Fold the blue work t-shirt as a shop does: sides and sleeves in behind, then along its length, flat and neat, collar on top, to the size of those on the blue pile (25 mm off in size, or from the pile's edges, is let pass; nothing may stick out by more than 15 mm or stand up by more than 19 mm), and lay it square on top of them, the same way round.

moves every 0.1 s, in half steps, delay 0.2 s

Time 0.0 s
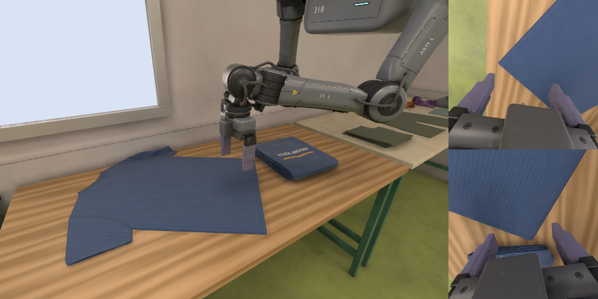C526 R508587476500600500447500585094e574534528 L508576386500600500447500585094e598534391

hold
B500501498
B500503494
B501505488
B502508481
B502511475
B503513469
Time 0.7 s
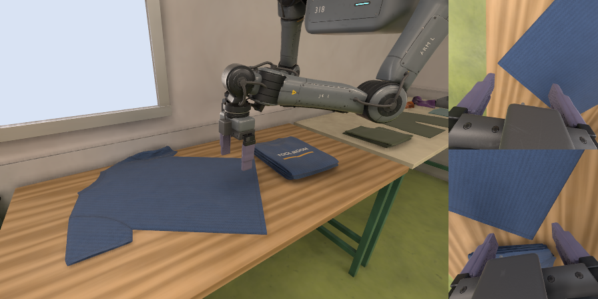C526 R509587476500600500448500586094e576534527 L508576387500600500448500586094e597534390

B503515463
B504518457
B504520452
B505522447
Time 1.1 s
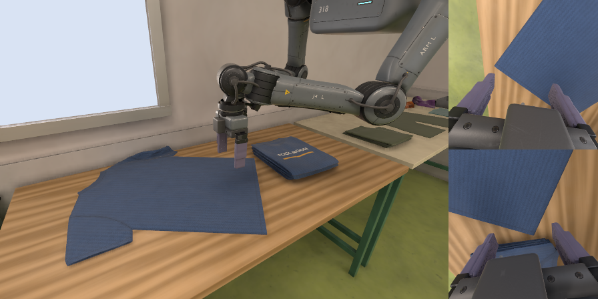C526 R514587480500600500457500590094e585534524 L504576391500600500456500590094e593534385

B505524443
B506526439
B506527435
B507529431
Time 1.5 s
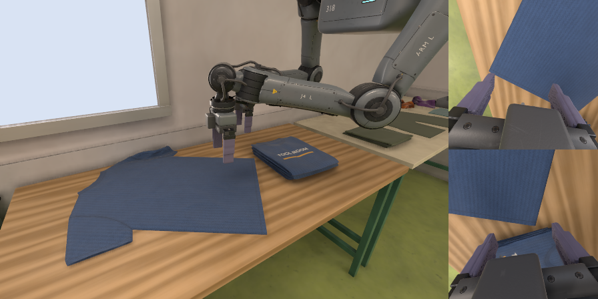C526 R523587484500600500472500596094e600534517 L498576398500600500472500596094e585534378

B507530427
B508531424
B508532422
B508533421
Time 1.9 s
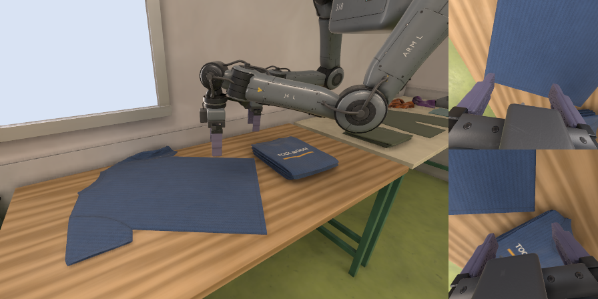C526 R535587488500600500493500600094e618534503 L493576409500600500493500600094e574534371

B508534419
B508535418
B509535417
B509534417
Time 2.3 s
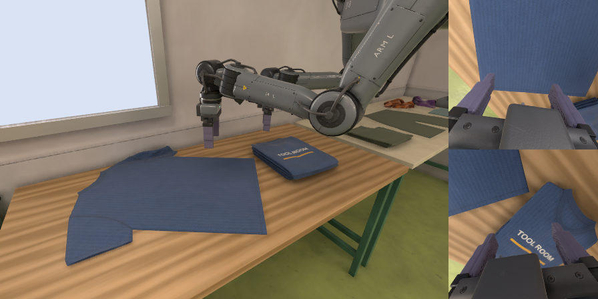C526 R550587489500600500518500598094e634534483 L490576423500600500517500598094e559534367

B509534418
B508534419
B508533420
B508532421
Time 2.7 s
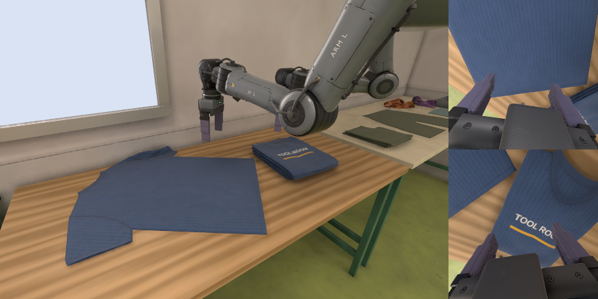C526 R565587487500600500542500591094e645534459 L490576438500600500542500591094e542534365

B508532424
B507531427
B507529430
B506527434
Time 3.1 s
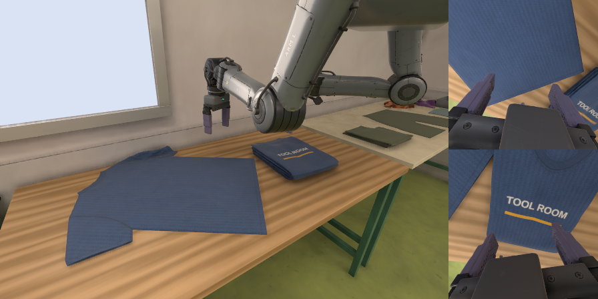C526 R579587480500600500563500578094e649534434 L494576452500600500563500578094e527534368

B506526438
B506524442
B505523446
B504521451
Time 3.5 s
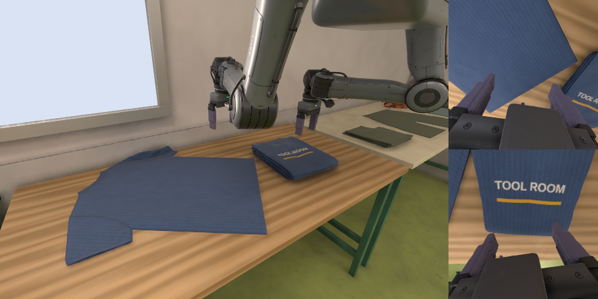C526 R589587472500600500578500563094e648534413 L500576462500600500578500563094e515534374

B504518456
B503515462
B503513468
B502511474
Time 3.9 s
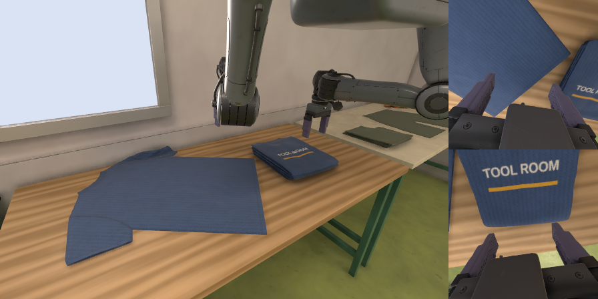C526 R595587465500600500587500550094e645534397 L505576469500600500587500550094e507534379

B501509480
B501505486
B501502492
hold
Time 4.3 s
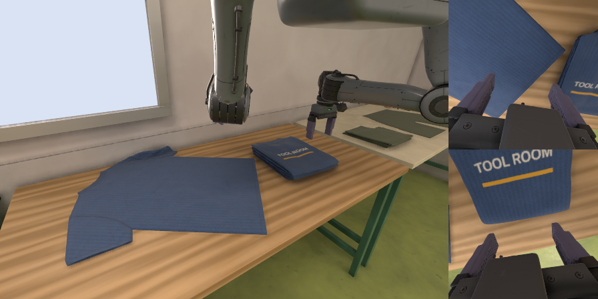C526 R598587461500600500590500543094e642534389 L509576472500600500590500543094e503534383

hold
hold
hold
E501500
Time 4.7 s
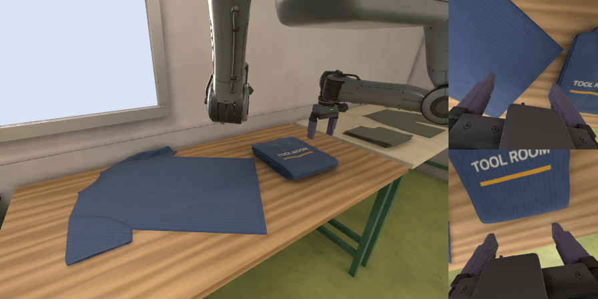C526 R599587461500600500591500541094e642533388 L510576473500600500591500541094e503534384

E514500
E542500
E574500
E599500
E607500
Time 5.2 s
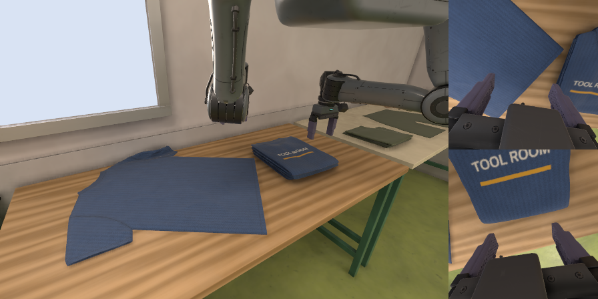C526 R599587461500600500591500541094e642533388 L510576473500600500591500541094e503534384

E596500
E566500
hold
hold
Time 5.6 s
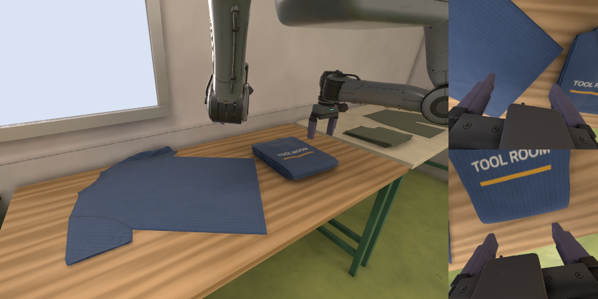C526 R599587461500600500591500541094e642533388 L510576473500600500591500541094e503534384

hold
hold
hold
hold
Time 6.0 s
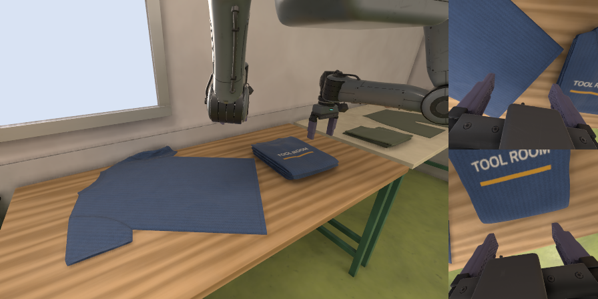C526 R599587461500600500591500541094e642533388 L510576473500600500591500541094e503534384

R498500496500498500500 L494500494500498500500
R492500491500496500500 L489500487500496500500
R484500484500494500500 L479502476500494500500
R479500476500492500495 L469502466500492500495
R471500470500488500500 L457502454500488500500
R466502464500486500492 L449502445500486500492
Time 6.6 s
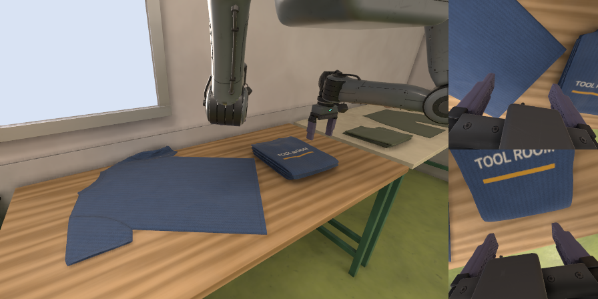C526 R597587459500600500590500544094e643533388 L507576470500600500590500544094e501535381

R461502459500484500500 L441504438500484500500
R457502454500482500489 L437506433500482500489
R455502453499482502500 L435506430500482500500
R454502452499482502497 L434506427497482501497
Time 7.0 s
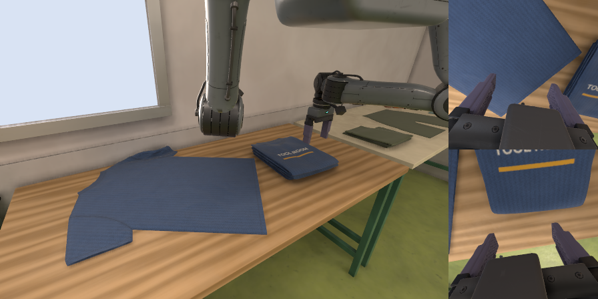C526 R589587451500600500585500553087e647531389 L496576458500600501585500553086e498538369

R452502451500482500500 L430506425497480501500
R454502452500480500497 L431506428500480500497
R455504451499480502500 L434508427500482500500
R454506448499482502496 L432508426499482502496
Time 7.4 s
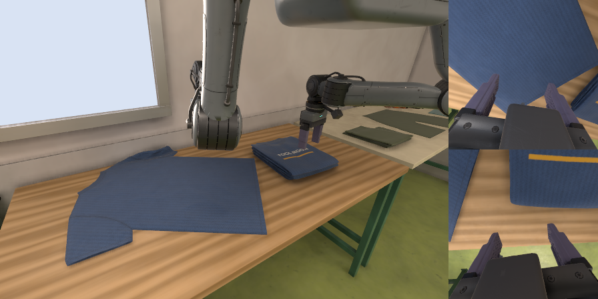C526 R579588440500600500576500565080e651530394 L481578442500600500576500565080e496539355

R455504451500482500500 L432510426499480502500
R454504452500480500497 L431510428500480500497
R454506452499480502500 L433512429500482500500
R453508450499480502497 L434512427499480502497
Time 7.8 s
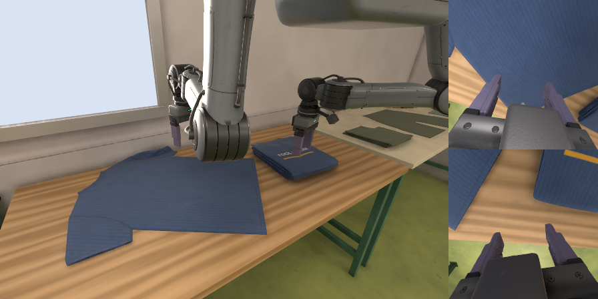C526 R569589429500600500566500575073e652531402 L466579425500600500566500576073e499539343

R453508450500482500500 L432512426499480502500
R454510452500482500496 L431514428500482500496
R455510453499480502500 L433516429500482500500
R456512449497480501497 L433518429499480502497
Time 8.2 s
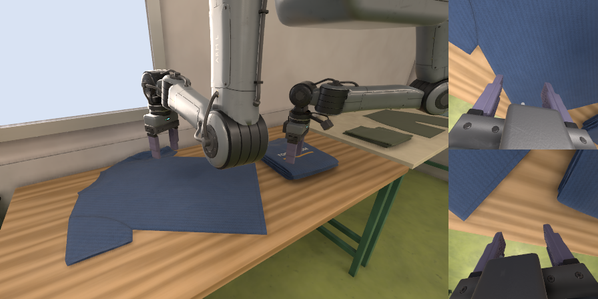C526 R559590418500600501554499584067e646533409 L451582409500600500554500584067e505538338

R456514449498482499500 L433520429499480502500
R455514451500482500497 L433520429499482502497
R457516454499480502500 L433522429498482499500
R458520453499480502497 L435526430498480499497
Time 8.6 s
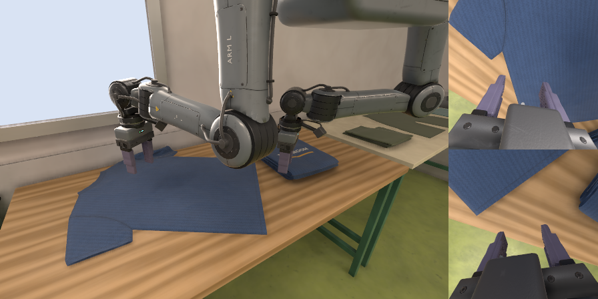C526 R549593407500600500541500591060e637536411 L436586392500600500540500591060e509538341

R456522452500482500500 L434530431499480502500
R460524454500482500497 L435534432499480502497
R463528456500482500500 L439538434499482502500
R465530457500482500497 L443542439499482502497
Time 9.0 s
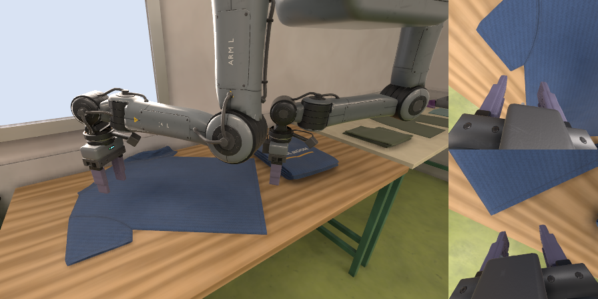C526 R539598396500600500527500596054e627538409 L421592376501600500526500596054e505539348

R469532461499482502500 L450544448499484502500
R474532469499484502500 L457544454500486500500
R484530477500488500500 L469544466500488500500
R488526481500490500500 L478540478499490502500
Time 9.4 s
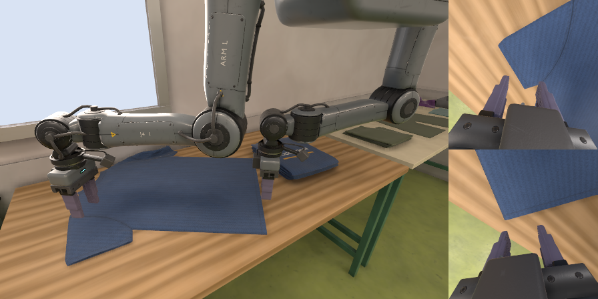C526 R531604387500600500513500599048e618539405 L408601363500600500513500599048e497539354

R493520489500494500500 L486530487499492502500
R497512494500496500497 L493520492499496502497
R498506499500498500497 L497508498500498500497
R500502500 L500502500500500500497
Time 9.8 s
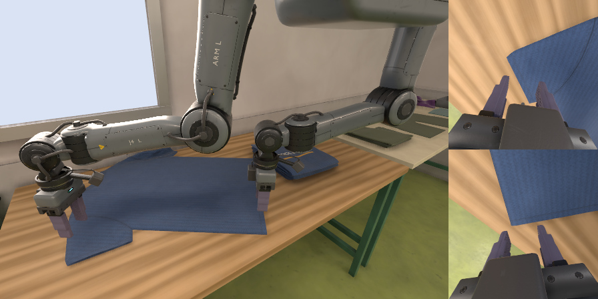C526 R528610382500600500505500600048e614539401 L403610357500600500505500600048e491539357

hold
hold
hold
hold
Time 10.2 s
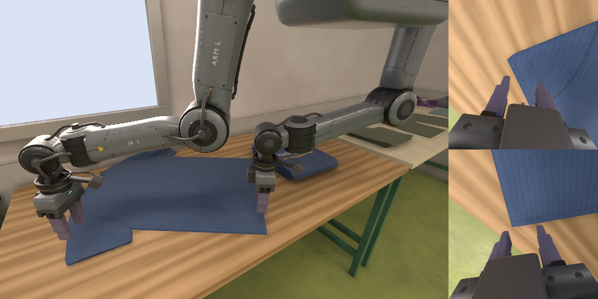C526 R528611382500600500504500600045e614539401 L403611357500600500505500600045e491538358

R500510500 L500510500
R500522500 L500522500
R500532500 L500532500
R500538500e495498476 L500538500
R501540498e493498475 L500540500
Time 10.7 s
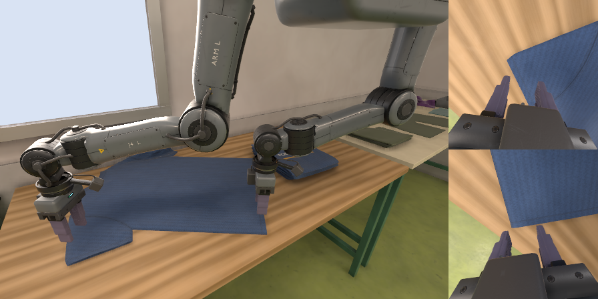C526 R528613382500600500504500600045e614539400 L403614357500600500505500600045e490538358

R501540498e493498484 L498540499
R500540500e490498490 L499540502
R500540500 L499538502
R501534498 L498532499
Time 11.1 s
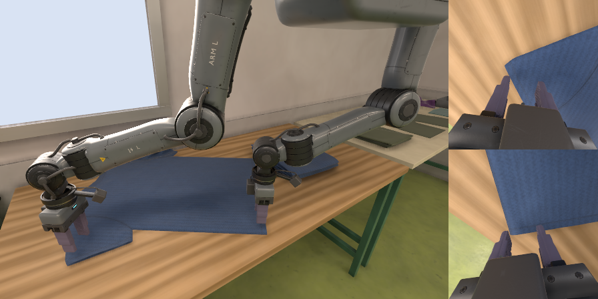C526 R528622382500600500504500600045e612539396 L403622357500600500505500600045e488538360

R498524499 L501524498
R499512502 L500514500
hold
L500500500
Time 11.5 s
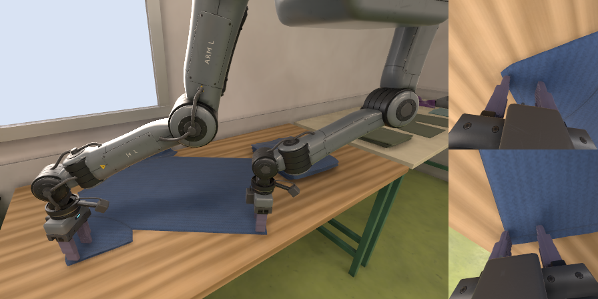C526 R528630382500600500504500600045e609539394 L403630357500600500505500600045e484537361

hold
R500502500
R500504500 L500502500
R498504499 L500504500
L500504500
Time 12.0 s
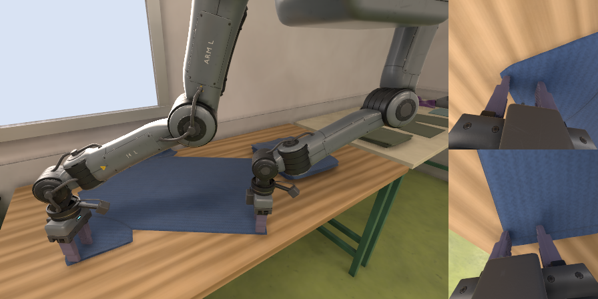C526 R528630382500600500504500600045e609539394 L403630357500600500505500600045e484537361

R500502500
hold
hold
R500502500 L498502499
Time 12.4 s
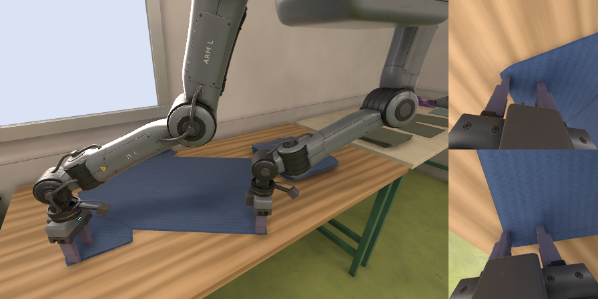C526 R528631382500600500504500600045e609539394 L403631357500600500505500600045e484537361

R500504500 L500504500
L500504500
hold
hold
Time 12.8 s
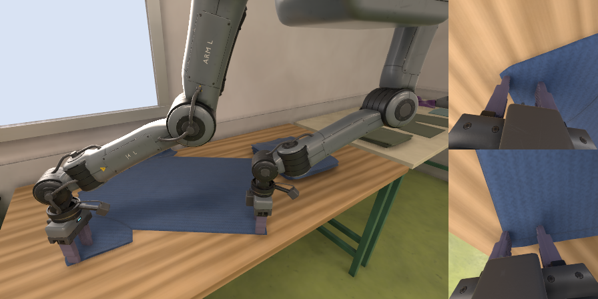C526 R528632382500600500504500600045e608538394 L403631357500600500505500600045e484537361

R500504500
R500504500500500500494 L500504500500498500494
R501504503 L501504503
R500504504499500502490 L501504505500500500490
R500504507 L500504507
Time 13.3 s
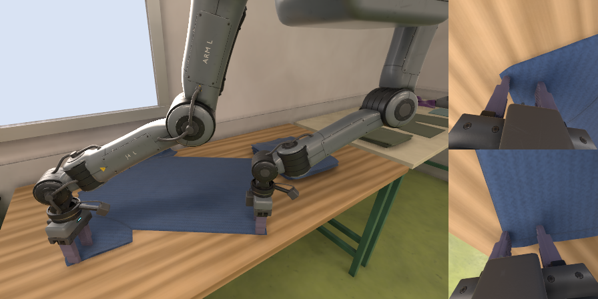C526 R528632382500600501504499600045e608538394 L403632357500600500504500600045e483537361

R503504506498500499494 L503504506500500500494
R502504508 L502504508
R502504508500500500496 L503504506501500498495
R502504508 L503504506
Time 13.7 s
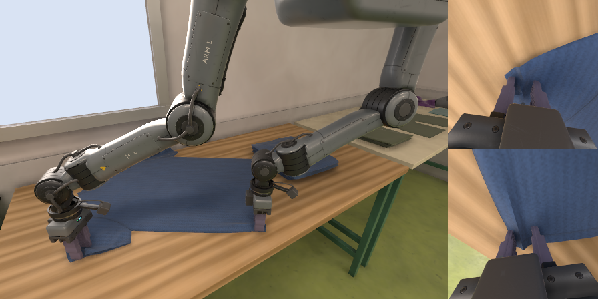C526 R528632383500600500504500600029e609538394 L402632358500600500504500600030e483537362

R503504506500500500494 L503504506500500500495
R504504509 L504504509
R503504506500500500496 L504504509500502500495
R502504508 L504504509
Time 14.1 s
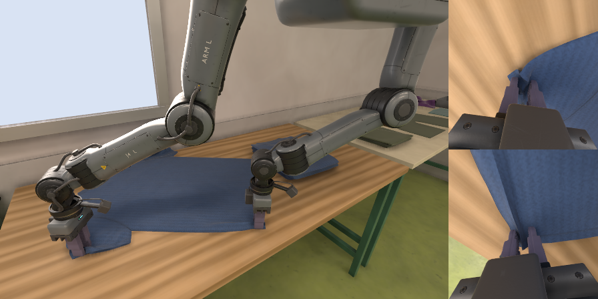C526 R528632384500600500504500600019e609539394 L402632359500600500504500600020e483537362

R502504508500500500493 L503504506501500498493
R504504509500500500493 L503504506501500498493
R505504507 L503504506500500500500
R504504509 L504504509500500500495
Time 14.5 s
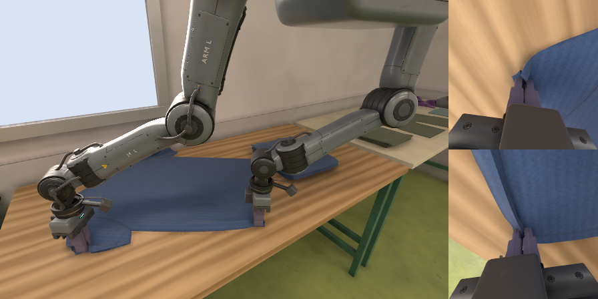C526 R528632386500600500504500600007e609539394 L402632360500600500504500600007e483537362

R504504509 L504504509
R505504507
hold
hold
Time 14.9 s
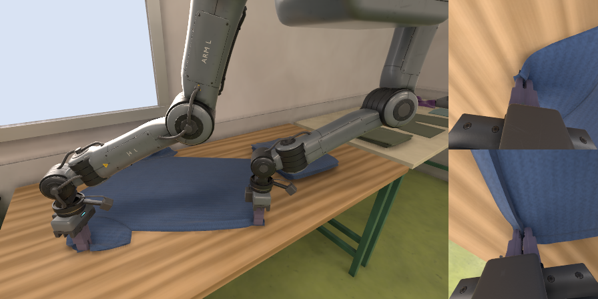C526 R528632387500600500504500600007e609539395 L402632362500600500504500600004e483537363

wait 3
Le506504478
Le508506458
Le505504456
R503504502 Le498500460
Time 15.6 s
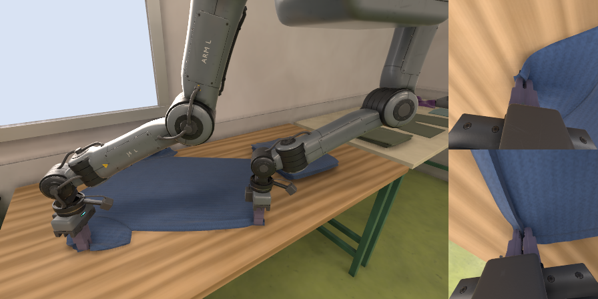C526 R528632387500600500504500600007e609539395 L402632362500600500504500600004e484537361

Le494498459
Le489498459
Le485496461
Le479492460
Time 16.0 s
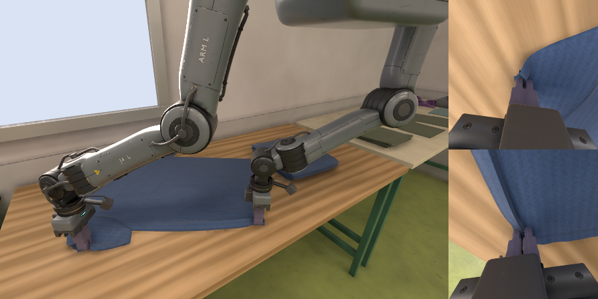C526 R528632387500600500504500600007e609539395 L402632362500600499504501600004e483537352

Le475488460
Le469486461
Le467484462
Le466482467
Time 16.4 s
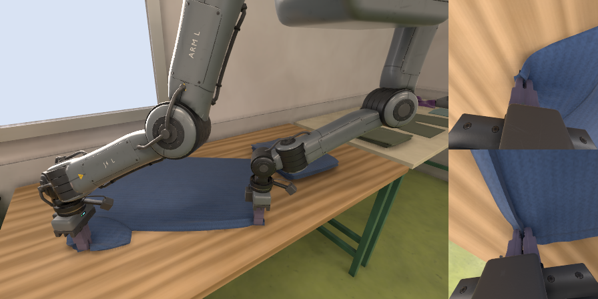C526 R528632387500600500504500600007e609539395 L402632362500600499504501600004e479536343

R503494502 L504496500
R504486500 L505486499
R504482500500500500495 L506482497
R504482498500498500500 L505482491
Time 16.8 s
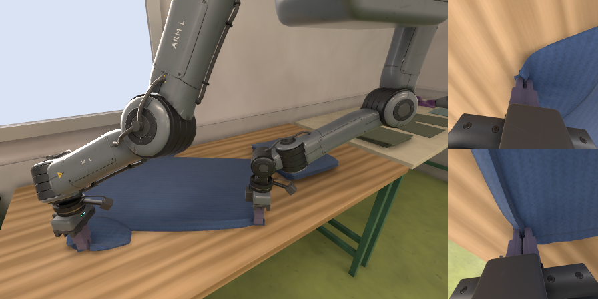C526 R528631387500600500504500600006e610539395 L402631362500600500504500600004e474533336

R508484493 L510486483500496500500e514500485
R514488492500496500500 L519488476
R518490489500494500500 L523490469500496500500
R519490490500494500500 L525490466500494500500
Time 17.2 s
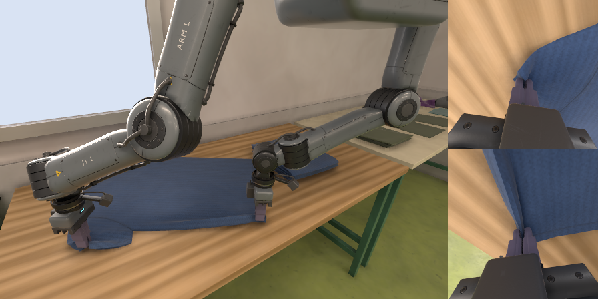C526 R529627387500600500503500600004e612539396 L404627360500600500503500600004e477533334

R522494490500494500500 L527494462500494500500
R523498488500494500500 L529498462500494500500e527500474
R523502488501494498500 L530500460500494500500
R520500489500494500500 L530500460500494500500
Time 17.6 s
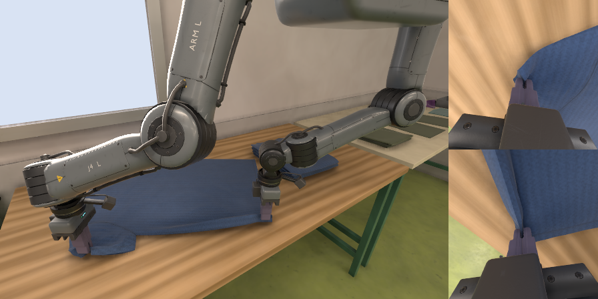C526 R533625384500600500499500600004e617539397 L410625353500600500499500600004e484534330

R522500490500492500500 L531500463500492500500
R524502491500492500500 L533502464500492500500
R522500490500494500500 L532502461500494500500
R523500488500494500500 L531500463500494500500
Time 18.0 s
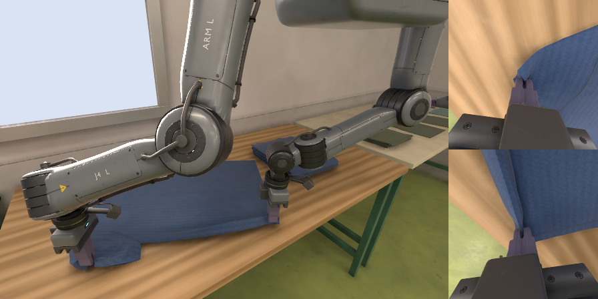C526 R538625382500600500494500600004e621539398 L416625344500600500494500600004e491534325

R522500490500494500500 L533500464498494499500
R523500492500492500500 L533500464500494500500
R524500491500492500500 L534500465500492500500
R524500491500494500500 L534500465500492500500
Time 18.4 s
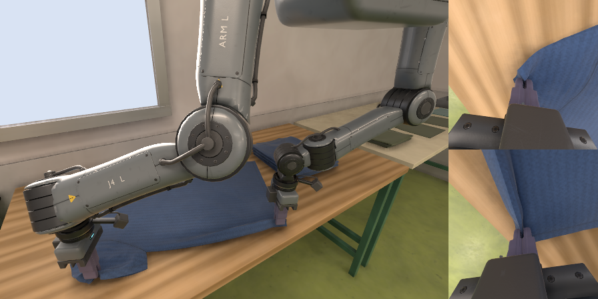C526 R543625380500600500489500599004e625539399 L424625335500600499489501599004e498533321

R524502491500494500500 L533500466500494500500
R523500492498492499500 L534500465500494500500
R523500492498492499500 L536502466500494500500
R525500493500494500500 L536500466500494500500
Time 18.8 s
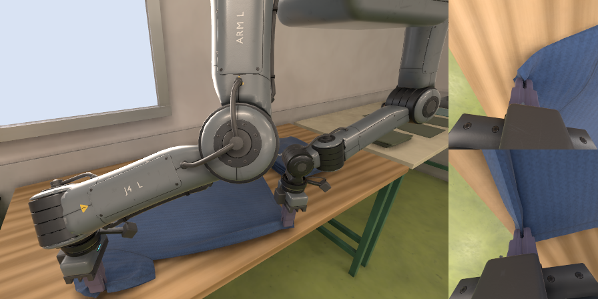C526 R549625378500600500484500599004e629538401 L431625328500600500484500599004e506532318

R525500493500494500500 L534500469500494500500
R522500494500494500500 L533500471500494500500
R517500494500494500500 L528500475500494500500
R516500496 L524500479500494500500
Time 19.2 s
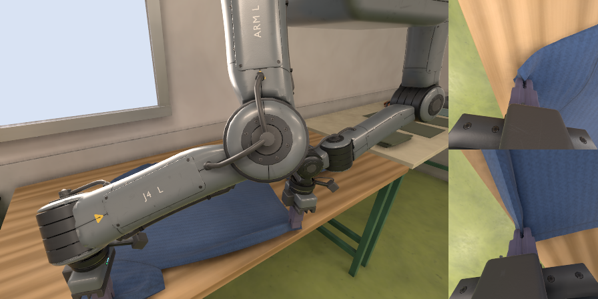C526 R554625376500600500479500598004e634537402 L439625320500600500479500598004e513530315

R511500497500496500500 L517500487
R505500499 L510500490
hold
R501500498
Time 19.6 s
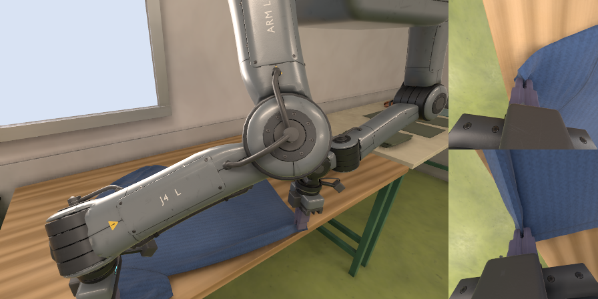C526 R558625375500600500476500597004e636537404 L445625316500600500476500597004e518528314

hold
hold
hold
hold
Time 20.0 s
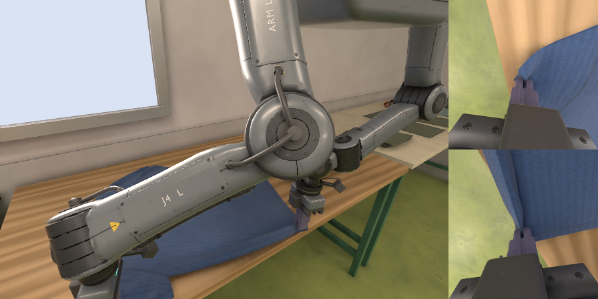C526 R558625375500600500475500597004e636537404 L445625315500600500476500597004e518528314

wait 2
R499500502 L501496503
R499498502 L499490506
R499496502 L498484511
R500496504 L495478516
R499494509 L493470524
R498494511 L492464530
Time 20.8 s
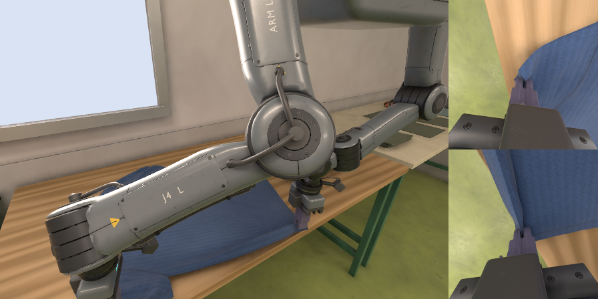C526 R558625375500600500475500597004e636537404 L445623316500600500476500597004e519528314

R497494512 L491460539
R497492512 L489458542
R496492514 L489458547
R495492516 L488458549499498497500e473518535
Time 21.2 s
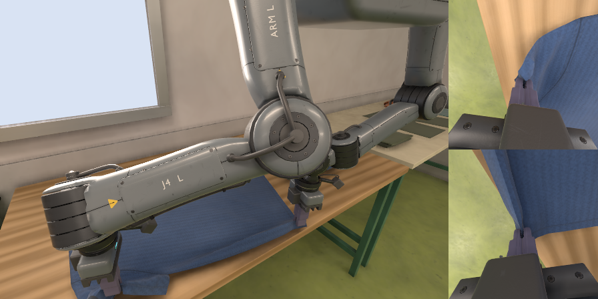C526 R557623378500600500475500597004e637537405 L443615323499600500476500597004e519530318

R495494513498500499500 L488466544e464510509
R495496509497500498500 L480472535496500500500e447478432
R499496506494500499500 L488478528494500499500e429450383
R496496507494500499500 L496480530495500497500e414442392
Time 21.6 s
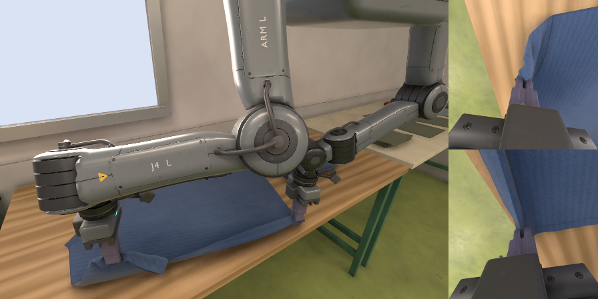C526 R556622381500600499475501597004e638536405 L441606334500600499475501597004e514533324

R498496515494500499500 L495476548496500495500e380434412
R495494520492500498500 L488472560493500496500e346426434
R493496519490500497500 L487474562491500495500e336428472
R495498520490500497500 L489480563491500495500e346438510
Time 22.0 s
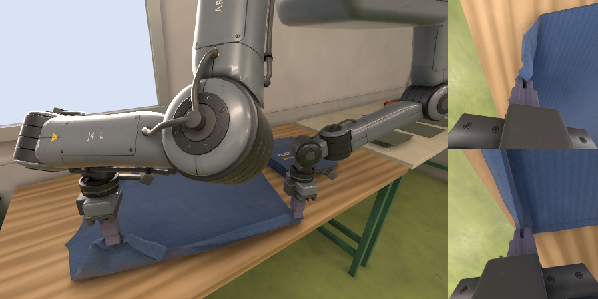C526 R556621383501600495476506597004e639536400 L438601342501600494475506597004e495521301

R497498521489500498500 L487488566491500495500e360450539
R497502521489500498500 L485498565490500497500e379464561
R495504520490500497500 L483510564490500497500e403478575
R495506520490500497500 L483518564490500497500e425492586
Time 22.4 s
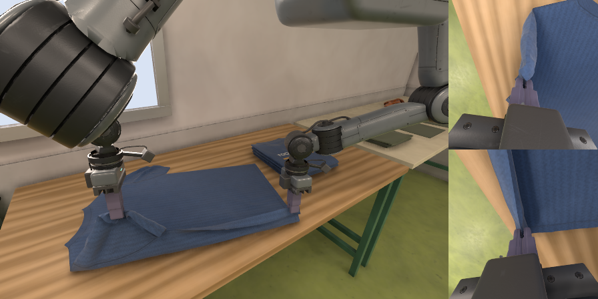C526 R555620388503599487476514596004e638535391 L435596356503599487476513596004e461508301

R496506519490500497500 L483526564490498497500e443504590
R496508519490500497500 L484532563490500497500e458512591
R496510519490500497500 L485536561490500497500e472516592
R496510519490500497500 L485540558489500498500e485522593
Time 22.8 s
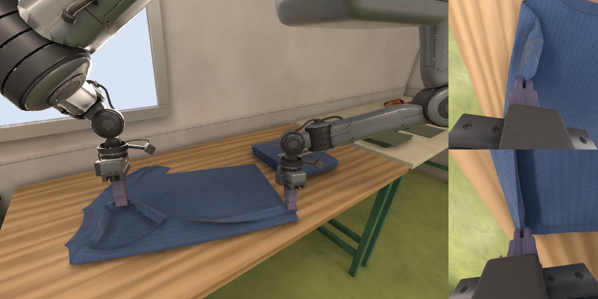C526 R554621392505598479476521595004e633535384 L432600370505598479476522595004e444506320

R497510517490500497500 L486542556491500499500e500528592
R495510516489500498500 L488544556492502498500e510530591
R496510514489500498500 L490546550490502497500
R496510514492500498500 L490544545491500499500
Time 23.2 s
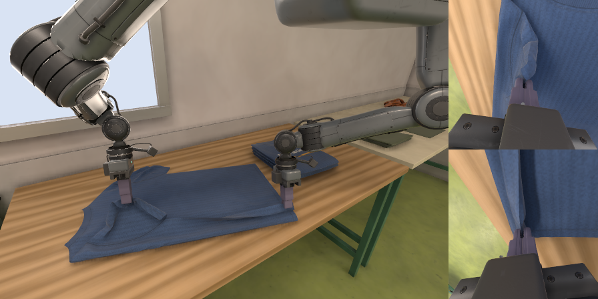C526 R553624396507596472477529593004e626535380 L428609383507596471476529593004e440511341

R497508512492500498500 L491542539491500499500
R498508511492500498500 L491538532491500499500
R498508508492500498500 L493532528494500499500
R499506506492500498500 L494528522494500499500
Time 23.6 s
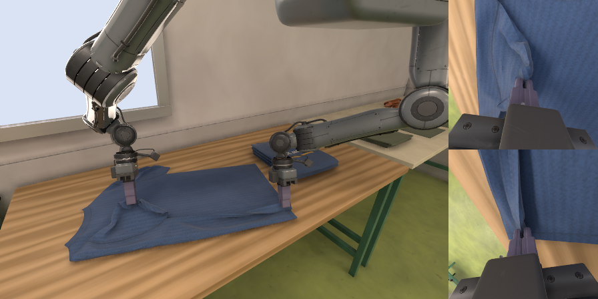C526 R552626399509593465478536591004e619536379 L426619393509593465478536590004e444515361

R498504503494500499500 L495524516494500499500
R498504503 L497518510496500500500
R501504503498500499500 L497512505497500501500
L499506502
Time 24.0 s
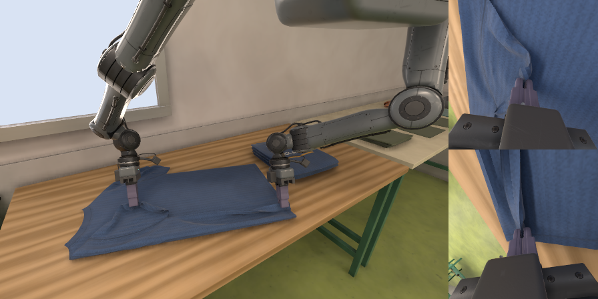C526 R551627400510591460478541588004e614536380 L425625399511591460478541588004e448515378

R500500500498500499500
hold
hold
hold
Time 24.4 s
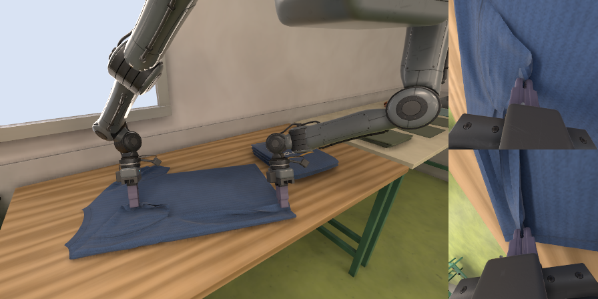C526 R552628401510591459478542588004e613536380 L424627400510591459478542588004e450514383

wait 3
R499500502502500501510 L499502502500500500510
R498502503508500502500 L497504505508500502500
R498502508514500504518 L498504508514500504518
R499502506518500506500 L498502503516500505500
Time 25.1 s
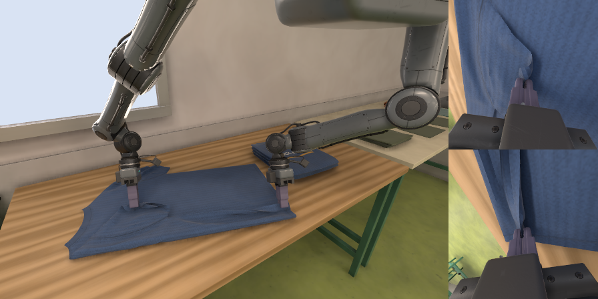C526 R551628401510591460478542588004e613536380 L424627400510591459478542588004e450514383

R499502509519500504527 L498502511519500504517
R498502511519500504500 L500502512520500505500
R496500511518500506511 L498500511520500505509
R497500510518500506500 L497500510519500504500
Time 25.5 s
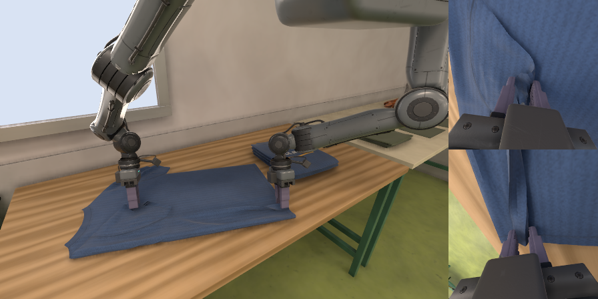C526 R551628403507596471477530593029e621537384 L424628401507595471477530593032e447516370

R498500508518500506500 L497500510517500503500
R499498506 L499498506511500502500
hold
R500500500500500500500 L500500500502500501500
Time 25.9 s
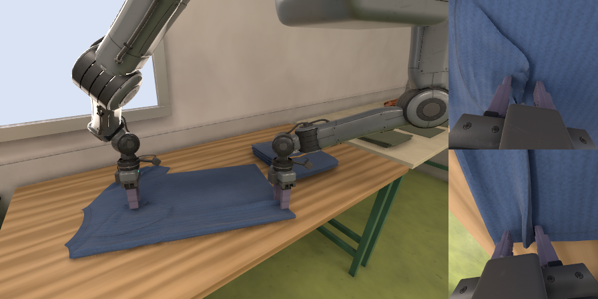C526 R550628405504599485476515596040e628537390 L423628404504599484476516596041e445517358

hold
hold
R497500505508500502500 L497502505506500501500
R497500510517500503500 L497502510514500504500
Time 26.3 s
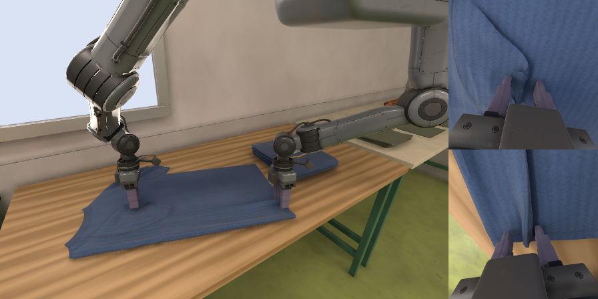C526 R551628405503599486476514596040e629537391 L423628404503599486476514596041e445517356

R497502512519500504500 L497502512519500504500
R497502517516500505500 L496502519517500503500
R495502525510500503500 L492502525510500503500
R493502528 L491502532
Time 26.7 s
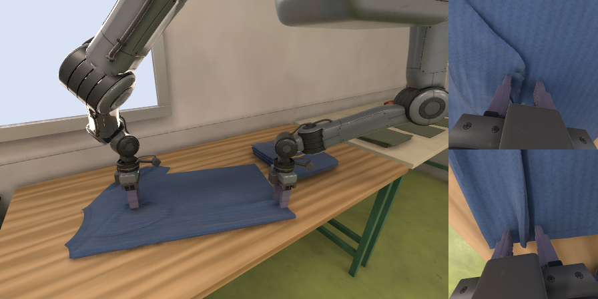C526 R550628407501600496476504597040e632537398 L423628406501600495476505597041e444516351

R492500530 L490500533
R492500530 L488500532
R494500531 L487500534
R494500531 L487500534
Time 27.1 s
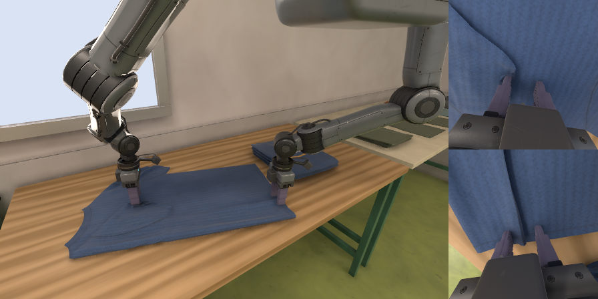C526 R549629413500600500476500597040e631538401 L421628412500600499476500597041e445517355

R492498530 L488498532
R491494527 L490494529
R493484528 L492484525
R494472531 L494474522
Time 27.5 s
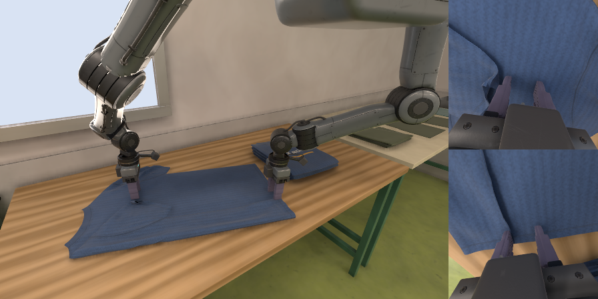C526 R547629420500600500476500597040e629538402 L418628420500600500476500597041e446517364

R493458528 L497460517
R493448524 L500448512e481484482
R495446520 L504446505
R494448518 L508448502
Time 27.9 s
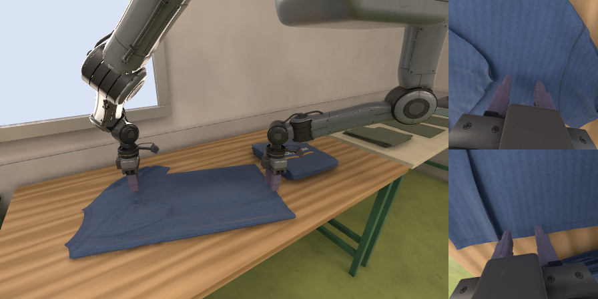C526 R545622426500600500476500597040e628538402 L417622425500600500476500597041e445515366

R496460514 L506460501
R498474508 L503474499
R499486502 L500488500
R500496500 L500496500
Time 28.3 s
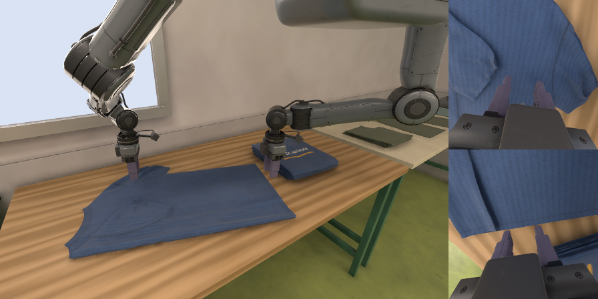C526 R544611430500600500476500597040e628538400 L418611425500600500476500597041e441513361

hold
hold
B501500500
B508501500
B522502500
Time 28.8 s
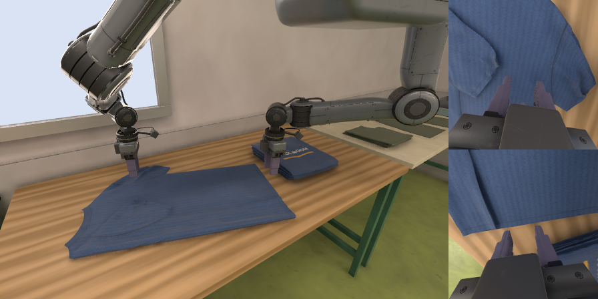C526 R544610430500600500476500597040e628538400 L418610425500600499476500597041e441512361

B537503500
B549504500
B554504499
B554504499
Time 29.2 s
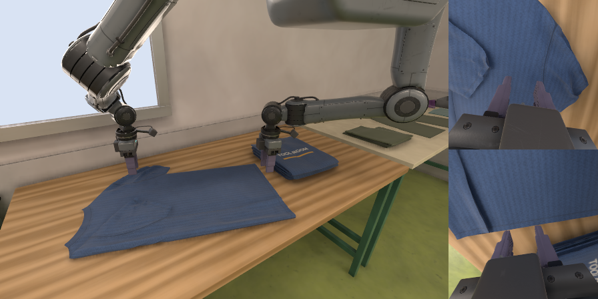C526 R540610438500600500476500597040e624538408 L414610433500600499476501597041e436512368

B549504500
B539504500
B525502500
hold
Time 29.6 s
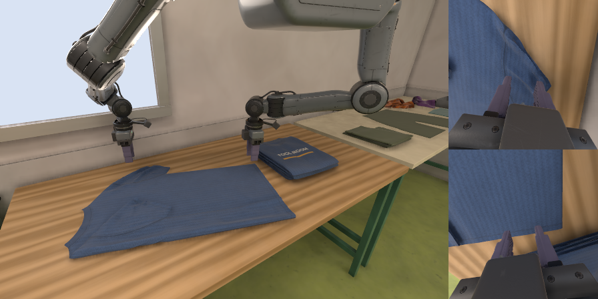C526 R528610459500600500476500597040e612538428 L402610454500600500476500597041e425512389

hold
hold
hold
hold
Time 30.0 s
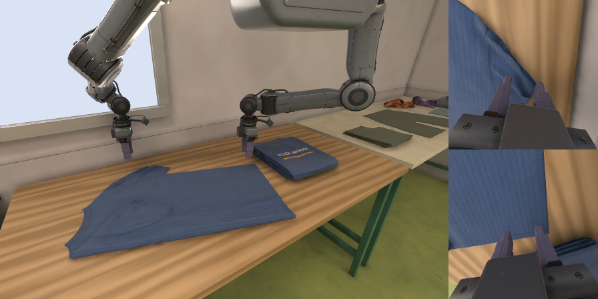C526 R526610465500600500476500597040e609538434 L399610460500600499476501597041e422512395

hold
hold
R503504506 L509504505
R509510512 L516510512500500500503
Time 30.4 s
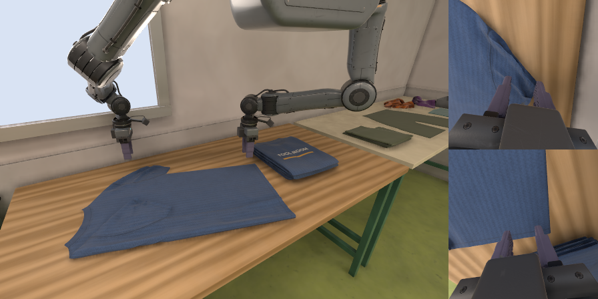C526 R526610464500600500476500597040e609538434 L399610459500600499476501597041e422512395

R515516518 L525516517
R517518522 L527518518
R517518522 L528518519
R519518523500500500503 L530518520
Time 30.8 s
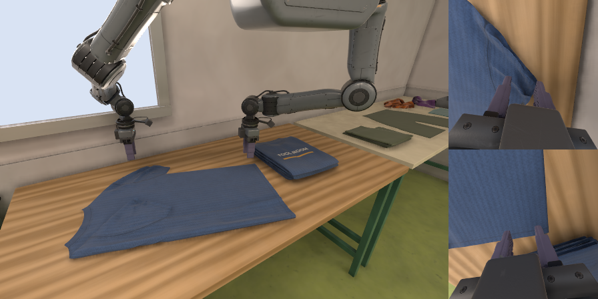C526 R527612467500600500476500597040e610538434 L403612462500600499476501597041e424514397

R518520524 L530520520
R516518523 L531520518500500500503
R514514520 L525514517
R511512513 L518510513
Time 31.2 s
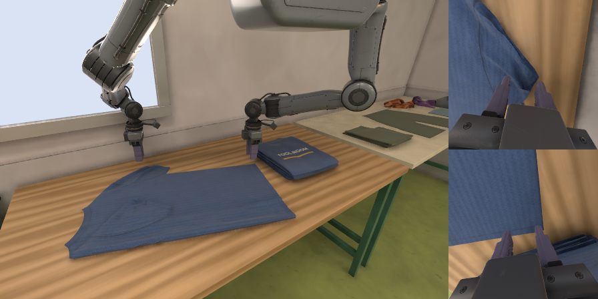C526 R531616472500600500476500597040e610538433 L409616466500600499476501597044e427516400

R505506507 L510506506
hold
hold
R500500500
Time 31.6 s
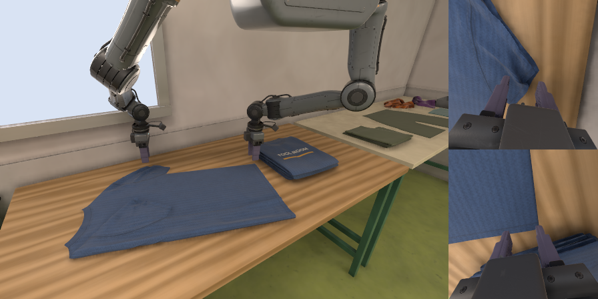C526 R534619475500600500476500597043e610538433 L413619469500600499476501597047e429518402

R500502500 L498502499
R499508502 L493506500
R499514502 L488512500500500500496
R498524503 L485520503
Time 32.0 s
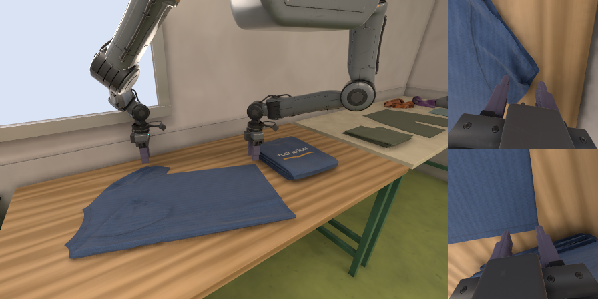C526 R534619475500600500476500597043e610538434 L413619468500600499476501597047e429518402

R499530502 L484528500502500501494
R499532502 L487532499
R500532500 L491534499
R500530500 L494530503500500500500
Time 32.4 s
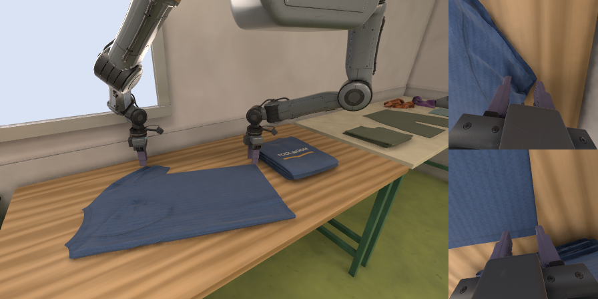C526 R533625476500600500476500597043e608538435 L410624469500600500476500597041e430518405

R500524500 L496526502
R499516502 L498520499
R500510500 L500512500500500500497
hold
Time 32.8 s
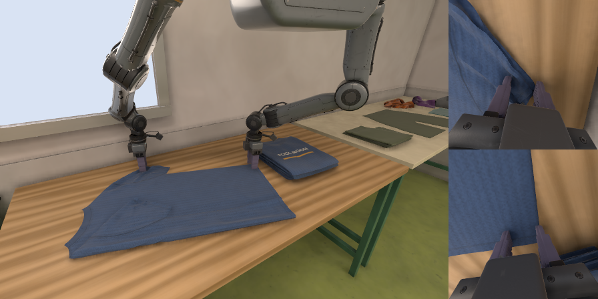C526 R533631476500600500476500597043e607539437 L409631469500600500476500597041e433518411

R500502500500500500497
hold
hold
R500500500500500500509
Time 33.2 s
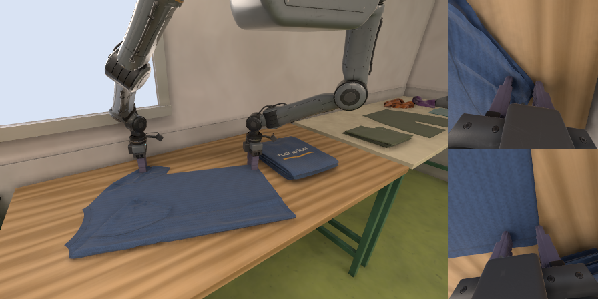C526 R533632476500600500476500597043e606539438 L409631469500600500476500597038e434518412

hold
hold
hold
hold
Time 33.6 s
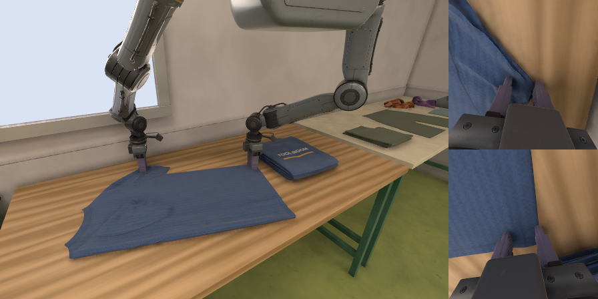C526 R533632476500600500476500597041e606539438 L409631469500600500476500597038e434518412

hold
hold
hold
L501502498
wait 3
R501504498 L501504498
R501506498500500500494 L501506498500500500496
L500506496
R501504494500500500490 L501506494500500500490
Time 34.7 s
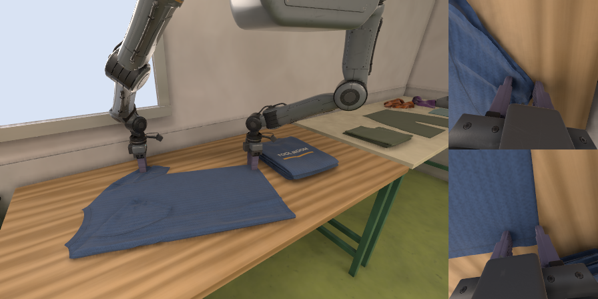C526 R533632476500600500476500597042e606539438 L409632469500600500476500597038e434519412

R502504492 L502506492500500500490
R502504492500500500490 L503506490
R503504495500500500495 L504506493500500500497
R504504493500500500492 L502506492500500500494
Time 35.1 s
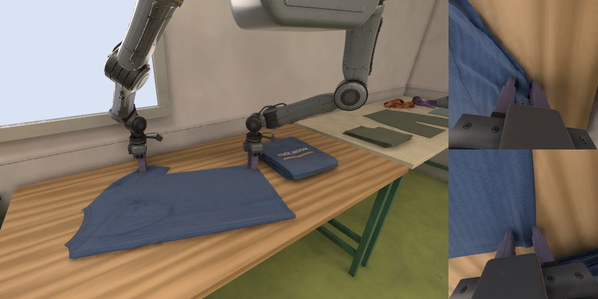C526 R533632475500600500476500597030e606539438 L409632468500600500476500597027e434519411

R504504493 L502506492
R504504493502500501497 L503506495500500500497
R502504492 L502506492
R504504493500500500495 L502506492500500500495
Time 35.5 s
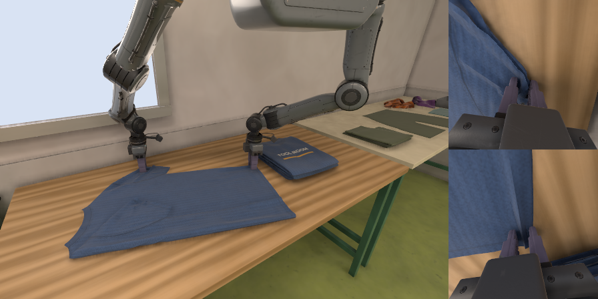C526 R533632474500600500476500597019e607539437 L409632467500600500476500597019e433519410

R504504493 L503506490
R504504493501500498493 L504506493500500500493
R505504491501500498493 L503506490500500500493
R504504493 L504506493
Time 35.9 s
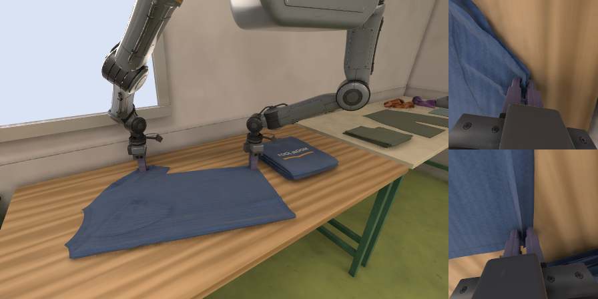C526 R534632473500600500476500597007e608539437 L409632466500600500476500597007e433519409

R505504491 L503506490
R506504490 L504506489
R504504493498500499490
R503504495
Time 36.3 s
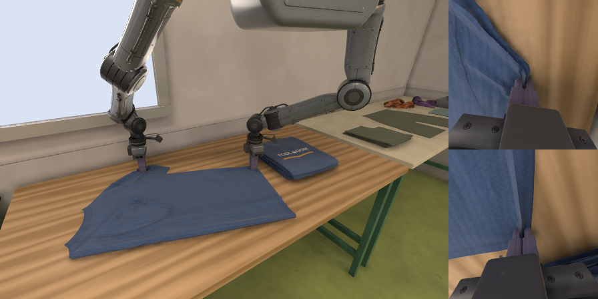C526 R534632472500600501476499597006e608538437 L409632466500600500476500597005e433519407

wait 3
R502502497 L502500497
R503498495 L502494497
R502494497 L500484500
R501490498 L495476504
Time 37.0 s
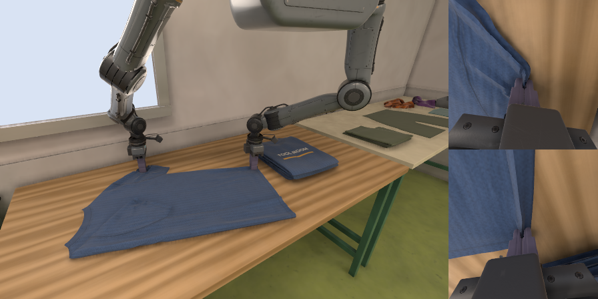C526 R534632472500600500476500597005e608538437 L409631465500600500476500597005e432520406

R500488500 L492474507
R501490498 L492474507
R501490498 L493474508
R501488498 L492476507e486488501
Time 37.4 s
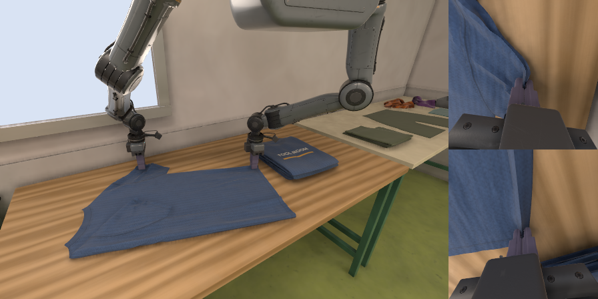C526 R534630471500600500476500597005e609538436 L409627465500600500476500597005e431519404

R500488496 L489476507
R500490496 L488478509
R502492497 L491484508
R501494498 L494488506
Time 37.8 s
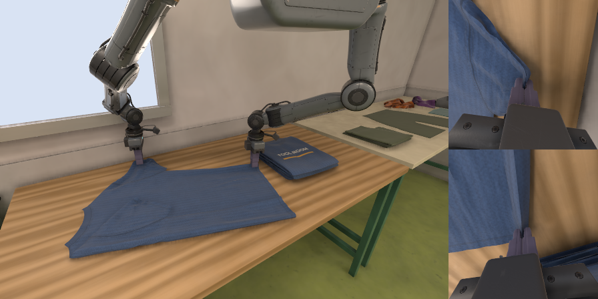C526 R535627470500600500476500597005e610538435 L407621467500600500476500597005e428517404

R501498498 L496494502
L497498501
hold
hold
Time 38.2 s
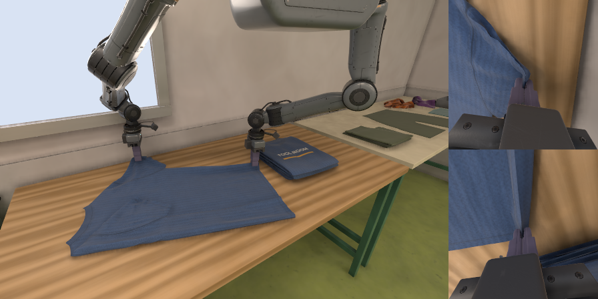C526 R535626470500600500476500597005e611538434 L405619468500600500476500597005e427516404

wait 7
R500498500 L500494496
R499496497 L503486490
R501494494 L504478481
R503490490 L505468475
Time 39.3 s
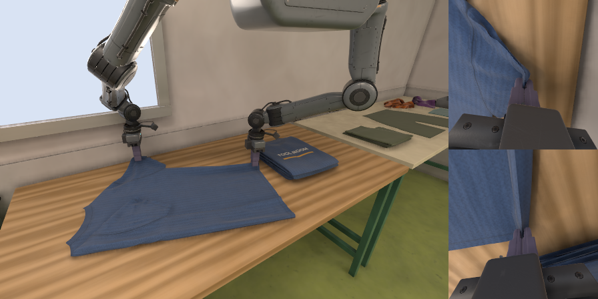C526 R535626470500600500476500597005e611538434 L405618468500600500476500597005e427515404

R503488488 L507460467
R504488486 L510458459
R504488486 L511458453
R505488484502500501500 L513460450500500500500
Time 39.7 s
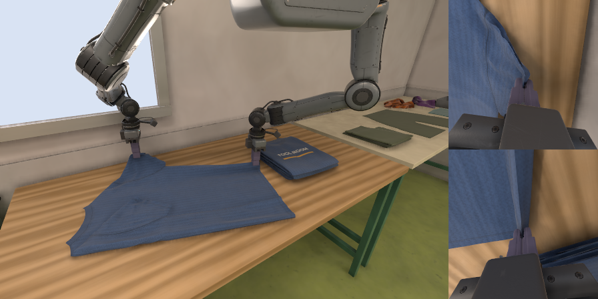C526 R535624468500600500476500597005e613538433 L407611462500600500476500597005e424515395

R503488483506500501500 L512464447504500500500
R503490483508500502500 L513468445509500501500
R503492483510500503500 L514474444511500502500
R504494481512500503500 L514478444511500502500
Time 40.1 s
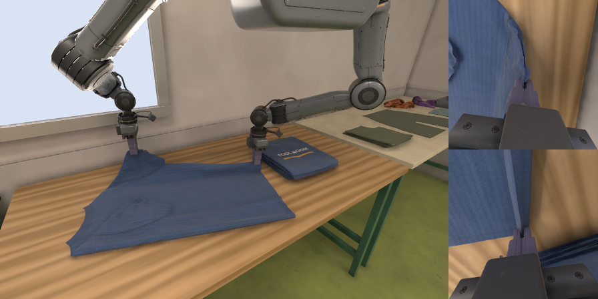C526 R536621464500600502476498597005e617537434 L409602451499600502476498597005e421511380

R506496482512500503500 L514484444512500503500
R506496482511500504500 L514488444512500503500
R503498479511500504500 L516492440512500503500e512462419
R505500480512500503500 L515496442512500503500e529476418
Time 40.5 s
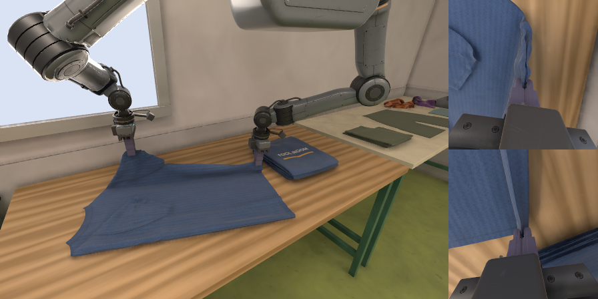C526 R537619460498599510476489597005e623535442 L412597439498599510476489597005e419503361

R506500482512500503500 L515502442512500503500e525466424
R506500482512500503500 L512506443512502503500e516456436
R504502481512502503500 L512510443511502504500
R506506482512500503500 L515514442512500503500
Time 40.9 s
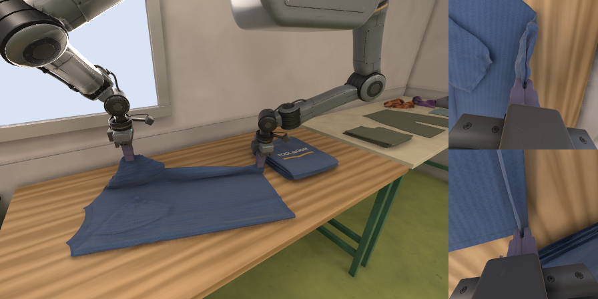C526 R538619456495598519477480595004e624533452 L416596426496598520476480595005e422494344

R506506482512500503500 L517518443512500503500
R504506481512500503500 L516522445512500503500
R504508481512500503500 L512528447512500503500
R505510484512500503500 L512532447511500504500e538496466
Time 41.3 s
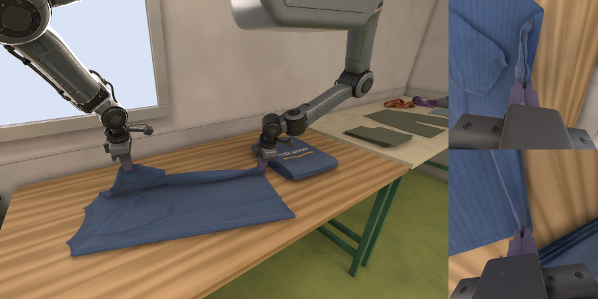C526 R539620452493596529478471593004e620533462 L419599413494596529478471593005e428487332

R505510484511500502500 L513534450511500504500e537500473
R504510486511500502500 L511538453512500503500e539510476
R504512486512500503500 L512542459512500503500e539518481
R504514489512500503500 L512542463512500503500e535522488
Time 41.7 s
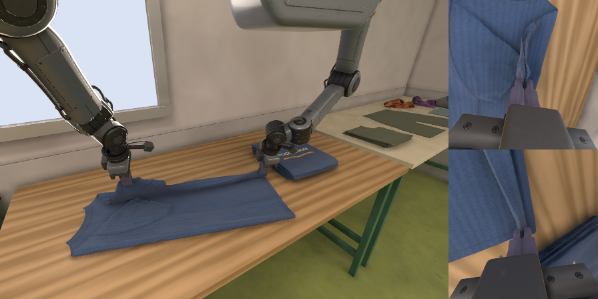C526 R540622448491592537478462590004e611533466 L422606402491592537479462590005e436486324

R504512489511502502500 L510542467510500503500e529524494
R502512489510502503500 L508542470510500503500e520524502
R502512492508500502500 L507540476508500502500e516524505
R502510492506500501500 L504536481506500501500e518526506
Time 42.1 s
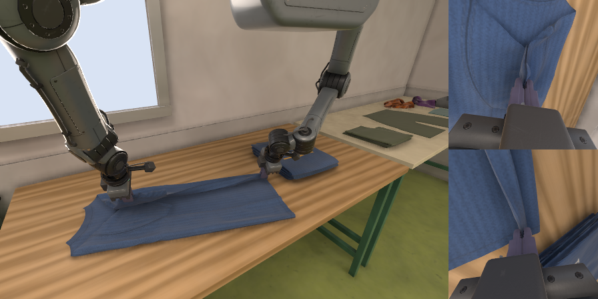C526 R541625445490589545479454586004e603535465 L424615393490589545480454586005e444490321

R500508496506500501500 L504530486506498501500e519524504
R500506496506500501500 L503522488504500500500
R500504496 L503516490503500499500
L500510496502500501500
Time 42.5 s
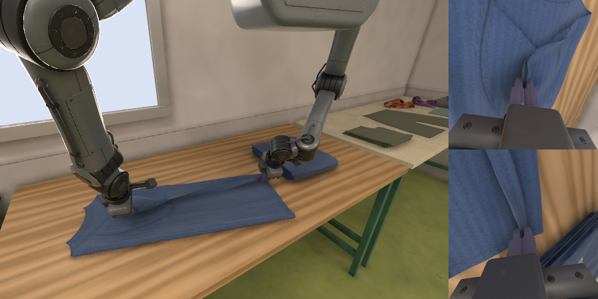C526 R541627444488586550480449584004e599536462 L425623388488586550480448583005e448496322

R502502501 L502506497
hold
hold
hold
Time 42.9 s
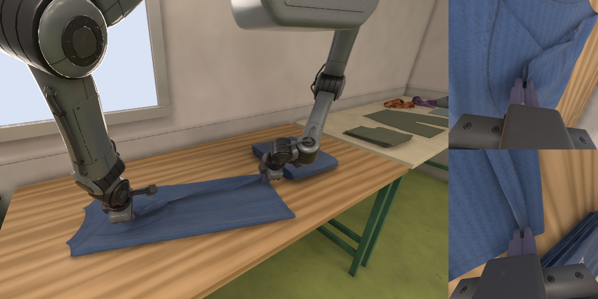C526 R541628443488585551481448583004e598536461 L426626387488585551481447583005e449498323

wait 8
R500502496492500498510 L500502496492500498509
R502504492484500495516 L501502494482500494516
R502504492480500495500 L501502494480500495500
R501502491477500496524 L501502491479500497517
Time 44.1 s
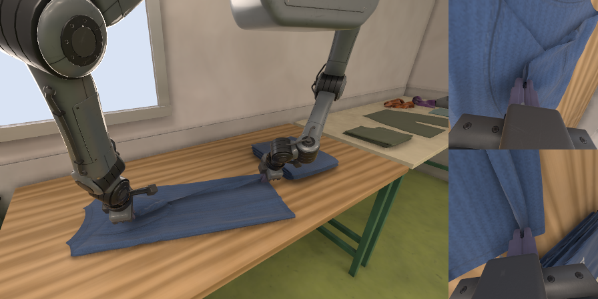C526 R541628443489586549480450584004e600536461 L426626386489586549480450584005e448497323

R503500490477500496500 L503502490478500494500
R502500492480500495508 L502502492478500494508
R500500493480500495500 L500500493480500495500
R501500491479500497508 L502498489480500495507
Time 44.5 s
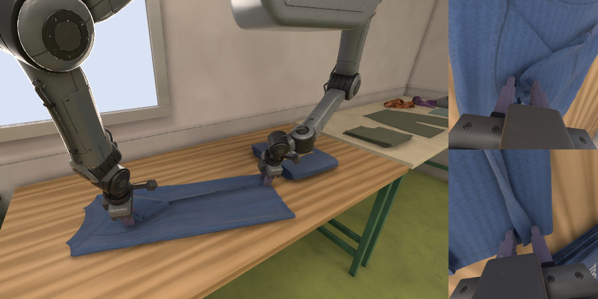C526 R542629441492594534479465591028e612535460 L426626385492594534479465591029e444496325

R503498490479500497500 L503498490480500495500
R503498490481500496500 L502498492480500495500
R502500497488500497500 L500500496488500497500
L498500499496500500500
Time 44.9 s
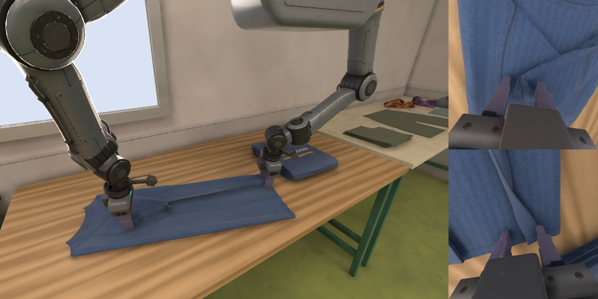C526 R542628439496598519478481596044e621534453 L427626383495598519478480595044e440495327

hold
L500500500
R498498499
hold
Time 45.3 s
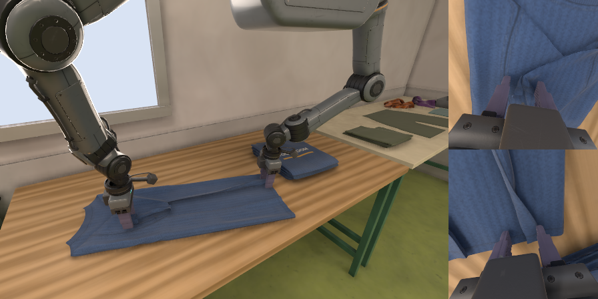C526 R543628438497599513478486596044e623534449 L427626382497599513477486596044e439496328

hold
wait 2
R497500501492500498500 L502498501492500498514
R498498503486500496500 L501494503484500495528
R496496507484500495500 L500492507482500494500
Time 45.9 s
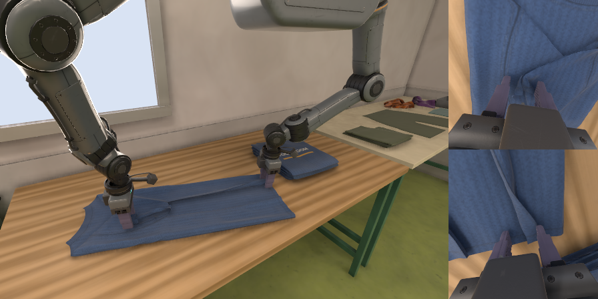C526 R543628438497599513478486596044e623534449 L427626382497599514477486596044e439496328

R500498507484500495500 L506494510484500495536
R503500506489500498500 L514498512e491510516
R502502504 L523502513
R501504503 L526506511498500499500
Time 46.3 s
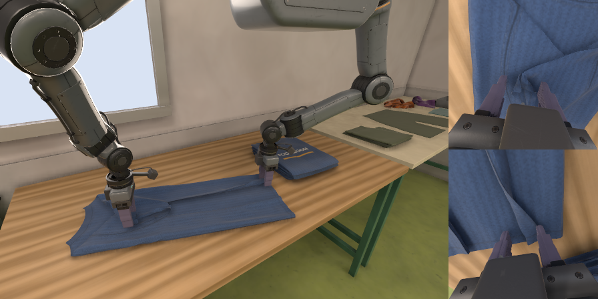C526 R542628439500600502477498597044e624534439 L427625383500600501477499597062e436498332

R500506500 L526510511
R501504498 L524512507
R502502492 L517514498
R504502486 L509512489
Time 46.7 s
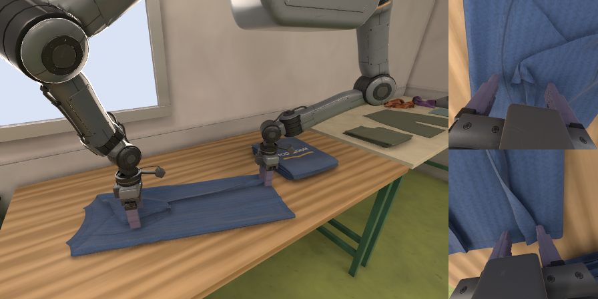C526 R542629440500600500477500597044e624534438 L432626386500600500477500597080e437501333

R503502483 L504506481
R504502481 L502502473
R505500480 L498500471
R504500477 L498500471
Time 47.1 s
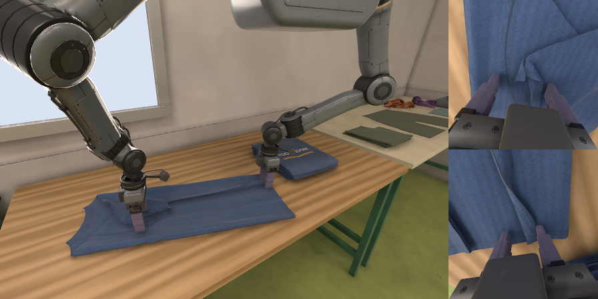C526 R543629437500600500477500597044e625534438 L435628384500600500477500597080e439501333

R504500477 L498500471
R506500478 L496500470
R505500480 L497500468
R504500477 L496500470
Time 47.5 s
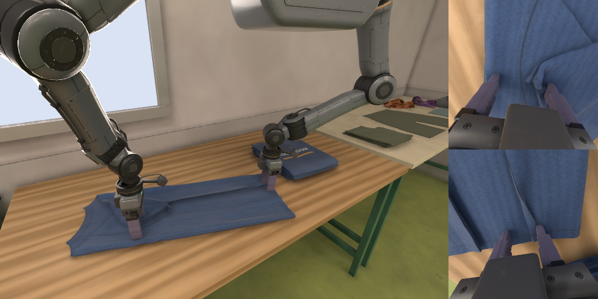C526 R544629432500600500477500597044e625534439 L435628378500600500477500597080e439498330

R506500478 L495500469
R506500478 L493500468
R506500478 L493500468
R505498480 L493498468
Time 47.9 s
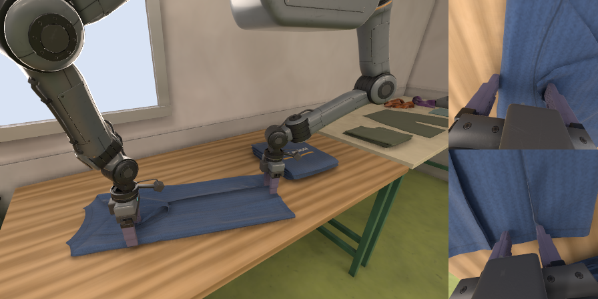C526 R545629428500600500477500597044e626534439 L434628371501600500477500597080e439495328

R504494481 L495496469e492482493
R504484486 L495490472e490478494
R503474490 L498480476
R504464493 L505466484
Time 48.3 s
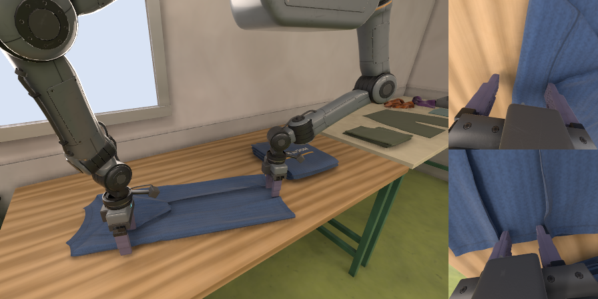C526 R546628423500600500477500597044e626534439 L432628364500600500477500597080e438492326

R504458498 L512454495
R504458505 L516456505
R504462509 L518462513e478466501
R503464511 L519466515e437458537
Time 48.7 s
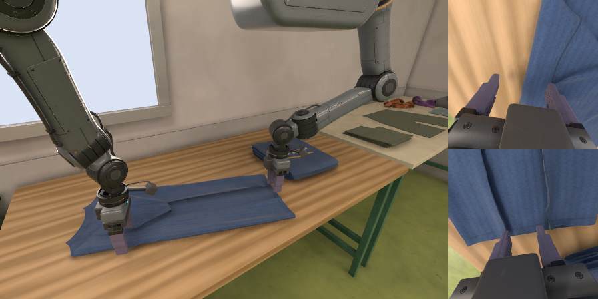C526 R547621421500600500477500597044e629533442 L433621360500600500477500597080e436484324

R502464513 L522466517e419452557
R501468514 L523466520e438464552
R504482509 L521480512e470484529
Le491494508
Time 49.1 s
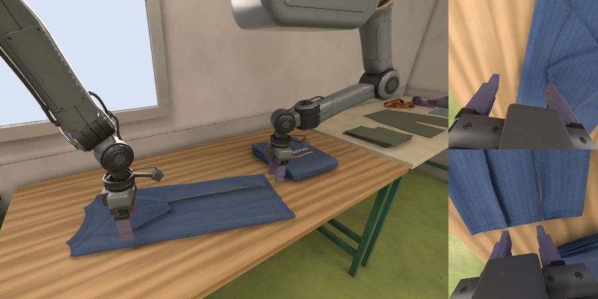C526 R548612424499600500477500597044e632531444 L438613364500600500477500597080e424475330

hold
hold
hold
L500500500
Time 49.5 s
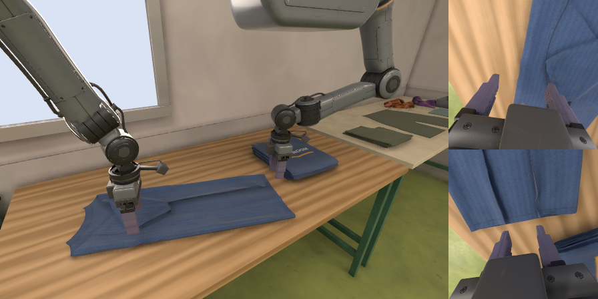C526 R548610425500600500477500597044e633531445 L440610365500600500477500597080e420472334

R500498500 B499499501
B498498506
B495495513
B493491521
B491488529
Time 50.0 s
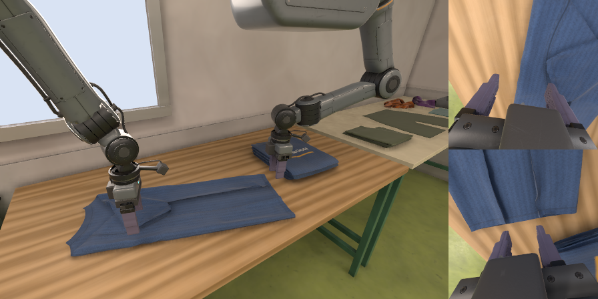C526 R548610425500600500477500597044e633531445 L441610364500600500476500597080e421472333

B489485536
B486483542
B484480548
B483477554
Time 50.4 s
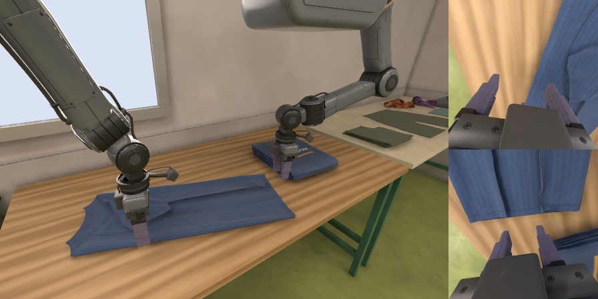C526 R553610424500600500468500595044e635531452 L451610354500600500468500595080e434472321

L502500501 B482475559
B480473564
B478471569
B477469572
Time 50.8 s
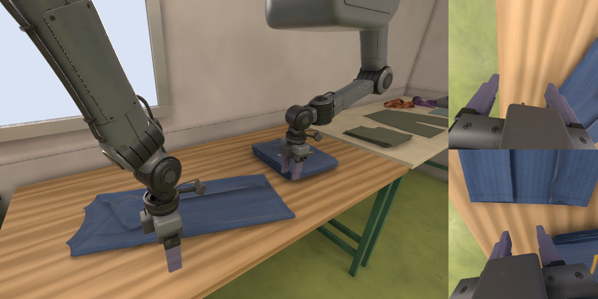C526 R562610423500600500453500588044e638531464 L473610337501600500453500588080e461472302

B477468575
B477467578
B476466580
B475466580
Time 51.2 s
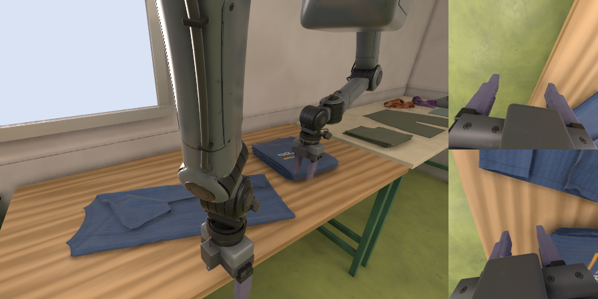C526 R574610423500600500435500576044e640531480 L506610320501600500435500576080e502472283

B475466581
B476466581
B476466580
B476466578
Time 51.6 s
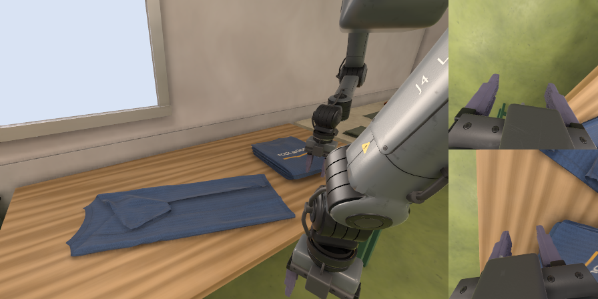C526 R587610427500600500418500557044e636531499 L547610310500600500418500557080e552472274

B476467576
B477469574
R498500500 B479471570
B480473565
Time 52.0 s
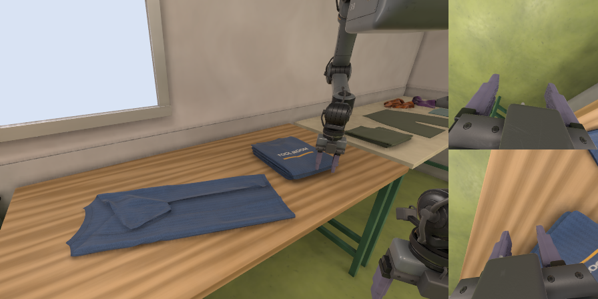C526 R598610434500600500407500535044e628531516 L587610311500600501406500535080e602472277

B481475561
B483477555
B484479550
B486482544
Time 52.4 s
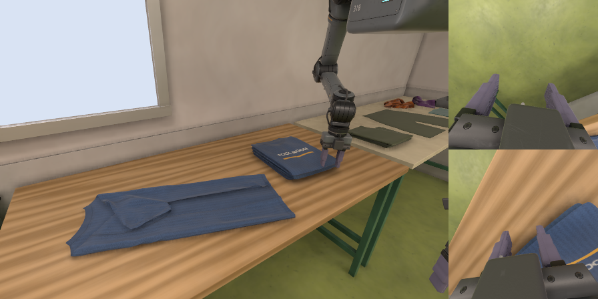C526 R606610442500600500401500515044e619531528 L621610319500600501401500515080e642472289

B488484537
B490487530
B492491523
B495494517
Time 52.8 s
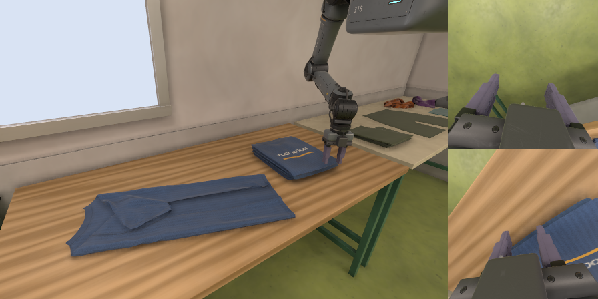C526 R610610448500600500400500502044e611531535 L642610329500600500400500501080e667472302

B497496509
hold
hold
hold
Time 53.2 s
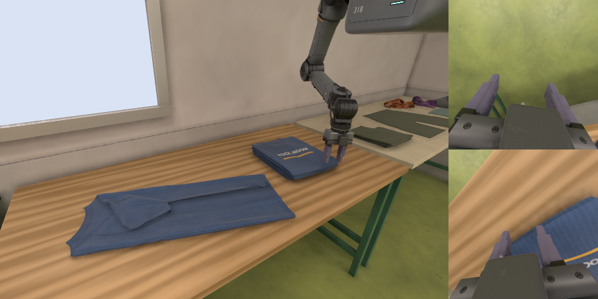C526 R611610450500600500400500496044e608531538 L650610333500600500400500496080e676472308

hold
hold
R498500499 L496500501500504500500
R496500501 L489498500500508500500e484502492
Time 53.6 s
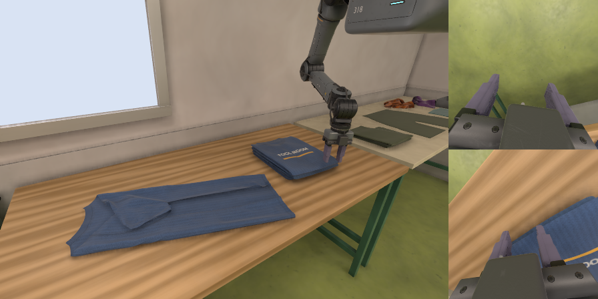C526 R611610450500600500400500496044e608531538 L650610333500600500400500496080e676472308

R493500502 L482498502500512500500e473500486
R489498500 L473498503500518500497e471502486
R485498501500498500500 L465498505500524500500e474506489
R480498502 L459496507500528500500e475510491
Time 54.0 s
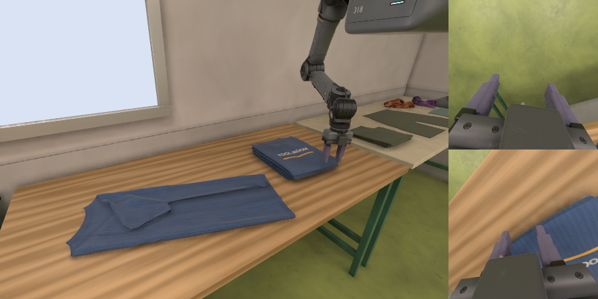C526 R610610451500600500400500496044e608530538 L647610334500600500400500502080e673472306

R478498501500498500500 L455496508500532500500
R477498500 L452496509500534500500
R474498502500498500500 L452496511500534500497
R470498502 L452496511500534500495
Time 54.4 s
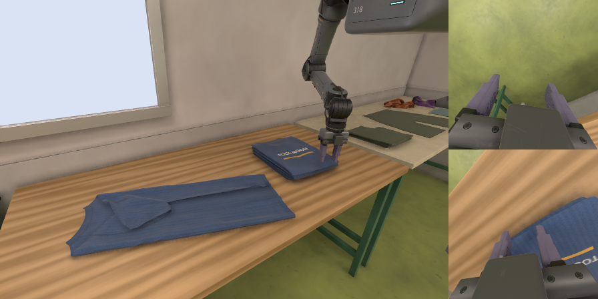C526 R606609451500600500400500495044e611530538 L639609335500600500403500523077e669475304

R467498503500498500500 L452498511500534500500
R467496503 L452498511500534500500
R470496502500498500500 L453498513500536500500
R468498501500496500500 L453498513500536500496
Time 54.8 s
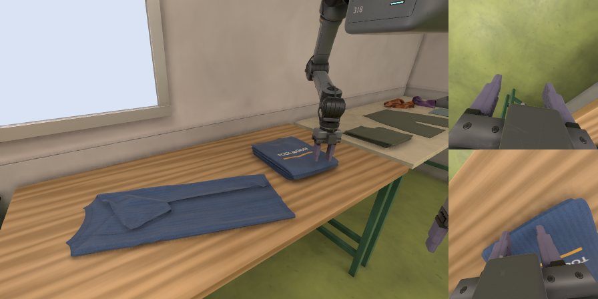C526 R600609451500600500400500493044e615530538 L628608337500600500412500548072e668480306

R467500503 L451498513500534500500
R465498503500498500500 L453498513501534498500
R468498501 L452498515501534498500
R468500501499498502500 L453500513500534500497
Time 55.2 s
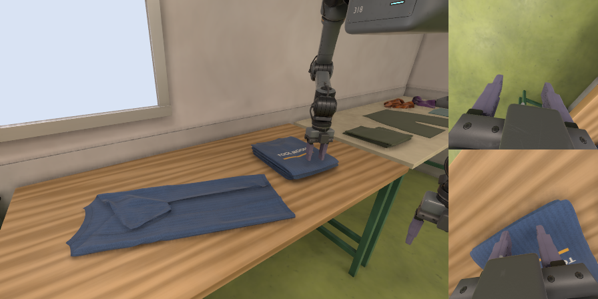C526 R593608452500600500400500491044e620531536 L617608340500600500429500570068e666487308

R466500501500496500500 L454500516502534501500
R465498503500496500497 L455500518500534500500
R468498501 L454500518500534500500
R467500503502498501500 L455502520500534500496
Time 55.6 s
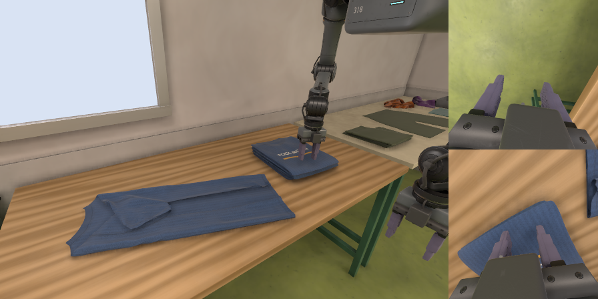C526 R585608452500600500401500489044e623532532 L607608344500600501450500586065e662495310

R466500501 L453502520500534500500
R466500501500498500500 L455502520500534500500
R468500501 L456502523500534500500
R468502501500498500500 L458502524500534500496
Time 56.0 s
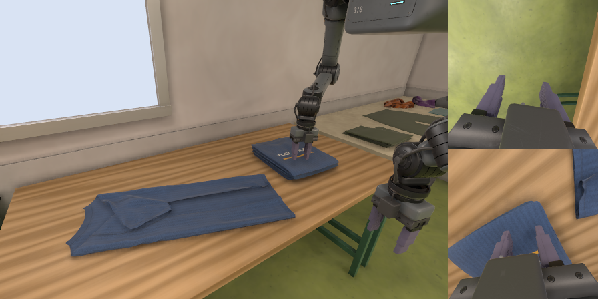C526 R578608453500600500401500488041e624533528 L596608348500600500474500597061e655504314

R466502501500496500500 L455502525500534500500
R466502501 L457504525500534500500
R467502503499498502500 L459506526500534500500
R468502501 L460506529500534500497
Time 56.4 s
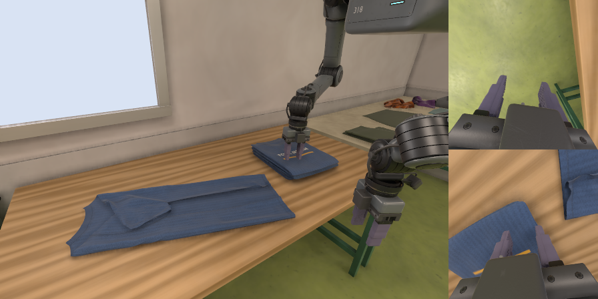C526 R570608453501600500401501486041e625535522 L587608353500600500501500600057e647510317

R466502501500498500500 L460504529500534500500
R466504501500498500500 L460504529500534500500
R468504500500496500500 L462506531500534500500
R468506501 L463508534500534500496
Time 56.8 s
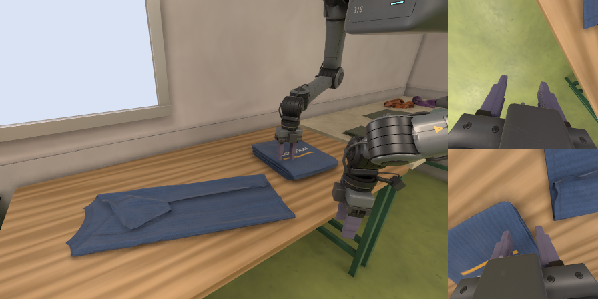C526 R563609454500600500401500484041e623536518 L578609359500600500528500596054e638516321

R466506499500498500500 L464508532500534500500
R466506499 L465508532500534500500
R468508500500498500500 L469510536500536500500
R468508500 L470510538500534500496
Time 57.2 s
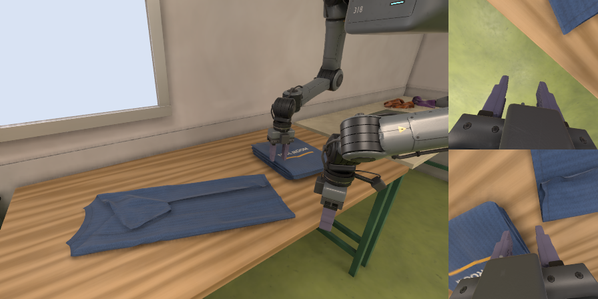C526 R555610453500600500402500482041e620537513 L569611366501600500552500585050e629520326

R470510500502498501500 L470510538500534500500
R470510500500496500500 L470510538500534500500
R471512498 L472510539500534500500
R473512497500498500500 L476512538500534500497
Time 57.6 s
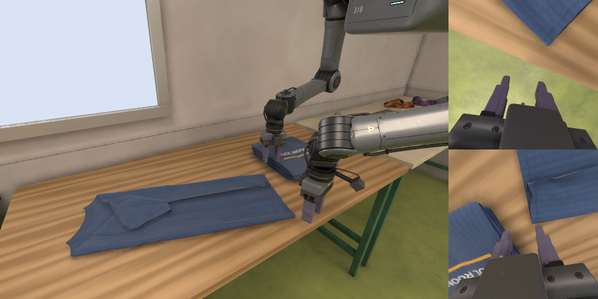C526 R548612453500600500402500481041e616538510 L562613374501600500573500568046e620522332

R475514500 L478512539499532502500
R477514498500498500500 L479510537501530503500
R482512498 L482510534502528501500
R486512497 L485510531500524500500
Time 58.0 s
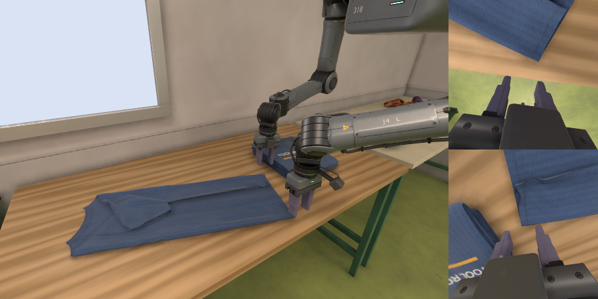C526 R542615453500600500402500479041e611539507 L556616383500600499588500547043e612524337

R490512499500498500500 L489508526500520500500
R492508497 L493506521500516500497
R494506498 L494504513500512500500
R496504499 L497502509500508500500
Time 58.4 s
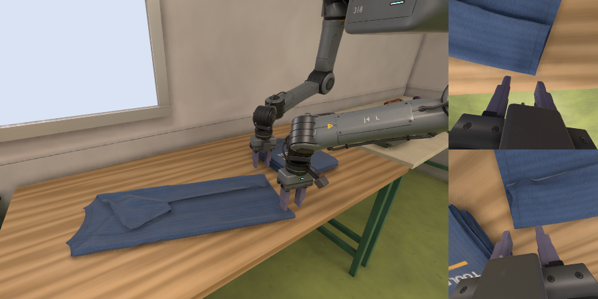C526 R539618453501600500403501477041e607539505 L553618390500600500596500529043e606524342

L499502504
hold
L500500500
hold
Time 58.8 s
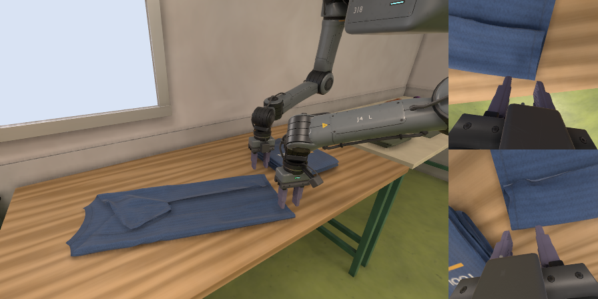C526 R538619452500600500403500477041e606539505 L552619392500600500597500523040e605524343

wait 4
L498500499
hold
hold
hold
R500508500 L500506500
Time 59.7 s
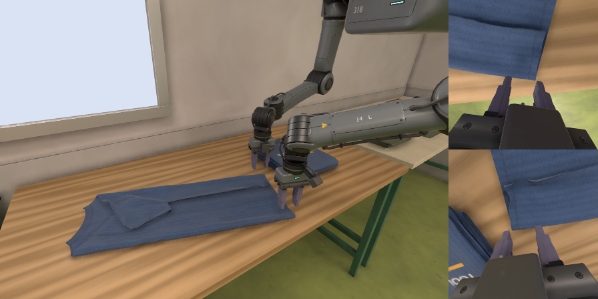C526 R538619452501600500403500477041e606539505 L552619392500600500597500523040e604524343

R499516502 L501514503
R501522503 L501524504
R501528503 L501530504
R499532502 L501532503
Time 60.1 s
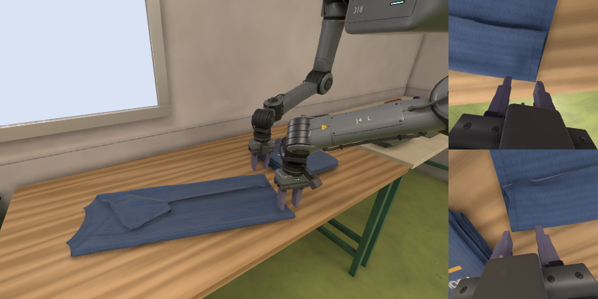C526 R538621453501600500403501477041e606539505 L552621392500600500597500523040e604524344

R499532502 L499532502
R499528502 L500528500
R499524502 L500522500
R500516500499500502497 L500516500
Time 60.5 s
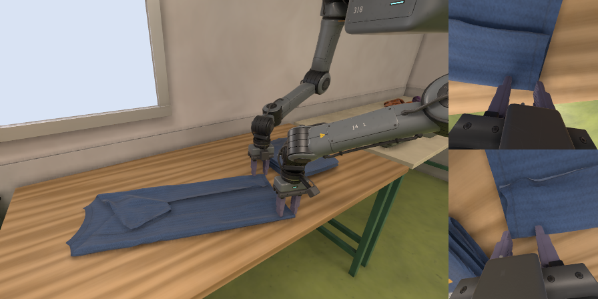C526 R538628453501600500403501477041e603539505 L552628393500600500597500523040e604525347

R501510498500500500508 L500512500
R502506501
R502504501
hold
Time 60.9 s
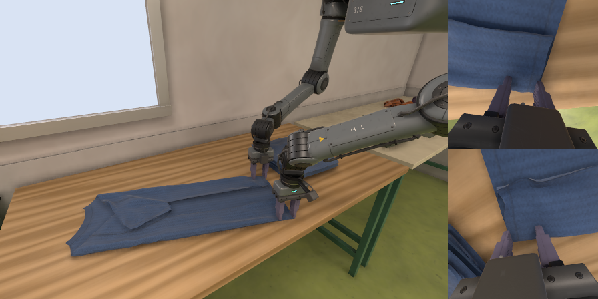C526 R538631453500600500403500477041e601539505 L552631393500600500597500523040e603526348

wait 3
R502504501 L502504501
R502506501500500500494 L502506501500500500494
R500506500 L500506500
R498506499500500500490 L499506497500500500490
R497506501500500500490 L497506497500500500490
R497506501500500500496 L496506499500498500490
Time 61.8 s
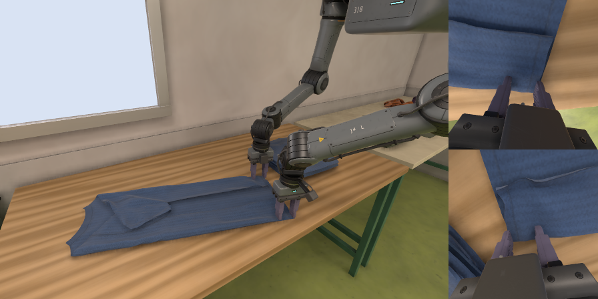C526 R537631453500600500403500477033e601539505 L551631393500600500597500523040e603526348

R497506501 L498506499500498500496
R497506501502500501495 L499506497500500500490
R496506501 L497506497498500499490
R497504501500500500495 L497506497
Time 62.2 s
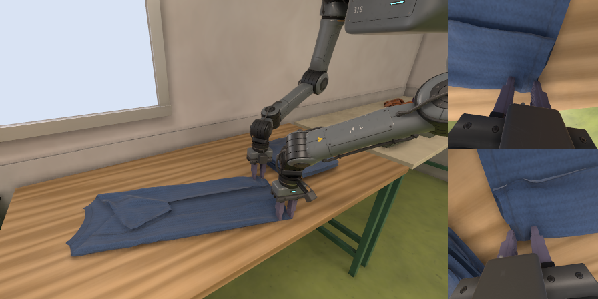C526 R537631452500600500403500477022e600539505 L550631393500600500597500523031e603526349

R496504501 L499506497500500500497
R498506499500500500496 L499504497500500500491
R496506501 L497504497
R497506501500500500493 L496506499500500500494
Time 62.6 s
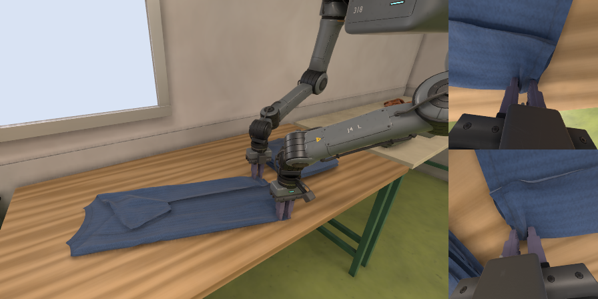C526 R535631452500600500403500477014e599539504 L549631393500600500597500523013e602526349

R496506501500500500493 L496504499500500500494
R498506499 L498504499
R498504499 L496504499
R496504501 L494504498
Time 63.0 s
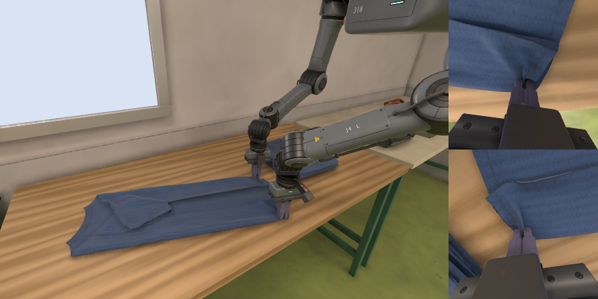C526 R534631452500600500403500477005e598539504 L548631392500600500597500523005e601525349

hold
L499504497
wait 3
R500498500 L499498497
R498490499 L499490497
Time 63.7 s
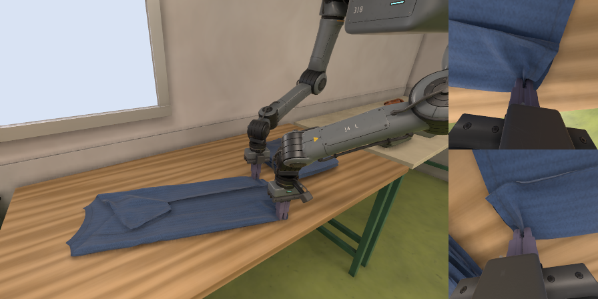C526 R534631452500600500403500477005e598539503 L548631392500600500597500523004e600525350

R498480499500500500495 L499478497500500500495
R498470499 L498470499
R498468499 L498468499
R497468501 L498468499
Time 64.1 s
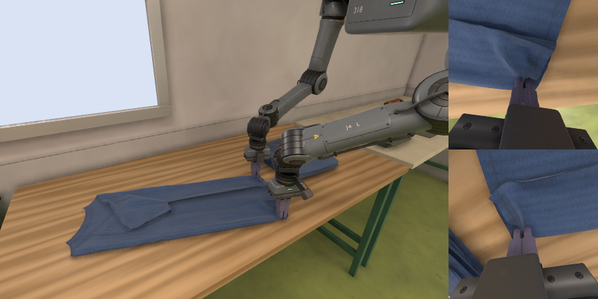C526 R534628452500600500403500477005e599539504 L547628392500600500597500523003e601525348

R498468499 L496468499
R496468499 L496468499
R494468500 L494468498
R494470500 L494470498
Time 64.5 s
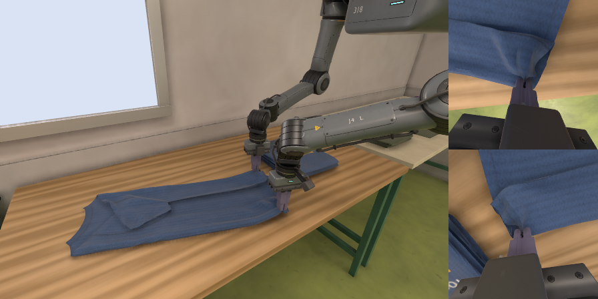C526 R533620452500600500403500477003e601539504 L547620392500600500597500523003e601524346

R496476501 L497476497
R498484499 L497484497
R498492499 L498492499
hold
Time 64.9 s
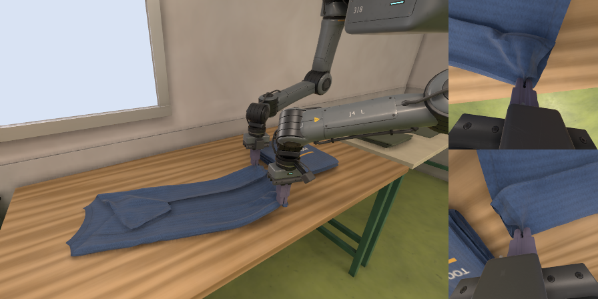C526 R532614452500600500403500477003e603539503 L546614391500600500597500523003e601523344

hold
hold
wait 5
R502506501 L502506501
R504516501 L504516501
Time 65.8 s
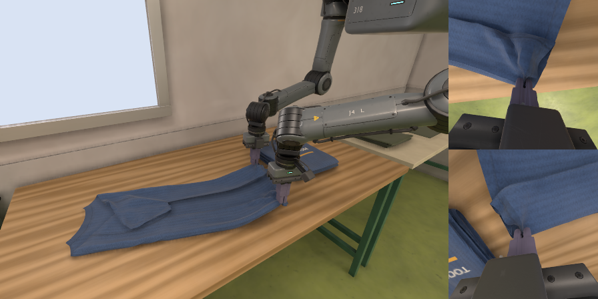C526 R532614452500600500403500477003e603539502 L546614391500600500597500523003e601523344

R506524500 L506526502
R506530500 L506530502
R506534502 L506532502
R506534502 L504534501
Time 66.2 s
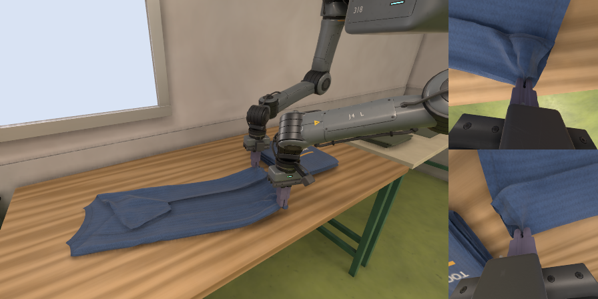C526 R533618452500600500403500477003e602539503 L547618392500600500597499523003e601523345

R504534499e495500496 L503534503
R503532499 L502532501
R503528499 L502528501
R502524501 L500524500
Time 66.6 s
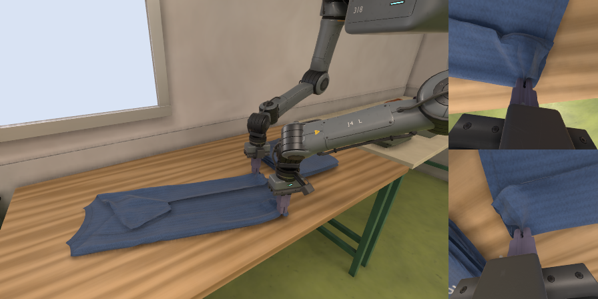C526 R534625452500600500403500477003e601539504 L547625392500600500597499523003e601525347

R500518500 L500518500
R502512501500500500511 L502510501500500500512
R504506501 L504506501
R508504503500500500519 L508504503500500500520
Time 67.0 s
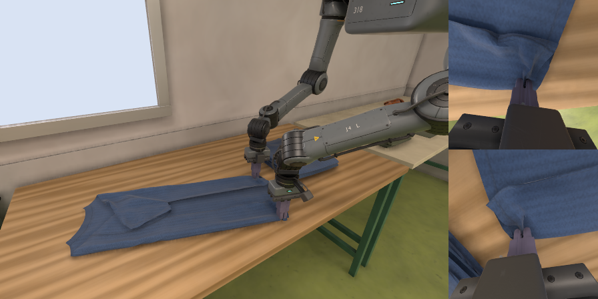C526 R534630452500600500403500477003e599539503 L548630392500600500597500523003e601525349

R512504502 L511502504
R510502501501500498510 L512500502500500500508
R509500503 L510502501
R510500501500500500508 L508502501500500500509
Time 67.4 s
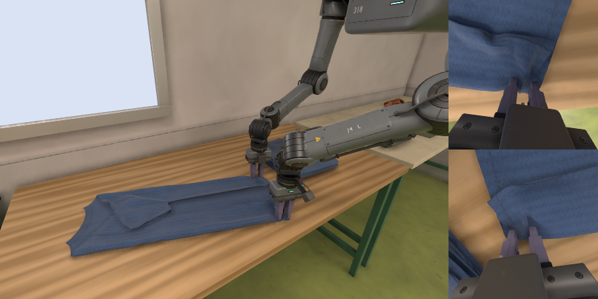C526 R536631452500600500403500477028e600539504 L549631393500600500597500523029e602526349

R509502503 L509500503
R508500503500500500508 L510500501498500499508
R509500503 L508500501
R509502503500500500506 L508500503500498500506
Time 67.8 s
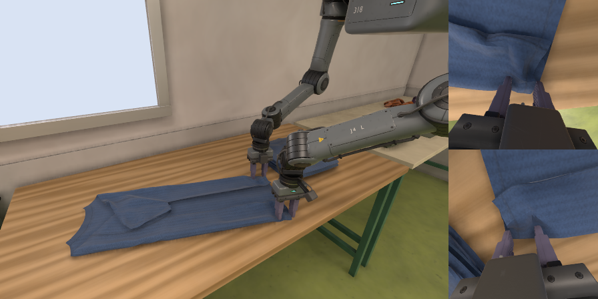C526 R537631453500600500403500477045e601539504 L551631393500600500597500523045e603526348

R508502501 L508502501
R506498500 L508500501
R504494501 L506494502
R504488501 L504488501e496494492
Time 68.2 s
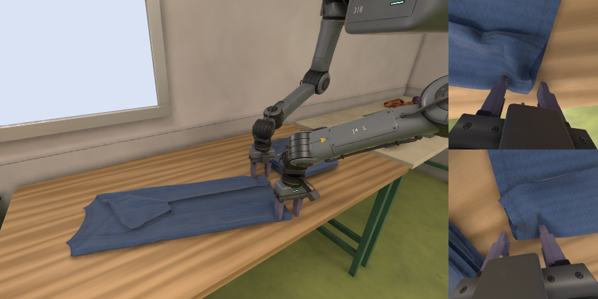C526 R539631453500600500403500477052e602539506 L553631393500600500597500524053e604526348

R500480500 L500480500
R498476499 L498476499
R500484500 L500484500
hold
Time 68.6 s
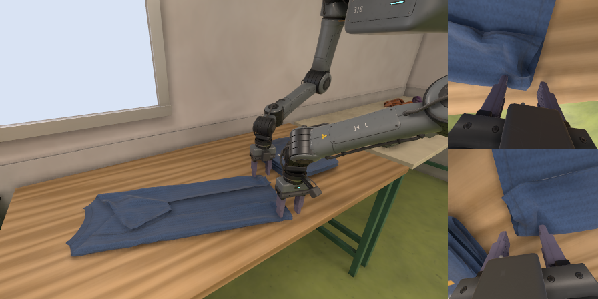C526 R540627453500600500403500477052e604539506 L554627394500600500597500523053e604526346

hold
L498500499
hold
hold
R493498491500500500496 L489498500500500500496
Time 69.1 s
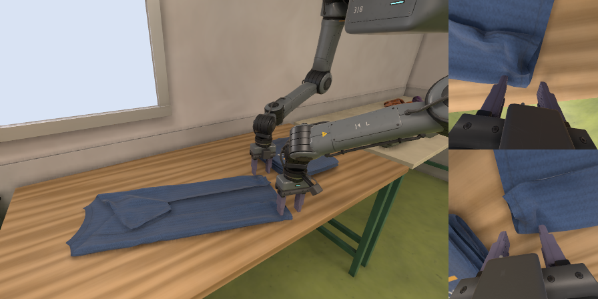C526 R540626453500600500403500477052e605539506 L554626393500600500597500524053e605525346

R481494483500500500492 L477494500500500500492
R461492478 L456492498
R447496475500500500488 L442496497500502500488
R438502472 L433502498
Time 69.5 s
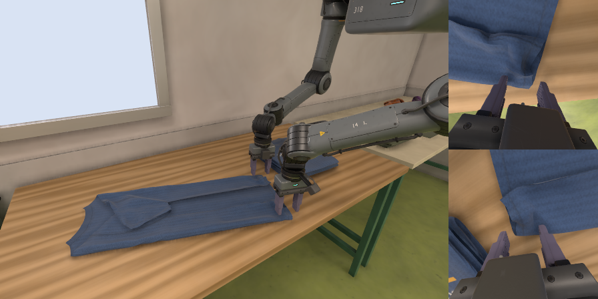C526 R538626452500600500403500477052e603539505 L551626393500600500597500524053e603525347

R438508472 L432508495
R450514479 L446514498
R467518486 L464518500
R488518492 L485518501
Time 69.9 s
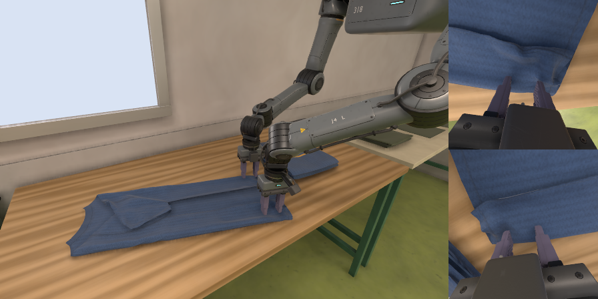C526 R525626446500600500403500477040e591538497 L537626393501600500597499523041e593523354

R501514496 L499514502
R516508497 L514508509
R527504497 L524504517
R537502496 L531502521
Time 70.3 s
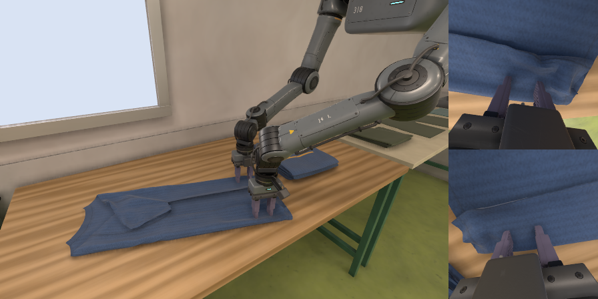C526 R521630443501600500403500477040e585536493 L532629393501600500597499523041e589522359

R542500495 L535500523
R544500494 L536500525
R546500495 L538500526
R546500495 L538500524
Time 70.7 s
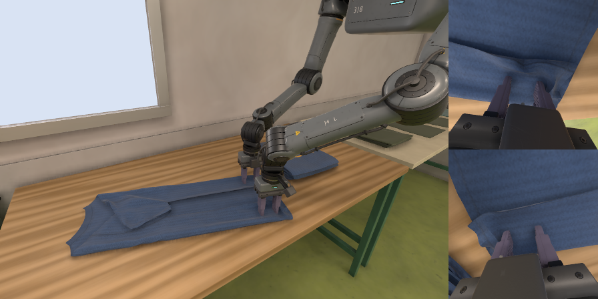C526 R528630442500600500403500477040e591537496 L538630397500600500597500523041e593524358

R546500495 L540502525
R544500494 L538500526
R544500494 L538500526
R542502495 L536500523
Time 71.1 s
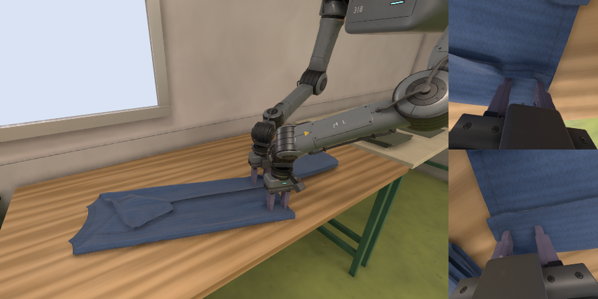C526 R538630441500600500403500477040e597539499 L547630403500600500597500523041e598526356

R541502497 L535500521
R535498497 L528498518
R528496497 L524498515
R520490498 L518490510
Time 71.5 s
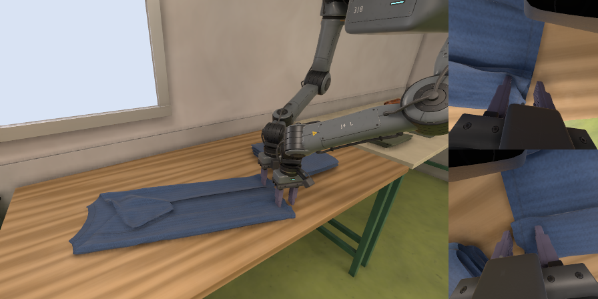C526 R548630440500600500403500477040e603539502 L555630408500600500597500523041e603529356

R512482502 L511482504
R499478510 L503478491
R485476520 L498476476
R470478526 L485478463
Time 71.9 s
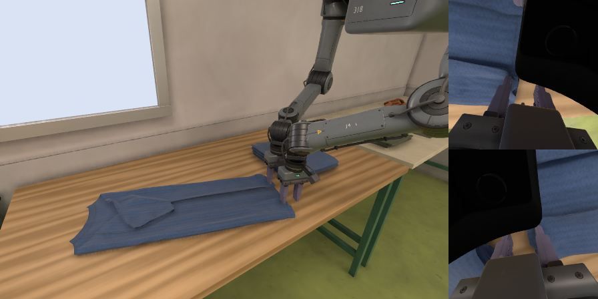C526 R553628440500600500403500477040e606539505 L559628410500600500597500523041e605529355

R463486527 L476486458
R462492525 L476492460
R466498520 L480498466
R476504515e494500494 L485504476
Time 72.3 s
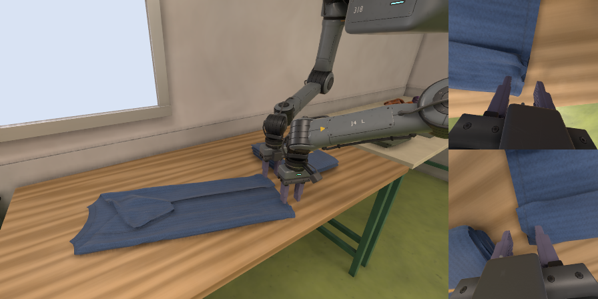C526 R547623445500600500403500477040e607539506 L557623403500600500597500523041e606528350

R486506510e498500495 L490508486
R494504504e498500499
Re498500499
L500500500
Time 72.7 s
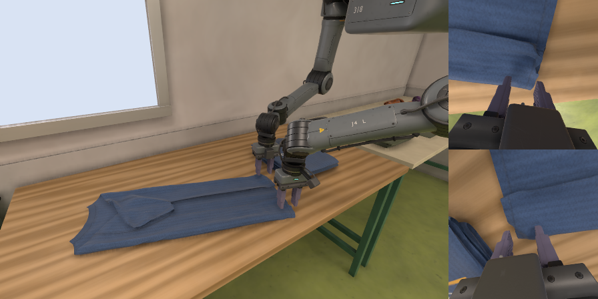C526 R542624449501600500403500477040e606539505 L553624397500600500597500523041e605526348

hold
R501502498
R503508499501500503500 L505506504499498502500
R504514499500500506500 L508512507498498506500
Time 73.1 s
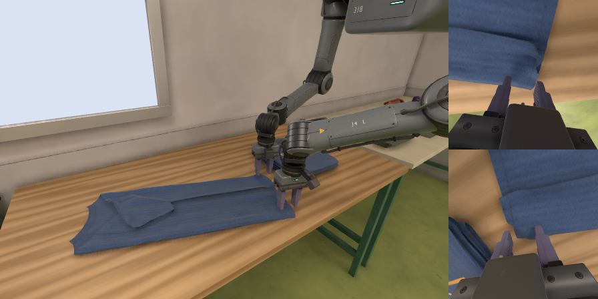C526 R541624449500600500403500477040e605539505 L553624397500600500597500523041e605526348

R506520500498500506500 L510518508499500508500
R507522498497500508500 L509522505499502508500
R501522496497500508500 L504524501498500506500
R500520500498500506500 L502522501498500506500
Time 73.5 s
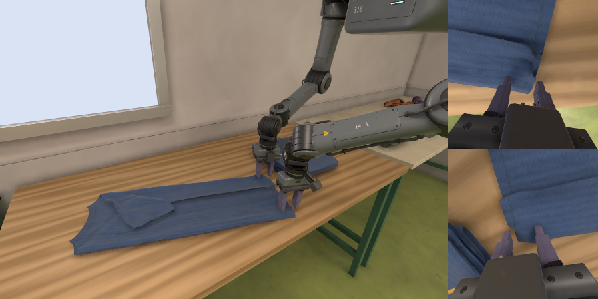C526 R542627449497600499403496477040e605539507 L555627399496600499597504523041e607527347

R500514500499500504500 L499516502498500506500
R502510501499500504500 L500510500
hold
R500502500
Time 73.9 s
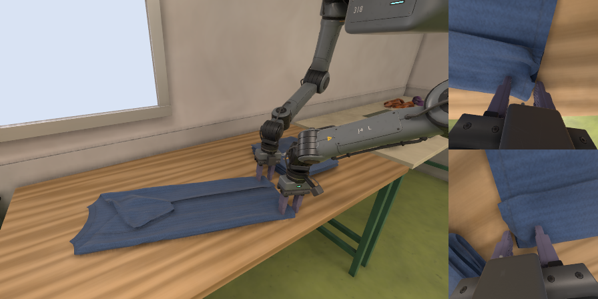C526 R542631448492600498403492477040e604539509 L555631399492600498597508523041e607527347

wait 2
R500504500 L500504500
R500506500500500500495 L500504500500500500496
L498504499501500503500
R498504499499500502490 L496504499501500503493
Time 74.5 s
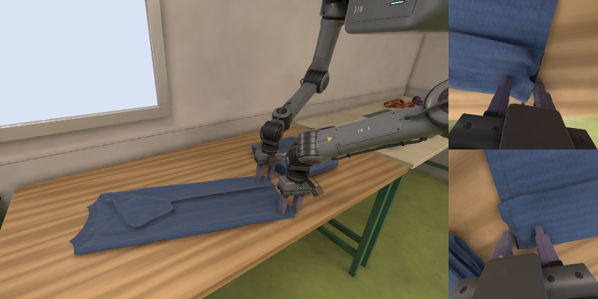C526 R542631448491600498403491477040e604539509 L555632399492600498597508523041e607527348

R496504499501500503490 L494504498499500502500
R494504500 L496504499499500502494
R496504501499500502497 L494504498499500502500
R496504501499500502493 L499504497499500502497
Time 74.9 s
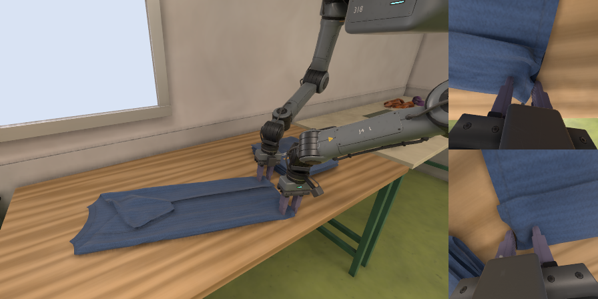C526 R542632448491600498403490477030e603539509 L554632399490600498597510523029e608527347

R496504501499500502500 L496504499
R497504501499500502497 L496504499499500502496
R497504501
R497504501499500502497 L499504497499500502496
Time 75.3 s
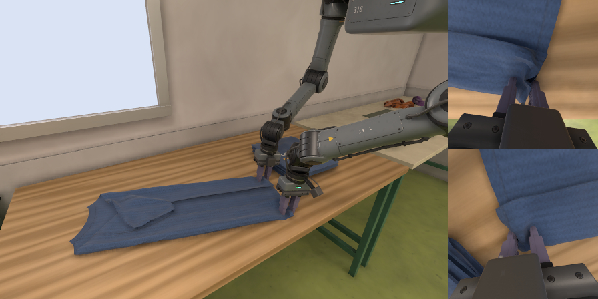C526 R541632448489599497403489477021e603539509 L553632399489599497597512523022e607527347

R496504501 L495504496
R497504501502500501495 L497504497500500500496
R496504501501500503500 L495504496499500502500
R497504501499502502493 L499504497499500502493
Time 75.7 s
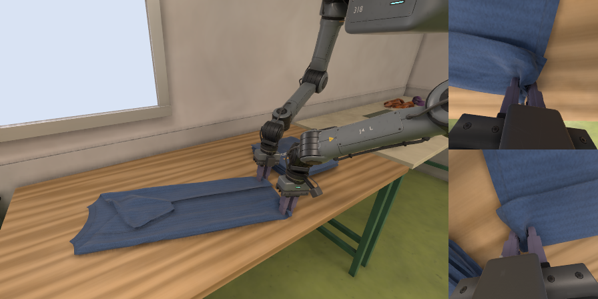C526 R540631448487599497404487477014e602539510 L552631398487599497596513523015e607527346

R496502501500502500493 L496504499498500499493
R496504499500500500500 L496504499
R494504500 L497504497500500500500
L497504497
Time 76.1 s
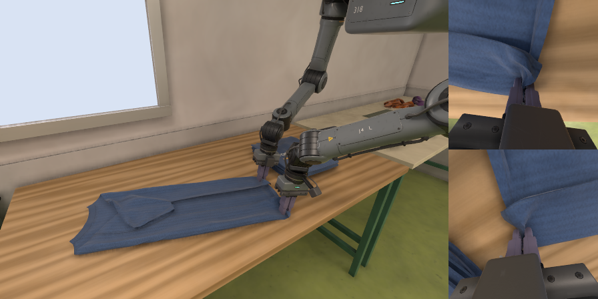C526 R539631447487599497404486477007e602538510 L552631398487599497596514523008e607527347

hold
hold
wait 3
R497498501 L501500498
R497492501 L501494498
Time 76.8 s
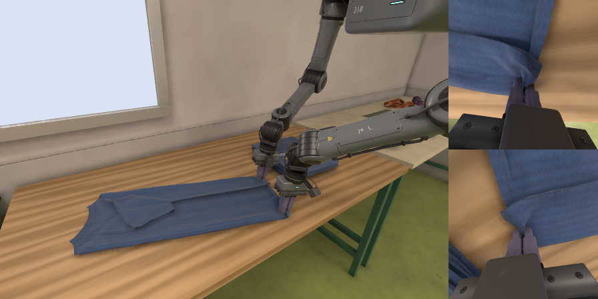C526 R539631447486599497404486477007e601538510 L551631398486599497596514523008e607527347

R500484500 L501484498
R500474500 L500474500
R502466501 L502466501
R504458501499500502500 L504460499499500502500
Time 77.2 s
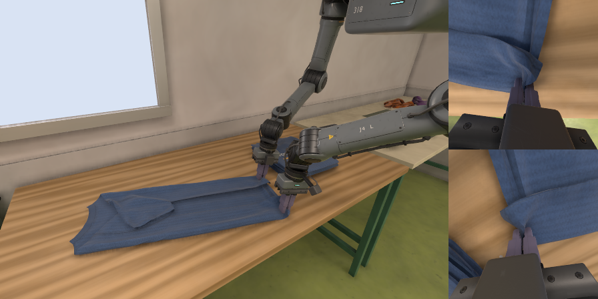C526 R539629447486599497404486477007e602539510 L551629398486599497596514523007e607526346

R509454503 L509454499e507492479
R511452504 L512452502
R513452505 L511450504
R516452503499500502500 L517452506499500502500
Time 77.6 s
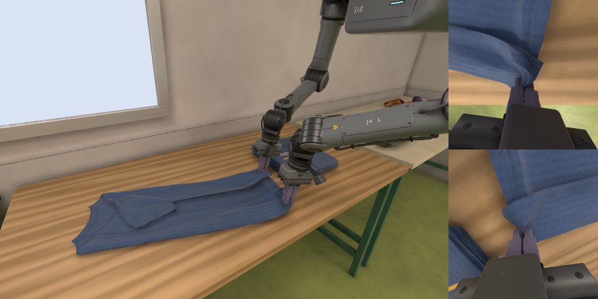C526 R540619448486599496404485477007e605538514 L553619398485599497596515523007e609525342

R521452505 L521454505
R523454506 L524456504
R523456506 L525456507
R527458507501500503500 L527458507
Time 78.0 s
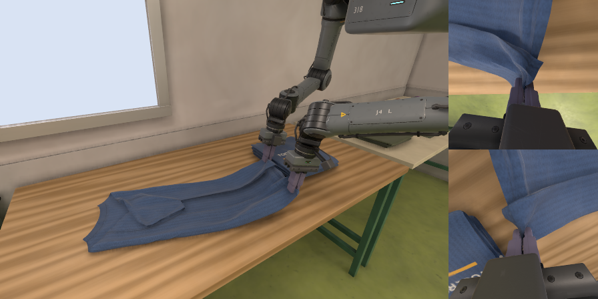C526 R544608449485599496404484477007e610537518 L557608399484599496596516523007e613525339

R533460509 L531460509499500502500
R531462509 L533462509
R532468505 L532466507e503506510
R530472506499500502500 L523470512499500502500e454480486
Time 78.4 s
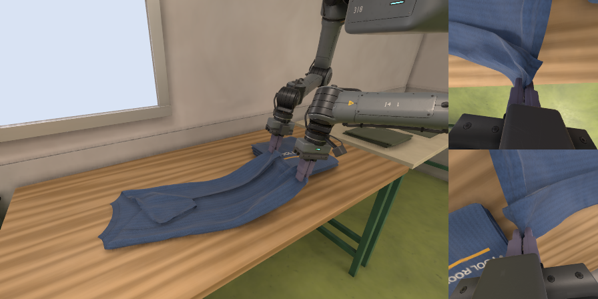C526 R550598451483599496404483477007e613536524 L563598401483598497596517523007e617527340

R527472507 L526472511e407446463
R533472509 L534472505e392430464
R542472508 L543474504e395428480
R543472511500500500500 L546474508e401432498
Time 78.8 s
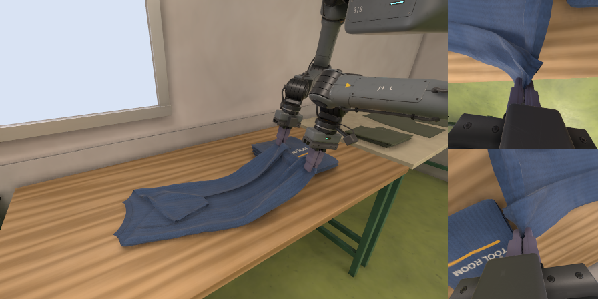C526 R557592452482598496404482477007e614533530 L569591403481598496596519523007e608522337

R543472511499500502500 L545474509498500499500e409440513
R544474509 L545476509e414442529
R545478511 L547478510500500500500e416442541
R547480510500500500500 L547480510e420446555
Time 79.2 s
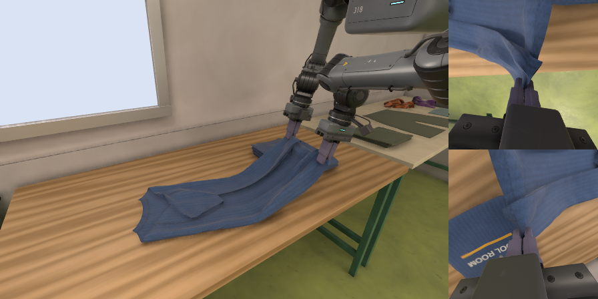C526 R567585454481598495405481477007e612530539 L579585405481598496595519522007e587507335

R545482509499500502500 L547482510e428452568
R542484513 L541484510498500499500e438460576
R538486511 L538486507e452468577
R535490508 L534488505e464472572
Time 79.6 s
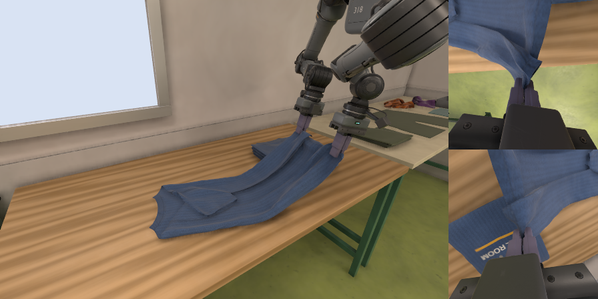C526 R577581457480598495405479477007e603525548 L590581407480598496595520522007e570496347

R528494505500500500500e466490507 L526492505500498500500e474478563
R518496504e472492503 L518494504e482488545
R508496501 L509498503e494494523
Le499496510
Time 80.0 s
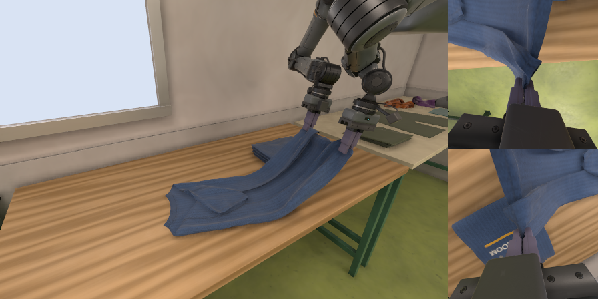C526 R584579458480598495405479477007e595521551 L596579408480598495595521523007e561490362

R502500501
L500498500
R500500500
hold
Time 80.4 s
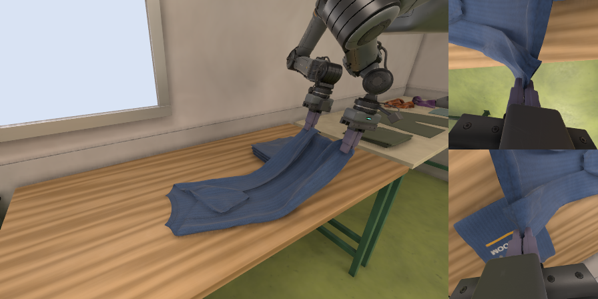C526 R584579459480598495405479477007e593520552 L597579409480598495595520523007e560489365

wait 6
B501500500
B506500500
B517500500
L496500499 B529500500
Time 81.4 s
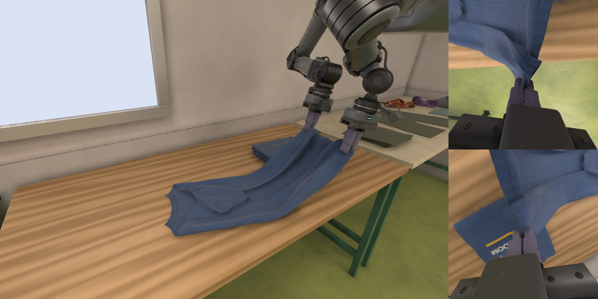C526 R584579458480598495405480477007e593520552 L597578409480598495595520523007e560488365

B540499501
B549499501
B556499501
B560500500
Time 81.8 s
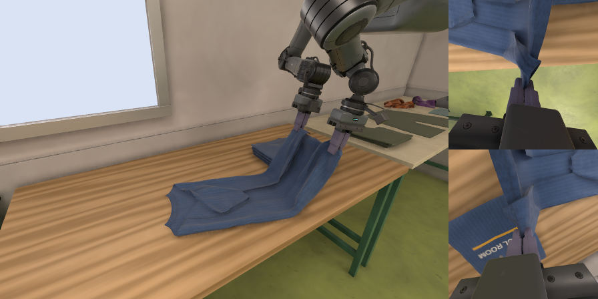C526 R570579455480598495405480477007e582520549 L583579405480598495595520523007e548489362

B563500500
B563499501
B561499501
B556499501
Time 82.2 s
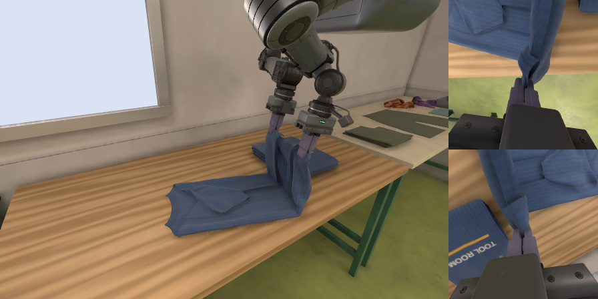C526 R544579449480598495405479477007e556520543 L556579399480598495595520523007e523489356

B549499501
B541499501
B531500500
B520500500
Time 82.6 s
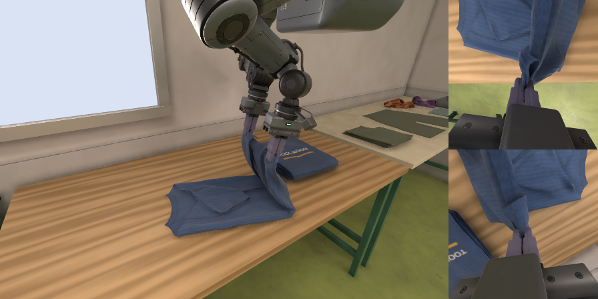C526 R520579444480598495405479477007e531520537 L533579394480598495595520524007e498488350

B508500500
hold
hold
hold
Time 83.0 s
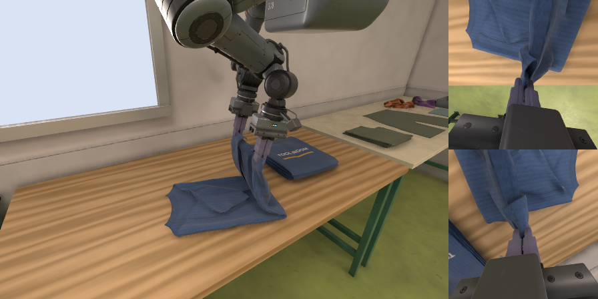C526 R512579442480598495405480477007e521520535 L525579392480598495595520524007e489488348

hold
hold
hold
hold
hold
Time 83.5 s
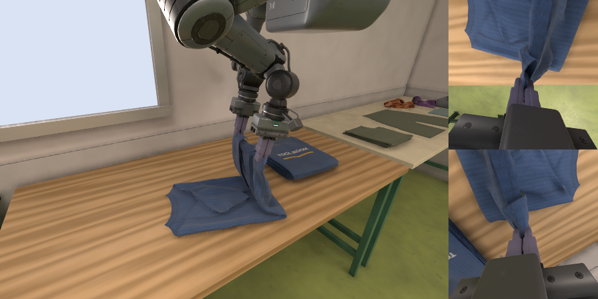C526 R513579442480598495405480477007e522520535 L526579392480598495595520524007e489488348

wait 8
R494500498 L494500498e497490497
R489502496501502498500 L488502498501502498500e494480487
R479504493502502494500 L479504495500502494500e498476463
R471506492503500492500 L471508492501502490500e508476441
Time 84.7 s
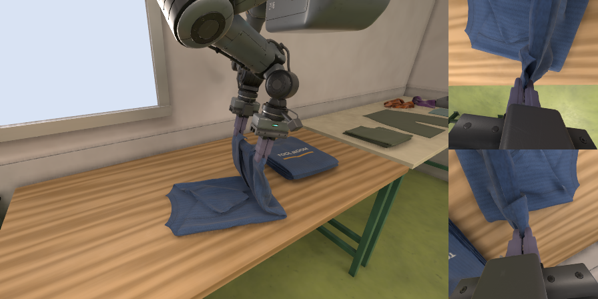C526 R513579442480598495405480477007e522521535 L526579392480598495595520524007e489488348

R463512491501500490500 L464510489502500488500
R455516490502500488500 L455514490504500489500
R454520492505500487500 L453518490505500487500
R450522491505500487500 L451520489505500485500
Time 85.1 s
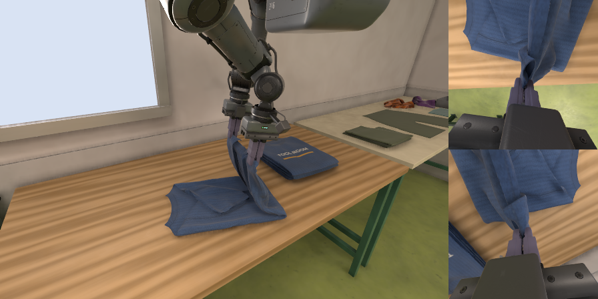C526 R506580440486599496404486477007e539526529 L519580390487599496596514523007e489482337

R450524491505500487500 L449524488505500487500
R455526490505500487500 L453528490503500486500
R457528491503500486500 L457530491503500484500e504494489
R458532492503500486500 L457530491505500485500
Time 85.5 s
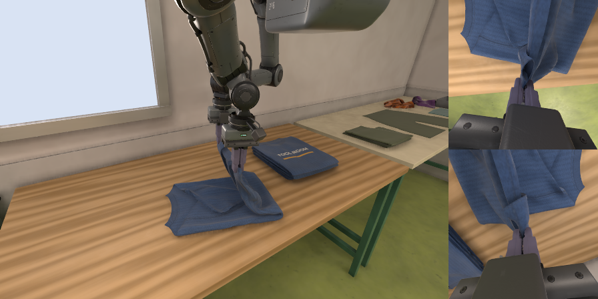C526 R496585438498600499403498477007e553533510 L508585388497600499597503523007e493479326

R459534490505500487500 L457532489505500487500
R459534490505500487500 L459536490503500486500
R460536492503500486500 L460538492503500484500
R464538494503500486500 L460538492503500484500
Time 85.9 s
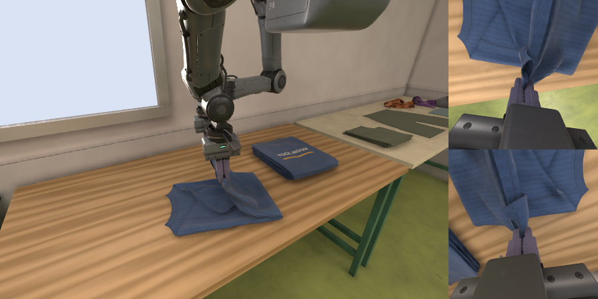C526 R487592436509600502403509477007e551537494 L499592386509600502597491523007e494479324

R467538492505500487500 L464538494503500486500
R464540494505500487500 L464540494505500487500
R466540494503500486500 L467542492505500487500
R469542493503500486500 L467542492503500486500
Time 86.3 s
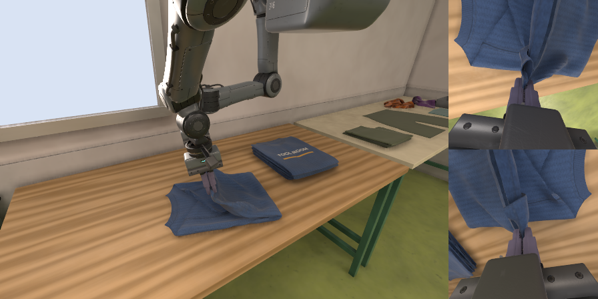C526 R479601434520598505405521477006e542539482 L490601384520598504595479522007e494483329

R470542494505500487500 L470542494503500486500
R472540496505502487500 L470540494502500488500
R476536496502502488500 L475538493502500488500
R480532495501500490500 L479536495501500490500
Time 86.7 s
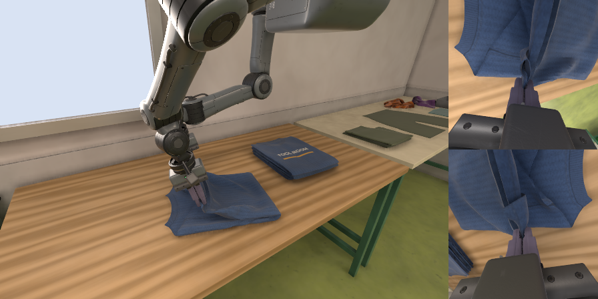C526 R471611433531595508408532478006e531538473 L483610383531595508592468522006e493490338

R486528497503500492500 L482530496501500492500e509538552
R488522498502500494500 L486522497502500494500e510534544
R492514499501500496500 L492516497501500496500
R494508498501500498500 L494510498
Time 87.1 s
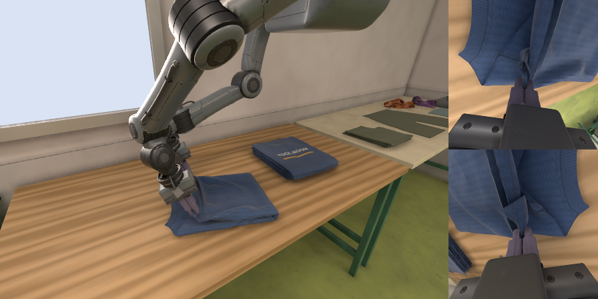C526 R467618432539592509411540479006e521536467 L478618382539592509589460521006e493498350

hold
hold
hold
hold
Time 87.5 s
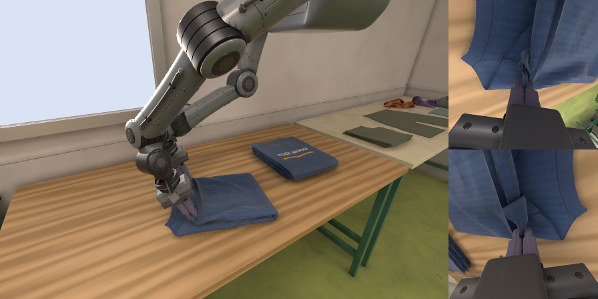C526 R466620432541591510412542479006e517535465 L477620381541591510588458520006e495501355

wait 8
L500500500501500498500
hold
hold
hold
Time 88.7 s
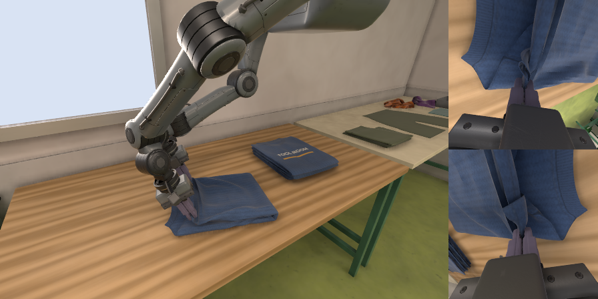C526 R466620432541591510412542479006e517535466 L477620381541591510588458521006e495501356

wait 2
R494504500 L494502498
R490506499 L491506497
R488508498 L489510496
R490512499 L489512496
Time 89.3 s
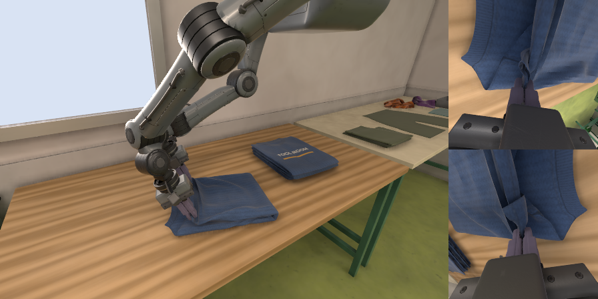C526 R466621432541591510412542480006e516535465 L476621381541591510588457520006e495501357

R490514499 L491516497
R490516499 L492516497
R494514500 L494514498
R496512501499500502508 L496514499499498502508
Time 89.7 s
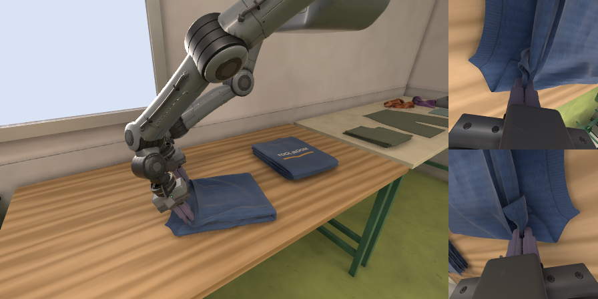C526 R463623431541591510412542479006e513534464 L474623380542590510588457520006e497505364

R496508501497500508500 L501514498497498508500e504506489
R492504497497500514515 L496506499495500513515e497494454
R492502497496500518500 L491500495494502517500
R491500497496500518522 L486496497496502518509e499492425
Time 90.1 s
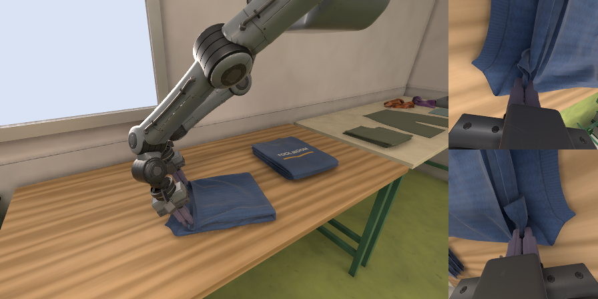C526 R462626431539592509411540479006e511533464 L473627380539592510589460521006e499508367

R492502499496500518500 L487498500498500518500e506496436
R494502500496500518508 L490498499496500518508e507494445
R492500497496500518500 L490500499496500518500
R492500497496500518508 L490500499496500518507
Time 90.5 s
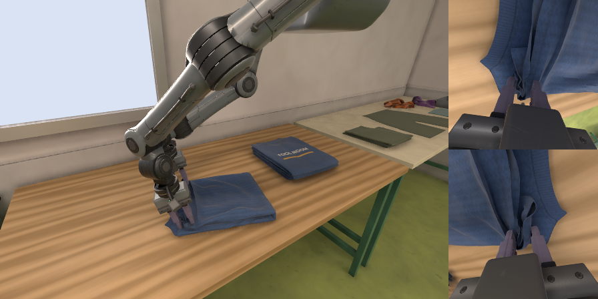C526 R460626431526596506406527478028e518536467 L471626380527596506594473522029e499506353

R491498497496500518500 L492498497496500518500
R492498497497500516500 L492498499496500518500
R496500501499500510500
L500500500501500503500
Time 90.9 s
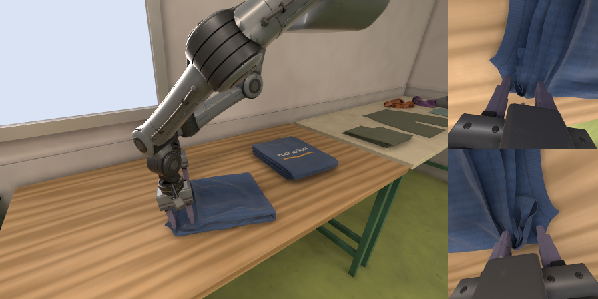C526 R458626430513599503403513478044e523538471 L469626379513599503597486522044e500505343

hold
hold
hold
hold
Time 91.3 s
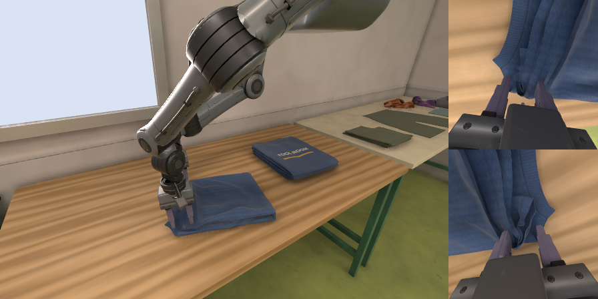C526 R457626430508600502403509478044e525538473 L468626379509600502597491523044e501504341

hold
hold
L502500501
hold
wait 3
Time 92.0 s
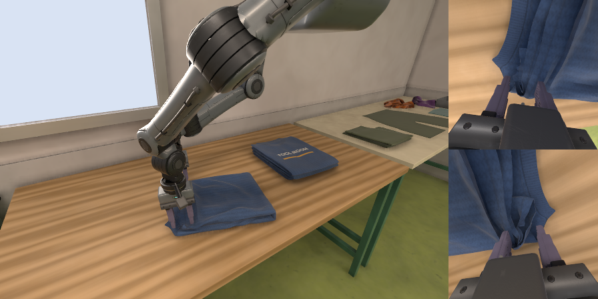C526 R457626430508600502403509478044e525538473 L469626379509600502597491523044e501505341

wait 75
R501500503498500506500 L501502498498500506500
R505502504496500511500 L504504495496500511500
R508506507496500511500 L507506492498500512500
R502506507499498508500 L503506492499500510500
R489504502501500504500 L491504490
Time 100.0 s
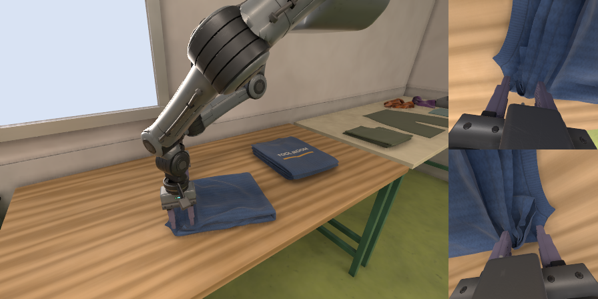C526 R458626431503600501403503477044e527538475 L469626379503600501597497523044e501505339

R477502498499500502500 L484502492
R474502495 L479502493
R476502496 L479500493
R478502496 L479500493
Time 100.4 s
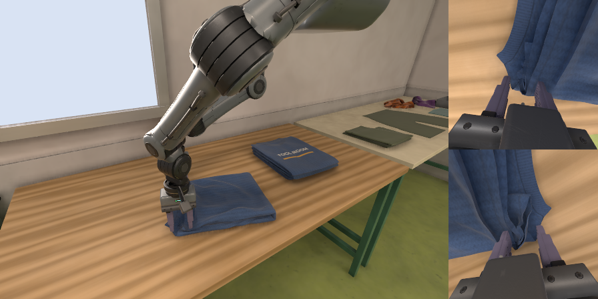C526 R455627431500600500403500477044e527539476 L467627376500600500597500523044e502505337

R475502498 L478502490
R475500498 L477502492
R473500497 L479500495
R474500495 L479500495
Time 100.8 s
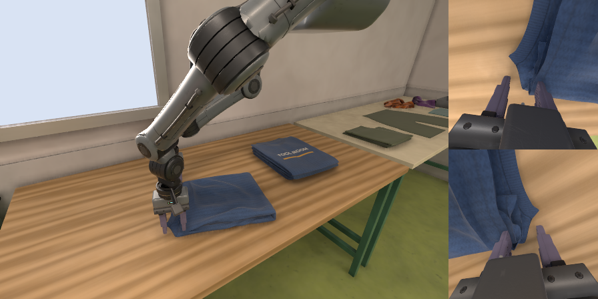C526 R450628430500600500403500477044e522538473 L462628374500600500597500523044e501505339

R477500494 L477500492
R477498494 L479498495
R479494495 L480494495
R482482496 L484484497
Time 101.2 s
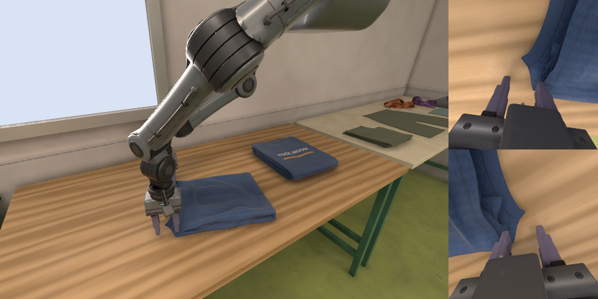C526 R444628429500600500403500477044e517536471 L458628373500600500597500523044e500505343

R492472499 L491472497
R505460504 L507458498e493470461
R520450509 L523448502e496464446
R537446515 L540446499
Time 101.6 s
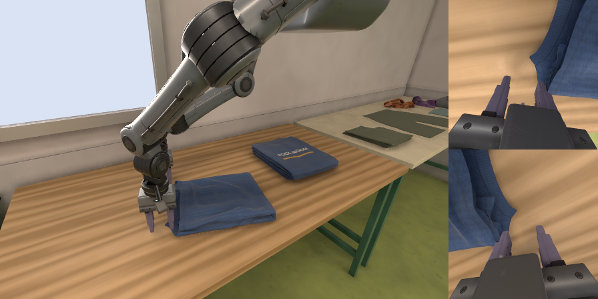C526 R441623429500600500403500477044e514536470 L455623373500600500597500523044e499503342

R547446523 L553448500
R553456525 L556454503
R550466522 L554466504
R531482513 L533482503
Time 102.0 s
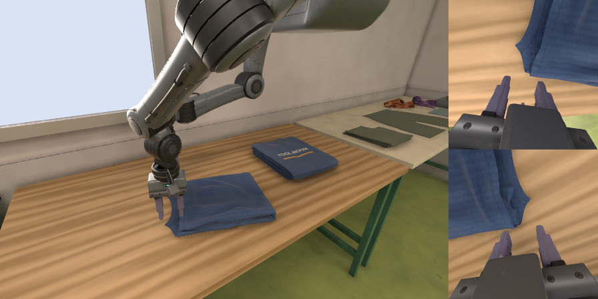C526 R450611432500600500403500477044e525538477 L464611373500600500597500523044e500495328

R511494504
hold
hold
hold
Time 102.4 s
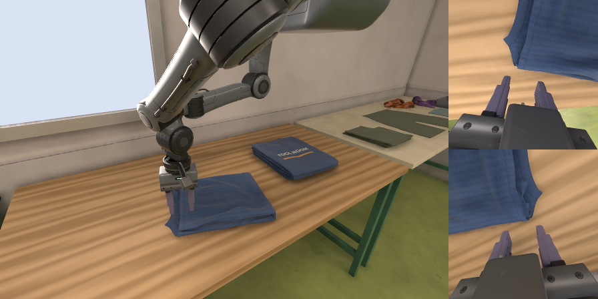C526 R455607435500600500403500477044e532539481 L470607373500600500597500523044e502494323

L500500500
B499500499
B498501495
B497502489
B496503484
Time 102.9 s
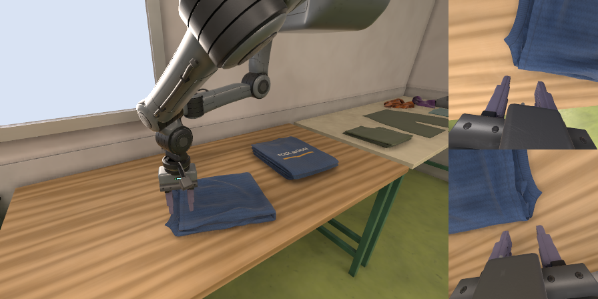C526 R455607435500600500403500477044e532539481 L470607373500600500597500523044e502494323

B495504479
B494504473
B493505467
B491507463
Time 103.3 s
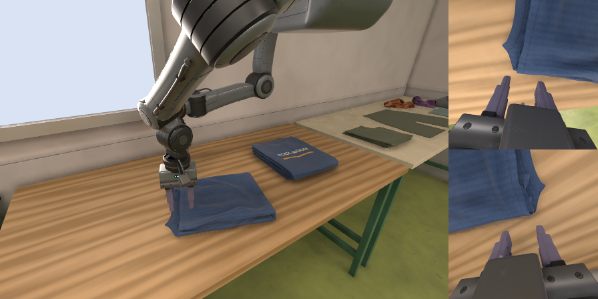C526 R458607439500600500402500481044e537539482 L470607377500600500598500518044e499494325

B490508458
B489508453
B488509449
B487510445
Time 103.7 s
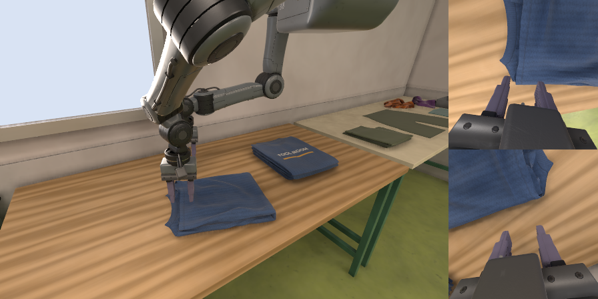C526 R464607449500600500400500493044e548539482 L469607385500600500600500507044e492494331

B486510440
B486511436
B485512433
B484513430
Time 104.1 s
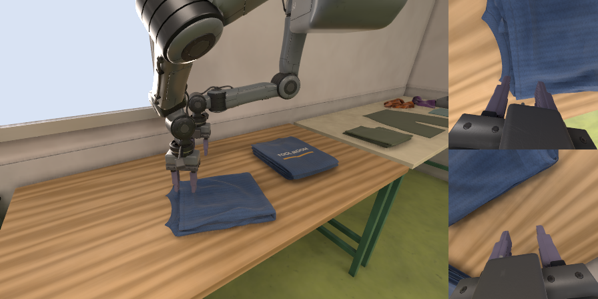C526 R476607462500600500400500510044e564539480 L470607398500600500599500490044e484494341

B483513428
B483514425
B482514422
B482515420
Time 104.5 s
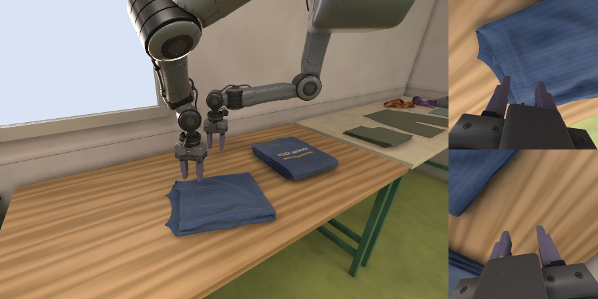C526 R494607475500600500405500531044e583539474 L474607415500600500595500468044e475494355

B482515419
B481515418
B481515417
B481515417
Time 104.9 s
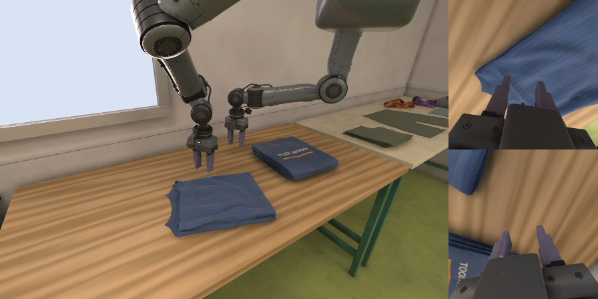C526 R517607485500600500416500554044e604539462 L483607431500600500584500446044e469494373

B481515416
B481515416
B481515417
B481515418
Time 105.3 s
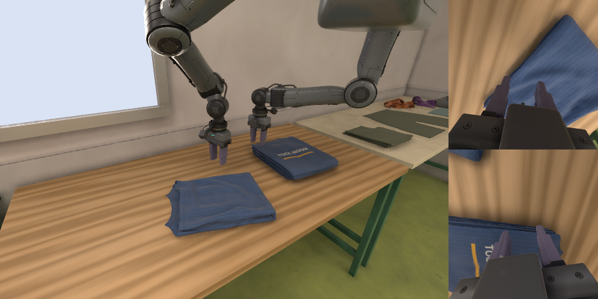C526 R543607489500600500432500574044e621539445 L497607446500600500567500426044e468494394

B482515420
B483515422
B483514424
B483513426
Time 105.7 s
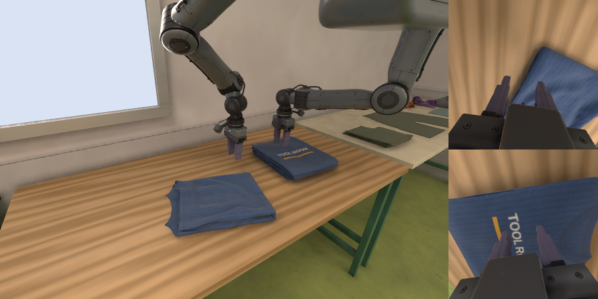C526 R569607486500600500453500588044e633539423 L513607457500600500546500411044e473494413

B483513428
B484512432
B485512436
B486511439
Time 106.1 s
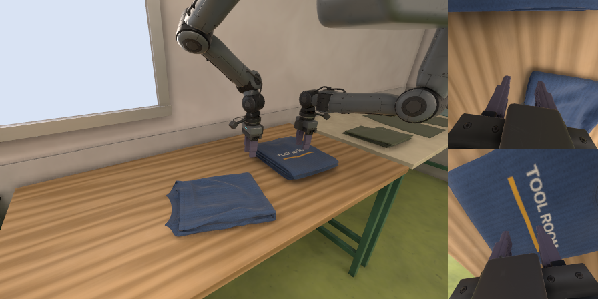C526 R592607478500600500475500597044e639539402 L530607462500600500525500403044e480494429

B487510442
B488509447
B489509451
B490508456
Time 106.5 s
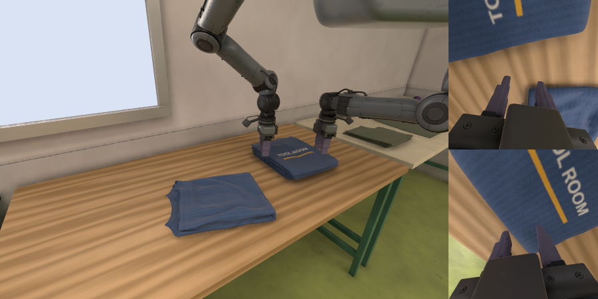C526 R608607468500600500494500600044e640539384 L545607464500600500506500400044e490494441

B491507461
B492506466
B493505470
B494504476
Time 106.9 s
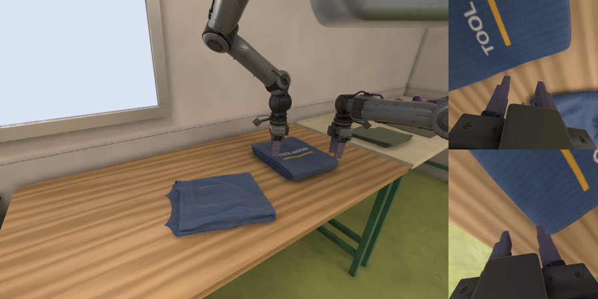C526 R619607458500600500508500600044e639539371 L555607463500600500492500400044e498494448

B495503482
B497502487
B499501492
hold
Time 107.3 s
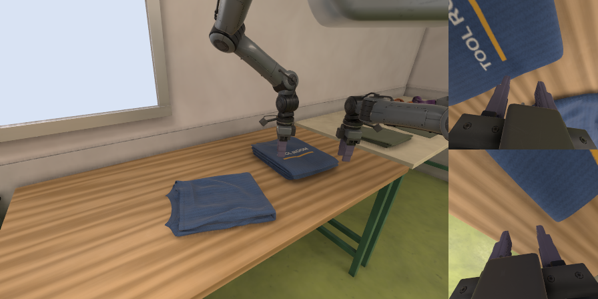C526 R624607452500600500516500599044e637539364 L561607462500600500484500401044e503494452

hold
hold
hold
hold
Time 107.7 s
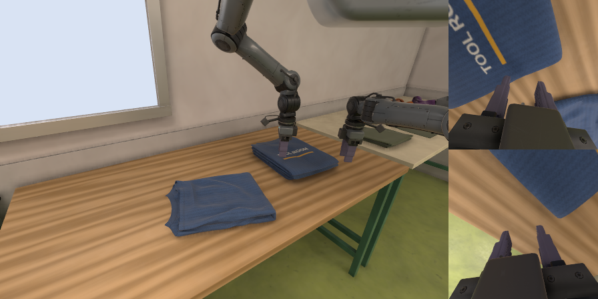C526 R625607451500600500517500599044e637539363 L562607462500600500483500402044e504494452

B501501506
B502503520
B503505536
B504507550
B505508560
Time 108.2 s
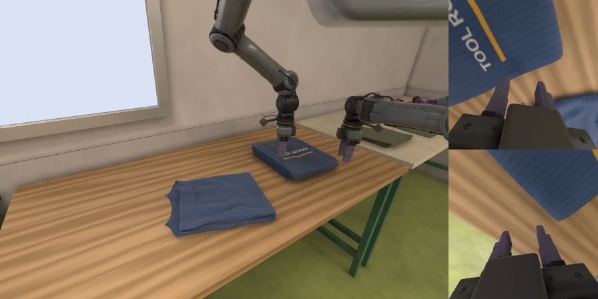C526 R622607453500600500514500599044e637539365 L560607462500600500485500401044e501494451

B505509565
B505509563
B505508557
B504506546
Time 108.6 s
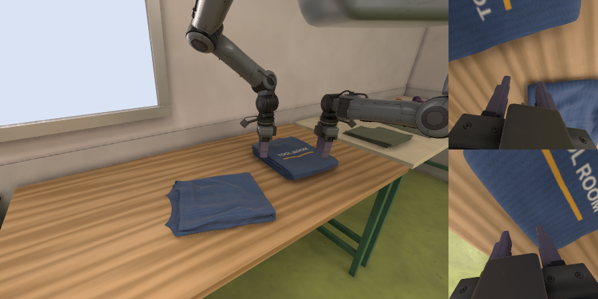C526 R601607462500600500497500600044e631539378 L538607460500600500503500400044e482494439

B503504531
B501502514
hold
hold
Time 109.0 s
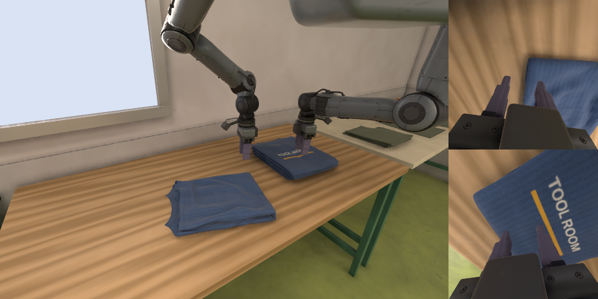C526 R583607467500600500482500598044e625539388 L521607456500600500517500401044e469494427

hold
hold
hold
hold
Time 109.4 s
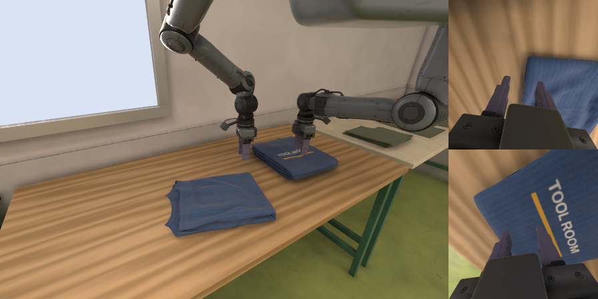C526 R583607467500600500482500598044e625539388 L521607456500600500518500402044e469494426

R496500493500504500500 L502500501500504500500
R492498485500508500500 L502500499500508500500
R485498473498516501500 L506498495498516501500
R480498461498522501500 L510498495498522501500
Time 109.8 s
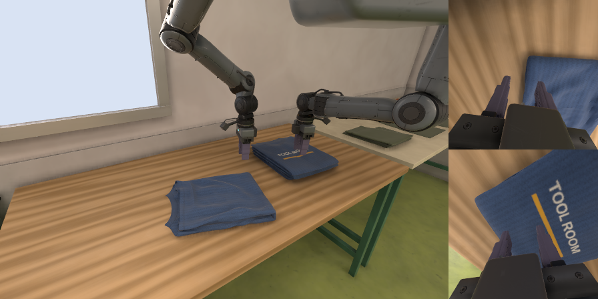C526 R582607466500600500484500599044e625539388 L521607456500600500516500401044e469494426

R476498449498528501500 L512498495498528501500
R471500441498532501500 L512500493497532503500
R466500438497534503500 L512500495497534503500
R466498438495536503500 L512502493496536501500
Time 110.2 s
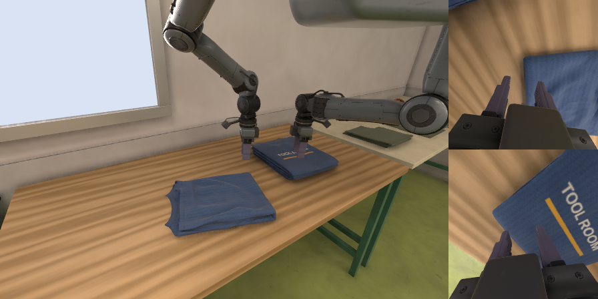C526 R578607456499600498503502600044e626539383 L523607455499600498497498400044e471493428

R465498435495538503500 L511502491496538501500
R465500435497536503500 L512504489497536503500
R465500435497536503500 L510508488497536503500
R464500437496536501500 L507510490497536503500e523492513
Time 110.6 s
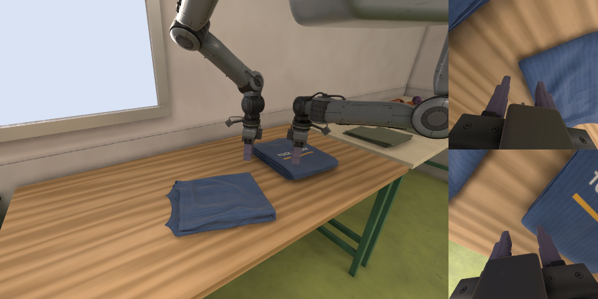C526 R570606442496600496530505595044e627539376 L526607453496600496469495405044e475492431

R464502439496536501500 L505508491497536503500
R464504439497536503500 L505508491498536501500
R464504437497536503500 L503512488496536501500
R462504437495536503500 L501512490495536503500
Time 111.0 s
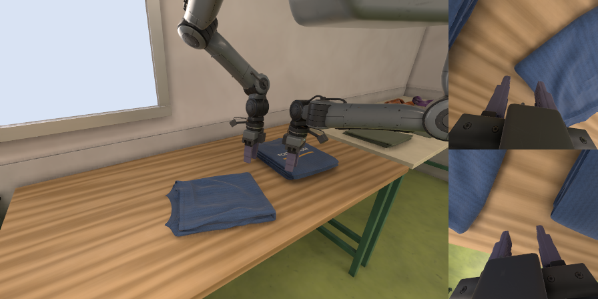C526 R562607428493600495556508583044e629538371 L527609451493600495444492417044e481491433

R462506439495536503500 L502512492497536503500
R465506444497534503500 L503512490498534501500
R479504465498520501500 L500508494498520501500
Re509500505
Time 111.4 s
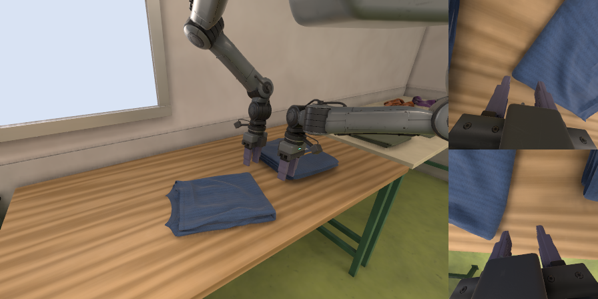C526 R554608415490599495576511564044e627537365 L528612448490599495424489436044e485491435

R499500504500500500500e521502513 Le495504496
R500500500500500500497e520502510 L500500500500500500500
R485504479499512502500e509500498 L498504493499512502500
R469510455498528501500 L500510492498528501500e504512495
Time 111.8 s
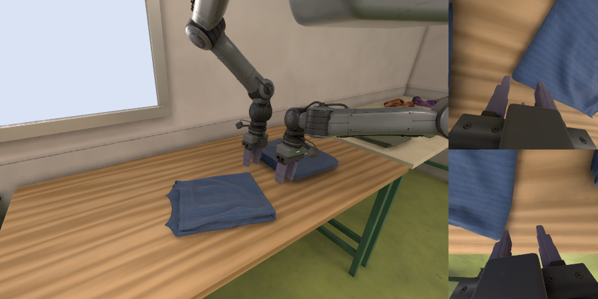C526 R552608412489599495580512559044e628537364 L528613448489599495420488441044e486491435

R462516445497534503500 L500512492496534501500e504516493
R459520448497534503500 L497512491497534503500
R464524458498532501500 L500510494498532501500e509506498
R469526470498526501500 L500510494498526501500e500512494
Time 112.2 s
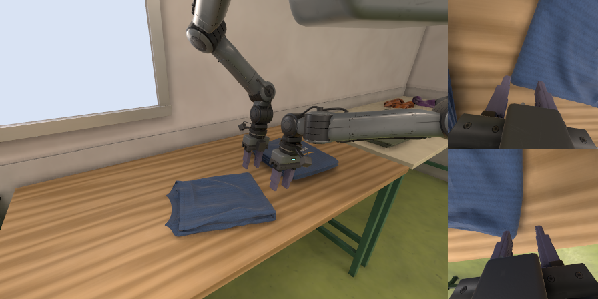C526 R545611402486599495590514541041e627536362 L527615446487599495410486458044e487493434

R477522481498518501500 L497508495499518502500e498512493
R486516490499512502500 L499504498500512500500
R494508498500506500500 L499500502500506500500
L500500500
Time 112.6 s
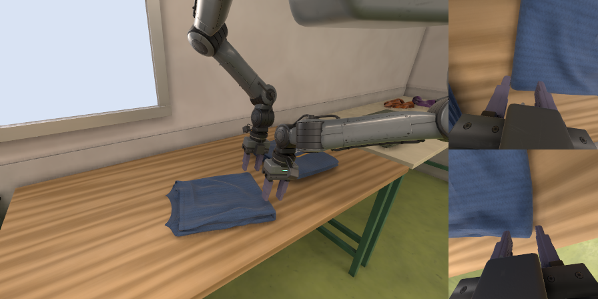C526 R539616396485599496596516524041e619534357 L527617445485599496404484475044e488495433

hold
hold
R502510501 L502510501
R500520500 L501520502
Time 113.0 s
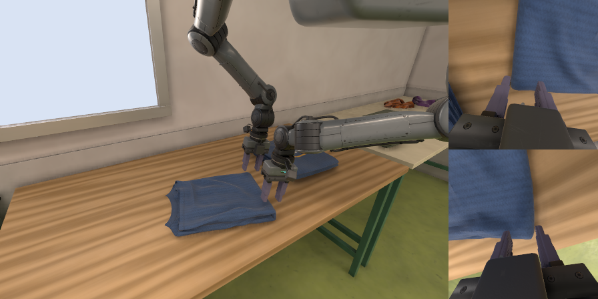C526 R539617396485599496596515523041e618534356 L527617445485599496404484477044e488495433

R501528498 L501526502
R502532501 L501532502
R500534500 L501534502e515528486
R500534500e496502507 L502534501
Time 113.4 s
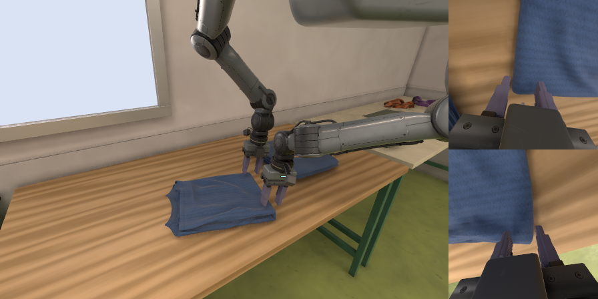C526 R539622396485599496596515523041e616534355 L527622446485599496404484477044e490498432

R500530500e502504513 L500530500
R501524502e501504511 L501526502
R499518502e498502506 L499518502
R500512500e499500502 L500510500e502512492
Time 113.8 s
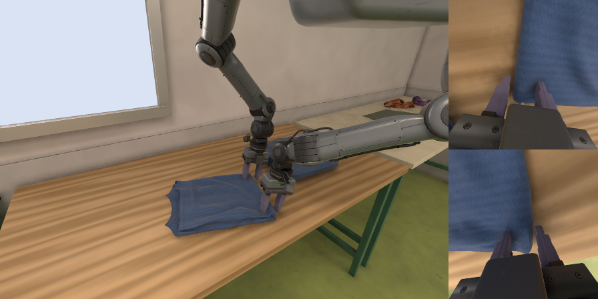C526 R539629396485599496596515523041e615534357 L528629446485599496404484477044e493503429

L500504500e498508493
hold
L500502500
hold
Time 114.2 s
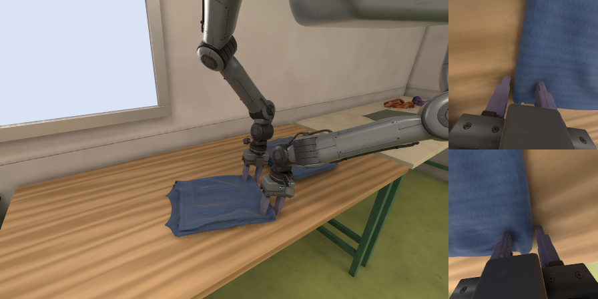C526 R539631396485599496596516523041e614534358 L528631446485599496404484477044e495505428

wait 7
R500504500
R500504500500500500497 L500504500500500500495
R498502499499500502500 L498504499
R496502499499500504494 L496502499499500502491
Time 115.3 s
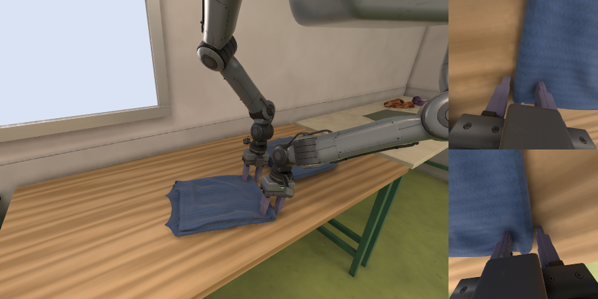C526 R539631396485599496596516523041e614534358 L528631446484599496404484477044e495506428

R494502498 L494502498499500504500
R496502499499500502494e505502504 L494502498499500504488
R496502499501500504500e508502502 L496502499499500504494
R498504499501500504497 L499504498499500504493
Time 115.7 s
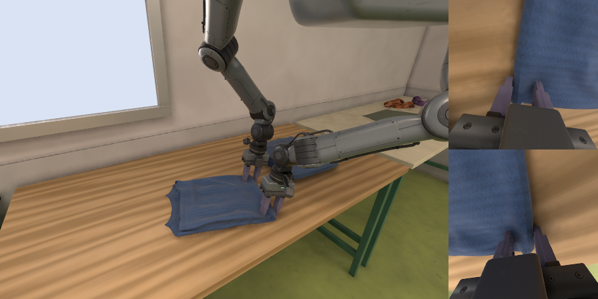C526 R538631396483598495596518523031e614534357 L527631446482598496404482477033e496506428

R496502499 L499504498
R496502499499500502494 L496502499499500502497
R496502499499500504500 L497502497499500504500
R497502497499500504496 L497504497499500504494
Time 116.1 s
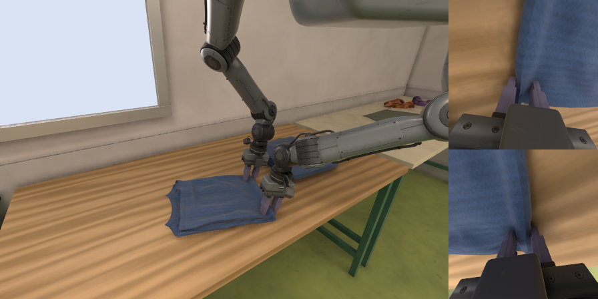C526 R537631396480598495595521523023e615534357 L526631446480598495405479477025e497506428

R495502496499500504500 L494502498
R494502498499500504490e505502504 L494502498499500502490
R494502498499500502490 L494502498499500502490
R497504497500500500494 L494502498499500502494
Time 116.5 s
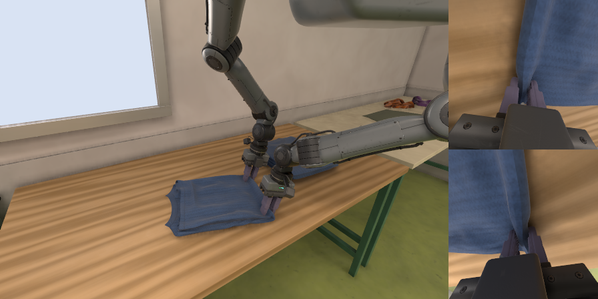C526 R536631396477597495595524522014e615534356 L525631445477597495405477477014e498506428

R493502496500500500494 L492504498500500500494
L492504498
hold
hold
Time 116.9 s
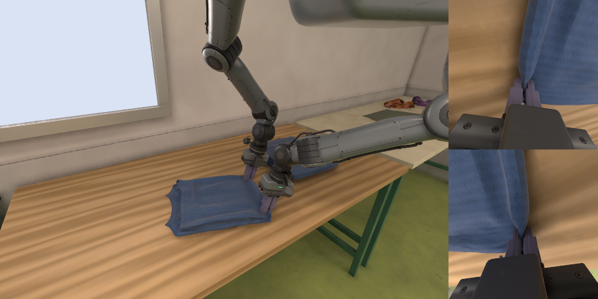C526 R535630396476597495594524522008e615534357 L525630445477597495406476477009e498506428

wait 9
R498498493 L494498498499502502500
R497492491498502501500 L492490498
R494484492 L490482497499502502500
R489474495499500504500 L488474497499500504500
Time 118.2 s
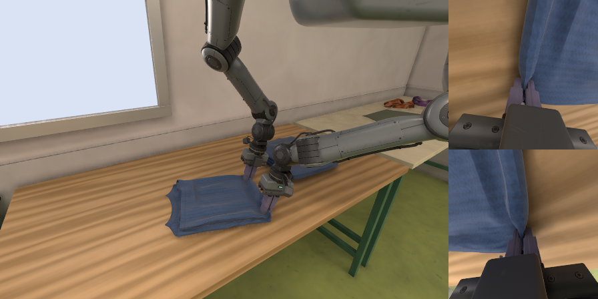C526 R535629396476597495594524522008e615534357 L524630445476597495406476478008e498506428

R487464496498500506500 L486466498498500506500
R486458498498500506500 L484458497498500506500
R484452497498500506500 L484452497498500506500
R484448497500500506500 L484448499498500508500
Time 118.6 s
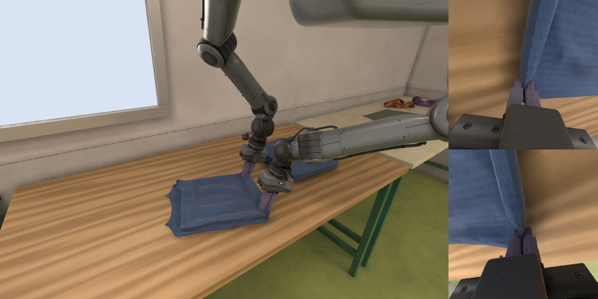C526 R533624395473596494594527521007e616533354 L522624445474596494406473479008e494503430

R487446496500500506500 L486446498498500508500
R488446497498500508500 L488446497498500508500
R488446497498500508500 L490446497498500508500
R492446498498500508500 L494446498498500508500
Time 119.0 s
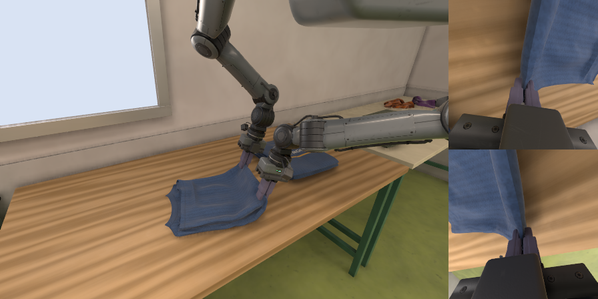C526 R530612394469595494593532521007e618532351 L519613444469595493408468479008e489496433

R498448499498500506500 L498446501498500508500e504460520
R500446500498500506500 L500446500498500508500e515448527
R501446502498500508500 L502446501498500508500e520452525
R504446501498500508500 L504446501498500508500e522450523
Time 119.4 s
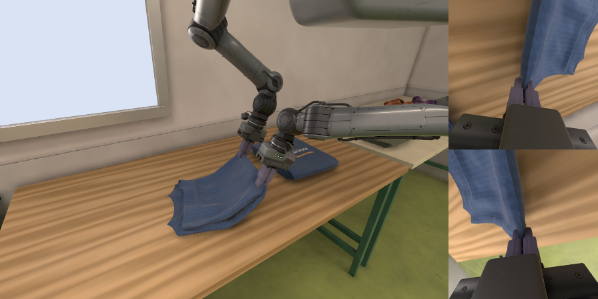C526 R528600394464593492591537520007e621531348 L517600443464593492409463479008e488489436

R508446500498500508500 L508446502498500508500e527446523
R510446501498500508500 L510446503498500508500e530450519
R512446501498500506500 L512446503498500508500e530446517
R512448503498500506500 L513448504498500508500e537450515
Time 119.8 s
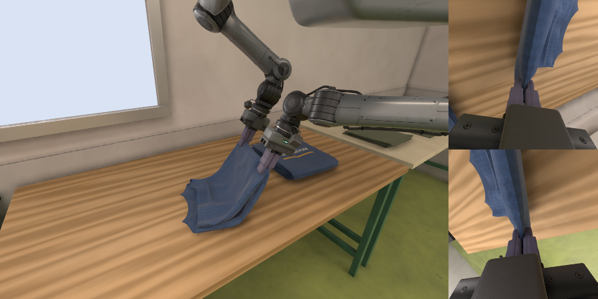C526 R529588394459591491588542520007e623530345 L518588444459591491411458480007e493478442

R511454505498500506500 L513454504498500506500e536450513
R510462501498500506500 L512462501498500506500e531456509
R508472500e502494486 L508472502e527466506
R506482502499500502500e499488489 L506482502499500504500e520474504
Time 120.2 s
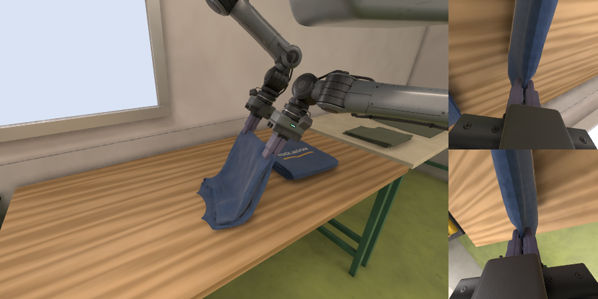C526 R532577395455589490586547519007e626528343 L521577444455589490414454480007e500466445

Re497492491 L501490502e512488501
R500498500 Le500500500
Re498502499
R500500500 L500500500
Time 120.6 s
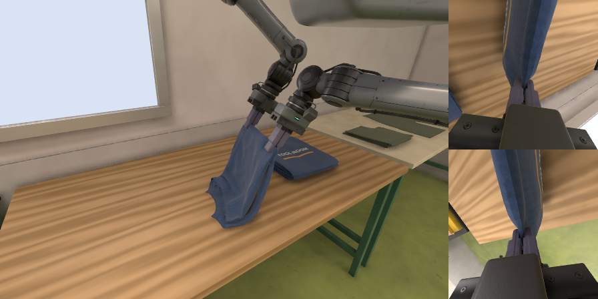C526 R533572395453588489586548519007e626527341 L522572445453587489415451481007e504461446

hold
hold
hold
hold
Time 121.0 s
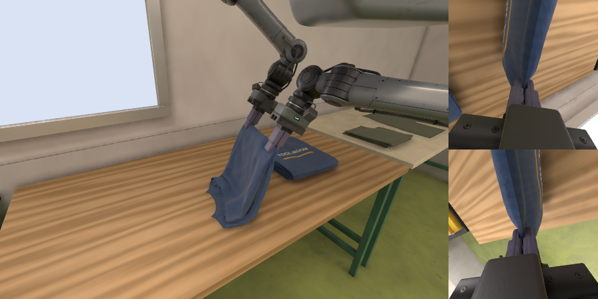C526 R533572395453588489586548519007e626528341 L522572445453587489415451481007e504461446

L499498502
hold
R500500500499500502500
hold
L500500500
hold
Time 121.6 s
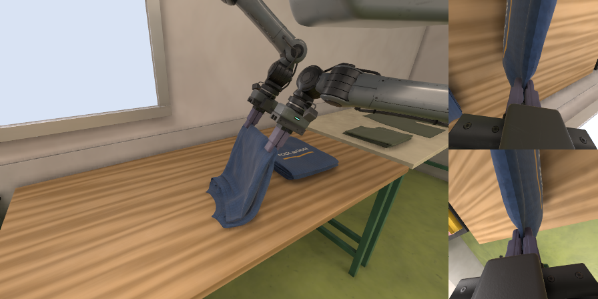C526 R533572395453587489585549519007e625527340 L522572445453587489415451481007e504461446

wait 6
R500498500
R500492500e507496506 L500494500e500490500
R500480500e505484504 L500480500e500478500
R502466501e501470502 L499464502e500464500
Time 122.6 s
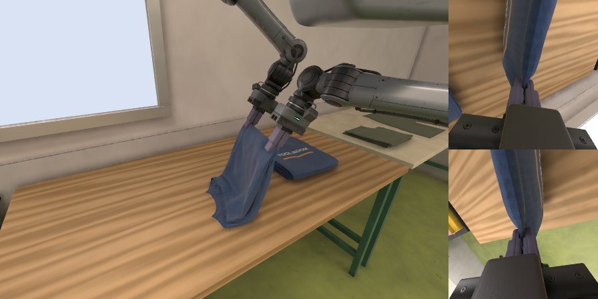C526 R533572395452587489585549519007e625527340 L522572445453587489415451481007e504461446

R498452499e502466507 L499454502e498456501
R500454500e504466507 L499454502e498456499
R500462500e500464500 L500462500e500464500
R501464498e498462499 L501466498e500466500
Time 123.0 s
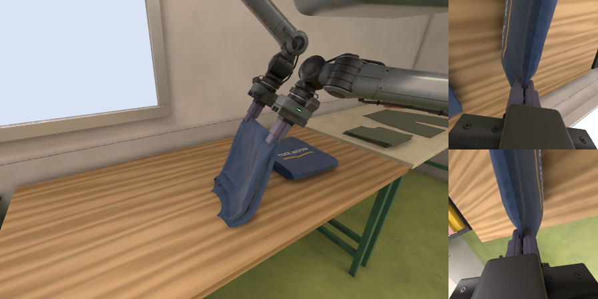C526 R533565395453587489585549519007e627522342 L522565445453587489415451481007e504453446

R498466499e497460497 L500468500e500466500
R500464500e498460499 L499462502e500462500
R500462500e498462499 L500462500e500462500
R498464499e499460498 L500466500e500464500
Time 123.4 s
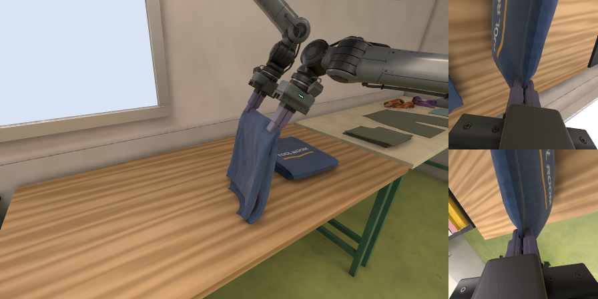C526 R533556395453587489585549519007e627515342 L522557445453587489415452481007e504445446

R500466500e499460498 L500466500e500464500
R501464498e499460498 L500464500e500462500
R500468500e494458492 L500470500e502466501
R500482500e491462489 L500482500e504480499
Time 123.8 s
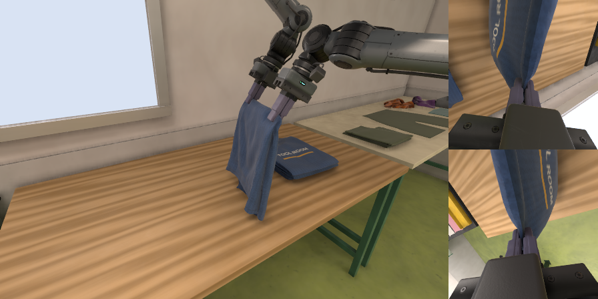C526 R533548395453587489585548519007e627506342 L522548445453587489415452481007e504437446

Re494480492
hold
hold
hold
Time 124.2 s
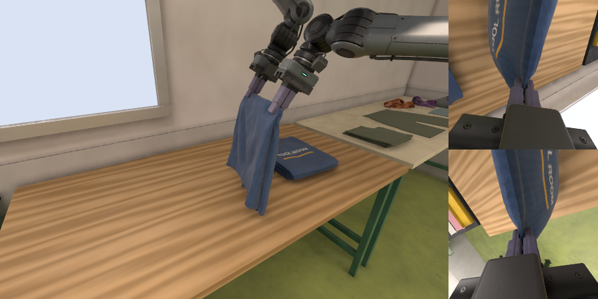C526 R533544395452587489585549519007e626499340 L522544445453587489415451481007e504433446

R500500500
hold
hold
hold
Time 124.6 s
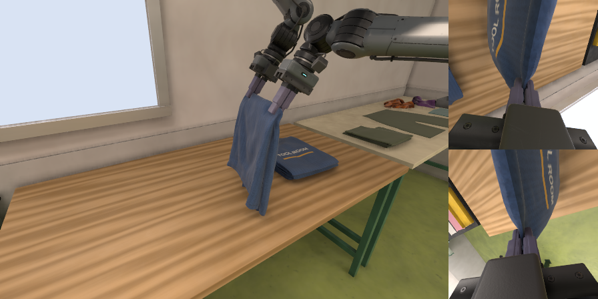C526 R533544395452587489585549519007e626499340 L522544445453587489415451481007e504433446

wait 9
Re510504507
hold
hold
Re500502506
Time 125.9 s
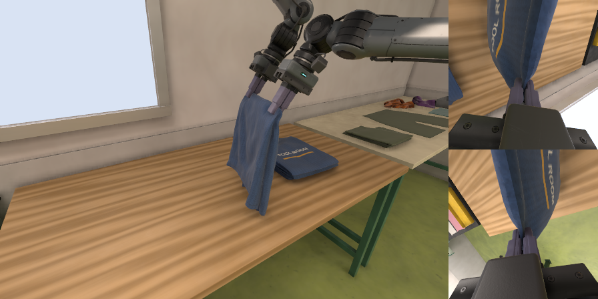C526 R533544395452587489585549519007e627500341 L522544445453587489415451481007e504433446

hold
hold
Re495506509
hold
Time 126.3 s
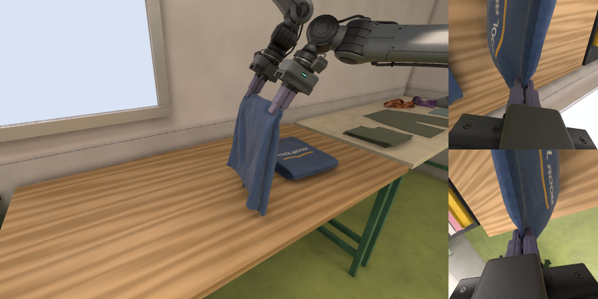C526 R534544395453588490585548519007e629501343 L522544445453587489415451481007e504433446

Re493508517
hold
Re492510521 L499500502
Re490512526
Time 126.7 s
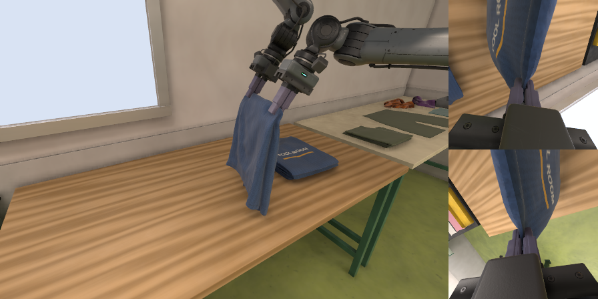C526 R533544395452587489585549519007e628503346 L522544445453587489415451481007e504432446

Re492512527
Re494510527
Re497512532
Re499514539
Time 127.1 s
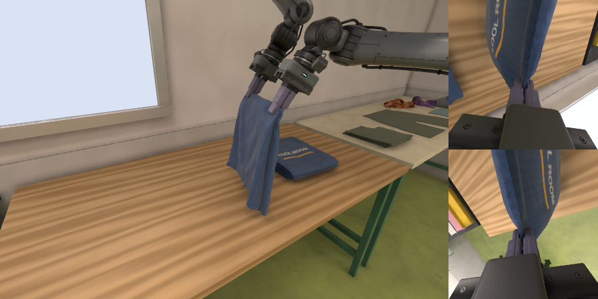C526 R533544395452587490585549519007e628505353 L522544445453587489415451481007e504433446

Re502514549
Re510514557
Re517512568
Re521510577
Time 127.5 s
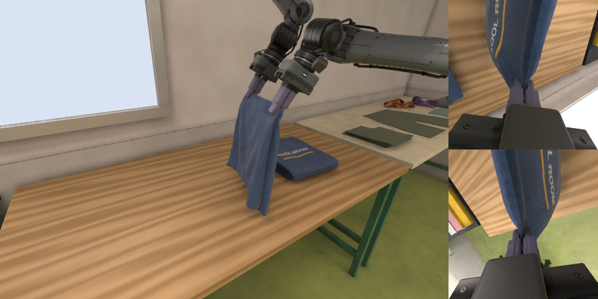C526 R533544395452587490585549519007e628509362 L522544445453587489415451481007e504433446

Re522508586
Re523502590
R501498502500498500500e516498572 L499498502
R503498505e506496543 L499498504e506488502
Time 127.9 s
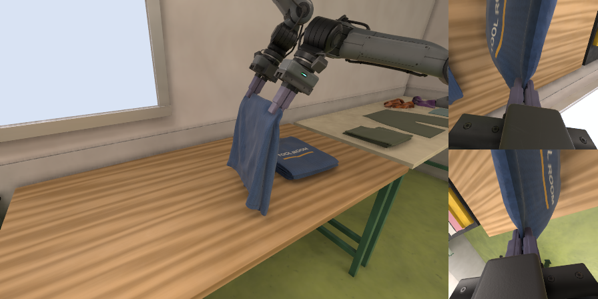C526 R533544395453587490585549519007e633511379 L522544445453587489415451481007e504433446

R502498507498496501500e501498532 L496498505500498500500e508482500
R505496512499492502500e497498532 L497496512500494500500e506482502
R509492519500492500500e494494540 L495492517500492500500e500486500
R512492524500490500500e501488567 L494492521500490500500e494490500
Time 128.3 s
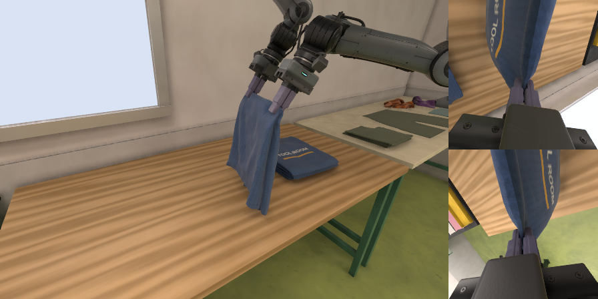C526 R534544396453587488585549520007e635511391 L522544446453587489415452480007e505431446

R512490531500488500500e511478597 L491490522500488500500
R516490536501486498500e512468606 L492490527501486498500
R518488539501484498500e512462600 L491488529501484498500
R519488541499482498500e513458591 L491488531502482499500
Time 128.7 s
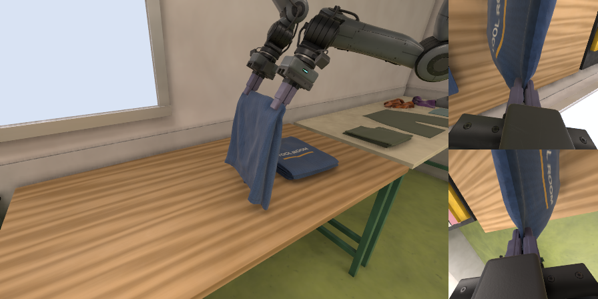C526 R536542401454588485583548527007e636508406 L521542450454588485416452474007e504428446

R520486546499480498500e512454587 L490486535502482499500
R521486550501480498500e511448583 L489486536501480496500
R522486552503480497500e510442580 L490486535501480496500
R521486554504478495500e506436577 L490486535503480497500
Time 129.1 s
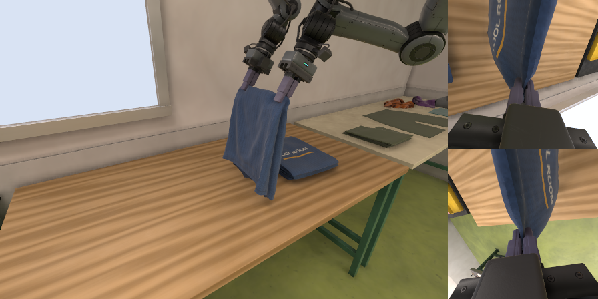C526 R540540411458588480580547538007e639499427 L519540457458589480420454462007e501427446

R521486556502478494500e504432572 L489486536504478495500
R520486558504478495500e503430566 L489486536504478493500
R520486558504478495500e501428561 L492488535506478493500
R520488558504478493500e496426557 L492490533506478495500
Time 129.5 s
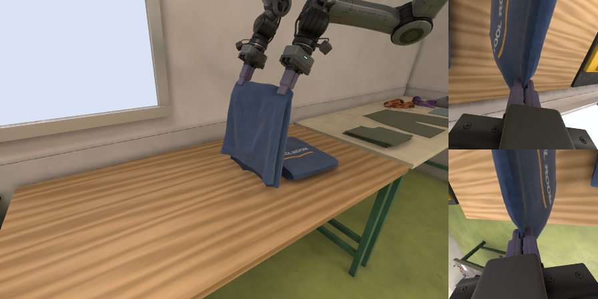C526 R545537423465590475574543552007e641485444 L516537465465590476425457449007e498426446

R520490560506478493500e493426550 L492490533506478493500
R518490560508478494500e491424545 L490490533509478492500
R518490560509478492500e486424540 L490490533508478494500
R518490560509478492500e483426535 L495492532509478492500
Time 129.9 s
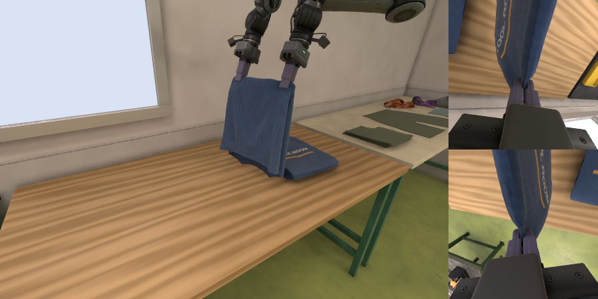C526 R550534436474593474566537565007e640469457 L515534472474593474433463435007e494426445

R519492562511478493500e481426530 L495492532511478493500
R517494561511480493500e476426526 L493494529511480493500
R515494561511480491500e473426521 L495494530513480491500
R515494563513478491500e475434515 L495496530513478491500
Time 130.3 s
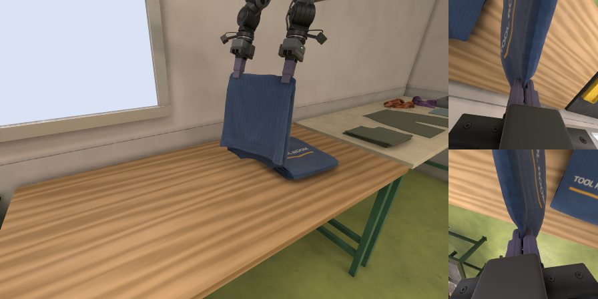C526 R554532450483596477556529578007e637452465 L513532480483596477444472422007e489425444

R514496565514478494500e476456510 L497496530512478493500
R515498563514478494500e482480503 L500498529514478494500e467510490
R515498563517478492500e485488502 L498498529517478492500
R512498564517478492500 L496500528517478492500
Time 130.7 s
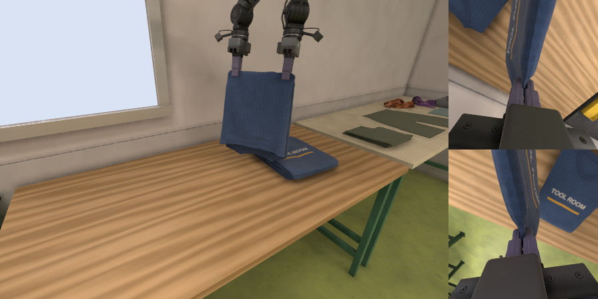C526 R557531464492598484544518588007e631438468 L512531486493598484456483412007e483425443

R512498566518478495500 L500500529518478495500
R512500566520478496500 L502500528518478495500
R510500564520480496500 L502500528518478495500
R508498563520480496500 L500498527520478496500
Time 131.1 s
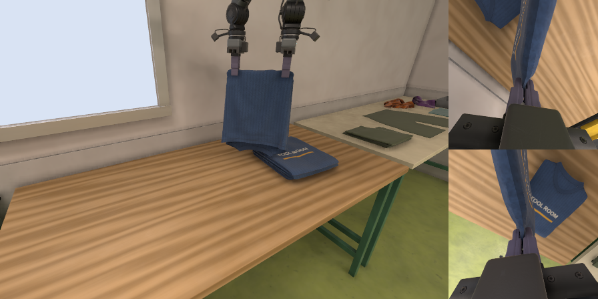C526 R560531478499600496528504596007e628435469 L512531493499600497471497404007e476427440

R508500563522480496500 L502498528522480496500
R507500561522480496500 L503500526522480496500
R508500559521480498500 L505502525521480498500
R506498558521480500500e504486501 L505500525521480500500
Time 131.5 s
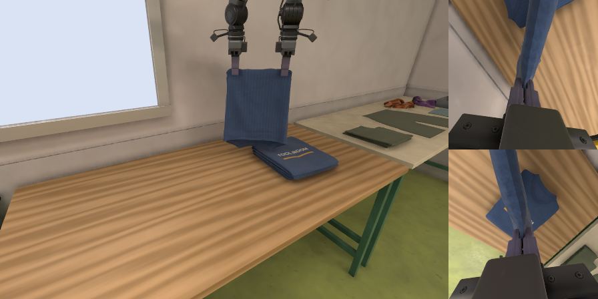C526 R562531492501599512513488599007e626433469 L512531499502599512487512402007e471429438

R506498556521482500500 L506498523521482500500
R504498551521484500500 L504498522521484500500
R503500545518486501500 L503500518518486501500
R505500541516486501500 L506500516516486501500
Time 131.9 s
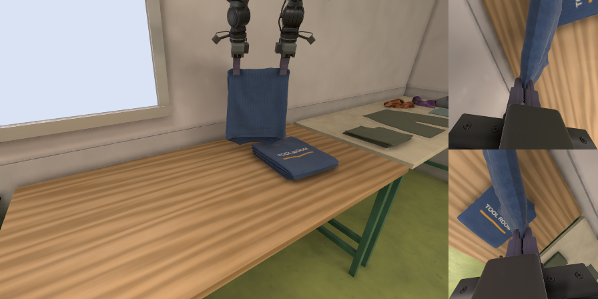C526 R564531505499596527498473596007e627430469 L513531504500596528502528404007e468431437

R504498537516486503500 L506500516515488500500
R501498532514488502500 L504500514514490502500
R501500525512492501500 L503500511512490501500
R500500521510494503500 L502500509508492500500
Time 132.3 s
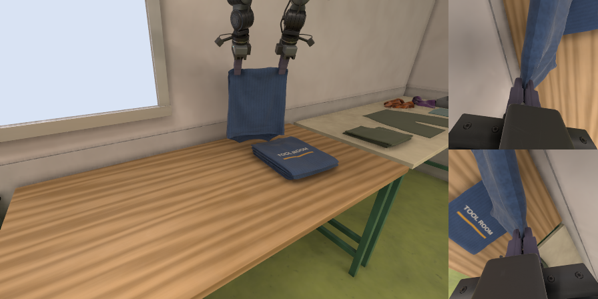C526 R564531515495592539488460591007e630430469 L514531508496592540512540409007e468433437

R500500515506496502500 L502500507506496502500
R500500508504496501500 L501500502504498501500
R499500504 L500500500502498501500
hold
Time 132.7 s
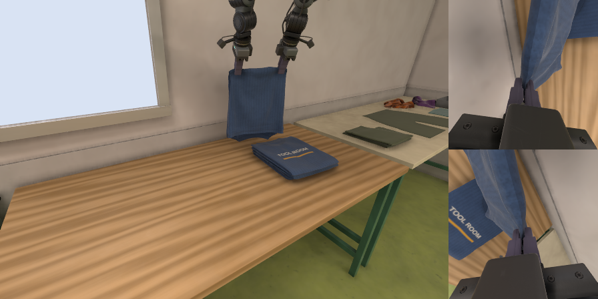C526 R565531519492589545484454587007e632431469 L515531510492589545516546413007e469434437

hold
hold
hold
hold
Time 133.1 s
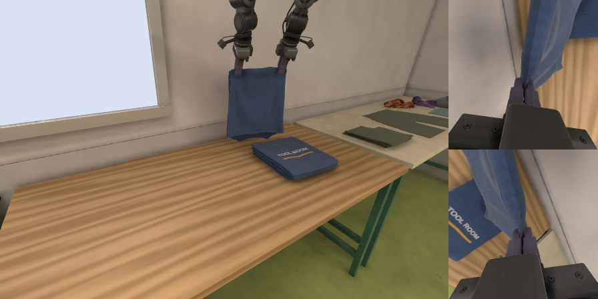C526 R564531520491588546483453587007e632431469 L515531510492588546517547413007e469434437

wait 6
B500499501
B502492504
B505481510
R503498503502500499500 B509470518
B512460524
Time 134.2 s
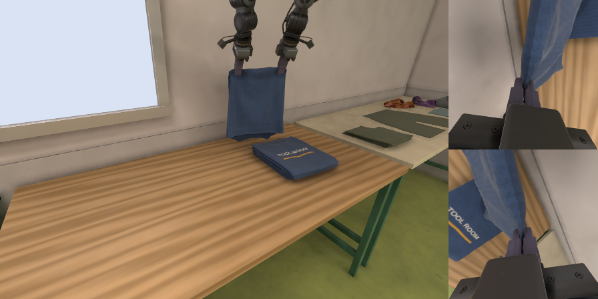C526 R564531520490588546483453587007e633431470 L515531510491588546517547413007e470434437

R502500501500500500500 B514451528
R504500501 B516445532
B517441534
B518440536
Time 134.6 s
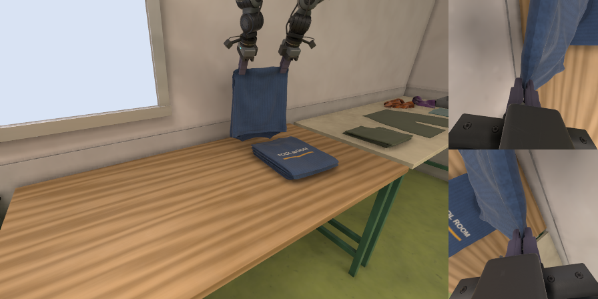C526 R569531528488588545477453585007e640431482 L521531514488588545523547415007e481434438

B518441536
B517443534
B515448530
B513455526
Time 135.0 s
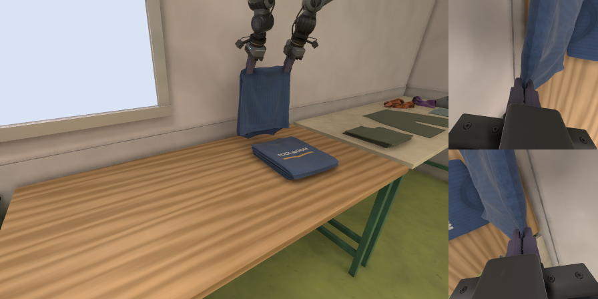C526 R576531540483588544468453582007e651431502 L529531522483588544532547418007e497434441

B510464521
B507475515
L498500499 B504486509
hold
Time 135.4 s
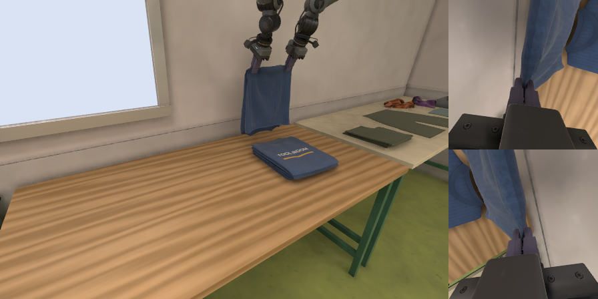C526 R580531550479588542461453579007e658431519 L535531528480588542539547421007e510434445

hold
hold
hold
hold
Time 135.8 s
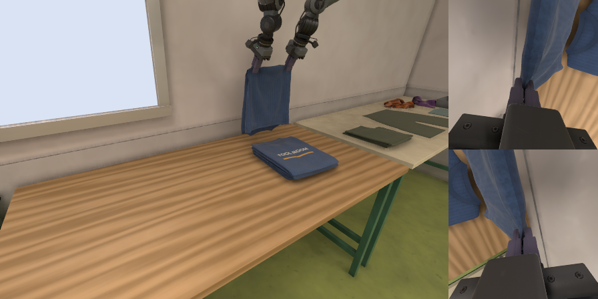C526 R580531552478588542460453579007e659431522 L535531529479588542540547421007e512434446

hold
hold
hold
hold
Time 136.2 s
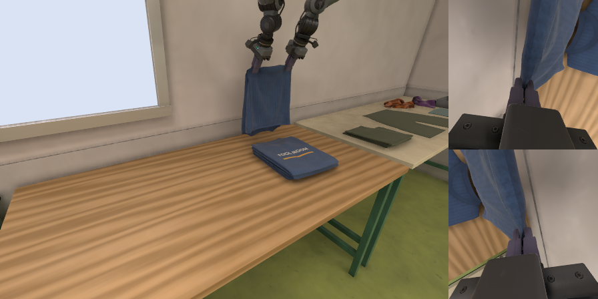C526 R580531552478588542460453579007e659431522 L535531529479588542540547421007e512434446

hold
hold
hold
hold
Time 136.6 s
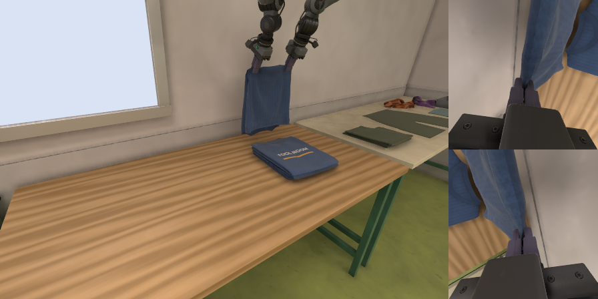C526 R580531552478588542460453579007e659431522 L535531529479588542540547421007e512434446

hold
hold
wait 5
R499502502 L498502503
R500506504 L496506507
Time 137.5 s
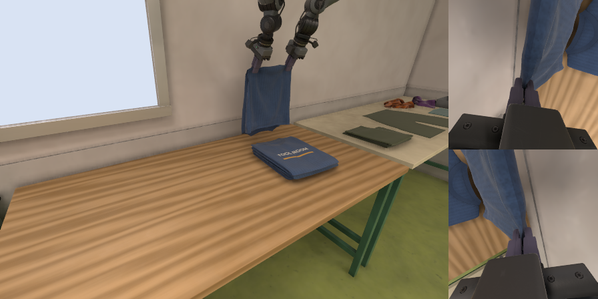C526 R580531552478588542460453579007e659431522 L535531529479588542540547421007e512434446

R497512508 L495510508502500501500
R494516513502502501500 L492516512
R492522516 L490522515502500501500
R494528517502500501500 L491526518
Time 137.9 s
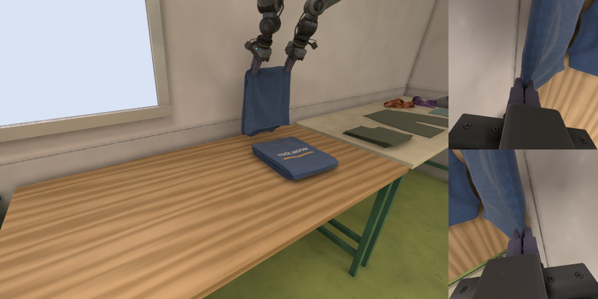C526 R580533553479588542460453579007e659432522 L535533530479588542540547421007e513435446

R495532516 L495532516502500501500
R496536514503500502500 L497536515503500502500
R497538508 L498540506
R503540499 L501540498503498502500
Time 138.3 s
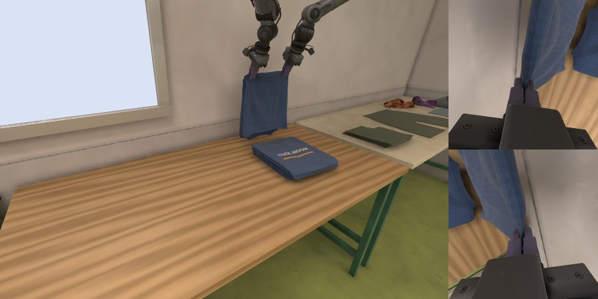C526 R578540557478588543461452578007e656436520 L533540534478587543539548422007e515439448

R508534488504498500500 L508536488
R514530478506498502500e507512500 L512530477504500500500
R517524470505500503500e511506502 L515522469506500502500e489508488
R517518466505500503500 L517516466505500503500e491502492
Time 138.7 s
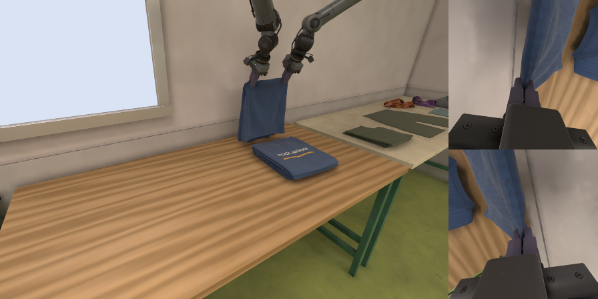C526 R579548556477586545461449577007e655442519 L534548533477586545539551423007e518445448

R518514464 L517512466503500502500
R518512464503500502500 L515512465504500500500
R517508463503500502500 L517510463504500500500
R519506463503500502500 L519508463503500502500
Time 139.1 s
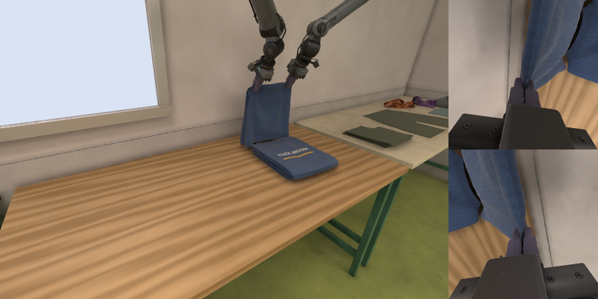C526 R583552548475584548462446575007e658444520 L538552525476584548538554425007e515446446

R518506464504500500500 L519506463503500502500
R518508464504500500500 L521506464503500502500
R519510463505500503500e507504500 L518508464505500503500e496504495
R521512464505500503500 L518512464506500502500
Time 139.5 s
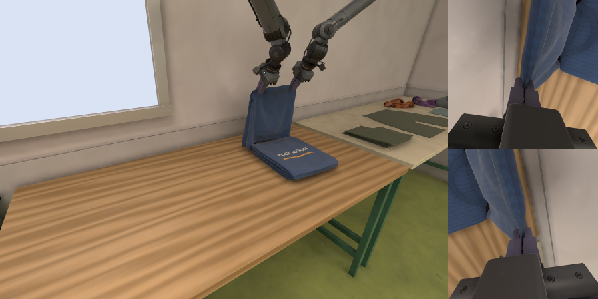C526 R587553540474582551463443573007e662445520 L542553517475583550537556426007e512448443

R518512464503500502500 L517514463505500503500
R517516466504500500500e514524497 L515516465505498503500
R516516468506500502500e519530496 L519516467
R517518466505500503500e515526495 L517518466503500502500
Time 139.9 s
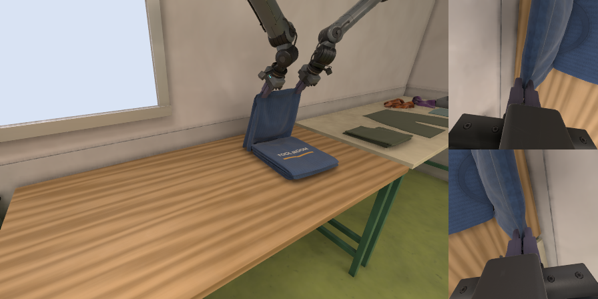C526 R592556532473580553464440572007e664447520 L546556509473580554536560428007e512450441

R516520468505500503500 L516520468505500503500
R516522468505500503500 L516522468506500502500
R516522468 L515522469506500502500
R515524469504500500500 L515522469505500503500e513512506
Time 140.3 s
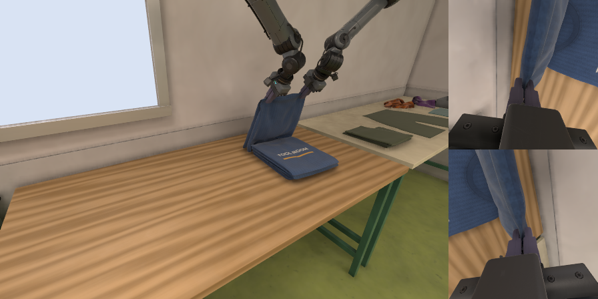C526 R595561524471578556465437569007e666453519 L550560501472578556535563431007e512454440

R515524469506500502500 L515524469503500502500e516512508
R517524470505500503500 L515526469503500502500
R516524472503500502500 L516524472505500503500
R513524475503500502500 L515522474
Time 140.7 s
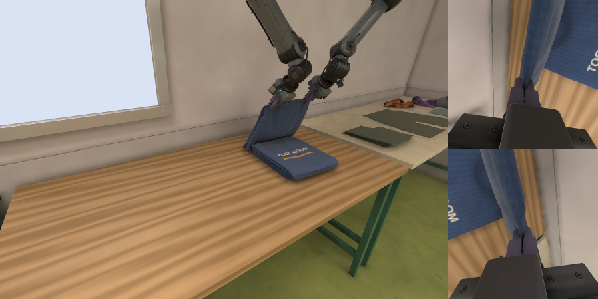C526 R599566517470575559466434567007e665457517 L553566494470575559534566433007e514456441

R510522478503500502500 L512520477503500502500
R510518478504498500500 L509520479504500500500
R512516481 L509516482504500500500
R506512487502500501500 L506512487
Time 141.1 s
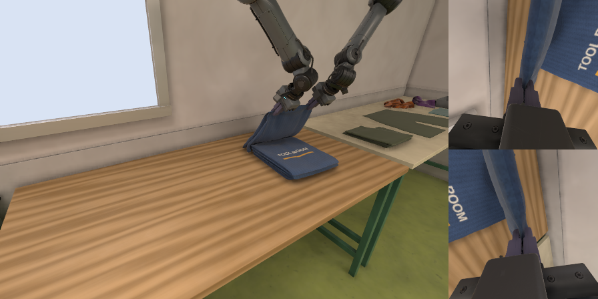C526 R601571512469573561467432566007e662460515 L556571489469573561533568435007e518460442

R505508492 L504508491
R502504494502500501500 L502506494
R501502498
hold
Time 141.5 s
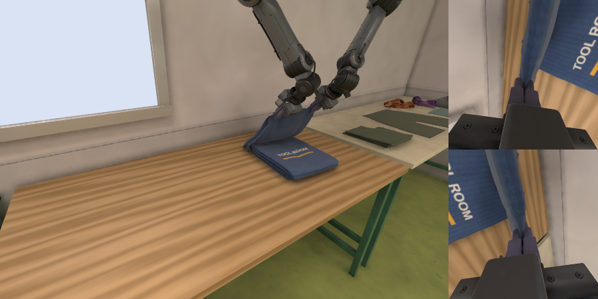C526 R603573509469572562467431564007e660462514 L557573486469572562533569436007e520462443

R500500500 L500498500502500501500
hold
hold
hold
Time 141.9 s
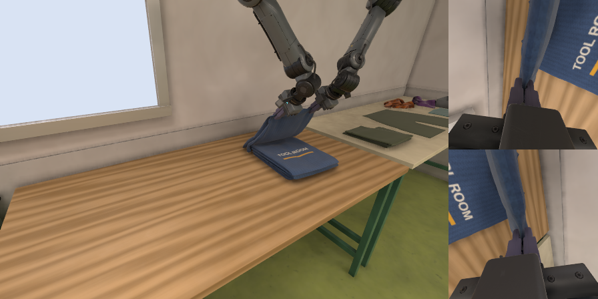C526 R603574509468572562467431564007e659462514 L558573486469572562532570436007e521462443

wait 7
R503504495 L502504494
R506510490502500501500 L505510489502500501500
R510518480503500502500 L509518482503500502500
R511522476505500503500 L511524476505500503500
R513526473505500503500 L516526472
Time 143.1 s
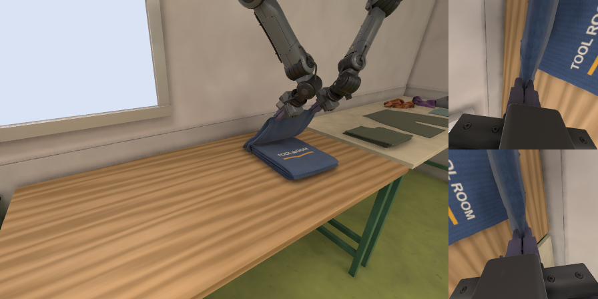C526 R604575507468571562468430564007e658463513 L558575484469571563532570436007e522463443

R515530469505500503500e516544479 L517528470504500500500e506542475
R514530471e550564475 L516530472506500502500e493562448
R517530470504500500500e553570465 L514532466505500503500e498570437
R515528474508500503500e538570456 L511528472505500503500e513568442
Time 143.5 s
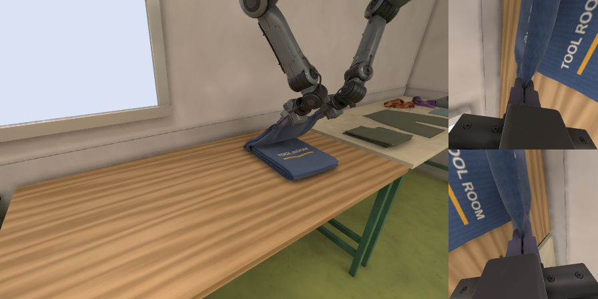C526 R607581501467568565469427561007e657470509 L562581478468569565531573439007e525470442

R517530473507500504500e524564449 L511530472508500503500e525564450
R517534470507500504500e515558448 L515532469508500503500e535560456
R517534470507500504500e510554444 L518534469507500504500e540554459
R515534469507500504500e506548442 L515534469507500504500e544548462
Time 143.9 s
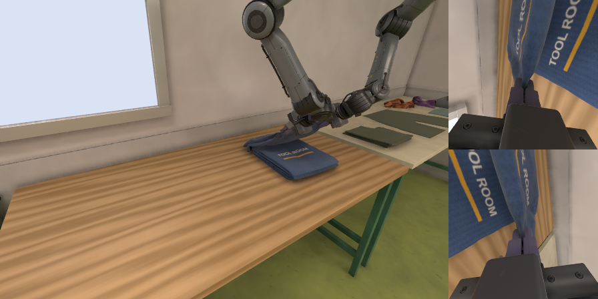C526 R610588495466565568471424559007e667485500 L564588472466566567530576442007e527485429

R517534470508500503500e505544441 L514534471508500503500e544544462
R515534469508498503500e505542441 L514534471508500503500e545542463
R515536469507500504500e505538441 L515536469508500503500e545538463
R516536472507500504500e504536438 L517536470507500504500e548536459
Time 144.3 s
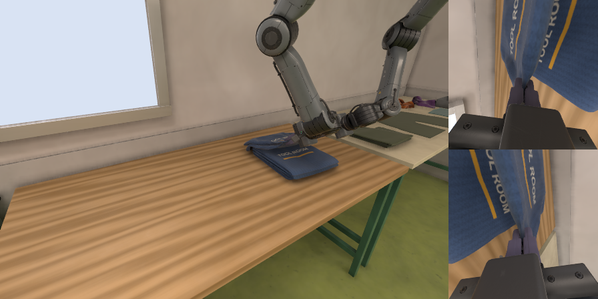C526 R614596488464561571472421555007e669496487 L568596465464561570528579445007e536495420

R514534471508500503500e510534433 L515534469507500504500e549534453
R515534469508500503500e513532428 L515532469508500503500e551532447
R515534469507500504500e512530422 L515534469508500503500e556530443
R516530472507500504500e510526421 L516532472507500504500e559526445
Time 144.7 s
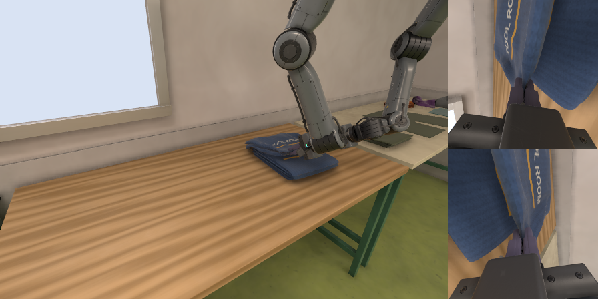C526 R617604482463556574475417550007e670504473 L571604459463556574525583450007e546504411

R513526475507500504500e506520423 L513526475507500504500e559520450
R510520480506500502500e503514436 L509520479505500503500e549514458
R506514487e501508453 L506514487503500502500e536508471
R504508493502500501500 L502508494e521504482
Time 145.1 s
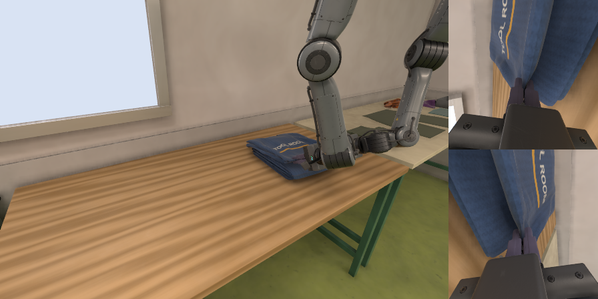C526 R620610476461551577477414546007e672509456 L574610453461551577523586454007e559509399

L501502498
hold
hold
hold
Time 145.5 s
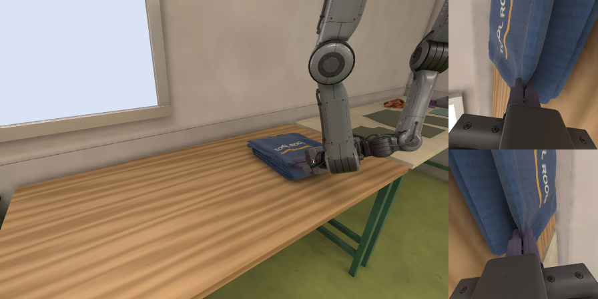C526 R620612474461550577478413545007e673511449 L575612451461550577523586455007e564511394

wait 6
R499496502 L499496502
R498490506498500499500e508498517 L497490505498500499500
R495482511497500498500e517496532 L494482510497500498500e465496506
R492474516495500497500e521492545 L492474516495500497500e455494504
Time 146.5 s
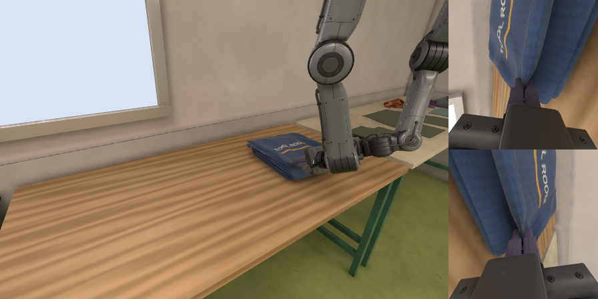C526 R620611475461550577477413545007e673511450 L575611451461550577522586455007e564511394

R490466520493500496500e526488555 L490466520493500496500e441488510
R487458525492500497500e532484561 L487458525493500496500e434484510
R486452529491500496500e539482558 L484452528491500496500e433484504
R486448529492500495500e542480553 L486448529491500496500e435480498
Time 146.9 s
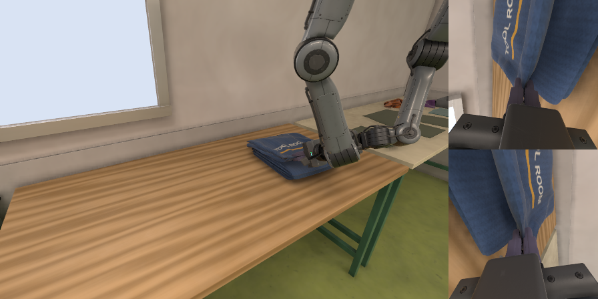C526 R619606478462555575475416548007e677509459 L573606455462555575525584451007e553509396

R485446531491500496500e535478553 L485446531492500495500e437478502
R483448530489500495500 L485448531490500494500e439474510
R485446531490500494500 L485448531489500495500e443470515
R486446529489500495500 L486446529489500495500e447470516
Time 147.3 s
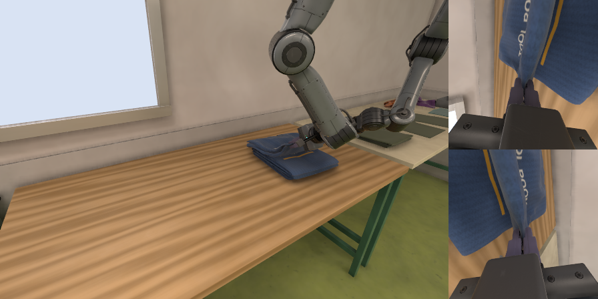C526 R616595484464561570472421555007e686504472 L570595461464562570528579445007e538504397

R487448527489500495500 L485446526490500494500e450470511
R487446527490500494500 L485446526490500494500e451468506
R485446526489500495500 L485446526489500495500
R487446525489500495500 L488446526489500495500
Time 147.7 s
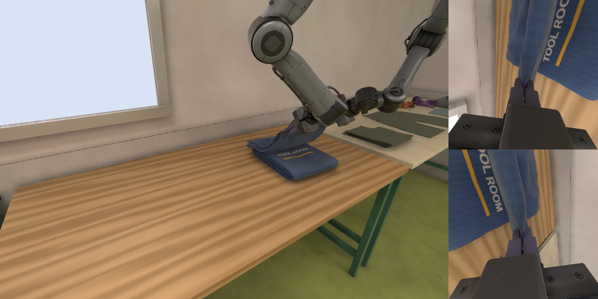C526 R613583491467569565469428561007e691497484 L567582468467569565531572438007e526498400

R489446524489500495500 L489446524490500494500
R488444523489500495500 L488446523488500492500
R488444523487500494500 L489444524487500494500
R487444520487500494500 L490444522487500494500
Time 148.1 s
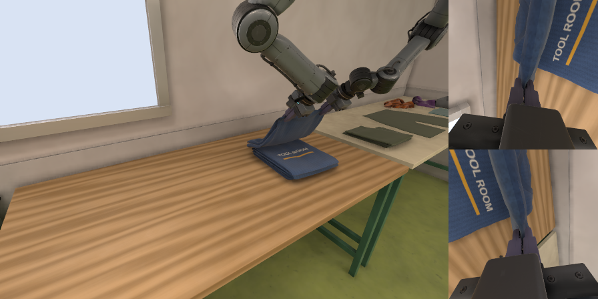C526 R610570496470576558466434567007e697491491 L564570473470575559534566433007e516491399

R490442520487500494500 L491442521488500492500
R488442519487500494500 L491442518488500492500
R490442520488500492500 L493440519487500494500
R490440520488500492500 L491440521487500494500
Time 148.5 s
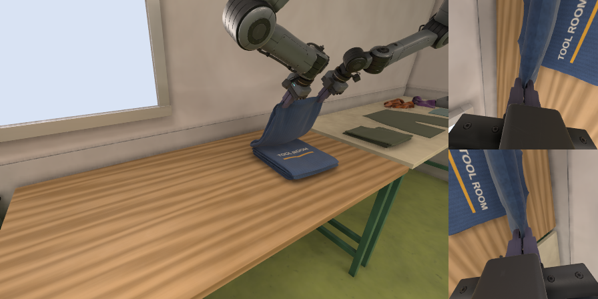C526 R607557501474582551463443573007e706490488 L562557478474582551537557427007e514491390

R493440519487500494500 L488442519487500494500
R495444518485500493500 L487444513485500493500
R496448517488500492500 L489448514487498494500
R496452514490502494500 L491454513489498495500
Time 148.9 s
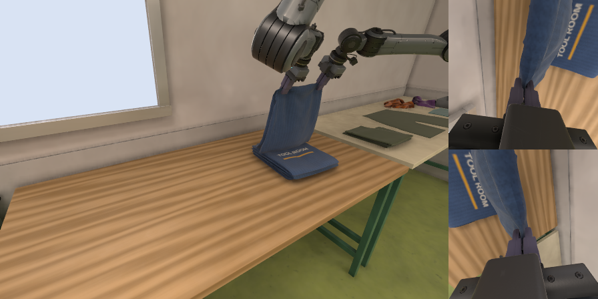C526 R605544504478588542460453579007e706503466 L560544482479588542539547421007e532503378

R497460512489502495500 L494460510489498495500
R497470508491500496500 L497468505492500495500
R498480503495500497500 L498478503495500497500
R498486503 L498486503
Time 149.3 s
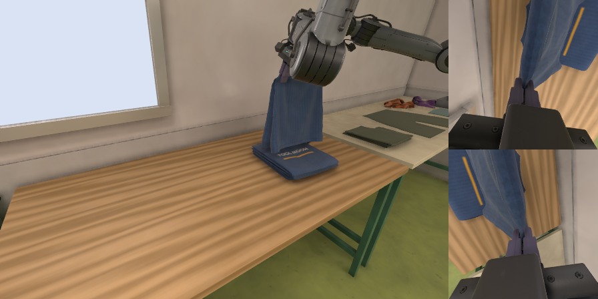C526 R604534507483593533458463583007e691510451 L558534484483593533542537417007e552510381

R499492502
hold
hold
hold
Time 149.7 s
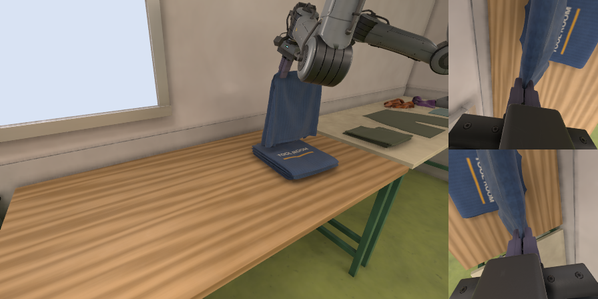C526 R604531508484594531458465584007e687510450 L558531485485594531542535416007e555510383

hold
R500500500498500499500 L500500500498500499500
hold
hold
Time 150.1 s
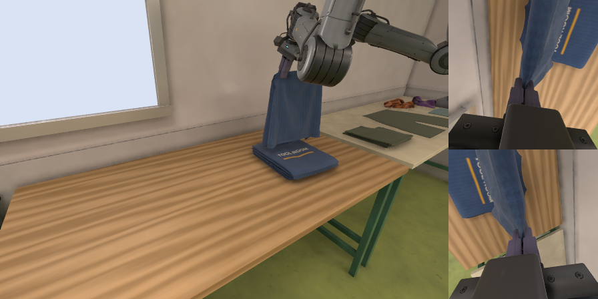C526 R604531508484594531458465584007e687510450 L558531485485594531542535416007e555510383

hold
hold
hold
hold
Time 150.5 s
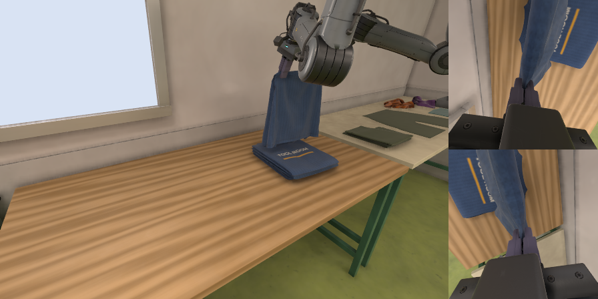C526 R604531508484594530458466584007e687510450 L558531485485594530542534416007e556510383

hold
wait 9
B499501500
B496503501
B489507502
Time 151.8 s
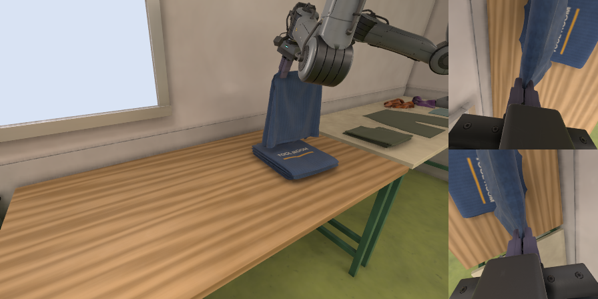C526 R604531508484594530457466584007e687510450 L558531485485594530542534416007e556510383

B482511502
B475515503
B468519505
B462523506
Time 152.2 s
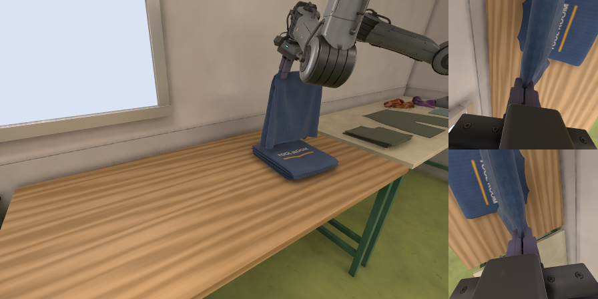C526 R603531503484594530457466584007e686510445 L557531479485594530543534416007e556510378

B457526507
B452529507
B448531508
B445533508
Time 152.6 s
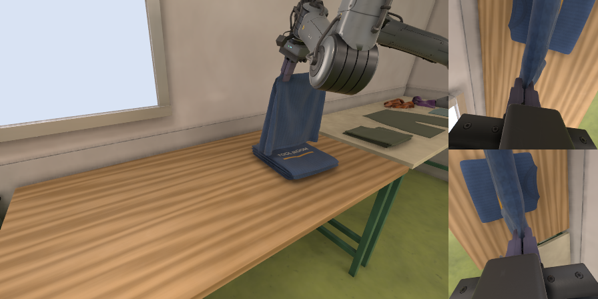C526 R600531483484594530456466583007e684510427 L554531459484594530544534417007e555510358

B443534509
B442535509
B441535509
B442535509
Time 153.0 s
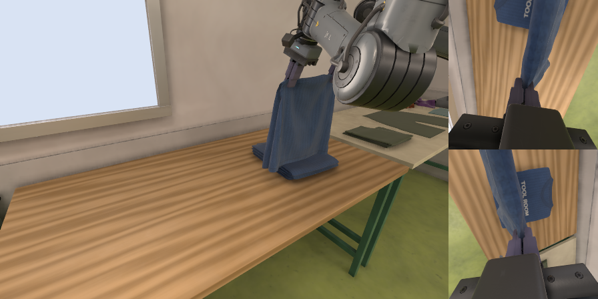C526 R596531454483594529454466582007e681510400 L551531429484594530546534418007e554510327

B443534509
B446533508
B449531507
B452528507
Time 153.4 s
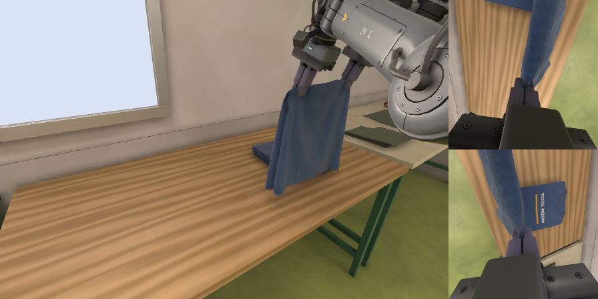C526 R592531422482594529451466580007e679510371 L548531396483594529549534419007e554510295

B457525507
B463523506
B469519505
B475515504
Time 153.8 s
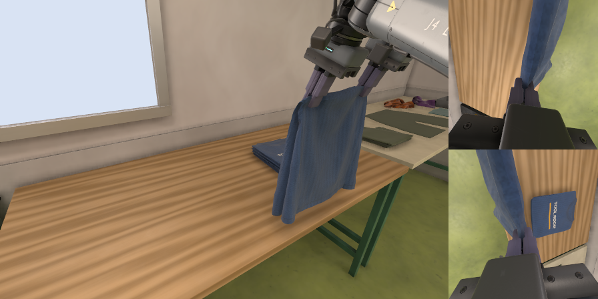C526 R591531396482594528449466579007e679510347 L547531369482594529550534421007e555510268

B481511503
L500498503 B488507502
hold
hold
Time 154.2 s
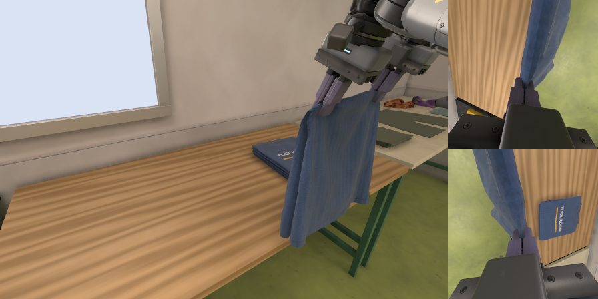C526 R589531382481594528448466579007e678510334 L546531354482594529551534421007e556510254

hold
hold
hold
hold
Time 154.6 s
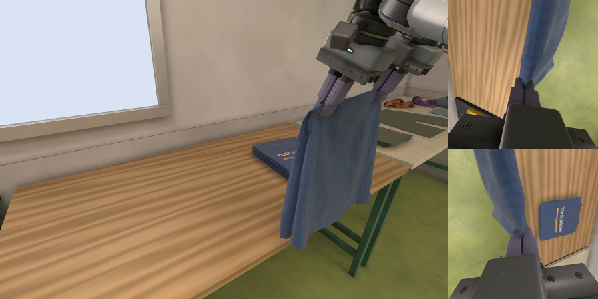C526 R589531381481594528448466579007e678510333 L547531353482594529552534421007e556510252

hold
hold
hold
hold
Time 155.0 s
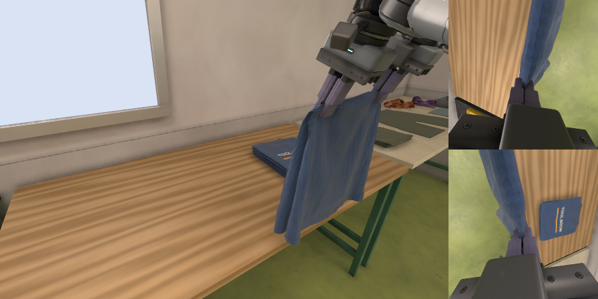C526 R589531381481594528448466579007e678510333 L546531353482594529552534421007e556510252

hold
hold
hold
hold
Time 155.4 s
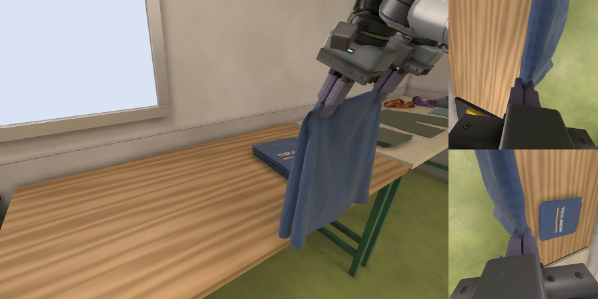C526 R589531381481594528448466579007e678510333 L546531353482594529552534421007e556510252

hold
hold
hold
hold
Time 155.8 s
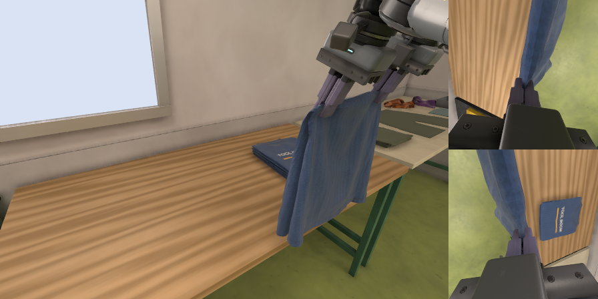C526 R589531381481594528448466579007e678510333 L546531353482594529552534421007e556510252

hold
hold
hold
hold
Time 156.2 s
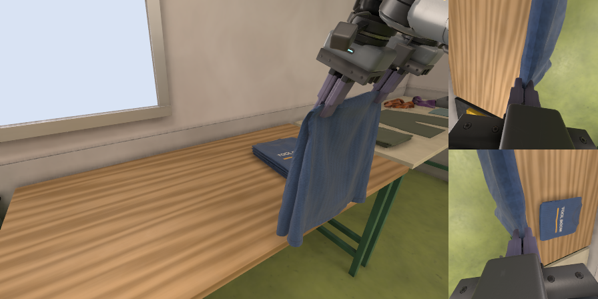C526 R589531381481594528448466579007e678510333 L546531353482594529552534421007e556510252

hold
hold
R500504500 L500504500
R500512500e500514500 L500514500e500514500
R500526500e500528500 L500526500e502528501
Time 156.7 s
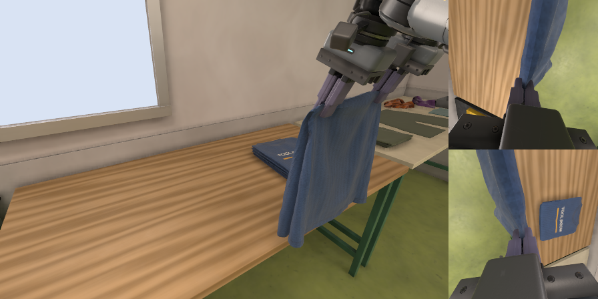C526 R589531381481594528448466579007e678510333 L546531353482594529552534421007e556510252

R500536500e500538500 L500536500e502538501
R500544500e502540501 L500542500e498540499
R500550500e503542500 L500550500e498540496
R500544500e501540498 L500546500e500540497
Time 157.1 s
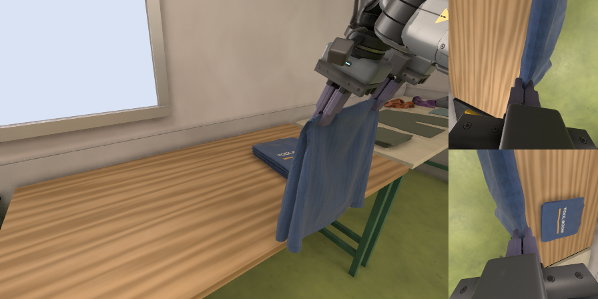C526 R589537381481594528448466579007e678515333 L546537353482594529552534421007e556515252

R500538500e500540500 L500540500e500540500
R500538500e500540500 L500538500e500540500
R500540500e500540500 L500538500e500540500
R500542500e500540500 L500540500e500540500
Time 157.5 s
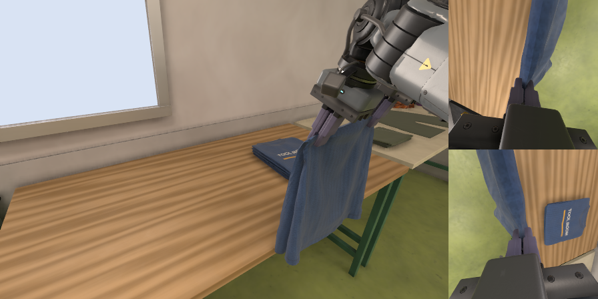C526 R589547381481594528448466579007e679524333 L546547353482594529552534421007e555525252

R500540500e500540500 L500540500e502540501
R500538500e500540500 L500540500e502540501
R500538500e498540499 L500538500e502540501
R500538500e498540499 L500536500e502540501
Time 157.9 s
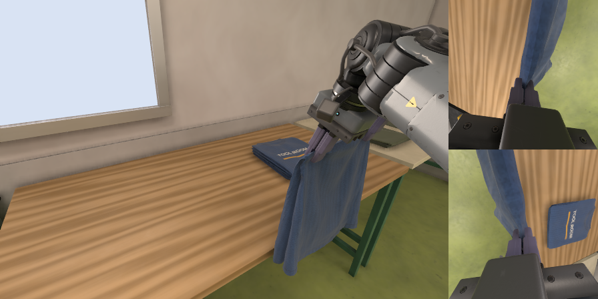C526 R589556381481594528448466579007e679533333 L546556353482594529552534421007e555533252

R500538500e500540500 L500536500e500540500
R500538500e500540500 L500540500e500540500
R500540500e500540500 L500540500e500540500
R500536500e498540499 L500536500e502540501
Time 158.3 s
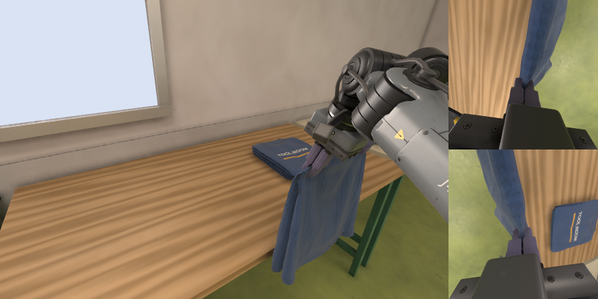C526 R589565381481594528448466579007e679542333 L547565353482594529552534421007e556542252

R500528500e496540499 L500528500e502540504
R500516500e496530499 L500516500e502530504
hold
hold
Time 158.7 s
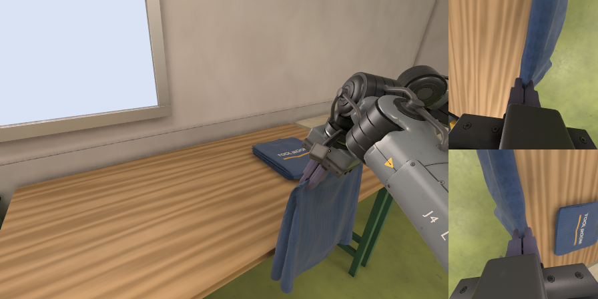C526 R589573381481594528448466579007e679551333 L547573353482594529552534421007e556551252

hold
hold
R500502500 L500502500
hold
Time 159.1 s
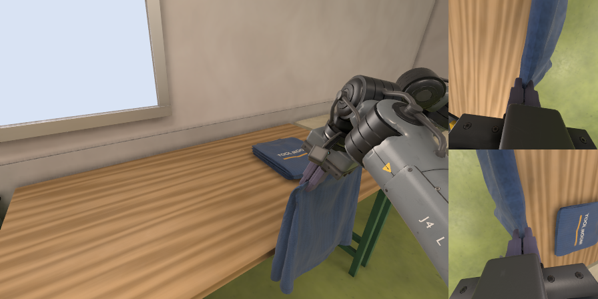C526 R589573381481594528448466579007e678553333 L547573353482594529552534421007e556553252

hold
R500506500498500499500 L500506500498500499500
R498514499497500497500 L498514499497500497500
R498524496494500495500 L497526497493500496500
R498534496492500494500 L497534497491500495500
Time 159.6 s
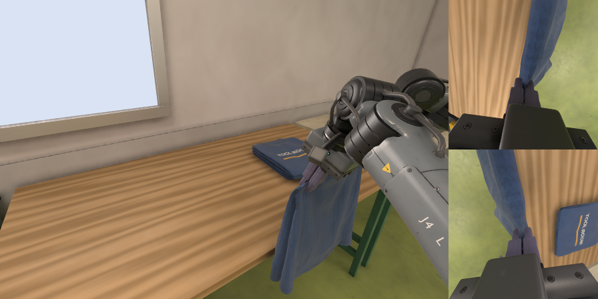C526 R589574381481594528448467579007e678553333 L547574353482594528552533421007e556553253

R497540495489502494500 L495540496489500494500
R495542493488502493500 L495544493488500493500
R494544492488500493500 L494544492489500491500
R494544492488500493500 L494542495489502491500
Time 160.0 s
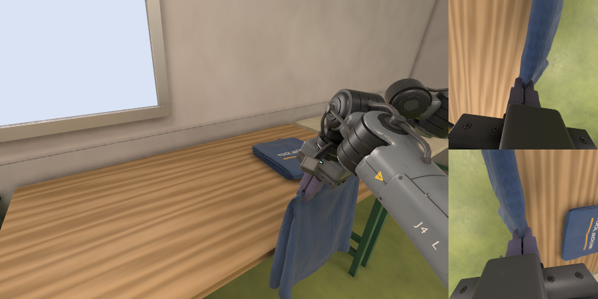C526 R589581380486596522448474581007e675553331 L546581353485596522553526419007e560553254

R495544493486502491500 L494542495486502491500
R492542494488502490500 L491544495486500491500
R492542494485500490500 L489544494484500492500
R494544495482500488500 L492542494482500490500
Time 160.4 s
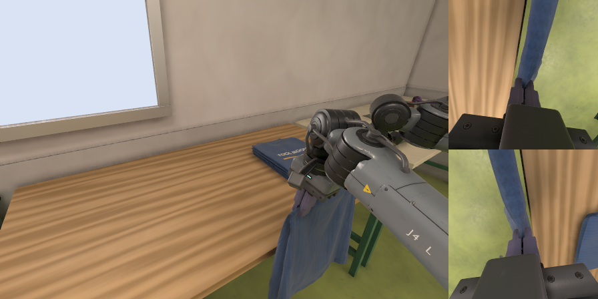C526 R587591379492599512447485583007e669554328 L544591351492599513553515417007e566554257

R492544494482500488500 L491542495482500488500
R493542496482500488500 L491542498482500488500
R493542496482500488500 L494544495480500489500
R493542499482500488500 L493544496480500489500
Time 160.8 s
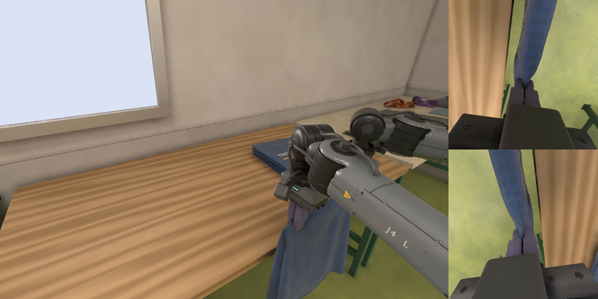C526 R586601377501600500447501585007e660553327 L542601350500600500554500416007e568553264

R493544499482500490500 L493542499483500489500
R494544501485500493500 L496542502485500490500
R497542500488500493500 L496544502486500491500
R497540503489500491500 L497542503489500494500
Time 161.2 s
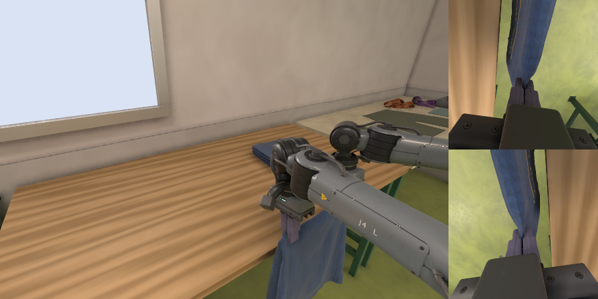C526 R584611377509598485447517583007e651551330 L541611349509599486553483417007e567552272

R496536507491500492500 L496536505491500495500
R498530506493500496500 L496530505492500494500
R499522504494500498500 L498522506495500496500
R500514503497500497500 L500514503497500497500
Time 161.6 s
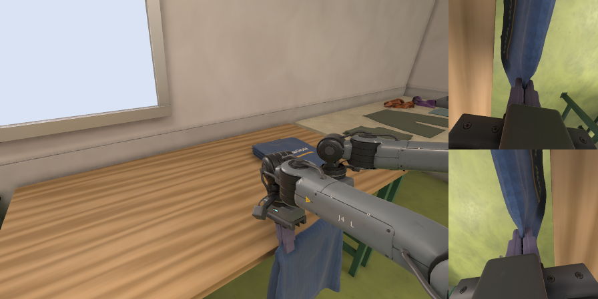C526 R583620377515596477449528581007e644548335 L540620350515596477552472419007e564549280

hold
R500502500
hold
hold
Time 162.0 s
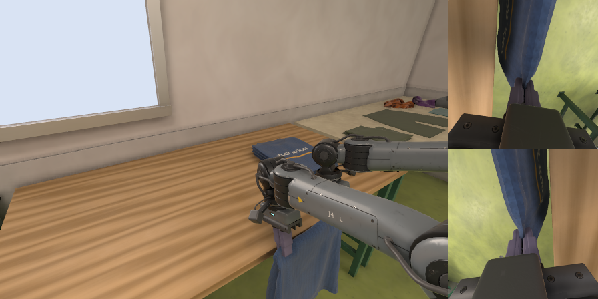C526 R583623378517595474449531580007e642547338 L540624351517595474551469420007e562548283

hold
hold
hold
hold
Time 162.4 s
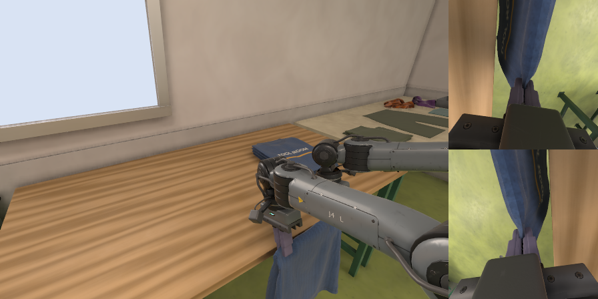C526 R583624378517595474449531580007e642547338 L540624351517595474551469420007e562548283

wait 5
B504500500
B512500500
B522500500
B531500500
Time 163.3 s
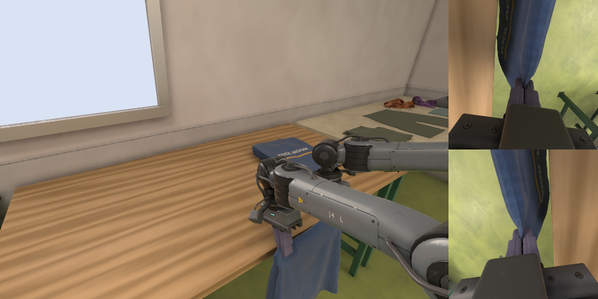C526 R583624378517595474449531580007e642547338 L540624351517595474551469420007e562548284

B541500500
B549500500
B555500500
B560500500
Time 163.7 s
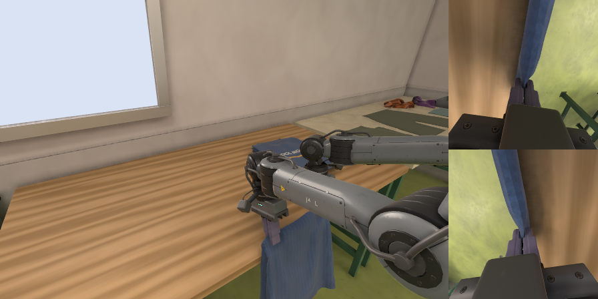C526 R576624389517595474449531580007e634547349 L533624362517595474551469420007e555548295

B563500500
B566500500
B566500500
B564500499
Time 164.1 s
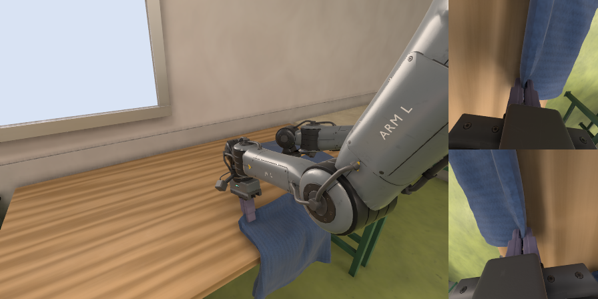C526 R561624411517595474449531580007e620547371 L518624384517595474551469420007e540548317

B561500499
B557500500
B551500500
B543500500
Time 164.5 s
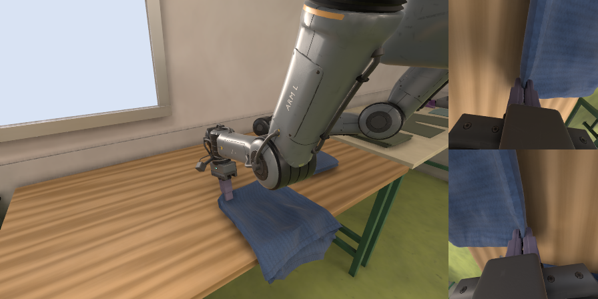C526 R545624436517595474449531580007e604547395 L502623409517595474551469420007e524548341

B535500500
B526500500
B516500500
hold
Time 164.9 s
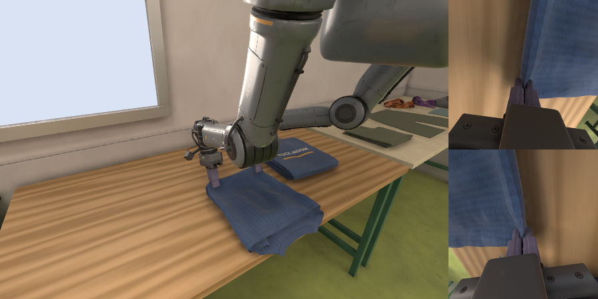C526 R534623453517595474449531580007e593547412 L491623425517595474551469420007e513548358

hold
hold
hold
hold
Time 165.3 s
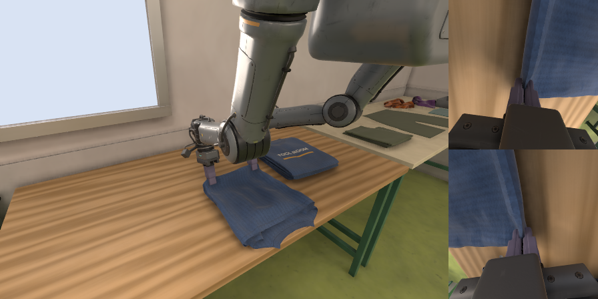C526 R532624456517595474449531580007e591547415 L489624428517595474551469420007e511548361

hold
hold
R501500498 L501500498
R503500497 L503500497 B502500500
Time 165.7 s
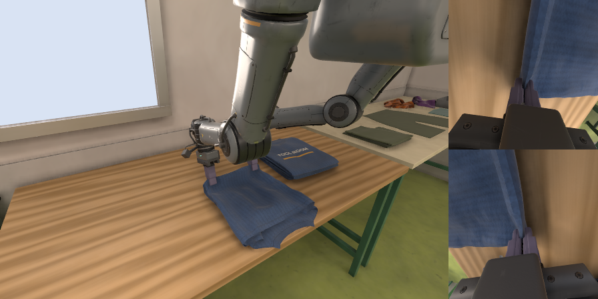C526 R532624456517595474449531580007e591547415 L489624428517595474551469420007e511548361

R505500494 L505500494 B504500500
R505500491 L505498491 B505500500
R507500488 L507498488 B507501499
R511500483 L511502483 B509501499
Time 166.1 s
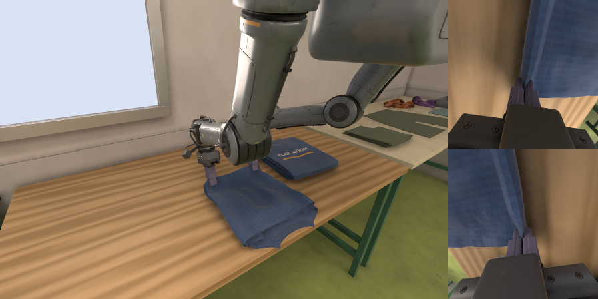C526 R532624455517595474449531580007e591547415 L489624428517595474551469420007e511549361

R511500483 L512500482 B511501499
R512500482 L514500480 B512501499
R515500479 L515500479 B513501499
R516500474 L514500476 B513501499
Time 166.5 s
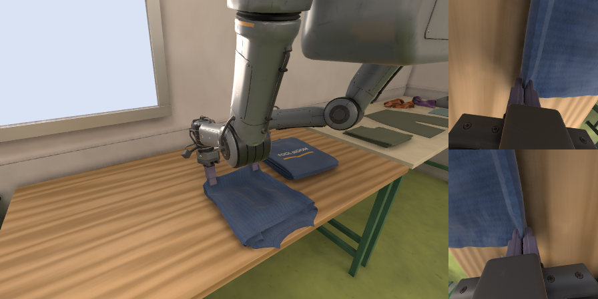C526 R532624455516595474449531581007e592549415 L489623428517595474550469419007e511550360

R517500475500498500500 L517500475500498500500 B514501499
R518500474 L520500472 B515501499
R517500475 L518500474 B516501499
R517500475 L517500473 B516501499
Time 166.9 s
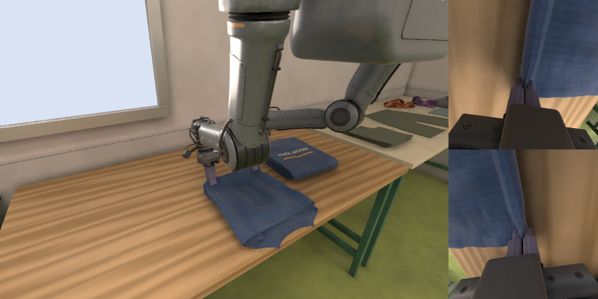C526 R532624455516595474449531580007e592551414 L489623428517595474551469420007e511552359

R518500474 L517500473 B516501499
R518500474 L518500474 B515501499
R517500475 L517500475 B514501499
R514500476 L517500475 B514501499
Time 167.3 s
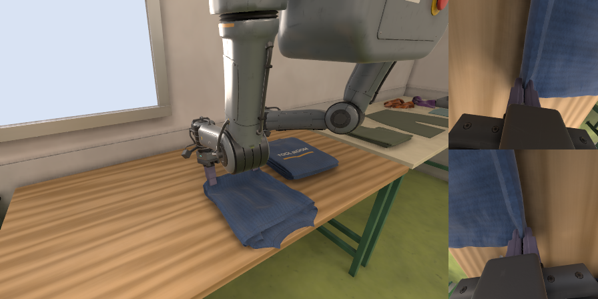C526 R532623455516595474449531580007e593552415 L489623428517595474551469419007e510553358

R513502477498498499500 L516500477498498499500 B513501499
R512500482 L513500480 B512501499
R514500483 L512500482 B510501499
R512500484 L510500485 B509501499
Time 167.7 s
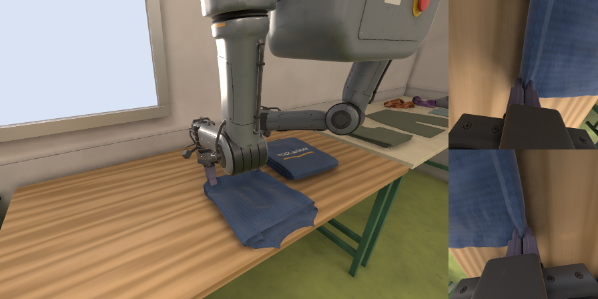C526 R532624455517595474449531580007e593553415 L489623428517595474551469420007e509553358

R508500486 L508502486 B507500500
R505500491 L506500492 B505500500
R505500494 L505500494 B504500500
hold
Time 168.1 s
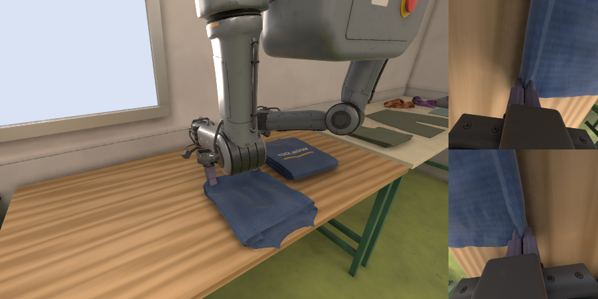C526 R532624455517595474449531580007e594553416 L489624428517595474551469420007e508553358

R500500500
hold
L501500498
hold
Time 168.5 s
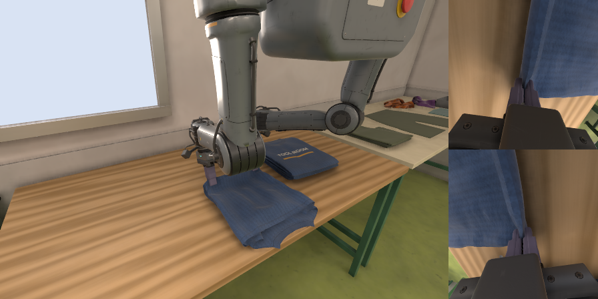C526 R532623455517595474449531580007e594553416 L489624428517595474551469420007e508553358

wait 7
L499500502
R497502508 L497502508
R494506513 L494506513
R493510515502500501500 L492510514502502501500
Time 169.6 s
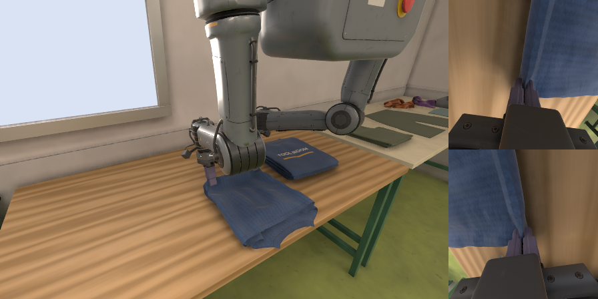C526 R532624455517595474449531580007e594553416 L489624428517595474551469420007e508553358

R494512511503502502500 L493512512503502502500
R495512506503502502500 L495512506505500504500
R495510506505500504509 L496512505505498504509
R495506509509498505500 L495506506506500505500
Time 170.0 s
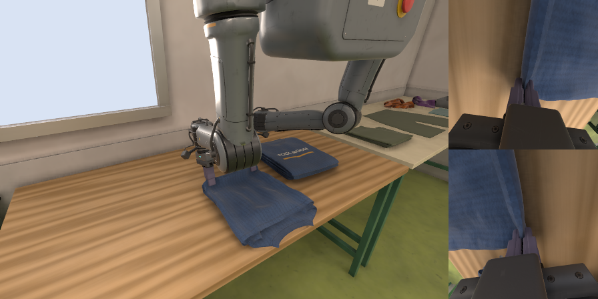C526 R531626458516596475449530581007e593553418 L488626431516596475551471419007e506553360

R495502509511500506519 L495502509511500506520
R495500509512500507500 L495500509514500508500
R495500509514500508529 L494498508515500510525
R494498508513500510500 L493498509514500508500
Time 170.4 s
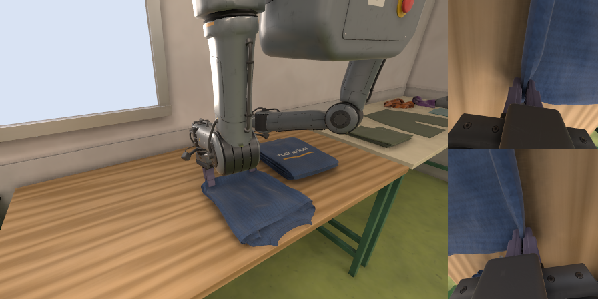C526 R530627460512598481448522583008e595553419 L487627432512598482552478418019e505554358

R494496508513500510515 L494498511512500507508
R494494508512500507500 L494494511511500509500
R497490508512500507500 L497490508512500507500
R496478505511500509500 L498478503511500506500
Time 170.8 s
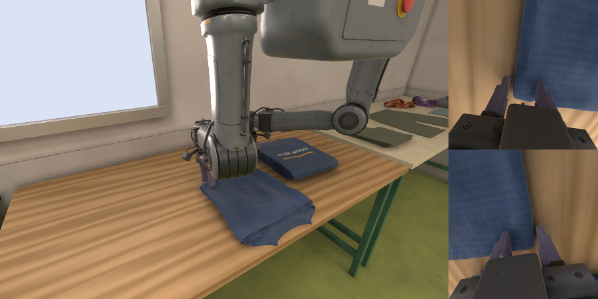C526 R528626461505599491447510584044e600554419 L485627434505600492553490416045e503554353

R500466500511500506500 L501464498511500506500
R504454495 L502454494
R510450487502500501500 L506450487502500501500
R519460476 L514460473
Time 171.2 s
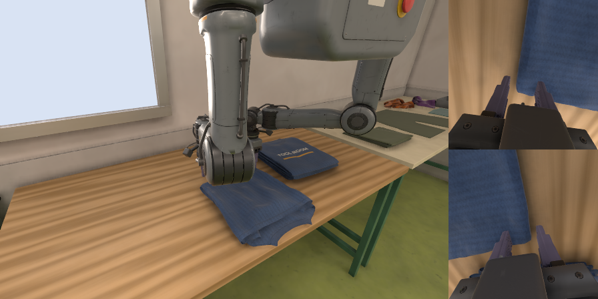C526 R528620462501600500447500585044e606554420 L485620435500600500553500415045e502553347

R528474464 L522474459
R538482451 L529482444
R542484444 L532484436
R544486441 L535486433
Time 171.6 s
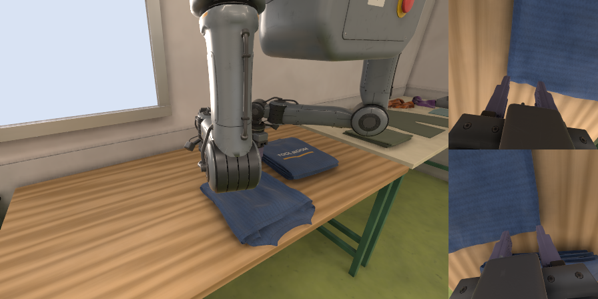C526 R533612456500600500447500585044e613553416 L489612428500600500553500415045e504552340

R546488442 L535488433
R546490442 L535490433
R544494441 L533492432
R546496439 L533496432
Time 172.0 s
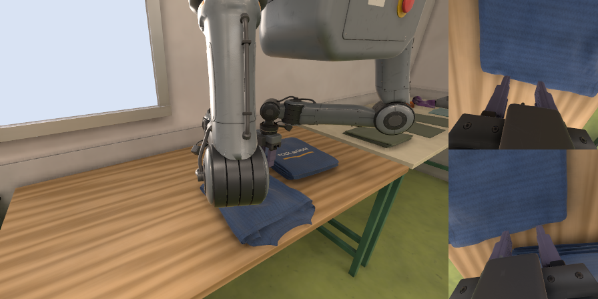C526 R543609443500600500447500585044e626550412 L496609413500600500553500415045e504548325

R546498439 L533498432
R546500442 L535500433
R543502442 L536502432
R544504441 L535504433
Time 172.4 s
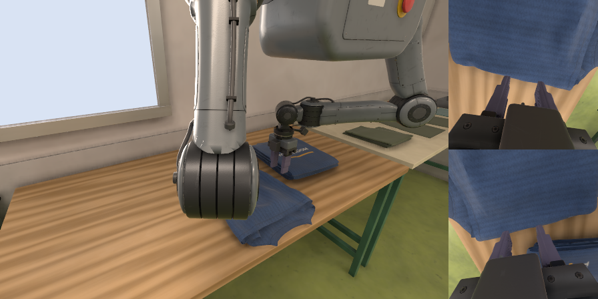C526 R553608429500600500447500585044e641545414 L504608397500600500553500415045e498541310

R544506441 L535506433
R544508441 L535510436
R543510442 L535512436
R539516447 L533514442
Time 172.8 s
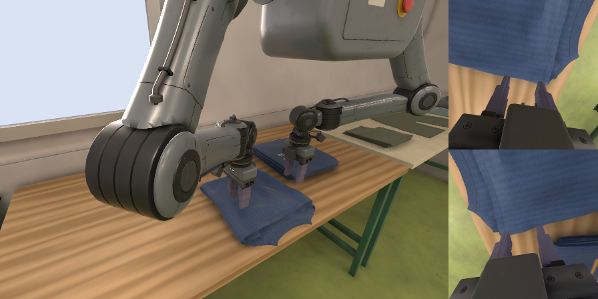C526 R564609416500600500447500585044e651539426 L512609382500600500553500415045e480532302

R534518453 L528518448
R523518467 L523518462e460498537
R513516480 L514514476
R504510488 L510508487
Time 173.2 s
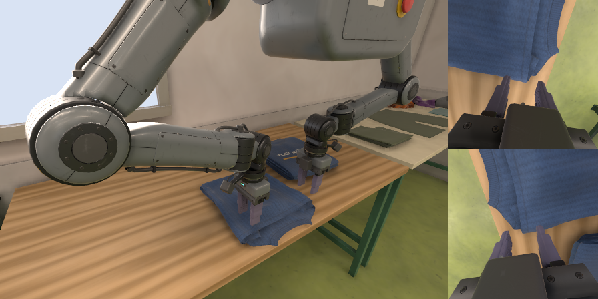C526 R572613405500600501447500585044e650536445 L518613370500600500554500416045e456527312

hold
hold
hold
hold
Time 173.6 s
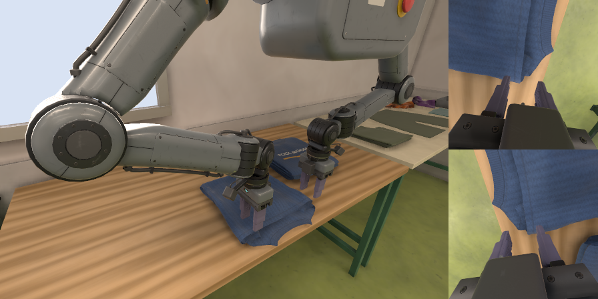C526 R573614403500600500447500585044e648536448 L519614368500600500553500415045e454528314

R500500500
R500504503 L499506502
R501514508 L494516501
R503524512 L491522498
R504528514 L490526500
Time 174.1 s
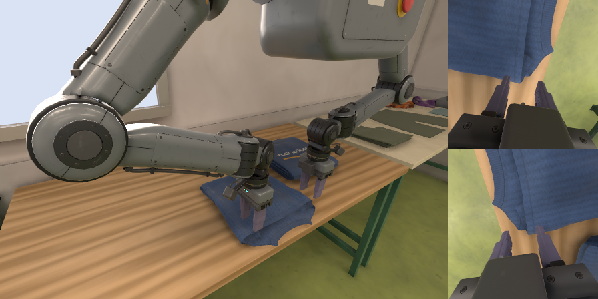C526 R573615403500600500447500585044e649536447 L519615368500600500553500415045e455528314

R504526514500500500503 L489528501
R504524514 L490524503
R501518511e506500487 L494518501
Re505502491 L497508500
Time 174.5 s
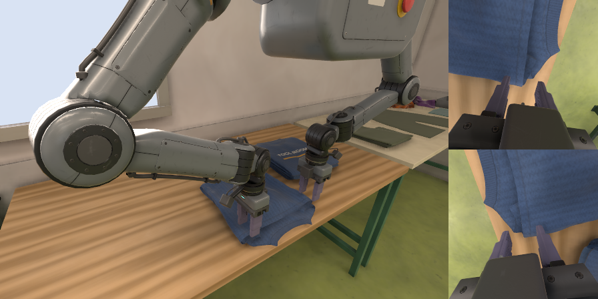C526 R574620406500600500447500585044e650536444 L517620368500600500553500415045e458528311

R501502498
hold
R499500502
hold
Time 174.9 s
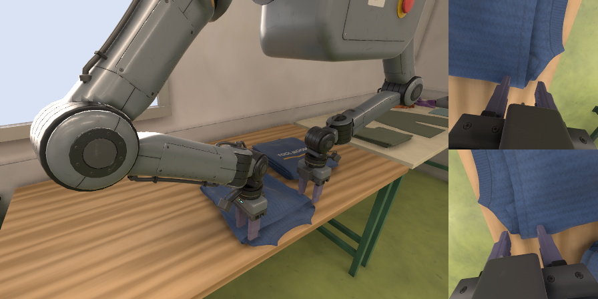C526 R574623407500600500447500585047e651536443 L516623368500600500553500415045e459528311

hold
R495506496 L503508502
R492514494 L508516503
R493520492 L508518503
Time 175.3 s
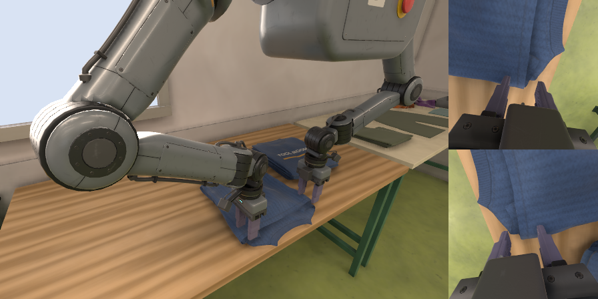C526 R574623407500600500447500585047e651536443 L516623368500600500553500415045e459528311

R495522493 L504520501
R495520496 L503522500
R498518499 L503518500
R500512500 L502510501
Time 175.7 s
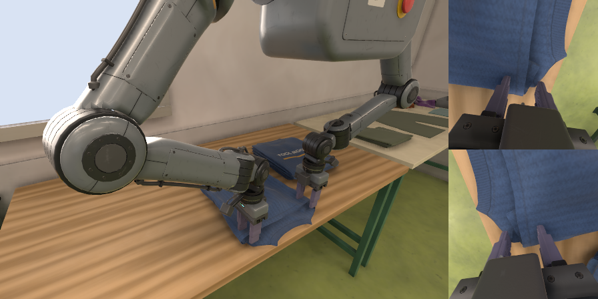C526 R572627406500600500447500585047e649538442 L518627369500600500553500415045e460531312

R500504500500500500497
hold
hold
R500500500500500500509
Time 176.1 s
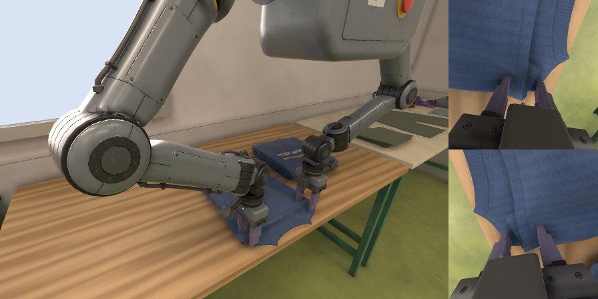C526 R572629406500600500447500585047e648539442 L518629369500600500553500415045e461532312

hold
hold
hold
hold
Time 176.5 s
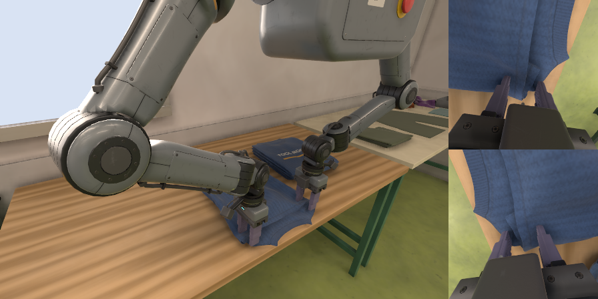C526 R572629406500600500447500585046e648539442 L518629369500600500553500415045e461532312

R499500502498500499494 L499500502498500499496
R496500505497500498490 L498500503497500498491
R496500505496500499500 L498500506497500498500
R498500506496500499490 L498498506496500499486
R499498507497500498490 L496500505496500499500
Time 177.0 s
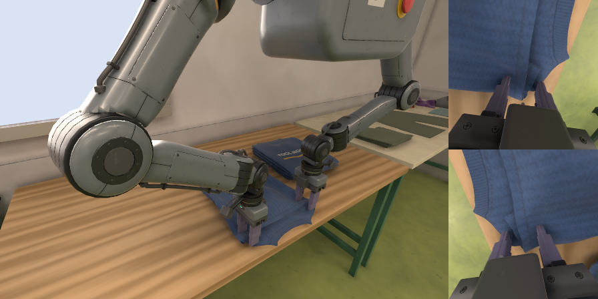C526 R572629406501600499447502585046e648539439 L518629369501600499553498415045e463531311

R499498504 L498500503498500499492
R498500503498500499497 L496500505498500499500
R496500505498500499490 L495500506498500499496
R496500505498500499496 L499500504
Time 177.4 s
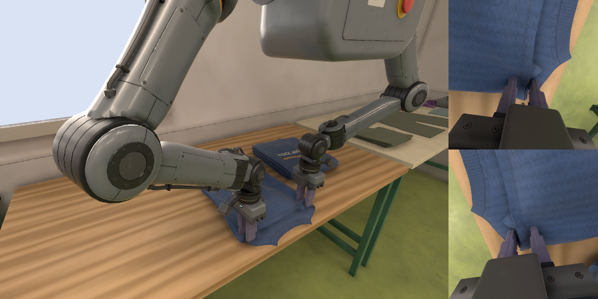C526 R572629408502600497447504585026e650539435 L517629370502600496553496415023e465532310

R498500503498500499492 L499500504500500500491
R498500506500500500492 L496500505500500500491
R498500506500500500492 L495498506500500500495
R496498505500500500491 L498498506500500500495
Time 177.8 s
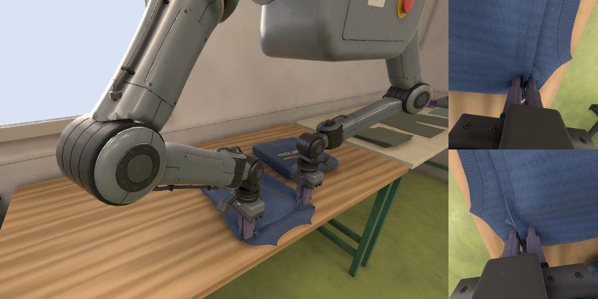C526 R571629408503600495447506584016e650540432 L517629371503600496553495415010e467532309

R498498503500500500491 L498500503500500500495
R498500503500500500495 L498500503
R498500503 L498500503
hold
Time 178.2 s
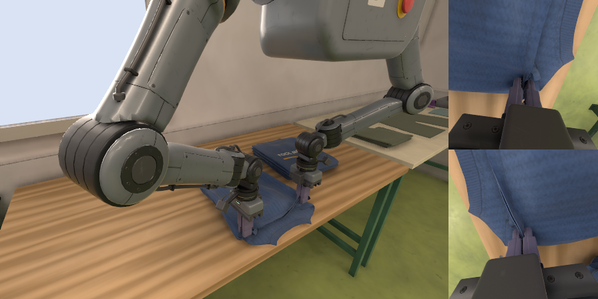C526 R570629410503600495447506584007e650540431 L516629372503600496553495415009e468533309

hold
R499496502 L500494503
R498488503 L500488503500500500490
R496478505 L498480503
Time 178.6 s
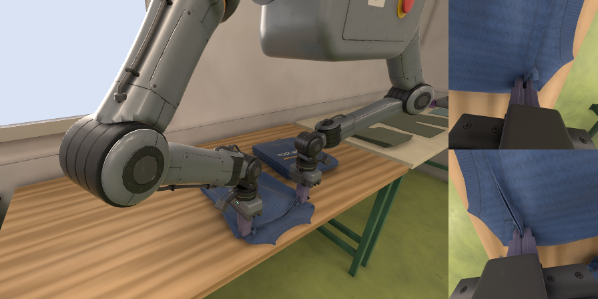C526 R570629410503600495447506584005e650540430 L516629373503600496553495415005e468533309

R496472505 L496472505
R496470505 L495468506
R497470508 L495470506
R497474508 L497476508
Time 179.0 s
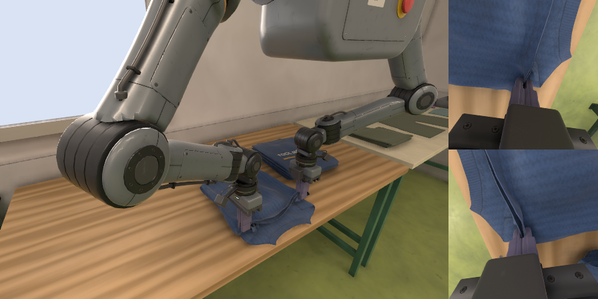C526 R569624411503600495447506584005e651539428 L515624373503600496553495415004e469532307

R496482505 L498482506
R498490503 L496490505
hold
R500500500 L500500500
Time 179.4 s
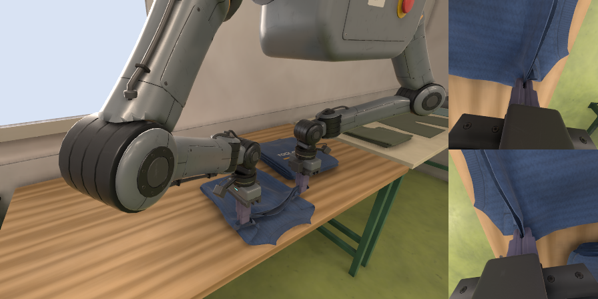C526 R569619412503600495447506584005e653539424 L514619375503600496553495415004e472531304

hold
hold
hold
R499498502 L499496502
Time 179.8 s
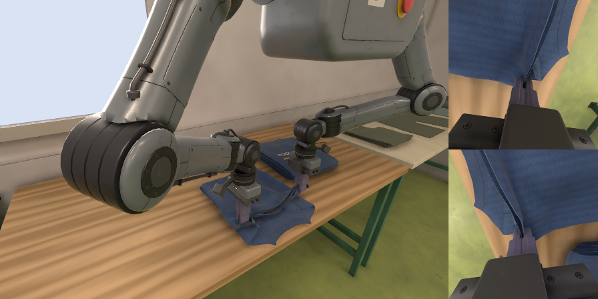C526 R568618412503600495447506584005e653539423 L514618375503600496553495415004e473531304

R499494502 L498492503
R498486503 L498488506
R495480506 L497482510
R493476512 L493476515
R489472517 L489472517498500499500
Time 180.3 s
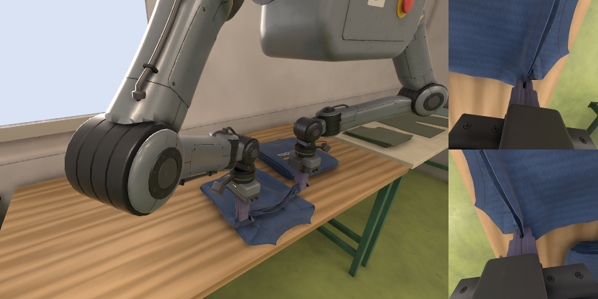C526 R568617413503600495447506584005e653538422 L514617376503600496553495415004e475531303

R485468522 L486468524
R483466528498500499500 L483468528
R480468532 L476468534499500502500
R477468535 L473470537
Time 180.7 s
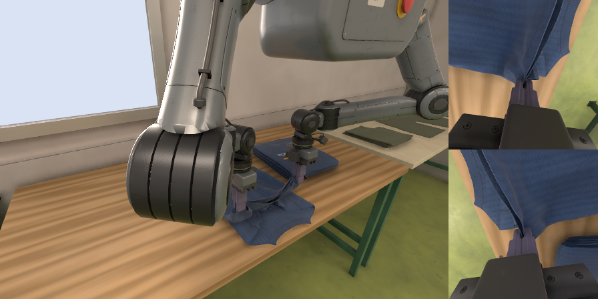C526 R566610416503600495447506584005e651539412 L511611380504600495553494415004e493532299

R477470543501500498500 L474470543
R472474545 L472472545498500499500
R468478546498500499500 L468476546
R472480549 L470480550
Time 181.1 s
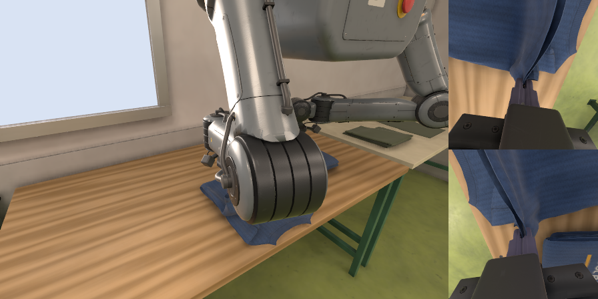C526 R561603424504600494447507584005e642541398 L506604388504600495553493416004e516536305

R469482549 L468482551499500502500
R469486549501500498500 L469486549497500500500
R469488549 L470488550
R469492549498500499500 L468490551
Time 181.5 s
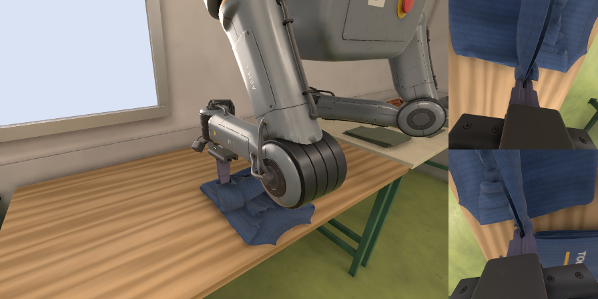C526 R554599435504600493447508584005e629545393 L499599398504600494553492416004e527541320

R467494548 L466494550498500499500
R468496551 L468496551
R469498552 L469498552
R468500551498500499500 L468500551
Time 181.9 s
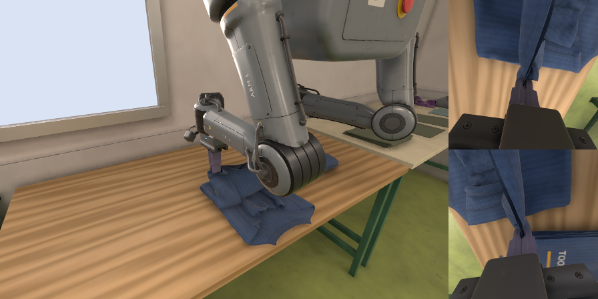C526 R547597446505600492447509584005e615549396 L492597410505600492553491416004e527547334

R469502549 L469502549497500500500
R469504549 L468504551
R470508550500500500500 L469506552
R469508549 L469508549
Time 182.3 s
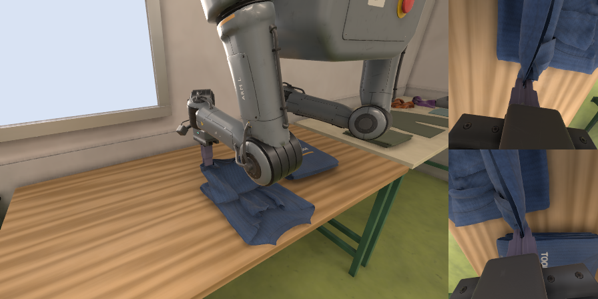C526 R540597457506599491447511584005e604552404 L485597421505599491553490416004e521551347

R467510548498500499500 L469510549498500499500
R469512549 L469512549
R470514550 L469514549
R470516548500500500500 L470516548
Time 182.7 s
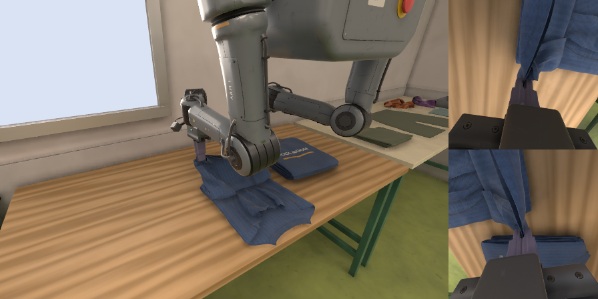C526 R533599468506599490447512584005e595553413 L478599432506599490553488416004e514553359

R470518545 L470518548500500500500
R470520548500500500500 L469520549498500499500
R473522547498500499500 L470522548
R471524546 L471524546
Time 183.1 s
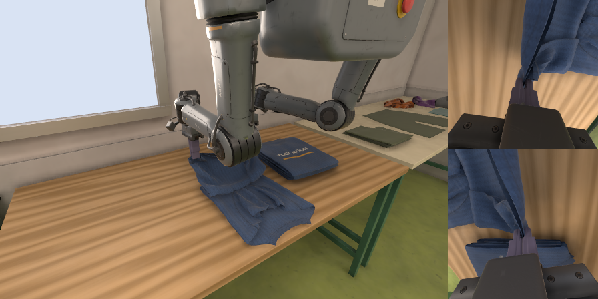C526 R526603479507599490447512584005e588553424 L471602443506599489553488416004e506553369

R471526543 L471526543500500500500
R474528543500500500500 L471528543
R474530543 L472530545498500499500
R474530543500500500500 L474530543
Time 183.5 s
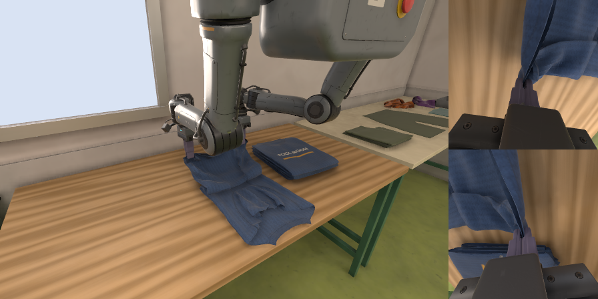C526 R520608489508599489447514584005e582550435 L465608454507599488553486416004e496551378

R476532540 L476532540
R476532537497500500500 L476534537
R480532532 L478532534
R481530531500500500500 L481530531500500500500
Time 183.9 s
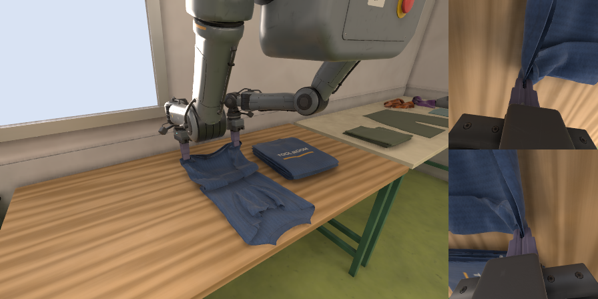C526 R514615498508599488447514584005e576545446 L459615463508599487553485416004e487546388

R485528526 L485528526498500499500
R484524523 L487524523
R485520519500500500500 L487520520
R490514515 L490516515
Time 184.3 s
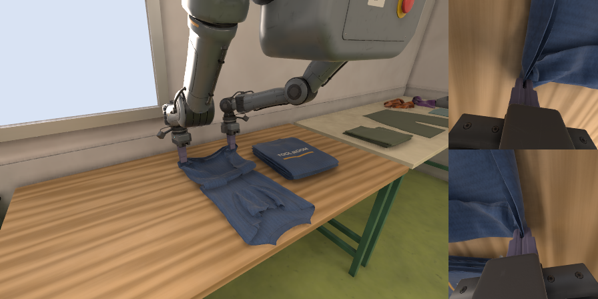C526 R510622505508599487447516584005e569538456 L454622470508599487553484416004e479540398

R495510509 L493510509
R498506506 L496506505
hold
hold
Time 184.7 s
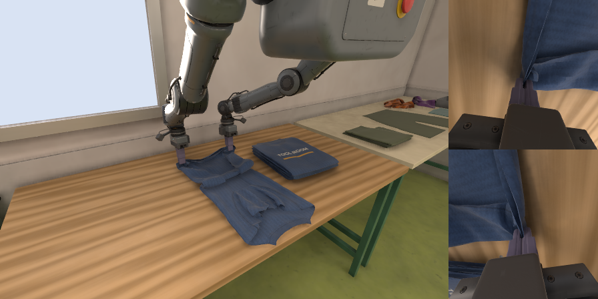C526 R508626509509599487447516584005e564532462 L452626473508599487553484416004e475534404

hold
hold
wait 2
R498506503 L499506504
R495512506 L497512508
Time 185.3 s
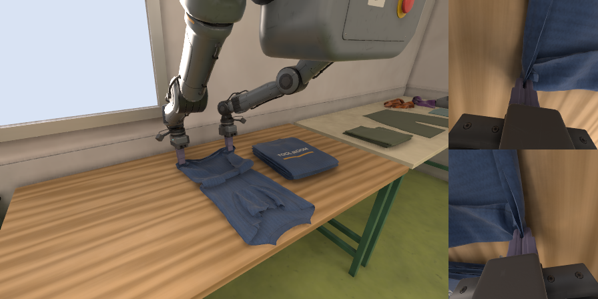C526 R507626509508599487447515584005e563531463 L452626474508599487553485416004e475534405

R494510508 L493510509
R495508506503500502511 L495508506504500501512
R495508509508500506500 L495508506508500503500
R497508508511500506521 L497506508509500507522
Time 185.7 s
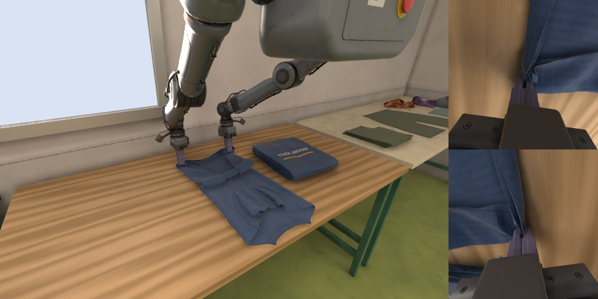C526 R507628510509599487447516584005e560526466 L451628475508599487553484416004e474530408

R493502512512500507500 L494502511511500509500
R491502511512500507524 L493502512512500507530
R491500511509500507500 L491502511511500506500
R490498515508500506500 L490500515509500505509
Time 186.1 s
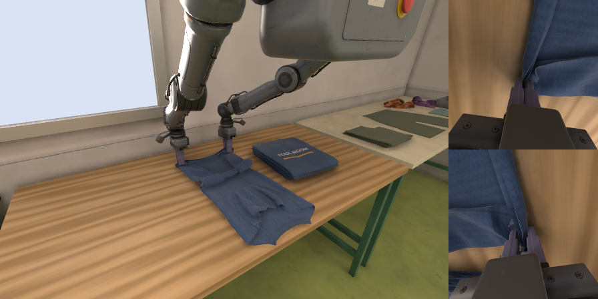C526 R505629512504600494447507584024e563531463 L450629477504600494553493416013e475533405

R488498521508500503500 L488498521509500505500
R485498522508500503500 L486496524508500506500
R483496522508500506500 L486498524506500505500
R483496522508500506503 L489496524508500503500
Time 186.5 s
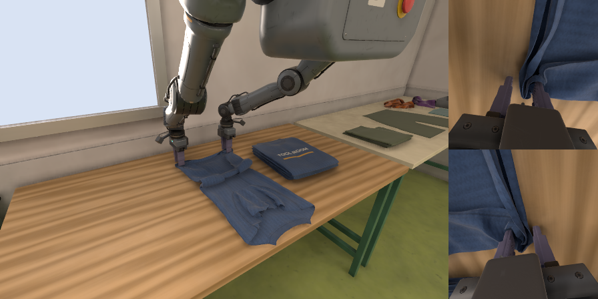C526 R503629515500600501447499585034e564531463 L448629480500600501553501415037e475534404

R484488518 L493488522508500503500
R485478509503500502500 L498478516
R491470495502500501500 L508468506
R498464480497500498500 L521462496498500499500
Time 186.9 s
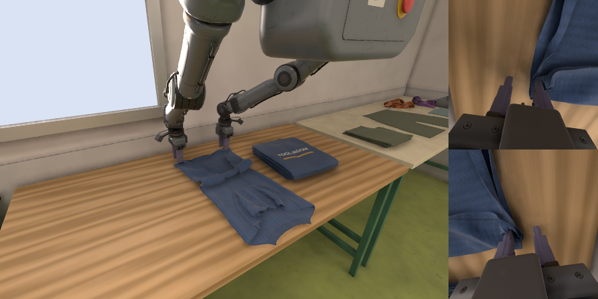C526 R499627520496600506447493584034e561528465 L445627486496600506553507416037e474532406

R499462469495500496500 L531462486494500498500
R500464462494500495500 L532466485492500497500
R503476461492500494500 L534476483492500494500
R502486466492500497500 L529486482492500494500
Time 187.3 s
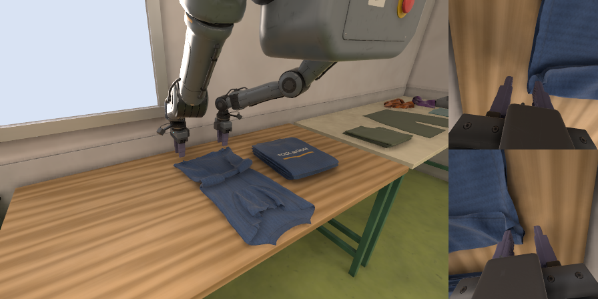C526 R498620517497600505447494584037e566534461 L449619485497600505553506415037e476537401

R500492480494500498500 L516492490
hold
R499500502500500500500
hold
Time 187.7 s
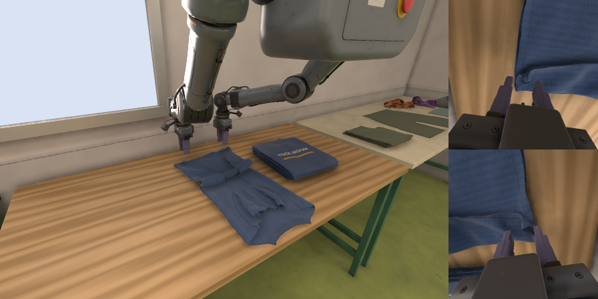C526 R499616509500600500447500585037e567537456 L455615482500600500553500415037e480539398

hold
hold
L502500501
hold
hold
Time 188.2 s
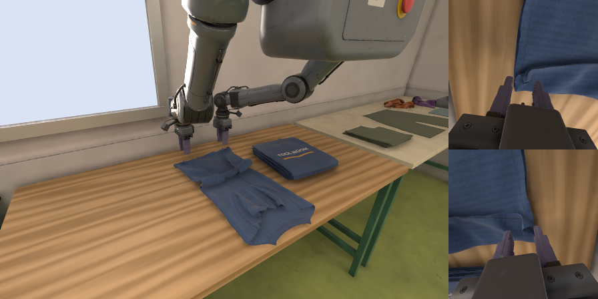C526 R498616510500600500447500585037e567537456 L455615482500600500553500415037e480539398

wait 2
R500498500e501510496 Le503508500
Re503522492 Le504518498
Re503530492 Le505528497
Re505536494 L500498500e508534496
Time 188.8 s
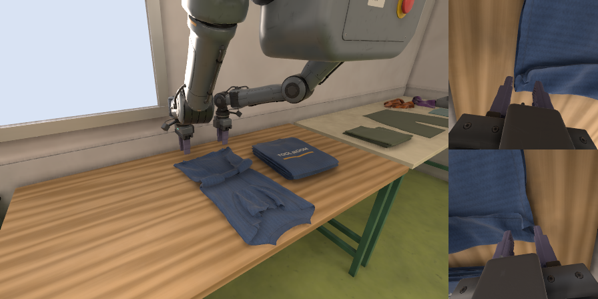C526 R498615510500600500447500585037e567538456 L455615482500600500553500415037e480540398

Re503540492 Le508540496
Re502542494 Le507542498
Re502542494 Le508540499
Re499538494 Le507536501
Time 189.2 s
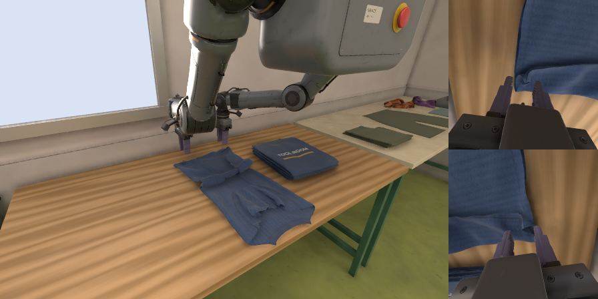C526 R498615510500600500447500585037e568546454 L455615482500600500553500415037e482547397

R500500500e498532496 L500500500e506532502
Re500526497 Le506526502
L500502500
R500502500e498510499 Le502508501
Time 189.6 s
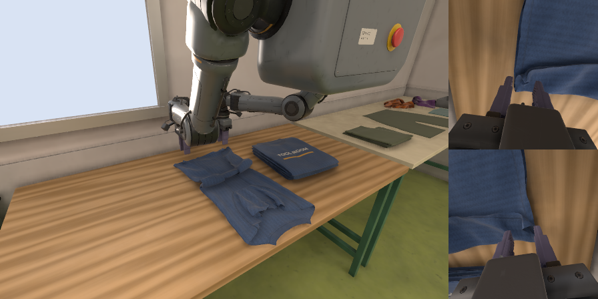C526 R498615510500600500447500585037e568554453 L455615482500600500553500415037e483556397

hold
hold
hold
hold
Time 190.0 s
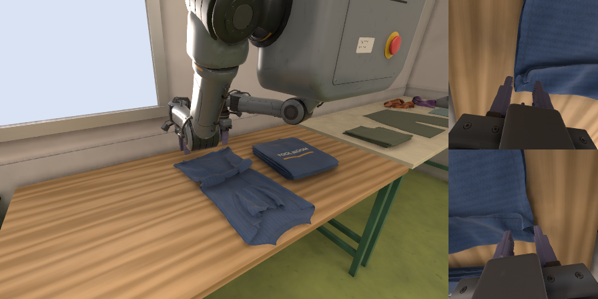C526 R498616510500600500447500585037e568557453 L455616482500600500553500415037e484558397

R509502489498500499500 L502502484498500499500
R517506478497500498500 L504506465494500498500
R528516468495500496500 L505518448492500497500
R529524470494500495500 L505524445494500495500
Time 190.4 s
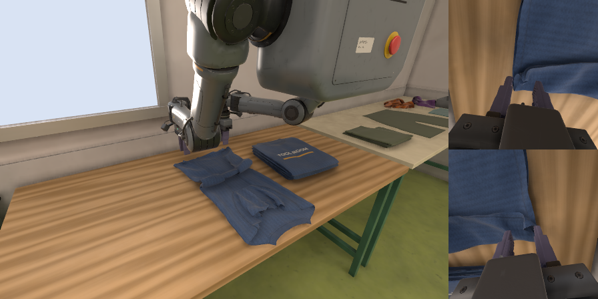C526 R500616508501600499447501585037e569557452 L455616480501600499553499415037e484559396

R527532473494500495500 L506532451494500495500
R520538480 L504536462
R510538490498500499500 L505538481
R500534497 L506536499
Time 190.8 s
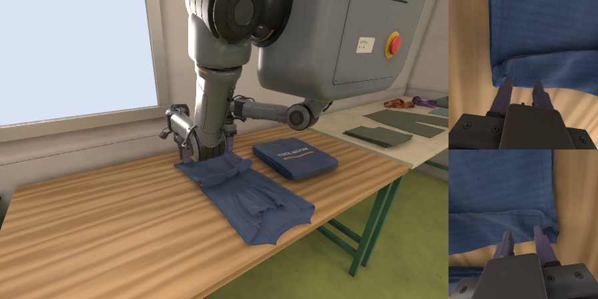C526 R506622502504600495447506584037e572561447 L456622469504600494553493416037e487563390

R486522512 L504524518
R480514520 L504514531
R475506521 L506506541
R475504521500500500497 L506504541
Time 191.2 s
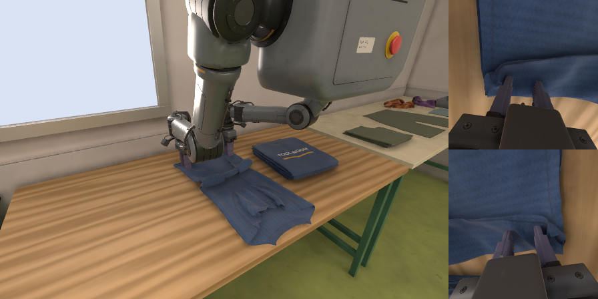C526 R505628502504600494447507584037e572560449 L458628470504600494553493416037e486563389

R476502524500500500496 L502502540
R477500525500500500509 L497500539
R477500525502500501500 L493498535
R483500522503500502500 L491500528502500501500
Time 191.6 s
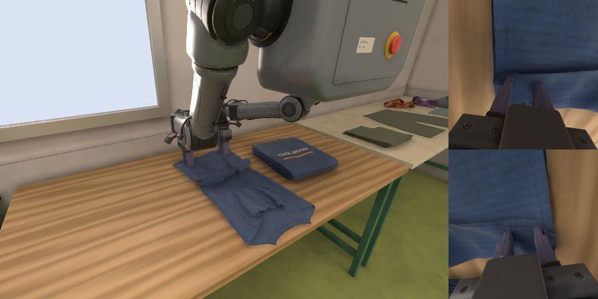C526 R499629507504600494447507584037e566555455 L458629479504600494553493416037e483558397

R490500513 L493500515
L499500504502500501500
hold
hold
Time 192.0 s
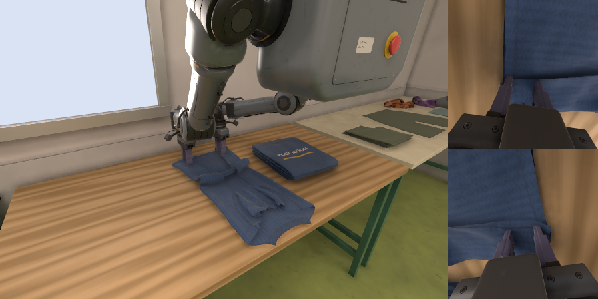C526 R496629511503600495447506584036e562550459 L457629484503600495553494416037e480554403

hold
hold
hold
R500504500503500502500 L498504499503500502500
R498506499506500505500 L498508499506500505500
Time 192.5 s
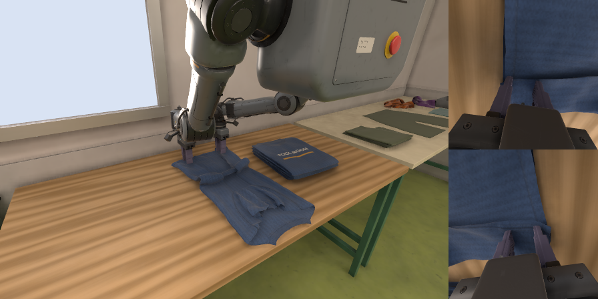C526 R496629511503600496447506584036e562550459 L457629484503600495553495416037e480554403

R500508497506500505500 L500508497505500504500
R501506498505500504493 L500506497504500501492
R501502498 L500502500
R502502497500500500490 L502502497502500501490
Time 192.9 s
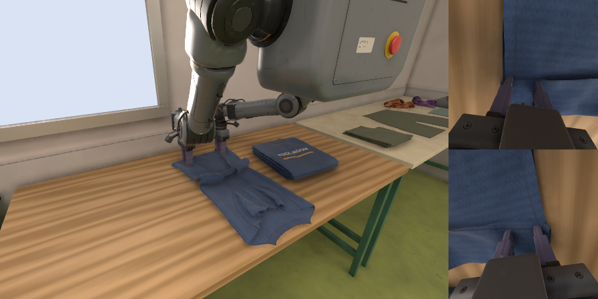C526 R496630511501600499446501584036e564552458 L457630483501600498553498416037e480556400

R504502495 L505500494
R504500495500500500493 L503500492
R502500494 L504500495498500499490
R502500494500500500496 L504502495498500499490
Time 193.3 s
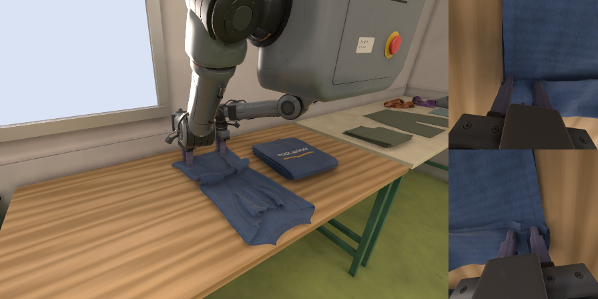C526 R496631510500600500446500584026e566554457 L457631483500600500553500415028e481557398

R504500495 L502500497500500500497
R504500495500500500492 L502500494500500500492
R504500495500500500493 L504500495500500500492
R504500495500500500495 L504500495
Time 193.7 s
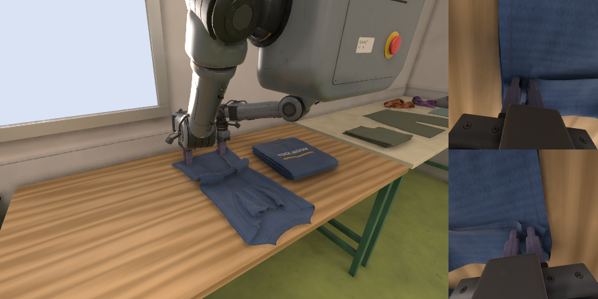C526 R497630509500600500446500584015e567555456 L458631482500600500553500415016e482558397

R504500495 L504500495500500500495
R502500494 L502500494
R501500496
L501500498
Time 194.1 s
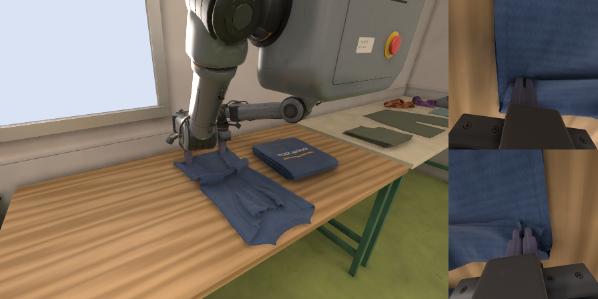C526 R498630508500600500446500584006e568556455 L459630481500600500553500415003e482559396

R500494497498500503500 L503494500502500497500
R497486498495500506500 L504488501505500494500
R494484498495500506500 L506484505503500492500
R493484499497500508500 L505484507503500492500
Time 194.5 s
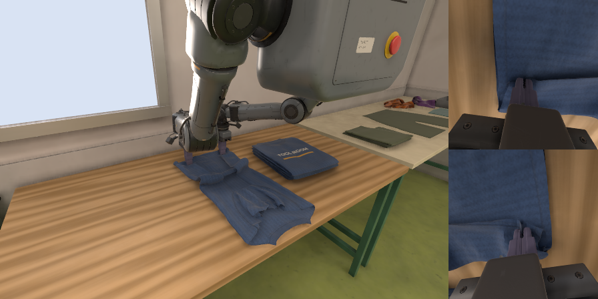C526 R498630508499600499447500585004e568556454 L459630480501600500553500415003e483559395

R496488499 L502488504
hold
L502500501
hold
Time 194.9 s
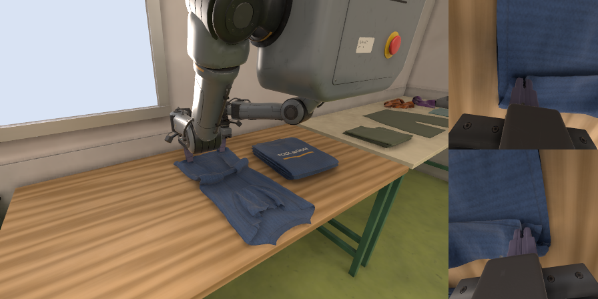C526 R497626507494600497447500585004e568557452 L460627481506600503553500415003e485560395

R500500503
hold
R500500500 L500500500501500498500
R497500498499500502500 L502498501
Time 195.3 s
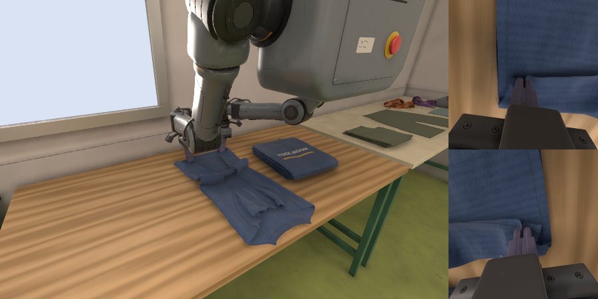C526 R497627507494600497447500585004e568557452 L460627481506600503553500415003e485560396

R495498496498500503500 L506498505502500497500
R491498495496500505500 L512498507504500495500
R488496493495500506500 L514498508502500494500
R486496492495500506500 L515496510503500492500
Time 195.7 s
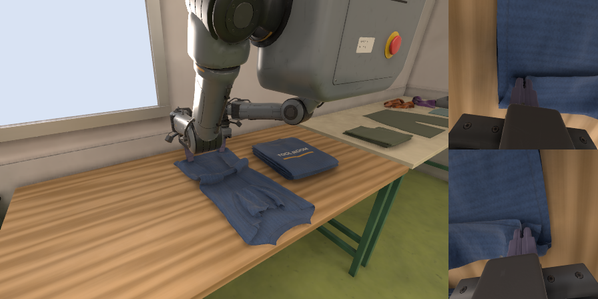C526 R496626507493600496447500585004e568557452 L461626482507600504553500415003e486560396

R486498492497500508500 L514498511505500494500
R488500493497500508500 L517500511505500494500
R488502493495500506500 L517502511503500492500
R485502493495500506500 L516504512503500492500
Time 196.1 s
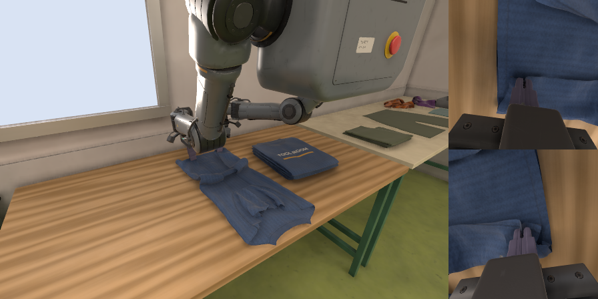C526 R493626505488599493447500585004e566557450 L464626484512599507553500415003e488559397

R485504493497500508500 L514504511505500494500
R488506493497500508500 L514504508505500494500
R491506493496498505500 L512506507502500494500
R492504497498500503500 L508504506502500497500
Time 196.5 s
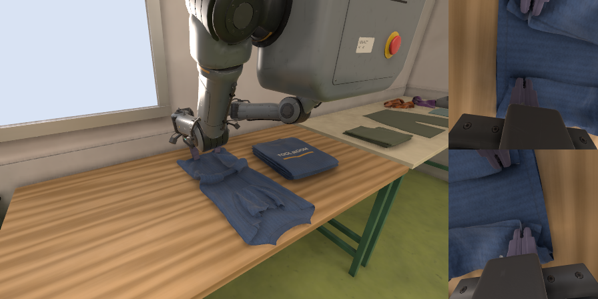C526 R490626504483598489447500585004e565556449 L467626486517598511553500415003e490559398

L503502505502500497500
R498502499499500502500
hold
hold
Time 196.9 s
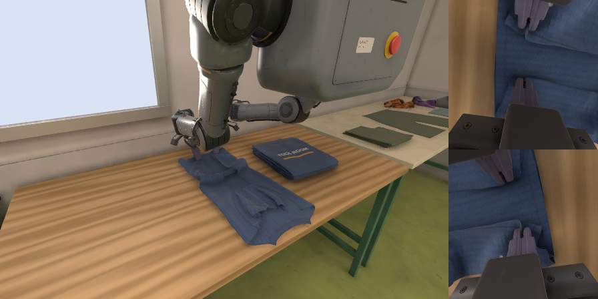C526 R489627503480597487447500585004e564556449 L469627488521597513553500415003e490558399

hold
hold
R503504500501500498500 L498504499499500502500
R503508502502500497500 L497506498498500503500
R503508502502500497500 L497508498496498505500
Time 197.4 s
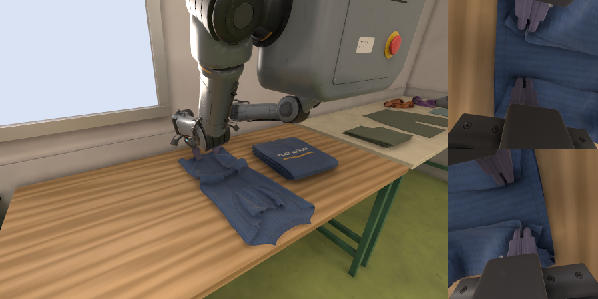C526 R489627503480597487447500585004e564556449 L469628488521597512553500415003e490558399

R503506502502500497511 L497508500496498505512
R499504504504500495500 L496504502498500503500
R495502509504500495521 L493502505499500504522
R494500511502500497500 L493500509499500504500
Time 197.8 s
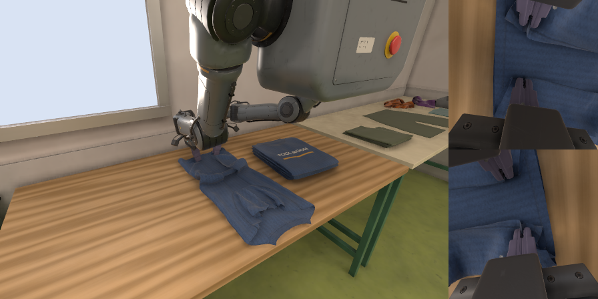C526 R490629503483598489447500585004e564556450 L469629488518598510553499415003e489558400

R495500509502500497530 L494500511498500503528
R495500509 L494500511
R493500509500500500513 L495500509500500500506
R494500508 L497498508
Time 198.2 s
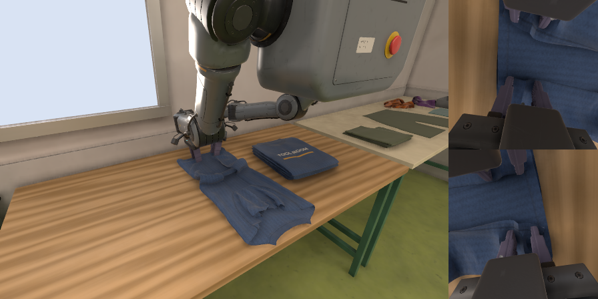C526 R488629505485599491447500585033e563554453 L467629489515598509553500415034e487557401

R496496505 L498498506
R500490503 L498492503
R502482501 L498482499
R507468501501500498500 L495466493499500502500
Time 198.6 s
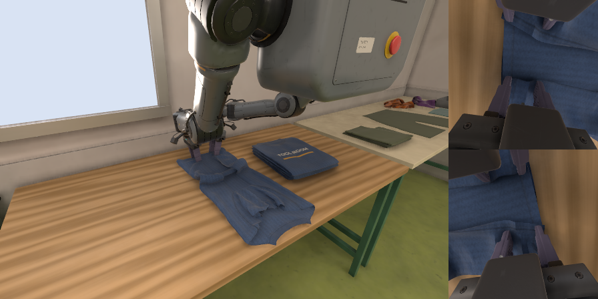C526 R487629507485598491447500585040e561552455 L466629491515598509553500415040e486555403

R514454501501500496500 L493454487496500505500
R526446500502500494500 L490446477495500506500
R537442496505500491500 L488442467495500506500
R544450489506500489500 L491450457494500508500
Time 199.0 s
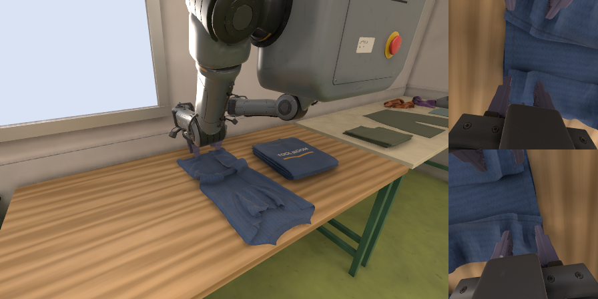C526 R490620507487599492447500585040e563554453 L465620489513599508553500415040e487556402

R544460483506498489500 L494460452494500511500
R540472481506498489500 L499472456494502511500
R534484483505500491500 L501484463494500508500
R519494492 L500492480
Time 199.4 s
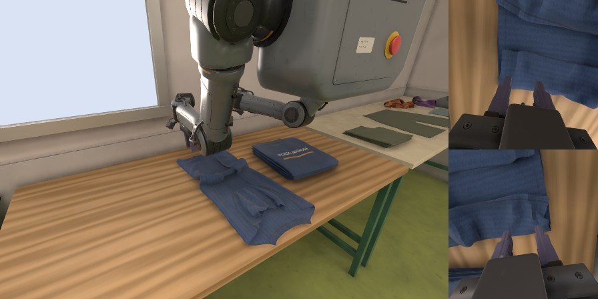C526 R499610505494600497446500584040e568559447 L463610479506600504553500415040e492561396

R504498498 L499498494
hold
hold
hold
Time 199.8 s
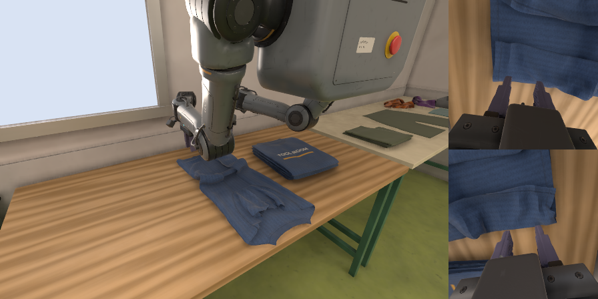C526 R502608503497600498447500585040e571561445 L463608476503600502554500416040e493563392

R500492500e503494500 L500492500e497494498
R500478500e504480498 L500478500e497480498
R500466500e503466500 L500466500e498464499
R500456500e500458500 L500456500e500458500
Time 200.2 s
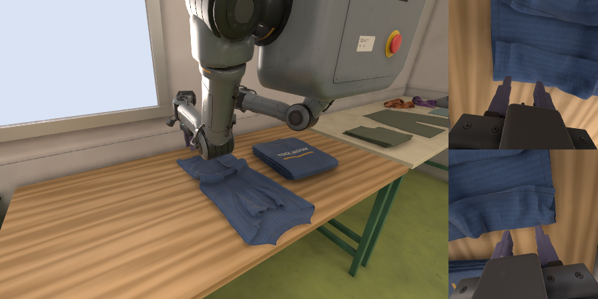C526 R502607503497600498446500584040e571561445 L463607476503600502553500416040e493562392

R500446500e496456499 L500446500e502456501
R500448500e497458500 L500448500e500458503
R499456502e500460500 L502458501e499458502
R500462500e500460500 L500462500e497460500
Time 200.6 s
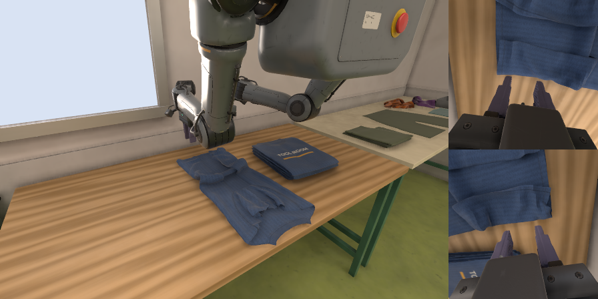C526 R502596503497600498446500584040e571552445 L463596475503600502553500416040e493553392

R500462500e500460500 L500460500e499460502
R500462500e500460500 L500462500e497460500
R502462501e500460500 L500462500e497460500
R500462500e500460500 L500462500e497460500
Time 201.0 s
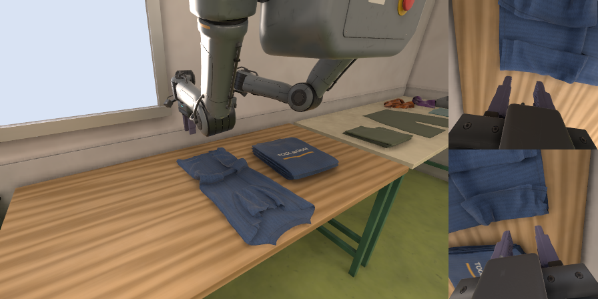C526 R502587503497600498447500584040e571543445 L463587476503600502554500416040e494544392

R500464500e502460501 L500464500e497460500
R500474500e504462501 L500474500e497462498
Re503480500
hold
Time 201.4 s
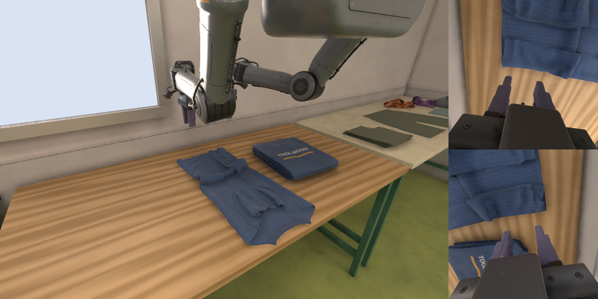C526 R502579503497600498447500585040e571534445 L463579476503600502554500416040e493535392

hold
hold
hold
R505500494 L506500492
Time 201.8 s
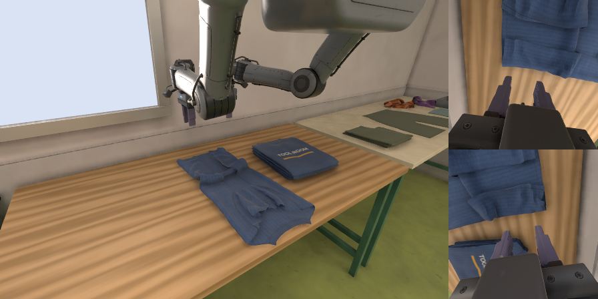C526 R502579503497600498447500585040e571531445 L464579476503600502553500416040e493533392

R512500484 L514502483
R523504467499500502500 L525506469
R532508454 L535506459499502502500
R540510443498500503500 L546510445
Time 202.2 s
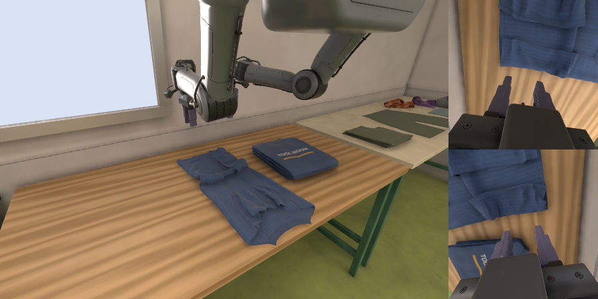C526 R504579500497600498447500585040e572532443 L466579473503600502554500416040e494534390

R547512438498500503500 L552512437
R550514430498500503500 L556514432
R551514428498500503500 L556516432
R551514428498500503500 L558518433499500502500
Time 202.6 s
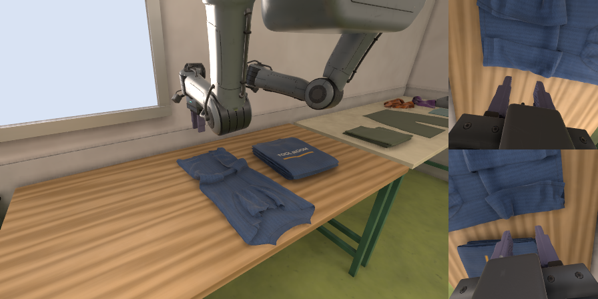C526 R513581487495600497447500585040e580538431 L476581460502600501553500415040e502538378

R550516430498500503500 L558518433
R552518431498500503500 L558520433
R552518431498500503500 L559522435
R552518431498500503500 L559524435
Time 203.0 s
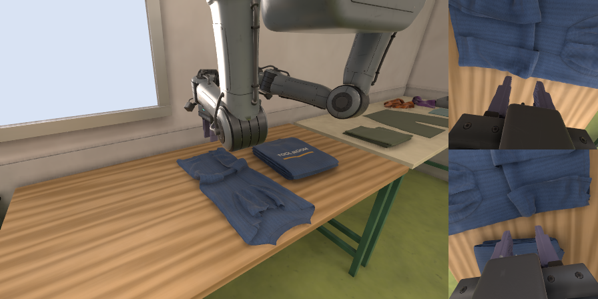C526 R525584472492600495447500585040e592540415 L489585445501600501553500415040e509541361

R549520432498500503500 L559524435
R552524431498500503500 L560528437499500502500
R550526433498500503500 L560530440
R550526433498500503500 L560534440
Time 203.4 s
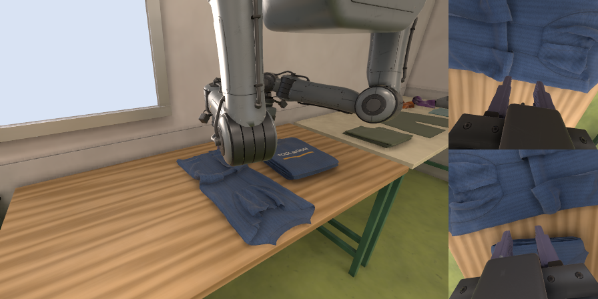C526 R536589456489599493447500585040e605538400 L502590431501600501553500415040e510540344

R550528433498500503500 L559536442
R551532436498500503500 L559538445
R548536439496500505500 L558542449
R547538440 L557546453500500500500
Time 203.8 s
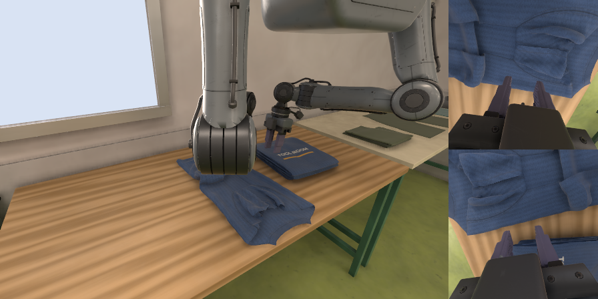C526 R548595441487599492447500585040e621533388 L516598418500600501553500415040e500538331

R545540443499500504500 L553548455
R540538455499500504500 L547544466498500499500
R531534464 L538540474
R521526476499500502500 L526530483500500500500
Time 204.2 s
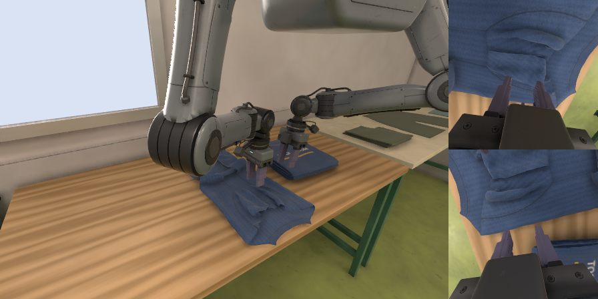C526 R558603428483598490447499585040e636525384 L528608407500600500553500415040e485536330

R513518487 L515518491
R506508492 L505508497
R501502498
hold
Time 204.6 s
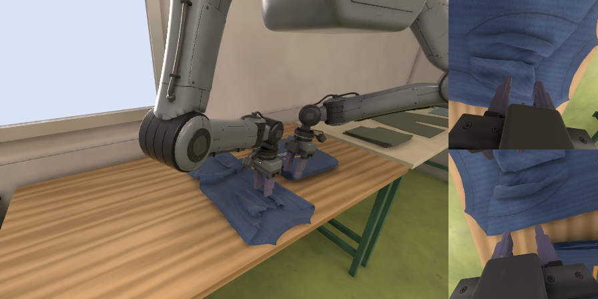C526 R562609423482598490447499585040e642522384 L533614404500600500553500415040e481536334

hold
L507514488498500499500
L514530476496500499500
L509542482494500498500
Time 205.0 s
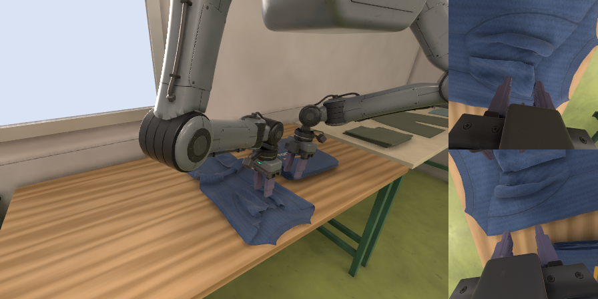C526 R562609423482598490447499585040e643522384 L533615404500600500553500415040e481536334

L504544495494500495500
L502542501494500495500
L500538500495500496500
L498526499
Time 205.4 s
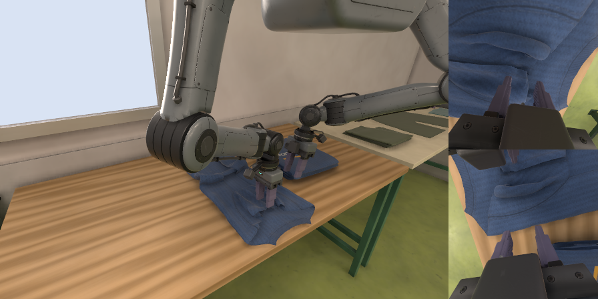C526 R562609423482598490447499585040e643522384 L535624400503600495553495415040e483537335

L498516499500500500493
L499508502
L499502504500500500488
L498498506
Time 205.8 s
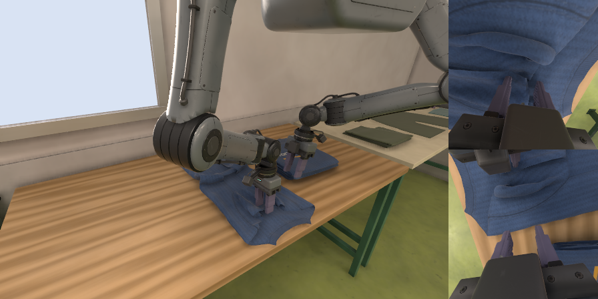C526 R562609423482598490447499585040e643522384 L535629400503600494553493415040e485538337

L496500505500500500493
L496500505
L498500506500500500496
L498498506
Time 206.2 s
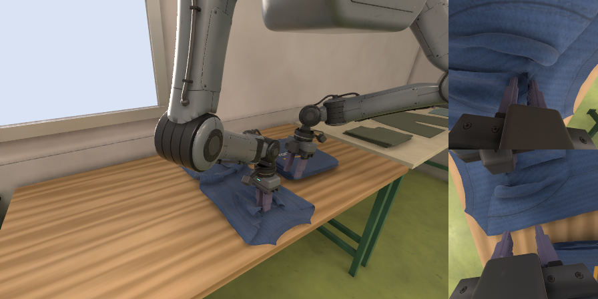C526 R562609423482598490447499585040e643522384 L534629401504600494553493415021e486538337

L496498505500500500492
L496500505500500500492
L496500505500500500495
L496500505
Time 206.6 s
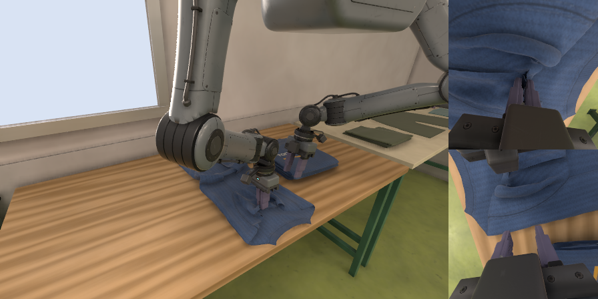C526 R562609423482598490447499585040e643522384 L534629403504600494553493415008e486538337

L496500505
L498500503
L498498503
L499492502504500498500
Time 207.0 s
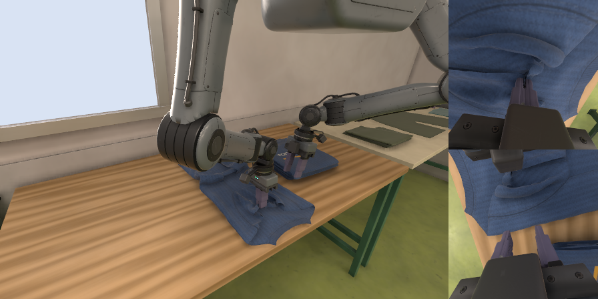C526 R562609423482598490447499585040e643522384 L533629404504600494553493415003e486538338

L498484499508500496500
L495474496511500493500
L494466498510498490500
L491464498511498489500
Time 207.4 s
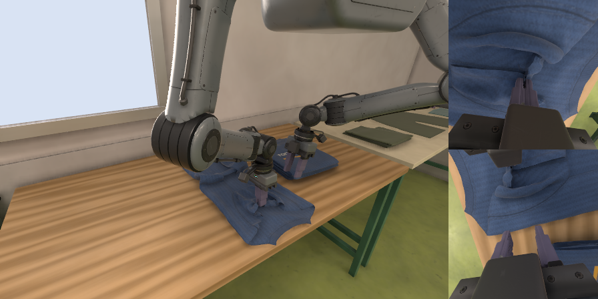C526 R562609423482598490447499585040e643522384 L532626404506600498553495415003e485538336

L490466500511500489500
L493480499508500493500
hold
hold
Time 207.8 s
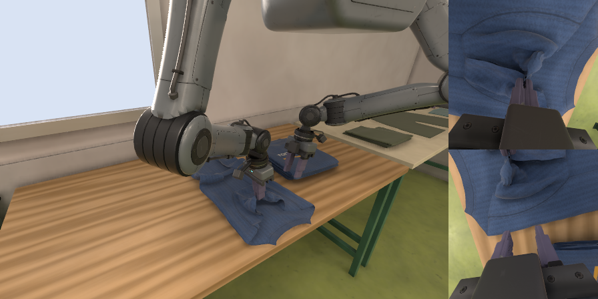C526 R562609423482598490447499585040e643522384 L530619403514599506553498415003e481535328

L499500502
hold
hold
hold
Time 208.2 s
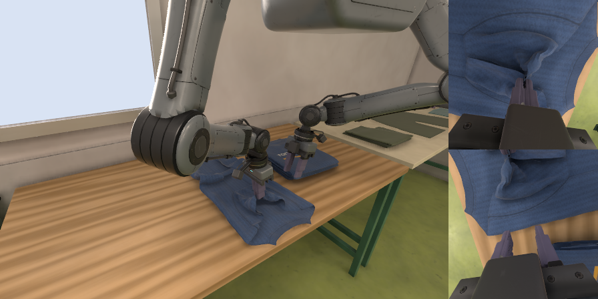C526 R562609423482598490447499585040e643522384 L530619403514599507553498415003e481534327

L503512500496500505500
L503524500494500511500
L500530500492502514500
L497532498492502514500
L497530498494500513500
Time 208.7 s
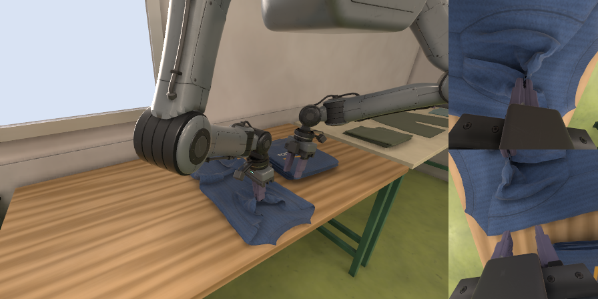C526 R562609423482598490447499585040e643522384 L531621403510599504553498415003e481535330

L498524496497500510513
L502512494498500503500
L505504491494500498525
L506500489491500495500
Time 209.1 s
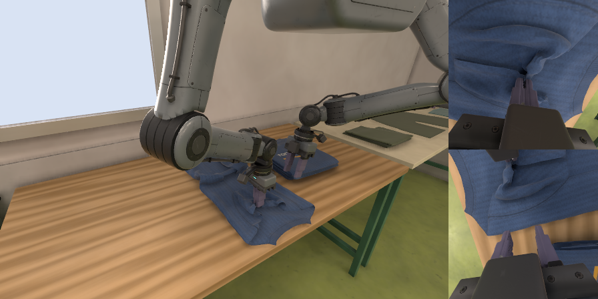C526 R562609423482598490447499585040e643522384 L530628403501600500553499415003e480537337

L507498488492500494535
L509498489494500495500
L508498486492500497500
L510496485
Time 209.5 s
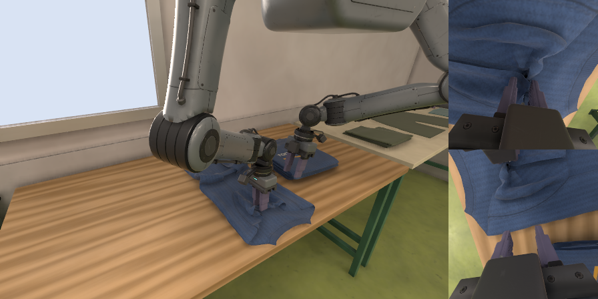C526 R562609423482598490447499585040e643522384 L532628401504600494553493415031e485537335

L512496481
L510496480
L512494481
L510486485503500502500
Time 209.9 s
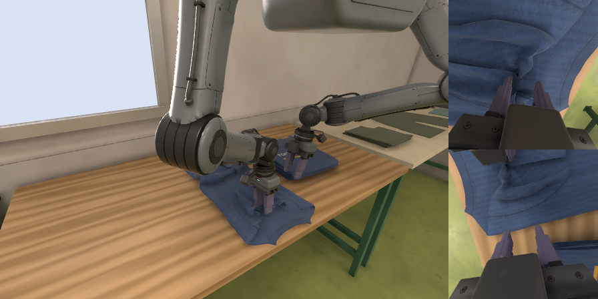C526 R562609423482598490447499585040e643522384 L534627397505599491553490416038e487537333

L506478489506498502500
L501480496505484504500
L500484500500470503500
L500484503500466500500
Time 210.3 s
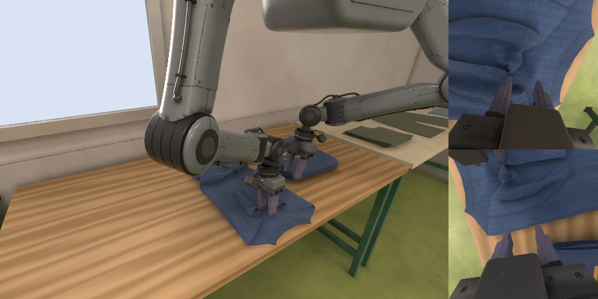C526 R562609423482598490447499585040e643522384 L536624394504600494553492416038e483536331

L499484504502466501500
L496486505500464503500
R500500500 L498486506500464503500
L498486506500466503500
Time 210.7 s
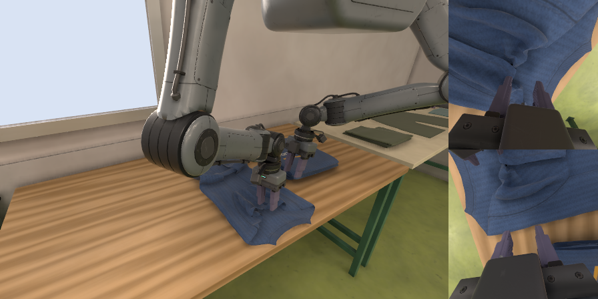C526 R562609423482598490447499585040e643522384 L536621394504600495572494431038e484535328

L495486506500466503500
L495488509502464501500
L495488509502464501500
L494490511500466503500
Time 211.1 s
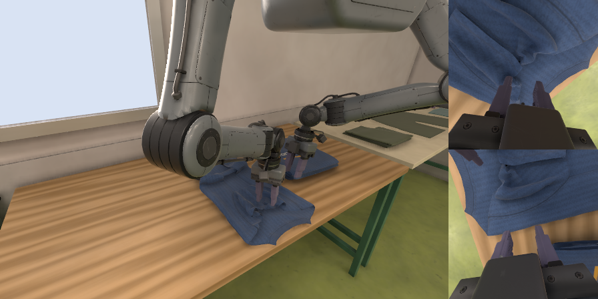C526 R562609423482598490447499585040e643522384 L535618396503600496589496454038e485535326

L493492512500466503500
L494492513502464501500
L493494512500464500500
L492496514499464502500
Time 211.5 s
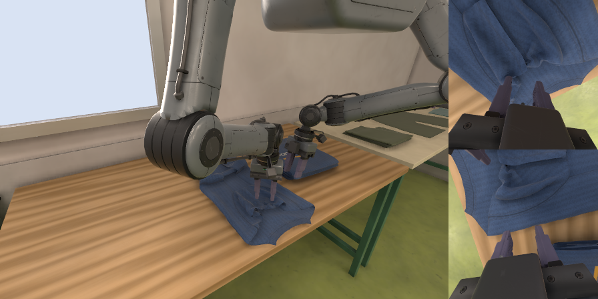C526 R562609423482598490447499585040e643522384 L534615398502600498598497479038e486535326

L493498515500464503500
L493500515500466503500
L492500514502466501500
L492500514502466501500
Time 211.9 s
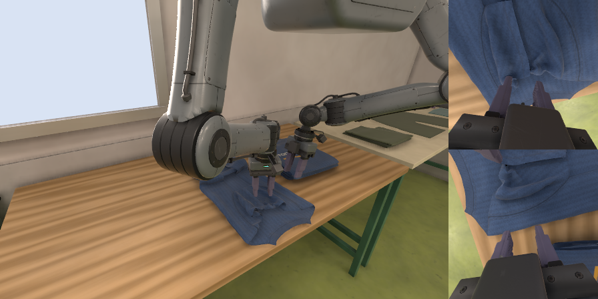C526 R562609423482598490447499585040e643522384 L532614401502600499600498508038e488535326

L493502512500466503500
L492504514500464503500
L492504514500466503500
L495504509502476501500
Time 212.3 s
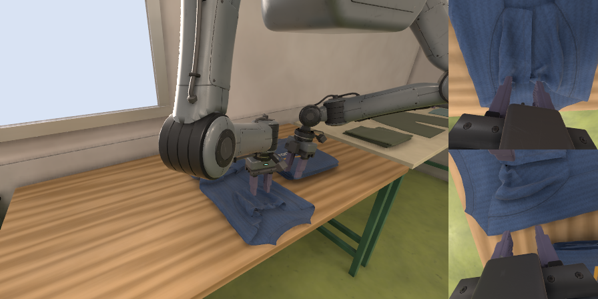C526 R562609423482598490447499585040e643522384 L530614404501600500594499534038e490536327

L496502505500484500500
L499502502500492500500
L499500502
hold
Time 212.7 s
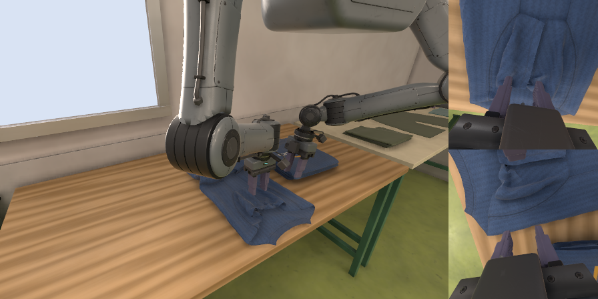C526 R562609423482598490447499585040e643522384 L529615406500600500585500552038e493537328

hold
L500512503
L501526506502500497500
L504536508505500491500
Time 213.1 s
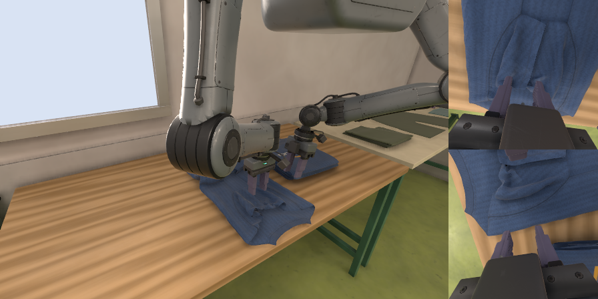C526 R562609423482598490447499585040e643522384 L529615407500600500585500553038e493537328

L503542505506500489500
L502540504506500492500
L499536502505500494500
L499526502
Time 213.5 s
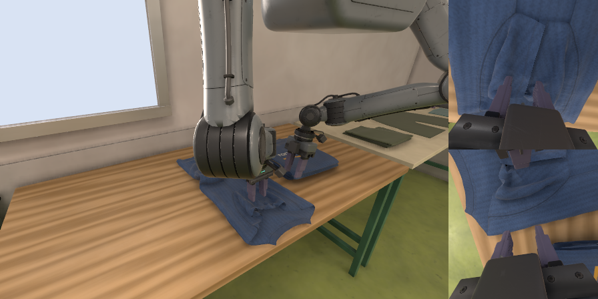C526 R562609423482598490447499585040e643522384 L529624408506600503585493553038e502536326

L500516500
hold
hold
L500500500
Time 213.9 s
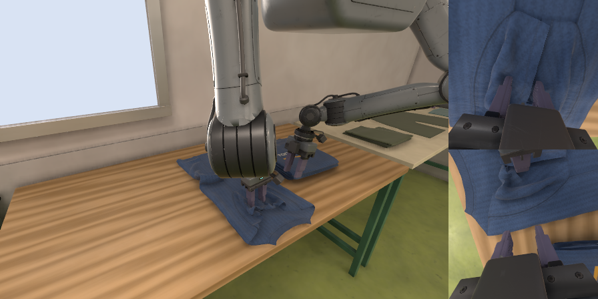C526 R562609423482598490447499585040e643522384 L529629408508600505585491553038e507536326

hold
L500500500500500500494
L498500499502500497500
L497500498505500494490
L497498498503500492491
L495500496502500494486
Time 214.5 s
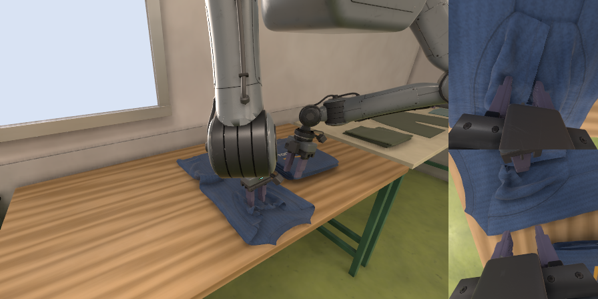C526 R562609423482598490447499585040e643522384 L529629408509599506585489552038e508535325

L495500496504500495500
L495500496504498495490
L495500496
L495500496502500497490
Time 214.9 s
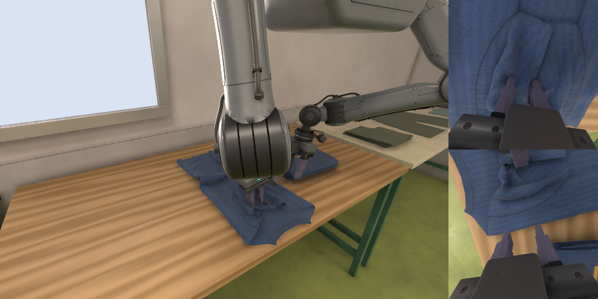C526 R562609423482598490447499585040e643522384 L528629407514599508584484552029e511534322

L494498498501500498491
L494498498500500500495
L496500499
L495500496
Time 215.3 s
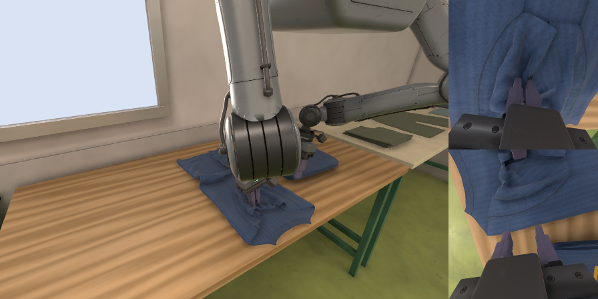C526 R562609423482598490447499585040e643522384 L527629407516598510583481552009e513533321

L495500496
L497500498
L498500499500500500490
L498498499
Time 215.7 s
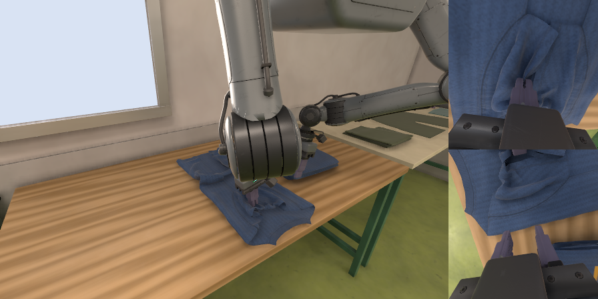C526 R562609423482598490447499585040e643522384 L526629406516598510583481552003e513533320

L498492499501500498500
L497484498502500497500
L497474498503500492500
L494466498506500489500
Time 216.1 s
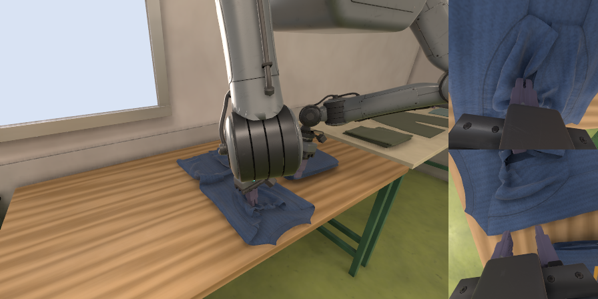C526 R562609423482598490447499585040e643522384 L525628406516598510583481552003e513532320

L491462495508500486500
L491464493508500486500
L494480495505500491500
L498494499
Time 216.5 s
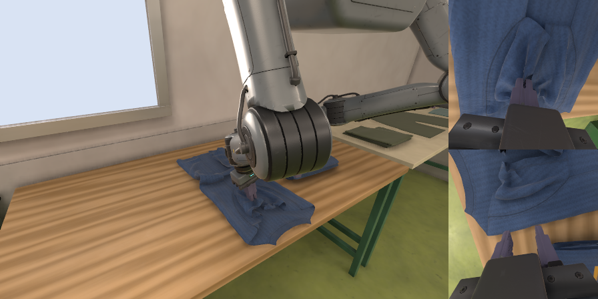C526 R562609423482598490447499585040e643522384 L524621405524596515581472551003e521529316

hold
L500500500
hold
hold
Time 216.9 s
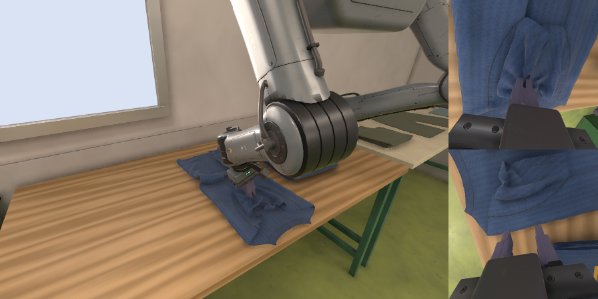C526 R562609423482598490447499585040e643522384 L523618404527595517580468550003e526527316

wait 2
R495500496 L499496502502500497500
R488500493 L496492502504500495500
R480500490 L493488502506500492500
R472500483501500498500 L490484500507500488500
R469502481 L488482499508500486500e534502534
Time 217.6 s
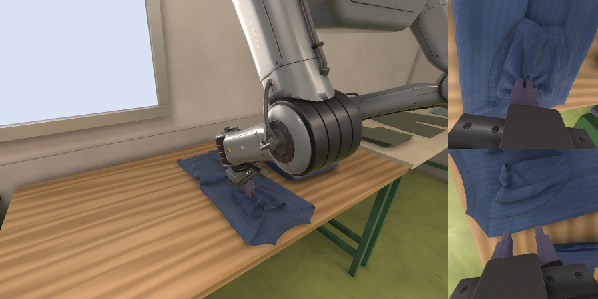C526 R561609423482598490447499585040e643522385 L523617405529594518580466550003e528527317

R468504480501500498500 L487482497508500486500e518508535
R465504477500500497500 L482484496510500485500e501514534
R466504478500500497500 L484484498510500485500e485518532
R466506478501500498500 L484486498508502483500e471522523
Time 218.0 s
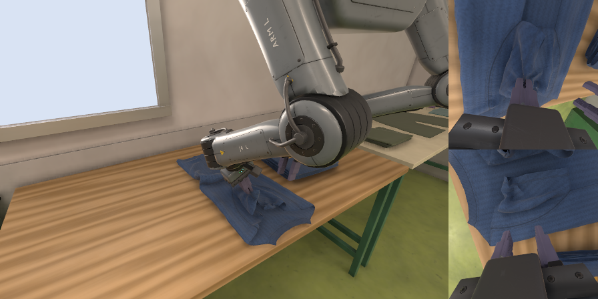C526 R555609418484598490447499585040e644526394 L520613404538589524576455547003e535527324

R469508478501500498500 L482488496508502483500e457522512
R471508479501500498500 L480490497510500485500e445520495
R468508480501500498500 L480492497510500485500e437516483
R468512480502500497500 L480494497510500485500e431512478
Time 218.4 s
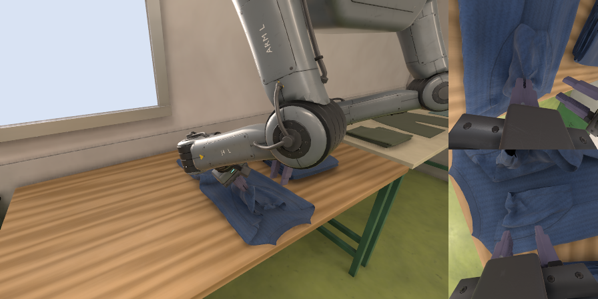C526 R547611414486599491447500585040e640530402 L516610404548582530570443544003e529531328

R468514480 L478494498510500485500e431506478
R472516481501500498500 L480496497510500485500e437504483
R475514480 L482496496508500486500e446502488
R481510488 L485498496506500489500e461502492
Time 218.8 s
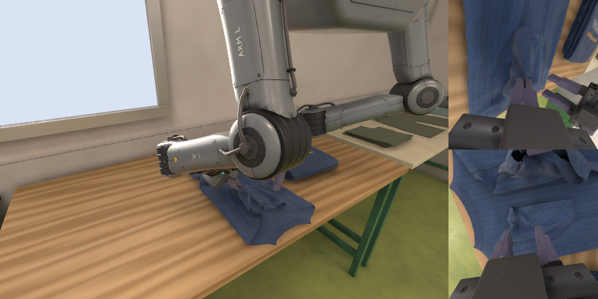C526 R540613409487599493447499585040e634535408 L512609403557574536563433539003e515534324

R488508493 L490498500505500494500e472500493
L497498500
hold
R501500498
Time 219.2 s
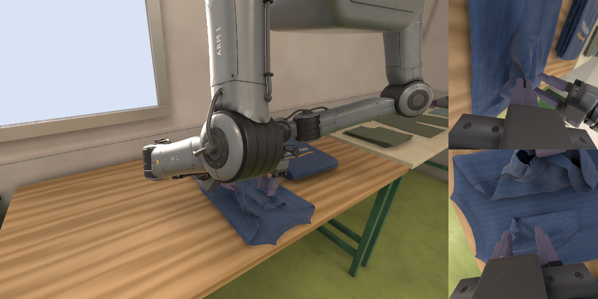C526 R536616406488599493447499585040e629536409 L508608403563567539557426536003e505534322

hold
hold
hold
hold
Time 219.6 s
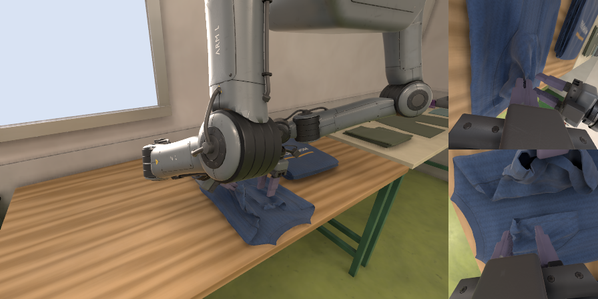C526 R536616406488599493447499585040e629536409 L508608402563567540557426536003e505534322

hold
R508516486499500494500 L498498499501500498500
R515532474500500490500 L495496496e482498491
R509540479505500491500 L492494494502500497500e474496487
R502544494506500492500 L492492494502500497500e476494489
R502542501 L494492495502500494500e477494490
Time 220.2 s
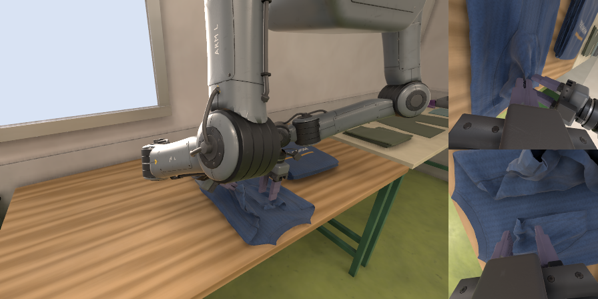C526 R538619403491599493447502585040e628537409 L508607402563567540557425535003e504534321

R500536500501500496500 L494492495e477496490
R501524498 L492492494502500497500e479494488
R499512502500500500494 L492492494502500497500e480494490
R499506502 L494494495502500497500e482494491
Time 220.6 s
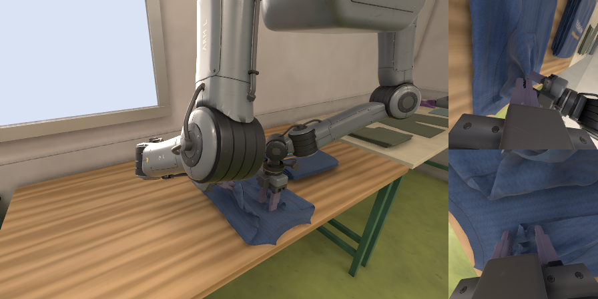C526 R538629402496600496447502585040e622538410 L506606401565564541554423534003e498533318

R498502503500500500489 L495496496502500497500e482494491
R496500505
R498500506500500500492
R498500506498500499500
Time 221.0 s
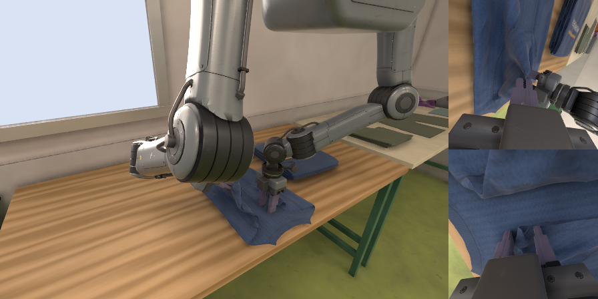C526 R538630403496600496447502585030e621539410 L505604400567562542552421533003e494531316

R496500505497500498496
R498500503
R499500504500500500491
R498498506500500500491
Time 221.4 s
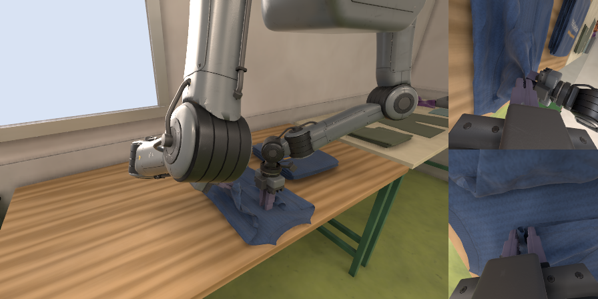C526 R537630404497600495447503585018e620539409 L505604400567562542552421533003e494531316

R496498505500500500495
R496498505
R496500505
R496500505
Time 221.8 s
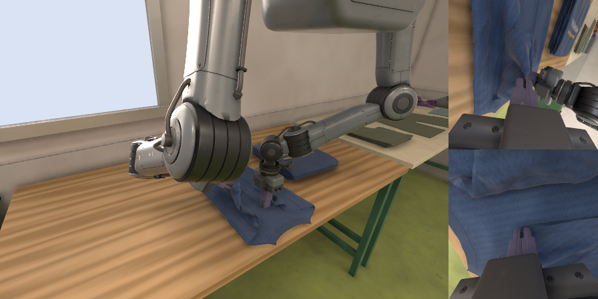C526 R536630405497600494447503585004e620539409 L505604400567562542552421533003e494531316

R498500503
hold
R500498500
R499492502500500503500
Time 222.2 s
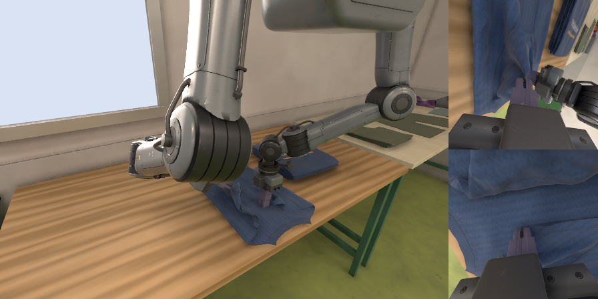C526 R536630406497600494447503585004e620539409 L505604400567562542552421533003e494531316

R497486500501500506500
R496480499501504508500
R491478498501508508500
R484480500498510509500
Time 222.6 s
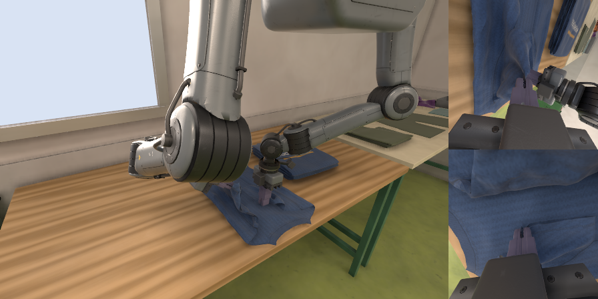C526 R535628406494600495447501585004e621539409 L505604400567562542552421533003e494531316

R480484500497512508500
R487490500
R496498499499502502500
hold
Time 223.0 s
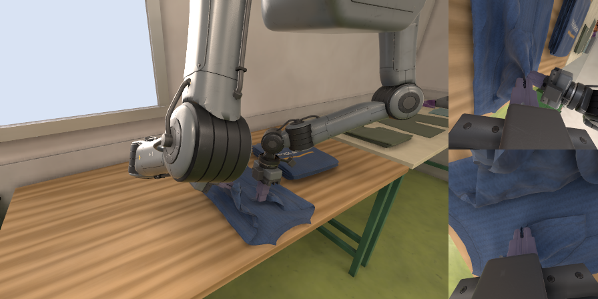C526 R532624406488599494454500589004e623538407 L505604400567562542552421533003e494531316

hold
hold
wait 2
R497500500502502501500
R493500502500506503500
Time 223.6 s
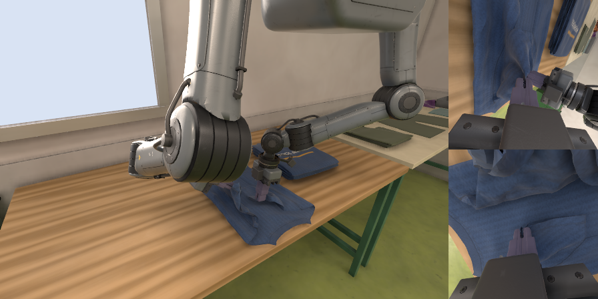C526 R532624406488599494454500589004e623538407 L505604400567562542552421533003e494531316

R488500503498508503500
R483500499498510503500
R480502500499512504500
R482502501499514504500
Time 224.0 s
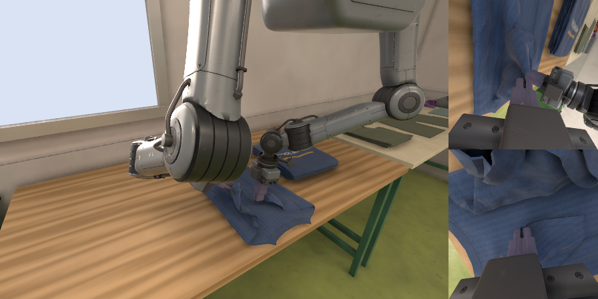C526 R530624406486599494458500591004e622538406 L505604400567562542552421533003e494531316

R482504501499514504500
R482504501499512504500
R482504501499512504500
R483506499499512504500
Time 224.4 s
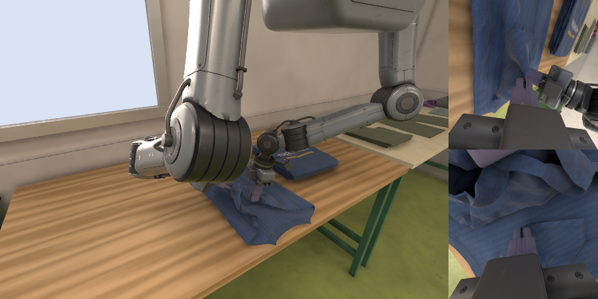C526 R525625406482598494468499595004e619538403 L505604400567562542552421533003e494531316

R483506499498512506500
R483506499498512506500
R487506500499510504500
R492504501499506502500
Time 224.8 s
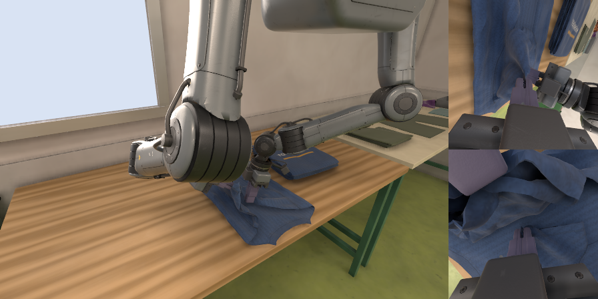C526 R522626406478597495476500597004e617538401 L505604400567562542552421533003e494531316

R497502500500504500500
hold
R500500500
hold
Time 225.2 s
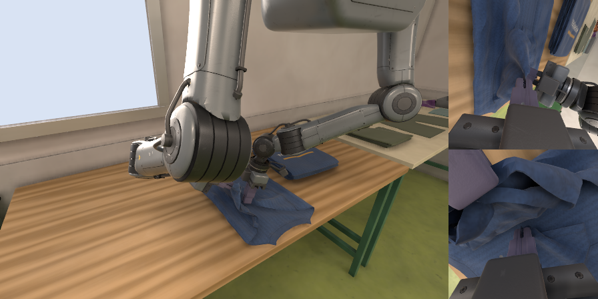C526 R520627406476597496481500598004e615538399 L505604400567562542552421533003e494531316

hold
R496500499499500502500
R490502500499500504500
R488504499499500504500
R487506500499502504500
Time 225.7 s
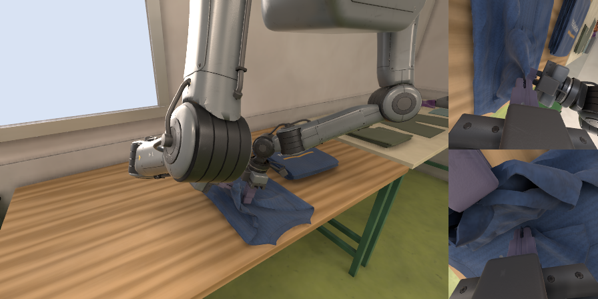C526 R519627406475597495481500598004e615538399 L505604400567562542552421533003e494531316

R487508500
R492508501500502500500
R494506501501502498500
R498506499500500497512
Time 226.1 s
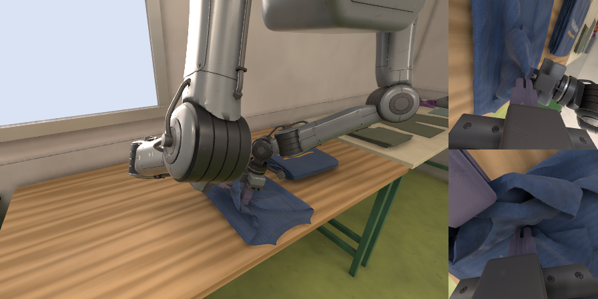C526 R517628406473596495482500598004e613538399 L505604400567562542552421533003e494531316

R502504494495500496500
R503500490490500497523
R503498487487500497500
R503498487487502497529
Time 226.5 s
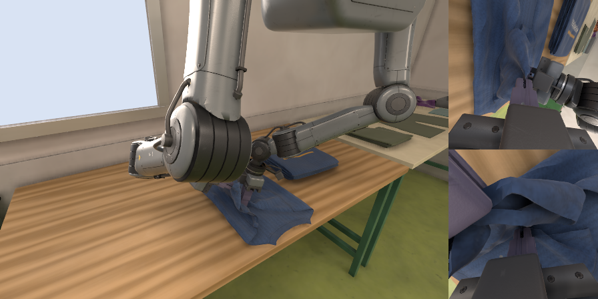C526 R517629405475597493482502598004e611538399 L505604400567562542552421533003e494531316

R504498488488502499500
R504496485490500500500
R508498483
R508498483498500499500
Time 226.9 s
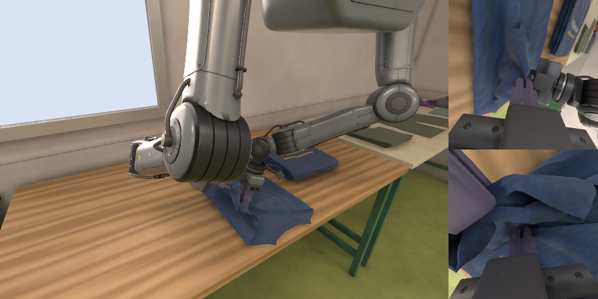C526 R517629402476596484483512598008e610537395 L505604400567562542552421533003e494531316

R512498481
R512498481
R511492486504500501500
R509482492509500502500
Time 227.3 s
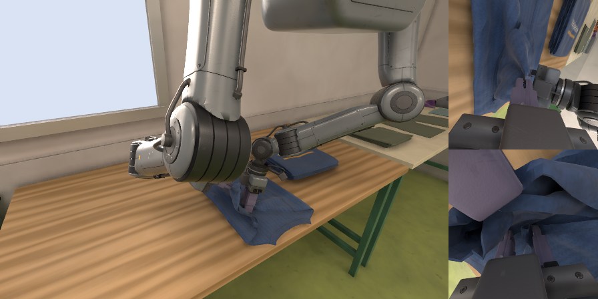C526 R519628398477596483482513598033e612536393 L505604400567562542552421533003e494531316

R514472498509500502500
R519462508507500501500
R526460518504496501500
R531462525504492501500 L500498500
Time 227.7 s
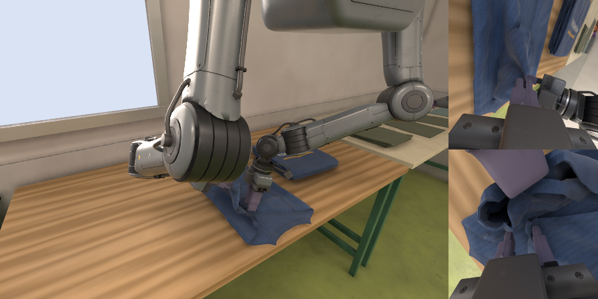C526 R522623397476596488482508598033e617536394 L505604400567562542552421533003e494531316

R541464532503488500500
R547464537503488500503
R552466541502488501500e547482492
R555470541502486501500e543478481
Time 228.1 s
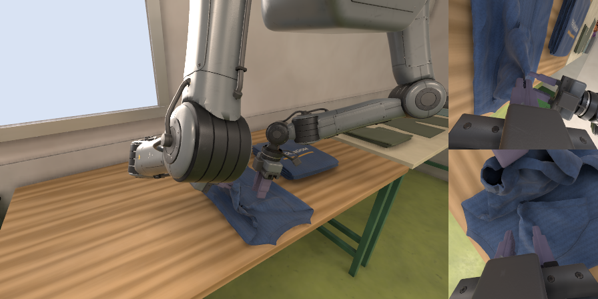C526 R530614403476597489476505597033e627534397 L505604400567562542552421533003e494531315

R556476539503486500500e539476477
R555480543503488500500e529474472
R555482543503488500500
R558486543503488500500
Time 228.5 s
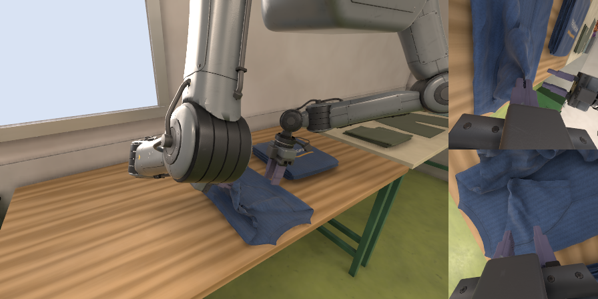C526 R542608412477597488466503594036e637530394 L505604400567562542552421533003e494531315

R558490543502488501500
R558490543502488501500
R558492543503488500500e461486443
R559496544503488500503e447494451
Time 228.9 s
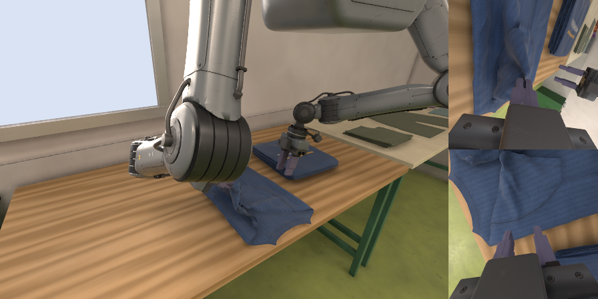C526 R555605422477597488457501590036e639524384 L505604400567562542552421533003e494531316

R554498538501488498500e442500464
R548498533501490498500
R534500524501492498500
R522500515
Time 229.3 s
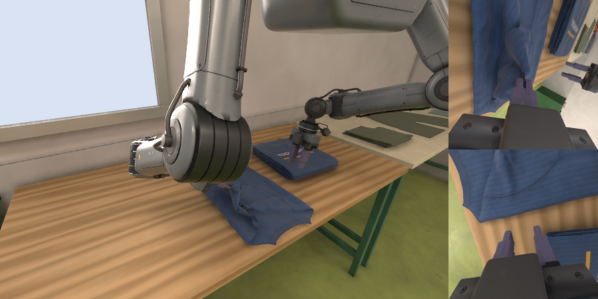C526 R568604431479597488449500586036e628522373 L505604400567562542552421533003e494531315

R509500507500498500500
hold
R500500500
hold
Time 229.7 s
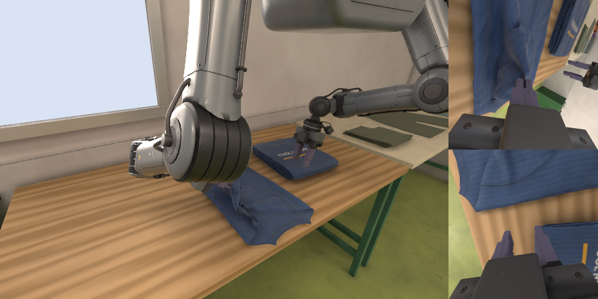C526 R572604434479597487447500585039e621523372 L505604400567562542552421533003e494531315

hold
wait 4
R491500495501502498500
R479502488500504497496
R466504481498506496500
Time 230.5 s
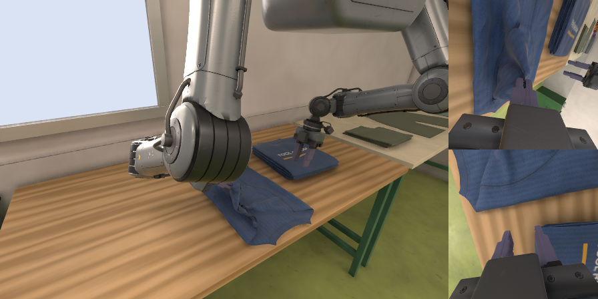C526 R572604434479597488447500585039e621523372 L505604400567562542552421533003e494531315

R453506476499510494493
R450508470499510494500
R448508469499510494500
R445510469499512494497
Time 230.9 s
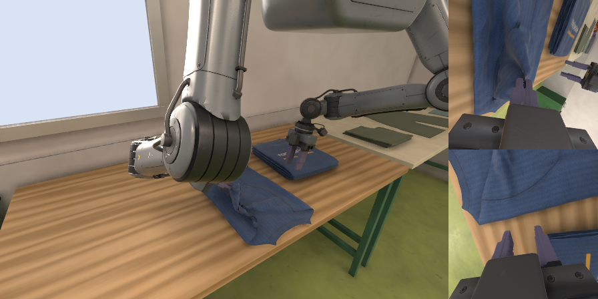C526 R563605429483598488452502588036e632523377 L505604400567562542552421533003e494531315

R446512468499512494495
R448512469499512494500
R448514469499510494497
R447518471499510494500
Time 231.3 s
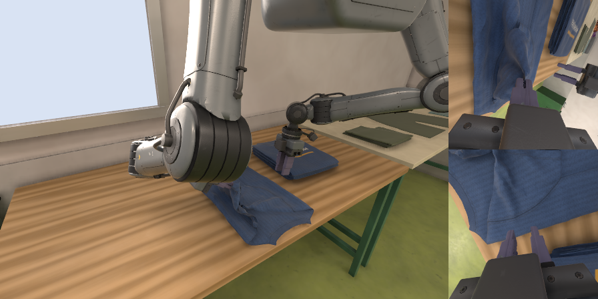C526 R551607422487598489460505592027e639528393 L505604400567562542552421533003e494531315

R447520471499512494497
R450522470499512494500
R451526472499510494497
R453530473499510494500
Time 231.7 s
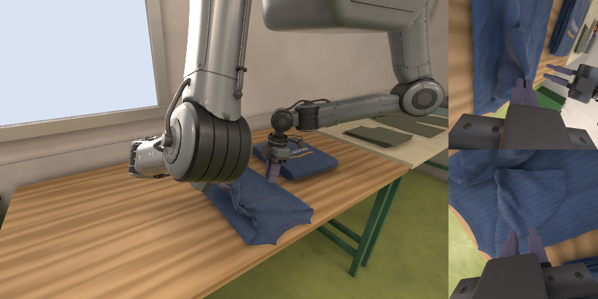C526 R540612416490599490469507595021e633534405 L505604400567562542552421533003e494531315

R456534475498510493500
R461540479498510493500
R466542481498510496496
R477534487500508497500
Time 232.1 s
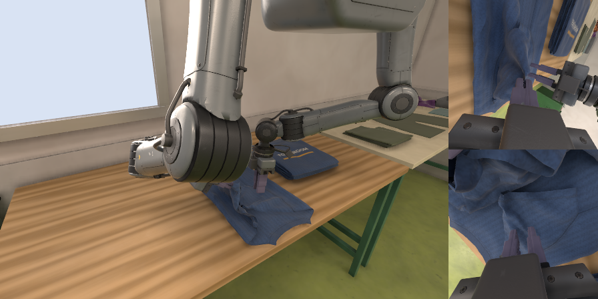C526 R530619410495599489477509597018e621539409 L505604400567562542552421533003e494531315

R489524491500506497500
R495522496
R500524500
R502522501
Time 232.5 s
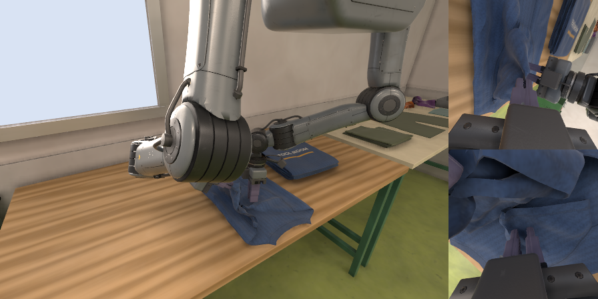C526 R525626407497599489482510598014e612540409 L505604400567562542552421533003e494531315

R500518500500500500509
R498510496
R501504493502500501518
R503502490
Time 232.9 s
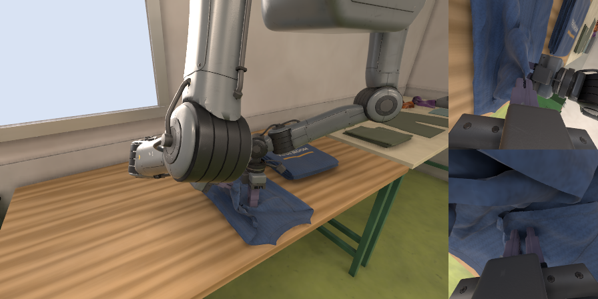C526 R525631407497599489483510598014e610540408 L505604400567562542552421533003e494531315

R503502490503500500517
R505502491504500501500
R503502492504500501509
R504502488503500500500
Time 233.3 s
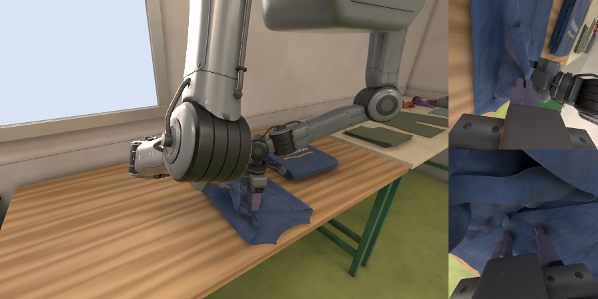C526 R525631405496600491482508598041e610540409 L505604400567562542552421533003e494531316

R503502490503500500506
R502502491
R502500494502500501500
R501494496
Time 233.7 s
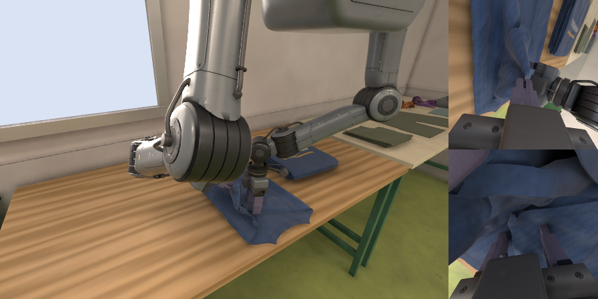C526 R526631403496600494482505598056e611540410 L505604400567562542552421533003e494531316

R501488498
R503474500502500501500e514498498
R508460503502500504497e526498505
R519456515501496506500
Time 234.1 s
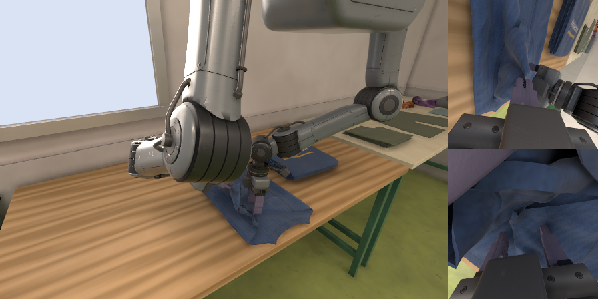C526 R526629402495600495482504598056e612540411 L505604400567562542552421533003e494531315

R532454528501490506495
R541454535499486504500
R546456539499486504500
R551460542499486504500
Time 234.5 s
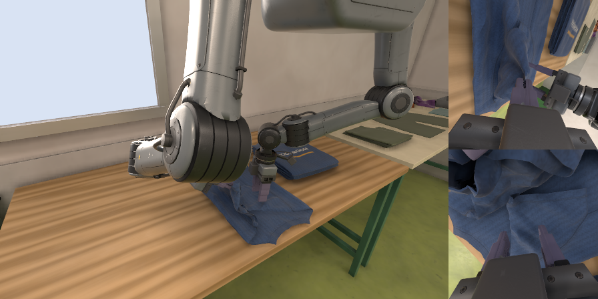C526 R531618406491600495477503597051e621539413 L505604400567562542552421533003e494531315

R554466545499486504495
R552472547499486504500
R552476547501486506500
R555480546501486506500
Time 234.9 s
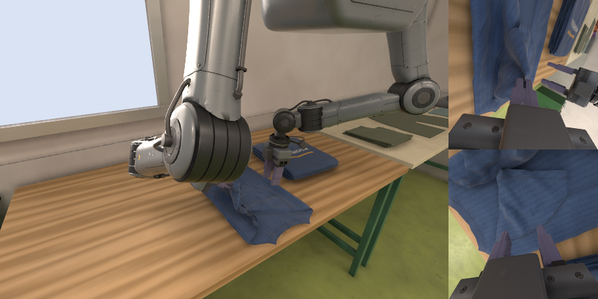C526 R543610416489599493466503594046e635535411 L505604400567562542552421533003e494531315

R557482547499486504495
R557486550499486504500
R557490550501488506500
R557494547502488504500e433484414
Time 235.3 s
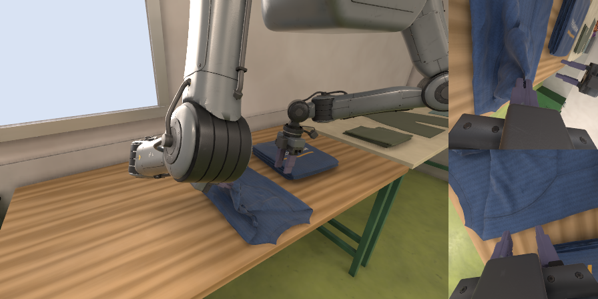C526 R555605427485598491456502590041e641528395 L505604400567562542552421533003e494531316

R552496544500488503497e412494431
R538498533499492502500
R524498521500494500500
R513500510
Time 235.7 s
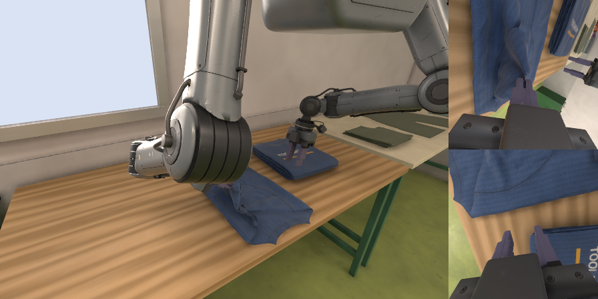C526 R567604436482598490448500586038e627524375 L505604399567562542552421533003e494531315

R505500504500500500500
R500500500
hold
hold
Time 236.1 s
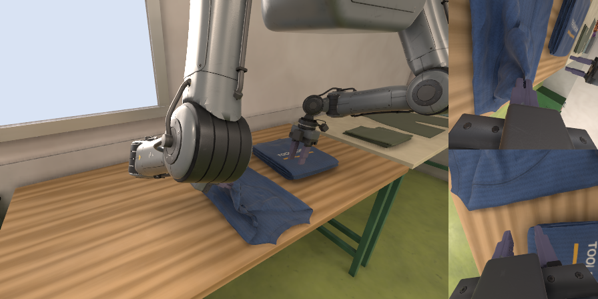C526 R569604438482598489447500585038e619525373 L505604400567562542552421533003e494531315

hold
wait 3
L503500502499500502500
L508500503496498505500e497494490
L515498507491496508500e498490483
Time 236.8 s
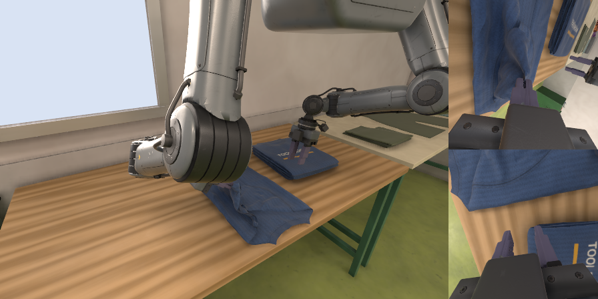C526 R569604438482598489447500585038e619525373 L505604400567562542552421533003e494531315

L518496509489494511500e505492484
L523496513489494514500e508492483
L528498517485492516500e506492487
L530500516484490518500e515496494
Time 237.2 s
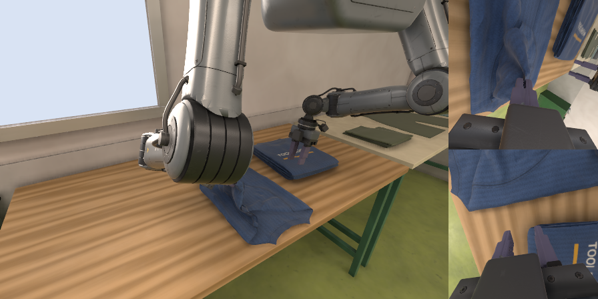C526 R569604438482598489447500585038e619525373 L508604402561569539557428540003e494530313

L530502516484490518500e530502501
L532506518482492519500
L531508519482492519500
L529510518482490519500
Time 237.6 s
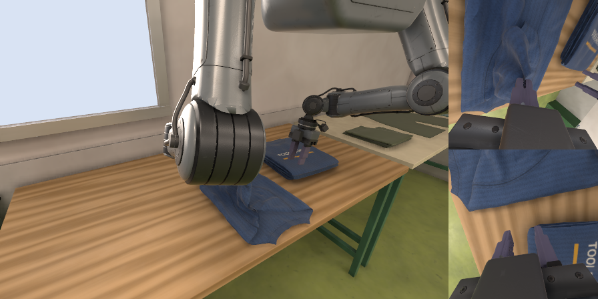C526 R569604438482598489447500585038e619525373 L515604405548581533562442552003e498529311

L529514515482490519500
L528516517484492518500
L525518517482492519500
L523520516482492519500
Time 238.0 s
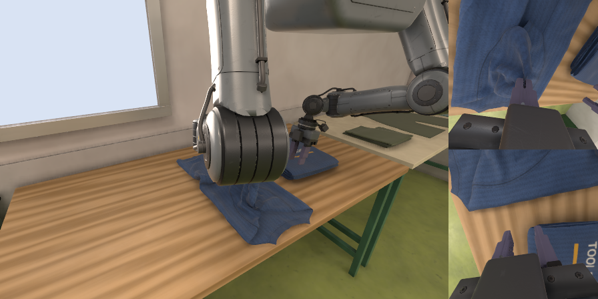C526 R569604438482598489447500585038e619525373 L522607409534591524565459564003e506531314

L523524513482492519500
L521528512482490519500
L519530512484490518500
L517530511484490518500
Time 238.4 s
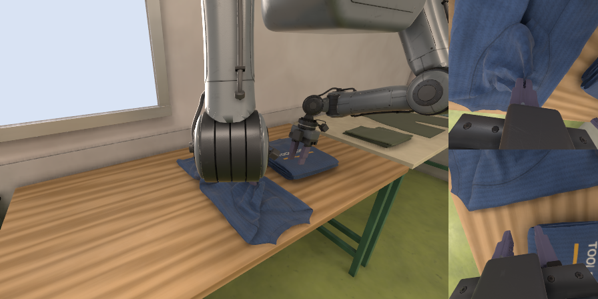C526 R569604438482598489447500585038e619525373 L527612412519597513566478572003e502533319

L515532510482492519500
L513532510482492519500
L509530507484492518500
R500500500 L508528503486492514500
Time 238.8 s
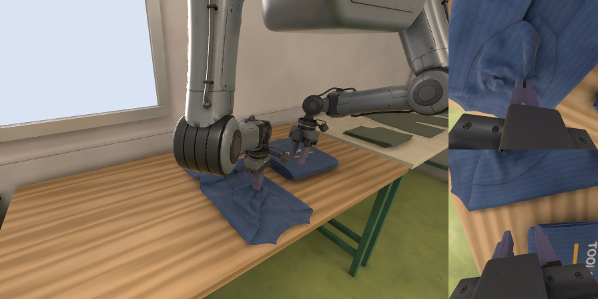C526 R569604438482598489447500585038e619525373 L531619415504600500563497578003e494538333

L505524504489494511500
L503518502491496508500
L502510501495498506500
L502504501
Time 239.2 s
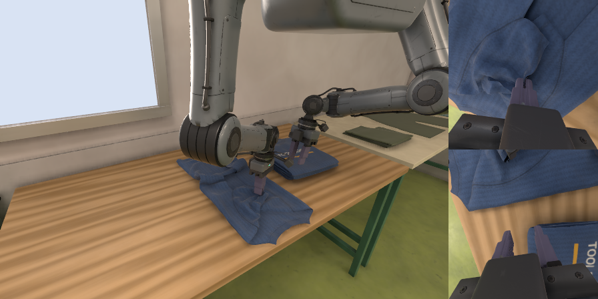C526 R569604438482598489447500585038e619525373 L532625416494599490558512581003e494541345

hold
hold
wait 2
L503498502497498500500
L506496505496498502500
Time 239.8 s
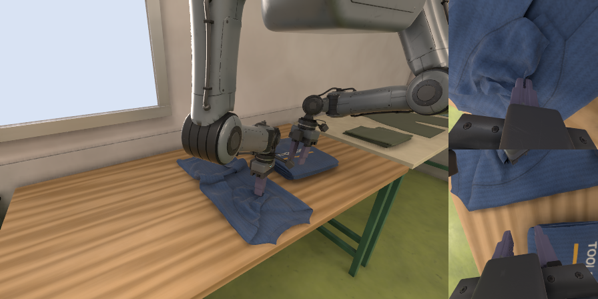C526 R569604438482598489447500585038e619525373 L532626416492599489557514581003e495541348

L511494509
L511496509498498503500
L513498510495498503500
L513498510495500503500
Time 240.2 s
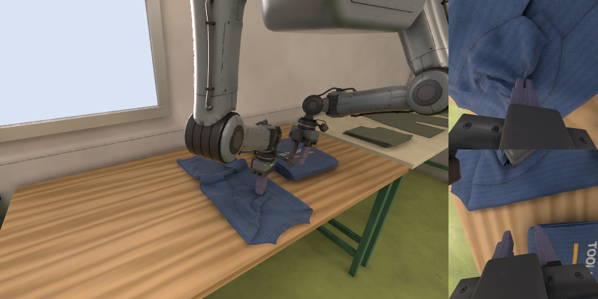C526 R569604438482598489447500585038e619525373 L534625417491599487556516581003e496541350

L512500507495500503500
L509502505
L505502504
hold
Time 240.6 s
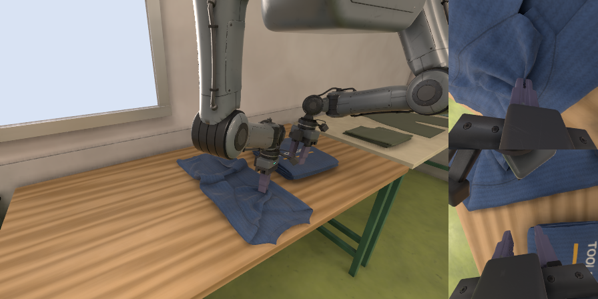C526 R569604438482598489447500585038e619525373 L536625419489598483555520581003e499541354

hold
hold
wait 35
L502500504500498500500
L501500508500494500500
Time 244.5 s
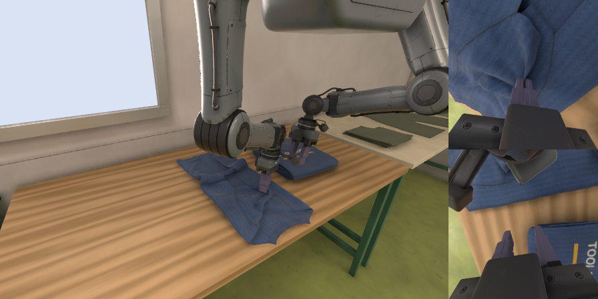C526 R569604438482598489447500585038e619525373 L537625419488598483555521581003e499541355

L503502512499492502500
L503504512500492500500
L504508514504494498500
L503510510505496497500
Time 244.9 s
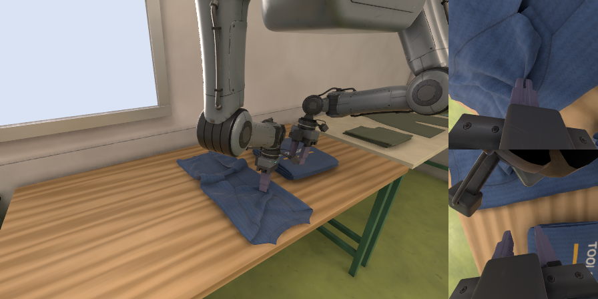C526 R569604438482598489447500585038e619525373 L537625421489598482551521583003e501541357

L499510504509498495500
L500510500512498491514
L502506501515500491500
L507502508519500489526
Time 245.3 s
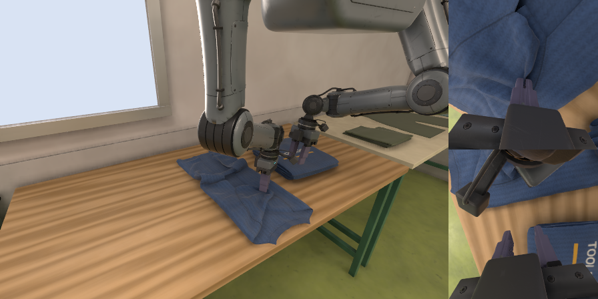C526 R569604438482598489447500585038e619525373 L538627423493599488550514586003e501541356

L507500511519502489500
L507498511519504489529
L509498507519508489500
L514498501516512490500
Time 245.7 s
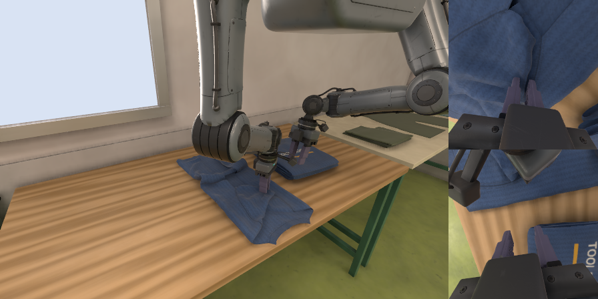C526 R569604438482598489447500585038e619525373 L539628425500600501551499586021e499541350

L522498495511520493500
L529500492505524497500
L531500489502526497500
L534500489501528498500
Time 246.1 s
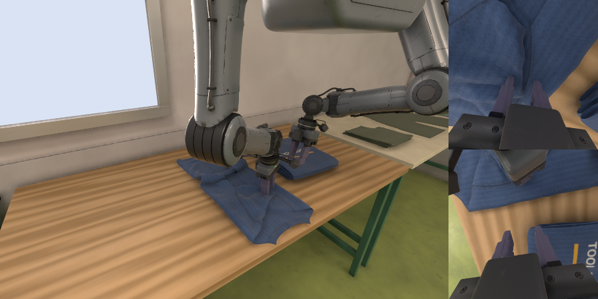C526 R569604438482598489447500585038e619525373 L543627425508599510561487579032e497541345

L533500488500528500500
L531496489499526502500
L522486492498526503500
L512474494496528505503
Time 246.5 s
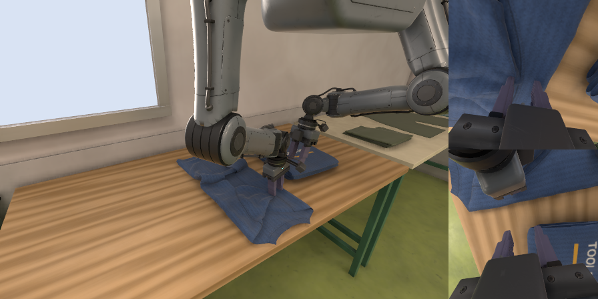C526 R569604438482598489447500585038e619525373 L550627422510599509575486564032e496541347

L500458497495528506500
L488448499494530508500
L472450496498532506500
L462456496500532503500
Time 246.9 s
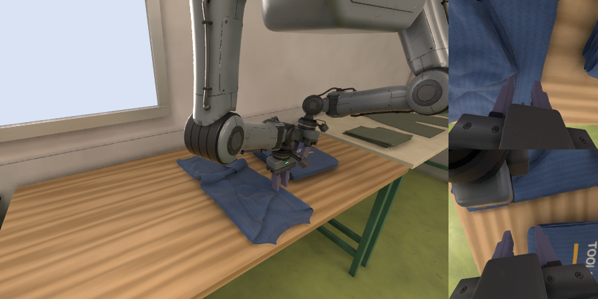C526 R569604438482598489447500585038e619525373 L552620421508600504588491547032e496541349

L454462494499532502500
R499500502 L453464498499532502500
R496498505501500498500 L449466503500532503500
R487496510 L445470508500532503500
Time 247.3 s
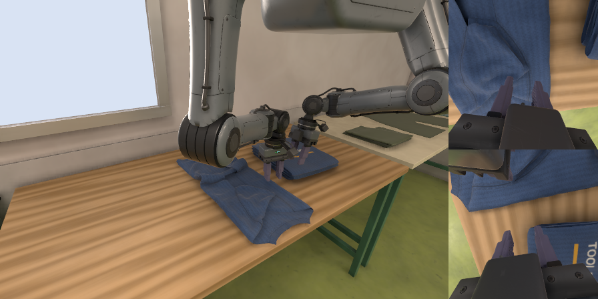C526 R569604438482598489447500585038e619525373 L543610420506600502597494523035e494540344

R478494518502500497500 L446474511500532503500
R467494525502500497500 L446478511500532503503
R462492531504500495500 L444480512499532502500
R458490533504500495500 L443482514499532502500
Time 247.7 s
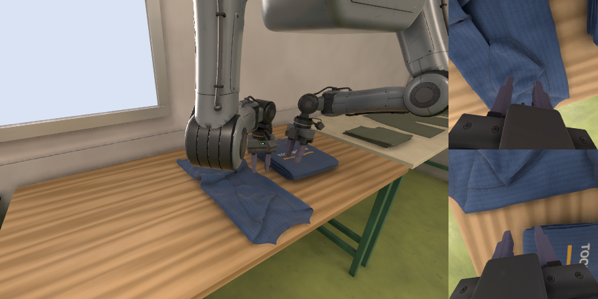C526 R566603441484598491447500585038e620526376 L531604422505600501600495498035e497540339

R460490535502500494500 L444484517502532501500
R456490534502500494500 L442484518502534501500
R454490535504500495500 L442486518500534503500
R460490535505500494500 L444488519500532503500e528502532
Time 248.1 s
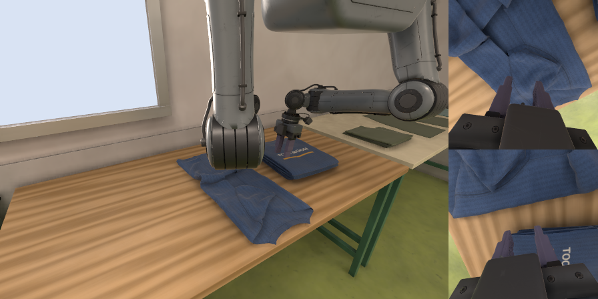C526 R556601448488599493447500585038e618532385 L518600425504600501596496473038e504540338

R458490533505500494500 L443490521500532503500
R457490535504500495500 L443490521500532503500
R457490535504500495500 L441492520500532503500
R456490534504500495500 L443492521500532503503
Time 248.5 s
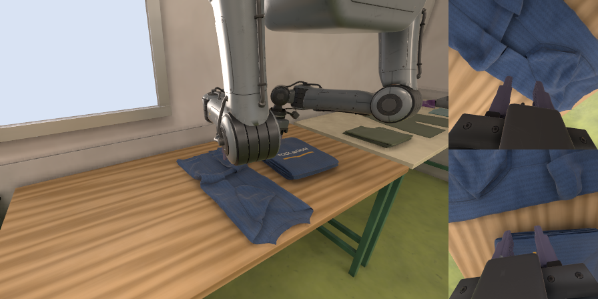C526 R547599456493600496447499585038e615537397 L506597429503600500586498449038e511540345

R457490535502500494500 L444494522500532503500
R458490533502500494503 L443494524500532503500
R461490530504500495500 L441494523499532502500
R466492527 L447496522499530502500
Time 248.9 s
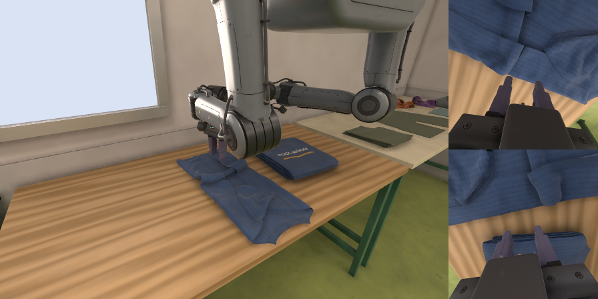C526 R537596464497600498447500585038e607540408 L493596434501600500571499429038e513540353

R475494521502500497500 L461498517502524501500
R483496512501500498503 L471498510502516501500
L486498504500508500500
R500500500500500500500
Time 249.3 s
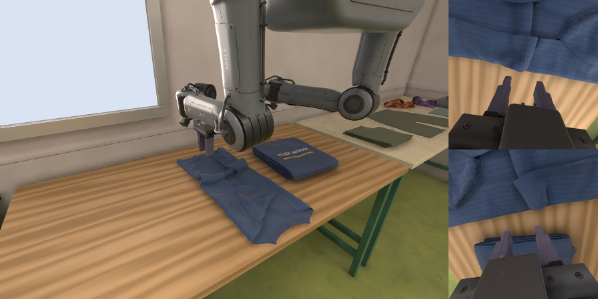C526 R530595469500600500447500585041e601541416 L482595438500600500555500416041e511540362

hold
hold
hold
hold
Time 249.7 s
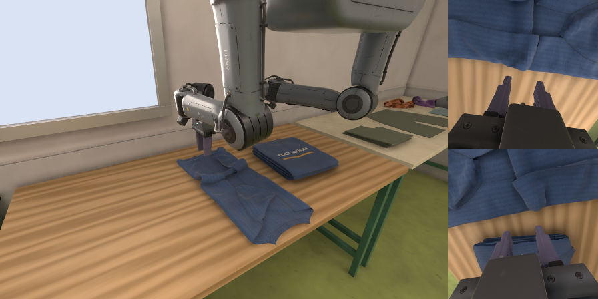C526 R530595470500600500447500585041e601541417 L481595439500600500553500415041e511540363

R491498511 L493498509
R481494524 L484494523
R467486542500498500500 L474488543502498501500
R459484555 L467484555
R452482561500498500500 L460482560500498500500
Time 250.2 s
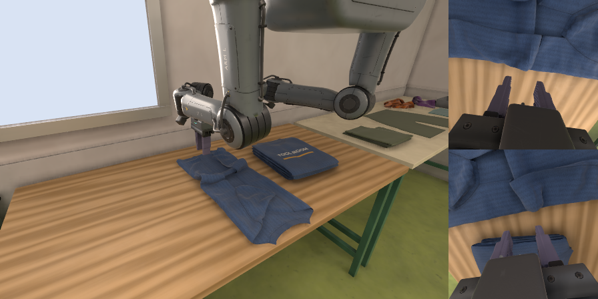C526 R528594472500600500447500585041e598541419 L480594441500600500553500415041e510540365

R450480563500496500500 L460480563500496500500
R450480563 L460480563
R452480561 L460480563500498500500
R452480564502498501500 L459480565500498500500
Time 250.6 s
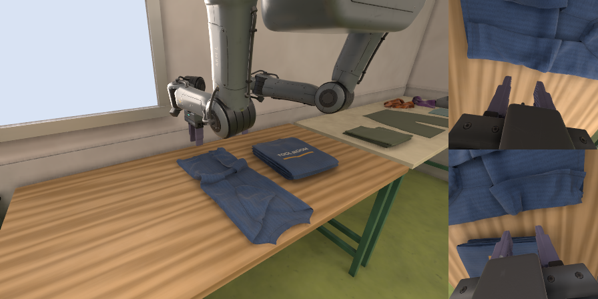C526 R518590485500600500445500583041e586539429 L472590454500600500555500416041e503538378

R452480564502496501500 L459482565500496500500
R450482563 L460482563
R450482563500498500500 L460480563502498501500
R453480560 L460482560502498501500
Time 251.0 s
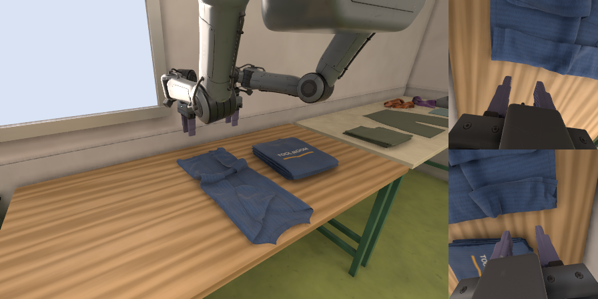C526 R507586499500600500443500582041e576534443 L463586468500600500557500418041e492533390

R455482557500498500500 L463482557500498500500
R467486542 L474486543500498500500
R479490529502498501500 L483492528
R490498513 L494498511
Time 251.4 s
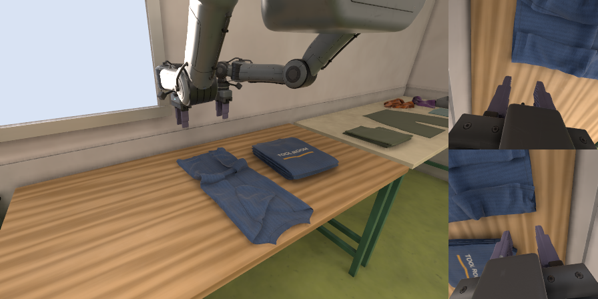C526 R497582512500600500442500581041e566523457 L454582482500600500558500418041e480525401

hold
hold
L500500500
hold
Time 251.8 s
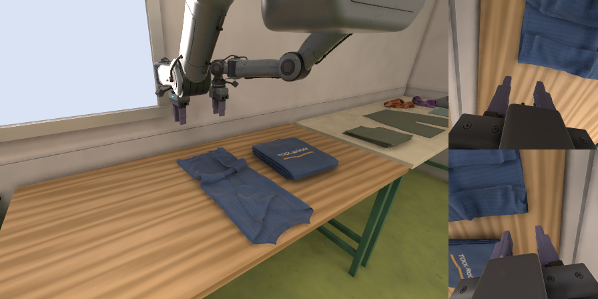C526 R494581516500600500441500581041e563519461 L452581485500600500558500419041e477522404

R502506501e501508498 L500506500e496504502
R500520500e500520500 L500520500e496518502
R501534498e500534500 L500534500e499534502
R501542498e500542500 L501544498e498542499
R500550500e500542500 L500552500e496542499
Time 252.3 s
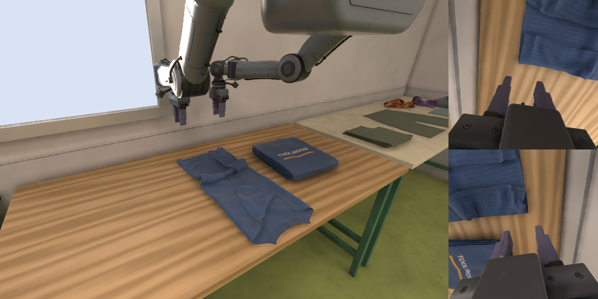C526 R494583516500600500441499581041e563522461 L452583486500600500558500419041e477523405

R499550502e499540502 L500550500e496540499
R500544500e500540500 L500542500e498540499
R500538500e500538500 L500538500e501540498
R500540500e500538500 L500540500e500540500
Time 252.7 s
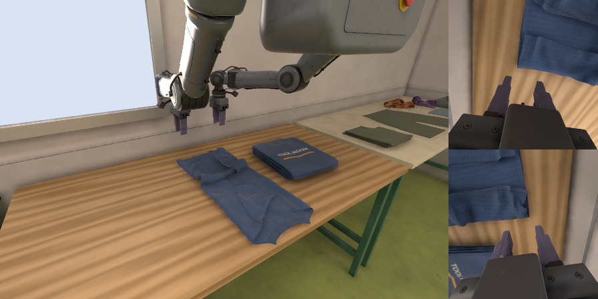C526 R494594516500600500441500581041e563531461 L452594485500600500558500419041e476532405

R500538500e500540500 L500540500e500540500
R500538500e500540500 L500536500e500540500
R500538500e500540500 L500538500e500540500
R500538500e498540499 L500538500e502540501
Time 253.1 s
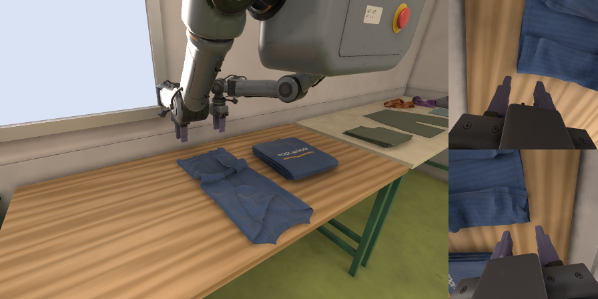C526 R494603516500600500441499581041e563540461 L452603486500600500558500419041e476541404

R500538500e498540499 L500538500e500540500
R500536497e498540499 L500536500e502540501
R500528500e500542497 L500528500e506540502
R500516500e500528497 L500516500e506528502
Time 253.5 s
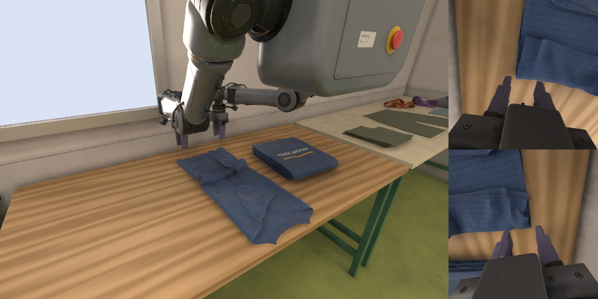C526 R494611516500600500441500581041e563549461 L452611485500600500558500419041e476550404

hold
hold
hold
hold
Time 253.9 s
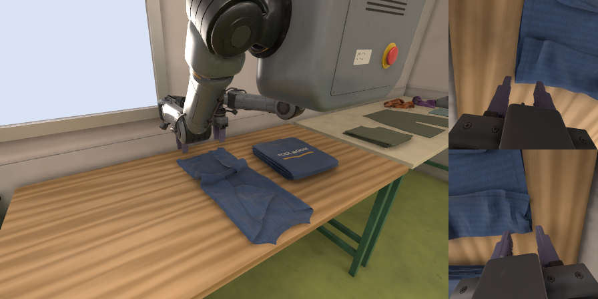C526 R494615516500600500441499581041e563555461 L452615485500600500558500419041e477556405

hold
R502516504497500498500 L498516499498498499500
R502534504494500495500 L497532500495498496500
R499544504494500495500 L498544503494500495500
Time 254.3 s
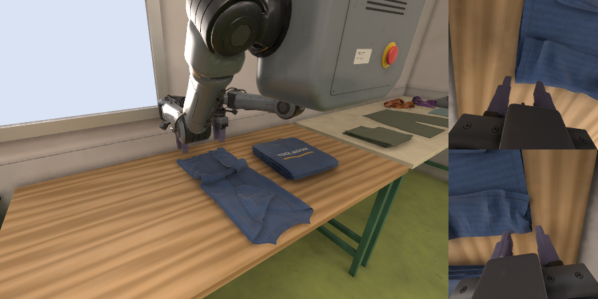C526 R494615516500600500441499581041e563554461 L452615485500600500558500419041e477556405

R498548503494500495500 L498548503494500495500
R499548502494500495500 L500548500494500495500
R500544500495500496500 L500542500495500496500
R500532500 L500532500
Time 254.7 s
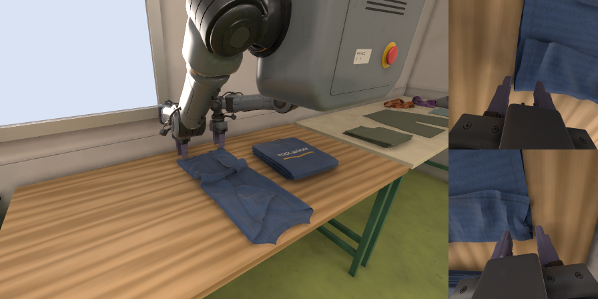C526 R494624517504600495441506581041e560548466 L451624486503600495559494419041e473552407

R501522498500500500497 L498522499500500500497
R502512497 L501512496
R502504497498500499493 L504506495498500499494
R505504494497500498500
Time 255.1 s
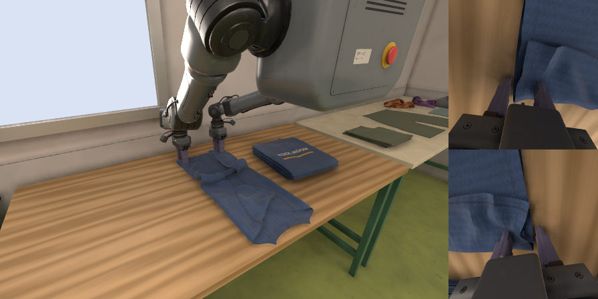C526 R494632517505600493442509581041e555542469 L451632486505600493559492419041e471549410

R505506494497500498490 L505506494498500499490
R506504492498500499494 L507506491498500499500
R506504492498500499493 L506506492498500499494
R506504492 L507506491497500498500
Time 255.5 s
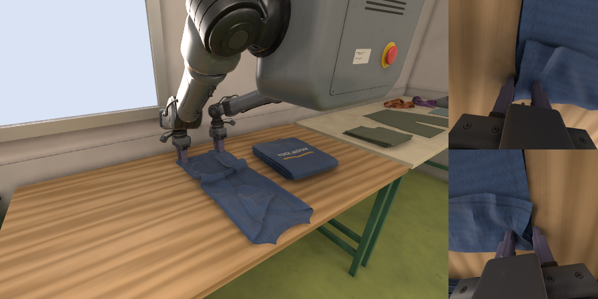C526 R494632517506599492442510581031e555540470 L451631486506600492559490420031e471548411

R505504494498500499497 L506506492498500499496
R506504492 L506506492498500499500
R506504492498500499495 L505506491498500499496
R506504492497500498500 L506506492
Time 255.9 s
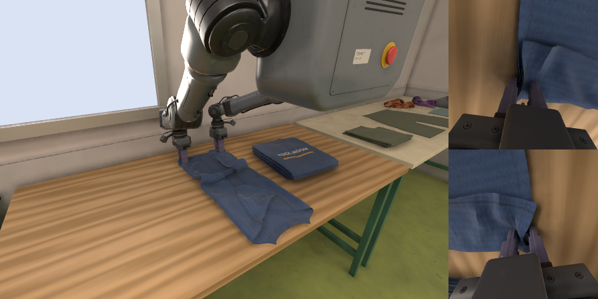C526 R495632516507599491442511580022e555542469 L452631485507599491559489420022e471549411

R505504494497500498497 L506506492498500499496
R506504492 L507506491497500498500
R506504492498500499493 L506506489497500498493
R506504492498500499493 L506506489497500500493
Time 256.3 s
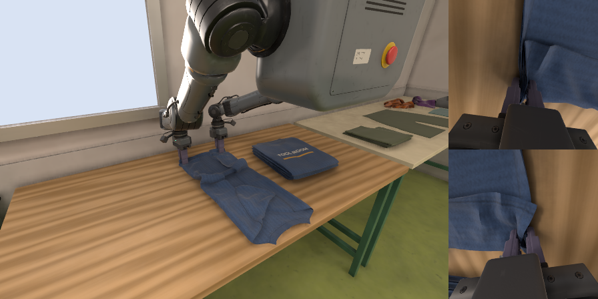C526 R495632515508599489442513580015e555541470 L452631484507599490559488420015e471549410

R505504491 L505506491
L507506491
R506504492
hold
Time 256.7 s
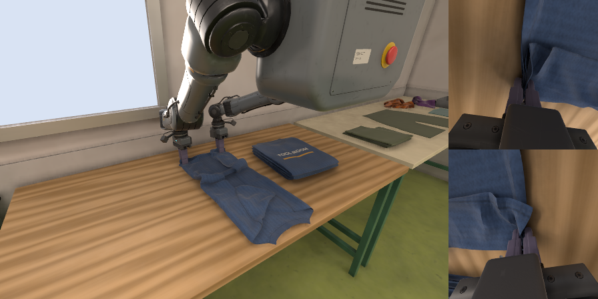C526 R496631515508599489442514580007e556543469 L453631483508599489559487420008e471549410

hold
hold
L505504494
R504498495502500501500 L505498494502500501500
R504490495503500502500 L504490495504500501500
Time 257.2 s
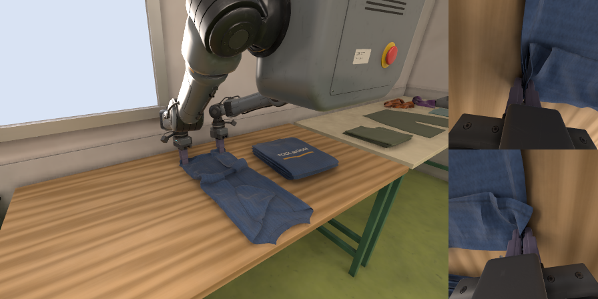C526 R496631514508599489442514580007e557544468 L453631483508599489559487420008e472550410

R505478494505500504500 L505480494506500502500
R504466495508500503500 L504468495506500505500
R505464494508500503500 L506464492506500505495
R507466491506500505495 L507466491506500505500
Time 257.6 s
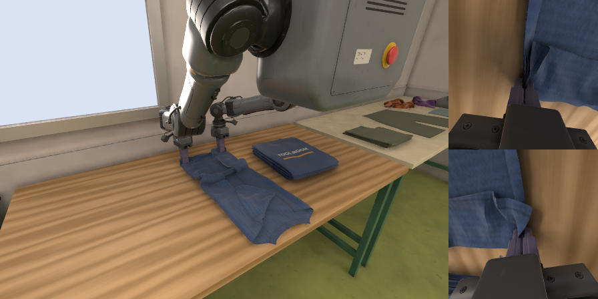C526 R497629513506599491442511580006e560549465 L454629482506599492559490420007e473553407

R505478494 L503478492
hold
hold
L499500502
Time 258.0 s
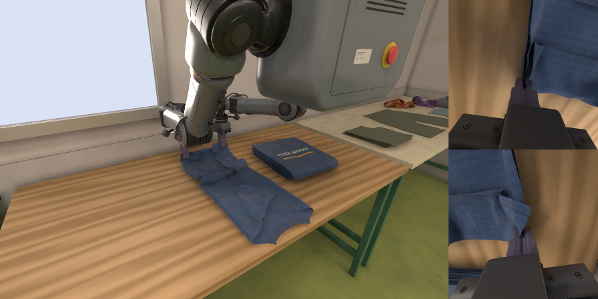C526 R498622512503600495441506581006e565556460 L455622480503600496559495419005e478558402

hold
hold
hold
hold
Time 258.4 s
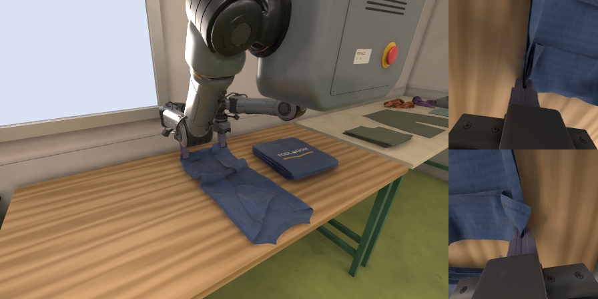C526 R498622512503600495441506581004e564556460 L455622480503600496559495419005e478558403

hold
Le508506493
Le517512488
Le518514486
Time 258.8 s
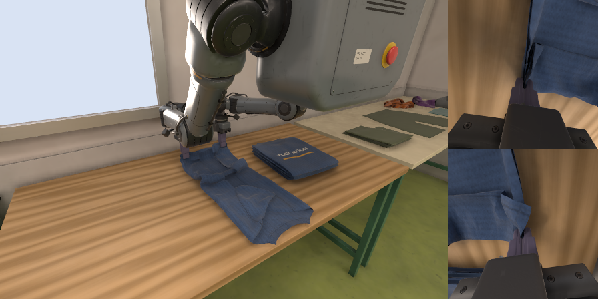C526 R498622512503600495441506581004e564556460 L455622480503600496559495419005e478558403

Le516514487
hold
R500500500 Le510510490
hold
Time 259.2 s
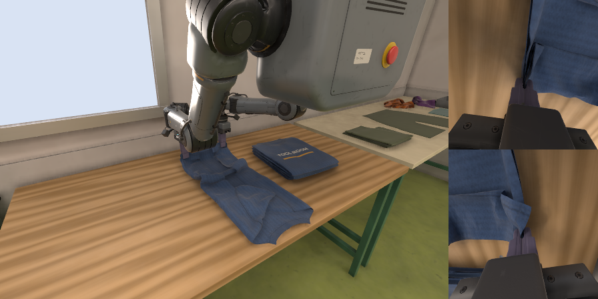C526 R498622512503600495441506581004e564556460 L455622480503600496559495419005e482561400

R501500498 Le510508490
R502494497502500501500 L501494498
R506488492 L505488494502502501500
R510480485503502502500 L507480488505502504500
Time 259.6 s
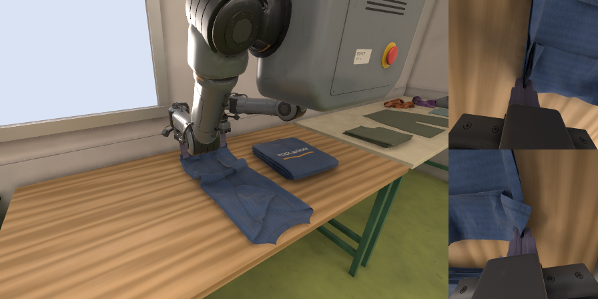C526 R498621512503600496441506581004e564556460 L455622480503600496559494419005e484562398

R515472478505502504500 L512474481505502504500
R519472472505502504500 L516472477505502504500
R519474472506502502500 L516474477505502504500
R521476471506504502500 L517476475503504502500
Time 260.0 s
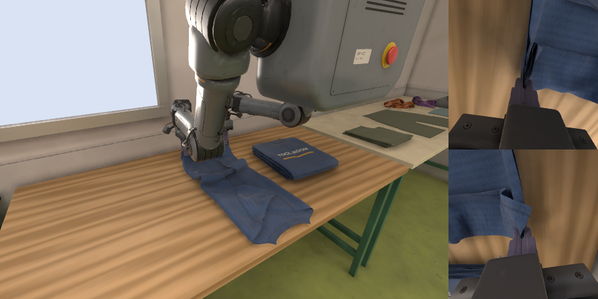C526 R501616508501600499442502582004e567560454 L457617477501600499558499418005e487565394

R520478468503504502500 L518478474503504502500
R522482466503502502500 L519480472505502504500
R522484466505502504500 L519482469505502504500
R523486465505504504500 L519486469505504504500
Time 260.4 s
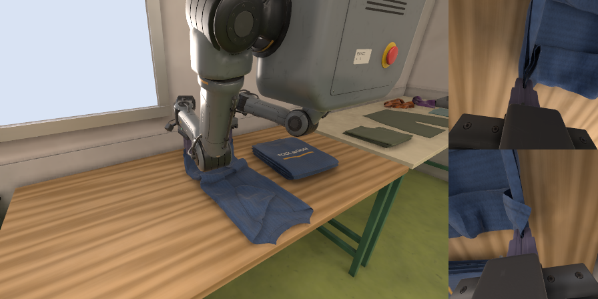C526 R505611501498600502444497583004e571566444 L461611472498600503556503417005e492569387

R522488466506504502500 L518488471505504504500
R518490474504502501500 L516490477503502502500
R512494481502500501500 L512494484502502501500
R506496492 L506498492
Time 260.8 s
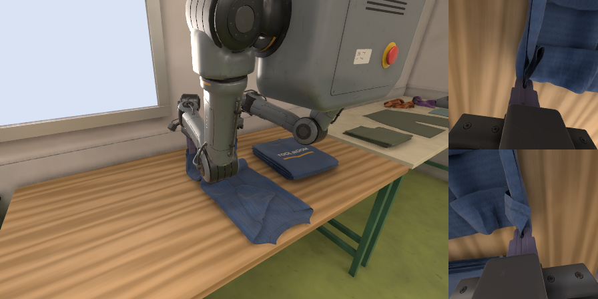C526 R510608493496600507446492584004e576570435 L465608465496600506554508416005e496572379

R502498497 L501500498502500501500
L500500500
hold
R500500500502502501500
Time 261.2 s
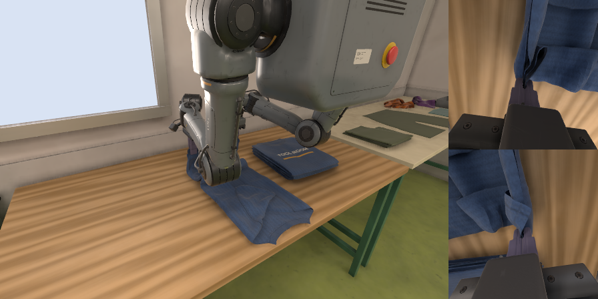C526 R512607491496600507446492584004e578571432 L467607463495600507553509416005e497573377

hold
R500500500500500500500 L500498500
R499492502e503492502 L500490500e498492499
R499478502e506480502 L499478502e498478499
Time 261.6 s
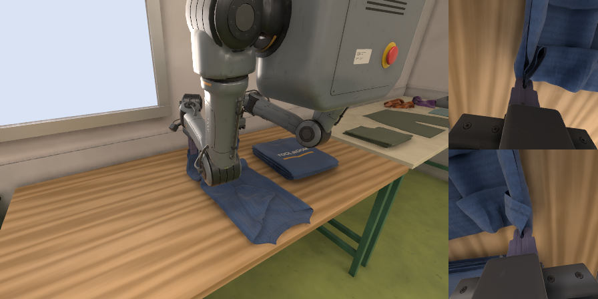C526 R512607491496600507447491584004e578571431 L467607463495600507553509416005e497573376

R500466500e504466501 L499468502e498466499
R500458500e498460499 L500458500e500460500
R500448500e494458498 L500448500e503458502
R500452500e497458498 L500452500e502460501
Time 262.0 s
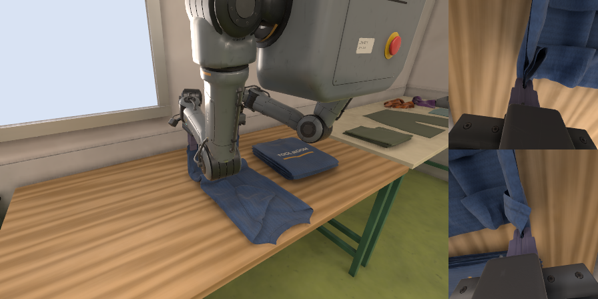C526 R511601491496600507447492584004e579567432 L467602463495600507553509416005e497569376

R500460500e500460500 L500460500e500460500
R500462500e502460501 L500462500e500460500
R500460500e502460501 L500460500e500460500
R499460502e502460501 L500460500e498460499
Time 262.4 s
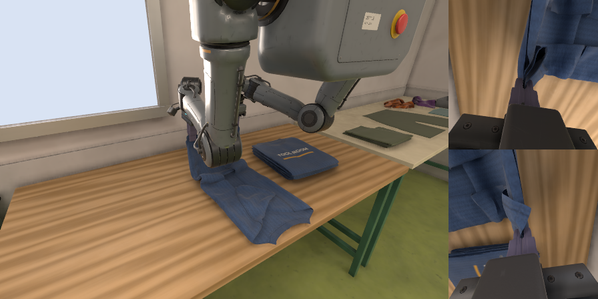C526 R511591491496600507447492584004e578558431 L467591463495600507553509416005e497560377

R500460500e500460500 L500462500e498460499
R500458500e500460500 L500460500e500460500
R500462500e503460500 L500460500e500460500
R502462501e502460501 L500460500e500460500
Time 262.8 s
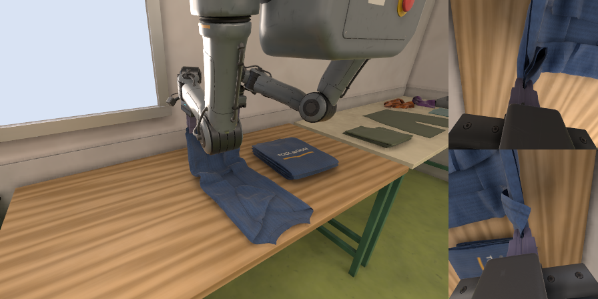C526 R511582491496600507447492584004e578549431 L467582463495600507553509416005e497551377

R502462501e500460500 L500462500e498460499
R500462500e502460501 L500464500e498460499
R498468499e506460502 L500470500e498460496
R500482500e506472502 L500480500e498470496
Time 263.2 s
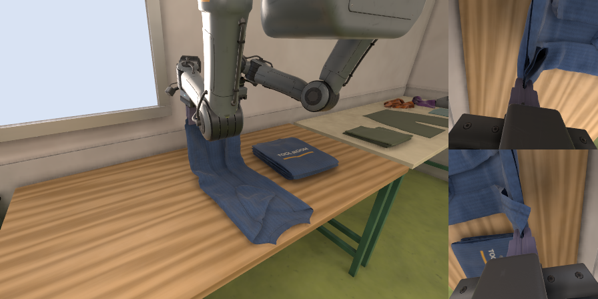C526 R512573492496600507447492584004e578540431 L467573463495600507553509416005e497542377

R500494500 Le498488499
hold
hold
hold
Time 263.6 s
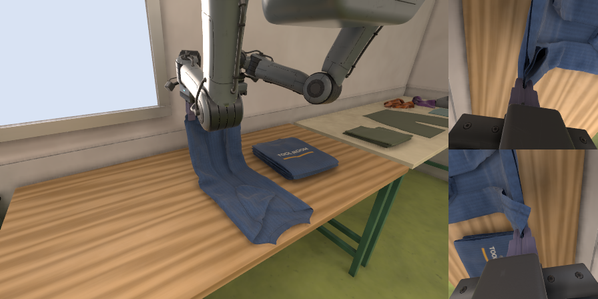C526 R512570491496600507447492584004e579534432 L467570463495600507553509416005e497535376

hold
hold
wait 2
Re510504503
hold
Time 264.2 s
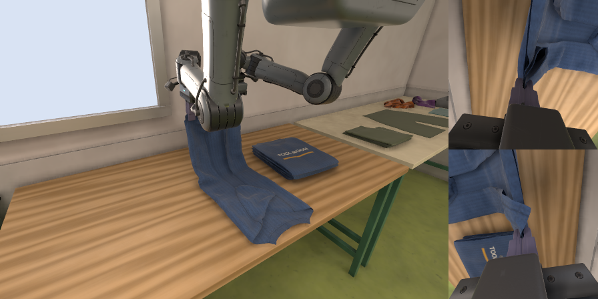C526 R511570491496600507447492584004e579534432 L467570463495600507553509416005e497536376

Re516504505
hold
hold
hold
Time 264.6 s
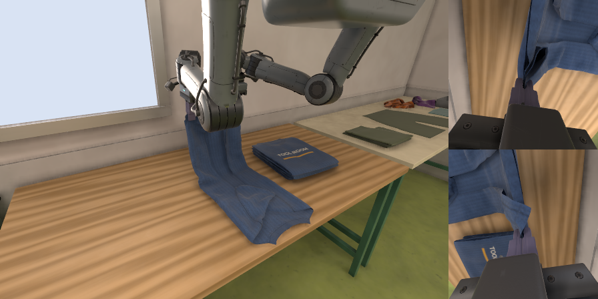C526 R511570491496600507447492584004e581535433 L467570463495600507553509416005e497536376

B499500500
B491500500
B476500500
R504502495 L502502494 B461500500
B453500501
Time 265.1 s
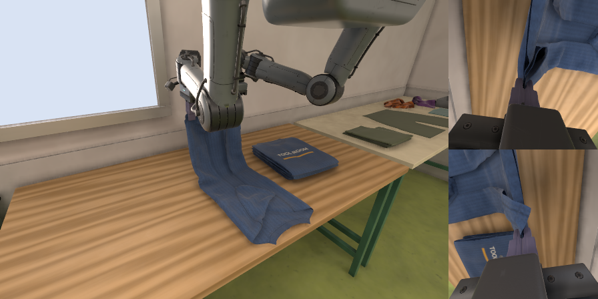C526 R512570491496600507447491584004e582535432 L467570463495600507553509416005e498536375

B452500501
B459500500
B472500500
B489500500
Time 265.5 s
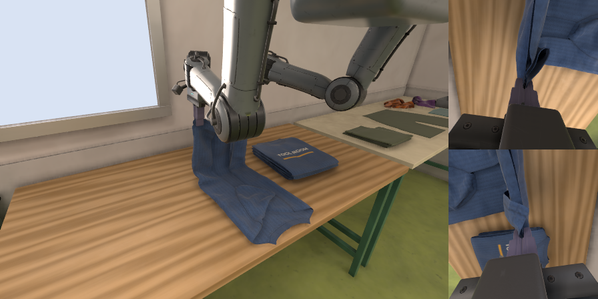C526 R522570474496600507447492584004e592535416 L478570445495600507554509416005e508536359

hold
hold
hold
hold
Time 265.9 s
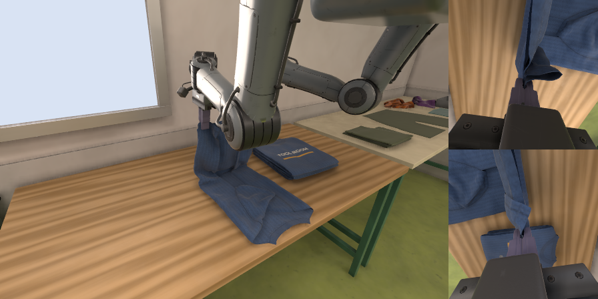C526 R526570468496600507447492584004e597535409 L482570439495600507553509416005e512536352

hold
hold
hold
hold
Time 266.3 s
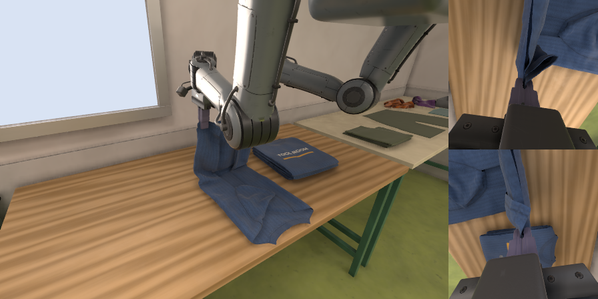C526 R526570468496600507447492584004e596535410 L481570440495600507553509416005e512536353

hold
hold
hold
hold
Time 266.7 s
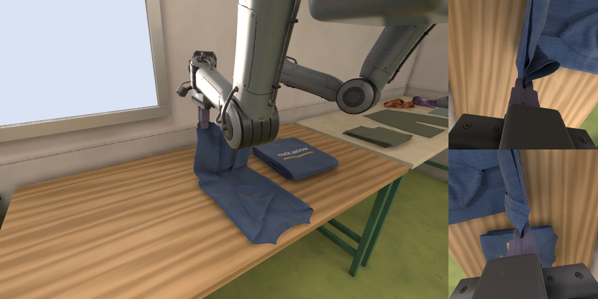C526 R526570468496600507447492584004e596535410 L481570440495600507553509416005e512536353

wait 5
R502498494502500501500 L502498497
R506494489 L506494489503502500500
R513490480503500502500 L512488482504502501500
R517486472505500504500 L517486472503500502500
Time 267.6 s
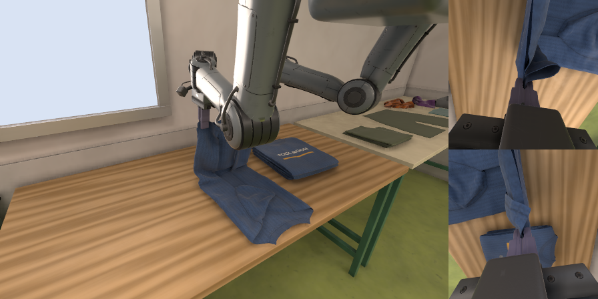C526 R526569467495600508447491584004e597535409 L482569439495600508553509416005e512536353

R523484465505500504500 L523486465505500504500
R528486458505500504500 L525486459505500504500
R530490452506500502500 L530490452505500504500
R531496451508500503500 L531496451508500503500
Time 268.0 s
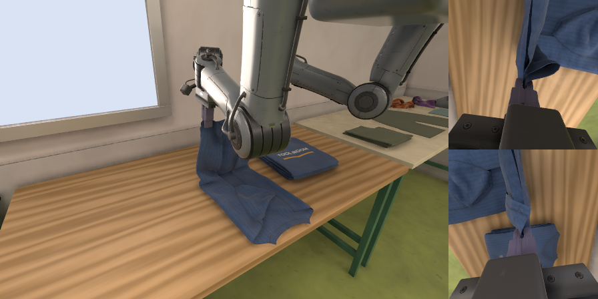C526 R531566461493599511447487584004e602536404 L486566432493599511553513416005e516537346

R531502451506500505500 L531500451508500503500
R530506450506500505500 L533506449506500505500
R530510452506500505500 L531510451506500505500
R530514452506500505500 L528514451508500503500
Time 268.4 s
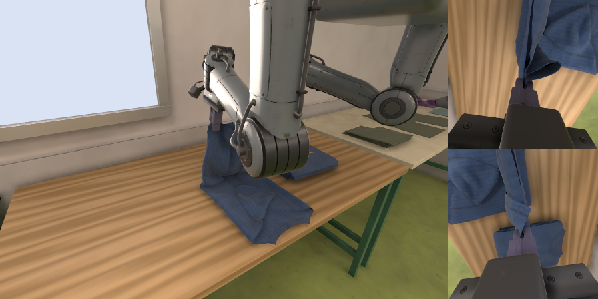C526 R538566450490598516447481583004e614538397 L493566421490598516552519417005e519538332

R530518452505500504500 L530518452508500503500
R530520452506500502500 L529522454506500505500
R528524456506500505500 L528524456506500505500
R526526457506500505500 L526526457508502503500
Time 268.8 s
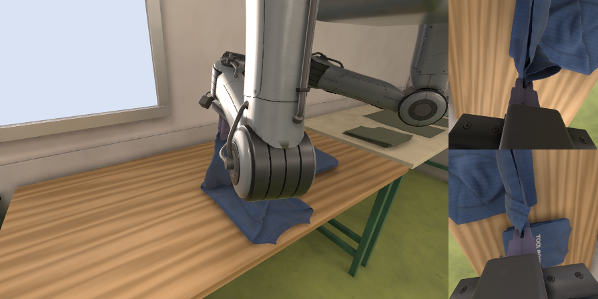C526 R544569439487597521448475582004e630538396 L500569410486597521552525418005e515536314

R526528457506500505500 L528528458506502502500
R524530457506500505500 L527530460506500502500
R522530466505500504500 L523530467508500503500
R516528470505500504500 L520528472506500502500
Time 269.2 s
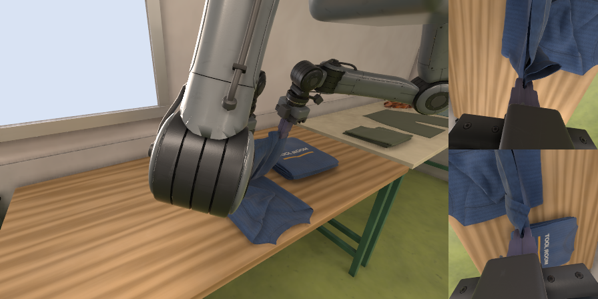C526 R551575429484595526449469580004e646533410 L506575401483595526550531419005e494530301

R515526471505500504500 L518526474504500501500
R517526478503500502500 L520526475504500501500
R513524480503500502500 L512524479503500502500
R510522477503500502500 L512524479503500502500
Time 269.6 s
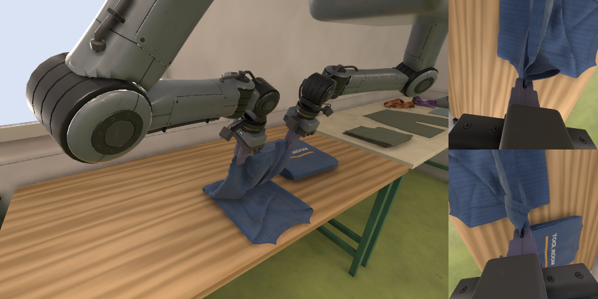C526 R555581422481593530450464579004e649525433 L511581394481593530550536421005e464518310

R513524480503500502500e455480554 L516526477503500502500e453460611
R512528479503500502500 L512528479503500502500e468464618
R512530479503500502500 L512530479503502502500e489470614
R517536472503500502500 L517538472505502504500e510474620
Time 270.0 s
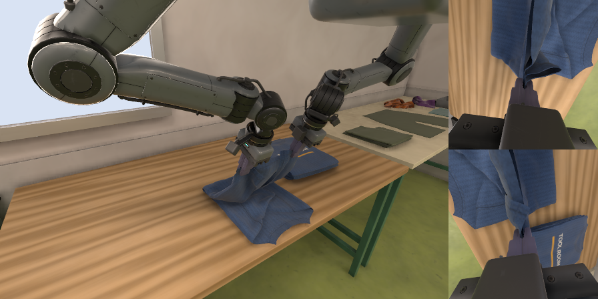C526 R558587417479592533451461578004e641519448 L514587389479592533550539422005e449507332

R518544471506500502500 L518544471506500505500e528486619
R518548474508498503500 L515548471506500505500e545498604
R518548474508498503500 L513548474505500504500e552510579
R516546477506500502500 L511546476505500504500
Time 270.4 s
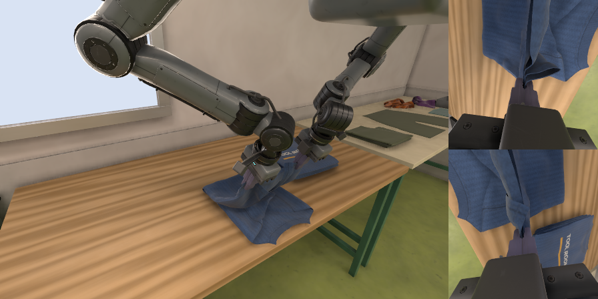C526 R562596411477590537452457576004e624514458 L517596383477590537548544424005e450501360

R515546478503500502500 L512544482505500504500
R511538486503500502500 L511538483505500504500e551524533
R505530491503500502500 L506532489e554522532
R505522494503500502500 L505522497502500501500e544520522
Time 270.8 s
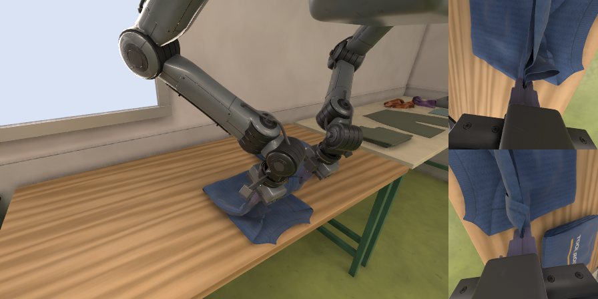C526 R565606406474588540453452574004e606513458 L520606378475588541547548426005e462504375

R504514495 L502514497e531516509
R500508497 L501506496500500503500e516510502
R500502500 L500502500e507506498
hold
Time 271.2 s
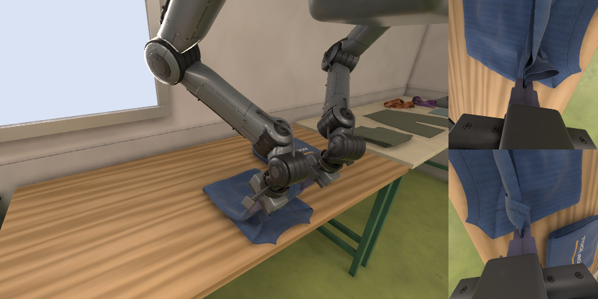C526 R566610405473587542454450573004e599514455 L521610377474587542546550426005e472508381

hold
hold
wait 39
R501506498494500495500 L501506498492498494500e489490501
R502514497485500490500 L501514496485498490500e472482496
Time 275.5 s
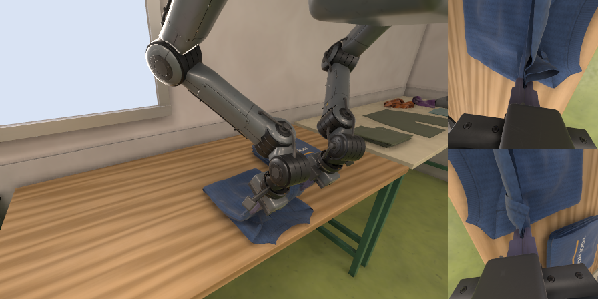C526 R566610405473587542454450573004e599514455 L521610377473587542546550426005e473509381

R501526498482500488500 L500526497482500488500e467486484
R501536498482500488500e520504501 L502536497482502488500e477492487
R502542497482500488500e507504498 L502540497483502489500e489498491
R501542498483500489500 L503542500486500489500e491504485
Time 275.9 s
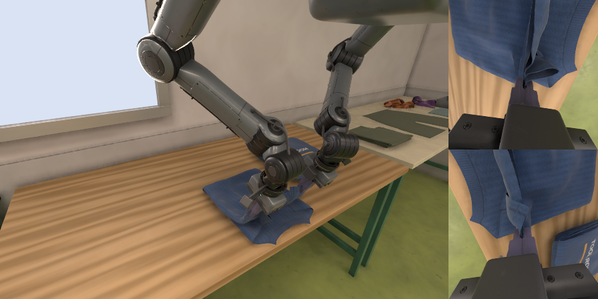C526 R566613405479592534451460578004e605514456 L521614377478592533549540423005e468507379

R501540498488500493500 L500540500487500490500e489512476
R500534497491500495500 L500534497489500494500e491514473
R500524500491500495500 L500524500491500495500e493510477
R502516501489500494512 L500516500492500494512e491506480
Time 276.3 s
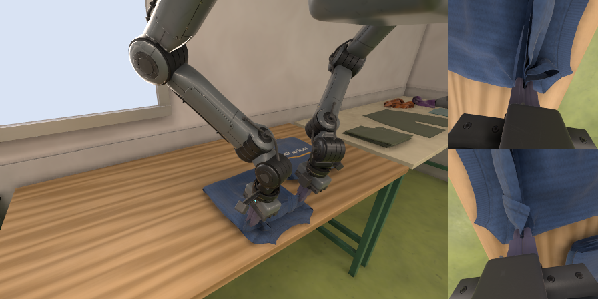C526 R566623405486596523449473582004e605516455 L521623376486596523551527418005e466508375

R504508498486500492500 L502508497488500493500e484506472
R505502491485500490523 L506504489483500489522e482506465
R506502489486500489500 L506502489483500489500e485506468
R506500489487500490516 L506502489486500492533e491506475
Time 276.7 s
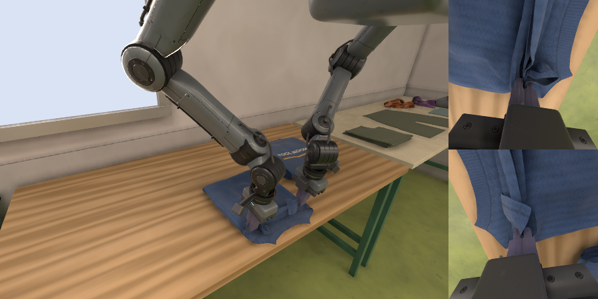C526 R566627404490598514448483583008e606516455 L522627376490598515552518417005e463510369

R509498489488500493500 L507500488488500493500e495506481
R510498487488500493506 L507498488489500491510e494504482
R508496486488500493500 L508496486489500491500
R507494485489500494500 L510492485489500494500
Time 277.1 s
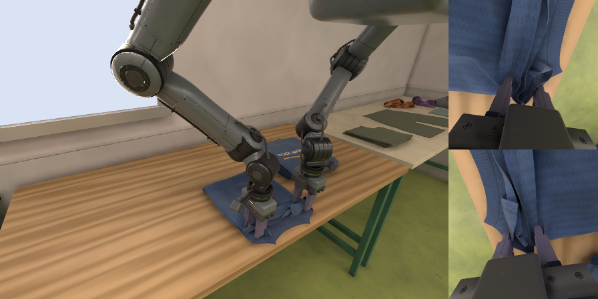C526 R568627402497600504447495585038e607516455 L523627373497600504553505415038e461511363

R510492485492500494500 L511490486492500497500
R511490483495500496500 L511490483495500496500
R508482486500500500500 L505484484498500499500
R509474495503500502500 L502474488503500502500
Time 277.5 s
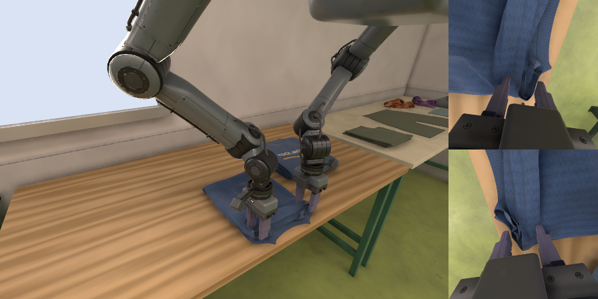C526 R570625399502600497447504585044e608516455 L525625370502600497553496415044e460512362

R508470503505500504500 L495468496506500505500
R505470509506500505500 L490468500506500505500
R503474512 L486474502
R504480514 L486482502
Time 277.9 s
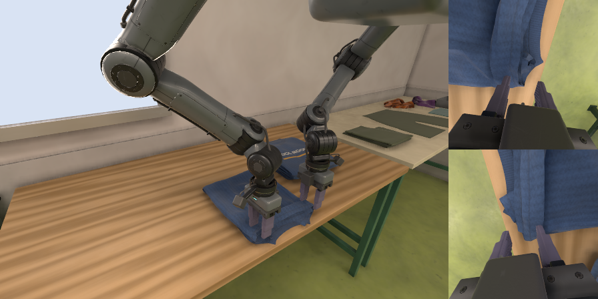C526 R572620397501600498447502585044e611515456 L525620368501600498553498415044e458510360

R503490510 L490490503
hold
R500500500
hold
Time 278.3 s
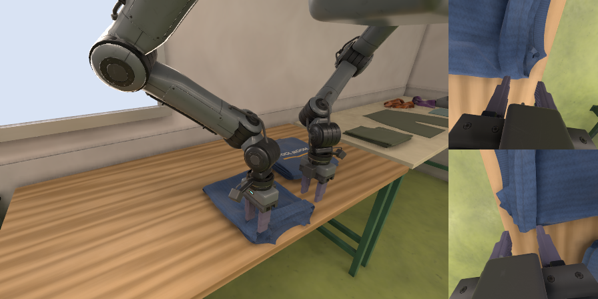C526 R573616400500600500447500585044e613513458 L523616368500600500553500415044e455508359

hold
hold
R475502519501500498496 L481502531500500500496e494488513
R451506540501500498493 L464506558500500500493e491480521
R448510553 L458510563e495482519
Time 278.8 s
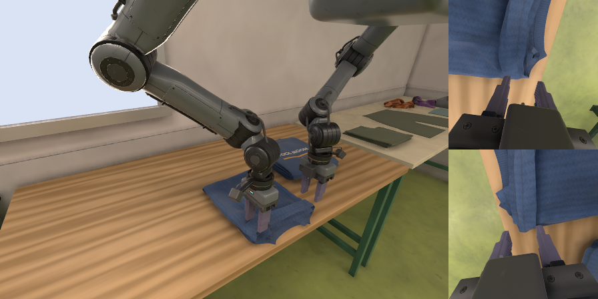C526 R573616400500600500447500585044e613513458 L523616368500600500553500415044e455508359

R467516548 L469516549e499490514
R476522540 L478524541e504498514
R477528535 L477528538e508502512
R482534526 L482534526e511508509
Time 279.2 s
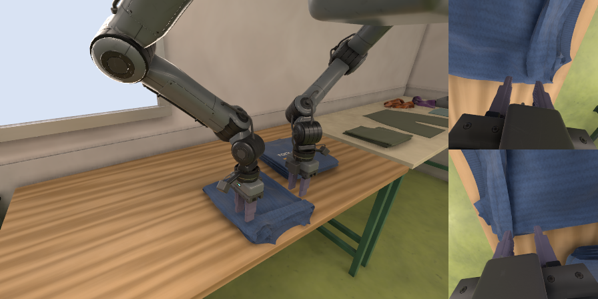C526 R563618410501600500447500585037e608511459 L515618380500600500553500415037e454504363

R492538514 L492538514e513514506
R499534504 L498534503e513514503
R499526502499500502494 L499526502500500500492e512510502
R498516503 L499514502
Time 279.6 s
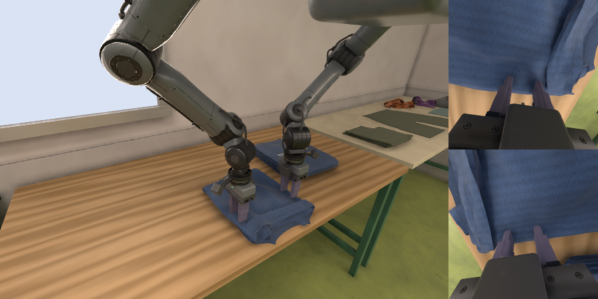C526 R560625415501600500447500585037e606512458 L511626386500600500553500415037e457506365

R500506503500500500490 L500504500500500500490
R498500503 L499502502
R496500505500500500490 L499502502500500500490
R499500504500500500490 L499500502500500500490
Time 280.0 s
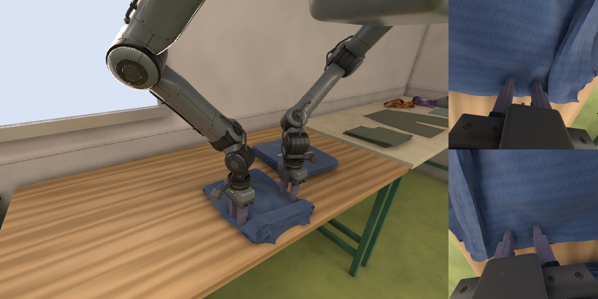C526 R559629416500600500447500585028e605513457 L511629387500600500553500415027e459508365

R498500503500500500497 L498500499502500501497
R498500503 L500500500
R498500503500500500493 L500502500500500500493
R498500506502500501493 L499500502500500500493
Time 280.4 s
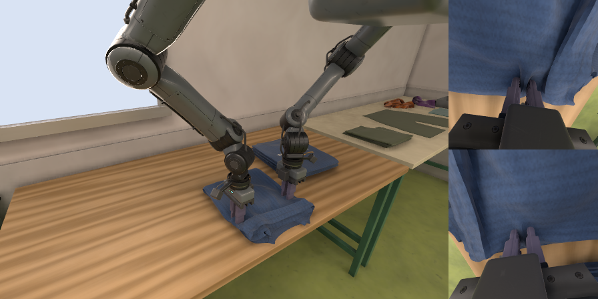C526 R559629417500600500447500585015e605513457 L511629387500600500553500415015e459508365

R496500505500500500495 L499500502
R498500503500500500500
R498498503 L499500502
hold
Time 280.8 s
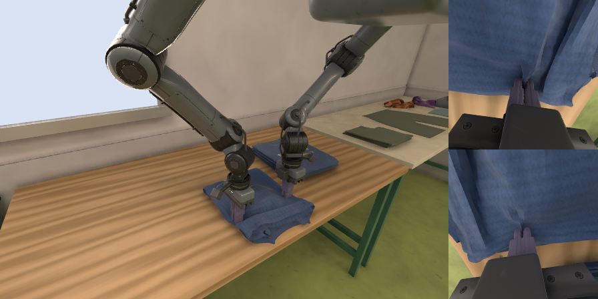C526 R558629418500600500447500585002e605513457 L511629387500600500553500415007e458508365

R498498503 L499498502
R500492503 L502490501
R502484501 L502484501
R503478502 L503480502
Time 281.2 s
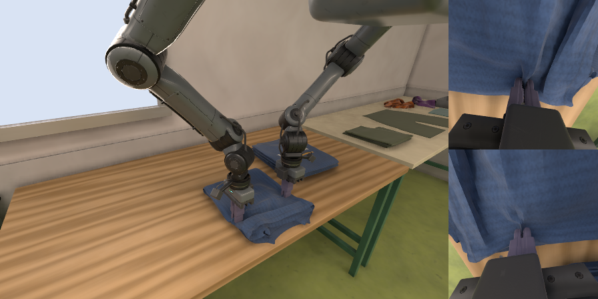C526 R558629418500600500447500585002e605513457 L511629387500600500553500415007e458508365

R502478501e500488513 L502478501
R502482501 L502480501498500499495
R500486500 L500486500
hold
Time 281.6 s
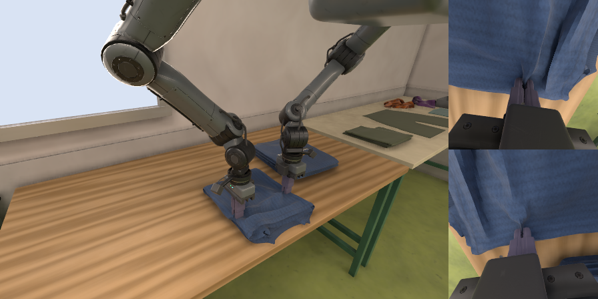C526 R558624419500600500447500585002e606511460 L511625387500600500553500415006e457506365

hold
hold
hold
hold
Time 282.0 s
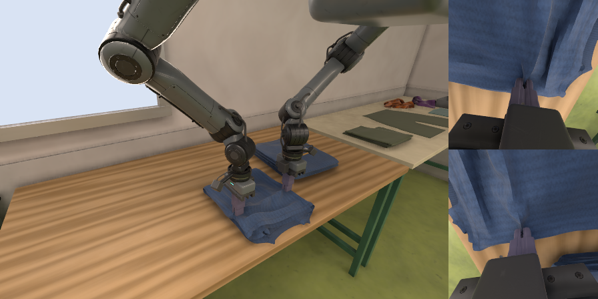C526 R558623419500600500447500585002e606510461 L511623387500600500553500415004e456505365

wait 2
R500500503498500499500 L500498503
R499498504 L498498506498500499500
R497496508497500498500 L494498511497500498500
R495496509495500496500 L491498511495500496500
R494498511495500496500 L491496511495500496500
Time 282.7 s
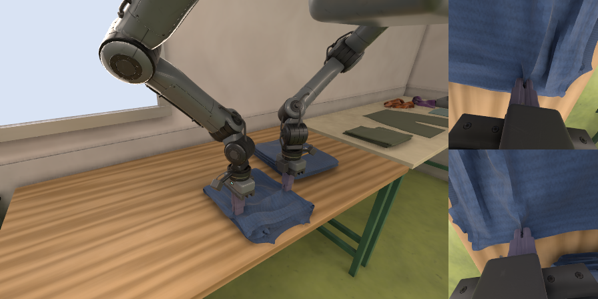C526 R558622419501600499447501585002e606510461 L511623388501600499553499415004e456505365

R494498511495500496500 L494496511495500496500
R494498511494500498500 L494498511494500498500
R494496511494500498500 L493498512496500499500
R498498509497500498500 L495498509497500498500
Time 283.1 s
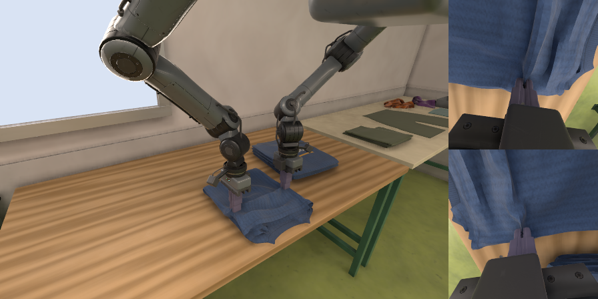C526 R557622421503600495447506584002e605509461 L509622391503600495553494415004e456504366

R499500504 L496498505
R500500500498500499500
hold
hold
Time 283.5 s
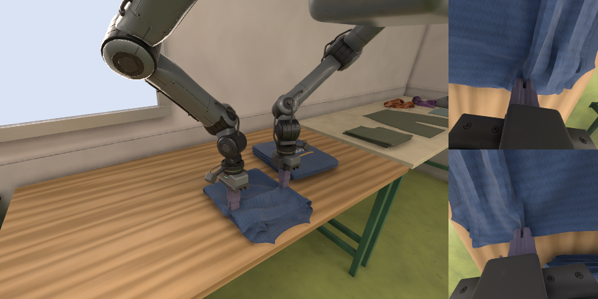C526 R556622423504600493447508584002e604508462 L508621392505600493553492416004e456503368

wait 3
R500502500502500501500 L501504498
R502506501503500502500 L505506497503500502500e505500504
R503508502505500504500 L509508495505500504500
R503510502506500502500 L511510493505500504500
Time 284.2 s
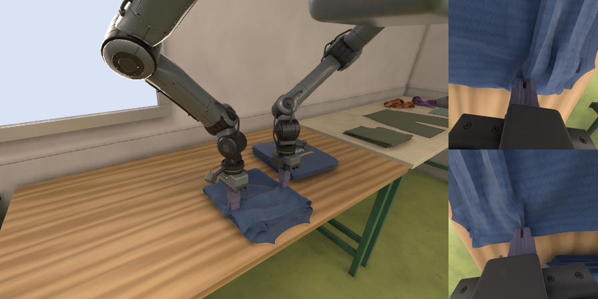C526 R556622423504600493447508584002e604508462 L509622392505600493553492416004e456504368

R503512502508500503500 L509512492508500503500
R502510501506500505500 L509510492508500503500
R503508502505500504500 L508508493
R503508502503500502500 L505506497503500502500
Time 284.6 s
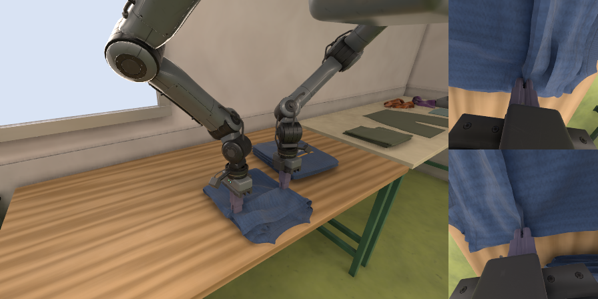C526 R557624423502600497447503585002e605509461 L511624391502600498553497415004e457505367

R500512503 L501512498
R500516500 L501516498
R500514500 L500514500
R499508502500500500514 L499510502500500500512
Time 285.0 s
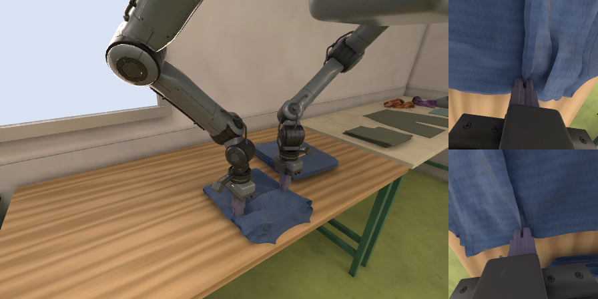C526 R557626424500600500447500585002e606510460 L512626390500600500553500415004e458507367

R496504505502500501500 L498504506502500501500
R494502511503500502525 L495500509503500502523
R493500512504500501500 L493500512504500501500
R493500512506500502536 L493500512504500501518
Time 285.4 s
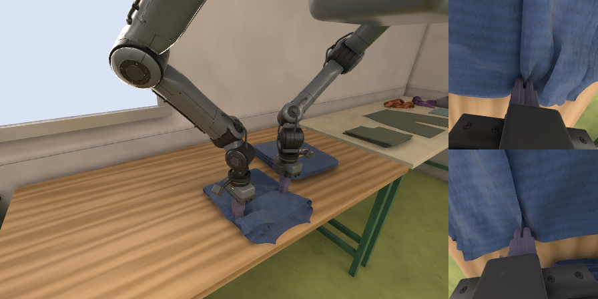C526 R557628424500600500447500585002e605511459 L512628390500600500553501415006e459508367

R491500511505500504500 L493500509503500502500
R494500511503500502520 L495500509503500502510
R494498511 L494498511
R494496508 L493496509502500501500
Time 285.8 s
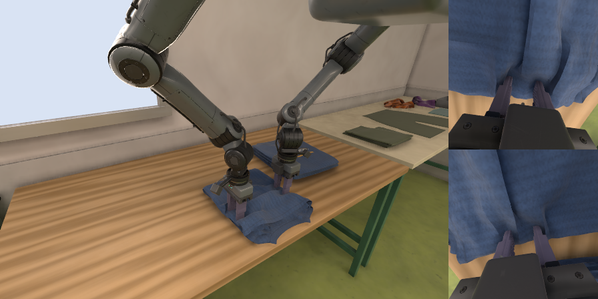C526 R555628427498600504447496585038e605511460 L510628393498600503553504415038e459507367

R495490506 L495490506
R499480502500500500497 L502482501
R505470494498500499500e503486515 L504470495498500499497e488484503
R511462483497500498500e506484515 L507460485497500498500e483480502
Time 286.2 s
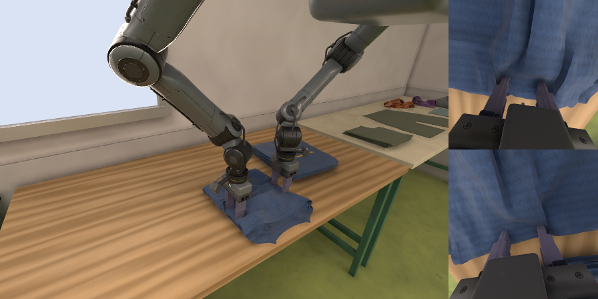C526 R554627429497600504447495584048e605510460 L509627394497600505553505415048e458506367

R521460471e514490511 L514460473
R530466455498500499500e518498506 L522466459498500499500
R536476445497500498500e516504500 L525476449496500499500
R536484442e513510493 L525484449
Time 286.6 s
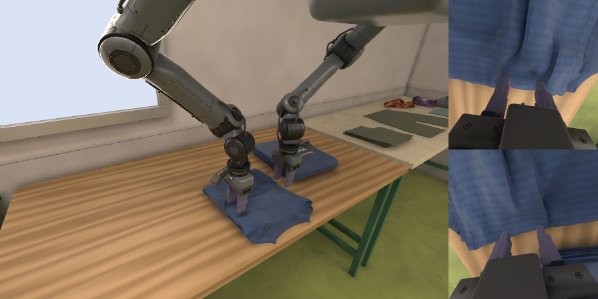C526 R556619425498600503447496585045e607507463 L511619391498600503553504415045e455503366

R536490442498500499500e513514490 L527490450498500499500
R539496441498500499500e511516489 L528496446498500499500
R536498445498500499500 L527498447498500499500
R532500446498500499500 L527500453498500499500
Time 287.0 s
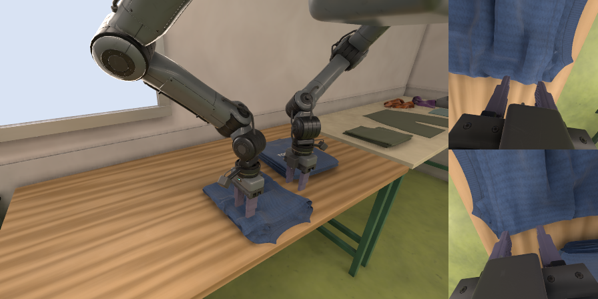C526 R565615412499600502447498585045e610509462 L517615380499600502553502415045e454504363

R525500459 L520500465
R517500475 L511502476
R507500488 L506500489
L502500497
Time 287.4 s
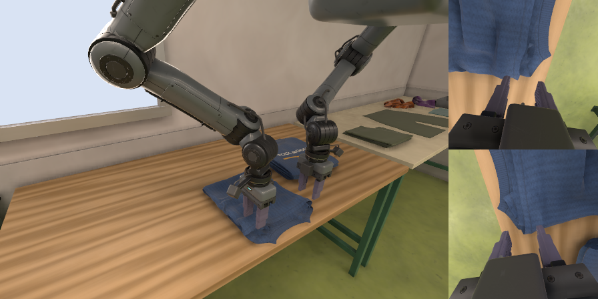C526 R572615401500600501447499585045e612513459 L522615370500600501553501415045e454507359

L500500500498500499500
hold
hold
hold
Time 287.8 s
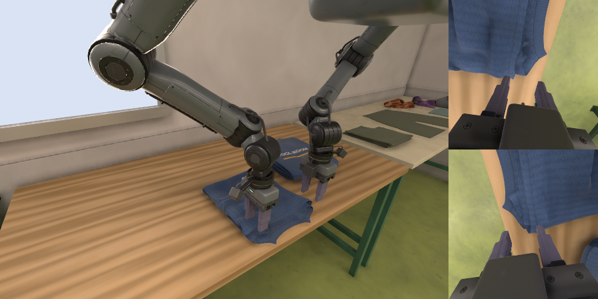C526 R573615399500600501447499585045e613513458 L523615368500600500553500415045e455507359

hold
R502510501 L499510504
R503522502 L497520510
R498530509 L493530515
R491536518 L488536518
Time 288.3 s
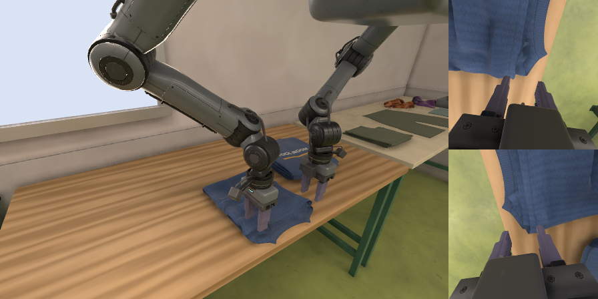C526 R573616400500600501447499585045e613514458 L522616369500600500553500415045e455507359

R489538517e487502497 L489538517
R494536511 L494536511
R498528503 L498528503e510514490
R500518500 L500518500e506514482
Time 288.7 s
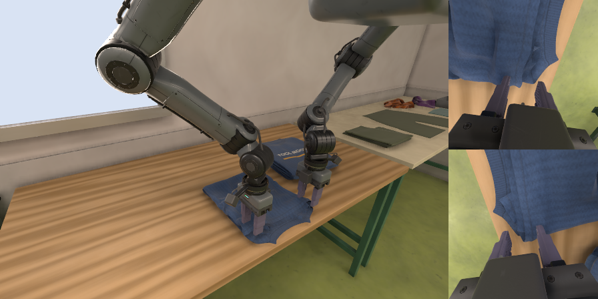C526 R571623403500600500447500585045e611514457 L521623372500600500553500415045e457509360

R501510498 L501510496
R502504497 L502504494
R503500492 L505500494
R505500491 L506498489
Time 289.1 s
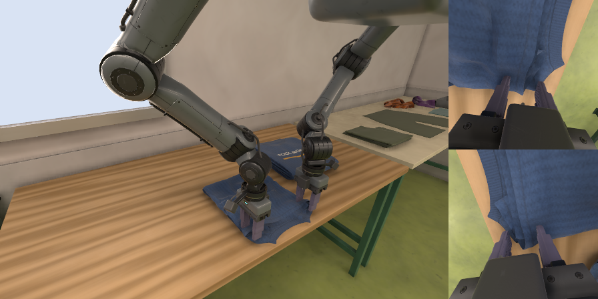C526 R571628403500600501447499585045e610516456 L520628372500600500553500415045e459512358

R506500492 L507500488
R506500492 L507500488
R505500494 L506500492
R504500495 L505500494
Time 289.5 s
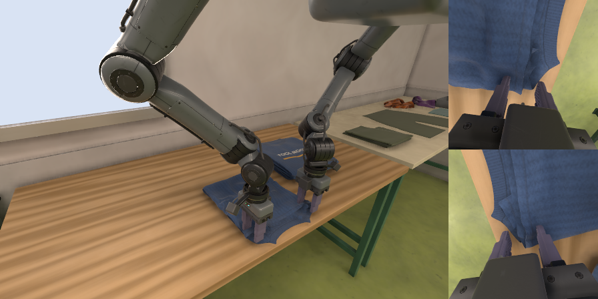C526 R572628401500600501447499585045e611516455 L522628370500600500553500415045e459512357

hold
hold
hold
hold
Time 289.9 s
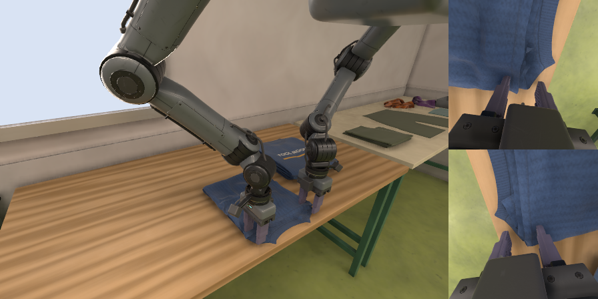C526 R573628400500600500447499585045e611516455 L523628369500600500553500415045e459513356

hold
R503492500502500501505 L503492500503500502507
R506486499505500504511 L503486500506500505513
R504492501508500506500 L502492501511500506500
R499502504512500507500 L500504503512500507500
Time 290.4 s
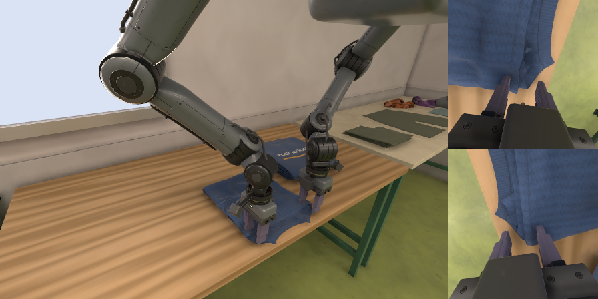C526 R573627400499600502447498585045e611516455 L523627369499600502553502415045e459513356

R498514503512500507500 L499516502511500506500
R500524500508500506500 L499522502509500505500e511512496
R500522500506500505500 L500522500506500505500e511514489
R500516500 L500518500e509512489
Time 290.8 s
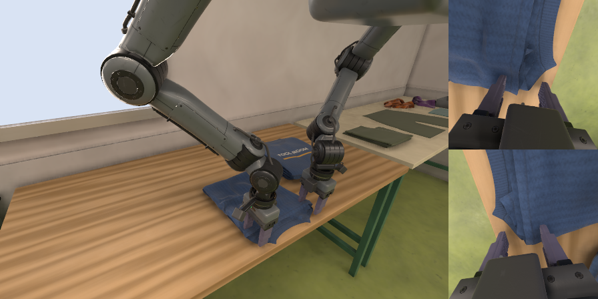C526 R574628401494599509447489584056e611517455 L523628369494599510553511416058e460514356

R500510500e503506492 Le505506494
R500504500500500500494 L499504502502500501492
R499502502502500501500 L498504503
R496502505503500502488 L495504506503500502487e499502492
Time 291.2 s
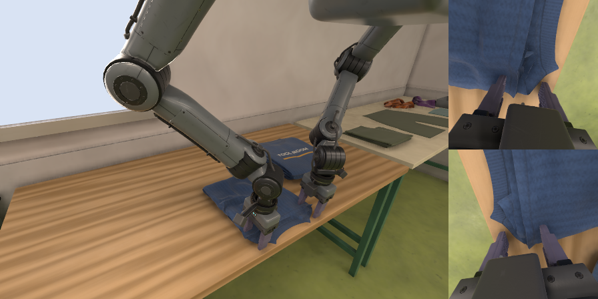C526 R574631401492599512447486584056e610518453 L523631369492599512553514416058e462516354

R495502506503500502500 L494504508e499502492
R494502508505500504490 L491504511506500502480e500502500
R495502509 L493504512506500502500e500502500
R496502505504500501492 L496502505503500502490e502502494
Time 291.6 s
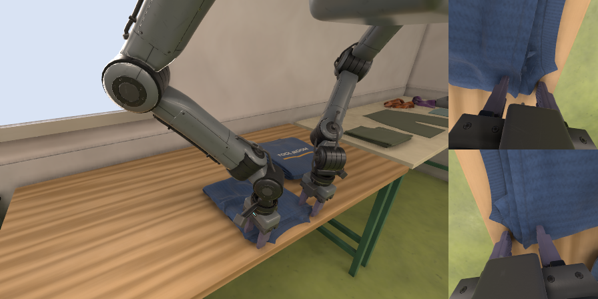C526 R573631402491599514448483584038e610518453 L522631370491599514552516416041e461516353

R497502508504500501500 L495502506505500504490e502502497
R499502504503500502495 L495502503503500502496e503502502
R498502506503500502500 L495502506503500502500
R496502505503500502492 L495502506503500502492
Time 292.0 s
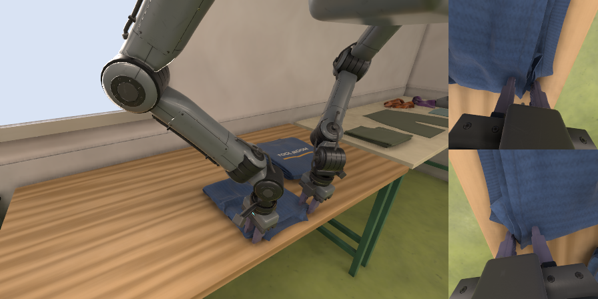C526 R572631403489598517448480583026e609518453 L521631372489598518552521417026e461516352

R497500508503500502500 L495502506503500502500
R498502506504500501491 L496504505503500502491e501504493
R496502505503500500491 L495502506502498501491
R498502503500500500494 L496502502500500500493
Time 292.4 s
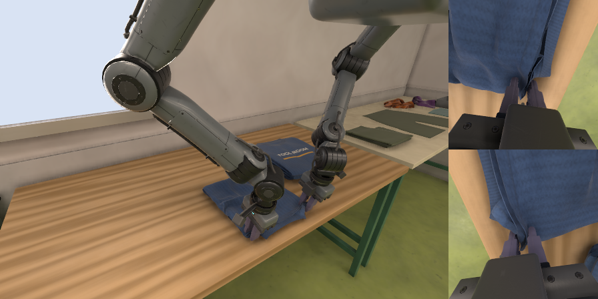C526 R571631404487597520448476582013e608517453 L521631373488597520551524418015e461516354

R497500508500500500494 L495504503500500500494
R498500506500500500495 L493504502499500502495
R499502504500500500495
R499502504 L494506501
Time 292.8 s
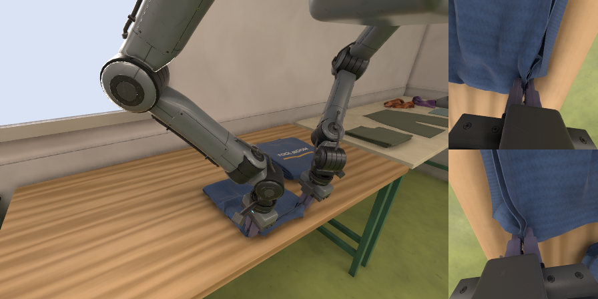C526 R571630405487597521448475582009e608517453 L520630374487597521552524418009e461516353

hold
L496504499
R500494500497500498500 L496498499498500499500
R499484502 L494490498495500496500
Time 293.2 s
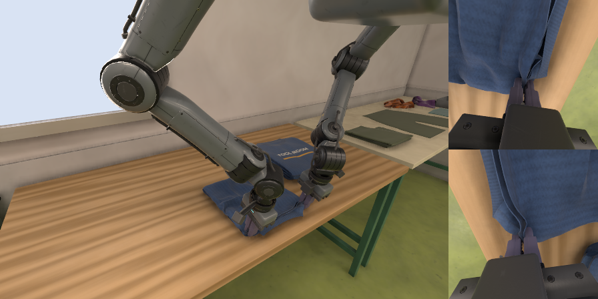C526 R570630406486597521448475582009e608517454 L520630375487597521552525418008e461516353

R499474504495500496500 L496478499492500497500
R498466503492500494500 L496468502492500497500
R498462506492500494500 L496462505491500495500
R496462505492500497500 L495460506491500495500
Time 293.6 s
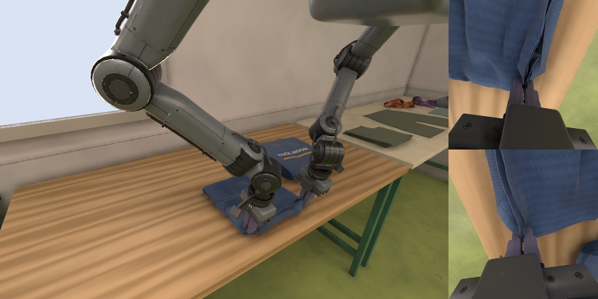C526 R570626406489598518448479583008e611516455 L520626375489598518552521417007e459515350

R498476503 L498476503
R499492502498500499500
L501500498
hold
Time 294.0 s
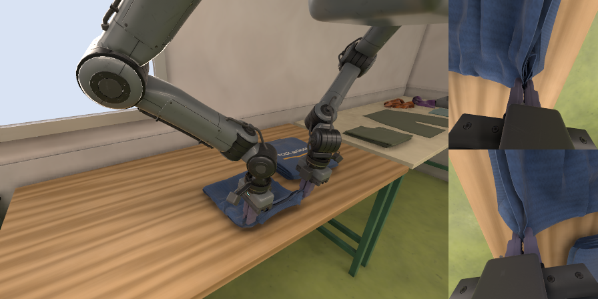C526 R570619407491599513447484583008e616514458 L519619376492599513553516416007e455512346

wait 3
R500496503 L498494503
R498488506 L496488505
R494478508e501492506 L495480509e493490502
R494472511e504492508 L493472512e490488500
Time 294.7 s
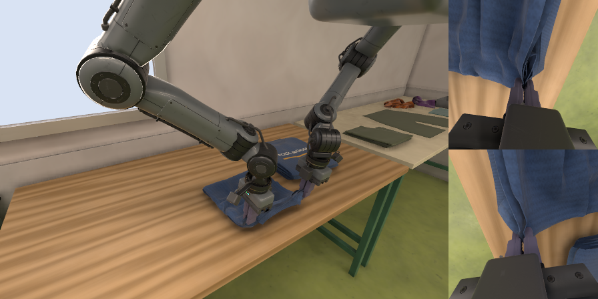C526 R570619407491599513447484583008e616514458 L519619376492599513553516416007e455512346

R490466515e508492509 L492464514e488490493
R490460515e509494507 L490460513
R492458514e511494506 L490458513
R493458515e508494503 L490458513
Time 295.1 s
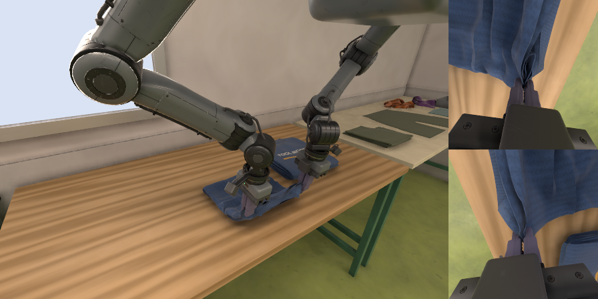C526 R568613410491599513447484583008e617512460 L517613378492599513553516416007e453510345

R493458515 L494458511502500501500
R492458514 L494460511
R493458509 L494460511
R494458511503500500500 L494458511
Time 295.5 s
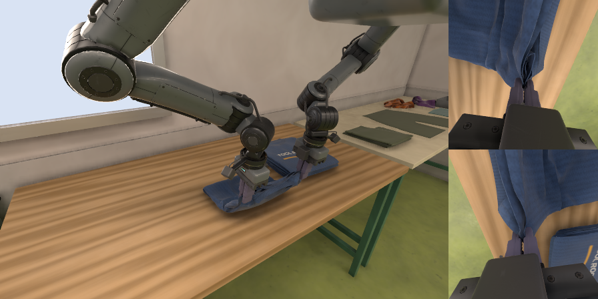C526 R566603413491599513447484583008e619510461 L515603381492599514553516417007e451509343

R494458511 L494456511
R494458508e473484512 L494458511e501496521
R494458508e460472522 L495458509e497486536
R494458508e455464525 L493456509e494480546
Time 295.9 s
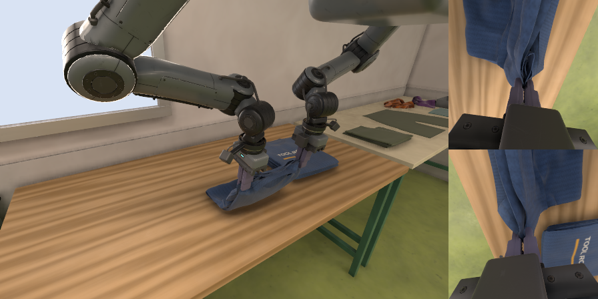C526 R565594415491599514447483583008e618510462 L514594383491599514553517417007e451509343

R495456506e449458529 L495456506e492474552
R495456506e444446529 L498458506e490462564
R495456506e442438528 L497458508e489444575
R498456506e446436523 L495456506e489434578
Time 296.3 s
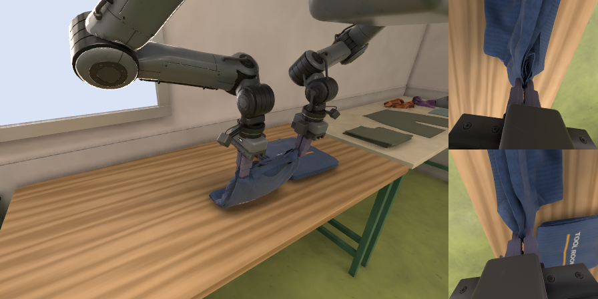C526 R563584417491599514447483583008e609502467 L513584385491599514553517417007e450504352

R499456504e451438520 L496454505e494434572
R498456503e455442515 L498456503500500500500e498436560
R498460503500500500500e460444512 L499460502e502444550
R499466502e464446507 L497466500e506450541
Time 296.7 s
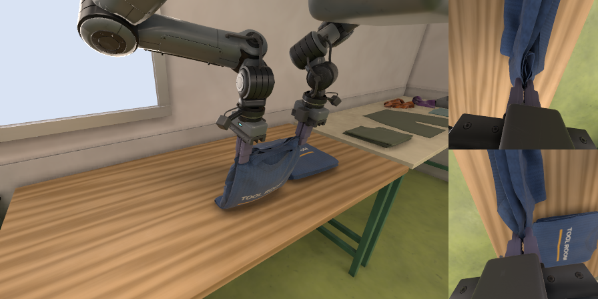C526 R563574418491599514447483583008e597488473 L512574387491599515553517417007e448491368

R500474500e472456503 L500476500e505462529
R500484500e483470502 L500484500e504474518
R500492500e494486501 L500492500e504484511
Re497494500 Le503492505
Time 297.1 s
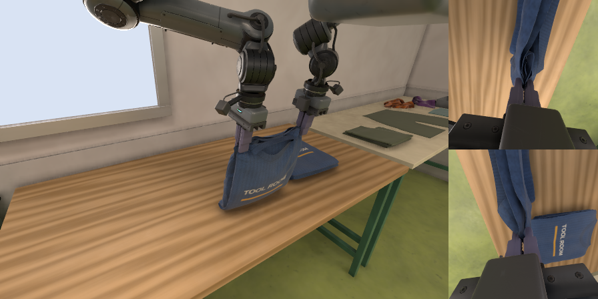C526 R562566419491598515447483583008e589477475 L512566387491598515553517417007e448480377

L500500500
hold
hold
hold
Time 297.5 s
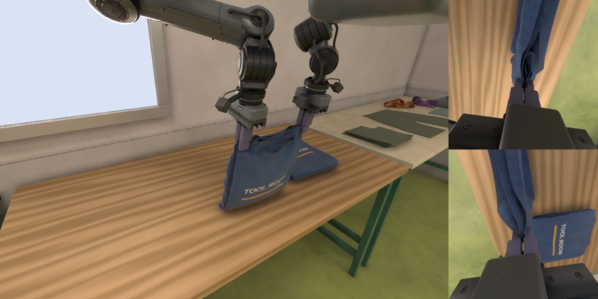C526 R562565419491599514447483583008e588475475 L512565387491599515553517417007e448478379

R500498500 L500498500
R500488500e498490499 L500488500e503490502
R500472500e498476499 L500472500e503476502
R499460502e497462500 L499458502e503462502
R499458502e497460500 L500458500e503460502
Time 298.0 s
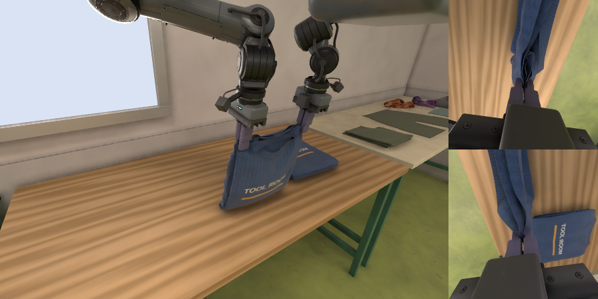C526 R563564418491599514447483583008e588474475 L512564387491599514553517417007e448477379

R500464500e498466499 L500466500e503466502
R501470498e500470500 L500470500e502470501
R500470500e500470500 L500470500e503470500
R500468500e501468498 L500468500e503470500
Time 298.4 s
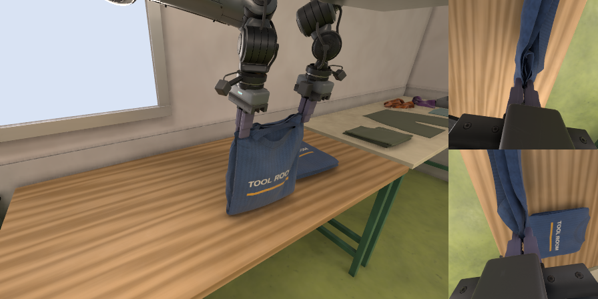C526 R562555419491599514447483583008e587465475 L512555387491599515553517417007e448469379

R500466500e501468498 L500466500e503468500
R500468500e501468498 L500468500e503468500
R500468500e500466500 L500466500e502466501
R500468500e500468500 L500468500e502468501
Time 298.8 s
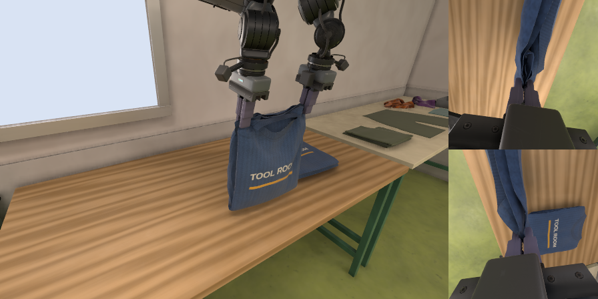C526 R562548418491599514447483583008e588458475 L512548387491599515553517417007e448462379

R500470500e501470498 L500472500e501472498
R500472500e501470498 L500474500e501472498
R500480500e504476498 L500480500e501476496
Le501488496
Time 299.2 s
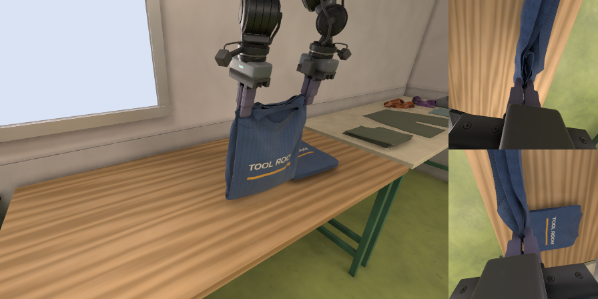C526 R562541418491599514447483583008e588451475 L512541387491599515553517417007e448455379

hold
L498500499
hold
hold
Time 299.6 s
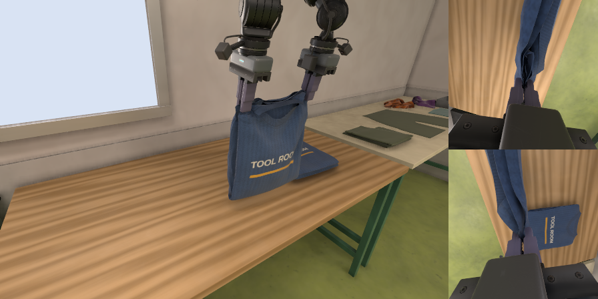C526 R562539418491599514447483583008e588448475 L512539387491599515553517417007e448452379

hold
hold
hold
hold
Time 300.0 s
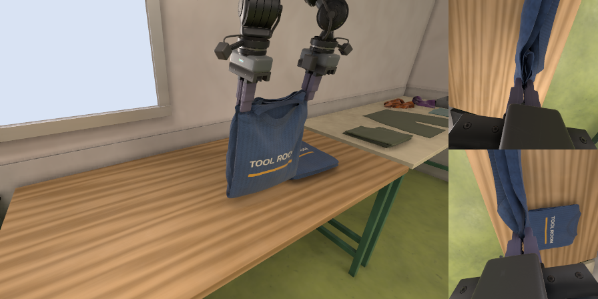C526 R562539418491599514447483583008e588448475 L512539387491599515553517417007e448452378

hold
hold
hold
hold
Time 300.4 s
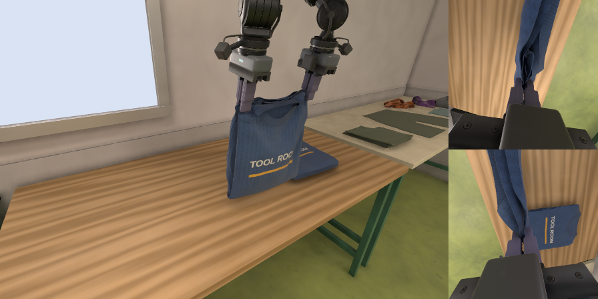C526 R562539418491599514447483583008e588448475 L512539387491599515553517417007e448452378

B501498500
B502491498
B504479496
B507468493
B509458491
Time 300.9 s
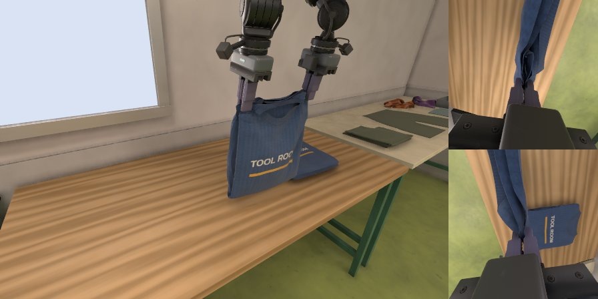C526 R564539420491599514448483583008e589448476 L513539389491599515552517417007e449452380

B511450490
B512444489
B512440488
B512438488
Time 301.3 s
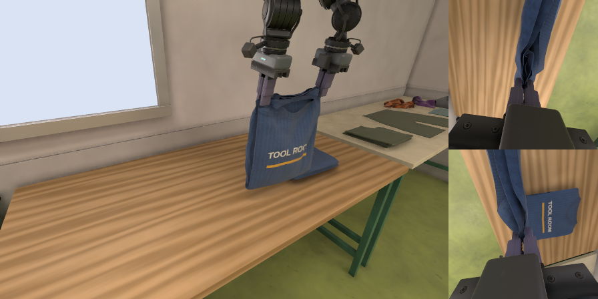C526 R581539435491599515450483585008e605448488 L529539405492599515550517415007e462452395

B513438488
B513440488
B511445489
B510452490
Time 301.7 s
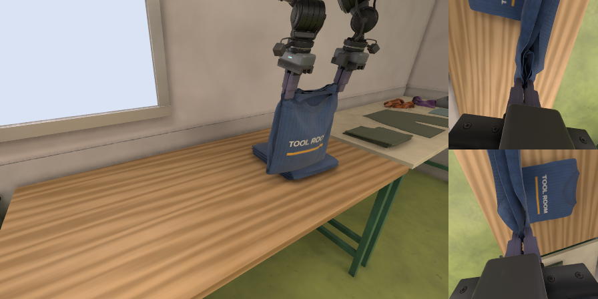C526 R604539454492599515453483587008e630448506 L552539426492599515547517413007e484452419

B508460491
B506469493
B504480496
B502492499
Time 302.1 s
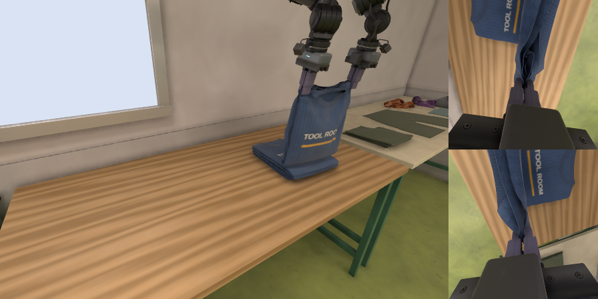C526 R622539468492599515456483588008e652448520 L569539441493599515544517412007e503452437

hold
hold
hold
hold
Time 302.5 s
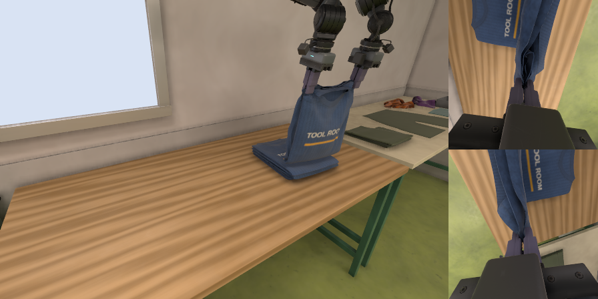C526 R625539470492599515456483588008e657448523 L571539443493599515544517412007e507452442

hold
hold
hold
hold
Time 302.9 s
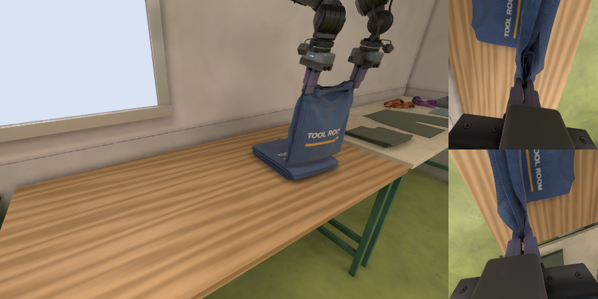C526 R625539470492599515456483588008e656448523 L571539443493599515544517412007e507452442

hold
hold
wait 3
R502500497498500499500e497494501 L503500495498500499500e505494508
R506500494497500498500e498486503 L508500491496500500500e508490517
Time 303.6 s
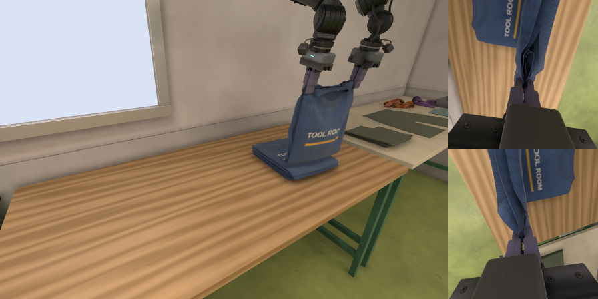C526 R625539470492599515456483588008e656448523 L571539443493599515544517412007e507452442

R509502494495498497500e504484505 L513500487494498498500e512492519
R513504491490496496500e513482506 L518502483492494495500e512490515
R512506489489494495500e516486508 L518506479490494494500e511492512
R514506490490494494500e515492507 L518508479490496496500e509498513
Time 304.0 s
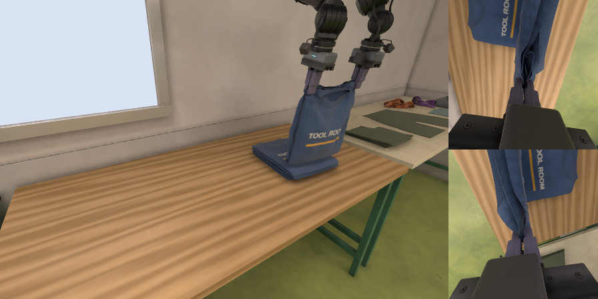C526 R626539469494599513455485588008e656446523 L573539442493599513545514412007e509450444

R512510489492496495500e516500505 L517510480490496496500e506502509
R511514490490496496500e519506503 L516514482490496494500e503500499
R510516492489496495500 L512516484492496495500e497504498
R509518494492496495500 L510518488492498495500
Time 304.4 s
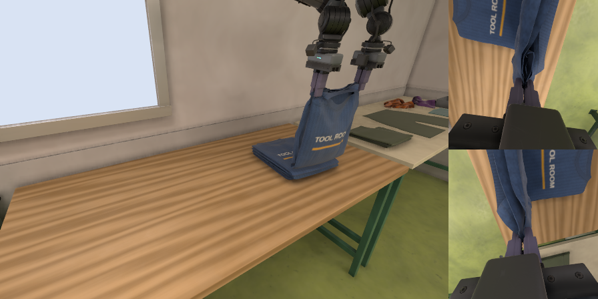C526 R629541466497600506451494587008e659444525 L577541437497600505549506413007e511449447

R506520494493498496500 L508520491493498496500
R502520497495498497500 L502520494495498497500
R500514500497500498500 L501514498
R498508499 L498508499498500499500
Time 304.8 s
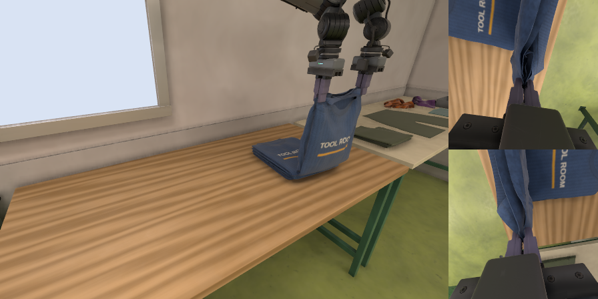C526 R631545465501600499449501586008e663447525 L580545434501600499551499414007e510452445

R500504500498500499500 L501504498498500499500
hold
hold
hold
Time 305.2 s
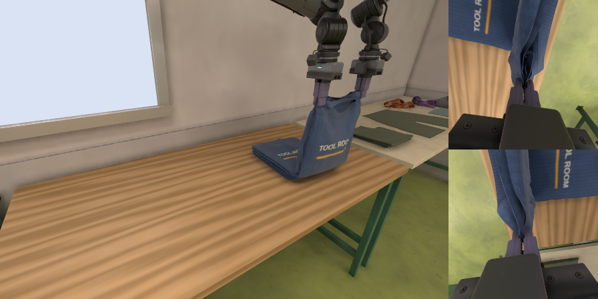C526 R631547464502600497449503586008e664448525 L580547434502600497552497414007e509453444

hold
hold
hold
L498500499
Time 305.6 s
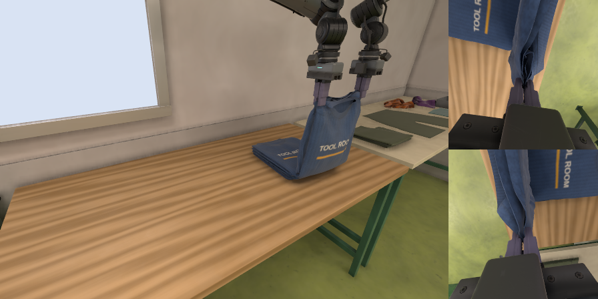C526 R631547465502600497449504586008e664448525 L580547434502600497552497414007e509453444

hold
hold
R500500500
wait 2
R499504502 L498502503
R498510506 L496508510
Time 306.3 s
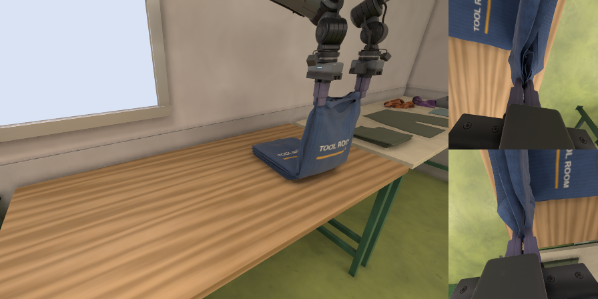C526 R631547465502600497449503586008e664448525 L580547434502600497552497414007e509453443

R494516513502502501500 L493516515502502501500
R493520519503502502500 L491522522502504501500
R489524524502502501500 L486524529502504501500
R488526530502502501500 L484524533
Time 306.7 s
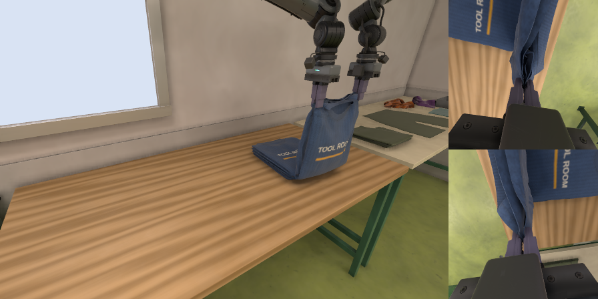C526 R630550467501600498449502586008e665449525 L578550436501600498551498414007e509454443

R487524532502502501500 L483524534502502501500
R485522531 L483524534
R484522533502502501500 L482522536e497496498
R484522533 L482520536502502501500e497494501
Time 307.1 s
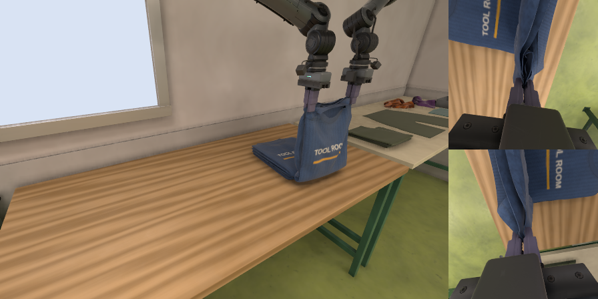C526 R627556473501600499451501587008e668451525 L575556443500600499549499413007e508455441

R484522533500502500500 L484522537e498500499
R484522533 L483524534500502500500e499504497
R484522533 L481524533e498502499
R485524531500502500500 L484524533498502499500e502502501
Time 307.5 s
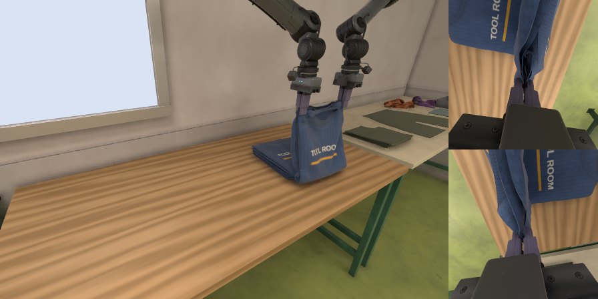C526 R623561480501600500452501588008e669452524 L571561451500600500548500412007e507454440

R485526528498502499500 L484526533e503504502
R485528528 L485528531498500499500e503506502
R486530529497502501500 L483530530498500499500e505508503
R486528529496502500500 L485528531498502499500
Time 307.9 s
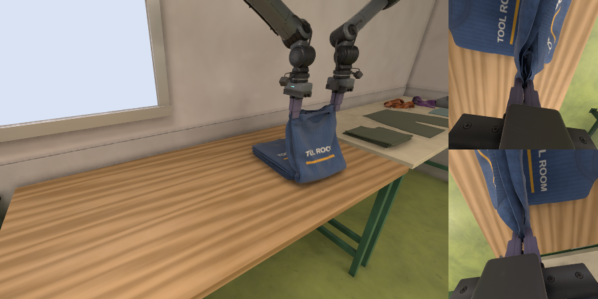C526 R620567487501600499452501588008e668453524 L567567459500600499547499412007e508455441

R486528529 L485528531498502499500
R485528528498500499500 L483528530498502499500
R486528526498502499500e481508493 L483528530497502498500
R485528528497502498500 L485528531
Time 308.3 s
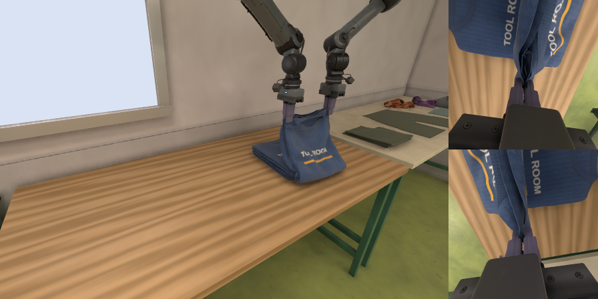C526 R617573494501600497453503588008e667456523 L564573466501600497547497412007e510457442

R485528531 L484528533497500498500
R486528529498502499500 L483528530
R486526529497502498500 L485526531498502499500
R486526529 L485526531497502498500
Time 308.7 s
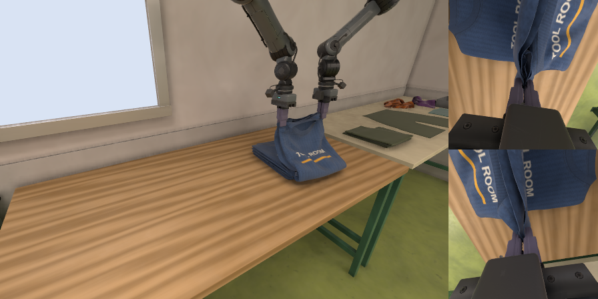C526 R613580500503600495454506589008e663459521 L560580473503600494546494411007e513460444

R485526531497500498500 L484528533
R483528530 L484528533497500498500
R483528530496502500500e486530481 L483528530
R486528529496502500500e484530480 L483526530497500498500
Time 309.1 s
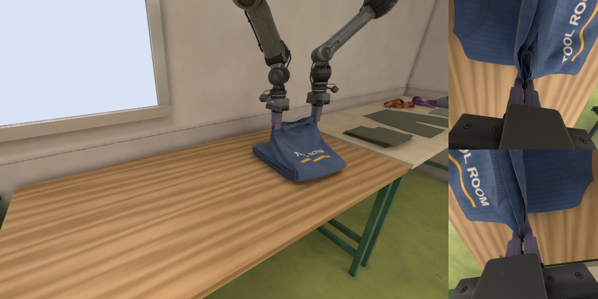C526 R610586507504600492455509589008e659462518 L557586479504600492545491411007e518463446

R487526527497500498500e475522479 L486526526
R486524526 L487526525497502498500
R488522523497500498500 L486524522
R491520518 L491518518497500501500
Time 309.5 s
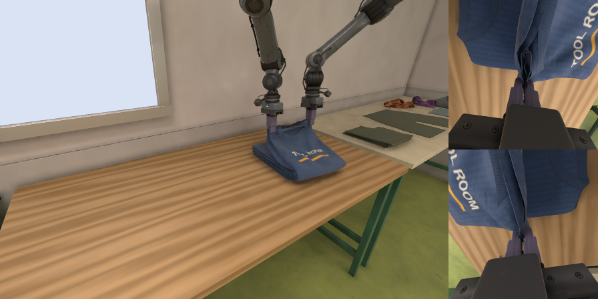C526 R607592513505599489455512589008e654468514 L553592486506599490545488411007e524467449

R492514512 L494512513
R497508508 L496506510498500499500
L498504503
hold
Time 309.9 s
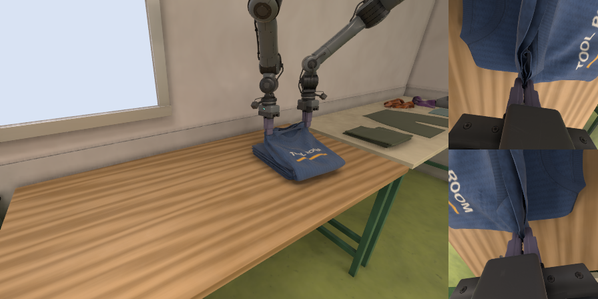C526 R605596516506599488455513588008e648471510 L552596490506599488545486412007e531471451

hold
hold
hold
hold
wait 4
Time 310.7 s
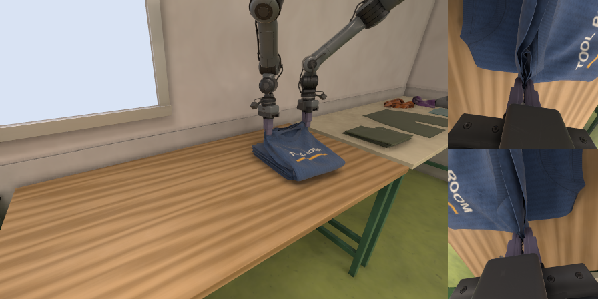C526 R605596517506599488455513588008e648472509 L551596490506599487545486412007e532471451

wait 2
Re500500504 L500498500e493496503
R499498502 Le489498502
R499498502498500499500e505504510 Le486502500
Re509506513 Le483504501
R500498500e512506515 Le481504500
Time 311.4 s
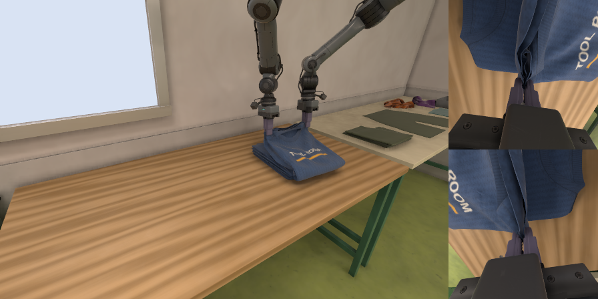C526 R605596517506599488455513588008e648472510 L552596490506599487545486412007e531471452

Re514508516 Le479506499
Re513510517 Le478508498
Re514510519 Le477510499
Re514512519 Le477510499
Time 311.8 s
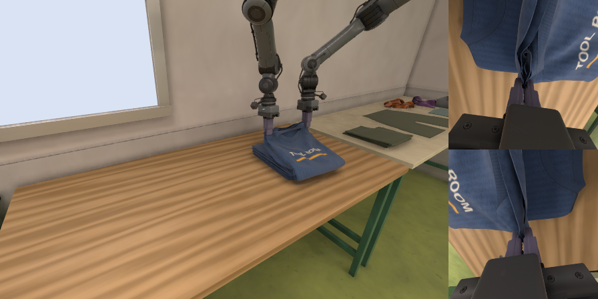C526 R605596517506599488455514588008e651474513 L551596490506599488545486412007e527472452

Re514512519 Le478512498
Re515514517 L500498500e478514498
Re515516517 Le478514498
Re514516516 Le481514497
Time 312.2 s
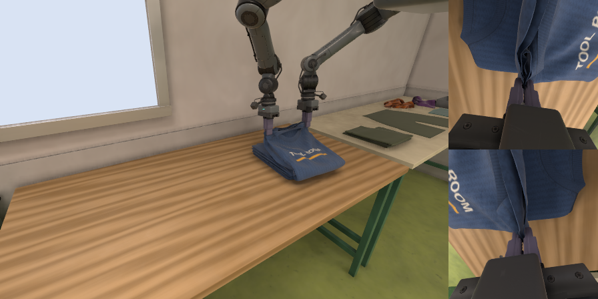C526 R605596517506599488455514588008e654476518 L552596490506599487545486412007e522475451

Re513516513 Le481516497
Re513516513 Le483516496
Re511516512 Le485514498
Re510514511 Le485514498
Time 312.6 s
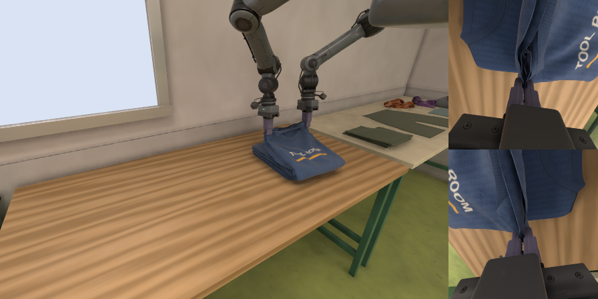C526 R605596517506599488455514588008e657480521 L551596490506599488545486412007e517479451

Re509516508 Le488514497
R500500500e509514508 Le489514495
Re507514507 Le490514496
Re506512506 L500502500e492512497
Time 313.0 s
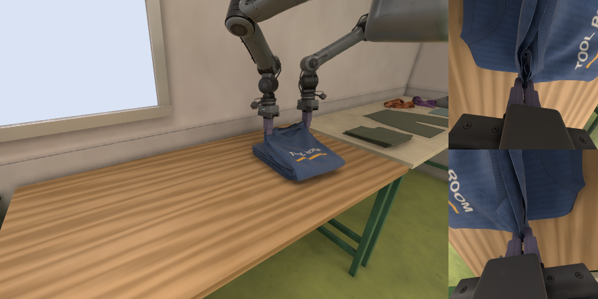C526 R605596517506599488455514588008e660483523 L551596490506599488545486412007e514482450

Re507510504 Le494508498
R500502500e505510503 Le494508498
Re503508502
hold
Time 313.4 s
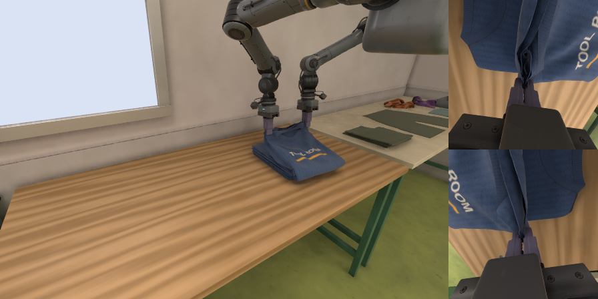C526 R605596517506599488455514588008e662486525 L552596490506599487545486412007e512485449

L499502502
hold
hold
hold
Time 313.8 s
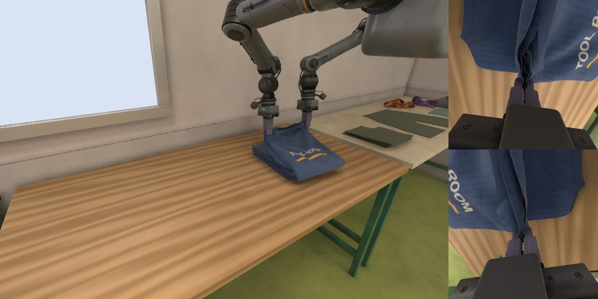C526 R605596517506599488455514588008e662487525 L551596490506599487545486412007e512485449

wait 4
R498502503 L498502503
R496504507 L496504507
R494508513 L495506511
R492512516498502499500 L493510515498500499500
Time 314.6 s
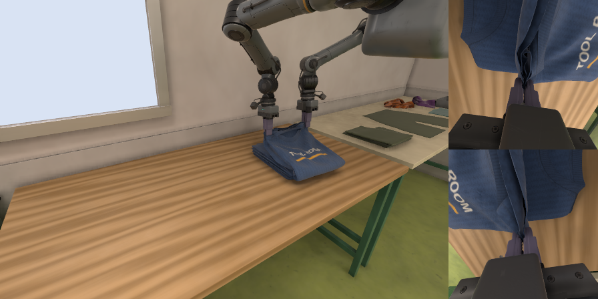C526 R604596517506599487455514588008e662487525 L551596490506599487545486412007e512486449

R491512518 L491512518
R491512518498500499500 L490514520497500498500
R490514520497500498500 L490514520
R490514520 L491514518498500499500
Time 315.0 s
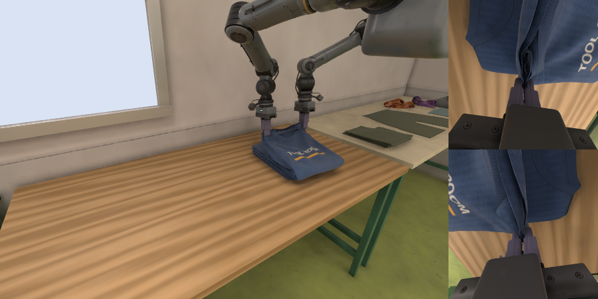C526 R602599521507599486456515588008e659489524 L549599494507599486545485412007e514487451

R491516518498500499500 L489516517498500499500
R493516519497500498500 L490516520496500500500
R491516518497500498500 L493516519496500500500
R490516520498500499500 L491516518497500498500
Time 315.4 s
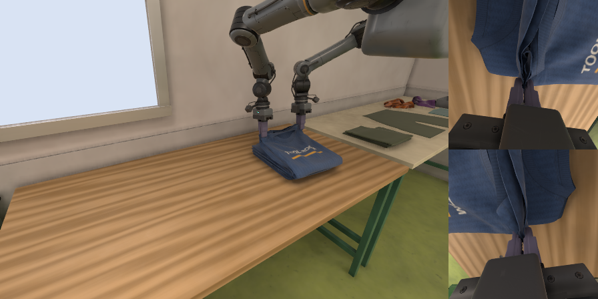C526 R601602525508598484456518588008e654491522 L547602498508598484545482412007e518489453

R491516518497500498500 L489516517497500498500
R491516518497500498500 L491514518497500498500
R494514517497500498500 L494514517497500498500
R493512515496500500500 L493514515
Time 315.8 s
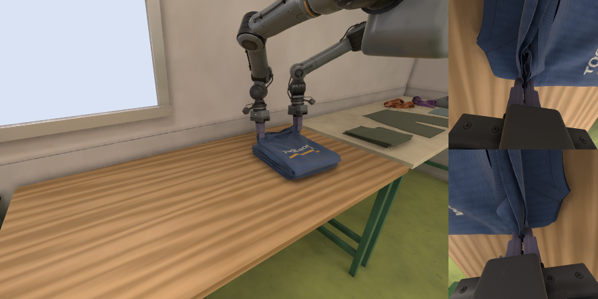C526 R598606529510598481456521587008e648494519 L545606502510598481544479413007e524493457

R495508511 L495510511498500499500
R496506507498500499500 L497504508
hold
hold
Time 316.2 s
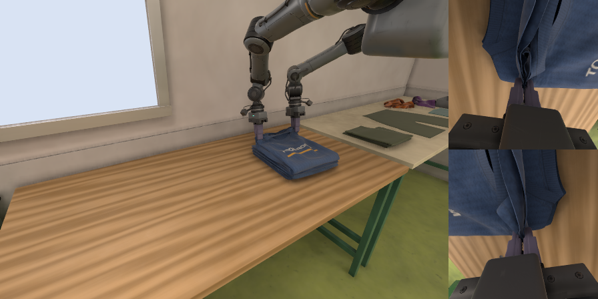C526 R597608532510597479456523587008e642497515 L544608505511597479544476413007e530496460

hold
hold
hold
hold
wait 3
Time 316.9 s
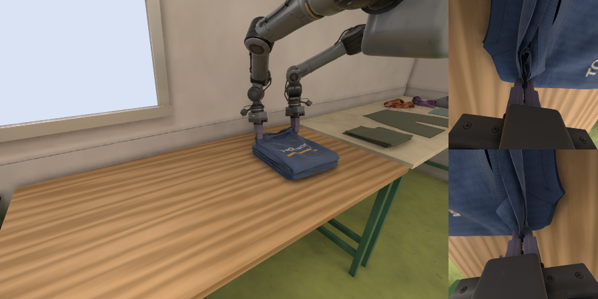C526 R597608532511597479456524587008e641497514 L544608505511597479544477413007e531496460

R499508502 L499508502
R500516504 L497518505
R498520506502500501500 L497522505
R497520505503500502500 L497520505502500501500
R498518503506500502500 L497516505505502503500
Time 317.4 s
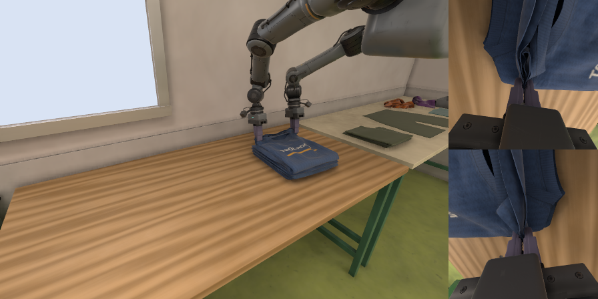C526 R597611532510597479456524587008e639499513 L544611505511597479544476413007e533498460

R500514504508500503510 L496514502508500505511
R497510508511500505500 L496510507513500506500
R494506510515500507521 L495504511515500507522
R494502513516500508500 L492502512516500508500
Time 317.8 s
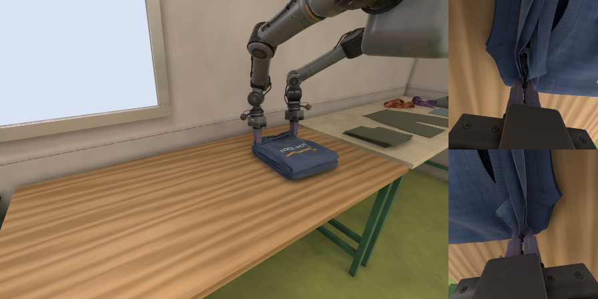C526 R597614533509598484456518588008e640501512 L543614506508598484545482412007e534500460

R494498513517500511529 L495500511516500508529
R494498510517500511500 L495498511516500508500
R494498513516500508505 L494498513516500508505
R491498514513500506500 L491498514512500508500
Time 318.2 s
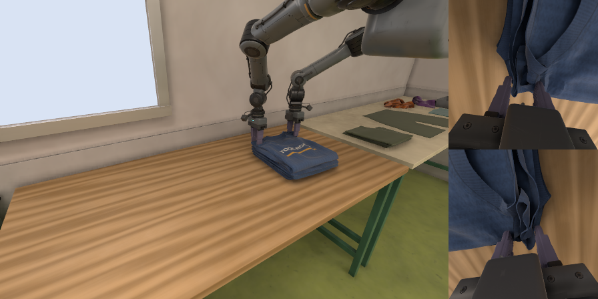C526 R595614536502600496455504589040e647499517 L542614509502600496545495411040e527498456

R490498515508500505500 L492498516508500505500
R492498521505500503500 L492498521508500503500
R491500522503500502500 L488500523
R486500522 L485500524502500501500
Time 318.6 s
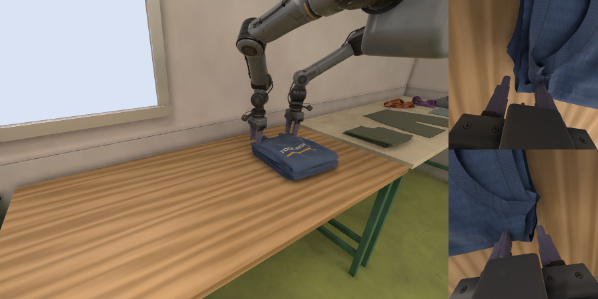C526 R593614539497600505455494589044e651498518 L540614512497600505545505411044e524497455

R488500523 L489498524
R490494520 L493494519
R494486513 L492486512
R496472502 L501472503498500499500
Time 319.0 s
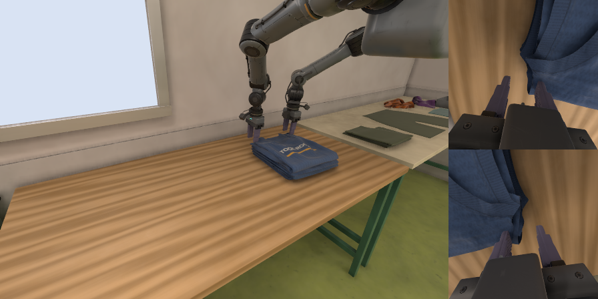C526 R591614544497600506455493589044e647499517 L538614518497600506545507411044e526498456

R503462488497500498500 L508462491497500498500
R511460471495500497500e521466523 L519462474495500497500e472466496
R518466457493500496500 L523466460492500497500
R523476453493500496500 L523476456492500497500
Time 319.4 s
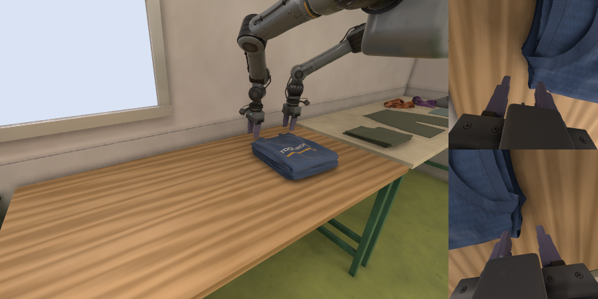C526 R591607544497600505455495589044e648496519 L538607517498600505545505411044e524494457

R519484460494500498500 L522484462495500497500
R511494476 L512492477
hold
hold
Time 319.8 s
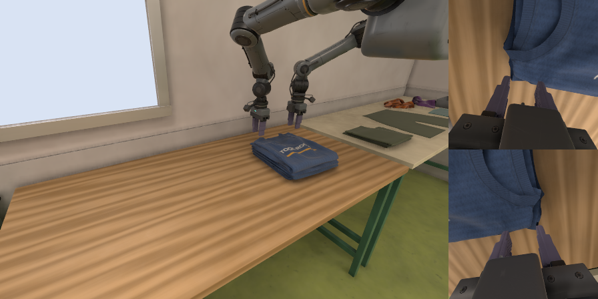C526 R595602534499600500455499589044e654491522 L543602508500600500545500411044e518489454

R500500500
hold
hold
hold
R498502499
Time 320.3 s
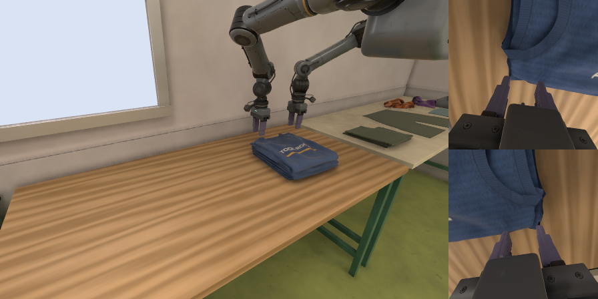C526 R595602534500600500455500589044e655491523 L543602508500600500545500411044e518489454

hold
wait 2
R500512486500500500486 L513514491500500500486
R498528473500500500474 L520528484500500500474
R498540480 L515540488
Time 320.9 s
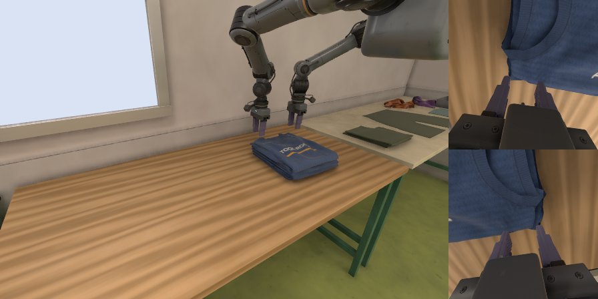C526 R595603534500600500455500589044e655491523 L543602508500600500545500411044e518489454

R496540500500500500473 L503542499500500500472
R498536506 L498538506
R498532503 L498532503
R500526500 L499524502
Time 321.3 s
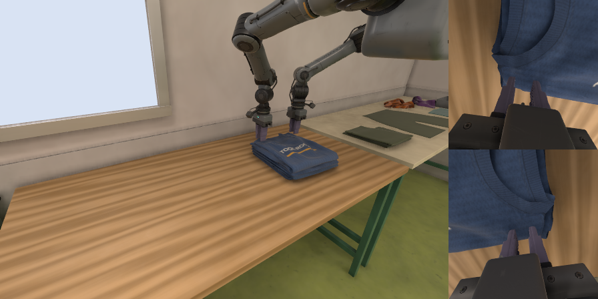C526 R594610530500600500455500589016e652496520 L546610506500600500545500411022e520494454

R499514502 L500514500
R500506504 L498506503
R500502504 L495502504
R498500506 L493500503
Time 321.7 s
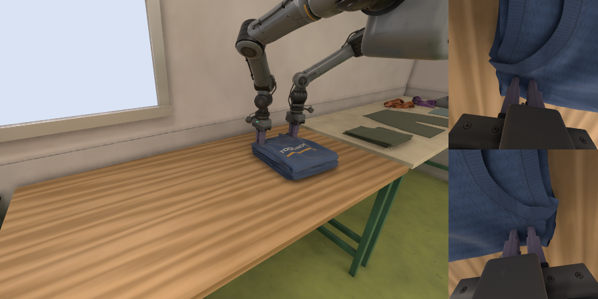C526 R594616531500600500455500589016e650500518 L546615506500600500545500411016e523498454

R499500509 L492500505
R500500507 L492500505
R500500504 L496500502
hold
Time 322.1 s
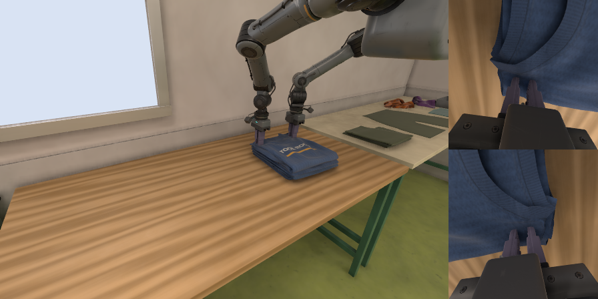C526 R594616532500600500455500589016e650500518 L545616507500600500545500411016e523498455

R499500502
L499500502
hold
hold
hold
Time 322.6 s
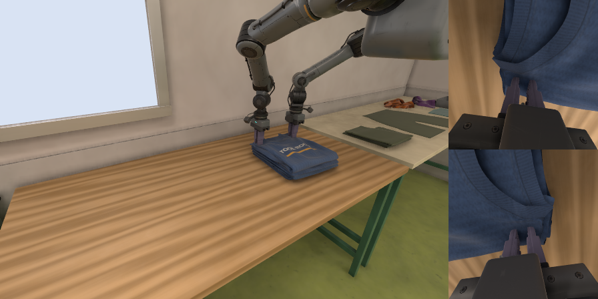C526 R594616533500600500455500589016e650500518 L544616508500600500545500411016e524498455

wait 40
R500504500 L500504500
R500506500 L500506500
R501504503 L497504501
R498502506 L495502504
R497502508 L494502506
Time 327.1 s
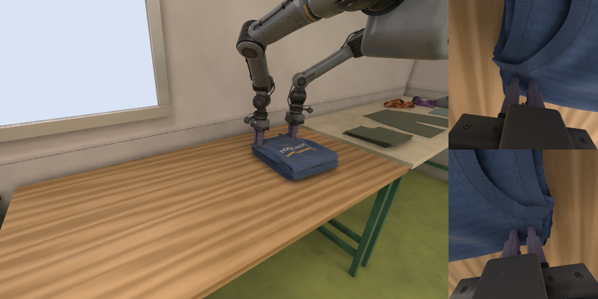C526 R594617533500600500455500589016e650500518 L544616508500600500545500411016e524499455

R497502508 L495502504
R498500506 L495502504
R500500504 L497500505
hold
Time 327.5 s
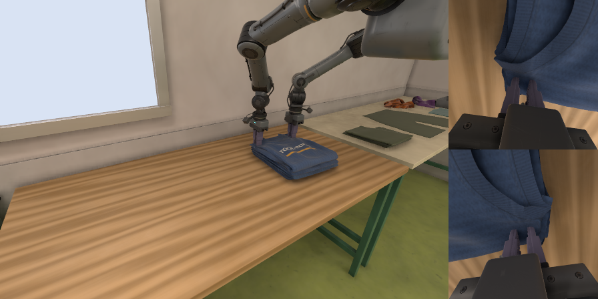C526 R593617534500600500455500589016e649501517 L543617509500600500545500411016e524499455

hold
hold
hold
R500492500 L500492500
R500484500 L500484500
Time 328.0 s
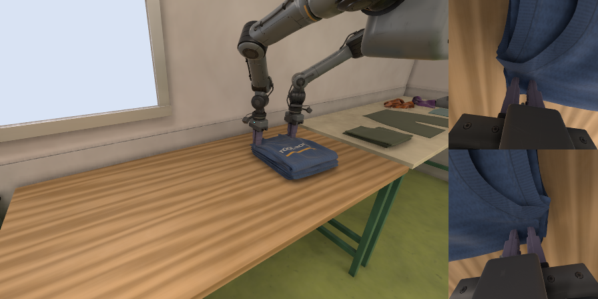C526 R593617535500600500455500589016e649501517 L542617509500600500545500411016e525499455

R499476502 L499476502
R500470500500500500509e504474512 L500470500500500500510
R504458498 L500458496
R509448494500502500519 L500448488500500500520e471460493
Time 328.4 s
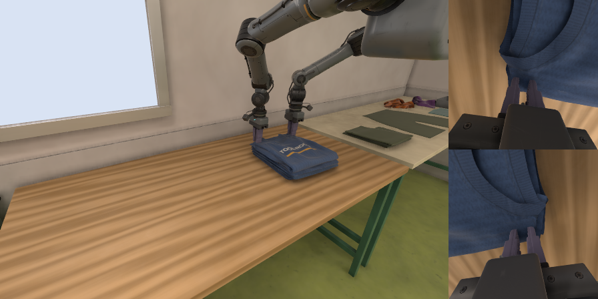C526 R593613535499600500455500589016e650499518 L542613509500600500545500411016e523497455

R515446488 L502446482e467456489
R519450481500500500515 L506450475500500500510
R523456475 L507456467
R527462469498500499505 L510462461498500499505
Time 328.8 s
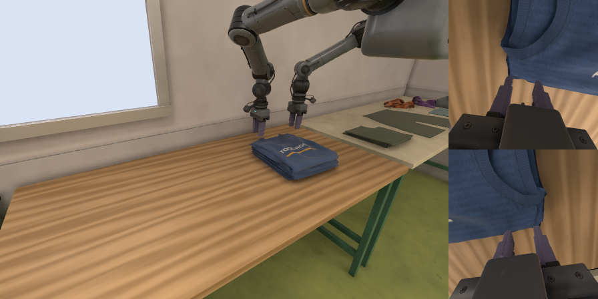C526 R596602533499600501456499590042e655491523 L543601506500600501545501411043e517489453

R523474472 L510474466
R517484480 L507484474
R509492489500500500500
L499498497
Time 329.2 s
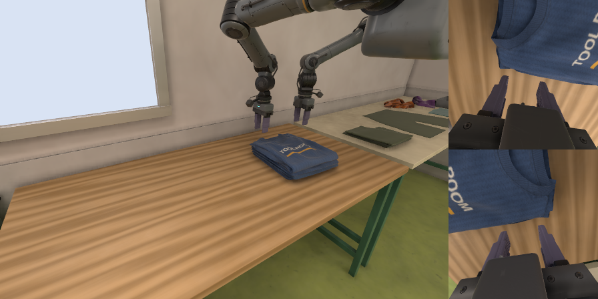C526 R601594527500600500455500589050e663486526 L545594499500600500545500411051e510484448

hold
hold
R506500487500500500503 L504500486500500500503
R516498475500500500507 L511498471500500500507
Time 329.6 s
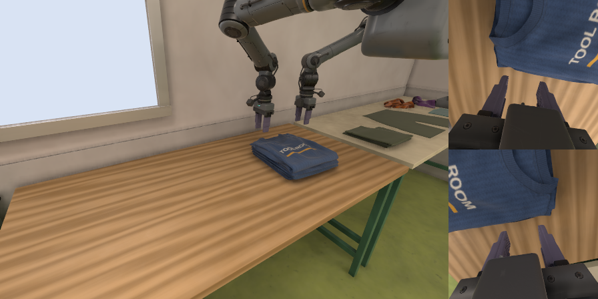C526 R602594526500600500455500590050e664485526 L545593498500600500545500411051e509483448

R525498461 L518496457
R529496454500500500512 L521496452500500500512
R530494453e521494504 L521496449e487492487
R530494453500500500507 L520494446500500500505e487490487
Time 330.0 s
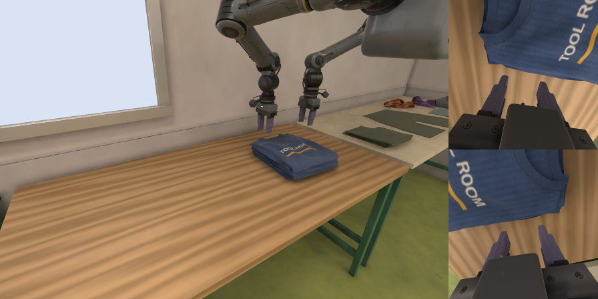C526 R605593520499600500455499590053e667485527 L548593491500600500545500411059e507483445

R530496453 L519494448e486502481
R530496453498500499503 L520496449500500500503e487506483
R526496459 L518496457e491504487
R518498471 L513496468e496498495
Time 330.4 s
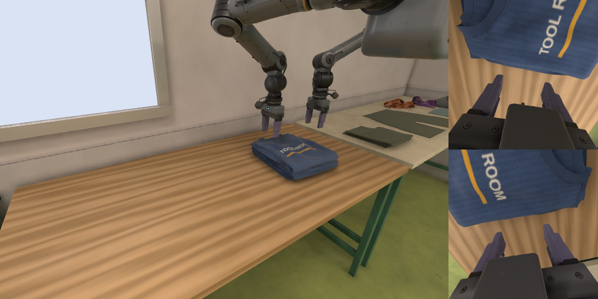C526 R612592509499600501455499589070e673484527 L552592479500600501545501411071e503483441

R510498485 L506498483e496500495
hold
hold
hold
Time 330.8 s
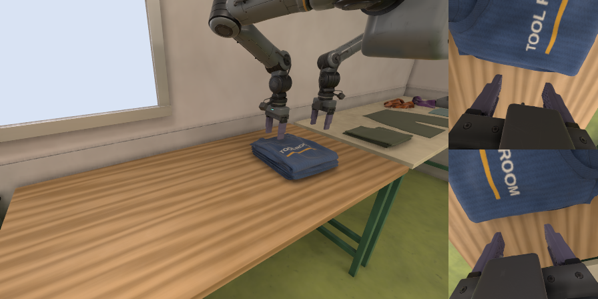C526 R616591504500600500455500589070e675485527 L555591473500600501545501411071e502483439

R507500485 L509500486
R514500471 L517500470
R521502459 L520502458
R522502455 L522500455
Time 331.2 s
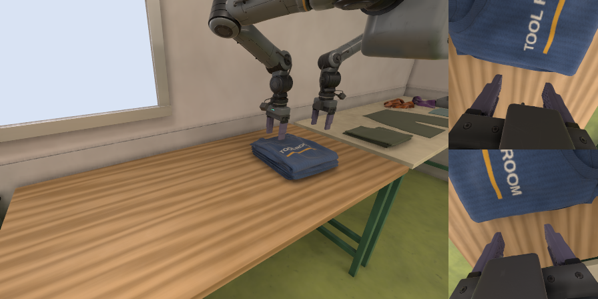C526 R617591502500600500455500590070e675485527 L556591471500600501545501411071e502483439

R522500455 L523500453
R523500456 L522500455e502502501
R521500459 L521500459e503504502
R517500466 L518500469
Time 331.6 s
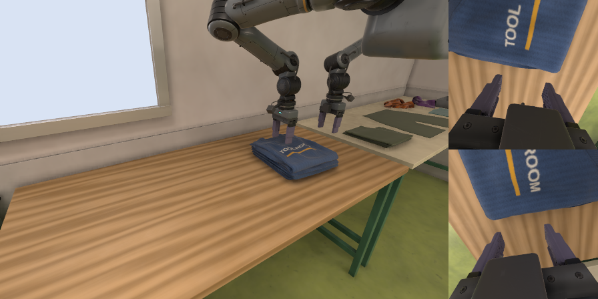C526 R621591492500600500455500590070e677487527 L561591461500600501545501411071e501485437

R510500480 L510500480
hold
hold
hold
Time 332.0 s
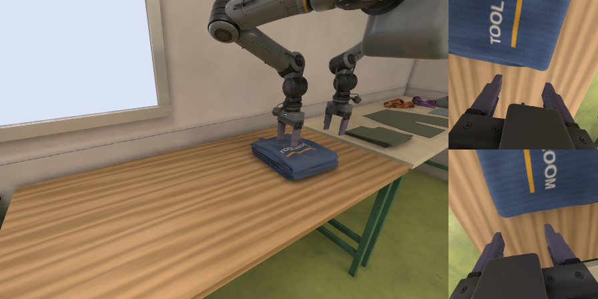C526 R625591486500600500455500590070e677489526 L564591455500600501545501411071e501486437

R495500508500506500497 L500502504
R487500520500514500500 L498502511
R480502535500522500500 L495502518
R477502544500528500500 L494502525500500500497
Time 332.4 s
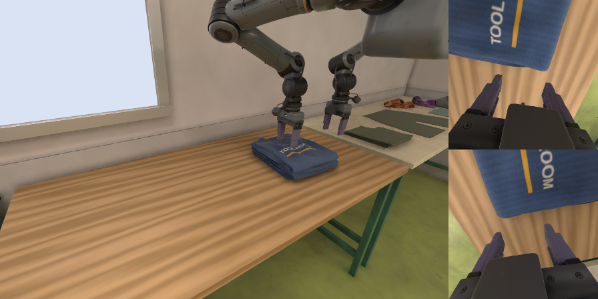C526 R624591487500600500458500591070e677489526 L564591456500600501545501411071e501486437

R472502548500532500492e493490503 L495504527
R472504548500532500487e492494502 L492504531
R472504548500532500500e493500500 L492504531
R473504547500532500496 L492506531
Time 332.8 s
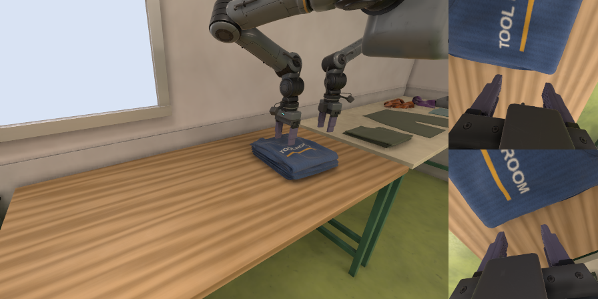C526 R618592497500600500479500598054e676488527 L562592461500600500545500411071e502486438

R472504548502532501500 L492508531
R472506548502532501495 L492510528
R472506548500532500500 L492510528
R473508547500532500496 L493510529500500500497
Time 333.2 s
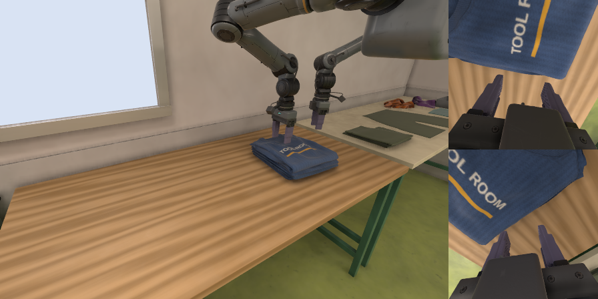C526 R612593508500600500504500600045e674489527 L561594468500600500545500411068e503486440

R472508548500532500500 L493512529
R474510548500532500496 L495514527
R473510547502532501500e474504496 L496516526e512500515
R473512547500532500495 L496518526e513504513
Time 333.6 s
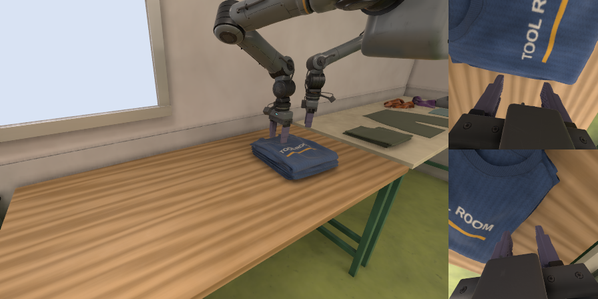C526 R606595519500600500529500596037e671491526 L559596475500600500545500411065e505487442

R473514547500534500500 L494520525e512510510
R474516545500534500495 L496522521500500500497
R474518545500532500500 L495522518
R471518546502532501496 L495524516
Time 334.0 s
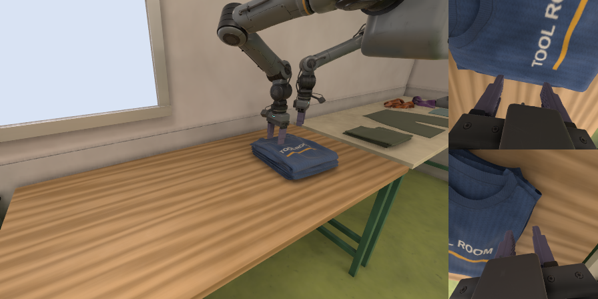C526 R600598529500600500553500585027e664492524 L558600480500600500545500411062e508489445

R472520544502532501500 L496524514
R475524543500532500496 L499520509
R475528543500532500500 L500514507
R475530539502530501496 L500512504
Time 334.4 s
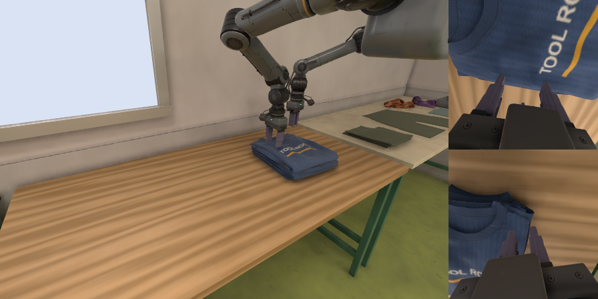C526 R594602539500600500572500569019e656496521 L557606484500600500545500411062e510492446

R480528532502528501500 L500520500
R486528526500524500500 L500530500
R490522520500518500500 L500530500
R492516512503512499500 L500524500
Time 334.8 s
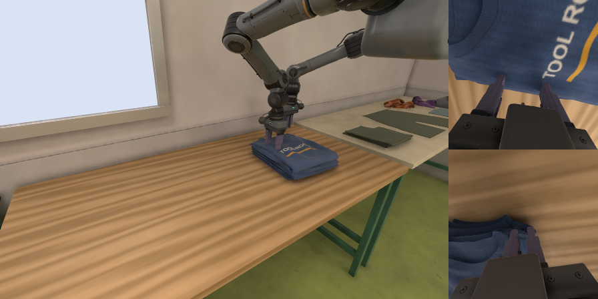C526 R589609547500600500586500551015e645502515 L557610484500600500545500411062e512494447

R498528506 L498516499500500500497
R502542501e445530441 L497508498
R499540497500500500500e449530442 L493504496
R495526497e475522465 L492502495500500500496
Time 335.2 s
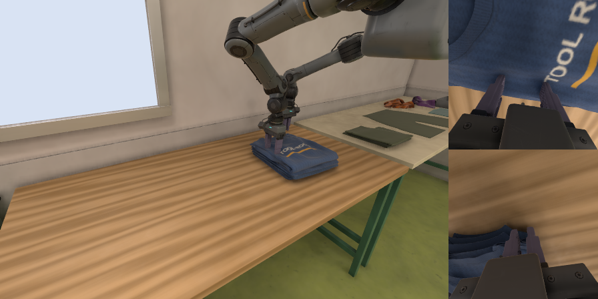C526 R588615549500600500590500545015e635506507 L557614484500600500545500411062e514498447

R501514498502500501500e498510492 L492500497
R508508488500500500500e514502509 L492500497500500500503
R515510476497500498500e541502528 L493502496
R513502480498500499500e566508542 L493502496
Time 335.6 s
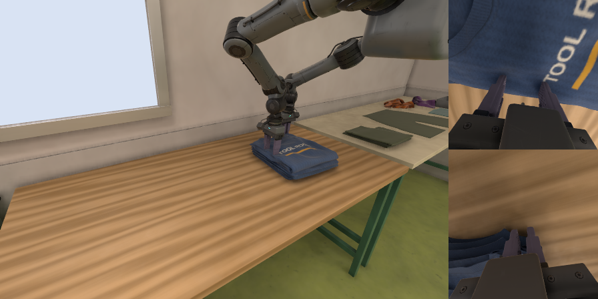C526 R588620548499600501589500545015e629511499 L555615483500600500545500411058e513498446

R508490491502500501500
R505490492 L498500499
R503496488 L497494498
R502498489500500500497 L498484499
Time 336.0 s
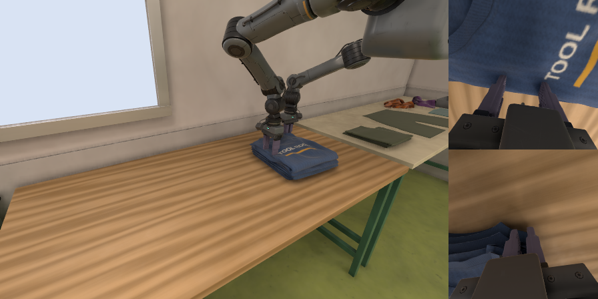C526 R590619544500600500589500545015e640512507 L554615483500600500545500411058e512497445

R502500494500500500496 L499474502
R502500497500500500508 L500466500e492476502
R498496503 L500460500e488472500
R495492511 L498454499500500500506e487468499
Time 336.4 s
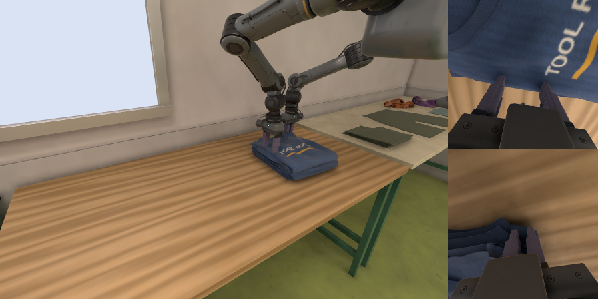C526 R591619543500600500589500545015e645512509 L554611483500600500545500411061e510495445

R493480515500500500503 L497452498
R493466515 L496456500500500500504
R497454508 L498466499
R501450498 L497474498
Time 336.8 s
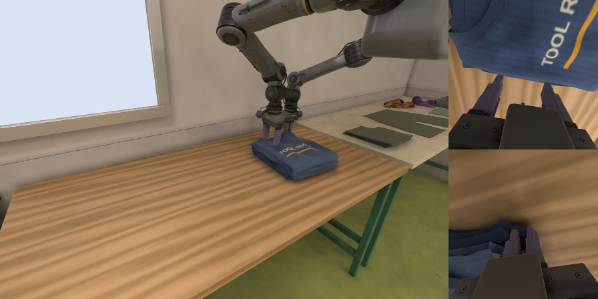C526 R590616545500600501589500545014e643511509 L553600482500600500545500411071e508489444

R503464495 L498486499
hold
hold
hold
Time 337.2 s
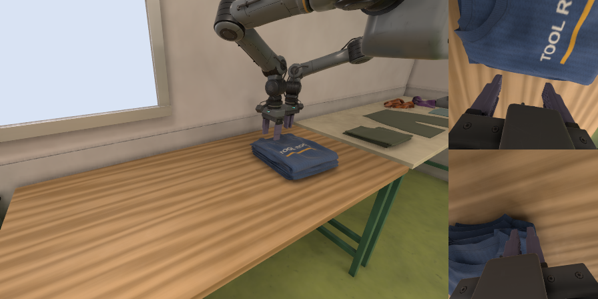C526 R590607545500600501589500545014e649507514 L553596482500600500545500411071e506485443

R501494498500492500503 L500500500
R504488498500484500507
R508482495500476500500 L498498499
R508476491500470500508
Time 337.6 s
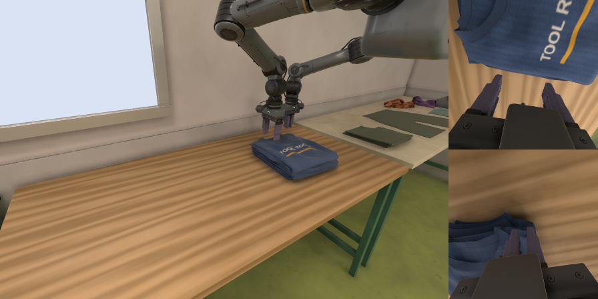C526 R590606544500600501587500549014e649507514 L553596482500600500545500411071e506485443

R511474490500466500500 L498496499
R512476489498466499505
R513478487498466499500 L498496499
R512478484500466500504 L498496499
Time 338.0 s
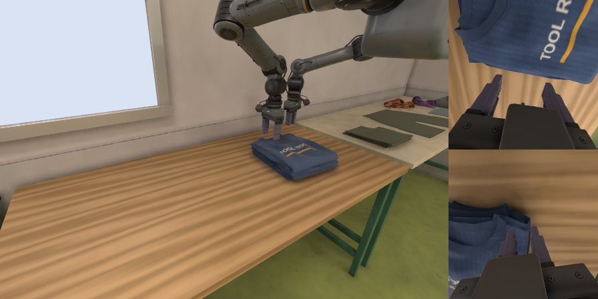C526 R592601543500600501573500568031e654505517 L553595482500600500545500411071e505485443

R513480482500466500500 L498496499
R515482481500466500505 L498496499
R515484481500466500500 L498496499
R515486481500466500505e520484510 L498496499
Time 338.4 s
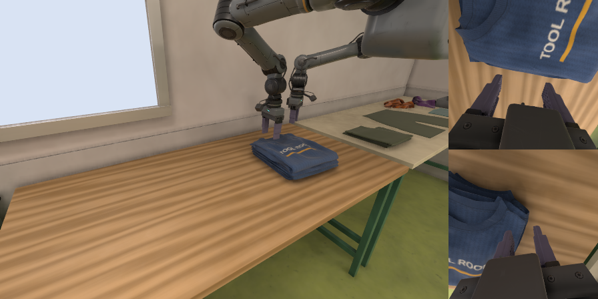C526 R595597539500600501553500585040e660502520 L552594482500600500545500411071e505484442

R516488479500466500500e517484511 L498496499
R515488476500466500504e518488509 L497496501
R515492476498468499500e515480510 L498496499
R515492476498466499505e512474510 L498494499
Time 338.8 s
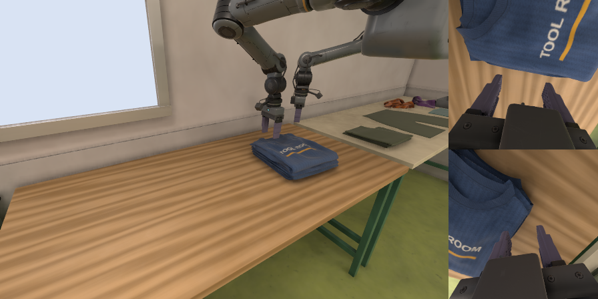C526 R598594534500600501529499596049e665499522 L552594482500600500545500411071e504484442

R515492476500466500500e516482508
R515494476500466500505e516488505 L498496499
R516496475500466500500 L498496499
R516498475500466500505 L498496499
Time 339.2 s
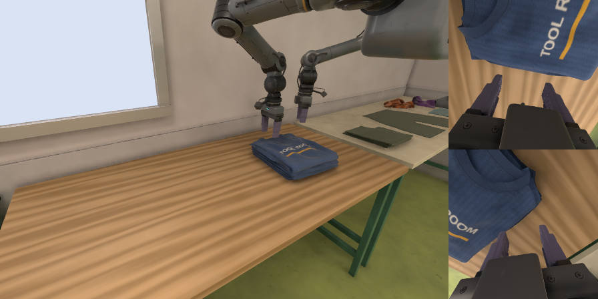C526 R602592529500600500503500600059e669495524 L551593481500600500545500411071e504483442

R516498475500466500500 L498496499
R515498476500466500504 L498496499
R515500476500468500500
R515500476498470499500 L500498500
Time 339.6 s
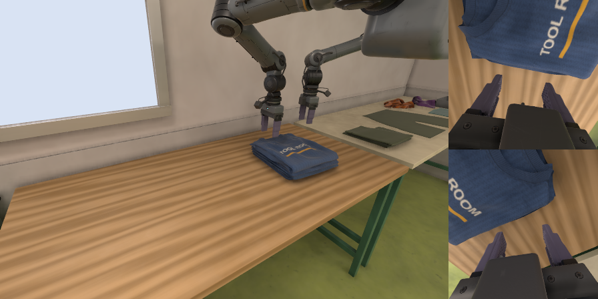C526 R605591523499600501476499597068e672493525 L551592481500600500545500411071e503483441

R512500481498476499500 L498498499
R506500490500484500500 L498498499
R503502495
R501502498500498500503
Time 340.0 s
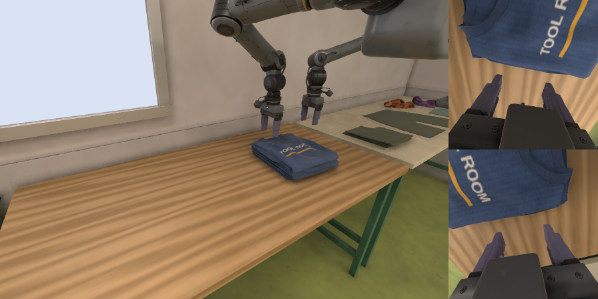C526 R608591519500600500457500590068e675493525 L551591481500600500545500411071e503482441

hold
hold
hold
R500500500500500500503
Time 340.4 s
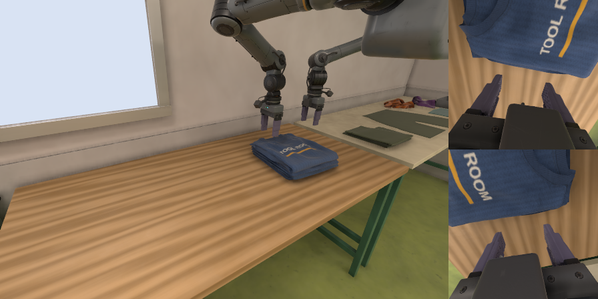C526 R608591518500600500455500589068e675493525 L551591481500600500545500411071e503482441

hold
hold
R508498488 L505500489
R514498474 L509500478
R521500459 L514500466
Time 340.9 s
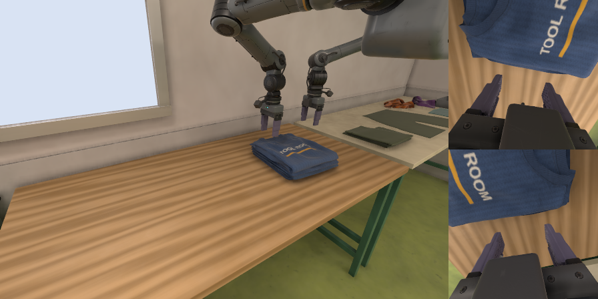C526 R608591518500600500455500589071e675493525 L551591481500600500545500411071e503482441

R524500454e516500501 L517498461500500500503
R528498452 L518498457
R528498452500500500503 L518498457
R528500452 L519498460e496500495
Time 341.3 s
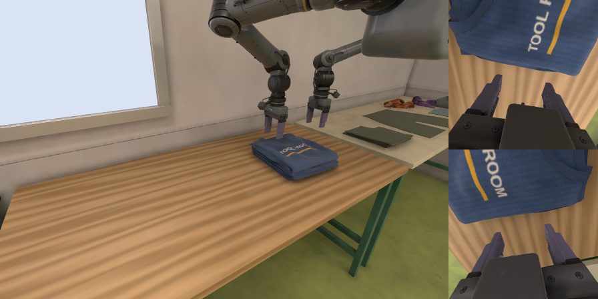C526 R613591509500600500455500589071e678493525 L554591473500600500545500411071e502483439

R527498453 L517498461e499500497
R523498460 L514498466e496500495
R517500470 L510500473
R509500482 L507500485
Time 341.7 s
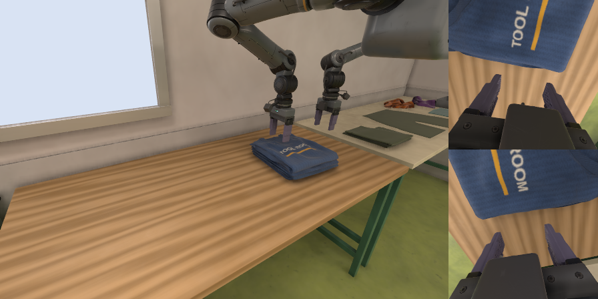C526 R620590499499600500455499589072e682494525 L558590464500600500545500411074e501483437

hold
hold
hold
hold
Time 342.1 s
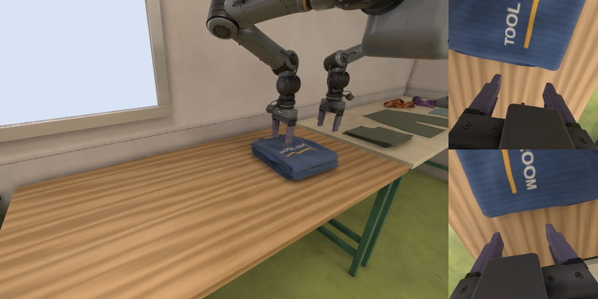C526 R621590496500600500455500589074e683495525 L559590461500600500545500411074e500484437

hold
R508498498 L495498492500500500503
R519496493500500500504 L493496481500500500505
R532494487 L490494467
R544492483500500500507 L485492457500500500505
R550490482 L483490452
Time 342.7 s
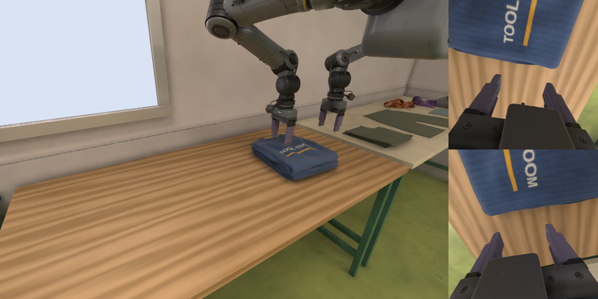C526 R623590495500600500455500589074e685495525 L559590459500600500545500411076e499484435

R552490481500500500503 L483490449500500500503
R552490481 L483490449
R552490481500500500503 L483490449500500500503
R552490481 L483490449
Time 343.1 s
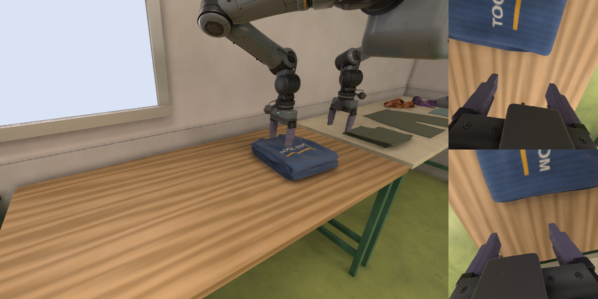C526 R634588491499600500455499589084e695494524 L555588449500600501545500411084e494483427

R552490481499500497503 L482490450500500500503
R552490481e541486491 L482490450
R551490480500500500503 L483488449497500501503e481506436
R550490482 L483490452
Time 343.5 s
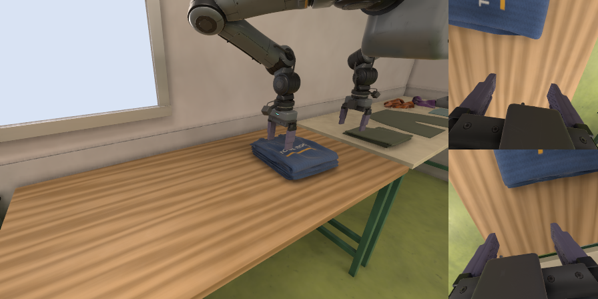C526 R645586487500600500455500589090e705492521 L551585438500600501545501411090e489481415

R547492482 L484492454500500500500
R535492486 L486492465e493502441
R523494491 L492496476e494500461
R512498496 L496498488e499498483
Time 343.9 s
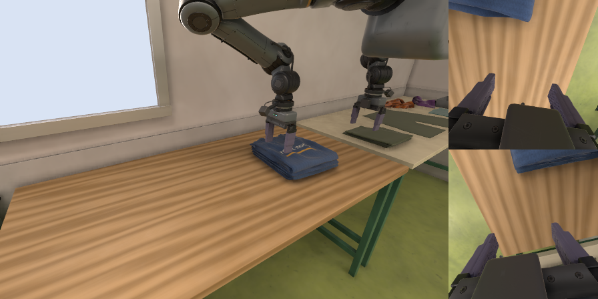C526 R656583483500600500455500589093e717489517 L547583427500600500545500411093e485481401

Le499498497
hold
hold
hold
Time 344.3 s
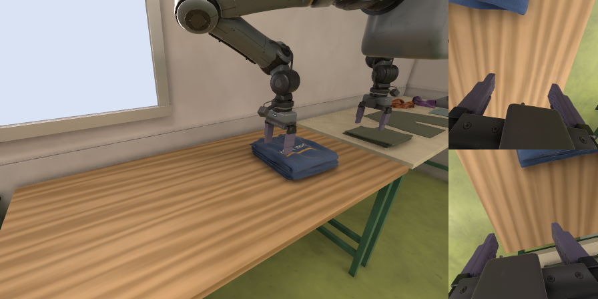C526 R660583481500600500455500589093e720489516 L546582424500600500545500411093e485481395

hold
hold
hold
hold
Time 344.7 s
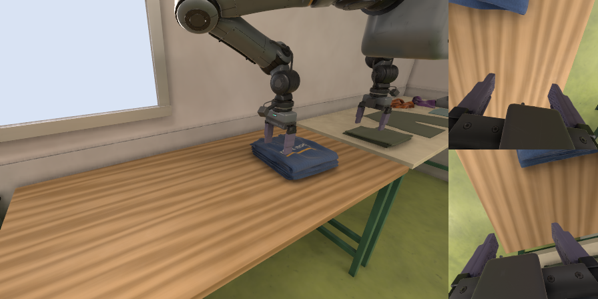C526 R659583481500600500455500589093e720489516 L546582424500600500545500411093e485481395

hold
hold
hold
hold
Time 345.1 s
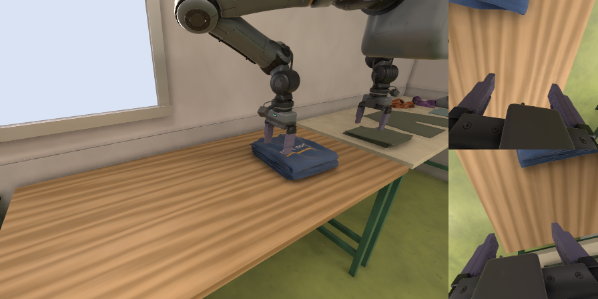C526 R659583481500600500455500589093e720489516 L546582424500600500545500411093e485481395

done
